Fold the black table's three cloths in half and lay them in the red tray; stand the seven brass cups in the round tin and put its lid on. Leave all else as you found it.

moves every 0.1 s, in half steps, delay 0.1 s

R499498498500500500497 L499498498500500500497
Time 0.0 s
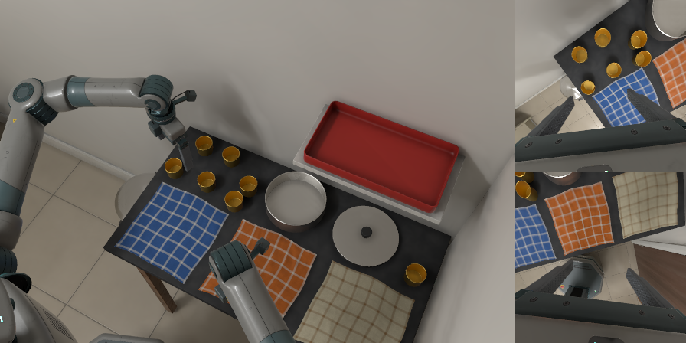C559 R473801341500600500562500421128e504748263 L423814457500600500562500421128e339759463

R495502503500502500500 L495500495500502500500
R490506512500508500495 L492502492500508500492
R484514527500514500500 L485508486500516500500
R476520541500522500491 L481512480500522500483
R467530557500530500500 L473518472500530500500
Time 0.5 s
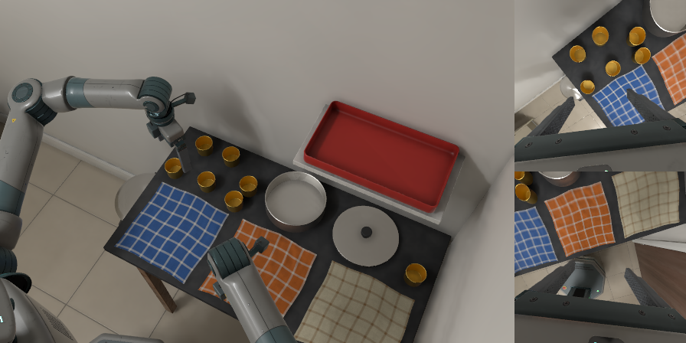C559 R472803344500600500558500419111e504748265 L422814456500600500557500418112e338759463

R460536570500538500492 L466522466500536500492
R455542579500542500500 L461526460500542500500
R452544584502544501491e486502596 L460528458500544500491
R453546586502546499500e483506597 L460528458500546500500
R451546586502546499492e479506596 L460528458500546500492
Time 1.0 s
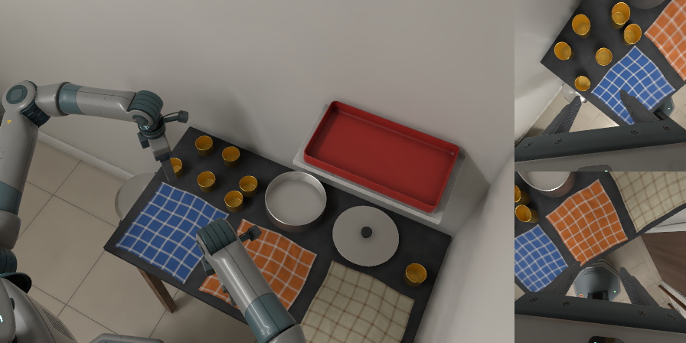C559 R464811358500600499534499406094e503749281 L415820449500600500534500406094e333762464

R452546584502546501500 L460528458500546500500
R452546584502546501491 L460528458500546500491
R453546586502546501500 L460528456498546501500
R453546586502546501492 L460528456498546501492
R453546586502546499500 L460528456499546502500e477508502
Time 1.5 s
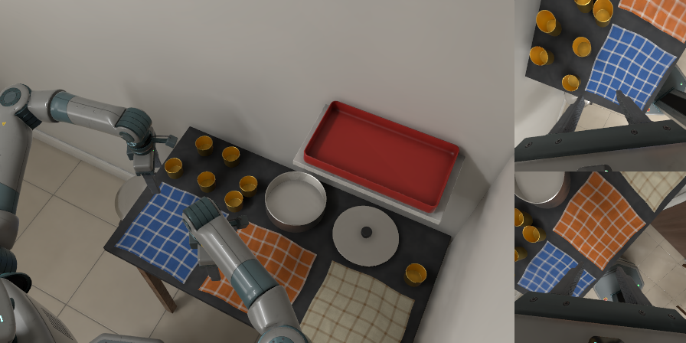C559 R454820376500600499503499400069e498751301 L408826441500600500503500400069e327766464

R452546584502544499491 L460528458500546500491e475510501
R452544584502544499500 L460526458500544500500
R452544584502546501495 L460526456500544500495
R455542579502544501500 L464526459500542500500
R462538570502538501497 L467524464500538500497
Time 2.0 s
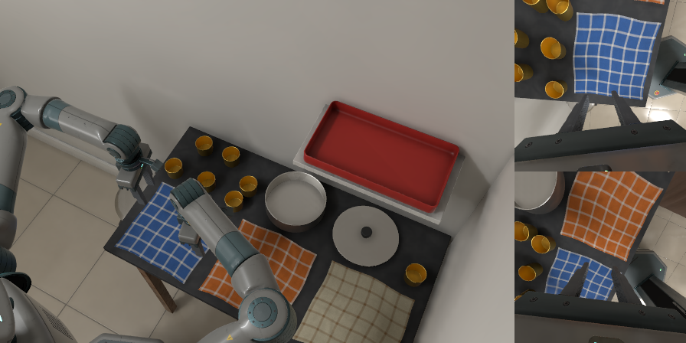C559 R444829393500600499471499404055e489755319 L400832433500600500471500404055e322768464

R468530555502530501500 L473518470500532500500
R475522543502524499500 L480512476500524500500
R482514528502516501500 L486508482499516502500
hold
hold
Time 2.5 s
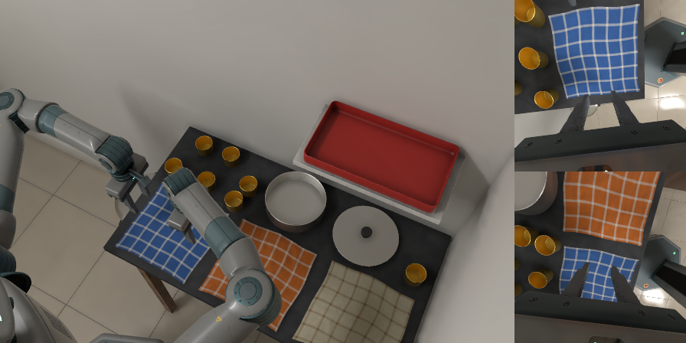C559 R438835403500600500454500411052e482758330 L395835428500600500454500411052e319770464

hold
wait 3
L499496496
R499496496
hold
L499496496
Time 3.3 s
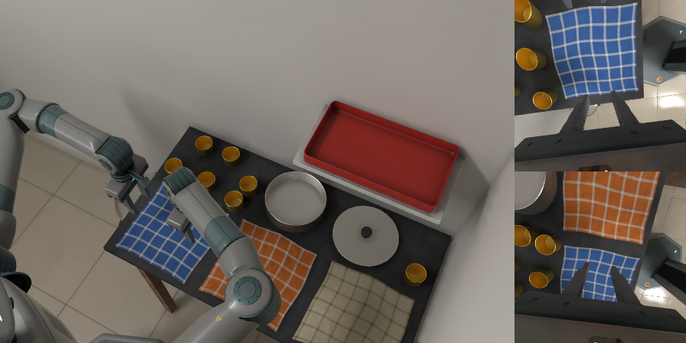C559 R438835404500600500453500412052e482759331 L395835427499600500453500412052e319770464

hold
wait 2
R501506496 L499506498
R501516496 L501516498
R501530496 L501530498500502500500
R501540496501502498500 L501540498
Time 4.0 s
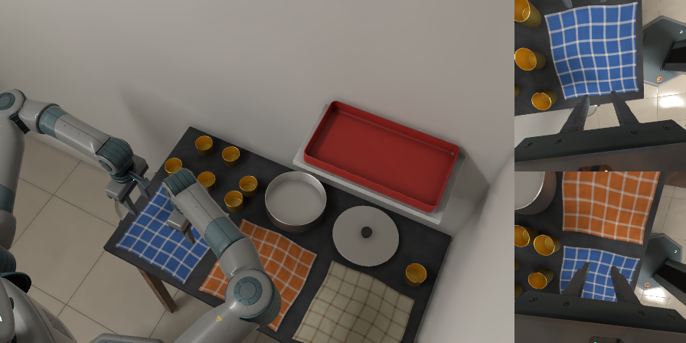C559 R438837404499600500453500412052e482759331 L395837427499600500453500412052e319771464

R500554494e498526508 L501554496
R500564492 L499564496
R500572492500502500500 L501572496501502498500
R502572494 L501570496e500530500
R499558496 L501558496
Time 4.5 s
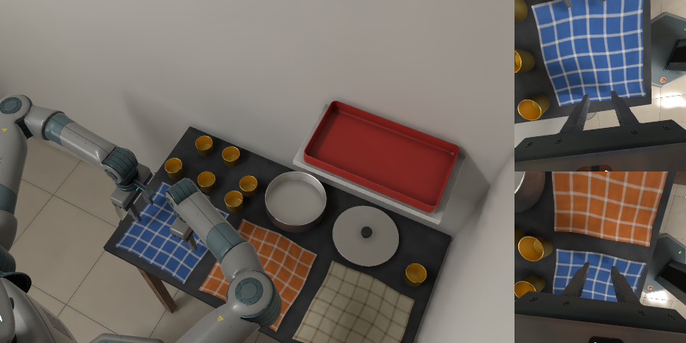C559 R438849403500600500452500412052e482765331 L395849427500600500452500412052e320776464

R499542496 L501540498
R499524496 L501524498
R499514498 L499514498
R501508498 L499508498
R501506498 L499504498
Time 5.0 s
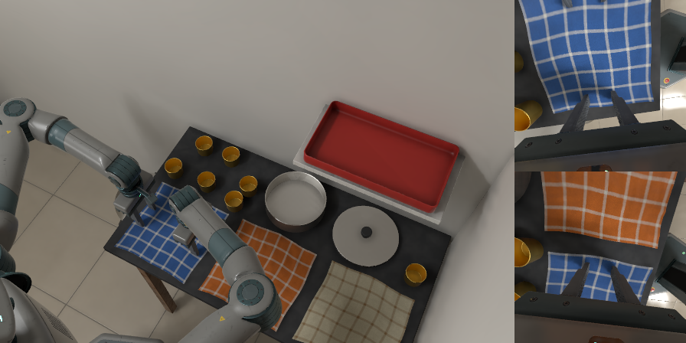C559 R438856403500600500452500412052e483770332 L395856427500600500452500412052e320780464

hold
hold
R501500498500500500490 L501502498500500500490
R501500498500500500490 L501502498500500500490
L501502498500500500490
R501500498500500500504 L501502498500500500503
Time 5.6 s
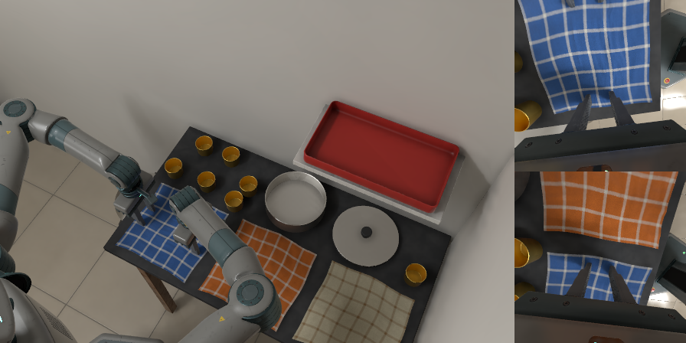C559 R438857403500600500452500412042e482771332 L395857427500600500452500412043e320780464

R501500498500500500497 L501502498500500500496
hold
hold
hold
R501500498500500500492 L499500498500500500492
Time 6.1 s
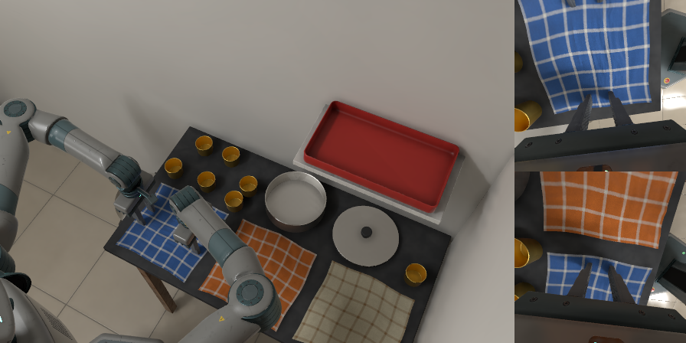C559 R438857403500600500452500412040e482771332 L395857427500600500452500412040e320780464

hold
R499500498500500500494 L499502498500500500494
hold
R499500498502500501493 L499502498500500500493
hold
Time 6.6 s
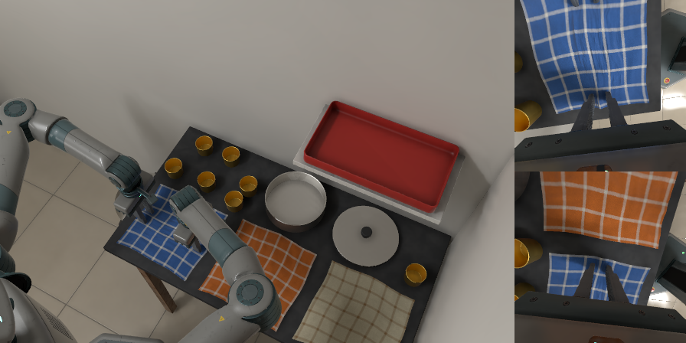C559 R438857403500600500452500413026e482771332 L395857427500600500452500413027e320780464

hold
hold
R501500498500500500494 L501502498500500500494
hold
R501500498500500500495 L499502498500500500494
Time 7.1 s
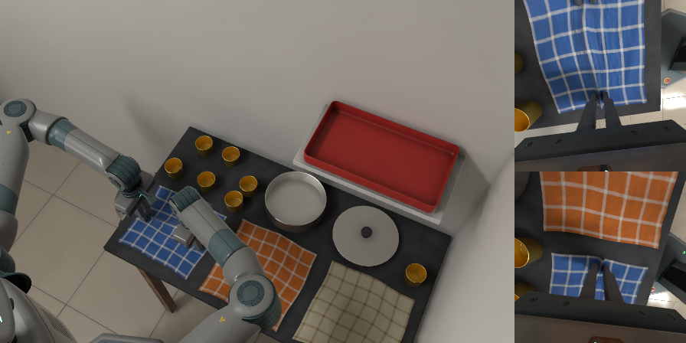C559 R438857403500600500452500412015e483771332 L395857427500600500452500413015e320780464

hold
R501500498501500498496 L499500498500500500497
hold
hold
R501500498500500500500
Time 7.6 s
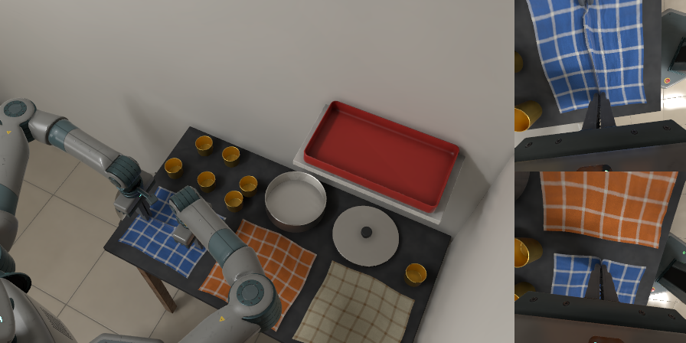C559 R438857403500600500452500412003e482771332 L395857427500600500452500413003e320780464

hold
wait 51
R501498498
R501492498e499494502 L499494498e502492501
R501482498e499484502 L499484498e502482501
R501470498e499472502 L499470498500500500495e502470501
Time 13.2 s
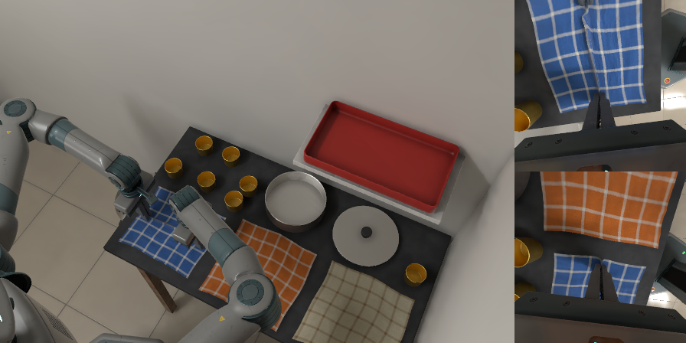C559 R438856403500600500452500412003e482771332 L395856427500600500452500413003e320780464

R501460496e499464502 L499456496e502462501
R501448496e500456500 L499446496e500454500
R501438496e500446500 L499436498e502446499
R501430498e499440502 L499432498e502440501
R499434498e498442501 L501434498e502440499
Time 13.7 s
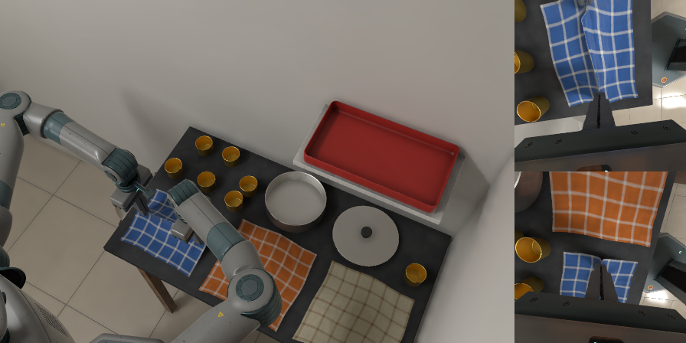C559 R438847403500600500452500412003e483763332 L395847427500600500452500413003e320772464

R499436498e498442501 L501436498e502440499
R499440498e498444501 L501440498e502442499
R501438498e498442501 L499438498e502440499
R501440498e498444501 L499440498e502442499
R499444498e499448502 L499442498e502446501
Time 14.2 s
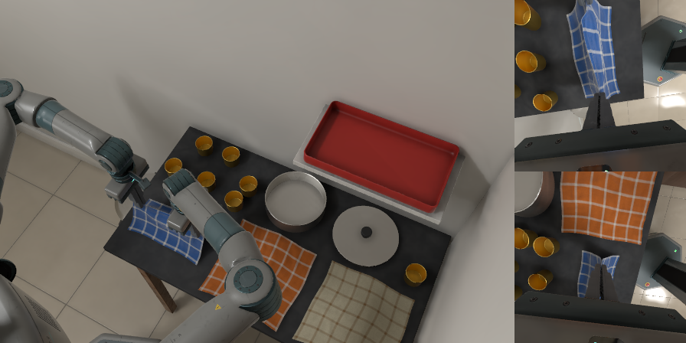C559 R438834403500600500452500412003e483750332 L395834427500600500452500413003e320760464

R499442498e499448502 L499442498e502448501
R499444498e499450502 L499444498e502448501
R501444498e499450502 L501444498e502448501
R501442496e499446502 L501442498e504446501
R501446496e499450502 L501446498e504450501
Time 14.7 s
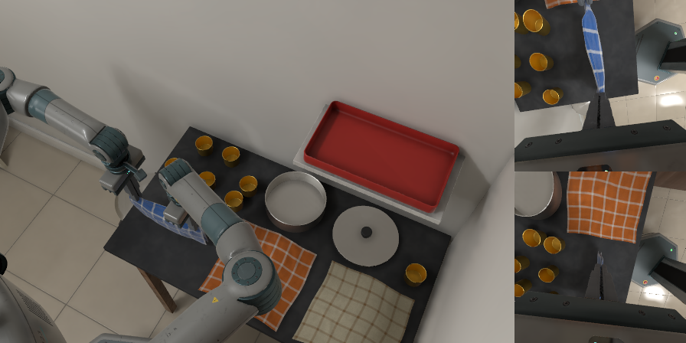C559 R438823403500600500452500412003e483739332 L395823427500600500452500413003e320749464

R499450496e499456502 L499450498e502454501
R499452498e499458502 L499452498e502456501
R499454498e499458504 L499454498e502456501
R499450498e497452503 L499448498e502450499
R499442498e499446502 L499442498e502444501
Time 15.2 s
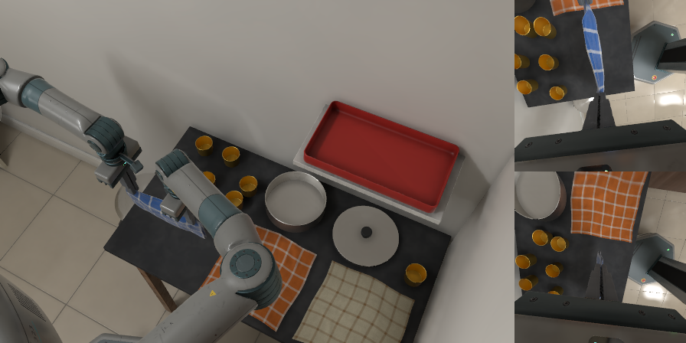C559 R438813403500600500452500412003e483729332 L395814427500600500452500413003e320739464

R501440496e499444502 L501438496e504442501
R501442496e499448502 L499442496e502446501
R501444496e499448502 L499444496e504446501
R499448498e499454502 L499448498e502452501
R499448498e498454501 L501448498e502450499
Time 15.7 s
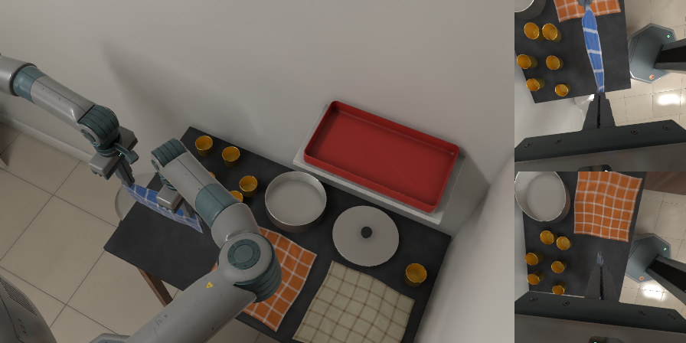C559 R438802403500600500452500412003e483718332 L395802427500600500452500413003e320728464

R499446498e497452503 L501446498e502448499
R499442498e499446502 L501442498e504444501
R501444496e499448502 L499444498e502448501
R501448496e499452502 L499448496e502452501
R501458496e499458504 L499456496e502454499
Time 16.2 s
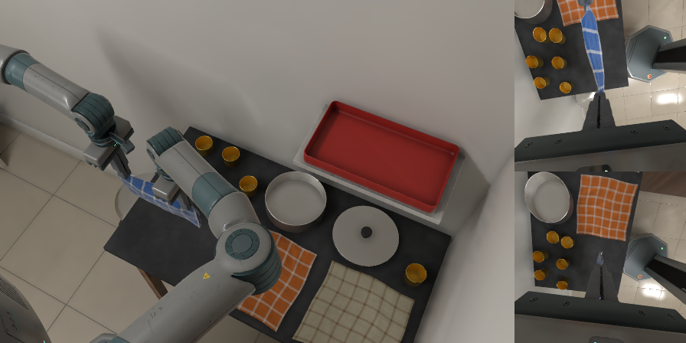C559 R438792403500600500452500412003e483707332 L395792427500600500452500413003e320717464

R499468498e497466503 L499468498e507464498
R499480498 L499480498
hold
hold
hold
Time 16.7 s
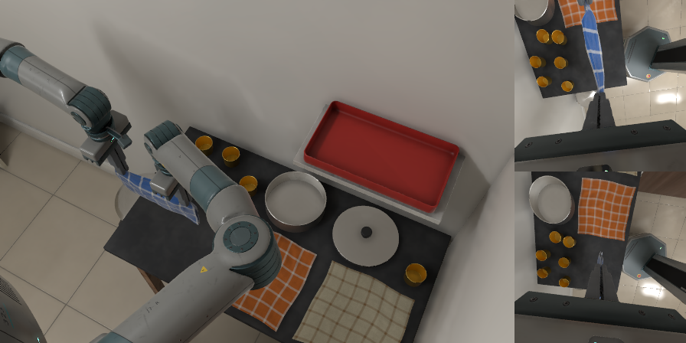C559 R438787403500600500452500412003e482701332 L395787427500600500452500413003e320710464

hold
hold
hold
hold
hold
B505500495
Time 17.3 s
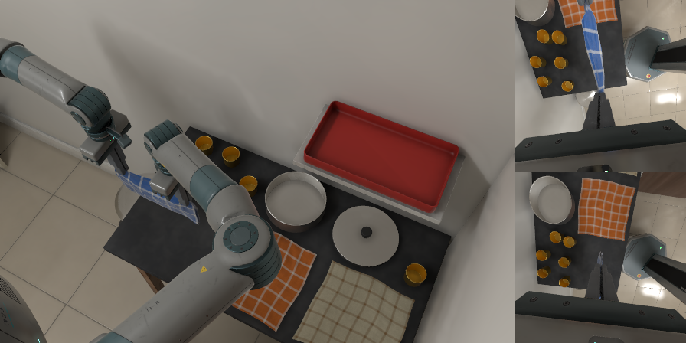C559 R438787403500600500452500412003e482701332 L395787427500600500452500413003e320710464

B515501485
B527502473
B536503464
B543503458
B545503455
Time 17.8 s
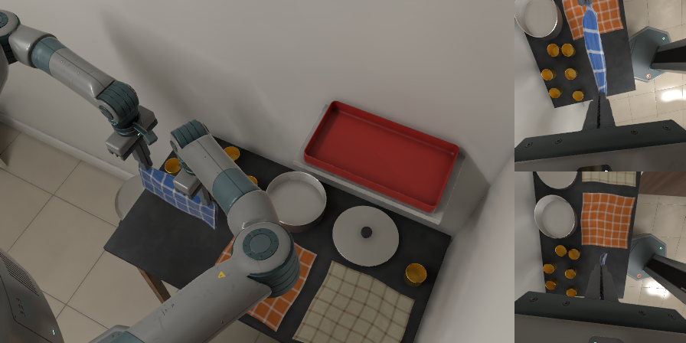C559 R456787403500600500444500417003e492701329 L415787431500600500444500417003e339710472

L497494495 B543503457
B537503463
B527502472
B515501483
hold
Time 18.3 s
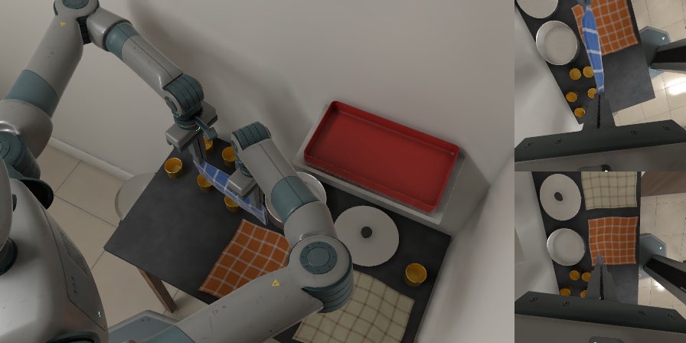C559 R484787400500600500434500425003e510700322 L447787433500600500434500425003e379710486

hold
hold
hold
hold
hold
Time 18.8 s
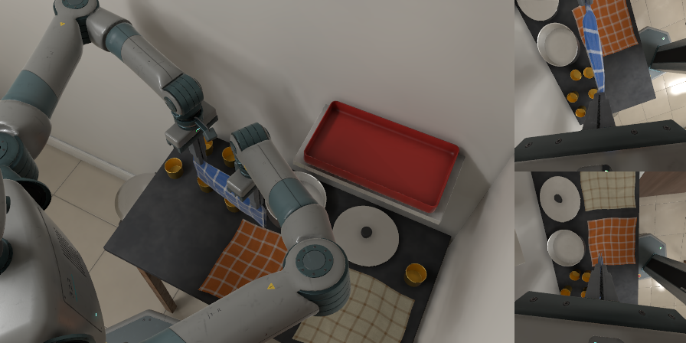C559 R483787400500600500434500425003e511701321 L447787433501600500434500425003e382710486

hold
hold
hold
hold
hold
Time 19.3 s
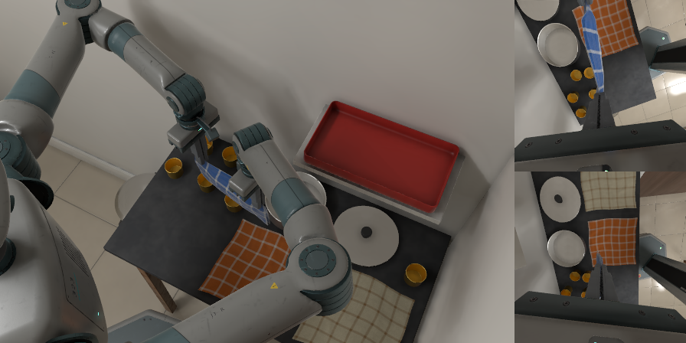C559 R484787400500600500434500425003e511701321 L447787433500600500433500425003e382710486

hold
hold
hold
hold
L499498498
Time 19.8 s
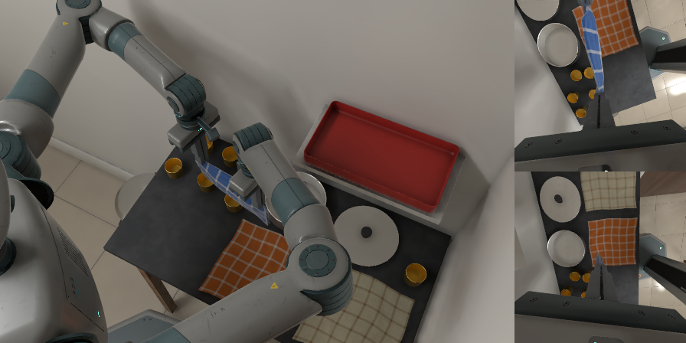C559 R484787400500600500434500425003e511701321 L448787433500600500433500425003e382710486

hold
hold
hold
hold
hold
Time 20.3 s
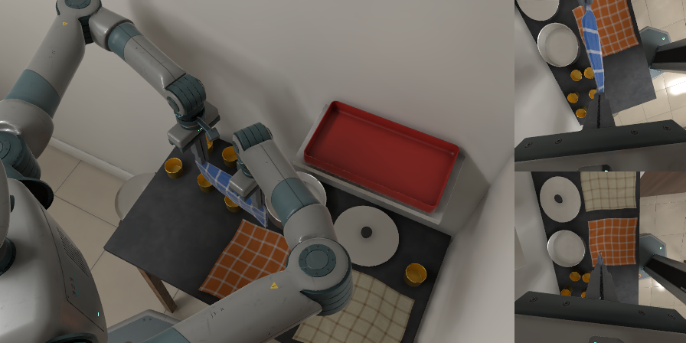C559 R484787400500600500434500425003e511701321 L448787433500600500434500425003e382710486

hold
hold
hold
hold
hold
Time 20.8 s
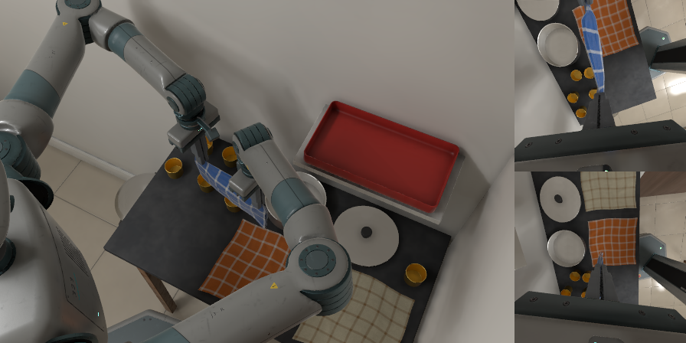C559 R484787400500600500434500425003e511701321 L448787433500600500433500425003e382710486

hold
hold
hold
hold
hold
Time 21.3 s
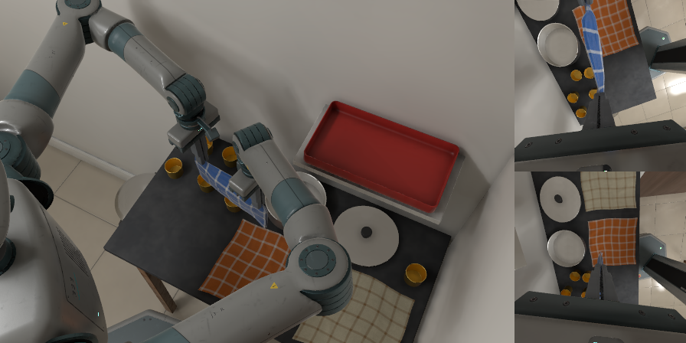C559 R484787400500600500434500425003e511701321 L448787433500600500433500425003e382710486

hold
hold
hold
hold
hold
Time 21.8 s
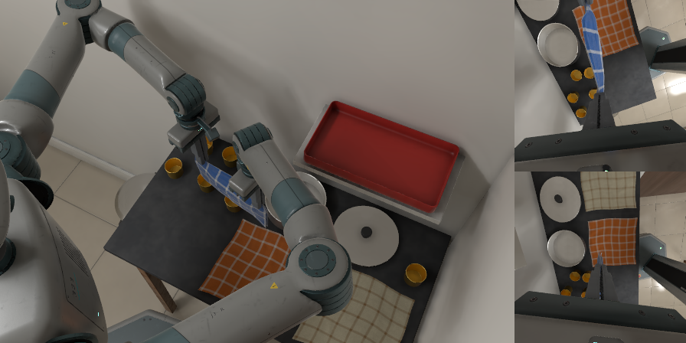C559 R484787400500600500434500425003e511701321 L448787433500600500433500425003e382710486

hold
hold
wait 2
L499496496
R504490495 L504488493
R510478493502498499500 L507478490502498499500
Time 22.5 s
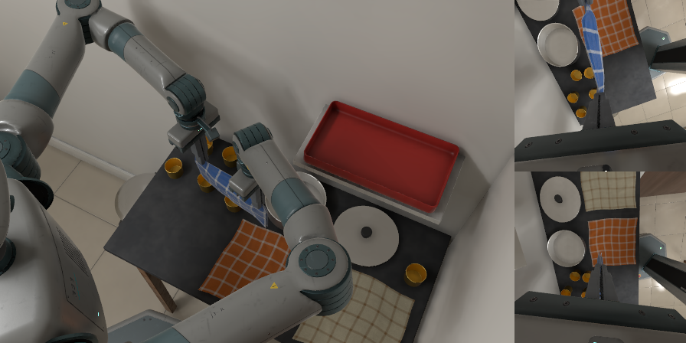C559 R484787400500600500434500425003e511701321 L448787433500600500434500425003e382710486

R518462486503498497500 L514462485505498497500
R528448483505496495500 L522448479505496495500
R537432479508496494500 L530432473508496494500
R544420477508494492500 L538420469508494492500
R551414473508494492500 L543414466510494493500
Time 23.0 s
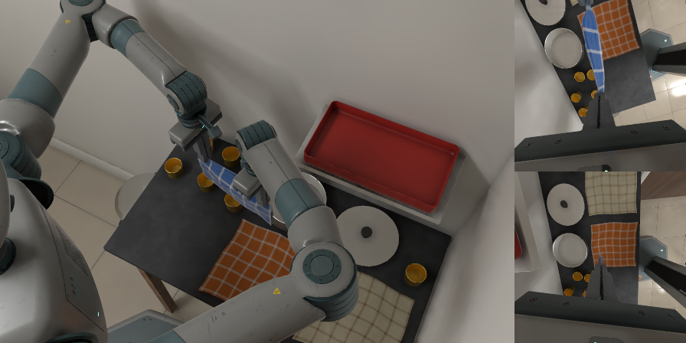C559 R488780398502600503435503424003e513696317 L451780431502600503435504424003e387707485

R554412471508492492500 L548412463510494493500
R558412473510494493500 L550412462510494493500
R560414471511494491500 L552414463511494491500e573444471
R562416472511494491500 L554416461511492491500
R562416470511492491500 L556416462511492491500
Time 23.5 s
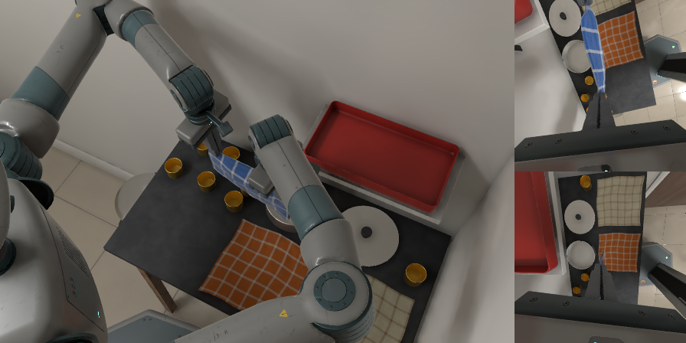C559 R499763394507599510439512422003e516686305 L461763424507599510439512422003e400698481

R564418470511492491500 L557418460513492491500
R566418471511492491500 L559418460513492491500
R570422474511492491500 L561420461513492491500
R572422474513492491500e504474443 L562422463511492491500
R574424475513492491500e504476443 L564424464513492491500e564438443
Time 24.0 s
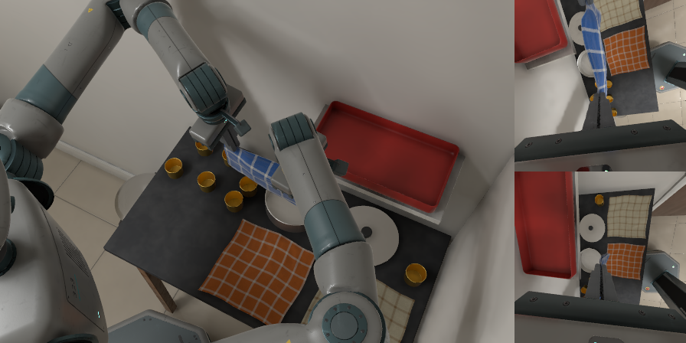C559 R513747389513598518444522420003e518679292 L473747417513598518444522420003e415686473

R575426475513492491500 L568426465513492491500e557418437
R579430477513492491500 L572430466515492490500e556420433
R583434478513492489500 L576434467515492490500e555428430
R589442477516494488500 L580442468516494488500e555440428
R592450482518494488500 L585448470518494488500e551432421
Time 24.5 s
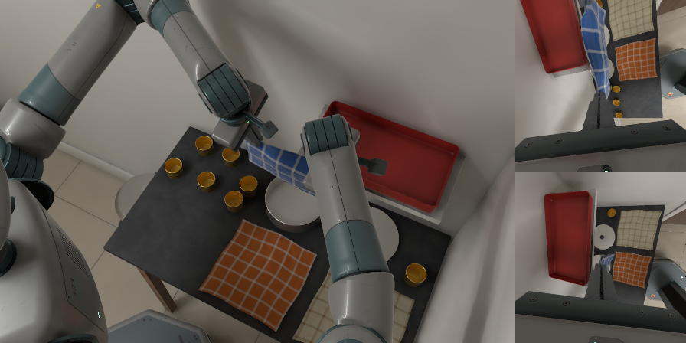C559 R529733384517595527450532419003e519675281 L487732411517595528450532420003e427672461

R597458488520494489500 L589456477518494486500e551444421
R599464495520494489500 L593462487520494487500e551458423
R600468505520494487500 L594468497518494486500
R601474516518494486500 L595474510520494487500
R597480533518496486500 L592480528518496486500
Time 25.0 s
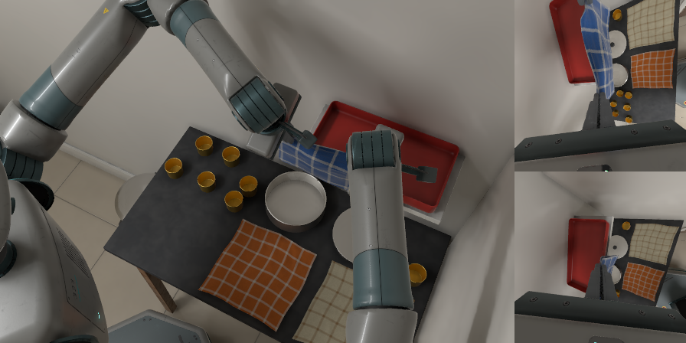C559 R548724383522589540457546422003e520677273 L505724407522589540457546422003e437661446

R588486550518498488500 L586488547520498489500
R577492565517498490500 L578492563517500490500
R570498576515500490500 L568498575515500490500e512514495
R562500582513500491500 L562500584513500491500
R559500585510502493500 L556502588510500493500
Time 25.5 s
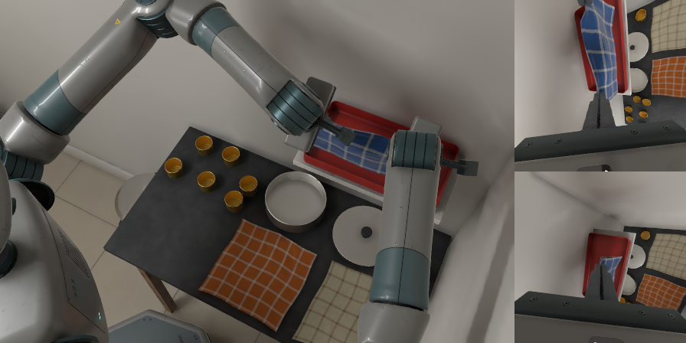C559 R566722393526582551462557427003e521682279 L523722416526582551462557428003e443662440

R554504588508500494500 L554504590508500494500
R550510587507500496500 L550510589507500496500
R540524573 L540524573
R528538556503502497500 L528538556
R517540534 L519540536
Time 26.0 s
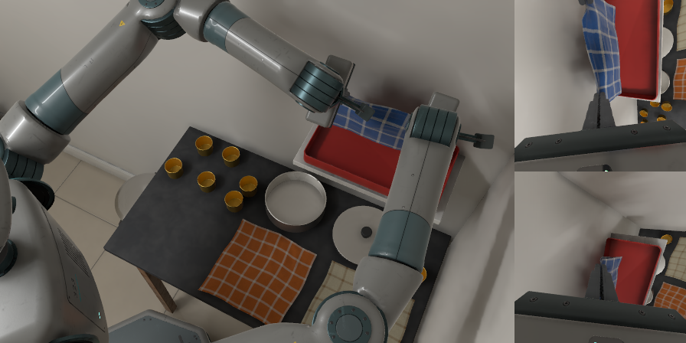C559 R578724410528578555464562431003e518687298 L534723433529578555464562431003e443666442

R509534521 L511536522e507524504
R504520509 L503522511
R499508504
R498502499
hold
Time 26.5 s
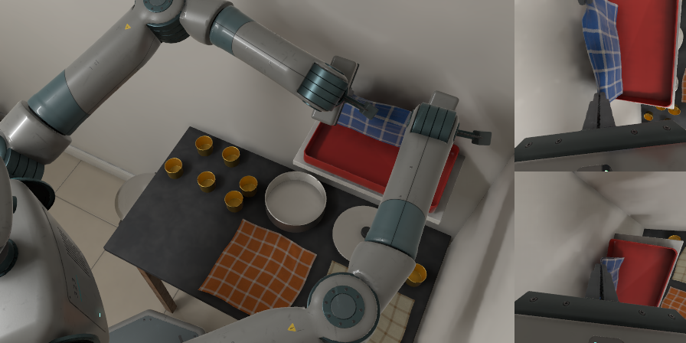C559 R581730415529578556464563431003e517690304 L537730438529578556464563431003e444670444

L498498499
hold
hold
hold
hold
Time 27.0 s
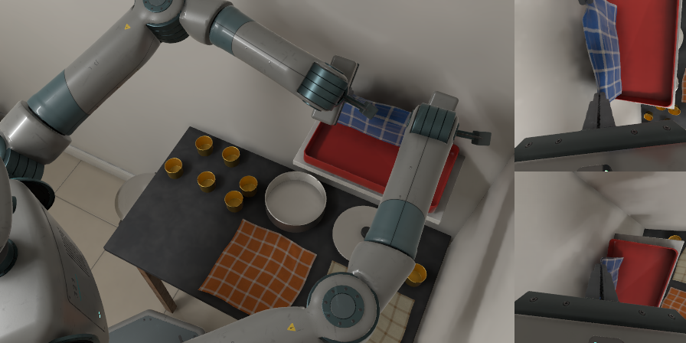C559 R581731415530578556464563431003e517690304 L537730439529578556464563431003e444670444

hold
hold
hold
hold
hold
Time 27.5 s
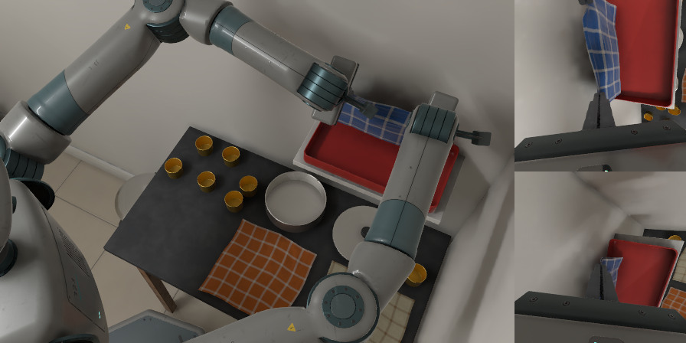C559 R581731415530578556464563431003e517690304 L537730438529578556464563431003e444670444

hold
hold
hold
R499498502 L499500502
R500500506 L502500507
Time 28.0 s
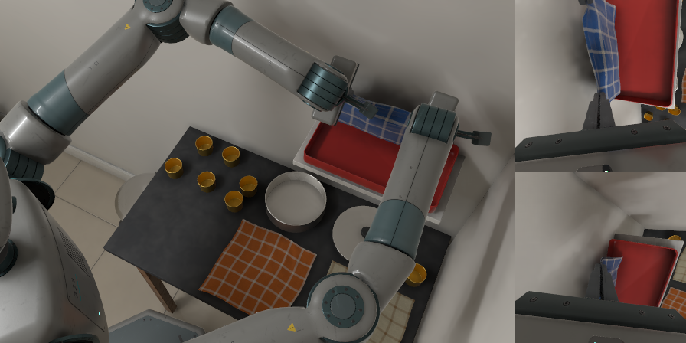C559 R581731415530578556464563431003e517690304 L537730438529578556464563431003e444670444

R504504514 L504504514
R506508516 L507506519
R505514518500500500500 L507514519
R503520513 L504522514
R497524497498500501500 L496526499498500499500
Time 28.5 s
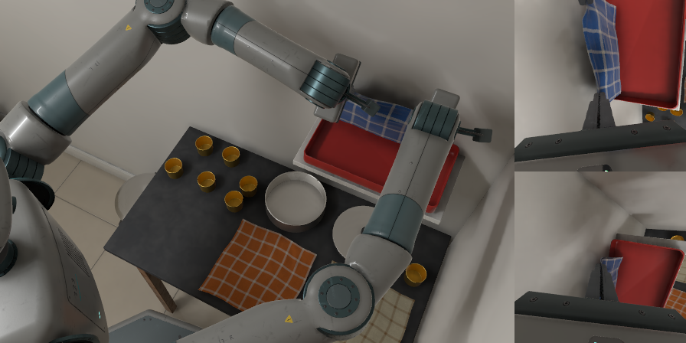C559 R582732418529578556464563431003e516691309 L538731441529578556464563431003e444671444

R488524482496500501500 L490524485496500501500
R483520470495500503500 L483520470495500503500
R479516463493500502500 L479516463493500504500
R480516461493500504500 L479518463493500504500
R479520463493500504500 L479520465493500504500
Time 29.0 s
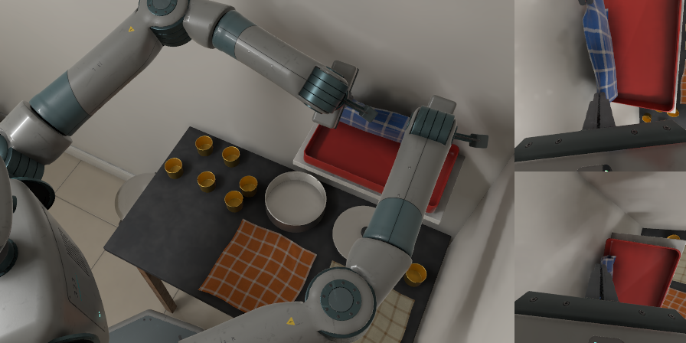C559 R581737416528580553463561430003e517693306 L537736439528579554463561430003e444674445

R479522465493500504500 L480524467493500504500
R480526467492500506500 L481524470491500504500
R480526469490500506500 L481526470490500506500
R481528470490500506500 L481526470490500506500
R479528471488500505500 L481528470490500506500
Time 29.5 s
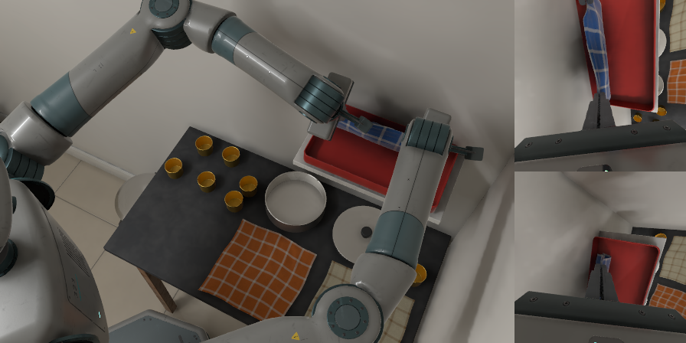C559 R577742409526583549461555426003e519694300 L534741432526583549461555426003e445676446

R481530470488500505500 L481528470490500506500e507512496
R481528470488500507500 L483530470488500507500
R481530470488500507500 L483530470488500507500
R481528470490500507500 L483530472488500507500
R483530472490500507500 L481530472488500505500
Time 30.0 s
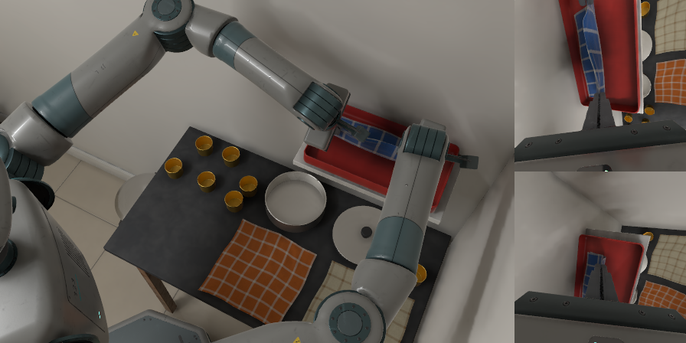C559 R574748403523588542459548422003e520695298 L531747426523588543459548422003e446678446

R483530470490500506500 L481528472488500505500
R483528472490500506500 L483528472490500506500
R482526474491500504500 L484526475490500506500
R484522477491500504500 L486524477493500504500
R488516482 L488518482495500503500
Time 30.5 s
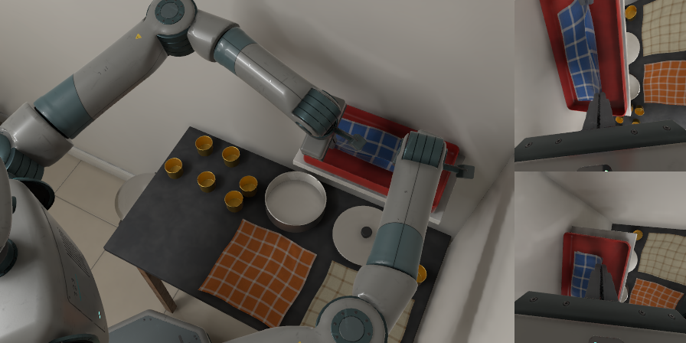C559 R571754398519591536457541419003e520696296 L528754421519591536457541419003e446682446

R489510487495500503500 L489512487495500503500
R492506492
L495502495
L497500497500500500500
hold
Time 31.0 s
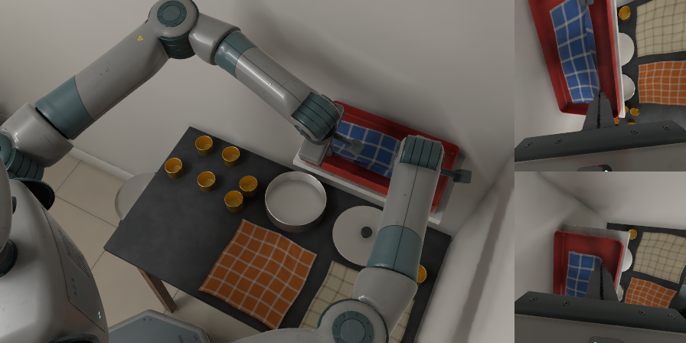C559 R570757395517593533457537418003e520697296 L527756419518593533457537418003e446684447

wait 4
R496496499
hold
hold
hold
R496498499500500500515 L498498499500500500516
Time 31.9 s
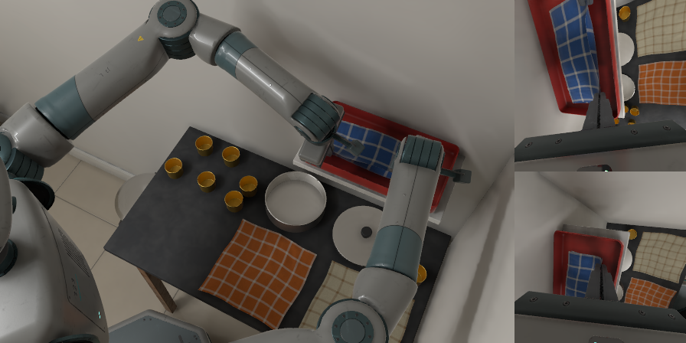C559 R570757395517593533457537418003e520697296 L527757419518593533457538418003e446684447

hold
hold
hold
R497494497 L496494499
R495486496 L495486496
R494476492 L493476494
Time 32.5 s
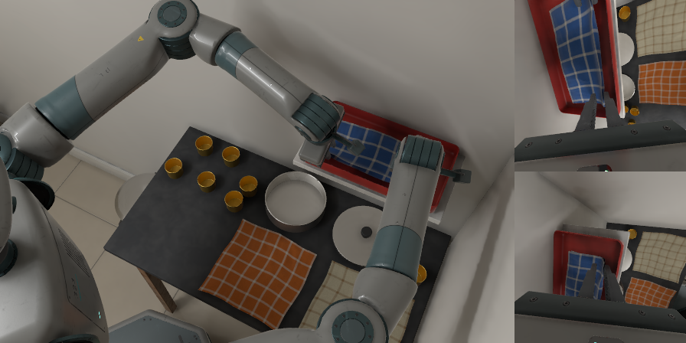C559 R570757395517593533457537418018e520697296 L527756419518593533457538418019e447684447

R493464490 L493466490
R490454485500500500511 L490454485500500500510
R485444479 L485444479
R480438474500500500517 L480438476500500500508
R473436472498500501500e497460481 L475436472498500501500e494464492
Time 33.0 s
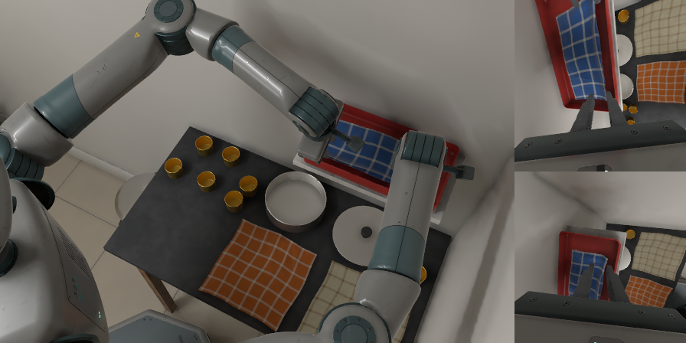C559 R569749393517593533457537418037e521693293 L525749416518593533457538418036e446680446

R471442471498500501503 L471440471498500501503e494464492
R470448473495500503500 L472448473495500503500
R473460478 L473460478
R478468483 L478470483
R483480487498500501500 L485480487498500501500
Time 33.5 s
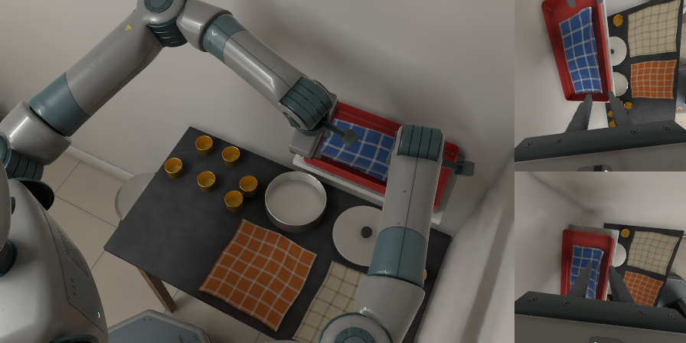C559 R564739388516594531456535417040e520685288 L520738411517594531456535417039e444673445

L490488493
hold
hold
hold
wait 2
R486498492498500501503 L486498490498500499503
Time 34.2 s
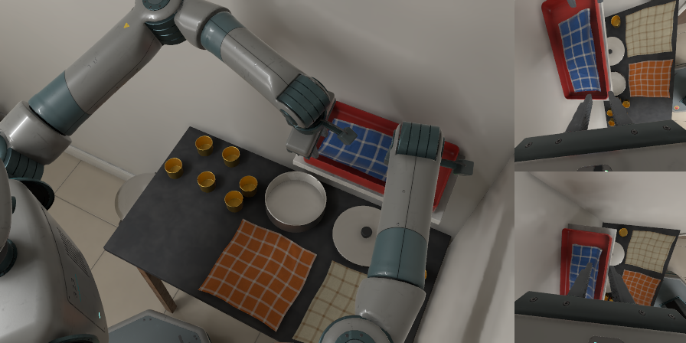C559 R562737386516594530456534417040e520684287 L519737410516594530456534417039e444672445

R472498482496500501506 L472500482498500501506
R453500468493500502500 L453500468495500503500
R435502457493500504505 L437504457492500506505
R416510443490500507500 L418510444488500507500e487502515
R401518437487500509500 L401518437485500508500
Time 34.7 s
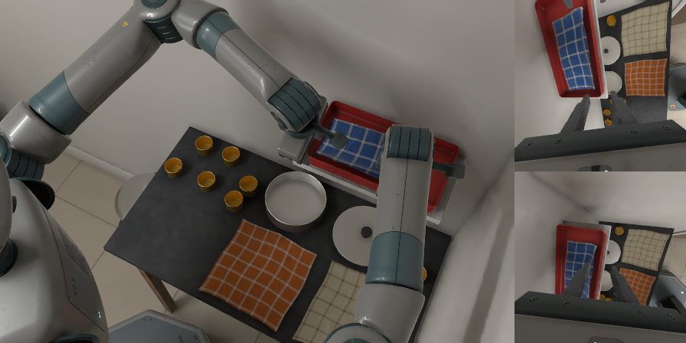C559 R557737383515595528456531416051e521683283 L514737406515595528456532416050e443672446

R391532438483500510500 L390530440483500510500
R385544449482500512500 L387544450483500510500
R392566463480500511500 L393568466482500512500
R403586477483500510500 L402586479483500510500
R416604487485500508500e507538521 L416604489485500510500e479568546
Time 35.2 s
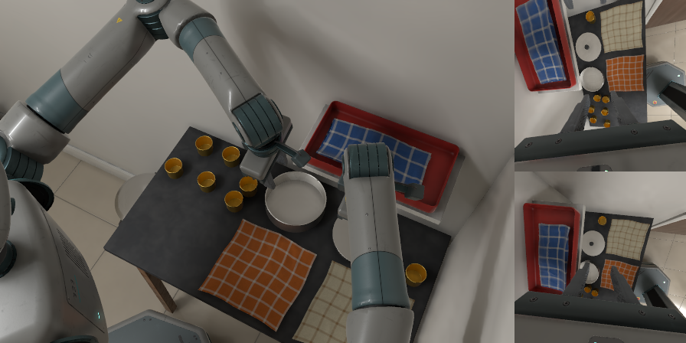C559 R537744371510598518454520414051e521683275 L494744395510598518454521414050e438675452

R426612492487502509500 L425612494485500508500e480572540
R433618494488502507500 L435618494488502507500
R439620495490500507500 L439622495490502506500
R445622497492500506500 L445624497490502506500
R449624498493500504500 L448624500492500506500
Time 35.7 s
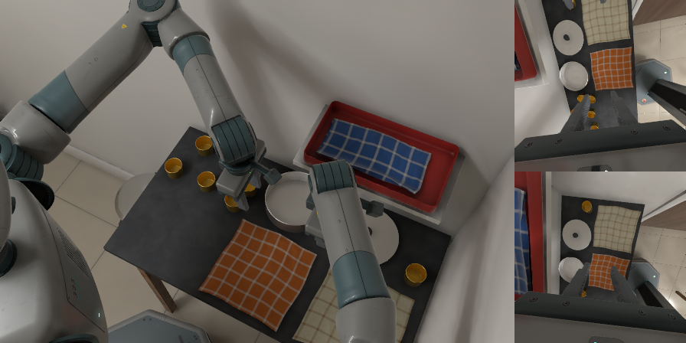C559 R522766369505600508453510412051e522692279 L479766393505599509453510412050e434689460

R452626499495500505500 L452626499493500504500
R455626498495500503500 L455626498495500503500
R457628496495502503500e498572529 L457628498495500503500e487584511
R457628496495500503500 L459628497495500503500
R461628497495500503500 L461628497495502503500
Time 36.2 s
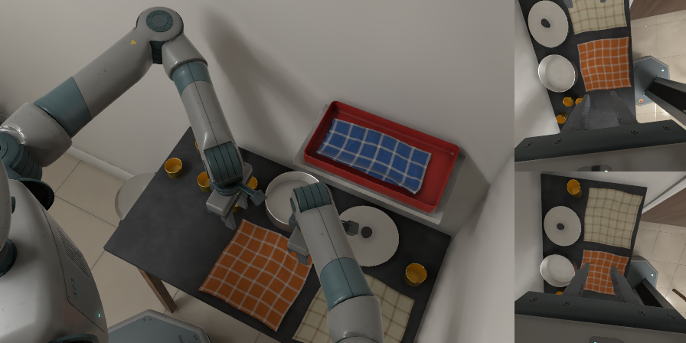C559 R513792369502600504452504412051e523706284 L470792393502600504452505412050e432707464

R464630496 L465628499
R468630497498500501500 L469630500496502501500
R471628498498502501500 L471628500
R478616498 L477618502498500501500
R482602499 L482602499e491564489
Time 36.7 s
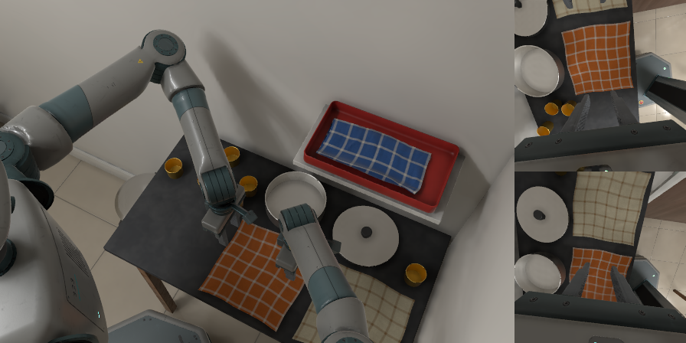C559 R506818369500600501452501412051e521722289 L464818393500600501452501413050e428725465

R486580498500500500500 L487580501
R490560497 L492558500
R494534498 L494534498
hold
R498504499
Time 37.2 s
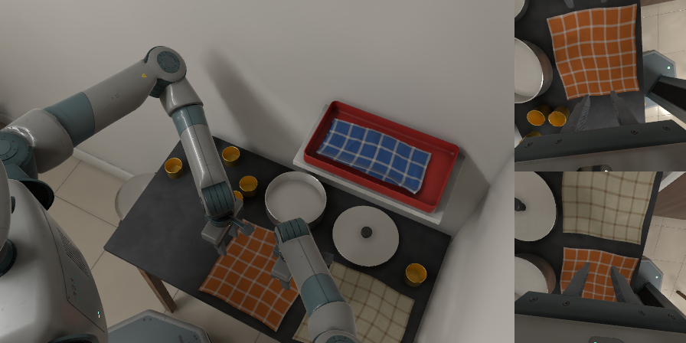C559 R504835369500600500451500413051e518733292 L461834393500600500452500412050e426735463

hold
hold
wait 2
R499506498 L499506498
R499516498 L499516498
R499530498 L499530498
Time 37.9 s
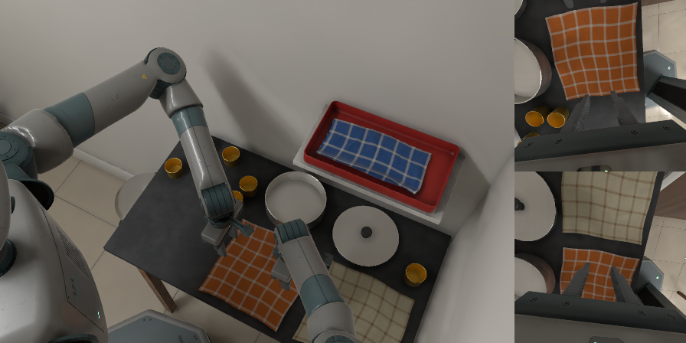C559 R504835369500600500452500413051e518733292 L461835393500600500452500412050e426736463

R499540498 L499542498
R499554498 L497556497
R499564498 L497566497
R499574498e483540518 L496572499
R499572498e481542517 L496572499
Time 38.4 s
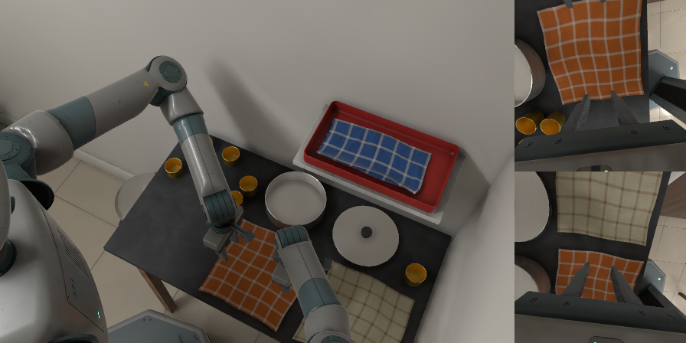C559 R504844369500600500452500413051e516739293 L461844393500600500452500412050e426741461

R499558498 L498558499
R499540498 L499540498
R499524498 L499524498
R498514499 L499514498
R498508499 L499508498
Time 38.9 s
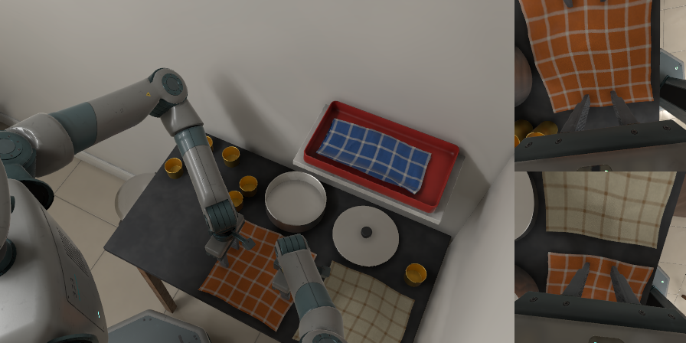C559 R504856368500600500452500413051e513745295 L461856393500600500452500412050e425748458

R498506499 L499506498
hold
hold
hold
R498502499500500500492 L498502499500500500492
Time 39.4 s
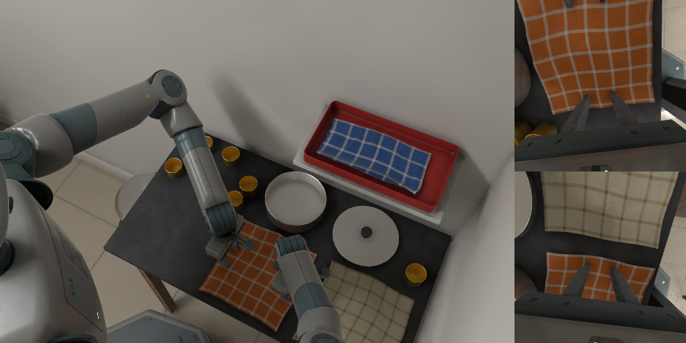C559 R504857369500600500452500413051e513746296 L461857393500600500452500412050e425749458

hold
hold
hold
R499502498500500500492 L498502499500500500493
hold
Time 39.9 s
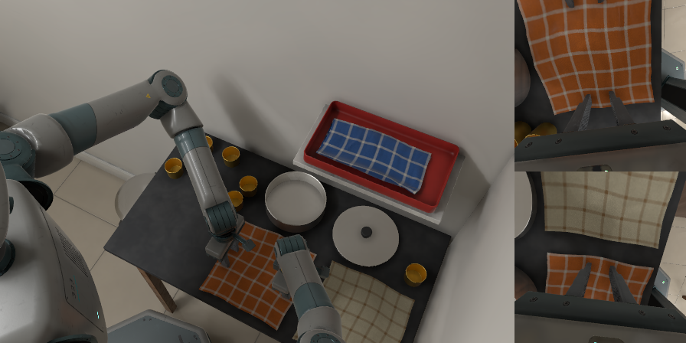C559 R504857369500600500452500413036e512746296 L461857392500600500452500413037e425749458

hold
hold
R499502498500500500493 L498502499500500500492
hold
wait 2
R499502498502500501492 L498502499500500500492
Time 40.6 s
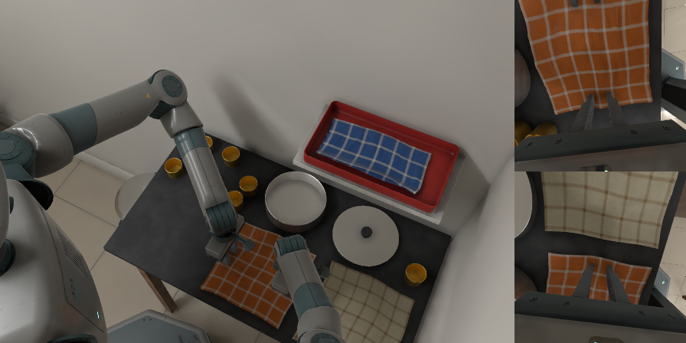C559 R504857369500600500452500412030e513746296 L461857393500600500452500413029e425749458

hold
hold
hold
R498504499500500500493 L498502499500500500493
hold
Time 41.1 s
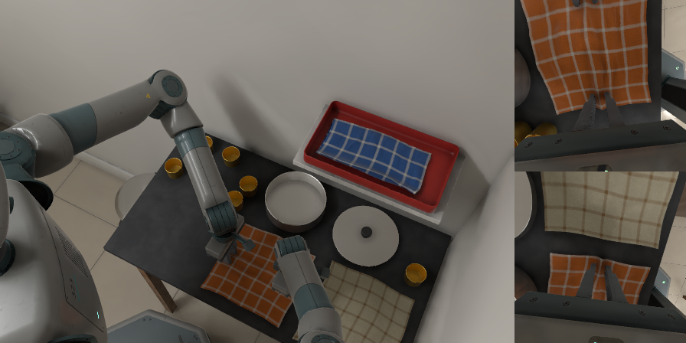C559 R504857368500600500452500412016e513746295 L461857393500600500451500413016e425749458

R498504499500500500493 L498502499500500500493
hold
hold
R499504498500500500495 L498502499500500500495
hold
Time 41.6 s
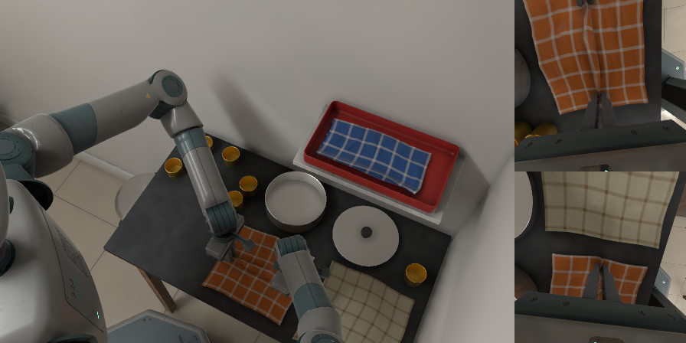C559 R504857369500600500452500413003e513746296 L461857393500600500451500413003e425749458

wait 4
R499492498 L498492499e506490502
R501478498 L500478500
R501458496 L501458498
R502438499 L502438499
R502418499 L502420499
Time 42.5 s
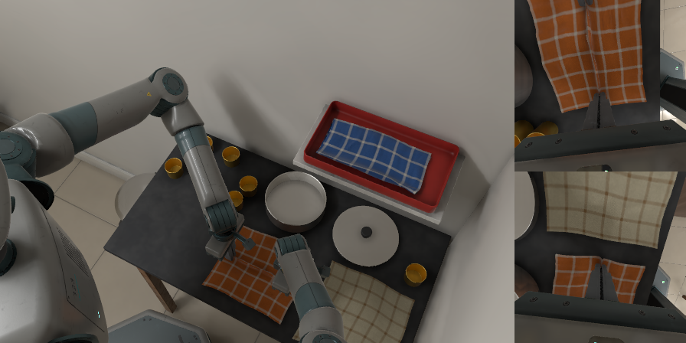C559 R504854369500600500452500413003e513744295 L461854393500600500451500413003e426747458

R504406499 L504406499
R508396500 L506396500e512436518
R508392500500500500500 L508392500502500501500e514430518
R510390501502500499500 L508390500502500499500e515428514
R511390499 L510390501
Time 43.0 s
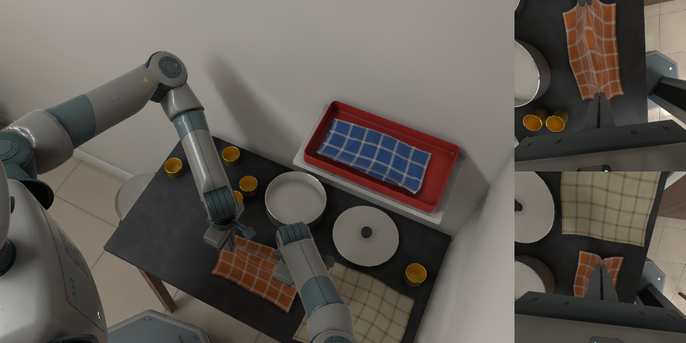C559 R505836369500600501452501413003e518733292 L462836393500600500451500413003e427736462

R512390501502500499500 L510392501504500499500
R512390501502500499500 L512392501504500499500
R514392502503500497500 L514392502504500499500
R515392504505500497500e511432484 L515392504505500497500
R520394503505500497500 L517392505505500497500
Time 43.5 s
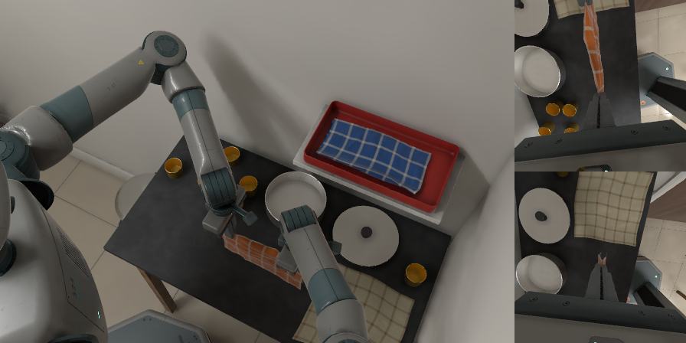C559 R508814370502600503452503413003e521720288 L465814393502600503452503413003e429722465

R521392506507500498500 L519394505507500498500e513426499
R521392506507500496500 L521394506507498496500e514420496
R523394506507500496500e504460487 L523394506509498496500e515422492
R525394507507500496500e502442486 L525394507509500496500e514422487
R526394509508498494500 L526394505509500496500
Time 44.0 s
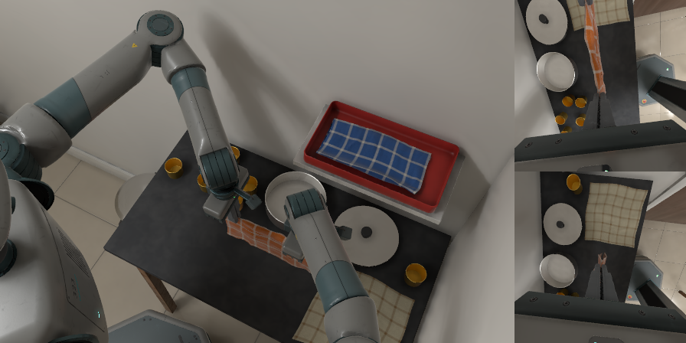C559 R512793371504600507452508413003e523707284 L469793395504600507452508412003e431707465

R528394510510498494500 L527394508510500494500
R529396508510498494500 L527396508510498494500
R531396509510500494500 L531396509510500494500
R533394509510500494500 L533396509510500494500
R532396511510500494500 L533396509512500495500
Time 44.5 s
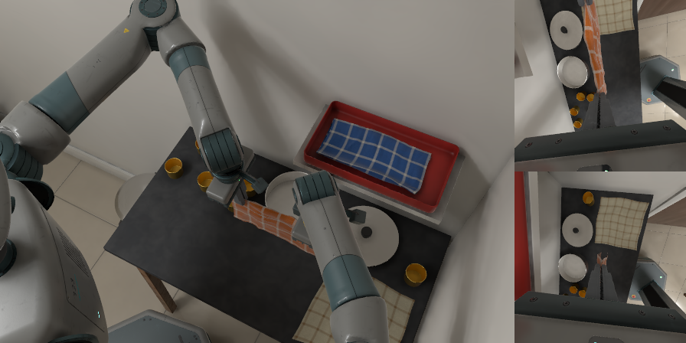C559 R518772373507599513453515413003e523695280 L475772397507599513453515413003e433692462

R534396512510500493490 L532396511512500495500
R534396512512500493500 L533396509512498493500
R537398510512500493500e493454488 L535398510512498493500e503432476
R539398511512500493500 L539400511513498491500e504432472
R542400514513498491500 L540400511514500494500
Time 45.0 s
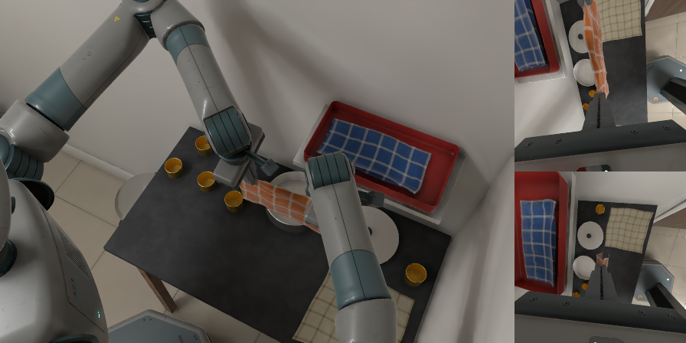C559 R526752376511597521454524415002e522686276 L482752399511597521454523414003e433679458

R548402515515500492500 L546404515515500492500
R553408517515500490500 L551408516515500492500
R561416519517500490500 L561416519517500490500
R571424520520500489500 L571422522520500489500
R581436521520500487500 L581436521522500488500
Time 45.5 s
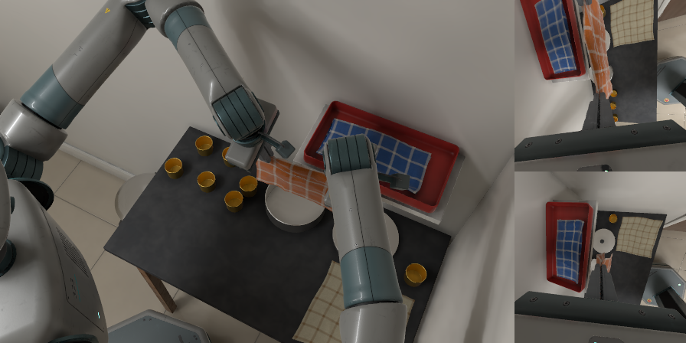C559 R536733379516594530456534417002e520679274 L492733402516594530456534417003e435667452

R590446519522500488500 L588446519522498488500
R596458521522500488500 L594458520522500488500e534480445
R597466525522500488500 L596466527522500488500
R593478540520500487500 L592476542520500487500
R584486557518500488500 L584486557518500486500
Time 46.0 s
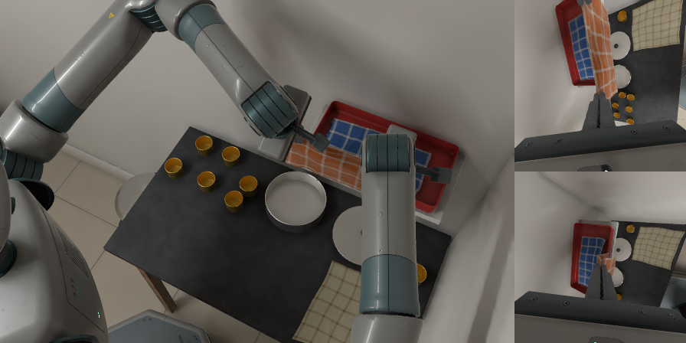C559 R554723384522587543459549423002e520680272 L510723407522587543459548423003e440661442

R576494571516500488500 L575494573518500488500
R569496582515500490500 L568500583515500490500
R563500588513500491500 L563502588513500491500e507518506
R558502589512500493500 L558504589510500493500e504518509
R554506588 L555508592
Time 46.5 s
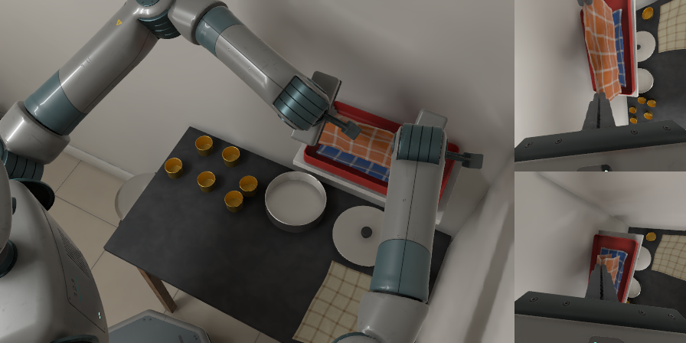C559 R570722397527581553463559429002e521685284 L526721420527580553463559429003e443663440

R550512587505502495500 L550514589505502495500
R541524576 L542524580
R532532565 L532532565
R522534546 L522534548
R514528531 L514530531
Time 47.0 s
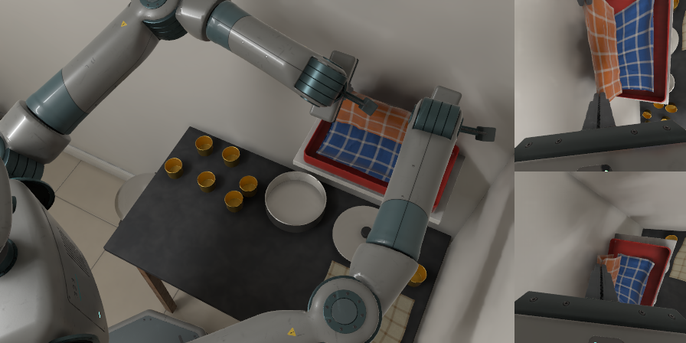C559 R580725414529578555463562431002e517688304 L536725437529578555464563431003e443668443

R506516514 L508518517
hold
R498502499
hold
hold
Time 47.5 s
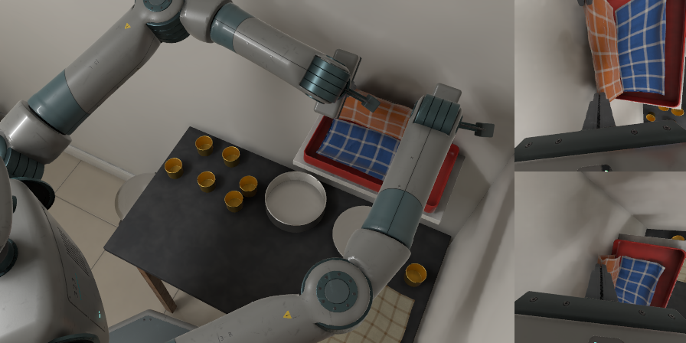C559 R582729418529578555464563431002e515690310 L539729441530578556464563431003e443671445

hold
hold
hold
hold
hold
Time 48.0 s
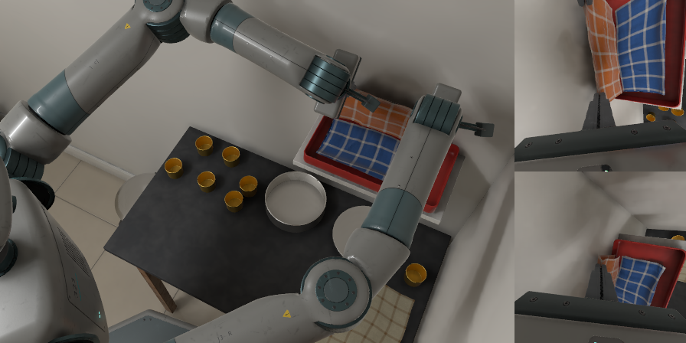C559 R582729419529578555464563431002e515690310 L539729441530578555464563431003e443671445

hold
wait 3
R498500499 L498502501
R499504502 L501506504
R501512504 L502514507
R501518504 L502520507
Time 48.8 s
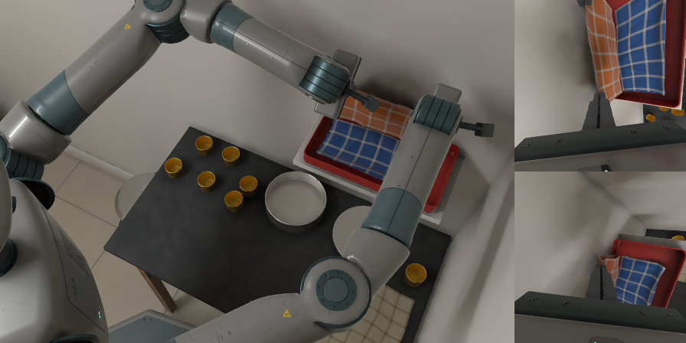C559 R582730419529578555464563431002e515691311 L539729442530578555464563431003e443671445

R497524497 L496524499
R489524487498500499500 L489524487498498501500
R485522473496500501500 L484520475495500503500
R481518465495500503500 L481516465495500505500e508506492
R478516461493500504500 L477516462493500504500e508504492
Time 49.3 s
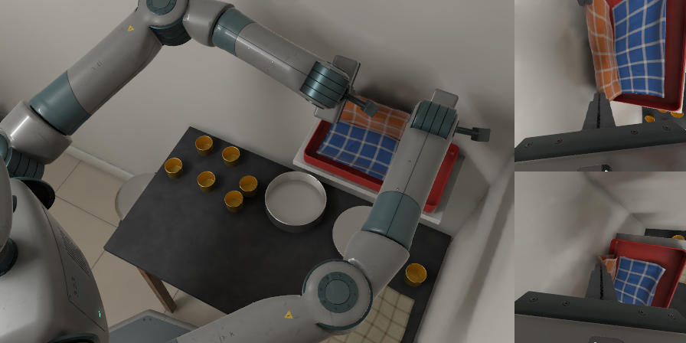C559 R582734418529578555464562431002e516693309 L538734441529578555464562431003e444674446

R478516461493500504500 L477516462493500504500
R477518462493500504500 L479520463493500504500
R479522465492500506500 L479522465492500506500
R478524467490500506500 L480524467490500506500
R480526467490500506500 L480526467490500506500
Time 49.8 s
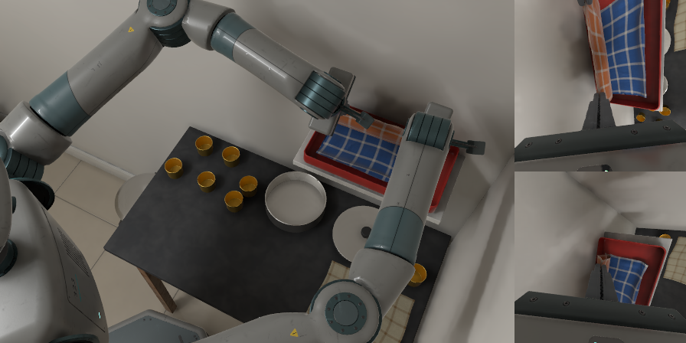C559 R578738411527582551462558428002e518693302 L535738434527582551462558428003e444674445

R480526467490500506500 L481528470490500506500
R480528469490500507500 L481528472488500505500
R481530470488500507500 L481528470488500507500
R481530470488500507500 L481528470488500507500
R481528470488500505500 L481530470488500507500
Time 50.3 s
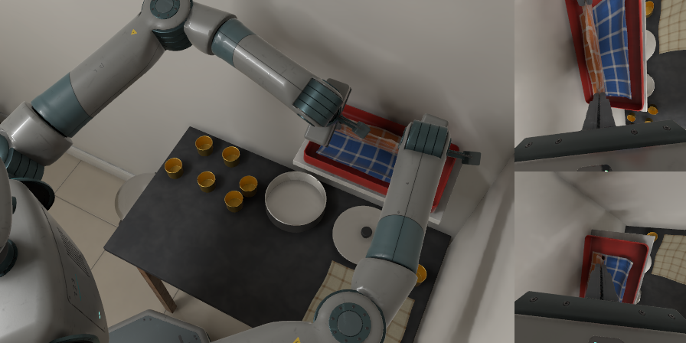C559 R575744405524586545459551424002e519694299 L532744428524586544460550424003e445677446

R481528470488500507500 L481530470488500507500
R481528470488500507500 L481528470488500507500
R481528470488500507500 L481526470490500506500
R483526472490500506500 L483526472490500506500
R484522475491500504500 L486522477493500504500
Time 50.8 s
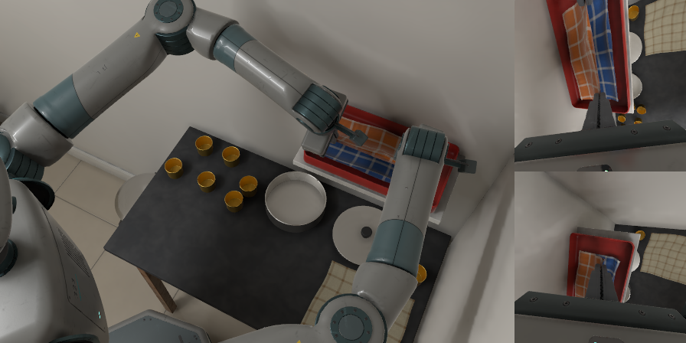C559 R572750399520591537457542420002e520695297 L529750422520591537457542420003e446681446

R487516480 L488516482493500502500
R490510485495500503500 L489512487495500503500
hold
hold
hold
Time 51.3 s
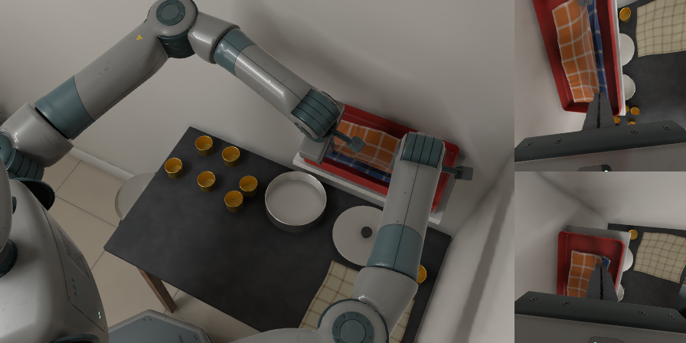C559 R570754396518593533457538418002e520696296 L527754419518593533456538418003e446683447

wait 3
R496498499
L496498499
hold
hold
R497498497500500500516 L496498499500498500516
Le504498495
hold
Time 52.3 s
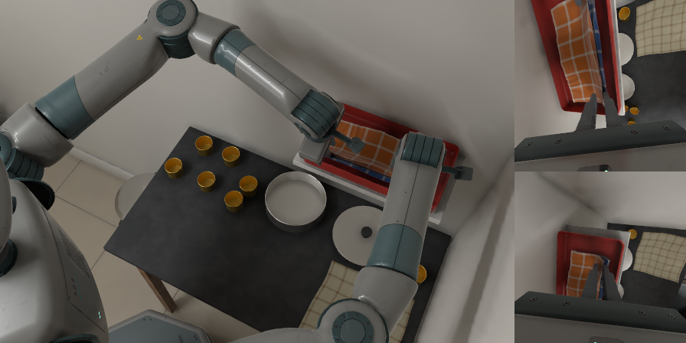C559 R570754395517593533456537418018e520696296 L526754418517593533457537418019e446683447

hold
R496494499 L496494499
R497488497 L497488497
R495476495 L495476495
R492466492 L493466490
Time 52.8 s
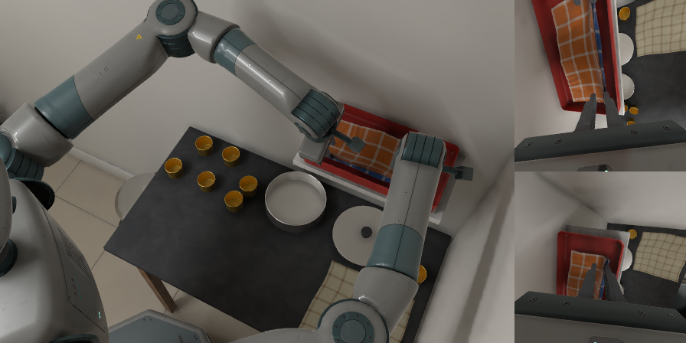C559 R570753395517593533456537418018e520696296 L526753418517593533457537418019e446682446

R489456487500500500510e497474495 L490454485501502498510
R485446479 L485446479
R480440474498500499516 L480442476500500500513
R475438472 L475440472498500501500
R471446471496500501503 L473444472497500503503
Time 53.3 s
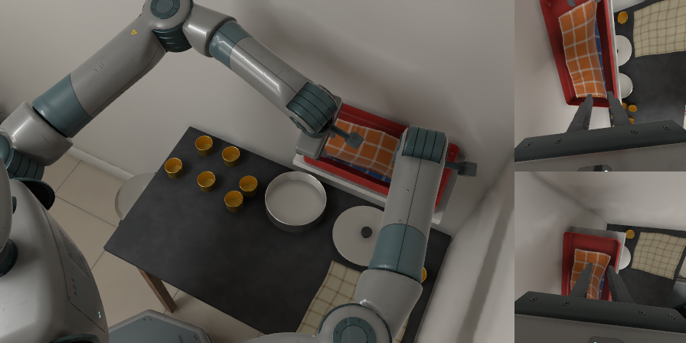C559 R568744392517593533457537418036e520690292 L524744415518593533457538418037e445678446

R470454473 L470454473495500503500
R474464476495500503500 L473464478
R476472481 L478472481e497482495
R483480487 L482482489498500501500
L490490493
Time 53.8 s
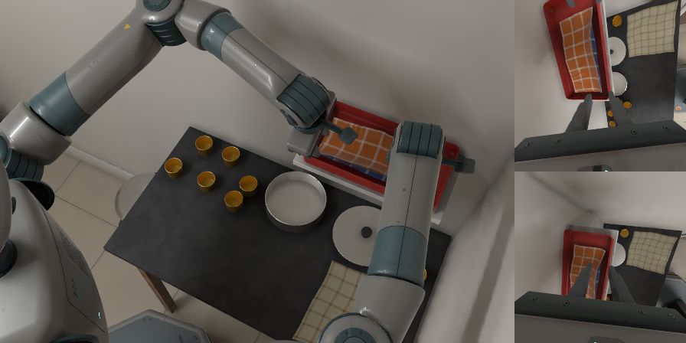C559 R563736387517594531456535417039e520685288 L520736410517594531456535417040e444673445

hold
hold
hold
R489500489498500501503 L491498489499500502503
R480502476495500503507 L481500478497500503506
R468506458493500504500 L470504460493500504500
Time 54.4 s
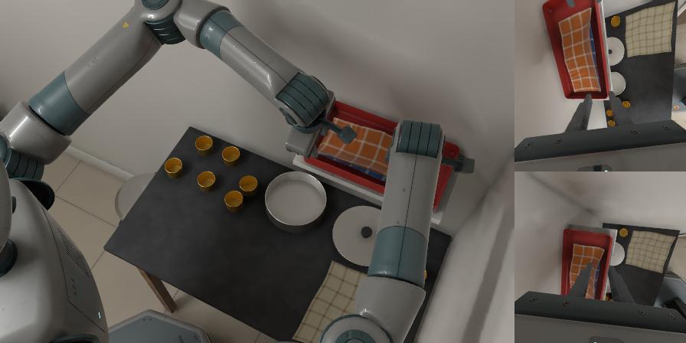C559 R562736386516594530456534417040e520684287 L519736409516594530456534417043e443671445

R459510445490500506505 L459510445491500504505
R450520428488500507500 L450520428488500507500
R444532418485500508500 L444532418485500508500
R447552415483500510500 L447552416483500510500e519532491
R455570423482500512500 L455572423480500511500e520546495
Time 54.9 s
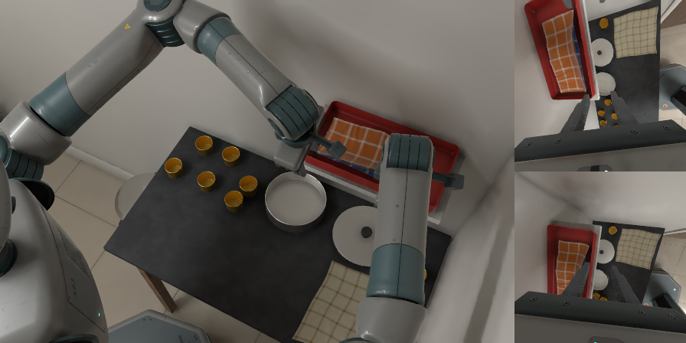C559 R555739375513596524455527415051e521684278 L511739398513596524455527415051e445673444

R468590437482500512500 L470590438483500510500
R481602451483500510500 L482604451483500510500
R492612462485500508500 L494612463485502508500
R498614468488500507500 L498616468488500507500
R502616469490502506500 L502616471488500505500
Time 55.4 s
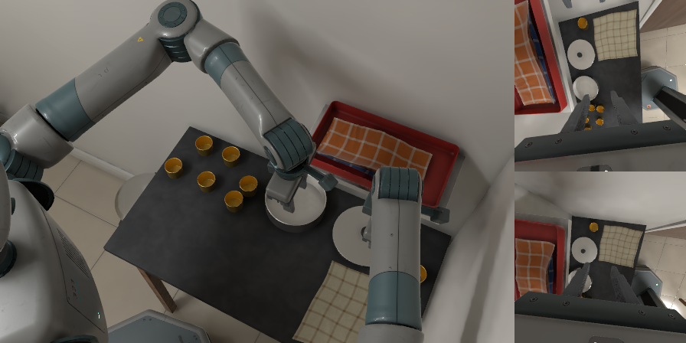C559 R549756363507599512453514413051e522691272 L506756386506599513453514413051e449684444

R504616470491502504500e505556505 L504616472491500504500e520576487
R507616469493500504500 L506616471491502504500
R509616467493500502500 L509614469493502502500
R512614464493500502500 L512614466493500502500
R515610461495502503500 L517612461495500503500
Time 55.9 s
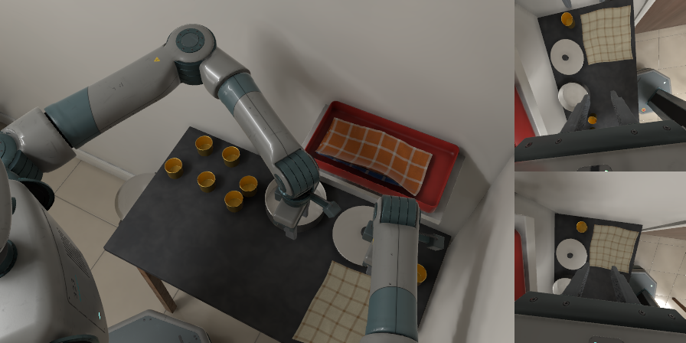C559 R551780357503600506453507412051e523703271 L508780380503600506452507412051e453700441

R523606455495500503500 L525608457495500503500
R528604452495500503500 L530604452496502501500
R534602447 L535602450496502501500e528572437
R537600448496502501500 L539600451496500501500e528568431
R539600449 L539598449
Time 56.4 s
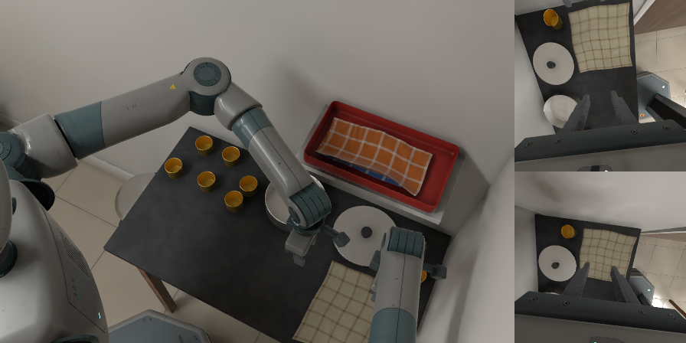C559 R556802348501600502452502412051e523714269 L513802371500600503452503412051e458715432

R539600451496502501500 L539600451496500499500
R534604453 L535604456
R530604459 L532604461
R522598467 L523598469
R515586475 L515586477499502498500
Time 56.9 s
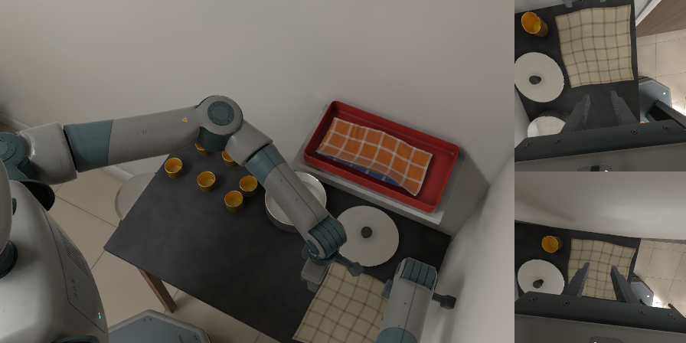C559 R564823338499600500451500413051e521726270 L521823362499600501452500412051e463730418

R509568482 L508568486
R503550488 L505550491e501532465
R500528494 L501530496
hold
R498502499
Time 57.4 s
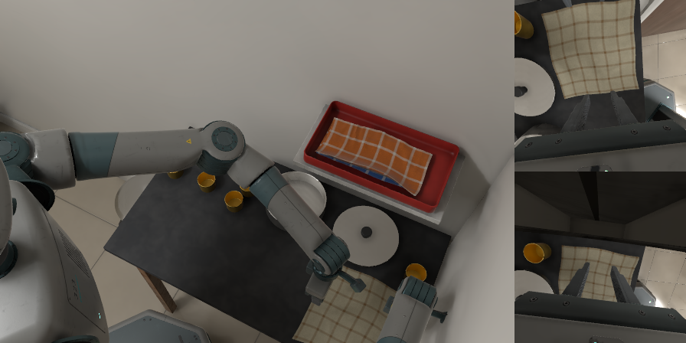C559 R567837334500600500451500413051e519734272 L524837358500600500451500413051e463738410

hold
L498498501
L498498501
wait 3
R497496503
hold
hold
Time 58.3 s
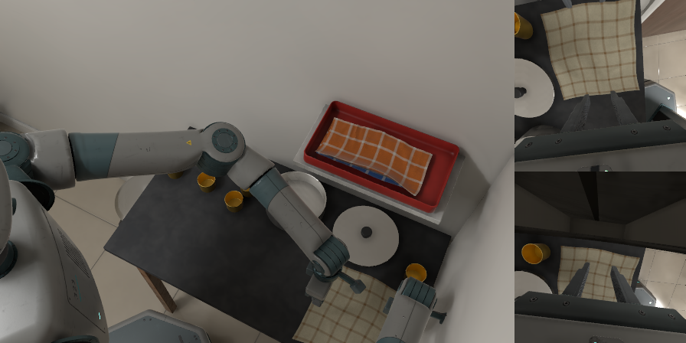C559 R567838334500600500451500413051e519735272 L524838358500600500451500413051e463739409

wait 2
R496504499 L498504501
R496512499 L498512501
R498524499 L499526502
R499534502 L500536500
R499546502 L500548500
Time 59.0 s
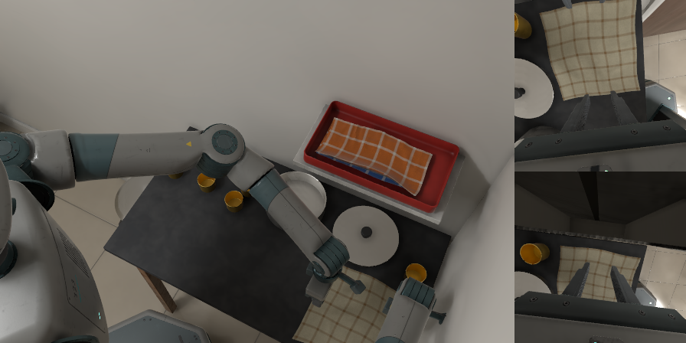C559 R567840334500600500451500413051e519736273 L524840358500600500451500413051e463740409

R499556502 L500556500
R499562502 L500562500
R499560502 L501562502
R498550501 L501550502
R498536501 L499536502
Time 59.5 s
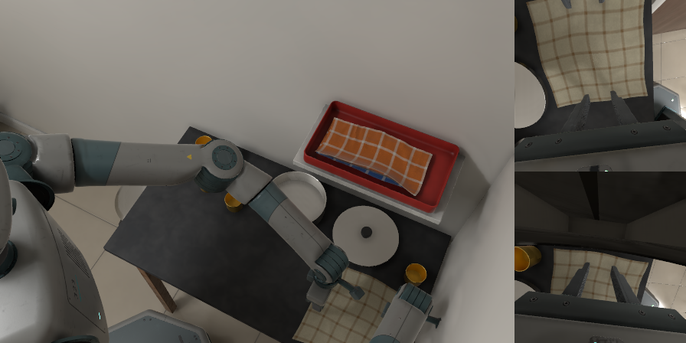C559 R568851335500600500451500413051e516743279 L525851358500600500451500413051e461748403

R498522501 L498522501
R498512501 L498514501
R498506499
R496504499 L496504501
hold
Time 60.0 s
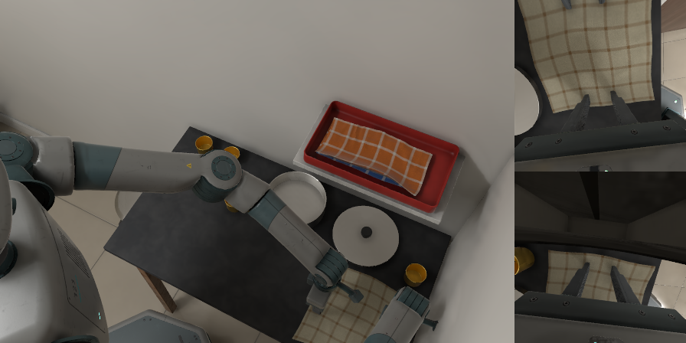C559 R568857335500600500451500413051e514747282 L525857358500600500451500413051e460751400

hold
R496500499500500500490 L496502501500500500492
R496500499500500500490
R496500501500500500503
hold
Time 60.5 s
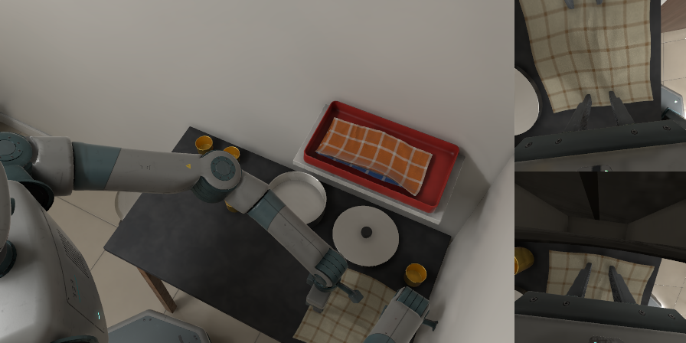C559 R568857335500600500451500413042e514747282 L525857358500600500451500413043e460751399

R496500499500500500490 L498502501500500500493
R496500499500500500490
hold
R498500501500500500503
hold
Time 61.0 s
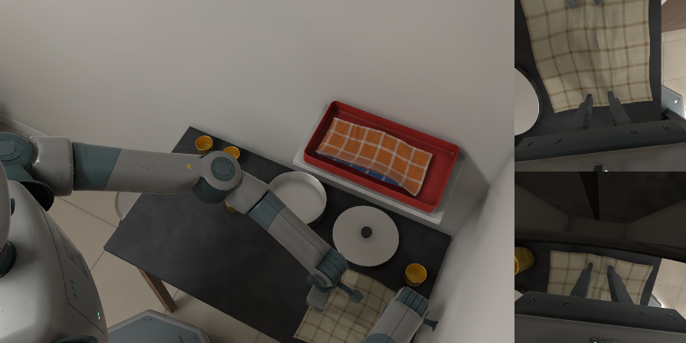C559 R568857335500600500451500413035e514747282 L525857358500600500451500413037e460751399

R496500501500500500494 L496502501500500500492
R496500499500500500490
hold
R496500499500500500503
R496500499500500500494 L496502499500500500493
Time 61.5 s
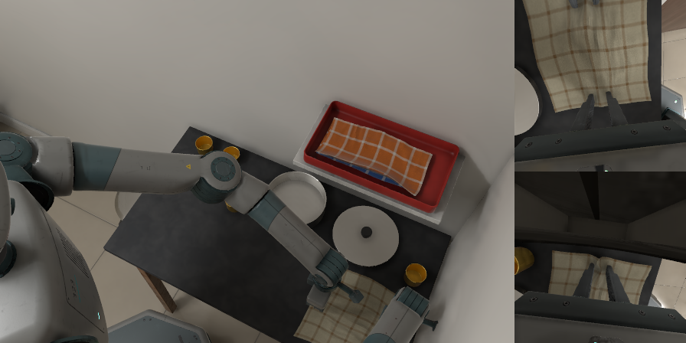C559 R568857335500600500451500413028e514747282 L525857359500600500451500413029e460751399

R496500499500500500490
hold
R498500501500500500503
R498500501500500500494 L496502501500500500492
R496500501500500500490
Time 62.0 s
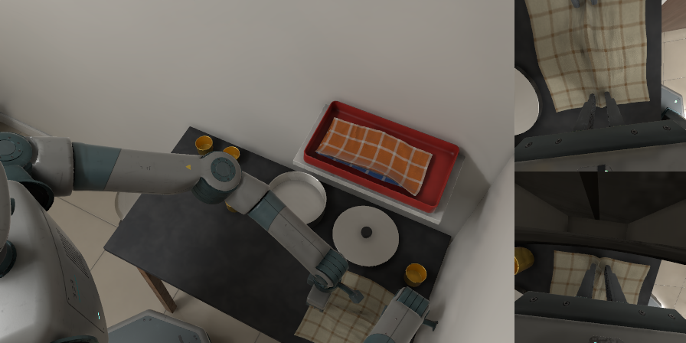C559 R568857335500600500451500413024e514747282 L525857358500600500451500413023e460751399

hold
R496500499500500500503
hold
R496500499500500500492 L496502501500500500493
hold
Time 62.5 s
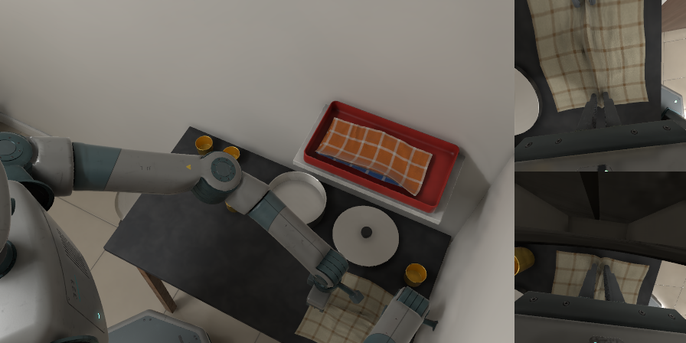C559 R568857335500600500451500413017e514747282 L525857358500600500451500413016e460751399

hold
hold
R496500499500500500495 L496502501498500499495
hold
hold
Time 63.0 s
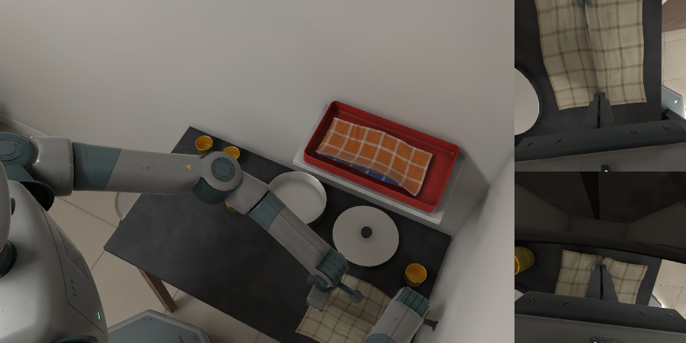C559 R568857335500600501452501413002e514747282 L525857358500600500451500413003e460751399

L496502501500500500500
hold
R496502499498500499490
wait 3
R496490499 L496490501
R496476499 L496478501e506482508
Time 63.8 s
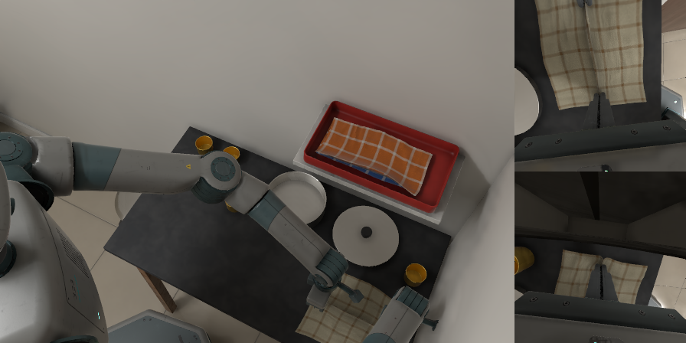C559 R568857335500600500452500412002e514747283 L525857359500600500451500413003e460751399

R494456500 L493456502
R493434502 L493436504
R490414506 L490416507
R487400509502500501500e523438471 L485402508500500500500
R484392512 L484394514
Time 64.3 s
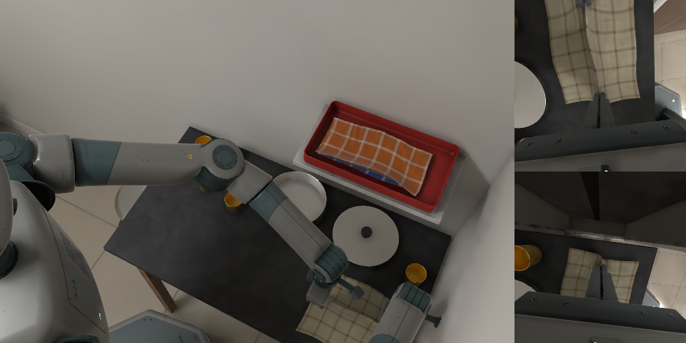C559 R567848335500600500452500413002e517742277 L525848359500600500451500413003e462745405

R483390516502500501500 L483390518502500501500
R480390521502500499500 L479392523e504430553
R478390525 L476392525502500499500
R475392530502500499500 L473392528502500499500
R472392534 L470394533504500499500
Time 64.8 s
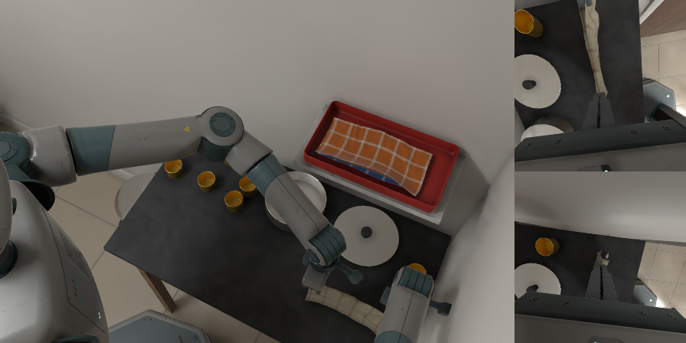C559 R564827339501600501452502412002e521728270 L522827362501600501451501413003e462732417

R468396539502500499500 L466398538
R465398542502500499500 L464400540504500501500
R465402544502500499500 L463402544502498499500e485434552
R465402544502500499500 L465402544504498499500
R467402545504498499500 L464402546
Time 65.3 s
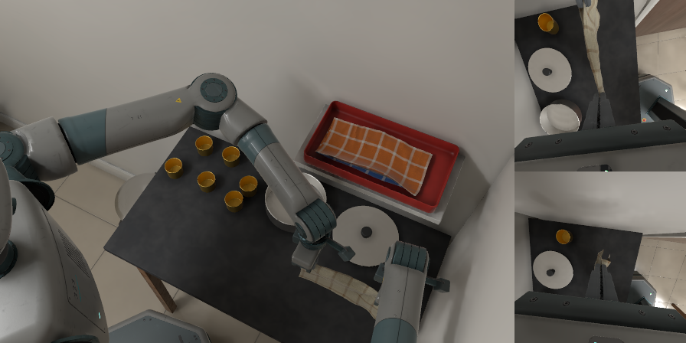C559 R559807346502600503452504413002e523717268 L516807369502600503452504413003e460718429

R467400545504498499500 L465402544504500499500
R471398544505498497500 L469400543504500499500
R474396541505500497500 L472398540505500497500
R477394539505500495500 L475396537507498498500e479432529
R478394535507500496500e499446512 L478396535509498496500e481428524
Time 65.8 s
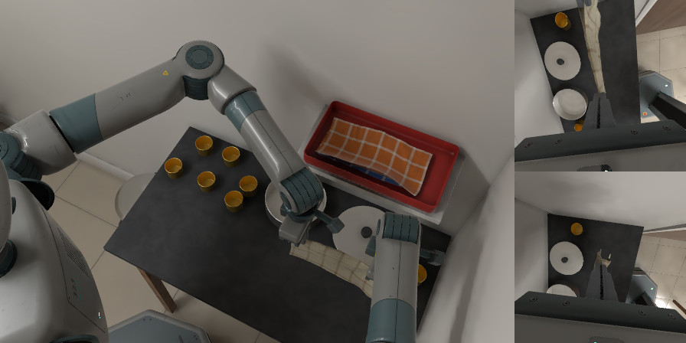C559 R553787355503600506453507412002e523707270 L510787378504600506452507413003e455705439

R478394533508500494500 L478394533509498496500e480426519
R480394534510498494500 L478394533511500497500e482428514
R482392534512498495500 L481394532512500495500e480428511
R486392534512498493500 L485392531512500493500
R493392531514500494500 L491392531514498494500
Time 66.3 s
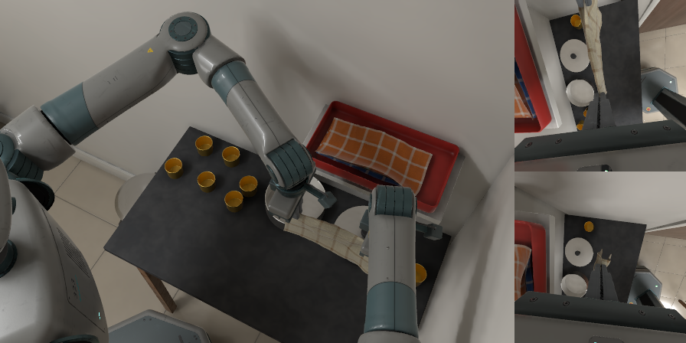C559 R549766362507599512453514413002e523696271 L506767384507599512453514413003e450690443

R500392531515500492500 L500392531514498494500
R506392531515500492500 L504392530517498492500
R510394530517500490500 L508392531517500490500
R514394533520500489500 L512394532520500489500
R515396535522500488500 L514396537522500489500e486432482
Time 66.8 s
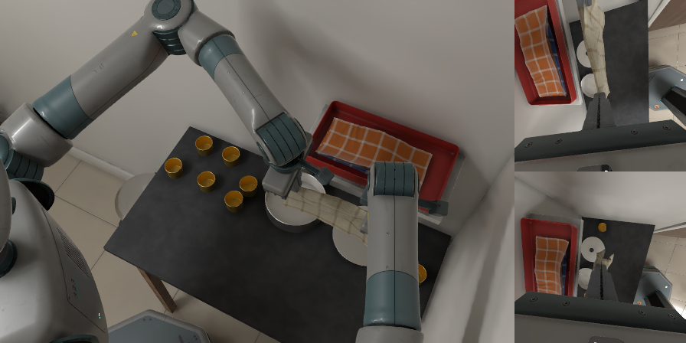C559 R549745368511597522455525414002e522687270 L506745391512597522455525414003e447676443

R519398543523500486500 L519400545524500488500e485432479
R525406553525500484500 L525408553527500487500
R539422563527500485500 L537422562527500485500
R551438570527500485500 L549438570527500485500
R561458577527500487500 L559458579527500487500
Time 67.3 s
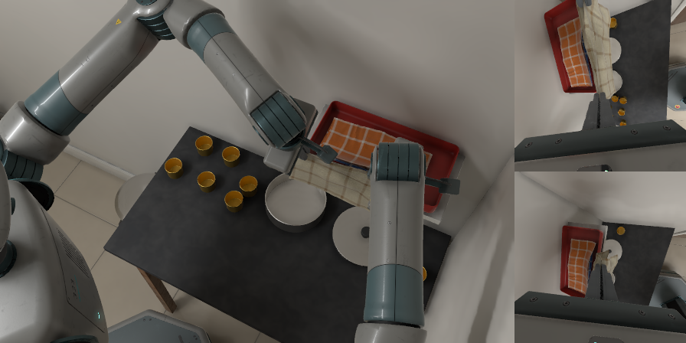C559 R554726377520591537458542420002e521681271 L511726400520591537457542420003e443663440

R564474582523500486500e502512552 L564474584525498486500
R565486587520500487500e501514565 L564486589520498487500
R562492590518502488500 L562494590518500488500
R558498591515502490500 L557500593515500492500
R555502592513502491500 L555504594512500493500
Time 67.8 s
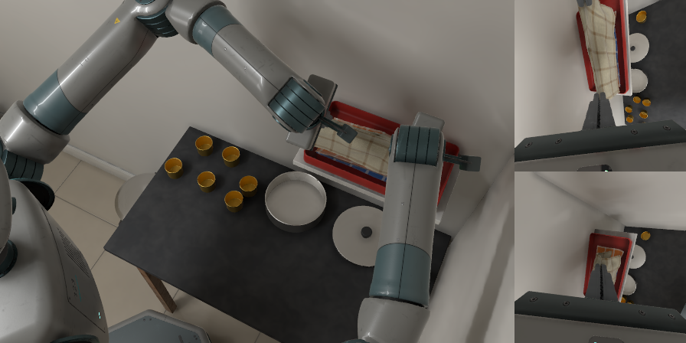C559 R567721394526582551462557427002e521683281 L524721416527582551462557427003e443661440

R555508594510500493500 L554510596510500494500e503524513
R553514592 L553516594e503526513
R544526579 L543526583
R534532564 L534536565
R522534546 L524536548
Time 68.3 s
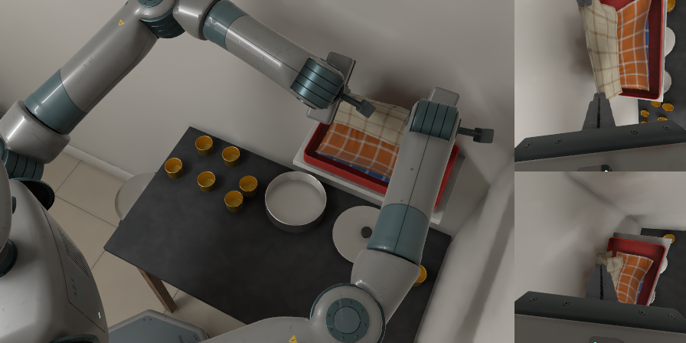C559 R578723412528578555464562431002e518687301 L535723435529578555464562431003e443665443

R514530531 L516530533
L507520519
hold
R498500499
hold
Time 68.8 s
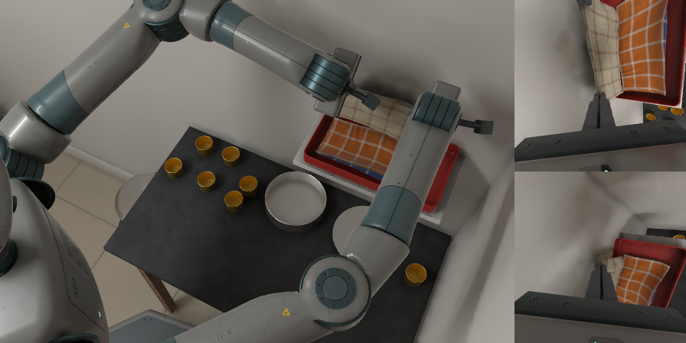C559 R582728420529578556464563431002e515690311 L538729442529578556464563431003e443670445

hold
hold
hold
hold
R498498493
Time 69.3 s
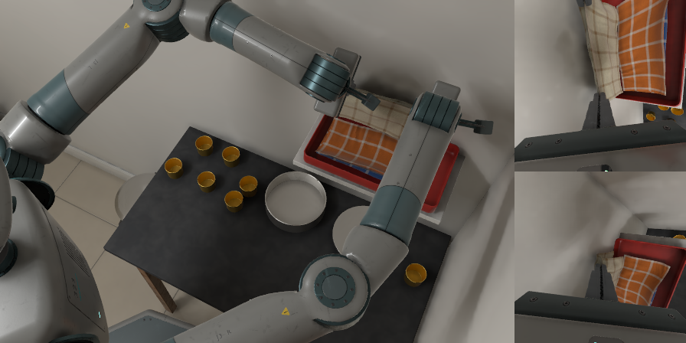C559 R582729420529578556464563431002e515690311 L538729442529578556464563431003e443670445

hold
hold
hold
hold
hold
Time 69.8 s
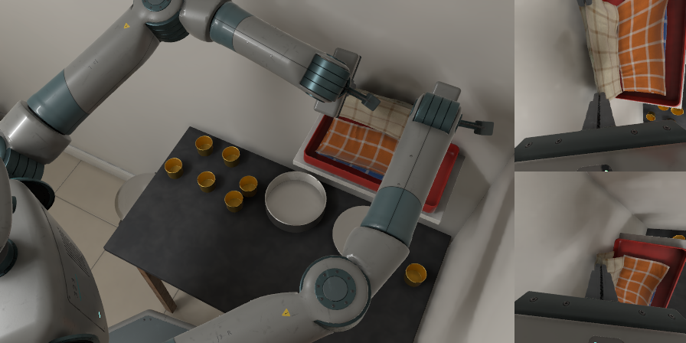C559 R582729419529578556464563431002e515690311 L538729442529578556464563431003e443670445

hold
hold
hold
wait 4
R498502499 L498500501
R501506502 L499506504
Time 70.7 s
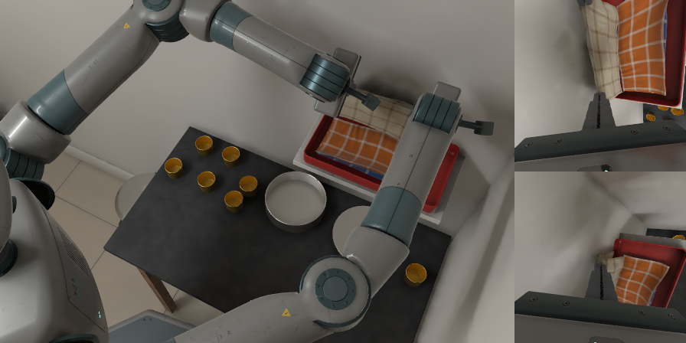C559 R582729419529578556464563431002e515690311 L538729442529578555464563431003e443670445

R503514505 L502514507
R503520505 L502520507
R497526497 L496526499500500500500
R491526487498500499500 L491528489498500501500
R484524475496500501500 L484526477
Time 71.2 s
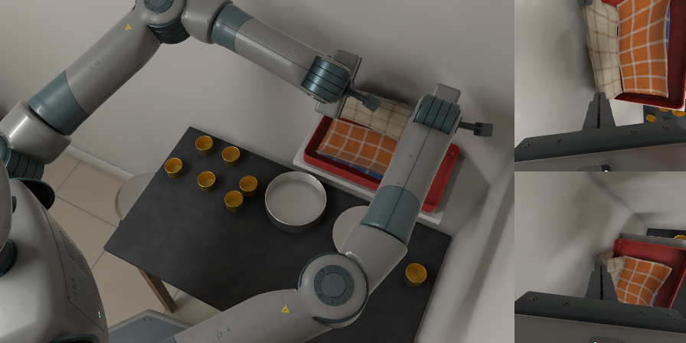C559 R582732420529578556464563431002e515692312 L539732443529578555464563431003e444672445

R481520465495500503500 L480522467495500503500
R478518461493502504500 L477518462495500505500
R478518461493502504500 L477518462492500506500
R477520462493500504500 L479522465492500506500
R479524465493500504500 L478524467493500504500
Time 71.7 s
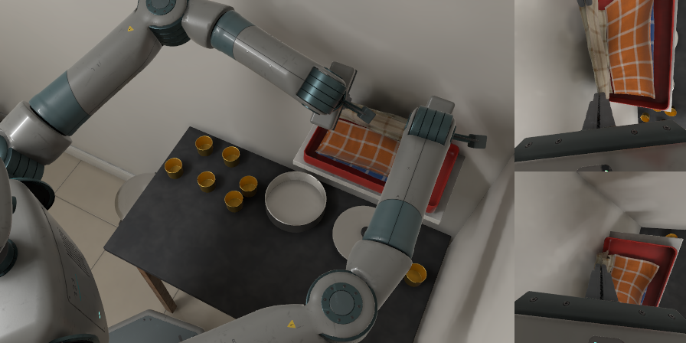C559 R579737415528580553462560429002e517693306 L536737437528580553462560429003e444674446

R479526465493500504500 L480528467493500504500e508508494
R481528465491500504500 L480528467493500504500e508508494
R481528465491500504500 L480528467493500504500e510514494
R481530465490500506500 L480528467490498506500e509522498
R480530467490500506500 L480528469490500506500e509520498
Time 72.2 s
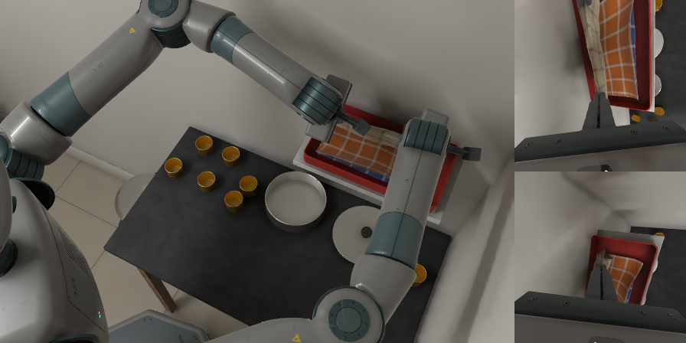C559 R576742408526584548461555426002e519694300 L533742431526584548461555426003e445675446

R480530467490500506500 L479528471490500506500
R480530467490500506500 L480528469490500506500
R480528467490500506500 L480528469490500506500
R481524470491500504500 L481526472492500506500
R484522475491500504500 L484522475493500504500
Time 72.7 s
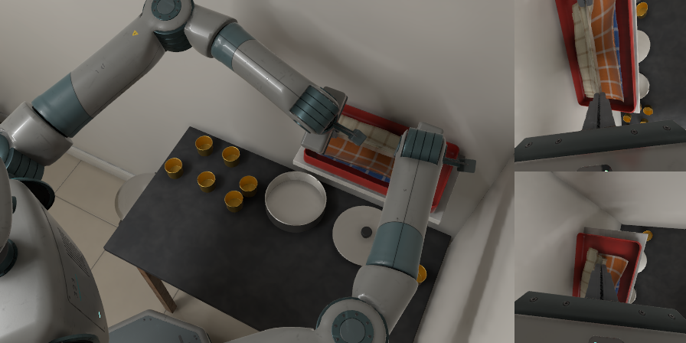C559 R573748402522588543459548423002e520696296 L529748425523588542459548423003e445678446

R487516480 L486516482
R490512485 L489512487495500503500
L492506492
hold
R497498497
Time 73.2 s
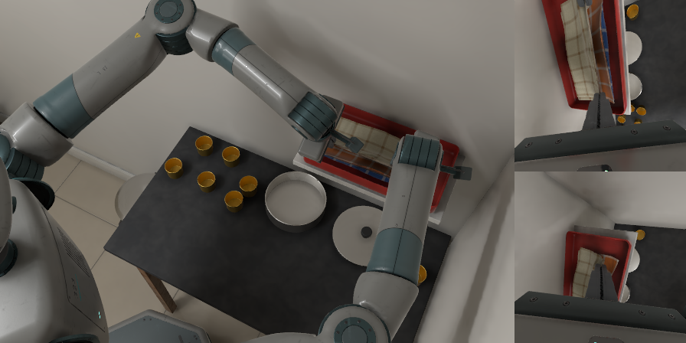C559 R571752398521590539458544421002e521697294 L527752421521590539458544421003e446680446

hold
hold
R498498499498500499516 L496498499500498500516
hold
R496498499
R496498499500500500500
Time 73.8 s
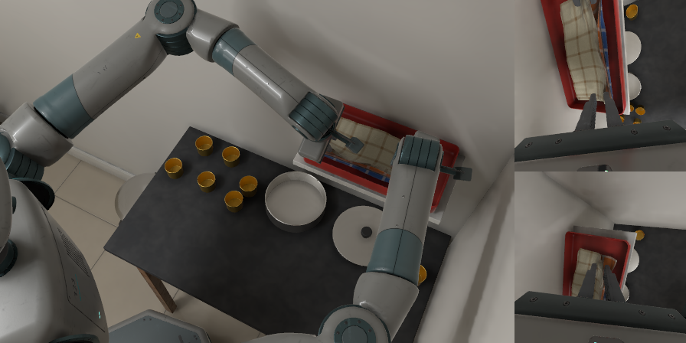C559 R571752398521590539458544420018e521697294 L527752421521590539458544420019e446680446

R495494496 L496494499
R495486495 L495488495
R492476492 L494478492
R489466487498500501500 L491468487
R485456481498500501511 L487456480498500501511
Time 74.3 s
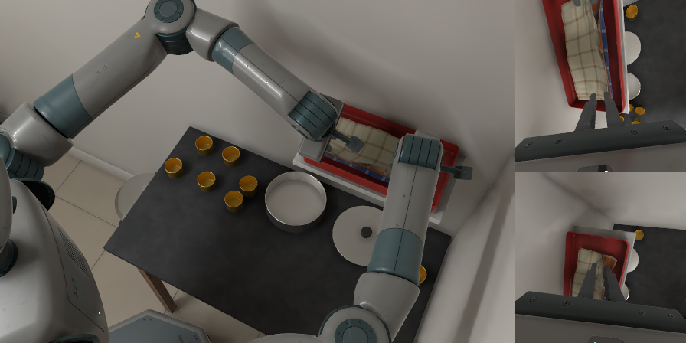C559 R570750397521590539458544420018e521696293 L527750420520590539458544420019e446680446

R480448474495500503500 L482448474495500503500
R476444468493500504508 L476442468493500504507
R471442463493500504500 L470442465493500504500
R469448464490500506500 L469448464491500504503
R468454466491500504500 L467454468493500504500e493476496
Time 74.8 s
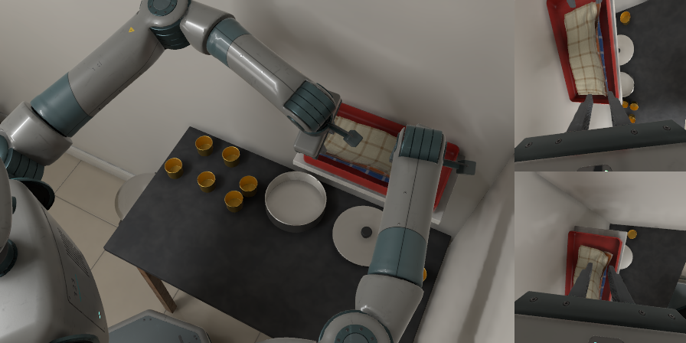C559 R567740392519592535457540419037e521690290 L523740415519592535458540419040e445675445

R470464473493500504500 L470466473492500506500e495480496
R475474478493500504500 L475474478493500504500
R482482484495500503503 L483482485
L488490490
hold
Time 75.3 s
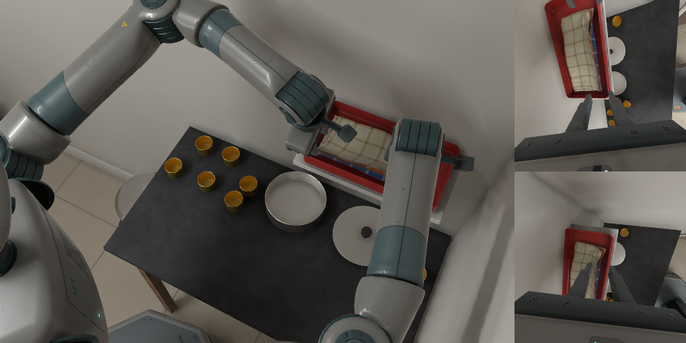C559 R562734387516594531456535417040e520685287 L519734410517594531457535417040e443670445

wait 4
L498498499
hold
hold
hold
R497498497498498499500 L487498503498496499500
R493498494497496497503 L474498509496492501495
R493498490495492495500 L458500517492484500500
R490498485494490492503 L445500526490480499494
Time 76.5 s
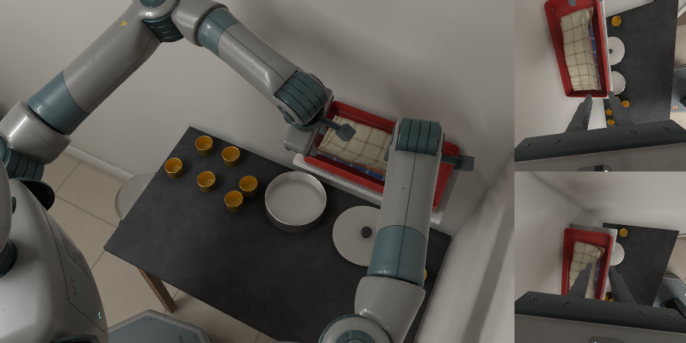C559 R562734386516594530457534416043e520684287 L517734410516594530458534416036e442670446

R489500480493486490500 L428502534486472498500
R489502478491482487504 L418504539484466498496
R490504476491480487500 L411506542482462497500
R491506474489480487503 L409508543482460497496
R491508473489480487500 L409508543482458497500e426512562
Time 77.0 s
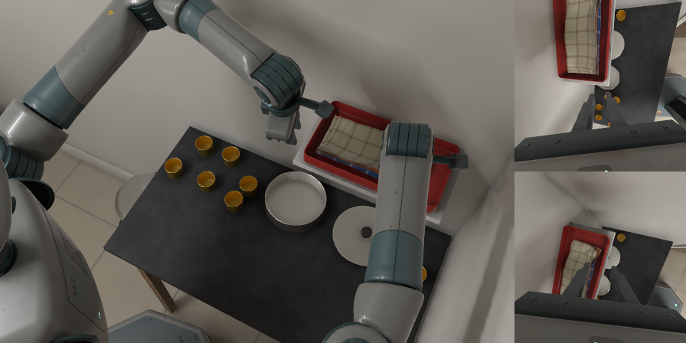C559 R560735383520594527468532411050e520683284 L504735417512596524475526407026e432672457

R492508475489480487503 L411510542484458498497
R492510475489480487500 L413510542486458498500
R494510476489480487500 L414512540487458501500
R494510476489480487500 L418514541487456501500
R496510478489480487505 L420516542489456501495
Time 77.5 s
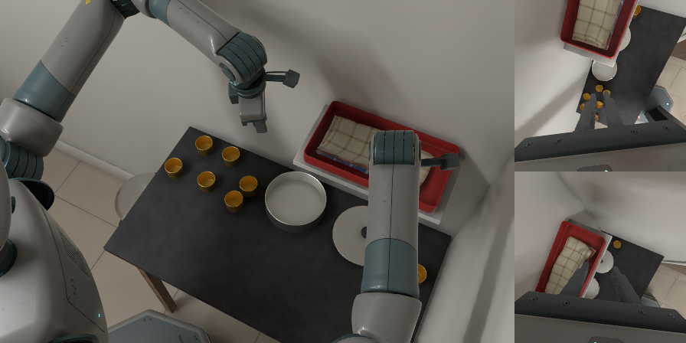C559 R559737378526594523484528405056e521683280 L487737425509598516504516401019e416674469

R497512481489480487500 L422520542490456499500
R497512481489480487503 L422522541490456499500
R499514481489478487500 L423526539490456499500
R499516481489478487500 L425530539491458502496e424524535
R499518481489480487500 L429532538491458502500
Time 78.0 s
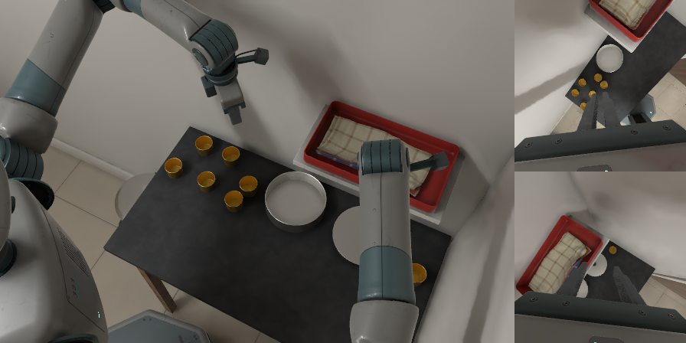C559 R559740374532593521500522402064e521683277 L471742434506599511534508406014e400679478

R501522482490480485505 L431534539492458500500
R501524482490480485500 L433538539492456500500
R503526482489480487500 L433540539492456500500
R503528482489480487500 L435542538491456502500
R505530483489480487505 L438544537493456502503
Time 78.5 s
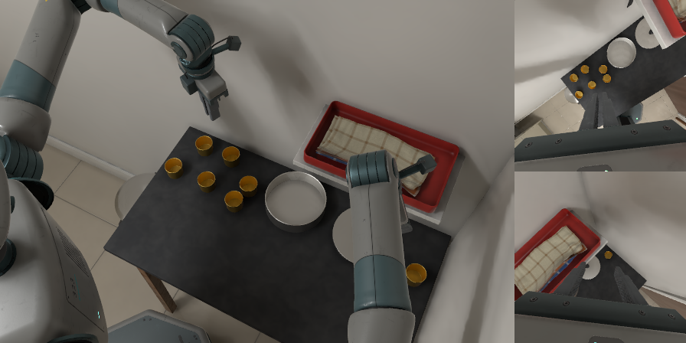C559 R560744371538590519516514402069e521684274 L457749442503600506560503420010e384685484

R505532483489480487500 L440548537493456502503
R504532485489480487500 L442548536495458503495
R506530487491482487500 L447544533495462503500
R505524489493484488500 L455540527496466501500
R505520491494488490500 L465532519498472501500
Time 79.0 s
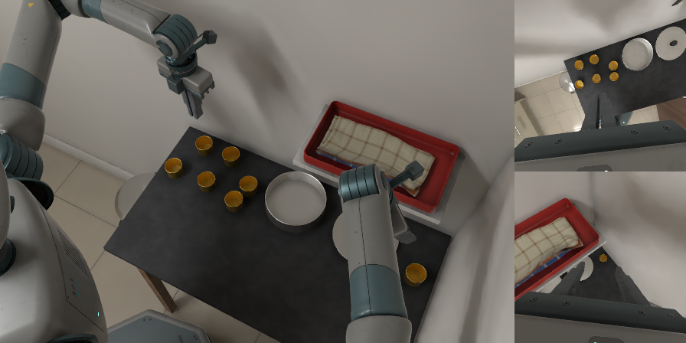C559 R561751369544588518531504405074e522686271 L446759450501600502581500441005e369692487

R503516490495490495503 L475522514498480501500
L486512506499488502500
hold
L496500499
hold
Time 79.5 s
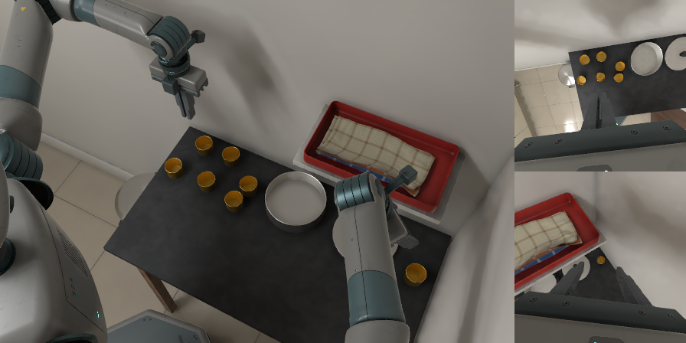C559 R562754368546587518537500407077e522688270 L441764453500600500588500453005e363696487

hold
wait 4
R499498496e499494504 L501498496
R502498494
L501498496
hold
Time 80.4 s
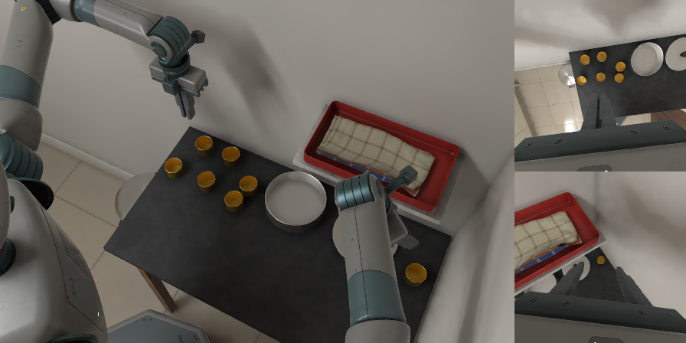C559 R562754368546587519537500407077e522687270 L441764453500600500588500453005e363696487

R499498496
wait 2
R499500498
R499506498e501512504 L499504496e504500499
R499516498e501520504 L499514496e504510499
R499526496e501532504 L499526496e504524499
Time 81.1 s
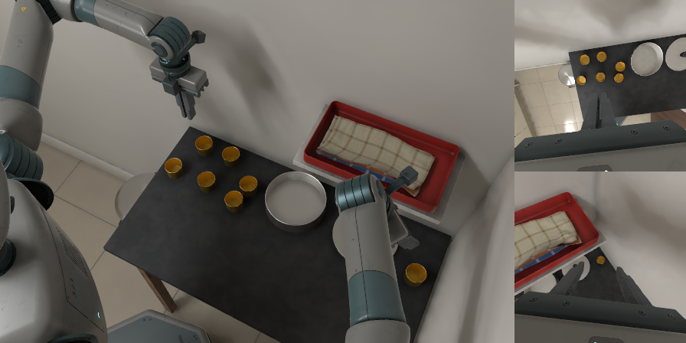C559 R562755368546587519537500407077e522687270 L441764453500600500588500453005e363696487

R499536496e501542504 L499536498e504538499
R499546496e501552504 L499546498e504548501
R499556498e501560504 L499554498e504554501
R499564498e501566504 L499564498e504562501
R499570498e503570505 L499570498e504566501
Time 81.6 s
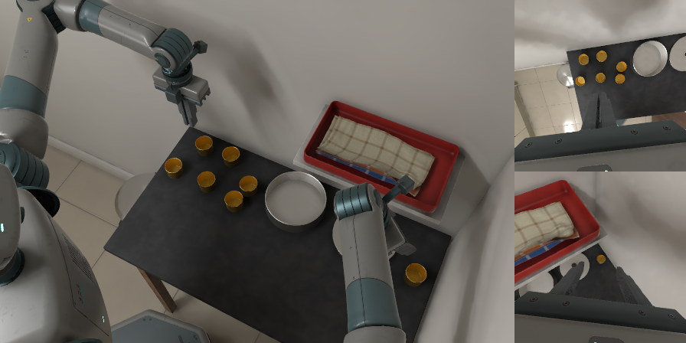C559 R562764367546587518537500407077e522695270 L441773453500600500588500453005e363703487

R499564498e501564504 L499562498e504560501
R497558497e501560504 L499556498e504558501
R497554497e501558504 L499552496e504554499
R497554497e501560504 L499554496e504558499
R499556496e501562504 L499556496e504558499
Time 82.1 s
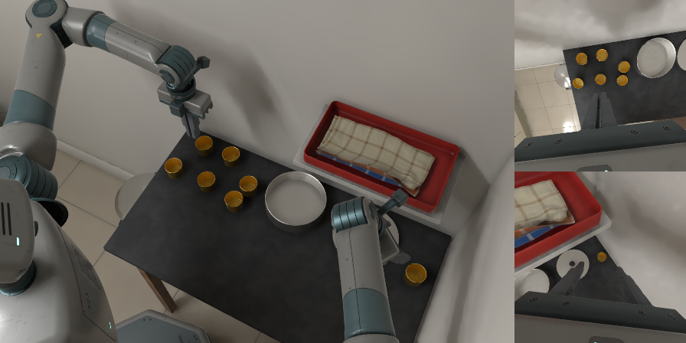C559 R562776367546587518537500407077e522707270 L441786453500600500588500453005e363715487

R499560496e501566504 L499560498e504562501
R499558498e501564504 L501558498e504560501
R499558498e501564504 L499558498e504560501
R499554498e501560504 L499554498e504558501
R499554498e501558504 L499552498e504556501
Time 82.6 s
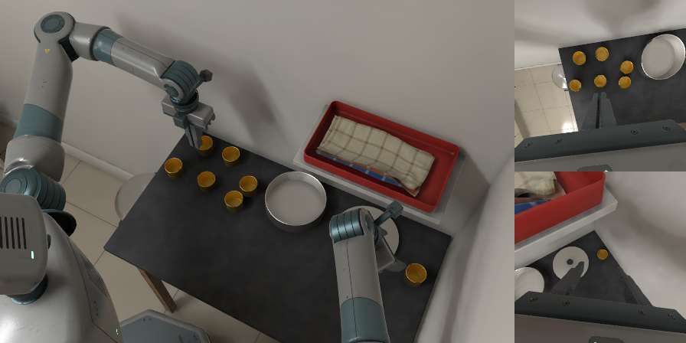C559 R562788367546587518537500407077e522719270 L441798453500600500588500453005e363727487

R499552498e501556504 L499550498e504554501
R499548498e501552504 L499548498e504550499
R499550498e501554504 L499550498e504552499
R499550498e501554504 L499550498e504552499
R499550496e501556504 L499550498e504552499
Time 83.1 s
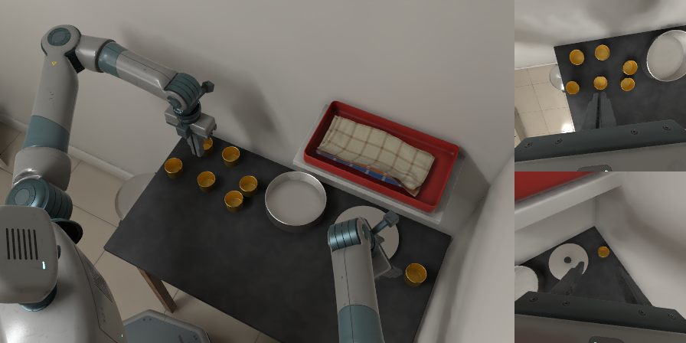C559 R562799367546587518537500407077e522730270 L441809453500600500588500453005e363737487

R499552498e501558504 L501550498e504554499
R499556498e501560504 L501554498e504558499
R499558498e501564504 L499558498e504562501
R499556498e501562504 L499558498e504560501
R499552498e501558502 L499554498e504556501
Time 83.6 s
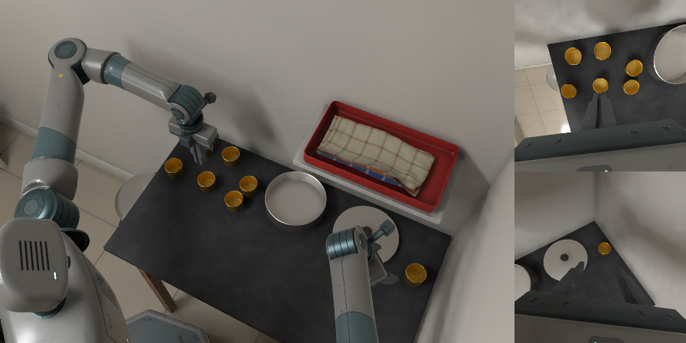C559 R562810367546587518537500407077e522741270 L441820453500600500588500453005e363749487

R499546496e501552502 L499546498e502548499
R499548496e499552502 L499546498e504550499
R499554498e501558504 L499552496e504554499
R499556498e501560504 L499554496e504558499
R499552498e501558504 L501552498e504558499
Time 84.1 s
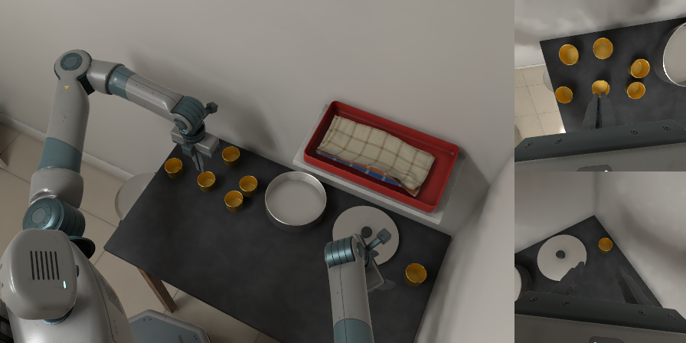C559 R562821367546587518537500407077e522752270 L441831453500600500588500453005e363759487

R499542498e499554504 L501542498e502554499
R499532498e499542504 L499532498e504542501
R499520498e501530504 L499520498e500526500
L499510498e499514502
hold
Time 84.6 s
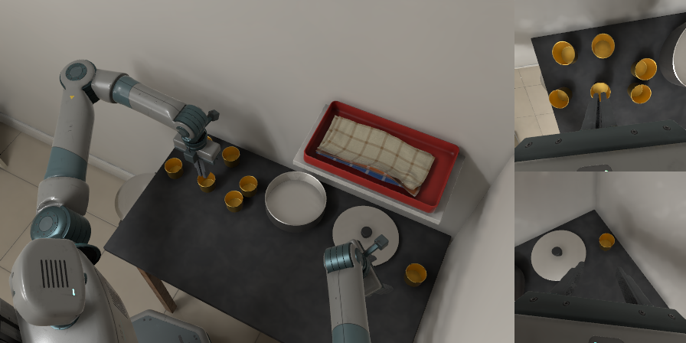C559 R562829367546587518537500407077e522761270 L441838453500600500588500453005e363769487

hold
hold
R501500498
R508502500 L499502498
R516502500 L499506498
R529504502 L499510498
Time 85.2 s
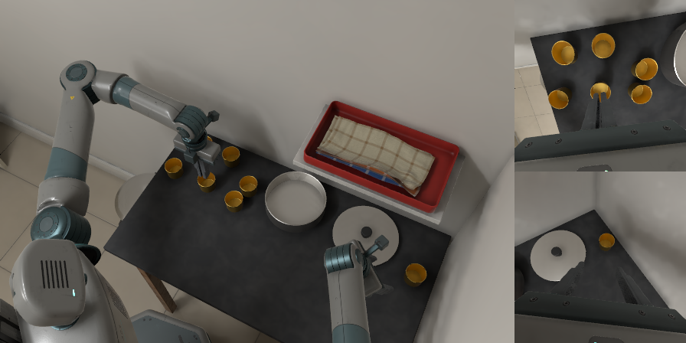C559 R563829367546587518537500407077e522762270 L441839453500600500588500453005e363770487

R540506505 L501514498
R554512507501500498500 L501520498
R564520510 L501524498
R568528511 L499528498
R567532513 L499528498
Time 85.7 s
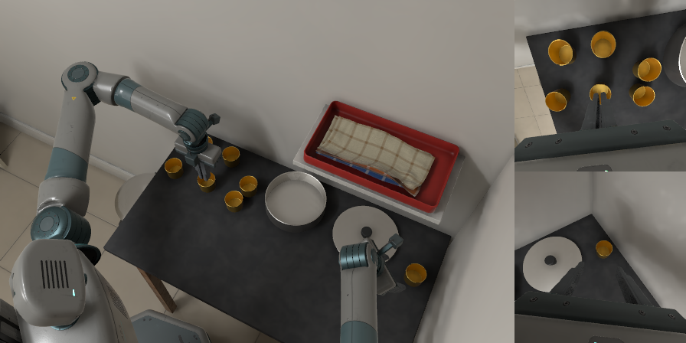C559 R572832369546587518537500407077e522764273 L441843453500600500588500453005e364771487

R565538512 L499528498
R561544513 L499528498
R554550513 L499528498
R549554512 L499526498
R539554511 L499524498
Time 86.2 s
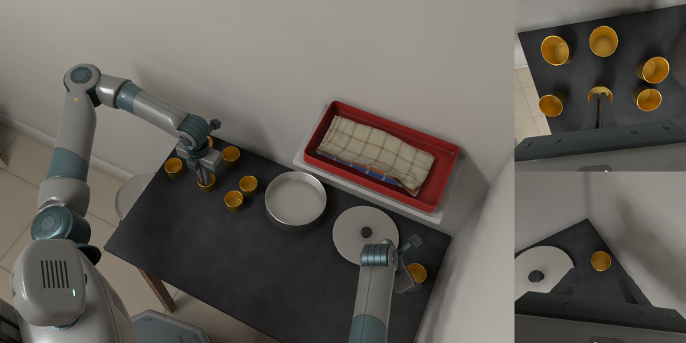C559 R585840373546587518537500407077e523771280 L441849453500600500588500453005e364773487

R529550508 L501520498
R519540505 L501516498
R512530503 L501512498
R506518502
R502508499
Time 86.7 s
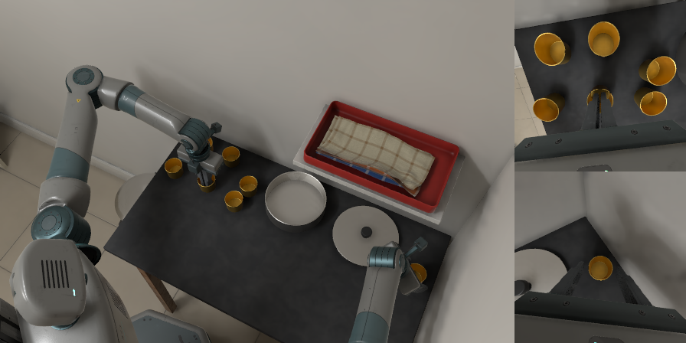C559 R590849374547587518537500407077e523777285 L441853453500600500588500453005e364775487

hold
hold
hold
R499498498500500500483 L499498498500500500511
hold
hold
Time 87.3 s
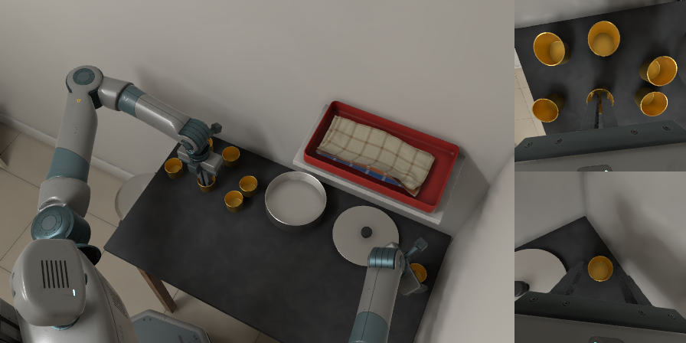C559 R590850375547586519537500407072e523778286 L441853453500600500588500453016e364775487

hold
R499498498500500500487 L498498499500500500512
hold
hold
L499498498
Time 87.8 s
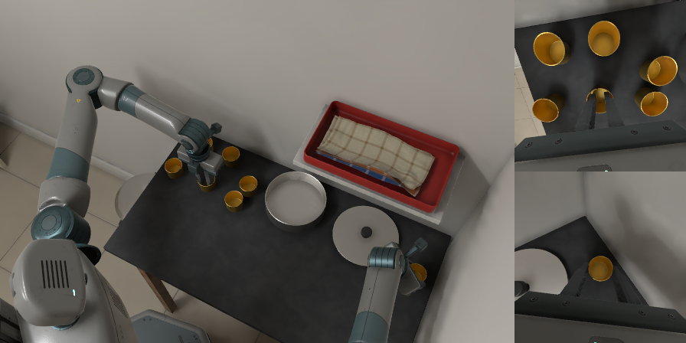C559 R590850375547587518537500407055e522778286 L441853453500600500588500453020e364775488

hold
R499498498500500500490
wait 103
R496486499 L499494498
R494474500 L499492498
R486456504 L499486498
R474448511 L499480498
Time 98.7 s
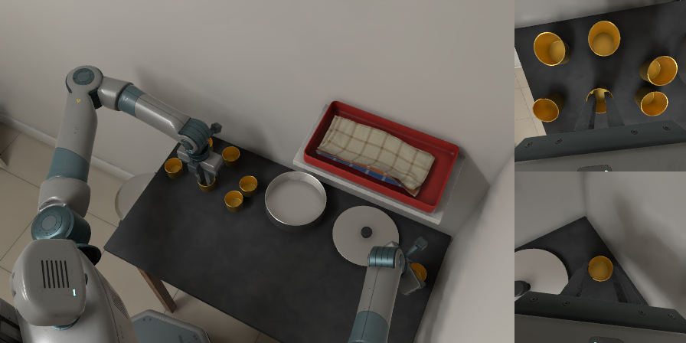C559 R590849375547587518537500407055e522777286 L441853453500600500588500453021e364775488

R456444529500498500500 L499474498
R439450547500496500500 L501470498
R427458561500494500500 L501470498
R421466567500494500500 L501468498
R418476569500494500500 L499468498
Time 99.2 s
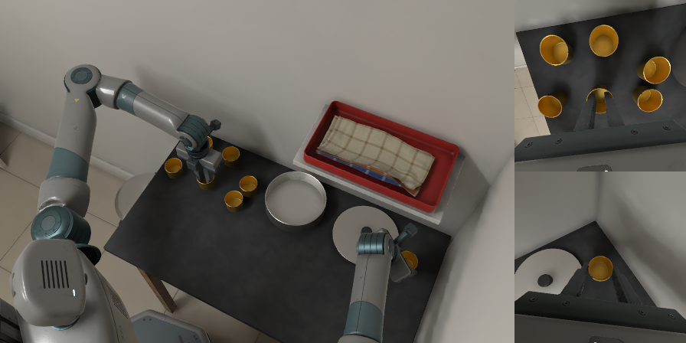C559 R582839381547586519538500408055e522771288 L441849453500600500588500453021e364774487

R416482570500494500500 L499466498e500486500
R415488572500494500500 L499468498e500486500
R414490571500494500500 L499468498e500486500
R414492569502494501500 L499470498e504490499
R414494569502494501500 L499474498e504492499
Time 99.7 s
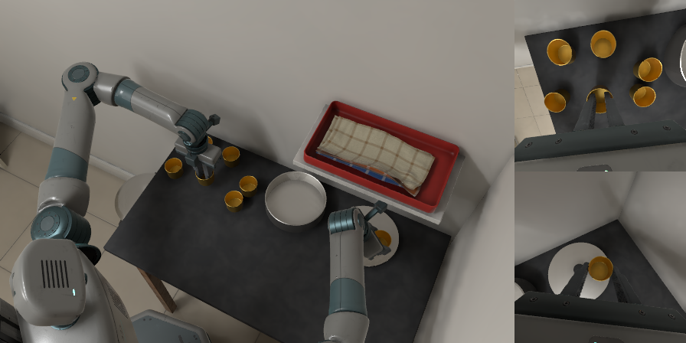C559 R565836396546586521542499409055e520768298 L441843453500600500588500453021e363771487

R414494569502494501500 L501478498e502494501
R415494572500494500500 L501484498e502496501
R414494571500494500500 Le502496501
R415496572500494500500 L499494498
R415496572500494500500
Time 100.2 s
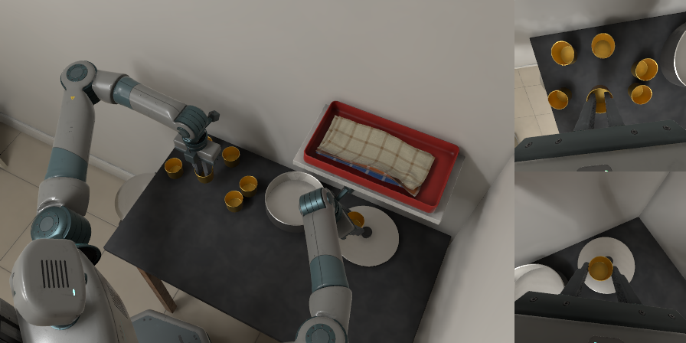C559 R548835410545586523546500411055e516767310 L441839453500600500588500453021e363770487

R417496572500494500500
R417496572500494500500
R417498572502492501500
R417500572
R423504574502492501500
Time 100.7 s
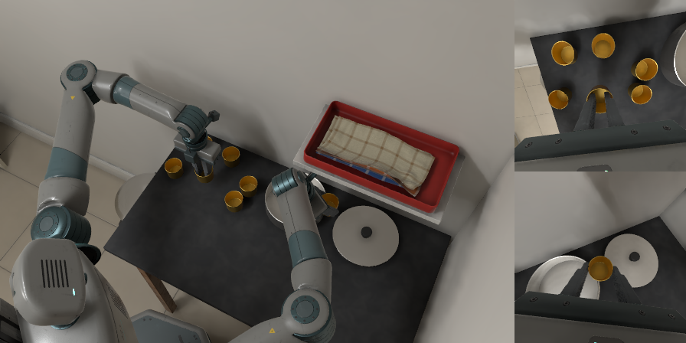C559 R531835425544587524549499413055e509767324 L441839453500600500588500453021e364770487

R443518577
R469534574
R490552557
R503560534
R506554514
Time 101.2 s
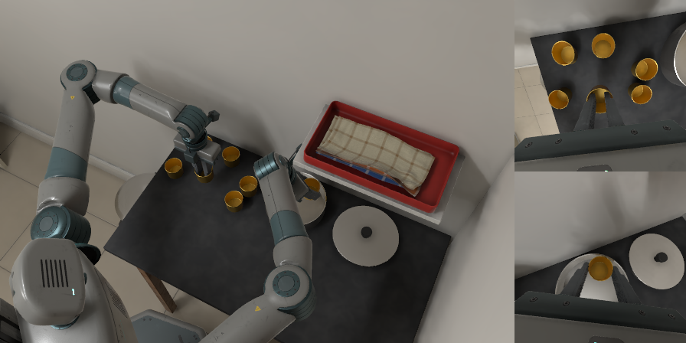C559 R521840440542587526552500415055e500771338 L441839453500600500588500453021e364770487

R508542502
R502526499
hold
hold
hold
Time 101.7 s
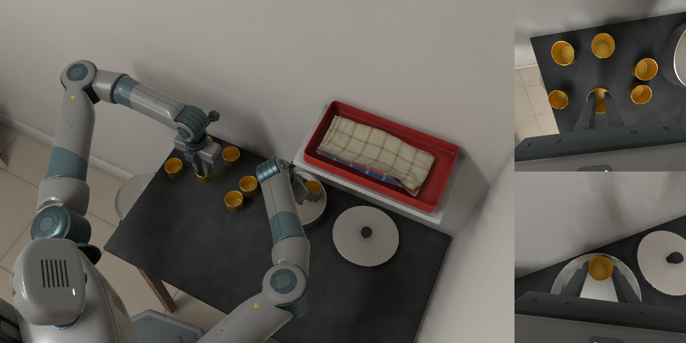C559 R522849442543586526552500415055e499776340 L441839453500600500588500453021e364770487

hold
hold
R501496498
hold
R501494498
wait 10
R499498498
hold
hold
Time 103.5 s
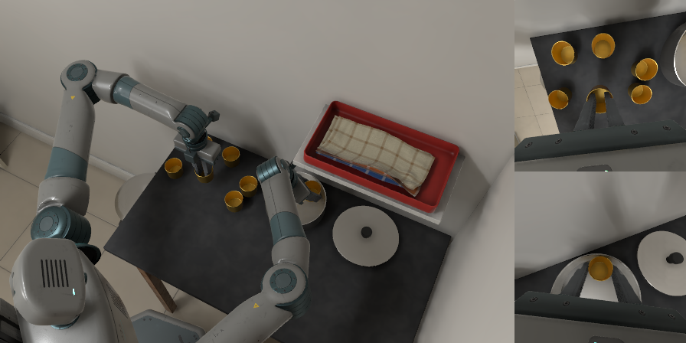C559 R522849442543586526552500415055e499776340 L441839453500600500588500453021e364770487

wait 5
R499500498
R499502498
R499504498
R499504498
hold
hold
hold
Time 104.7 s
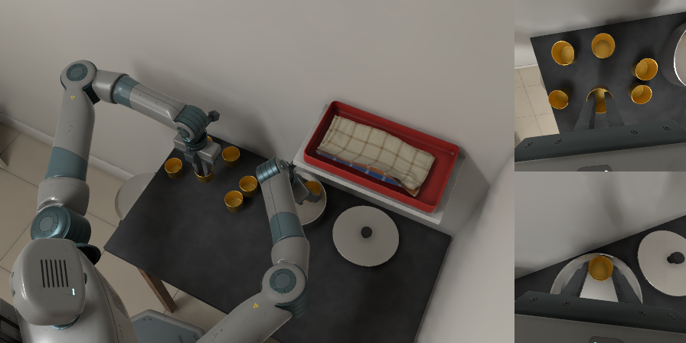C559 R522849442543586526552500415055e499777340 L441839453500600500588500453021e364770487

R501502498500500500510
hold
hold
hold
R497492495500500500500
R491482495
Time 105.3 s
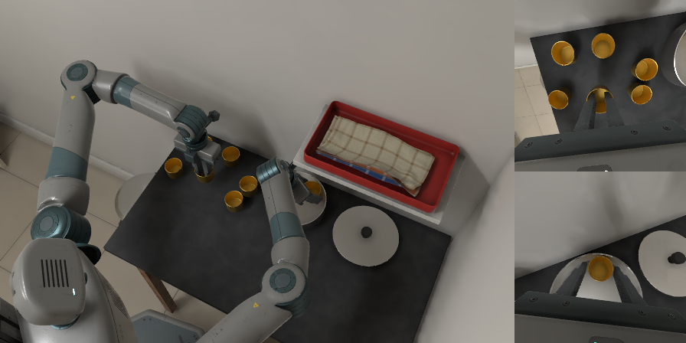C559 R522850442543586526552500415065e499777340 L441839453500600500588500453021e364770487

R485470494
R476454489
R471442477500500500497
R463434454501498496500
R463436432504496495496
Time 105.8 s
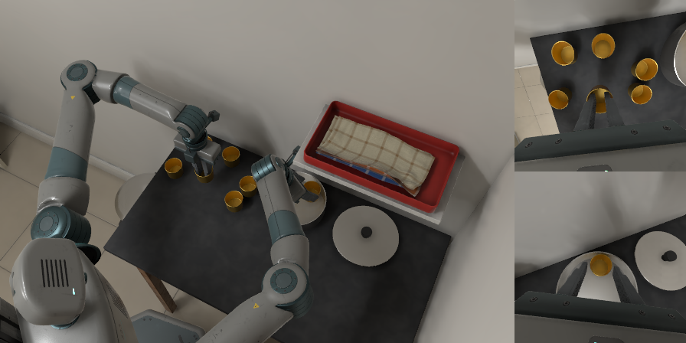C559 R519843440543586526552500415062e500773339 L441839453500600500588500453021e364770487

R472450409504492493500
R487468399507490491497
R515484394504488493500
R541494397504488495500
R562498403501490498500
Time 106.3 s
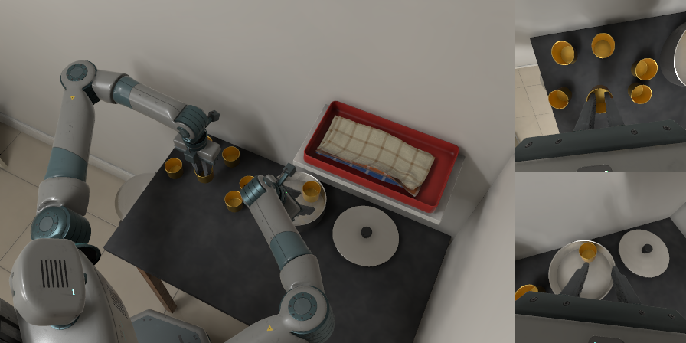C559 R516835423546583532557500418055e509764323 L441839453500600500588500453021e364770487

R575500411501490498497
R581500417501492498500
R588500423501492498500
R593500428500492500500
R598502432500492500500
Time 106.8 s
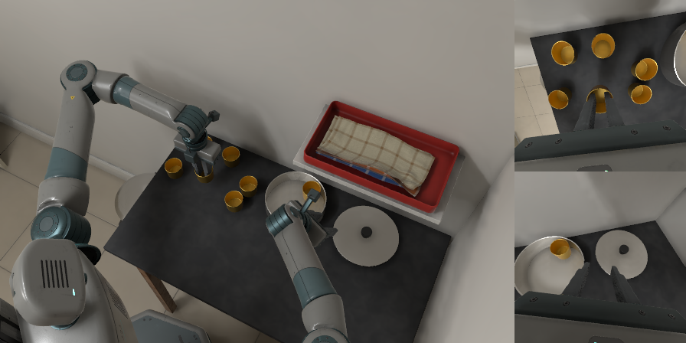C559 R532835406545582536563499422052e518764301 L441839453500600500588500453021e364770487

R601504435500492500500
R601506437500492500500
R600508439
R597510442500494500500
R589510448
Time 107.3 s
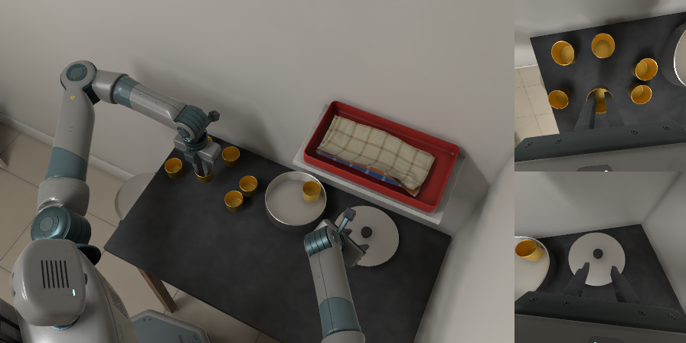C559 R553837394543582538567500426052e522767285 L441839453500600500588500453021e363770487

R577508455501496498500
R560506465
R542504475
R525502484500498500500
hold
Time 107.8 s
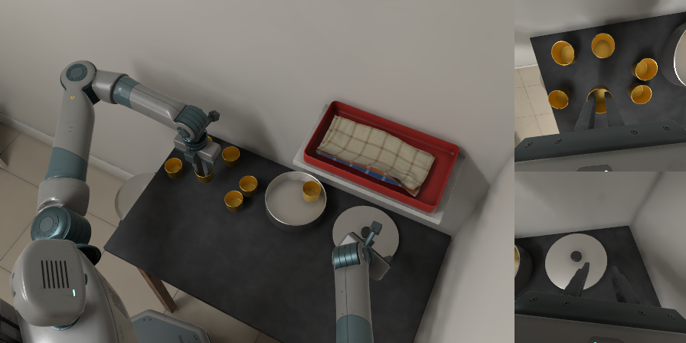C559 R566838387542582539568499427052e523769278 L441839453500600500588500453021e363770487

hold
hold
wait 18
L512496495
L525496492
L545494488
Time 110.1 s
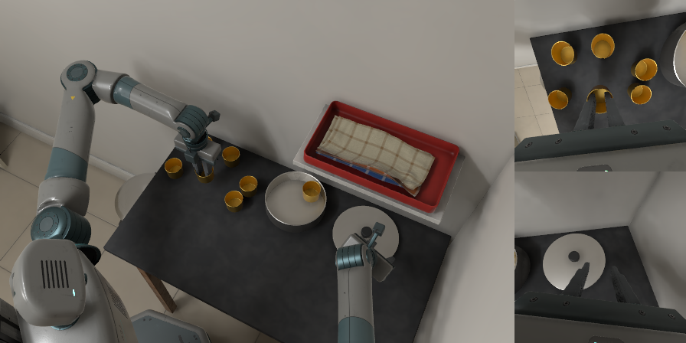C559 R567839387542582539569499428052e523770277 L442839453500600500588500453022e364770487

L563494484
L583494480
L598494476
L608494472e614484480
L612494471e615482474
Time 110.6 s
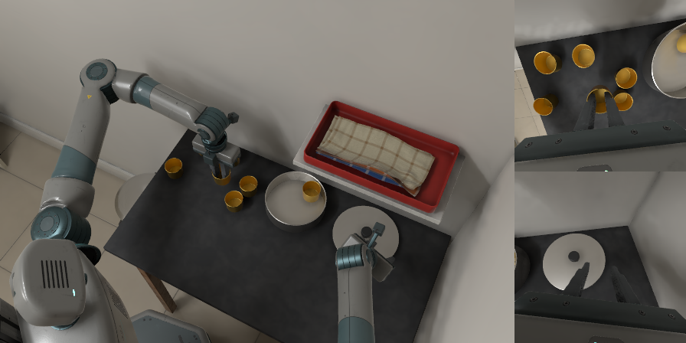C559 R567839387542582539569499428052e523770277 L457838450499600500588501453022e378768486

L612496469
L612496469
L610498471
L606498471
L592500474
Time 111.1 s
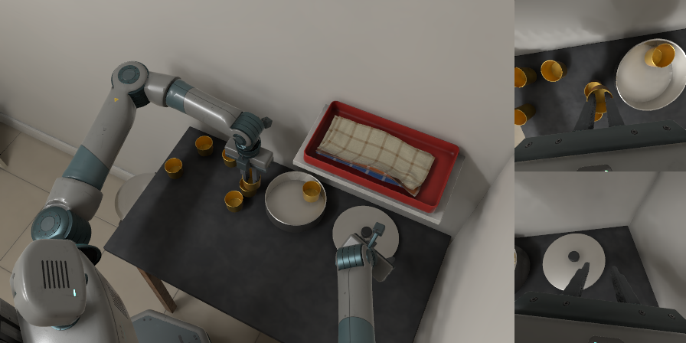C559 R567839387542582539569499428052e523770277 L479838445499600500588501453022e400765480

L582500475
L569504476
L559510475
L551518475e552506471
L544526477
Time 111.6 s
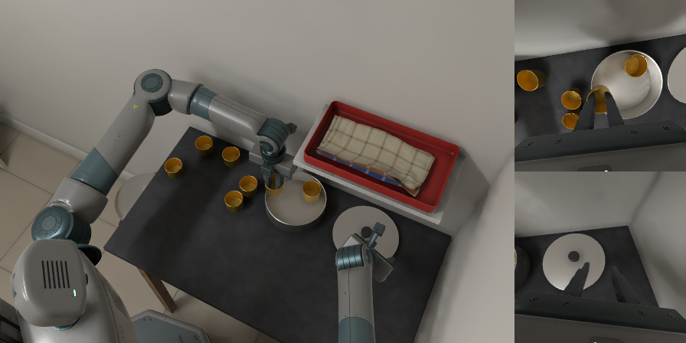C559 R567839386542582539569499428052e523770277 L495839440499600500588501453022e416766474

L538532475
L534536474
L533536472
L533534470
L536528467
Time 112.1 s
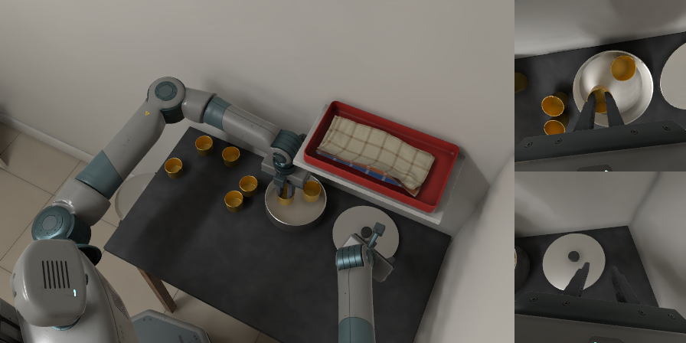C559 R567839386542582539569499428052e523770277 L503846435499600500588501453022e424768469

L539522465
L543516466
L546510469
L549506472
L550504477
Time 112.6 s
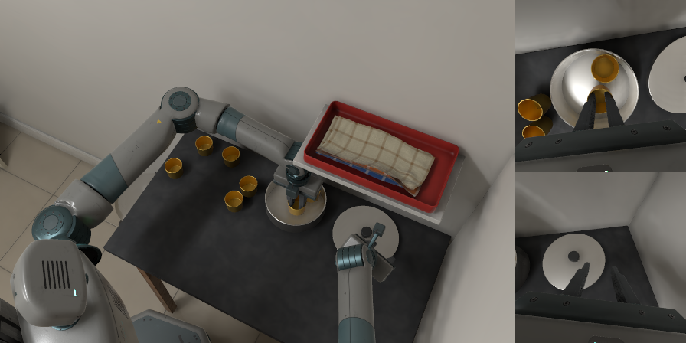C559 R567839386542582539569499428052e523770277 L511850429499600500588500453022e433772463

L549502482
L543500489
L534498497
L525496501e520502479
Le512500487
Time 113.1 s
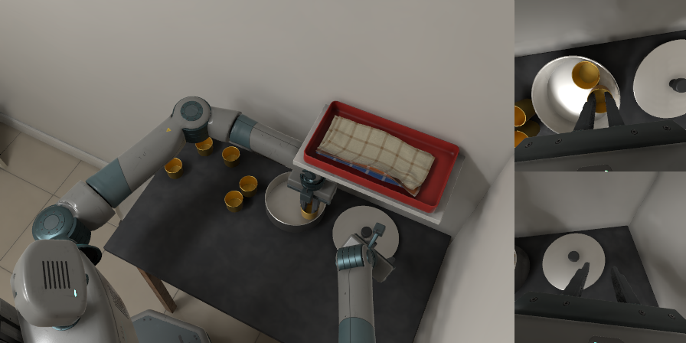C559 R567839386542582539569499428052e523770277 L520851427499600500588501453022e441773456

hold
hold
L500498500
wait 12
L500498500
L504498501
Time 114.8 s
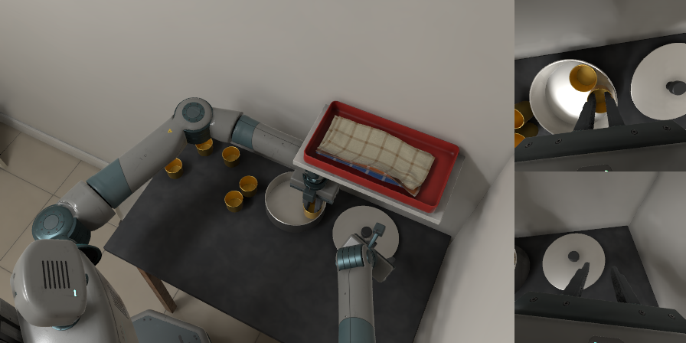C559 R567839386542582539569499428052e523770277 L522851427500600500588500453022e442773455

L506500500
L504502499
L502504501
L500504500
hold
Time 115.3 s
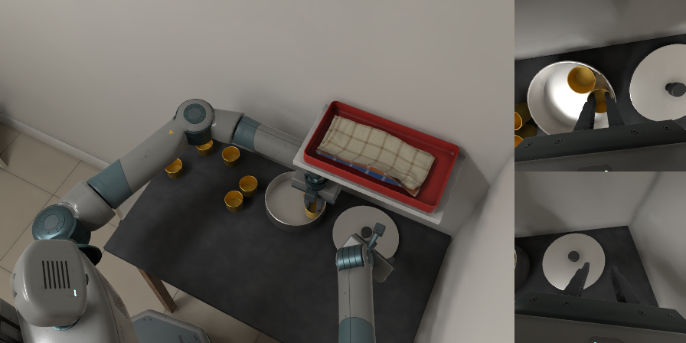C559 R567839386542582539569499428052e523770277 L523852427500600500588500453022e443773454

hold
L498500499
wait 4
L498500501
hold
hold
hold
L496500501500498500490
L496500501500498500490
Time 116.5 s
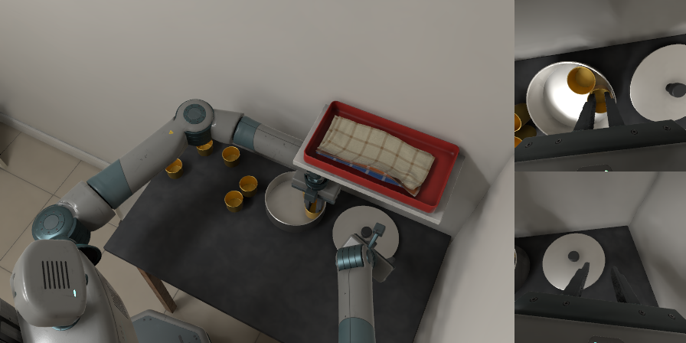C559 R567839386542582539569499428052e523770277 L523852427500600500588500453022e443774454

L498500499500500500491
hold
L501500498
hold
L501500498499500498500
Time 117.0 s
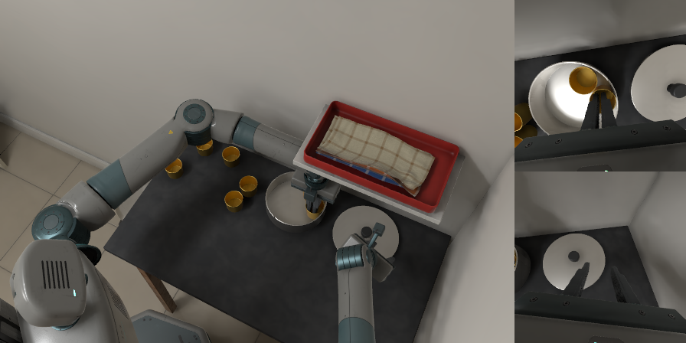C559 R567839386542582539569499428052e523770277 L523852428499600500588500453006e442774454

L499494498497500495500
L498488499496500491500
L498480499494500486500
L498474499491500481500
L498468499488500476500
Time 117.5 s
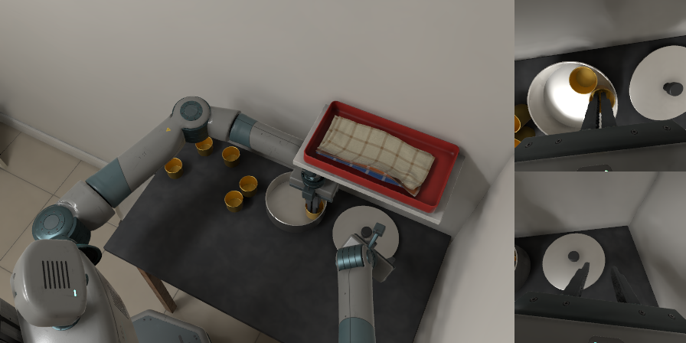C559 R567839386542582539569499428052e523770277 L523851427505600498588495453006e440774456

L494462500485500473500
L486456504485500473500e433492554
Re500500506 L471452508486500475500e429494555
L444458513492500485500e430488551
L420464517497500495500
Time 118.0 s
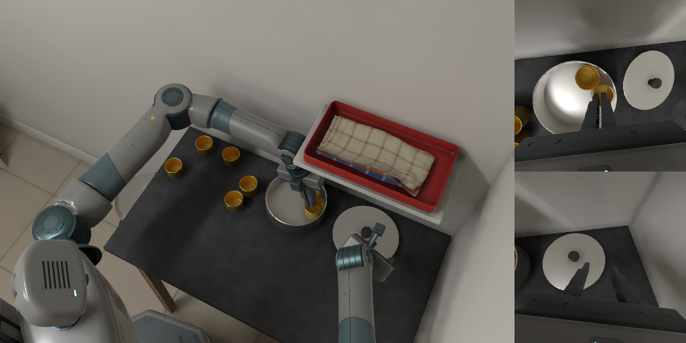C559 R567839386542582539569499428052e523770277 L521843428522597489586475455006e428773467

L403474519503500505500
L396478516506500510500
L390482513506500516500
L387484510509500519500
L384488507510500524500e463474514
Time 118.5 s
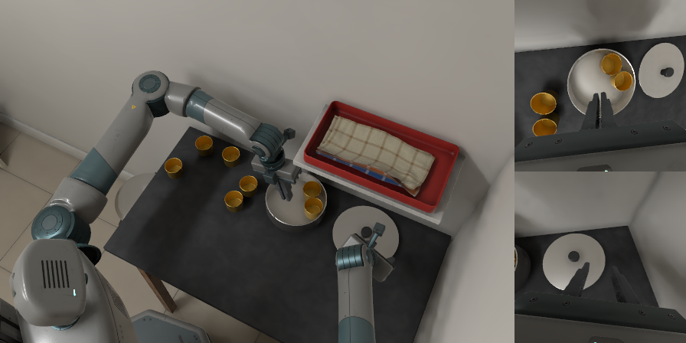C559 R567839386542582539569499428052e523769277 L501839432519598491586479454006e414769475

L384490505512500524500
L386494507511500522500
L388498508509500519500
L387506510506500514500
L393516512505500512500
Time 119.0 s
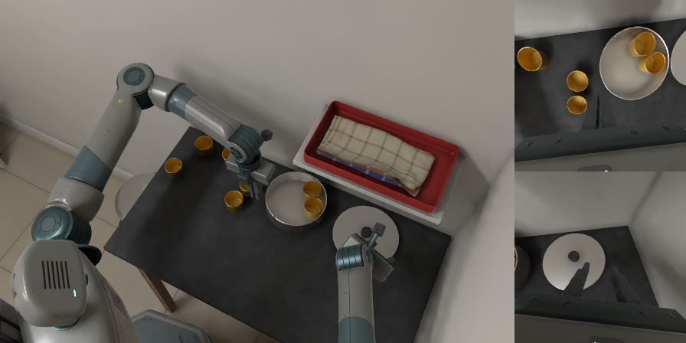C559 R567839386542582539569499428052e523769277 L479838433505600498588494453006e404765479

L407536511504500509500
L427552509
L453564505e478530511
L475564501e495528505
L490556499e506522500
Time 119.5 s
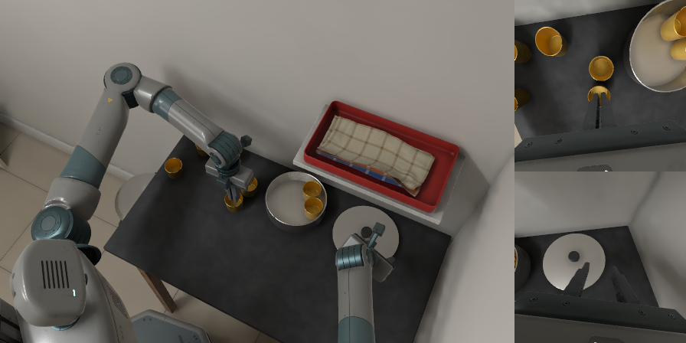C559 R567838387542582539569499428052e523769277 L463846435501600500588499453006e394769483

L496542499
L498526499
hold
hold
hold
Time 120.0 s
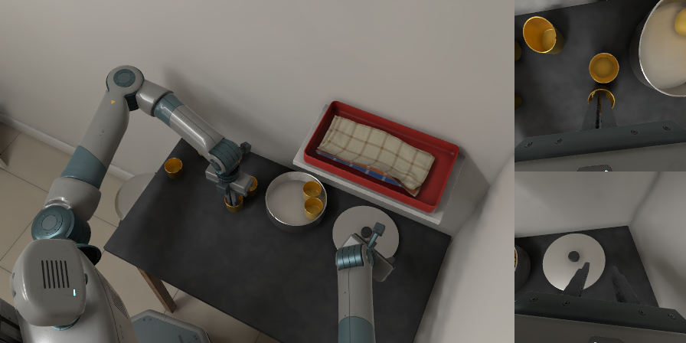C559 R567839387542582539569499428052e523769277 L463853435500600500588499453006e394772483

hold
hold
hold
L501496496
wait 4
L499498498500500500523
hold
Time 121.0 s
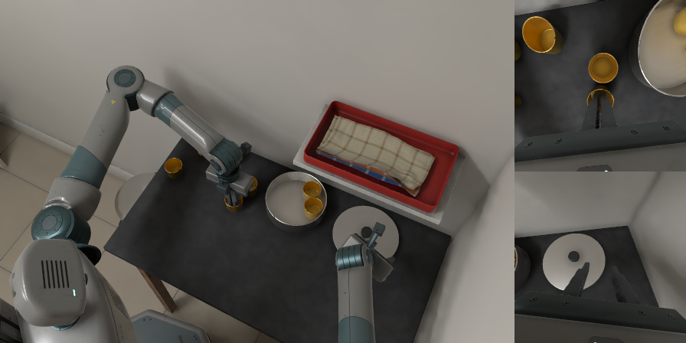C559 R567839386542582539569499428052e523769277 L463853435500600500588499453006e394772483

hold
hold
hold
hold
hold
L498498499
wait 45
L501486498
L501470498
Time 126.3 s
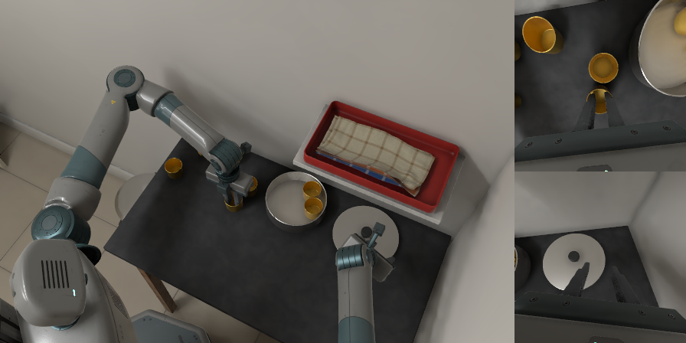C559 R567839386542582539569499428052e523769277 L463853435500600500588499453022e394772483

L505450497
L511434497
L538430498
L566434502
L592452505
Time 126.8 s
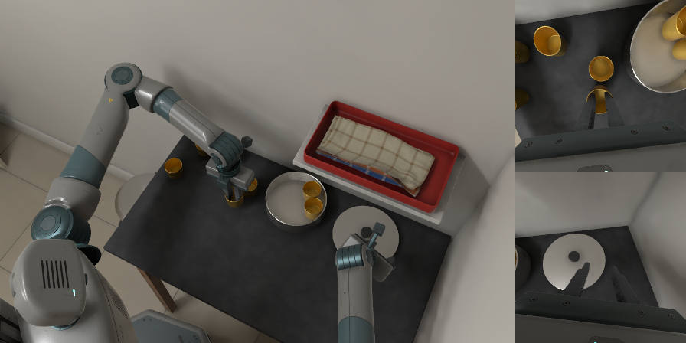C559 R567838387542582539569499428052e523769277 L465844435501600500589499454022e395768483

L605472511e583480465
L604486513e581488464
L598492515
L586496505
L574500496
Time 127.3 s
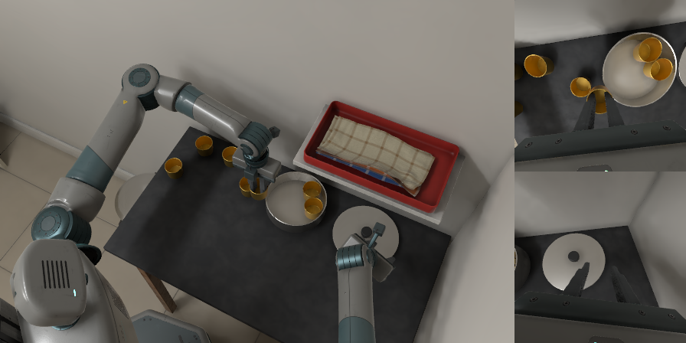C559 R567839386542582539569499428052e523769277 L484838437500600499589500453022e409765477

L562508486
L552518479
L542528475
L537534473
L532538467
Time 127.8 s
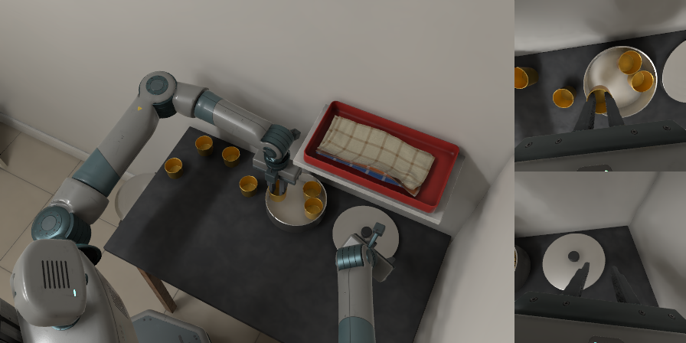C559 R567839386542582539569499428052e523769277 L497841436500600499588500453022e420766471

L527538464
L526534459
L525530457
L528524454
L528516452e545506465
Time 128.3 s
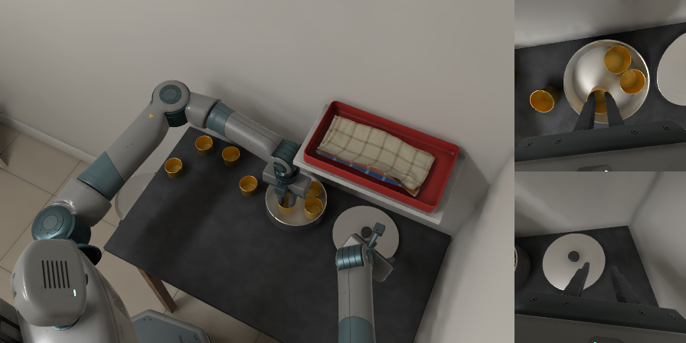C559 R567839386542582539569499428052e523769277 L504848429500600500588500453022e428770467

L529508456
L525504461
L521500471
L515498477
L508498486
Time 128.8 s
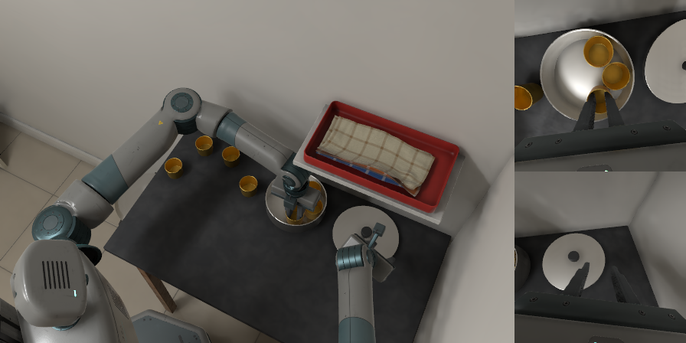C559 R567839386542582539569499428052e523769277 L509851421500600500588500453022e435771461

hold
L501498496
hold
hold
hold
hold
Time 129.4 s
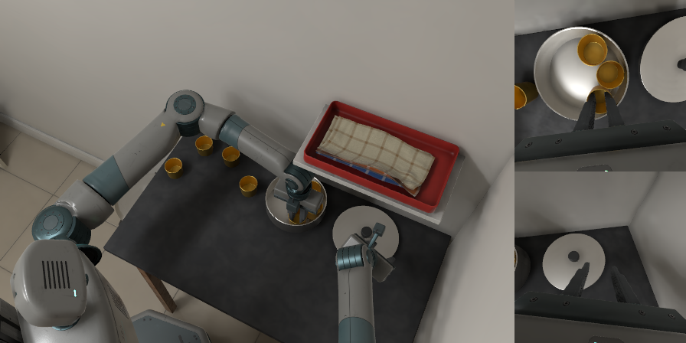C559 R567839386542582539569499428052e523769277 L511851419500600500588500453022e436771460

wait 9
L501498498
L502498499
L502500499
L501502498
hold
L498504499
hold
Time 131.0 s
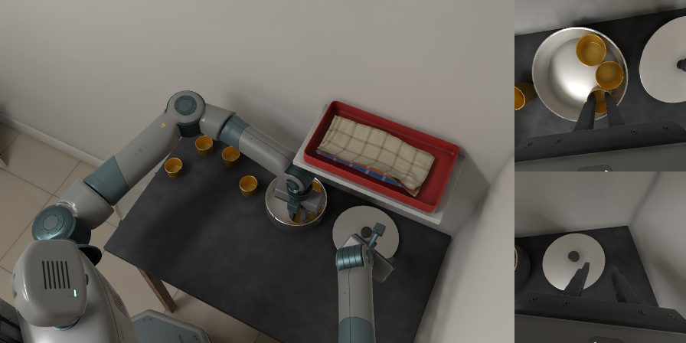C559 R567839386542582539569499428052e523769277 L511852419500600500588500453022e437772459

hold
hold
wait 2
L499498498500500500490
L499498498500500500490
L499498498500500500491
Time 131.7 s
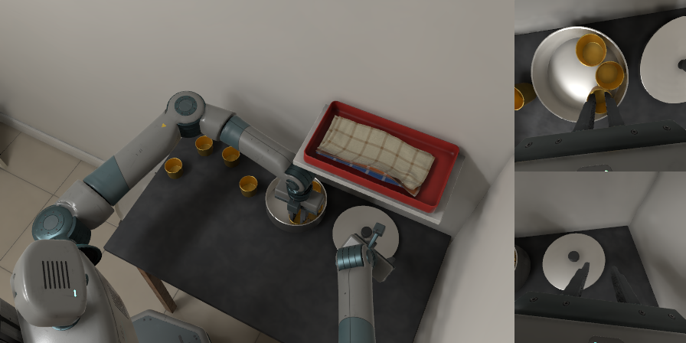C559 R567839386542582539569499428052e523769277 L511852419500600500588500453017e437772459

hold
hold
hold
L498496499
L498492499499500496500
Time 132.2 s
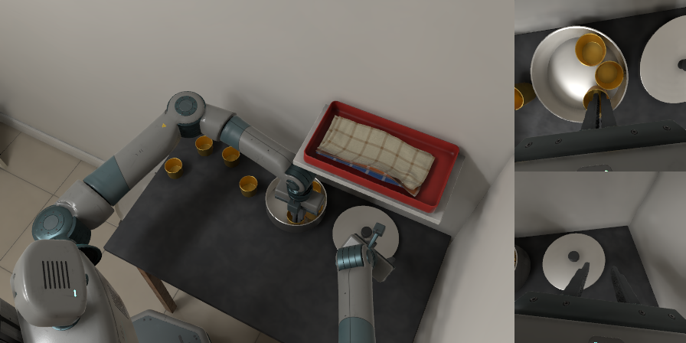C559 R567839386542582539569499428052e523769277 L511852419500600500588500453006e437772459

L498486499496500491500
L498478501494500486500
L496472501491500481500
L498466501486500475500
L493460504485500473500
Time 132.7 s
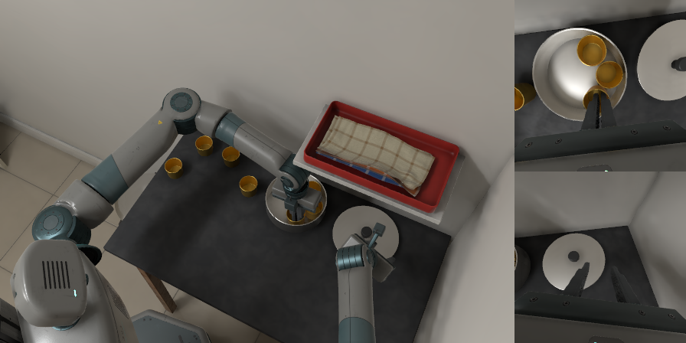C559 R567839386542582539569499428052e523769277 L511850419507600497588493454006e433772463

L480456513486500475500
L461454527491500481500
L439458539496500491500
L419466550500500500500e424480541
L410472560505500512500e435480534
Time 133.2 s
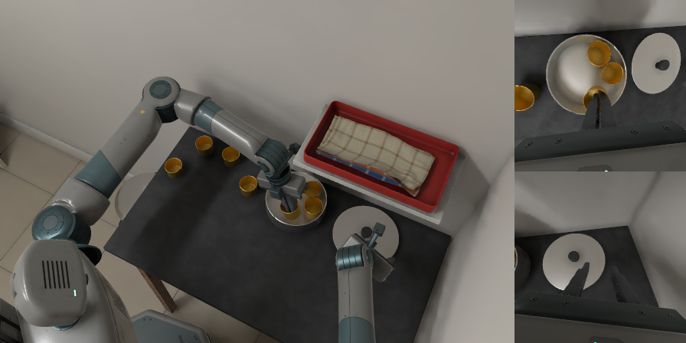C559 R567839386542582539569499428052e523769277 L506842422522597490586476455005e419771473

L409478566509500519500e445474524
L414482571511500526500
L415488574513500529500
L416496576512500524500
L415510572511500520500
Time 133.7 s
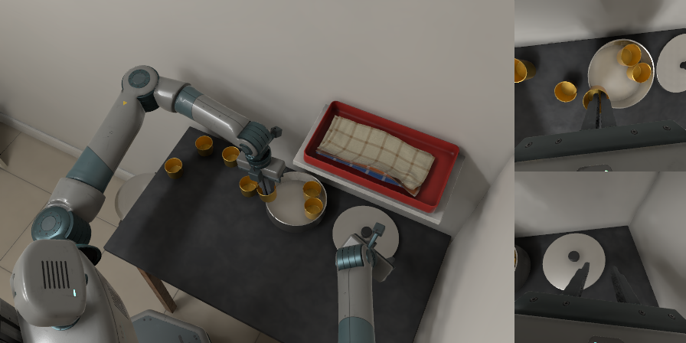C559 R567839386542582539569499428052e523769277 L489838435511599495588488454005e406766478

L423532561508500515500
L437550549506500510500
L459564528
L477568514e492528506
L489562503
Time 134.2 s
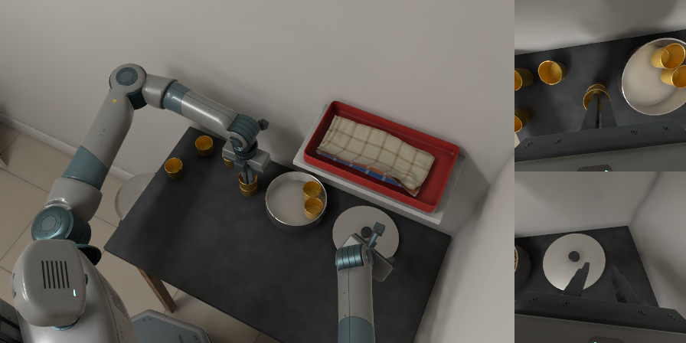C559 R567838386542582539569499428052e523769277 L475844447501600500589499454005e397769482

L491558502
hold
hold
hold
hold
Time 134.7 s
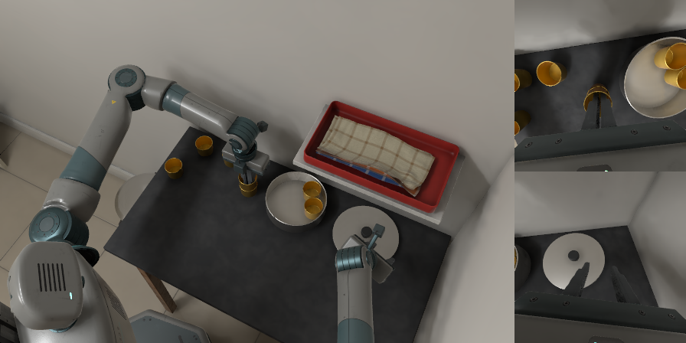C559 R567838386542582539569500428052e523769277 L475846447501600500589499453005e397770482

hold
L491542502
L494524500
L496510499
L499500498
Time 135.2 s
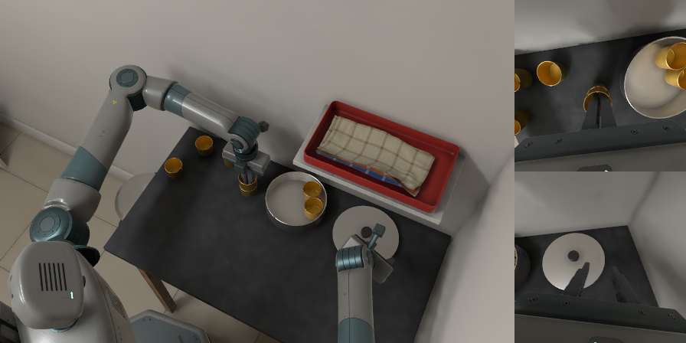C559 R567839386542582539569500428052e523770277 L475846447500600500589500453005e398770482

L499496498
hold
hold
hold
hold
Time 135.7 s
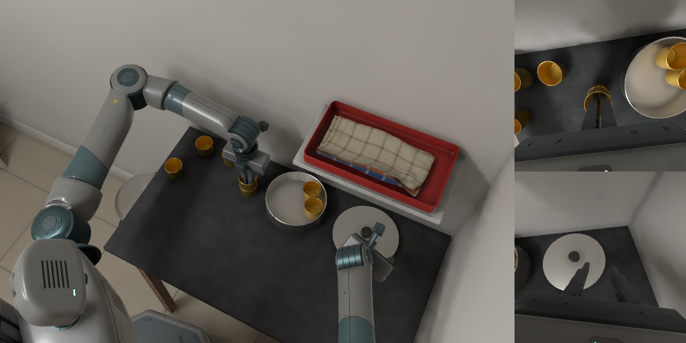C559 R567838387542582539569499428052e523769277 L475845448500600500589500454006e398770482

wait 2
L496496499
L492492498
L492488500
L492484498
L496482499
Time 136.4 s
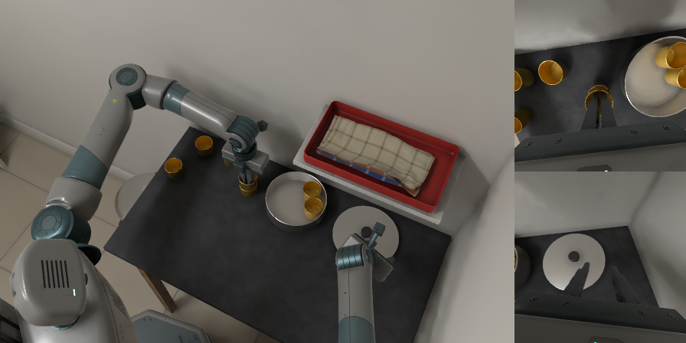C559 R567838387542582539569499428052e523769277 L474845447500600500589500454006e397769482

L499484498
hold
L499494498
hold
hold
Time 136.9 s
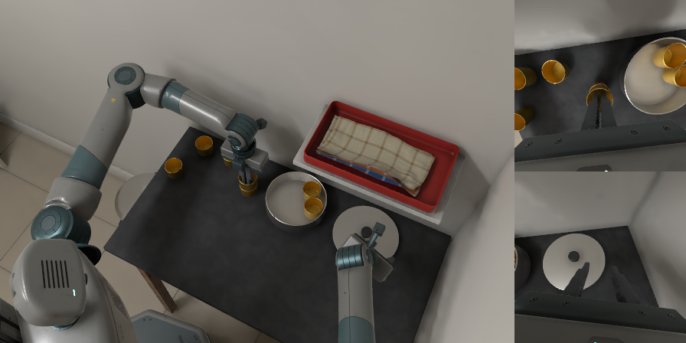C559 R567839386542582539569499428052e523769277 L474842447500600500589500454006e396768482

L498498499500500500511
hold
hold
hold
L499498498500500500507
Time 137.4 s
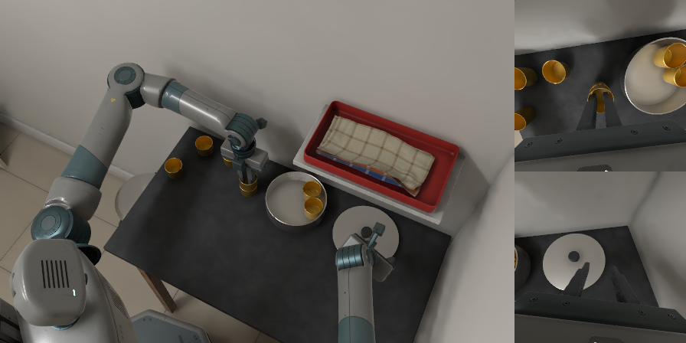C559 R567839387542582539569499428052e523769277 L474842448500600500589500454016e396768482

hold
hold
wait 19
L499494498
L501490498
L501484498
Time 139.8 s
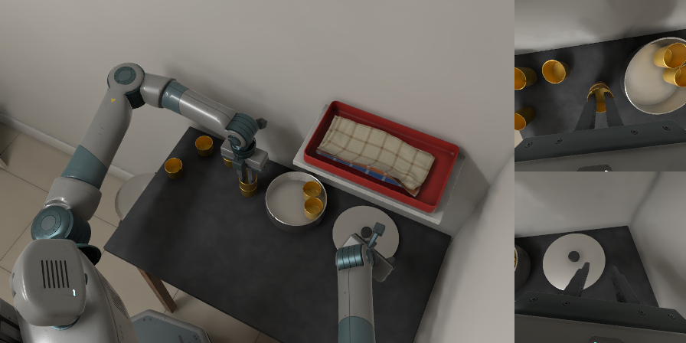C559 R567839387542582539569499428052e523769277 L474842447500600500589500454019e396768482

L501480496
L501480496
L501482496
hold
hold
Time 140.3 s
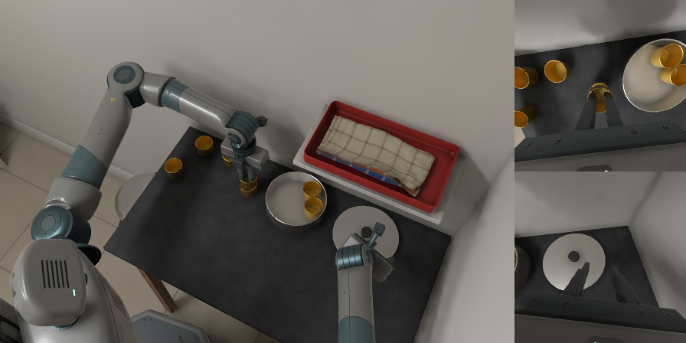C559 R567839387542582539569499428052e523769277 L474839447500600500589500454019e397767482

hold
L499496498
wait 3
L510496493
L522496488
L542494476
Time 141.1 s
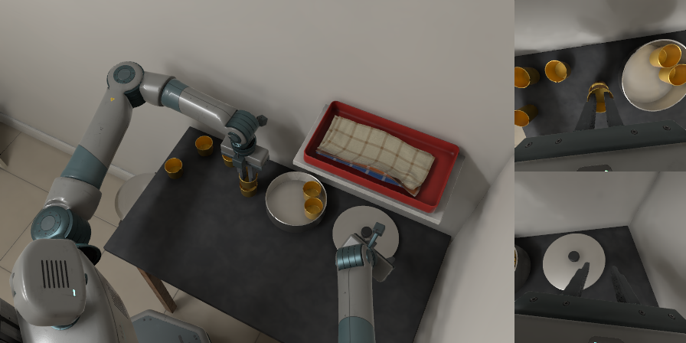C559 R567839387542582539569499428052e523769277 L475838447500600500589500454019e397767482

R499498498 L555494468e563490474
L567494463
L572496460
L572498460
L565502462
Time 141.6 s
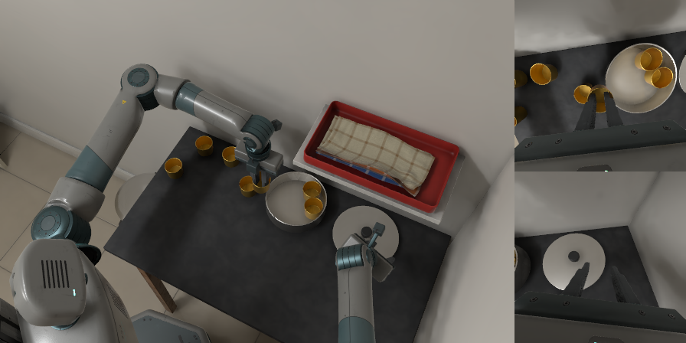C559 R567839386542582539569499428052e523769277 L486838442500600500589500454019e408765477

L557510468
L549520472
L541528474
L535534472
L530538467
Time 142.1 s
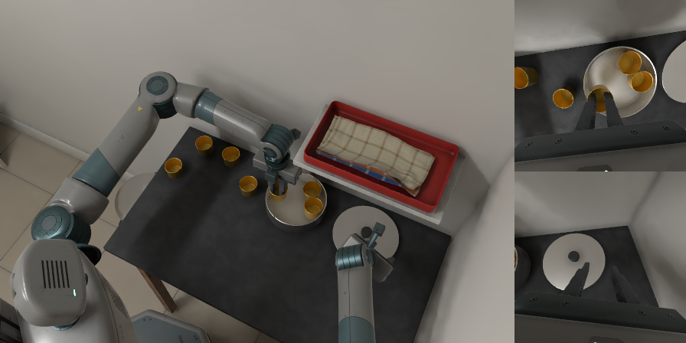C559 R567839386542582539569499428052e523769277 L497841436500600500589500454019e420767471

L527538464
L526534459e541512472
L527530456e542512470
L528522452
L530514452
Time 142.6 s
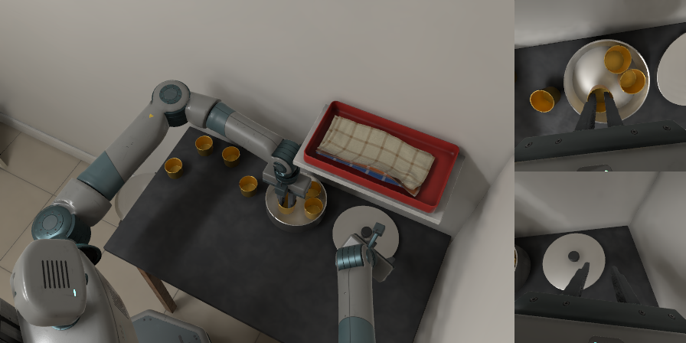C559 R567839386542582539569499428052e523769277 L504848429500600500589500454019e428770467

L529508456
L525502461
L521500471
L515498477
L508498486
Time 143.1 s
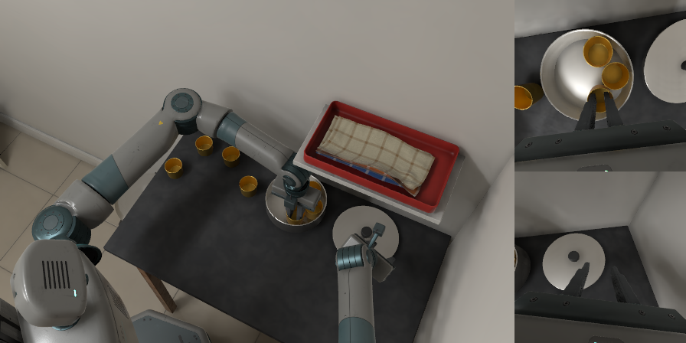C559 R567839386542582539569499428052e523769277 L509851420500600500589500454019e435771461

L504498493
hold
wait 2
L499498498
L499498496
L499502496
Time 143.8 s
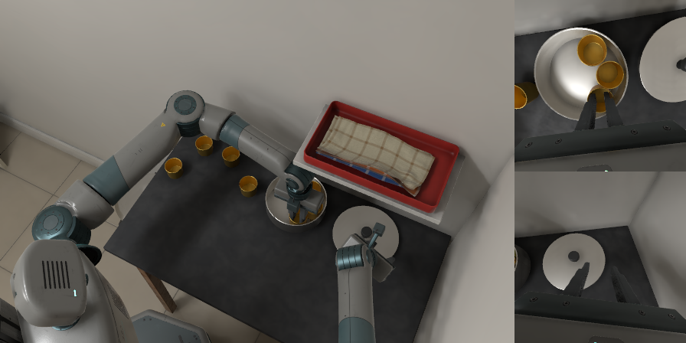C559 R567839386542582539569499428052e523769277 L511851419500600500589500454019e437772460

L499504498
L498506499
L498506499
hold
L498502499500500500497
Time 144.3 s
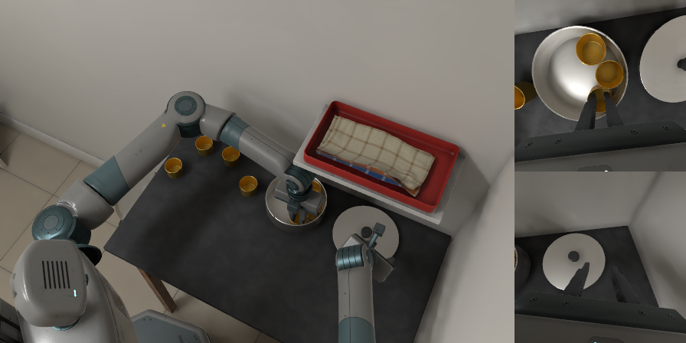C559 R567839386542582539569499428052e523769277 L511852418500600500589500454019e437772459

hold
hold
L498500499500500500497
L498498499
L498498499500500500497
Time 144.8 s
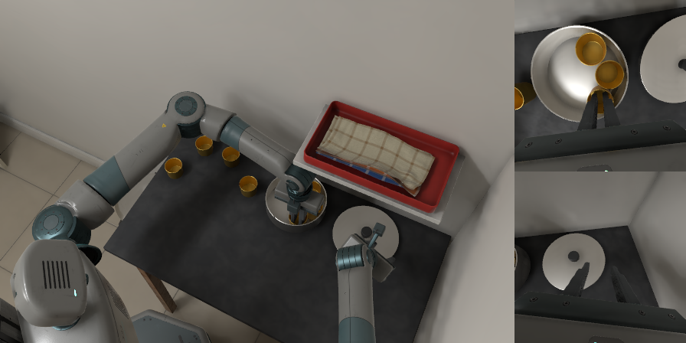C559 R567839386542582539569499428052e523769277 L511852419500600500589500454013e437773459

hold
L498498499500500500497
hold
hold
hold
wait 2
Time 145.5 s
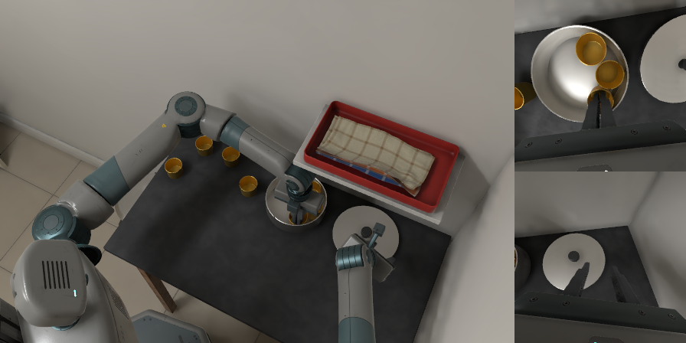C559 R567839386542582539569499428052e523769277 L511852419500600500589500454004e437773460

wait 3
L498494499499500496500
L498488499498500493500
L498480499495500488500
L498474499490500483500
L498468501488500476500
L495462503485500473500
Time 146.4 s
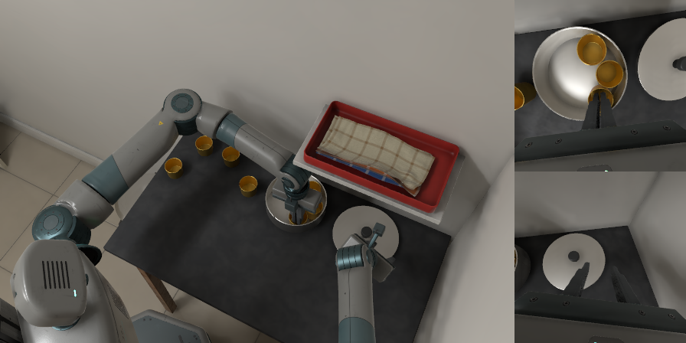C559 R567839386542582539569499428052e523769277 L511850419505600497588494454004e434772462

L485458510487500473500
L472456519489500478500e428490548
L450460532
L430466543499500498500
L416472553502500507500
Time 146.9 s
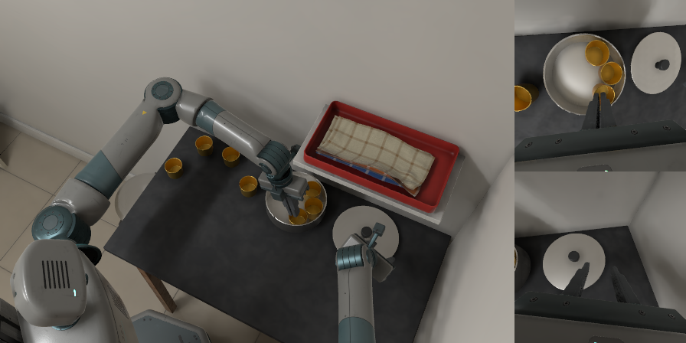C559 R567839386542582539569499428052e523769277 L507842421522597490586476455004e420771472

L412476561506500514500
L415480566511500522500
L420484569513500527500
L420490571513500527500e470478510
L420496571512500524500
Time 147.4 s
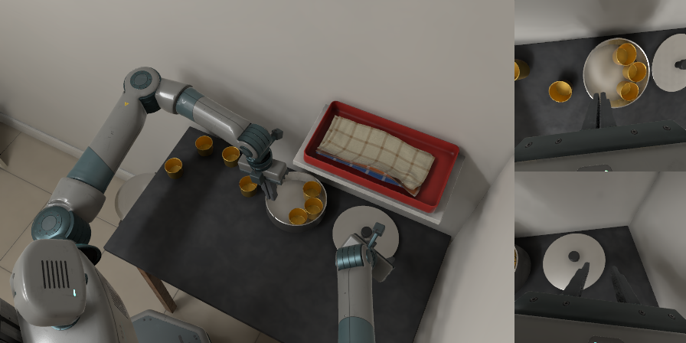C559 R567838386542582539569499428052e523769277 L491838433513599494588486454004e408768478

L424502564508500517500
L433508554507500512500
L447510541504500507500
L461508528
L475506516
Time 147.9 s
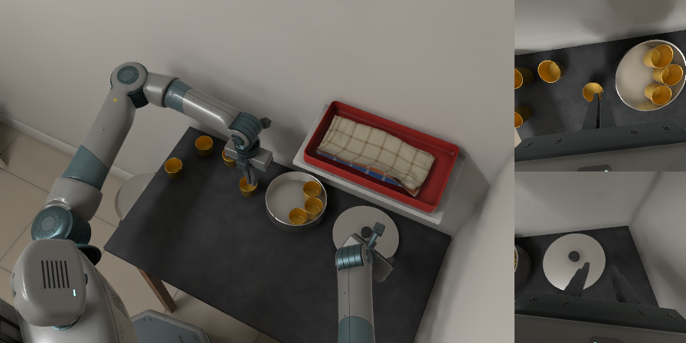C559 R567838387542582539569499428052e523769277 L477839446501600499589498453004e399766481

L488502507
hold
hold
hold
L498504499
L498510499
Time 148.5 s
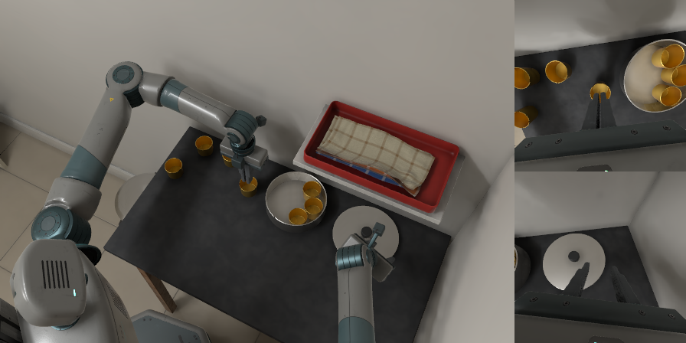C559 R567839386542582539569499428052e523769277 L474840448500600500589500454004e396767482

L496520499
L496528499
L496538499
L496546499
L499546498
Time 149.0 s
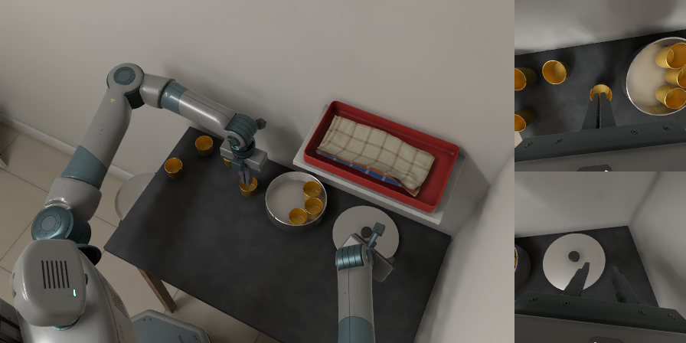C559 R567839386542582539569499428052e523769277 L473844448500600500589500454004e396769483

L499542498
L499532498
L501522498
L499512498
L499504498500500500512
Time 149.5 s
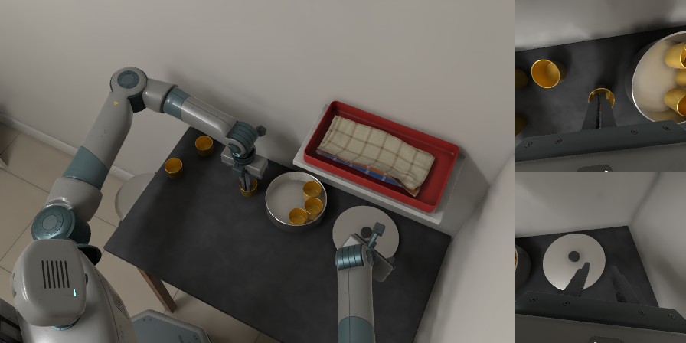C559 R567839387542582539569499428052e523769277 L473852448500600500589500454004e396773483

hold
hold
hold
L501498498500500500507
hold
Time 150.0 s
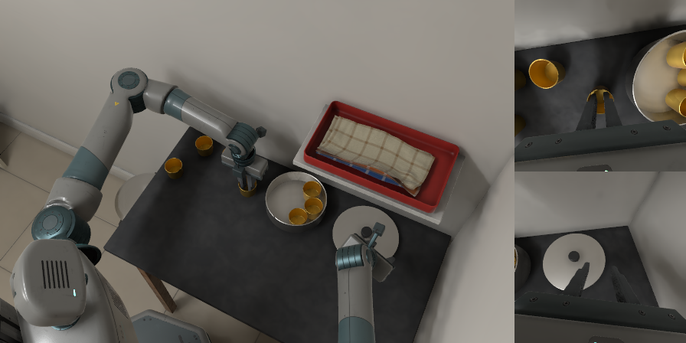C559 R567839386542582539569499428052e523769277 L473853448500600500589500454016e396774483

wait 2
L498498499
hold
L498492499
L499480498e505484497
L501464496e507478496
L504446495
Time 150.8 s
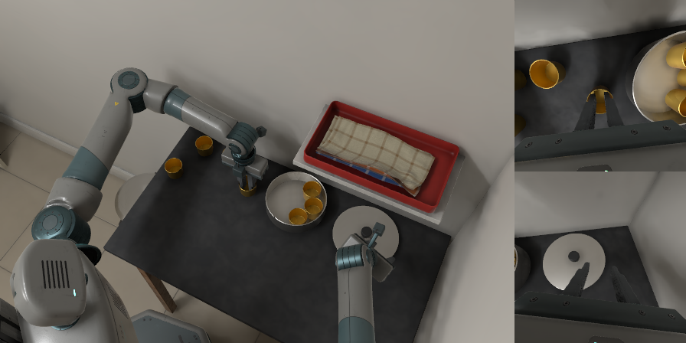C559 R567839387542582539569499428052e523769277 L473853448500600500589500454020e396773483

L517436490
L542430485
L563440476
L577460470
L578478468
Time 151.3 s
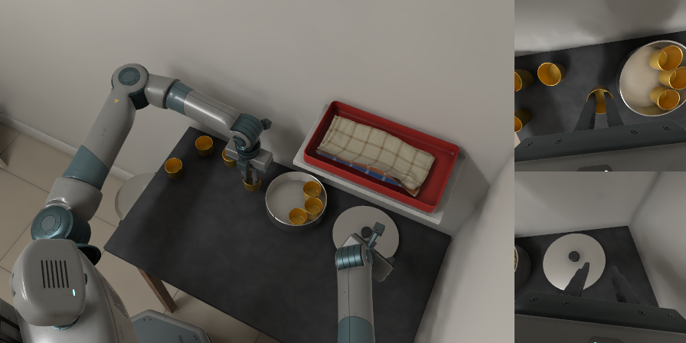C559 R567838387542582539569499428052e523769277 L479841446500600500589500454020e401767481

L573490469
L566498471
L557504474
L550512477
L545522479e549510472
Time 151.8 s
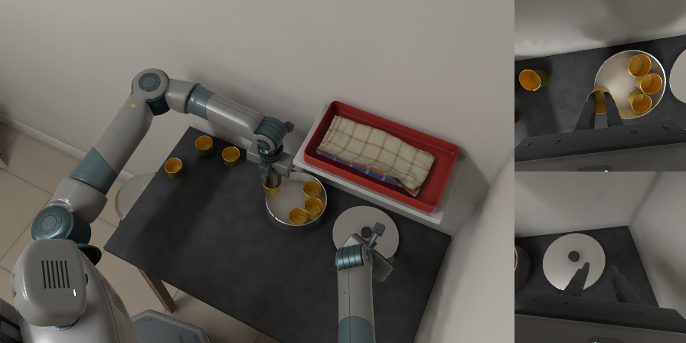C559 R567839386542582539569499428052e523769277 L493839441500600500589500454020e415767474

L541530480e542510475
L536536483e540514476
L532536482e538520477
L532538482
L530534481
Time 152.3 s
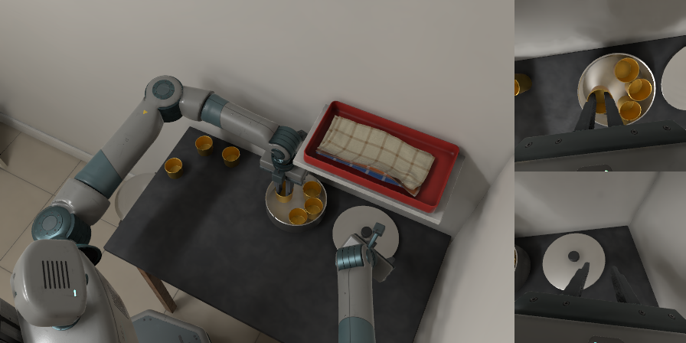C559 R567839386542582539569499428052e523769277 L502845437500600500589500454020e423769470

L530528483
L527520485
L522510488
L515504490
hold
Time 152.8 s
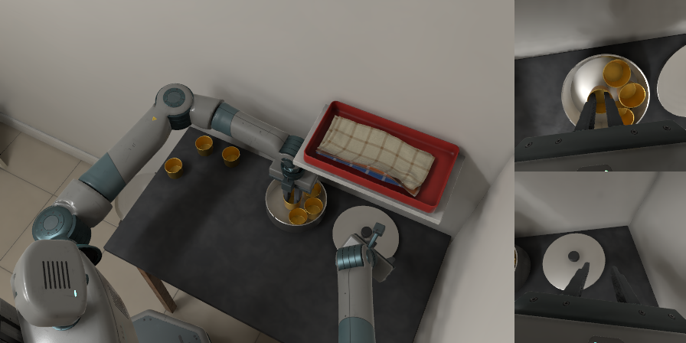C559 R567839386542582539569499428052e523769277 L508851434500600500589500453020e429772466

hold
hold
hold
L505498495
L512498493
L512500493
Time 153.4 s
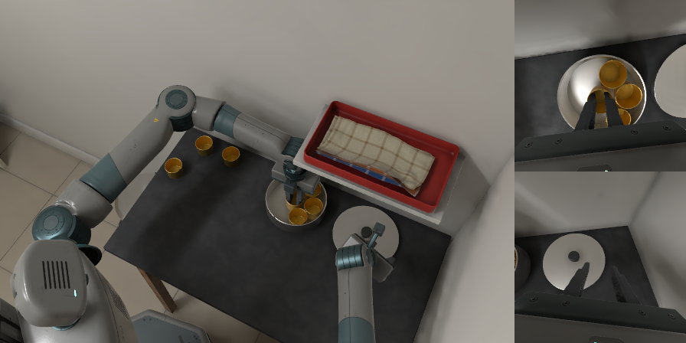C559 R567838386542582539569499428052e523769277 L510851434500600500589500454020e430772465

L507502496
L501504498
L498504499
hold
hold
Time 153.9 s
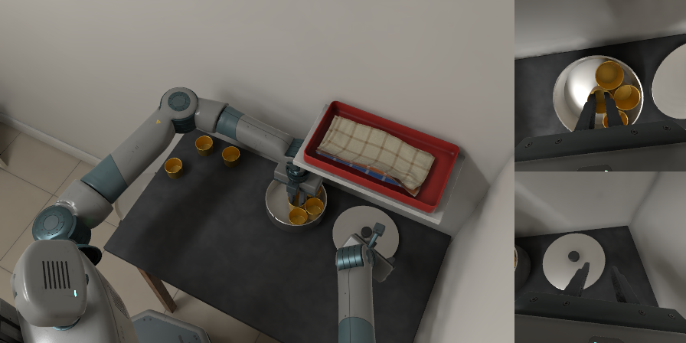C559 R567839386542582539569499428052e523769277 L511852433500600500589500453020e432773464

L498500499500500500497
hold
L498500499500500500497
hold
L498498499500500500497
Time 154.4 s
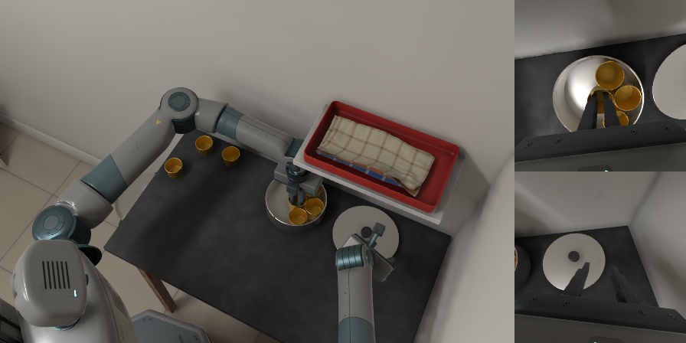C559 R567839386542582539569499428052e523769277 L511853433500600500589500453014e432773464

L499496498
L498496499500500500497
hold
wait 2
L499492498499500496500
L499486498498500493500
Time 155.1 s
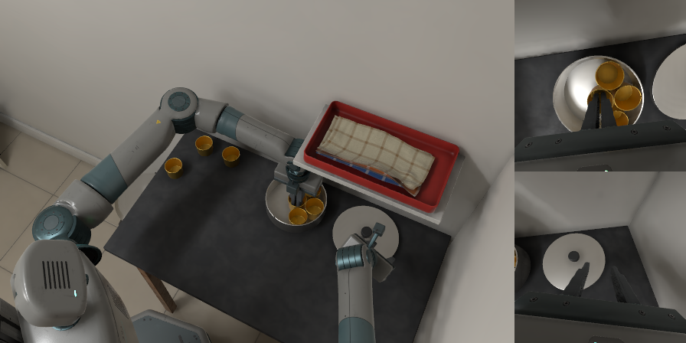C559 R567839386542582539569499428052e523769277 L511852433500600500589500453005e432773464

L498478499495500488500
L498470499492500483500
L496462499488500476500
L493454502487500473500
L475452516489500480500
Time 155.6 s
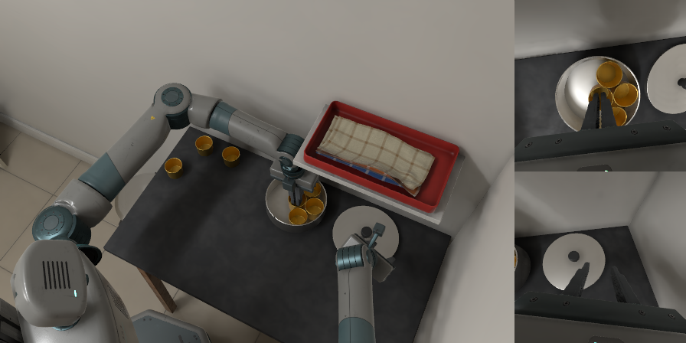C559 R567839386542582539569499428052e523769277 L511848433509600496588491454005e426772468

L456454531493500488500e428486542
L435462546497500497500
L426470556499500502500
L420478563502500507500
L419484567504500509500
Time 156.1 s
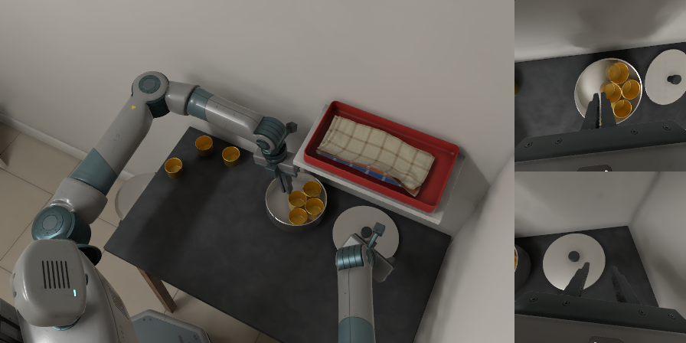C559 R567838386542582539569499428052e523769277 L502840439517598491587481454005e411770477

L417486568507500512500
L418488570507500512500e442490521
L418490570508500515500
L418492570506500514500
L418494569506500514500
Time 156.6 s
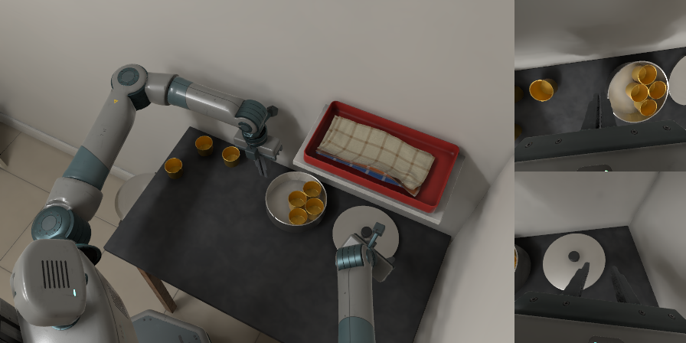C559 R567838386542582539569499428052e523769277 L486838453510599495588488454005e398769482

L418496569505500512500
L418500569506500510500
L419504567506500508500
L427508559e439502512
L437510549503500505500e450504509
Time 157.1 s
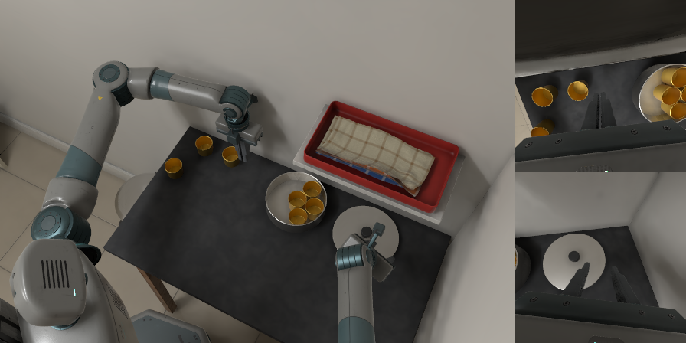C559 R567839387542582539569499428052e523769277 L470838467503600499589497454005e384769485

L450508538
L463506529
L477502516501500502500
L488500507
hold
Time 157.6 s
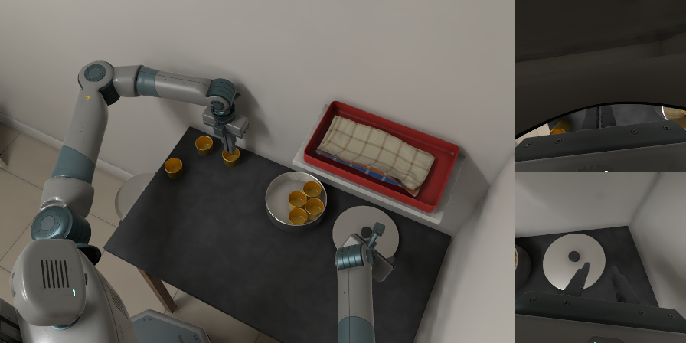C559 R567839387542582539569499428052e523769277 L460840475501600500589499454005e375770487

hold
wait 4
L501496496
hold
hold
hold
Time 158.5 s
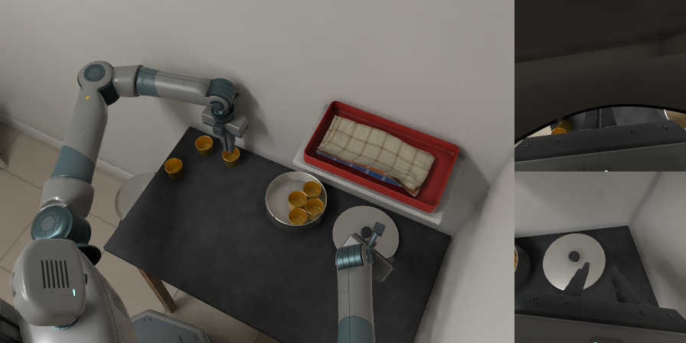C559 R567839387542582539569499428052e523769277 L460840476500600500589500453005e375770487

hold
L499504498
L501510498
L501520496
L501528496
L501538496
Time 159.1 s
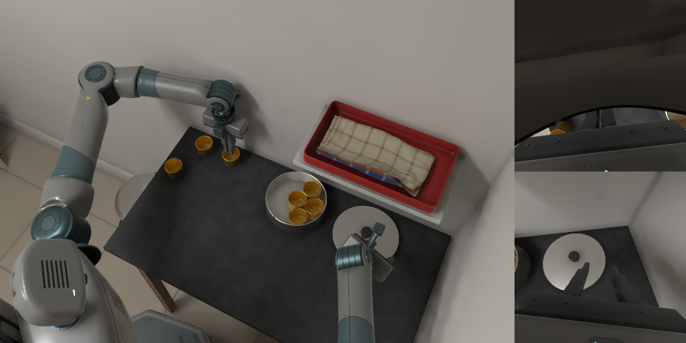C559 R567838387542582539569499428052e523769277 L460842476500600500589500453005e375771487

L499546498
L499546498
L499540498
L499530498
L501522498
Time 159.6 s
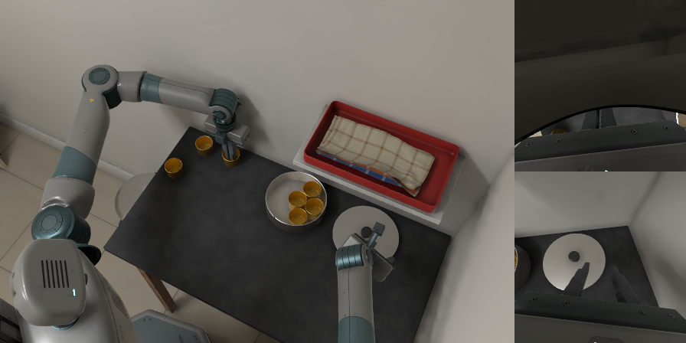C559 R567839387542582539569499428052e523769277 L460851475500600500589500453005e376774487

hold
L501506498500500500511
hold
L499498498
hold
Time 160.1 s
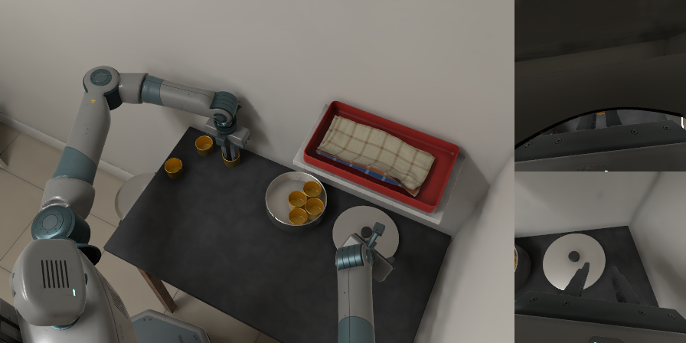C559 R567839387542582539569499428052e523769277 L460853475500600500589500453016e376776487

L499496498500500500507
hold
hold
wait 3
L499486498
L501472496
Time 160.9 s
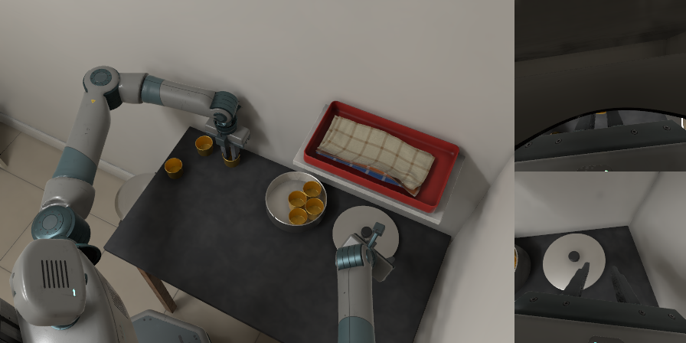C559 R567839387542582539569499428052e523769277 L460853475500600500589500453020e376776487

L504452493e507476498
L512440487
L531436471
L552440454
L571452441
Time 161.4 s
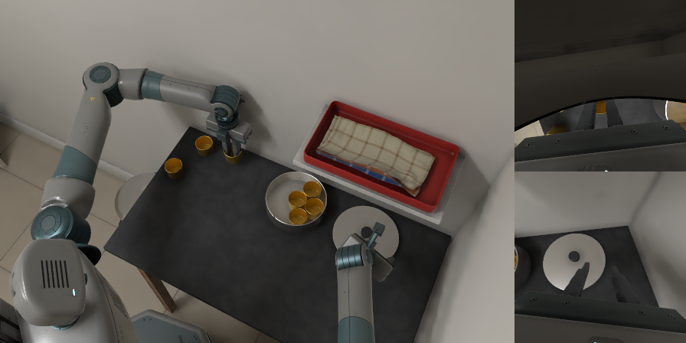C559 R567838387542582539569499428052e523769277 L463844473500600500588500453020e378772486

L582466431
L585480426
L585490426
L583494426e599490465
L580496429e596490462
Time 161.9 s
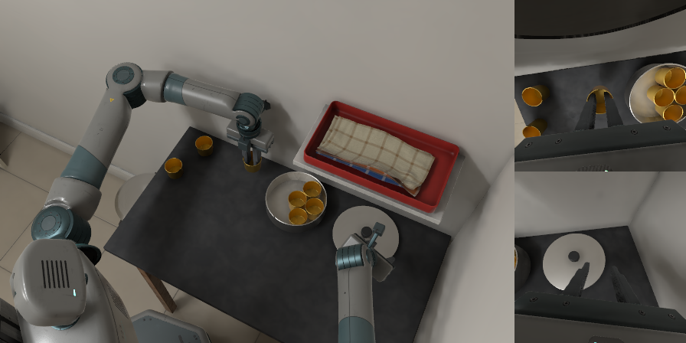C559 R567839387542582539569499428052e523769277 L480839460499600500589500454020e395768482

L574498436
L565498446
L556498455
L550498462
L545500467
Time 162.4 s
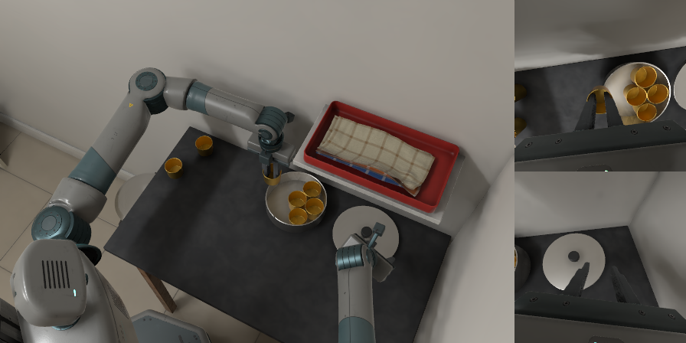C559 R567839386542582539569499428052e523769277 L494839449499600500589500453020e412767476

L541504472
L534514483
L527524493
L522534504
L520538510
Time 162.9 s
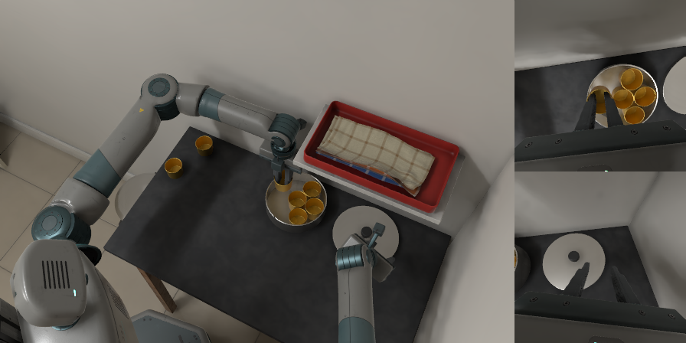C559 R567839386542582539569499428052e523769277 L501841445499600500588500453020e420768472

L522538510
L522536510e525520486
L525530507e525516484
L524524505e528512483
L520516503
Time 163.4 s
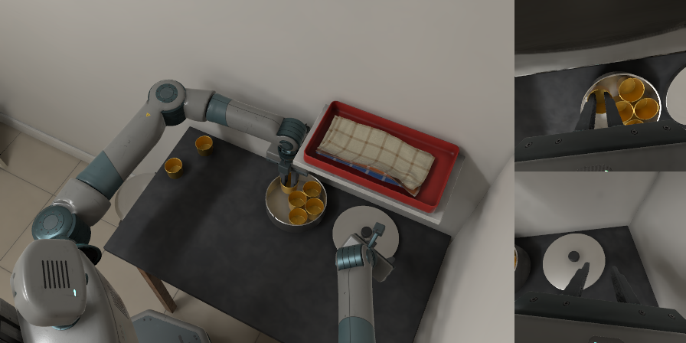C559 R567839386542582539569499428052e523769277 L506849447500600500589500453020e424772470

L514510502
L508506500
L504502499
hold
hold
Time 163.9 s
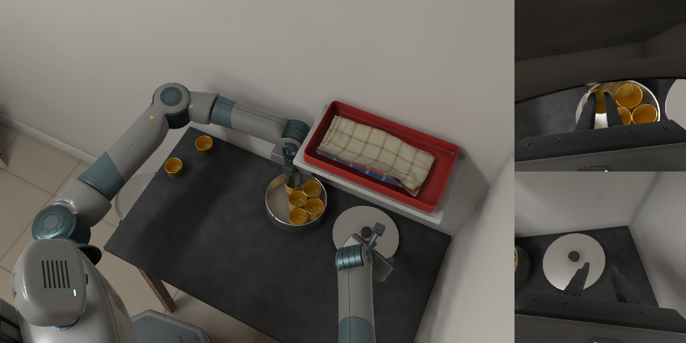C559 R567839386542582539569499428052e523769277 L509851448500600500589500453020e426773468

hold
L502496501
L506496502
L506498502
L504502499
hold
L498502499
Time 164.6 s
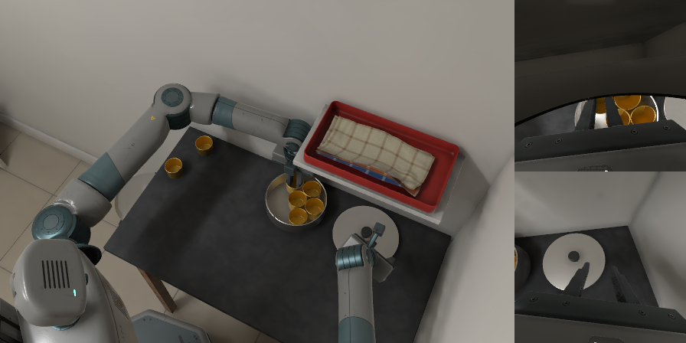C559 R567839386542582539569499428052e523769277 L510851448500600500589500453020e427774467

L498500499
L498500499501500498497
hold
L498498499500500500497
hold
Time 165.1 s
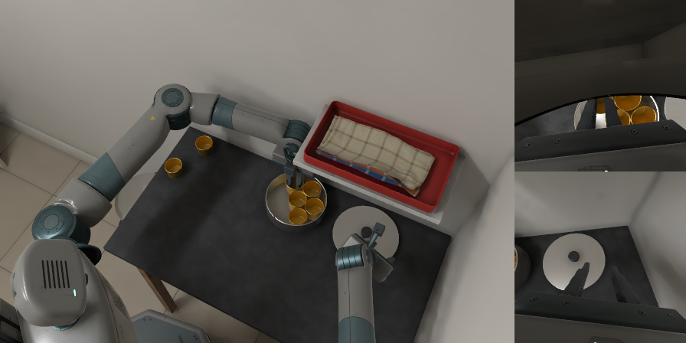C559 R567839386542582539569499428052e523769277 L510852448500600500588500453017e427774468

L499498498500500500497
L499498498
L499498498500500500497
hold
hold
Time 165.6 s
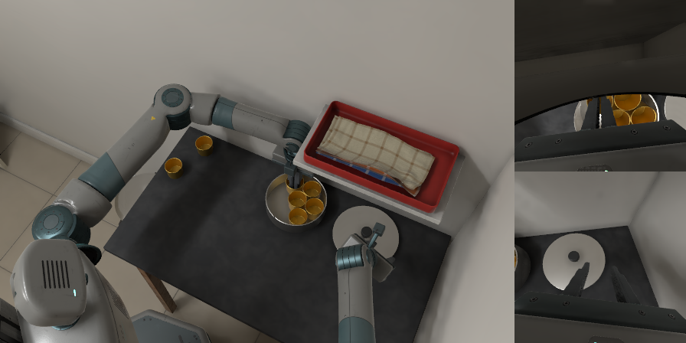C559 R567839386542582539569499428052e523769277 L510852448500600500588500453005e427774468

hold
L498488499499500496500
L498476499498500493500
L496460499494500486500
L490448497492500483500
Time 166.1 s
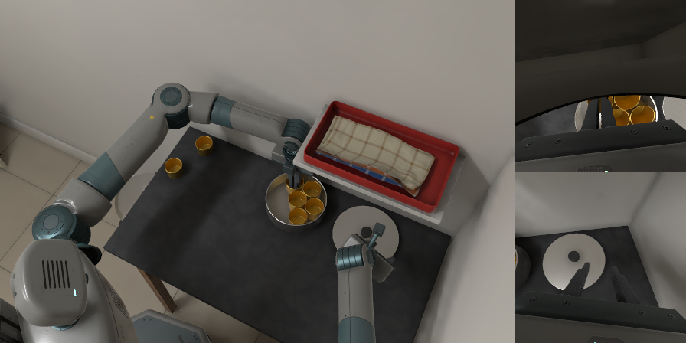C559 R567839386542582539569499428052e523769277 L510850448502600499589498454005e426774468

L468444497492500485500
L442448500494500490500
L415458507e424482541
L401468514500500500500e418480539
L391478517501500504500
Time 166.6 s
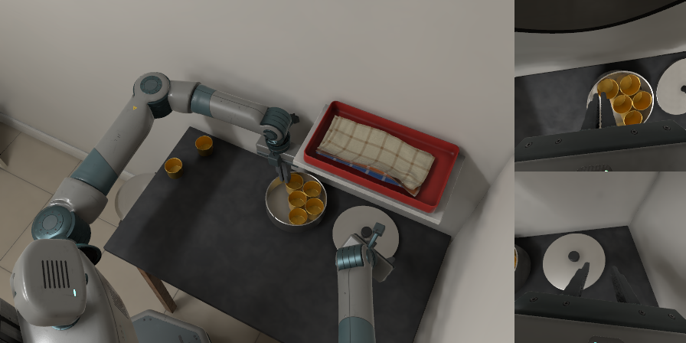C559 R567839386542582539569499428052e523769277 L501841449510599495588489454005e414771475

L389484519
L388488521502500507500
L388490523502500507500
L390492523502500507500
L390492523
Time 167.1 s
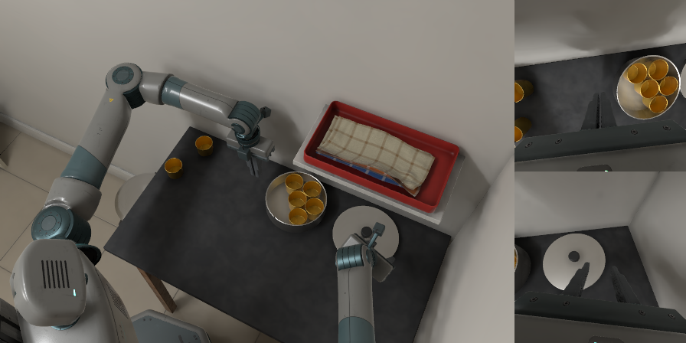C559 R567838386542582539569499428052e523769277 L479838453508600497588492454005e395769483

L390494523502500507500
L390494523
L390494523502500507500e409500512
L388496523
L388496521503500505500
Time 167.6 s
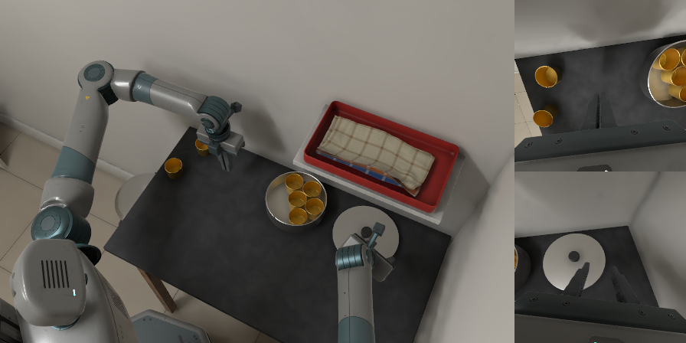C559 R567839387542582539569499428052e523769277 L457837458505600498588495454005e375770487

L388498521
L389498519501500504500
L391502519501500504500
L389504519
L391508517501500504500
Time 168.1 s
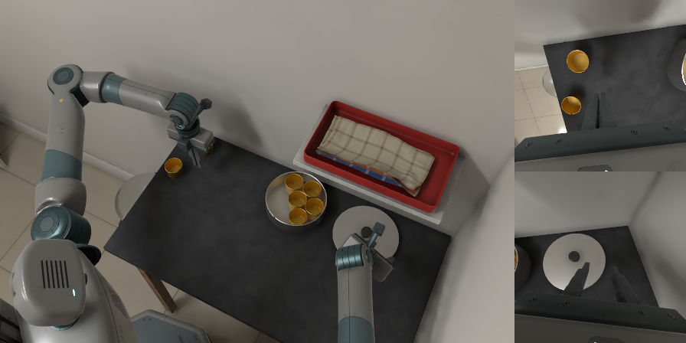C559 R567838387542582539569499428052e523769277 L435837462502600499589497454005e354773487

L400508516
L415508514
L433506510501500502500
L450504507
L470502504
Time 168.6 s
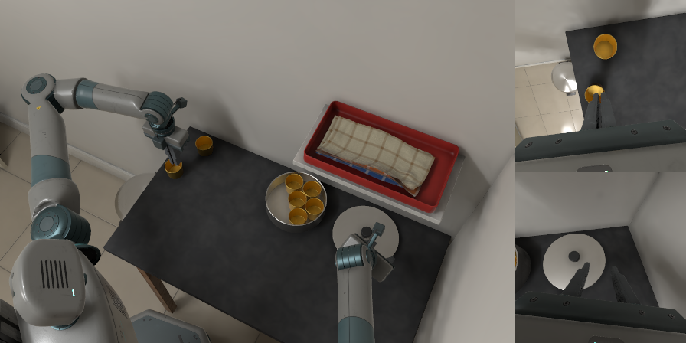C559 R567838387542582539569499428052e523769277 L417839465501600499589499454005e334778483

hold
hold
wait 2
L499502498
L499510498
L497520497
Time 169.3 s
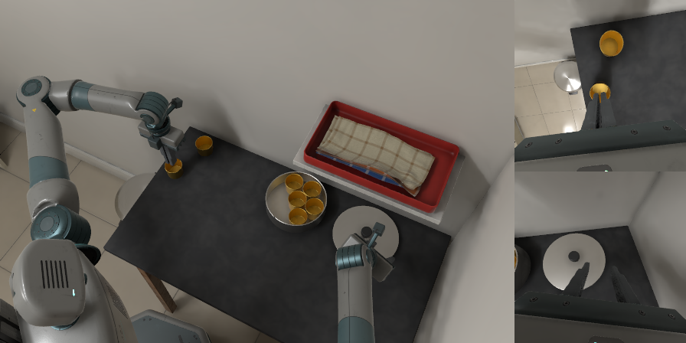C559 R567839387542582539569499428052e523769277 L414840466500600500589500454005e331778482

L497528497
L497538497
L499544498
L501546498
L499540498
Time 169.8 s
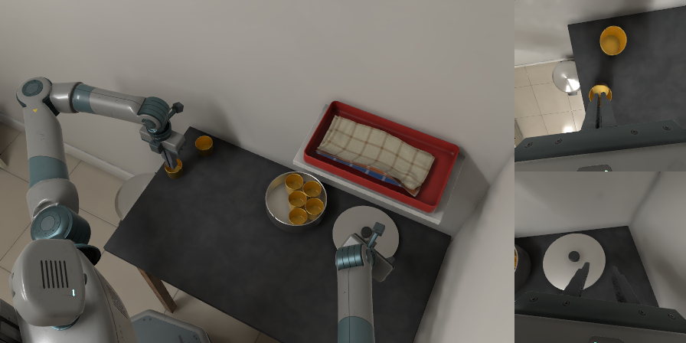C559 R567838387542582539569499428052e523769277 L414846466500600500589500454005e330779482

L501532498
L499522498
L499512498
L499506498500500500511
hold
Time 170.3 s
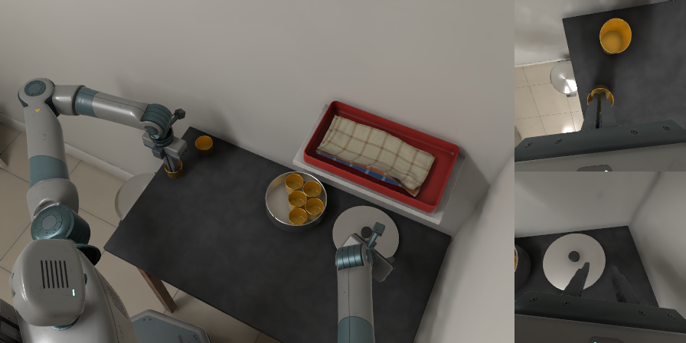C559 R567839387542582539569499428052e523769277 L414853466500600500589500454005e331780482

hold
hold
L499498498500500500507
hold
hold
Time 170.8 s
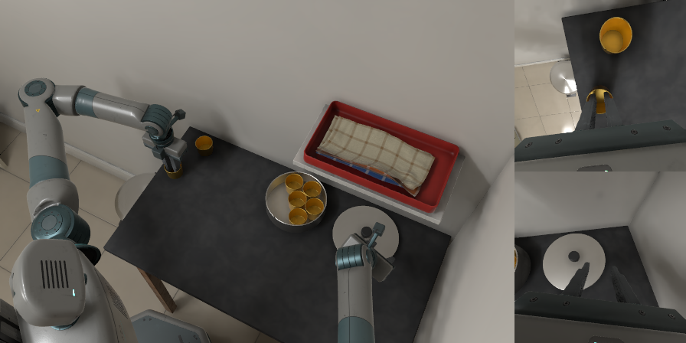C559 R567839387542582539569499428052e523769277 L414853466500600499589500454019e331780482

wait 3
L501482498
L501468498
L510446494
L522434488
L553432473e570474518
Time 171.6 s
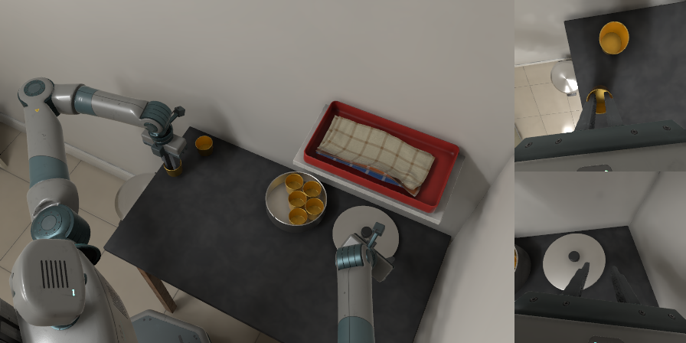C559 R567838387542582539569499428052e523769277 L415848466500600499589499454020e331780482

L583442463e606462523
L607458453
L618472450
L621484447
L623490447
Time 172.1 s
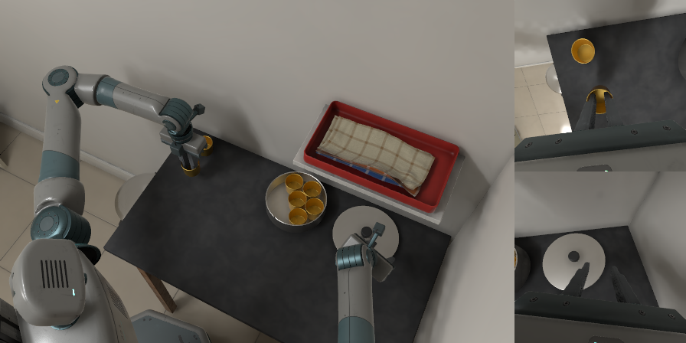C559 R567839387542582539569499428052e523769277 L433839458500600500589500454020e350774486

L623496445
L625498446e644478489
L625498446
L625496448
L625496448
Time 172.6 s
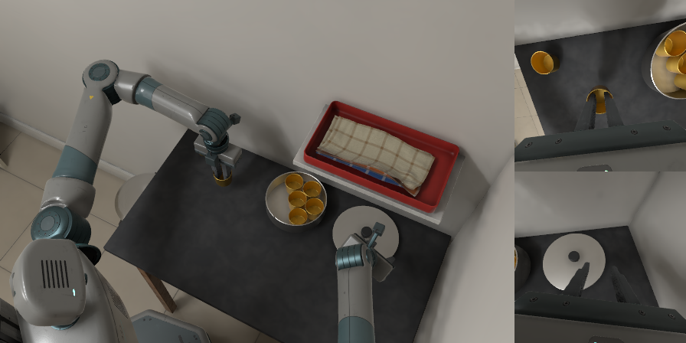C559 R567839387542582539569499428052e523769277 L458839449499600499589500454020e379769486

L624496450
L617498452
L606498455
L589498463e592496459
L576496467e577490461
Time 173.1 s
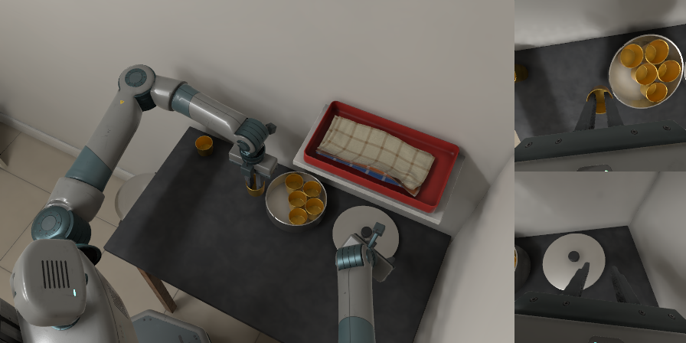C559 R567839386542582539569499428052e523769277 L482839440499600499589500454020e404767479

L563498474e564492466
L554502478e556502470
L541510478
L529520477
L517530476
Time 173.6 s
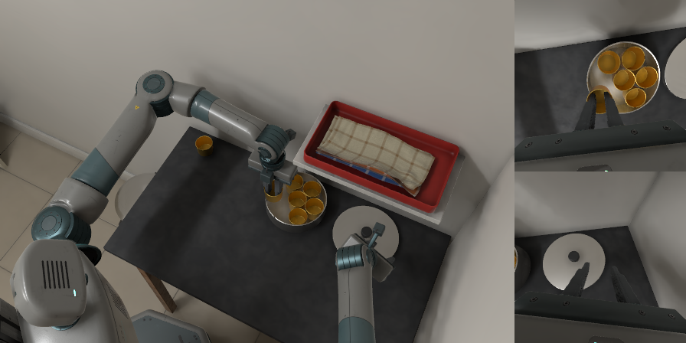C559 R567838386542582539569499428052e523769277 L494840435500600499589500454020e417766473

L507538475
L504540472
L504540472
L506534471
L506528472
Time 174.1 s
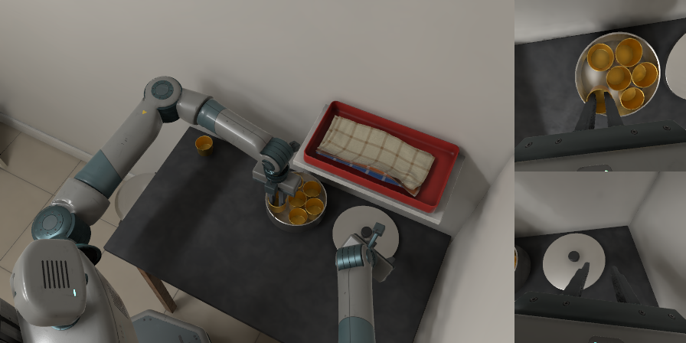C559 R567839386542582539569499428052e523769277 L496847430500600499589500454020e421770471

L506518477
L505512481
L503506488
hold
hold
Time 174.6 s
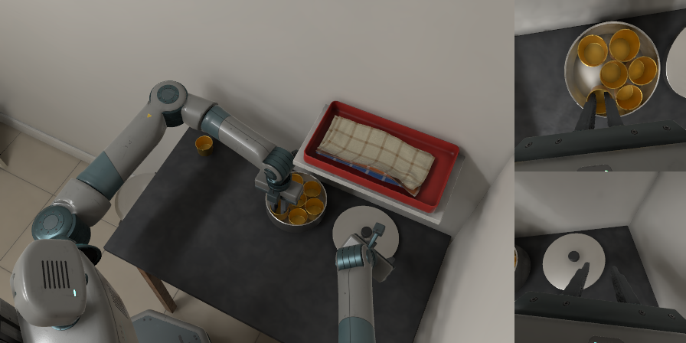C559 R567839386542582539569499428052e523769277 L498851426500600500589500454020e425773469

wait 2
L500498494
L503498490
L503500490
L502502494
L499504498
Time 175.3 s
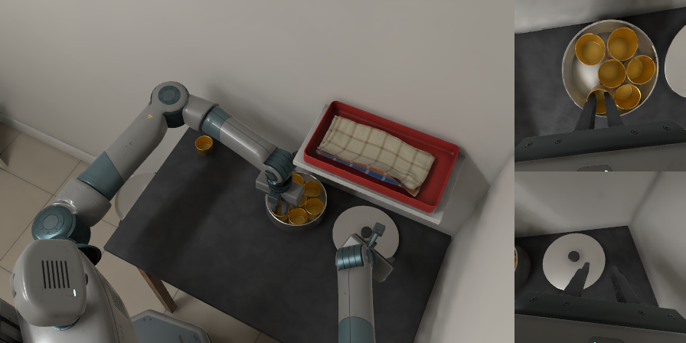C559 R567839386542582539569499428052e523769277 L498851425500600499589500454020e425773469

hold
hold
L498500499
L499498498502500501497
hold
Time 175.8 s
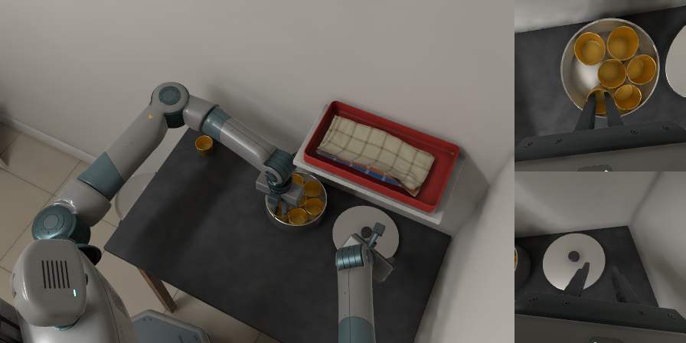C559 R567839386542582539569499428052e523769277 L498852425500600499589500454018e425773469

L499498498500500500497
hold
L498498499500500500497
hold
L498498499500500500497
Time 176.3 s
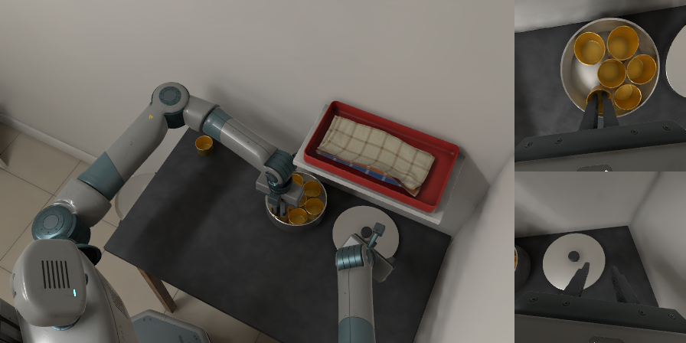C559 R567839386542582539569499428052e523769277 L498852425500600500589500454010e426773468

hold
hold
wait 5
L498490499501500498500
L498480499499500496500
L498466499496500491500e485480508
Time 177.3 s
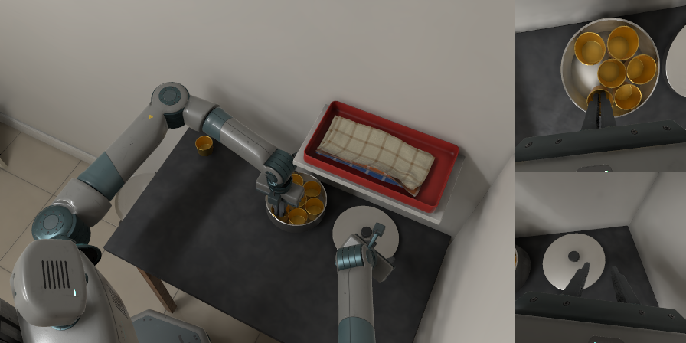C559 R567839386542582539569499428052e523769277 L498852425500600500589500454005e426773469

L498456499494500490500e478478512
L496450501495500488500e475478514
L496450501494500490500
L492458506496500491500
L484468514
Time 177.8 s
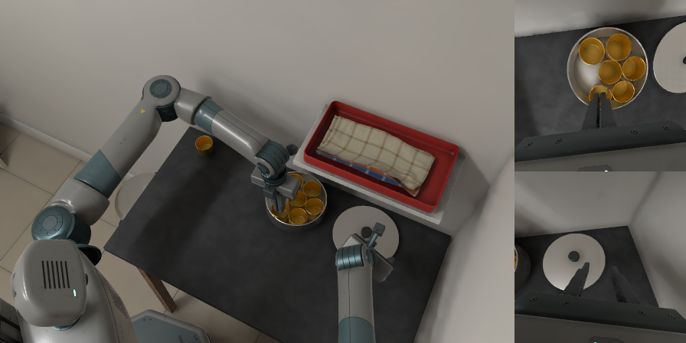C559 R567838386542582539569499428052e523769277 L498843425507600497588492454005e421769471

L472474525
L463478537498500499500
L448480552
L436484565499500502500
L428488573501500502500
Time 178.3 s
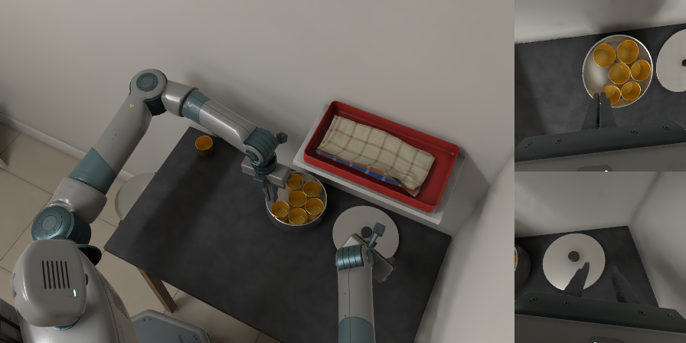C559 R567839386542582539569499428052e523769277 L491839432509599495588490454005e412768476

L423492576503500505500
L423494576503500505500e421502530
L423494576503500505500e422502526
L423496576503500505500e421502523
L422496578503500505500e419504521
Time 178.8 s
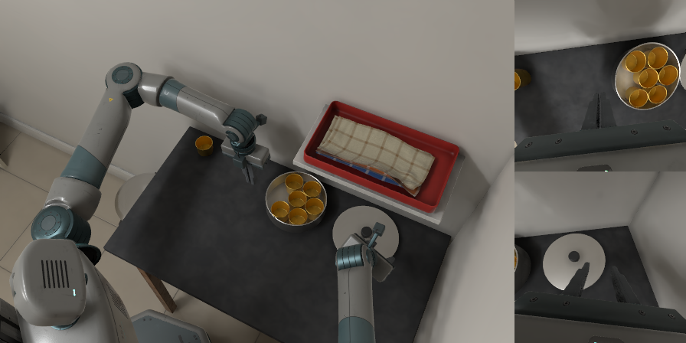C559 R567838386542582539569499428052e523769277 L476837447507600497588492454005e395768483

L423496576503500505500e422508518
L422496578503500505500e421506515
L423498576503500505500
L425498576503500505500
L425500576503500505500
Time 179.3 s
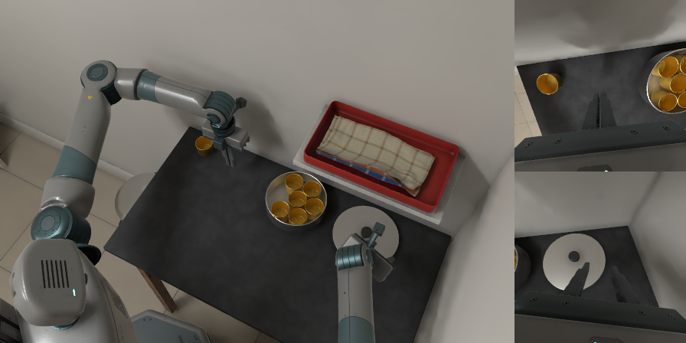C559 R567838387542582539569499428052e523769277 L461837463504600498588496453005e377769486

L423502576
L423504576
L425506575503500503500
L431508568
L442508559503500503500
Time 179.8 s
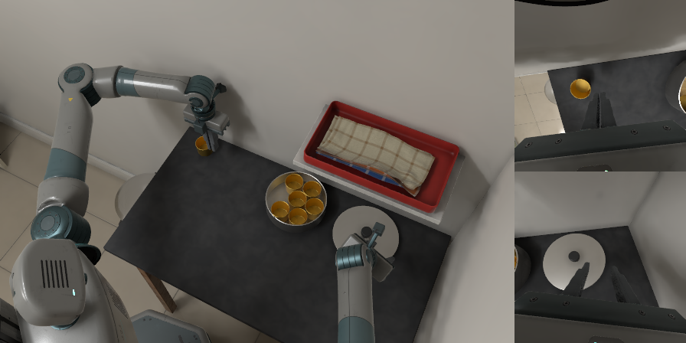C559 R567838387542582539569499428052e523769277 L445838478502600499588498453005e361773487

L454506545501500502500
L464504531
L478500519
hold
hold
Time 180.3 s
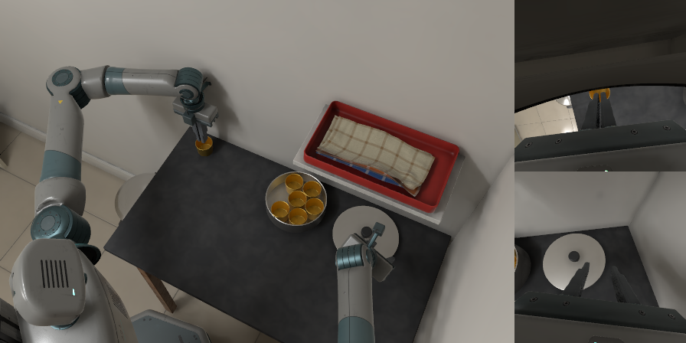C559 R567839387542582539569499428052e523769277 L437840486501600500588499453005e352775487

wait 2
L499498498
hold
L499504498
L501510498
L501520498
L503528497
L503538497e510504501
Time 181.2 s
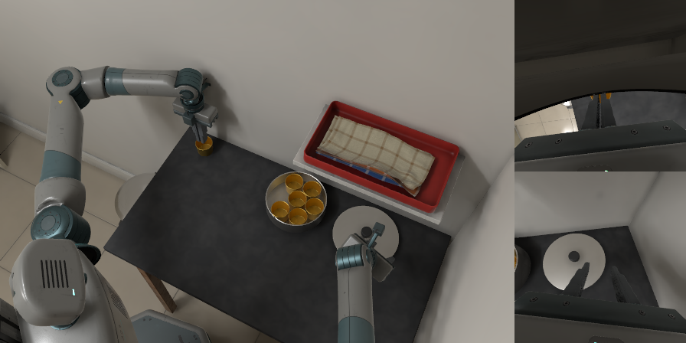C559 R567839387542582539569499428052e523769277 L437841487500600500588499453005e352775487

L501544496e510504501
L499544498
L499538498
L499530498
L499524498
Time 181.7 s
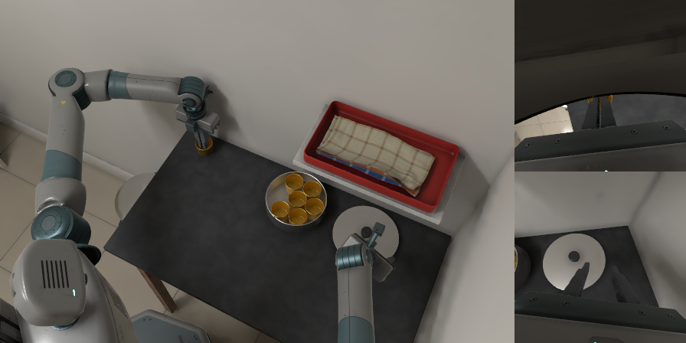C559 R567839387542582539569499428052e523769277 L438850487500600500588500453005e352776487

hold
L501506498500500500511
hold
hold
hold
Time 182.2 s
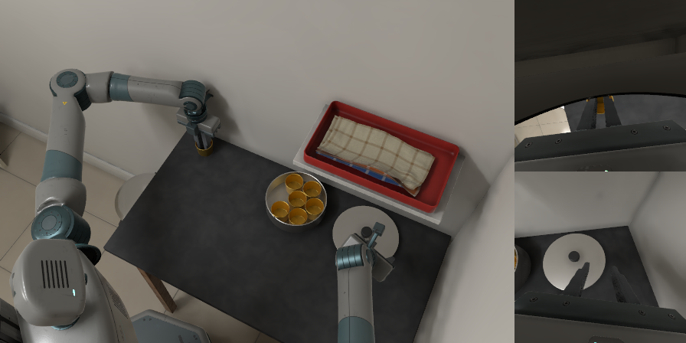C559 R567838387542582539569499428052e523769277 L438853487500600500588500453016e353777487

L499496498500500500508
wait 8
L501496498
hold
hold
L501486496
L502472494
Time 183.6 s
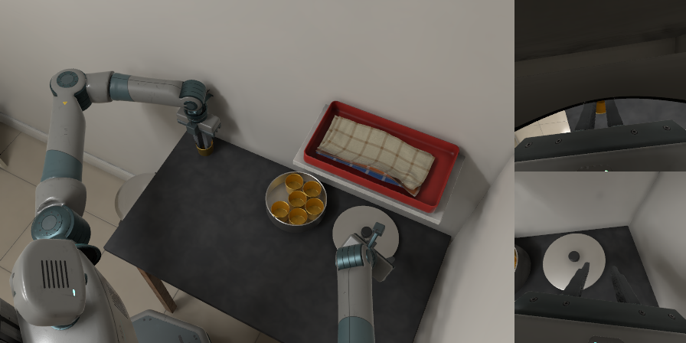C559 R567839387542582539569499428052e523769277 L438853487500600499588500453019e353777487

L510456488
L520448481
L541450464
L560454448
L574462436
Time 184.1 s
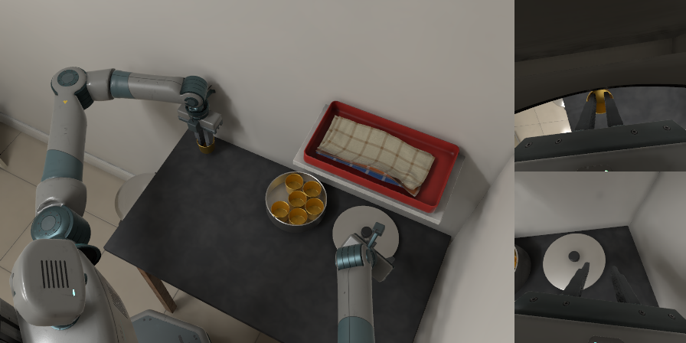C559 R567838387542582539569499428052e523769277 L441846484500600499588499453019e355775487

L582468431e596476498
L585472428e599476495
L585474428e605476490
L585478426e601480487
L585480426e605480482
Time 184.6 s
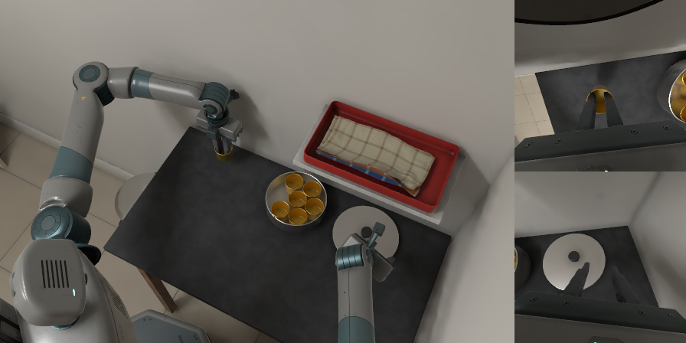C559 R567839387542582539569499428052e523769277 L457840472500600500588500453020e373771487

L585484426
L585488426
L585492426
L585496428
L582498431
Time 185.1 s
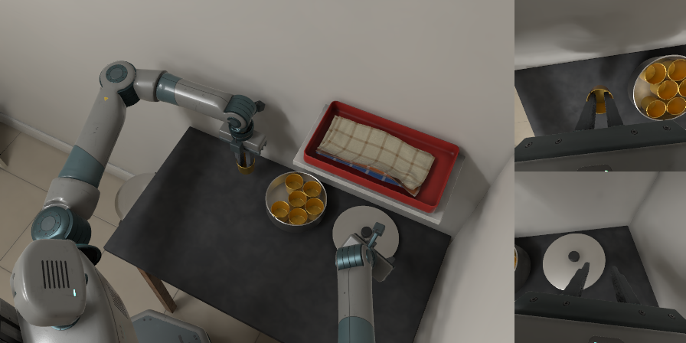C559 R567839387542582539569499428052e523769277 L474837458500600500588500453020e393768483

L574500436
L568502442
L561502446e574496465
L552504454
L542506462
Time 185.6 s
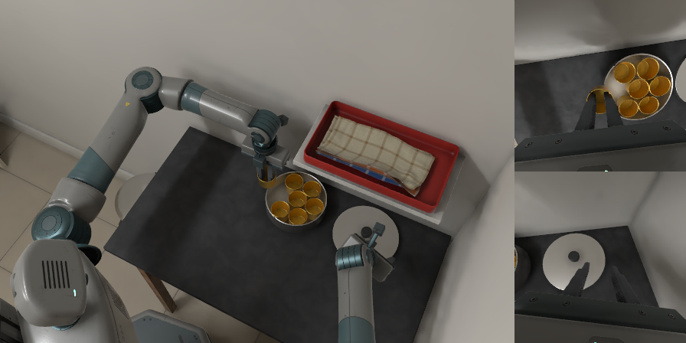C559 R567839386542582539569499428052e523769277 L490838445500600499588500453020e410767477

L531506471
L522506479
hold
hold
hold
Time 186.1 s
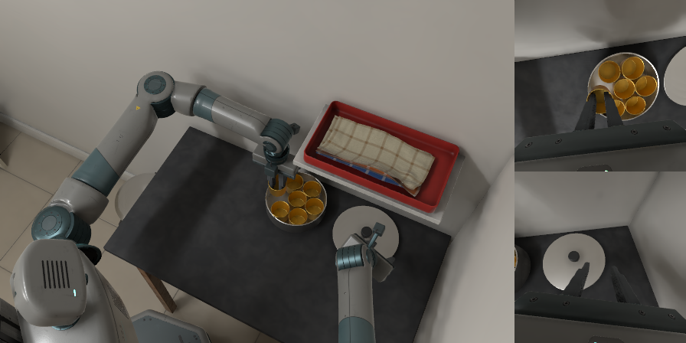C559 R567839386542582539569499428052e523769277 L497839440500600500588500453020e418767473

L501498498
hold
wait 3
L496504499
L497512497
L497522497
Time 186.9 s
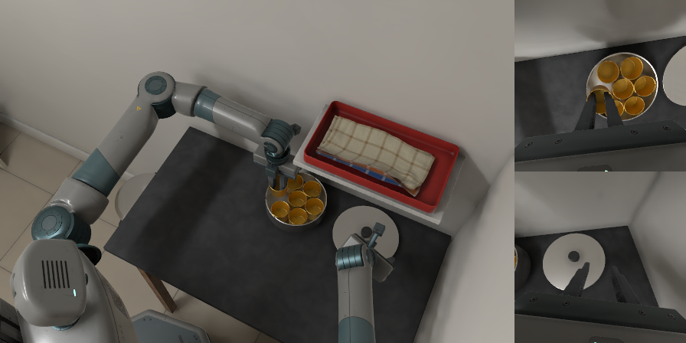C559 R567839386542582539569499428052e523769277 L497840440500600499588499453020e418767473

L499526498
L498530499
L498530499
L498532499
L498530499
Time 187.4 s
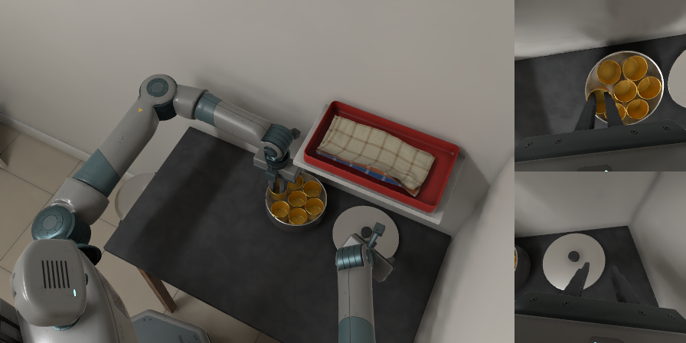C559 R567839386542582539569499428052e523769277 L497845440500600500588500453020e418770473

L498526499
L498522499
L499518498
L499514498
L501508498
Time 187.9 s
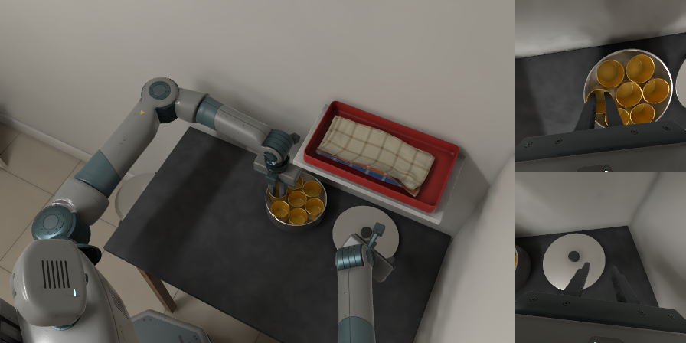C559 R567839386542582539569499428052e523769277 L497851440500600499588500453020e419773473

L501504498
hold
hold
L498498499
hold
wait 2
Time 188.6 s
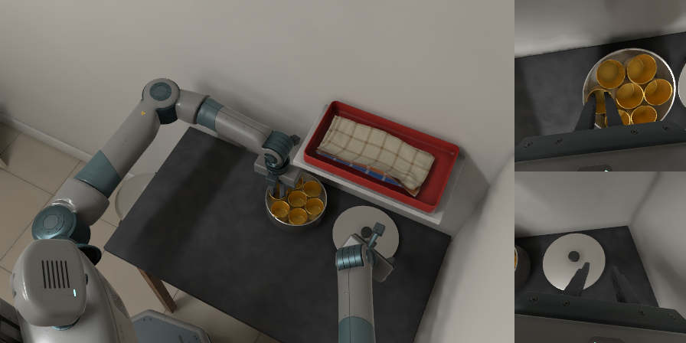C559 R567839386542582539569499428052e523769277 L497852440500600499588500453020e419774473

L499498498502500501497
hold
L499498498500500500497
hold
L498498499500500500497
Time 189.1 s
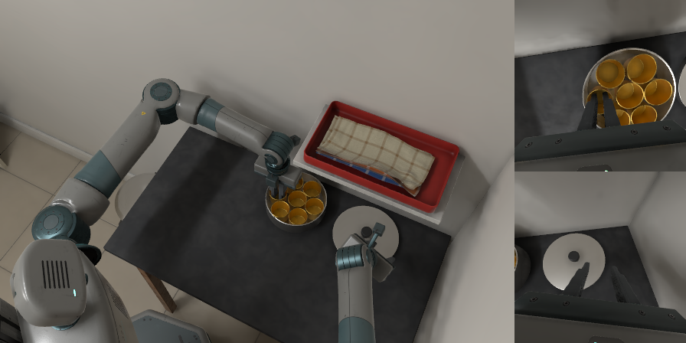C559 R567839386542582539569499428052e523769277 L497852439500600500588500453014e419774473

hold
L498498499500500500497
hold
hold
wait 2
R498498501 L499488498
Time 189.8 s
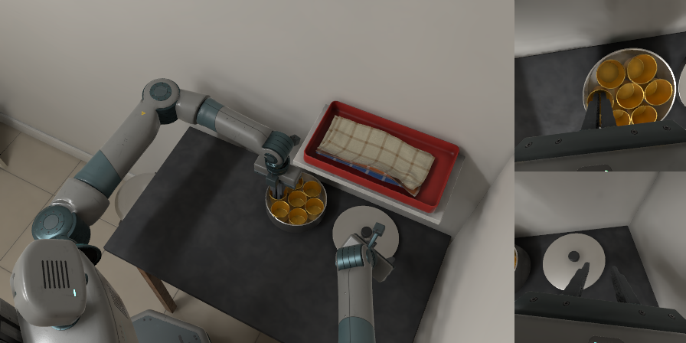C559 R567839386542582539569499428052e523769277 L497852440500600500588500453005e419774473

R495498505 L499478498e505484495
R491498510 L499464498
R487498515 L499456498
R486498521 L498450499
R485500525 L496450501
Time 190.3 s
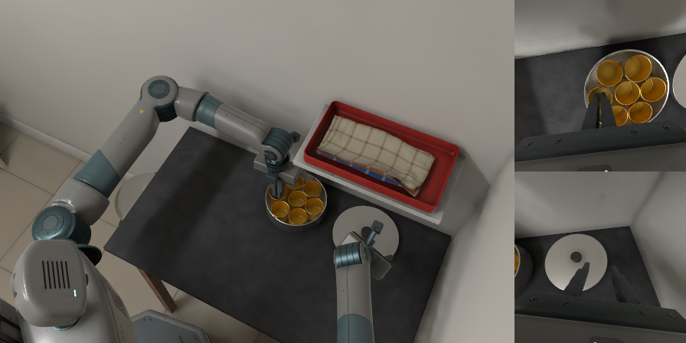C559 R566839388542582539569499428052e523769278 L497847439500600500588500453005e419771473

R484504527 L489456503
R482504528 L482464505500500500508
R482506528 L466472511
R482506528 L448480516500500500529
R484506529 L426486525
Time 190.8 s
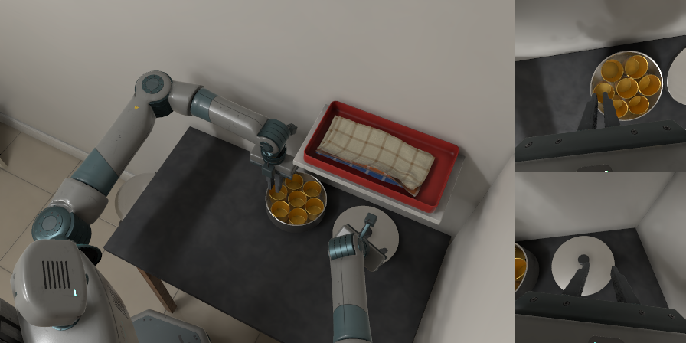C559 R563840394542582539569499428052e522770283 L494840441500600500588500453028e416768474

R484506529 L410490531500500500521
R486508529 L401494535
R486510529 L397496535500500500518e409500535
R488512528 L395498535
R489514526 L395498533499500502518
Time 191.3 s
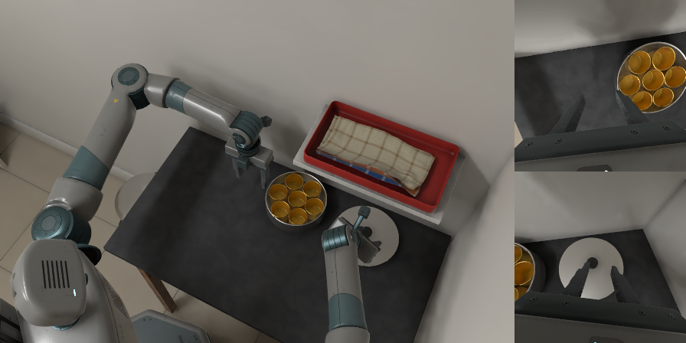C559 R560842400542582539569499428052e522771289 L476839447501600500588499453075e399768481

R492514523 L393500532
R493512519 L395498533501500502518
R494510513 L395498533
R495506509 L398498532500500500512
R497504503 L405500527
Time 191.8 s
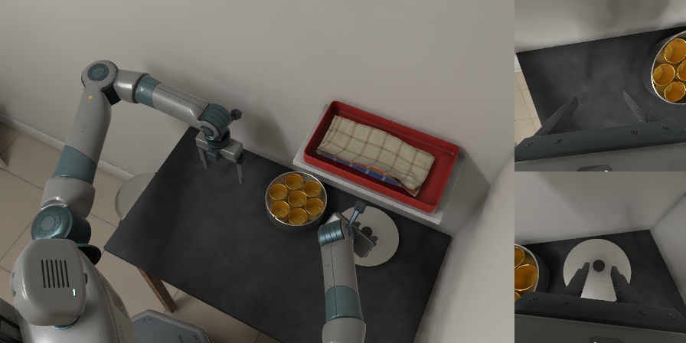C559 R559845405542582539569499428052e521773294 L455839454501600500588500453122e378769486

L417500522499500502505
L435500517
R501498498 L453500512
L471498506
L485498502
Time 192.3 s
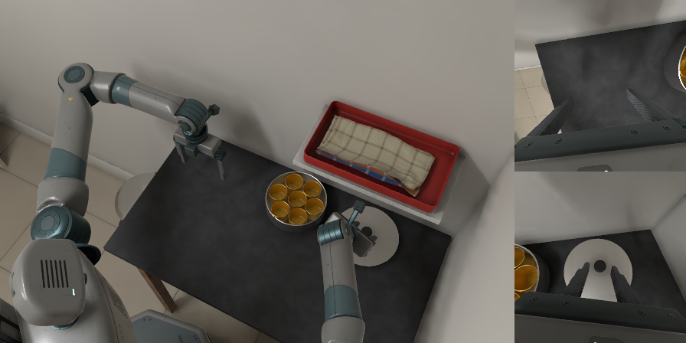C559 R558845405542582539569499428052e521773295 L440839458500600500588500453128e361772487

hold
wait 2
R500500500
R502504501
R505508504
R507512504500500500497
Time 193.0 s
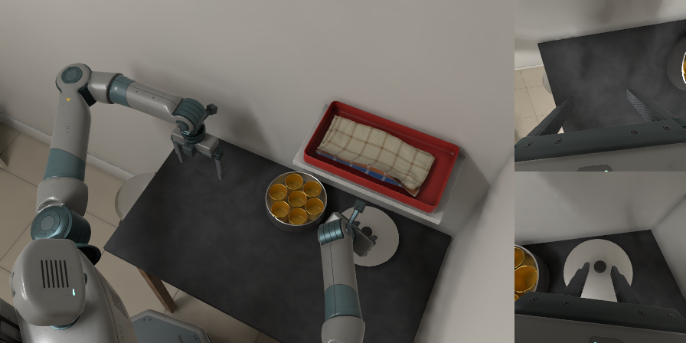C559 R559846406542582539569499428052e521774295 L439839459500600500588500453128e359773487

R509518507
R510522509
R510522509
R510518509
R509514507
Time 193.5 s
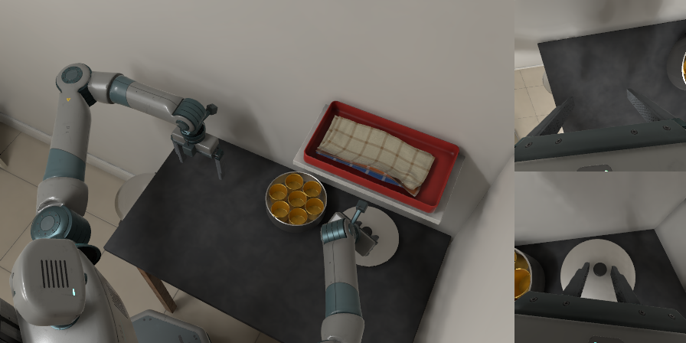C559 R561850408542582539569499428051e520776298 L439839459500600500588500453128e359772487

R505508504
R502504501
hold
hold
R499498498502500501491
hold
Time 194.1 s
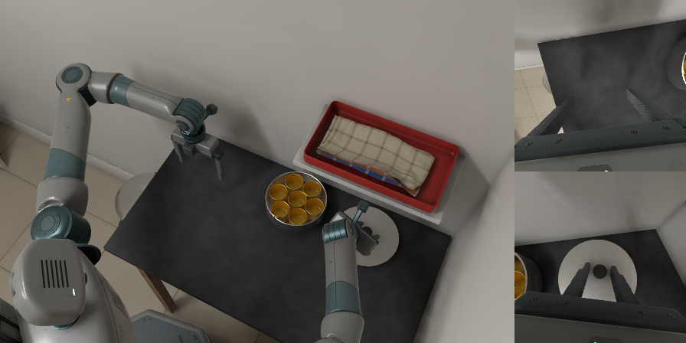C559 R562852408542582539569499428049e520778299 L439839459500600500588500453128e359772487

hold
hold
R501498498500500500460
hold
hold
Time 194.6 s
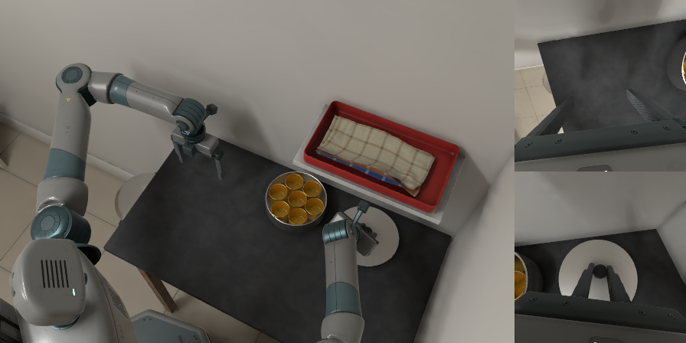C559 R562852409541582540569500428031e520778299 L439839459500600500588500453128e359772487

hold
R499498498
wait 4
R499500498
hold
hold
R497492497
R496480499
R496464499
R496448501
R488434505
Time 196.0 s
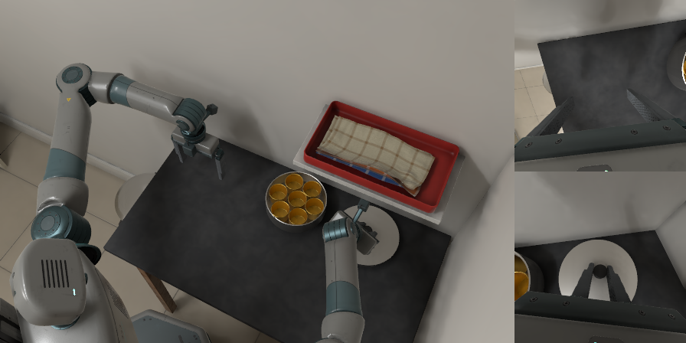C559 R562849409541582539569500428031e520777299 L439839459500600500588500453128e359773487

R479426509
R462432516
R447442525
R435460532
R429472538
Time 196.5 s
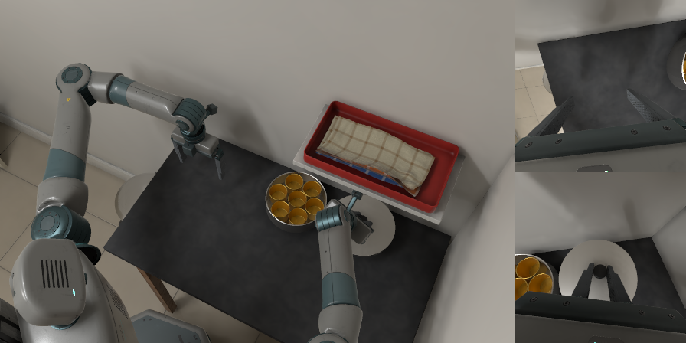C559 R556837412541582539569500428031e519770300 L439839459500600500588500453128e359772487

R427484538
R425490539
R425492539
R425492539
R425494539
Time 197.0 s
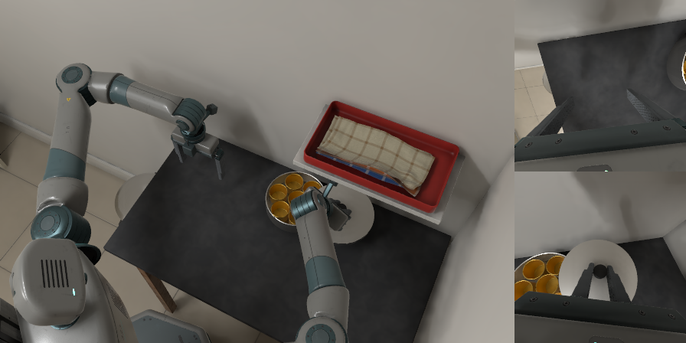C559 R541834420542582539569500428031e516766308 L439839459500600500588500453128e359772487

R425496539
R425498537
R426500535e475490551
R432500535e476494549 Le502496501
R435502532
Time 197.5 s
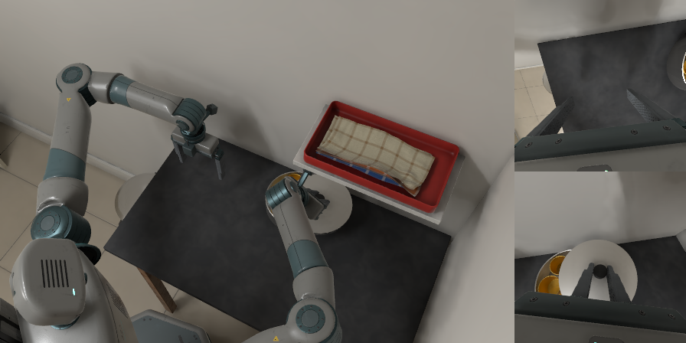C559 R526834428542582539569500428031e512765317 L439839459500600500588500453128e359773487

R439502531
R445504526
R452504524
R460506518
R469506514
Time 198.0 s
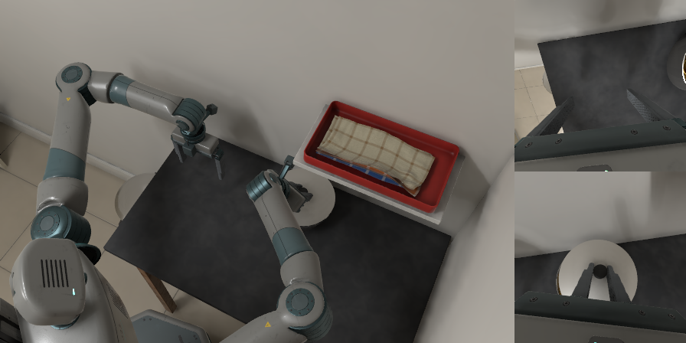C559 R515835434542582539569500428031e508764325 L439839459500600500588500453128e359772487

R477504508
R486502504
hold
hold
hold
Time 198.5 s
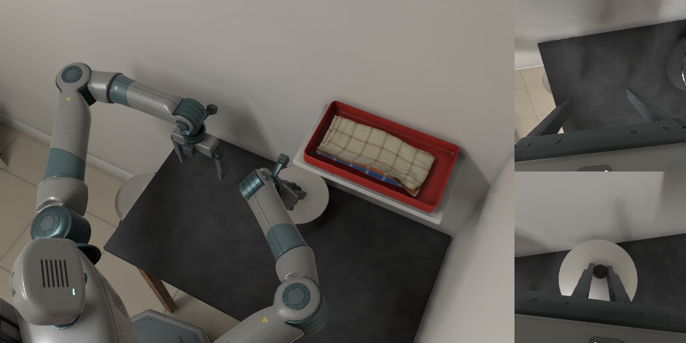C559 R511837436542582539569500428031e506765328 L439839459500600500588500453128e359772487

R499496498
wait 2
R499500498
R499504498
R499508498
R499510498
R499512496
R499512496
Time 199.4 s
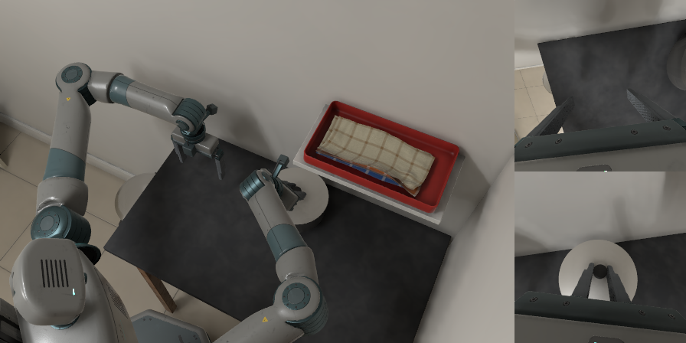C559 R511838436541582539569500428031e506766328 L439839459500600500588500453128e359772487

R499510496
R501510498
R501508498
R499508498
R499506498
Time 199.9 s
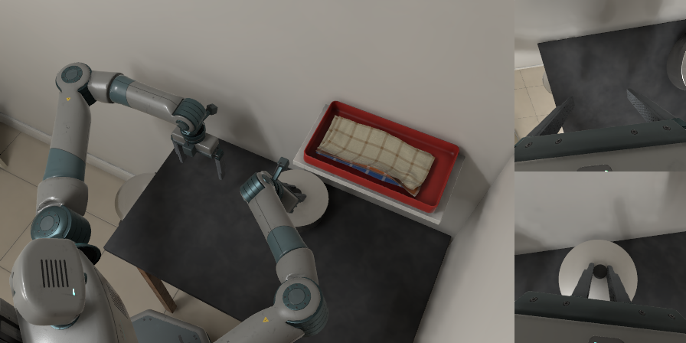C559 R512841436541582539569500428031e507768328 L439839459500600500588500453128e359772487

hold
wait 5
R499508498
R501512498
R502516501
R502518501
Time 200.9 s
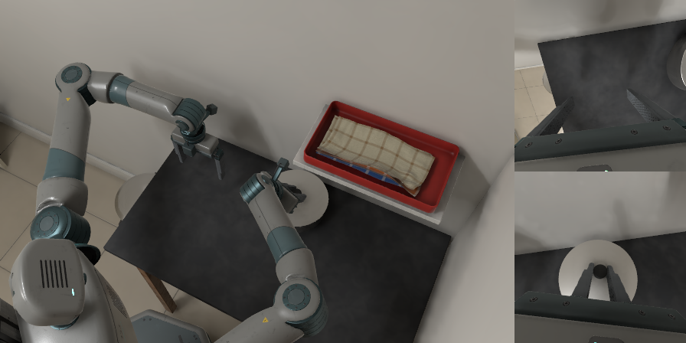C559 R512841436542582540569500428031e507768328 L439839459500600500588500453128e360772487

R502522501
R502524501
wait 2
R502518501
R501512498
R499506498
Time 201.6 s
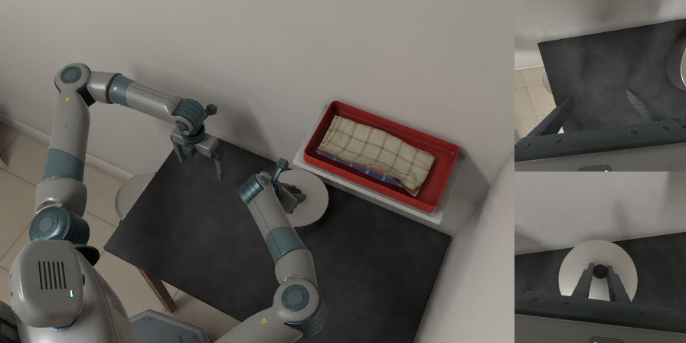C559 R512841436542581540569500428031e506768329 L439839459500600500588500453128e360772487

R499502498
R497500497
hold
hold
R499502498500500500525
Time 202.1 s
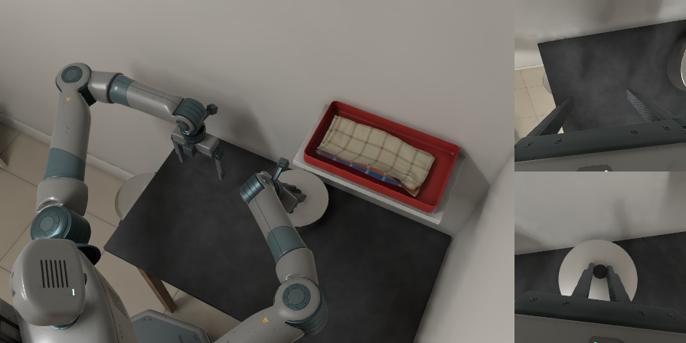C559 R512841436542582540569500428031e506768329 L439839459500600500588500453128e360772487

hold
R499500498
hold
R499496496500500500505
R495488495
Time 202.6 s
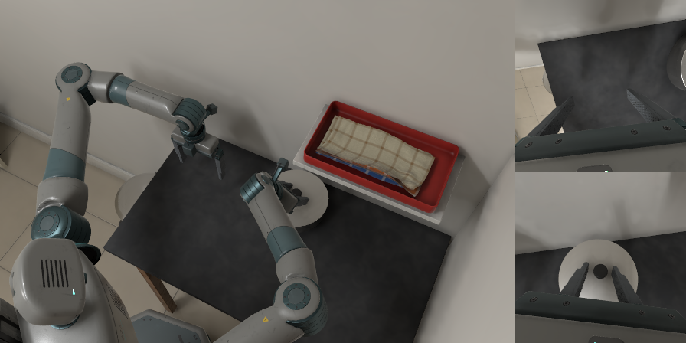C559 R511842436542582540569500428056e506768329 L439839459500600500588500453128e359772487

R491480493500500500509
R484466489
R480454484500500500520
R478446469
R476444452500500500517
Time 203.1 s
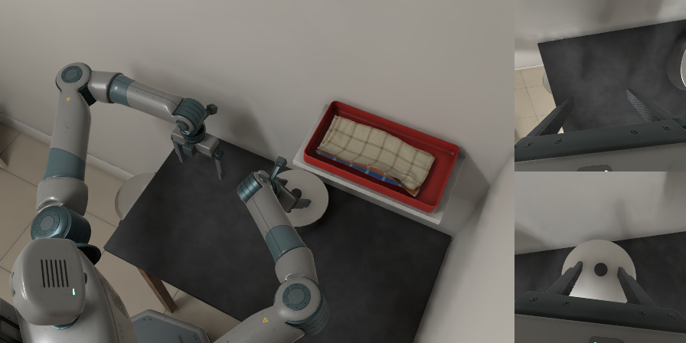C559 R510837434542582539569500428090e507765328 L439839459500600500588500453128e359772487

R479452434
R487460420500500500511
R493472413
R503478409500500500505
R511484410
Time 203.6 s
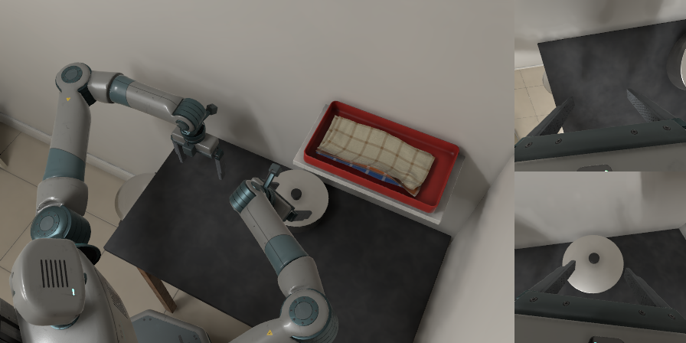C559 R506828422542582540569500428118e510758318 L439839459500600500588500453128e359772487

R519486410500502500504
R527488412
R532490415
R534494424
R533496434
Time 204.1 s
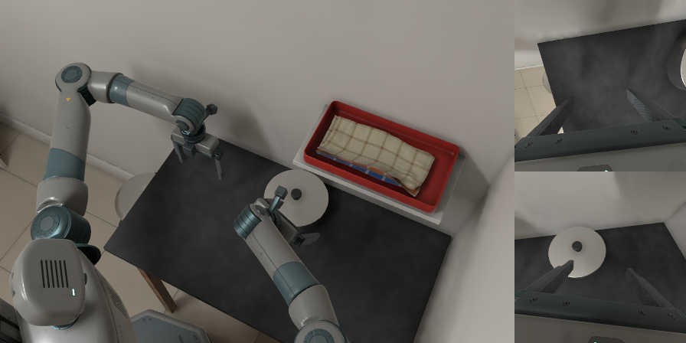C559 R511826405542581540569500427127e516755301 L439839459500600500588500453128e359772487

R529498450
R523498463
hold
R506498487
hold
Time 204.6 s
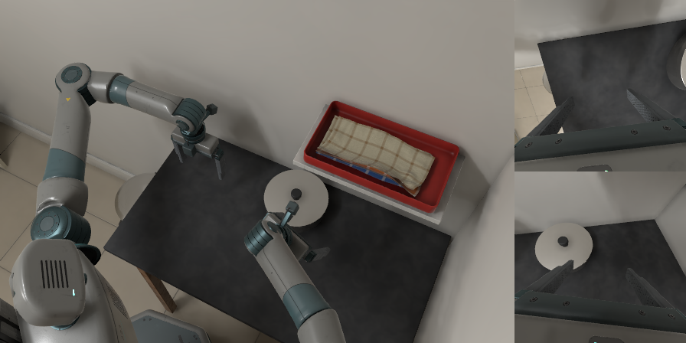C559 R516826395542582540569500427127e519755291 L439839459500600500588500453128e359772487

hold
hold
hold
hold
hold
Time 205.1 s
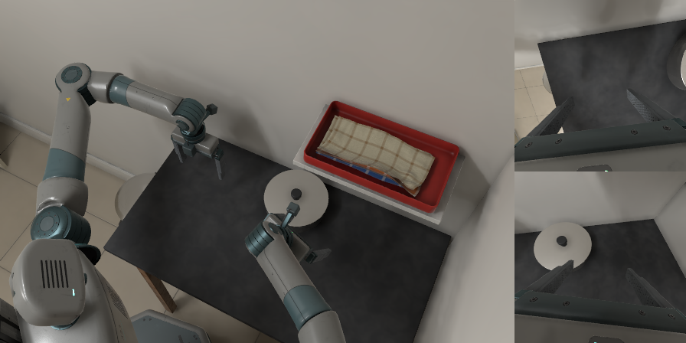C559 R517826395542582539568500427127e519755290 L439839459500600500588500453128e359772487

hold
hold
hold
hold
hold
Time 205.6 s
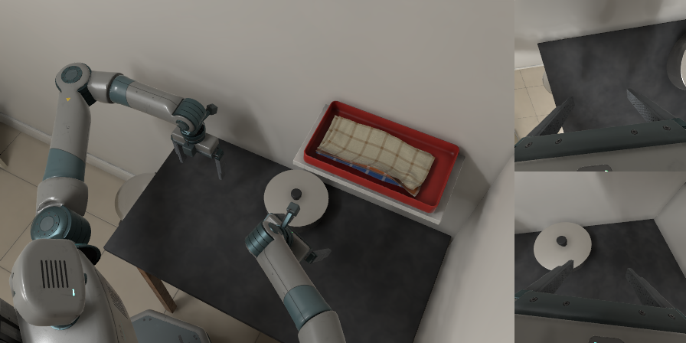C559 R517826395542582539568500427127e519755290 L439839459500600500588500453128e359772487

done
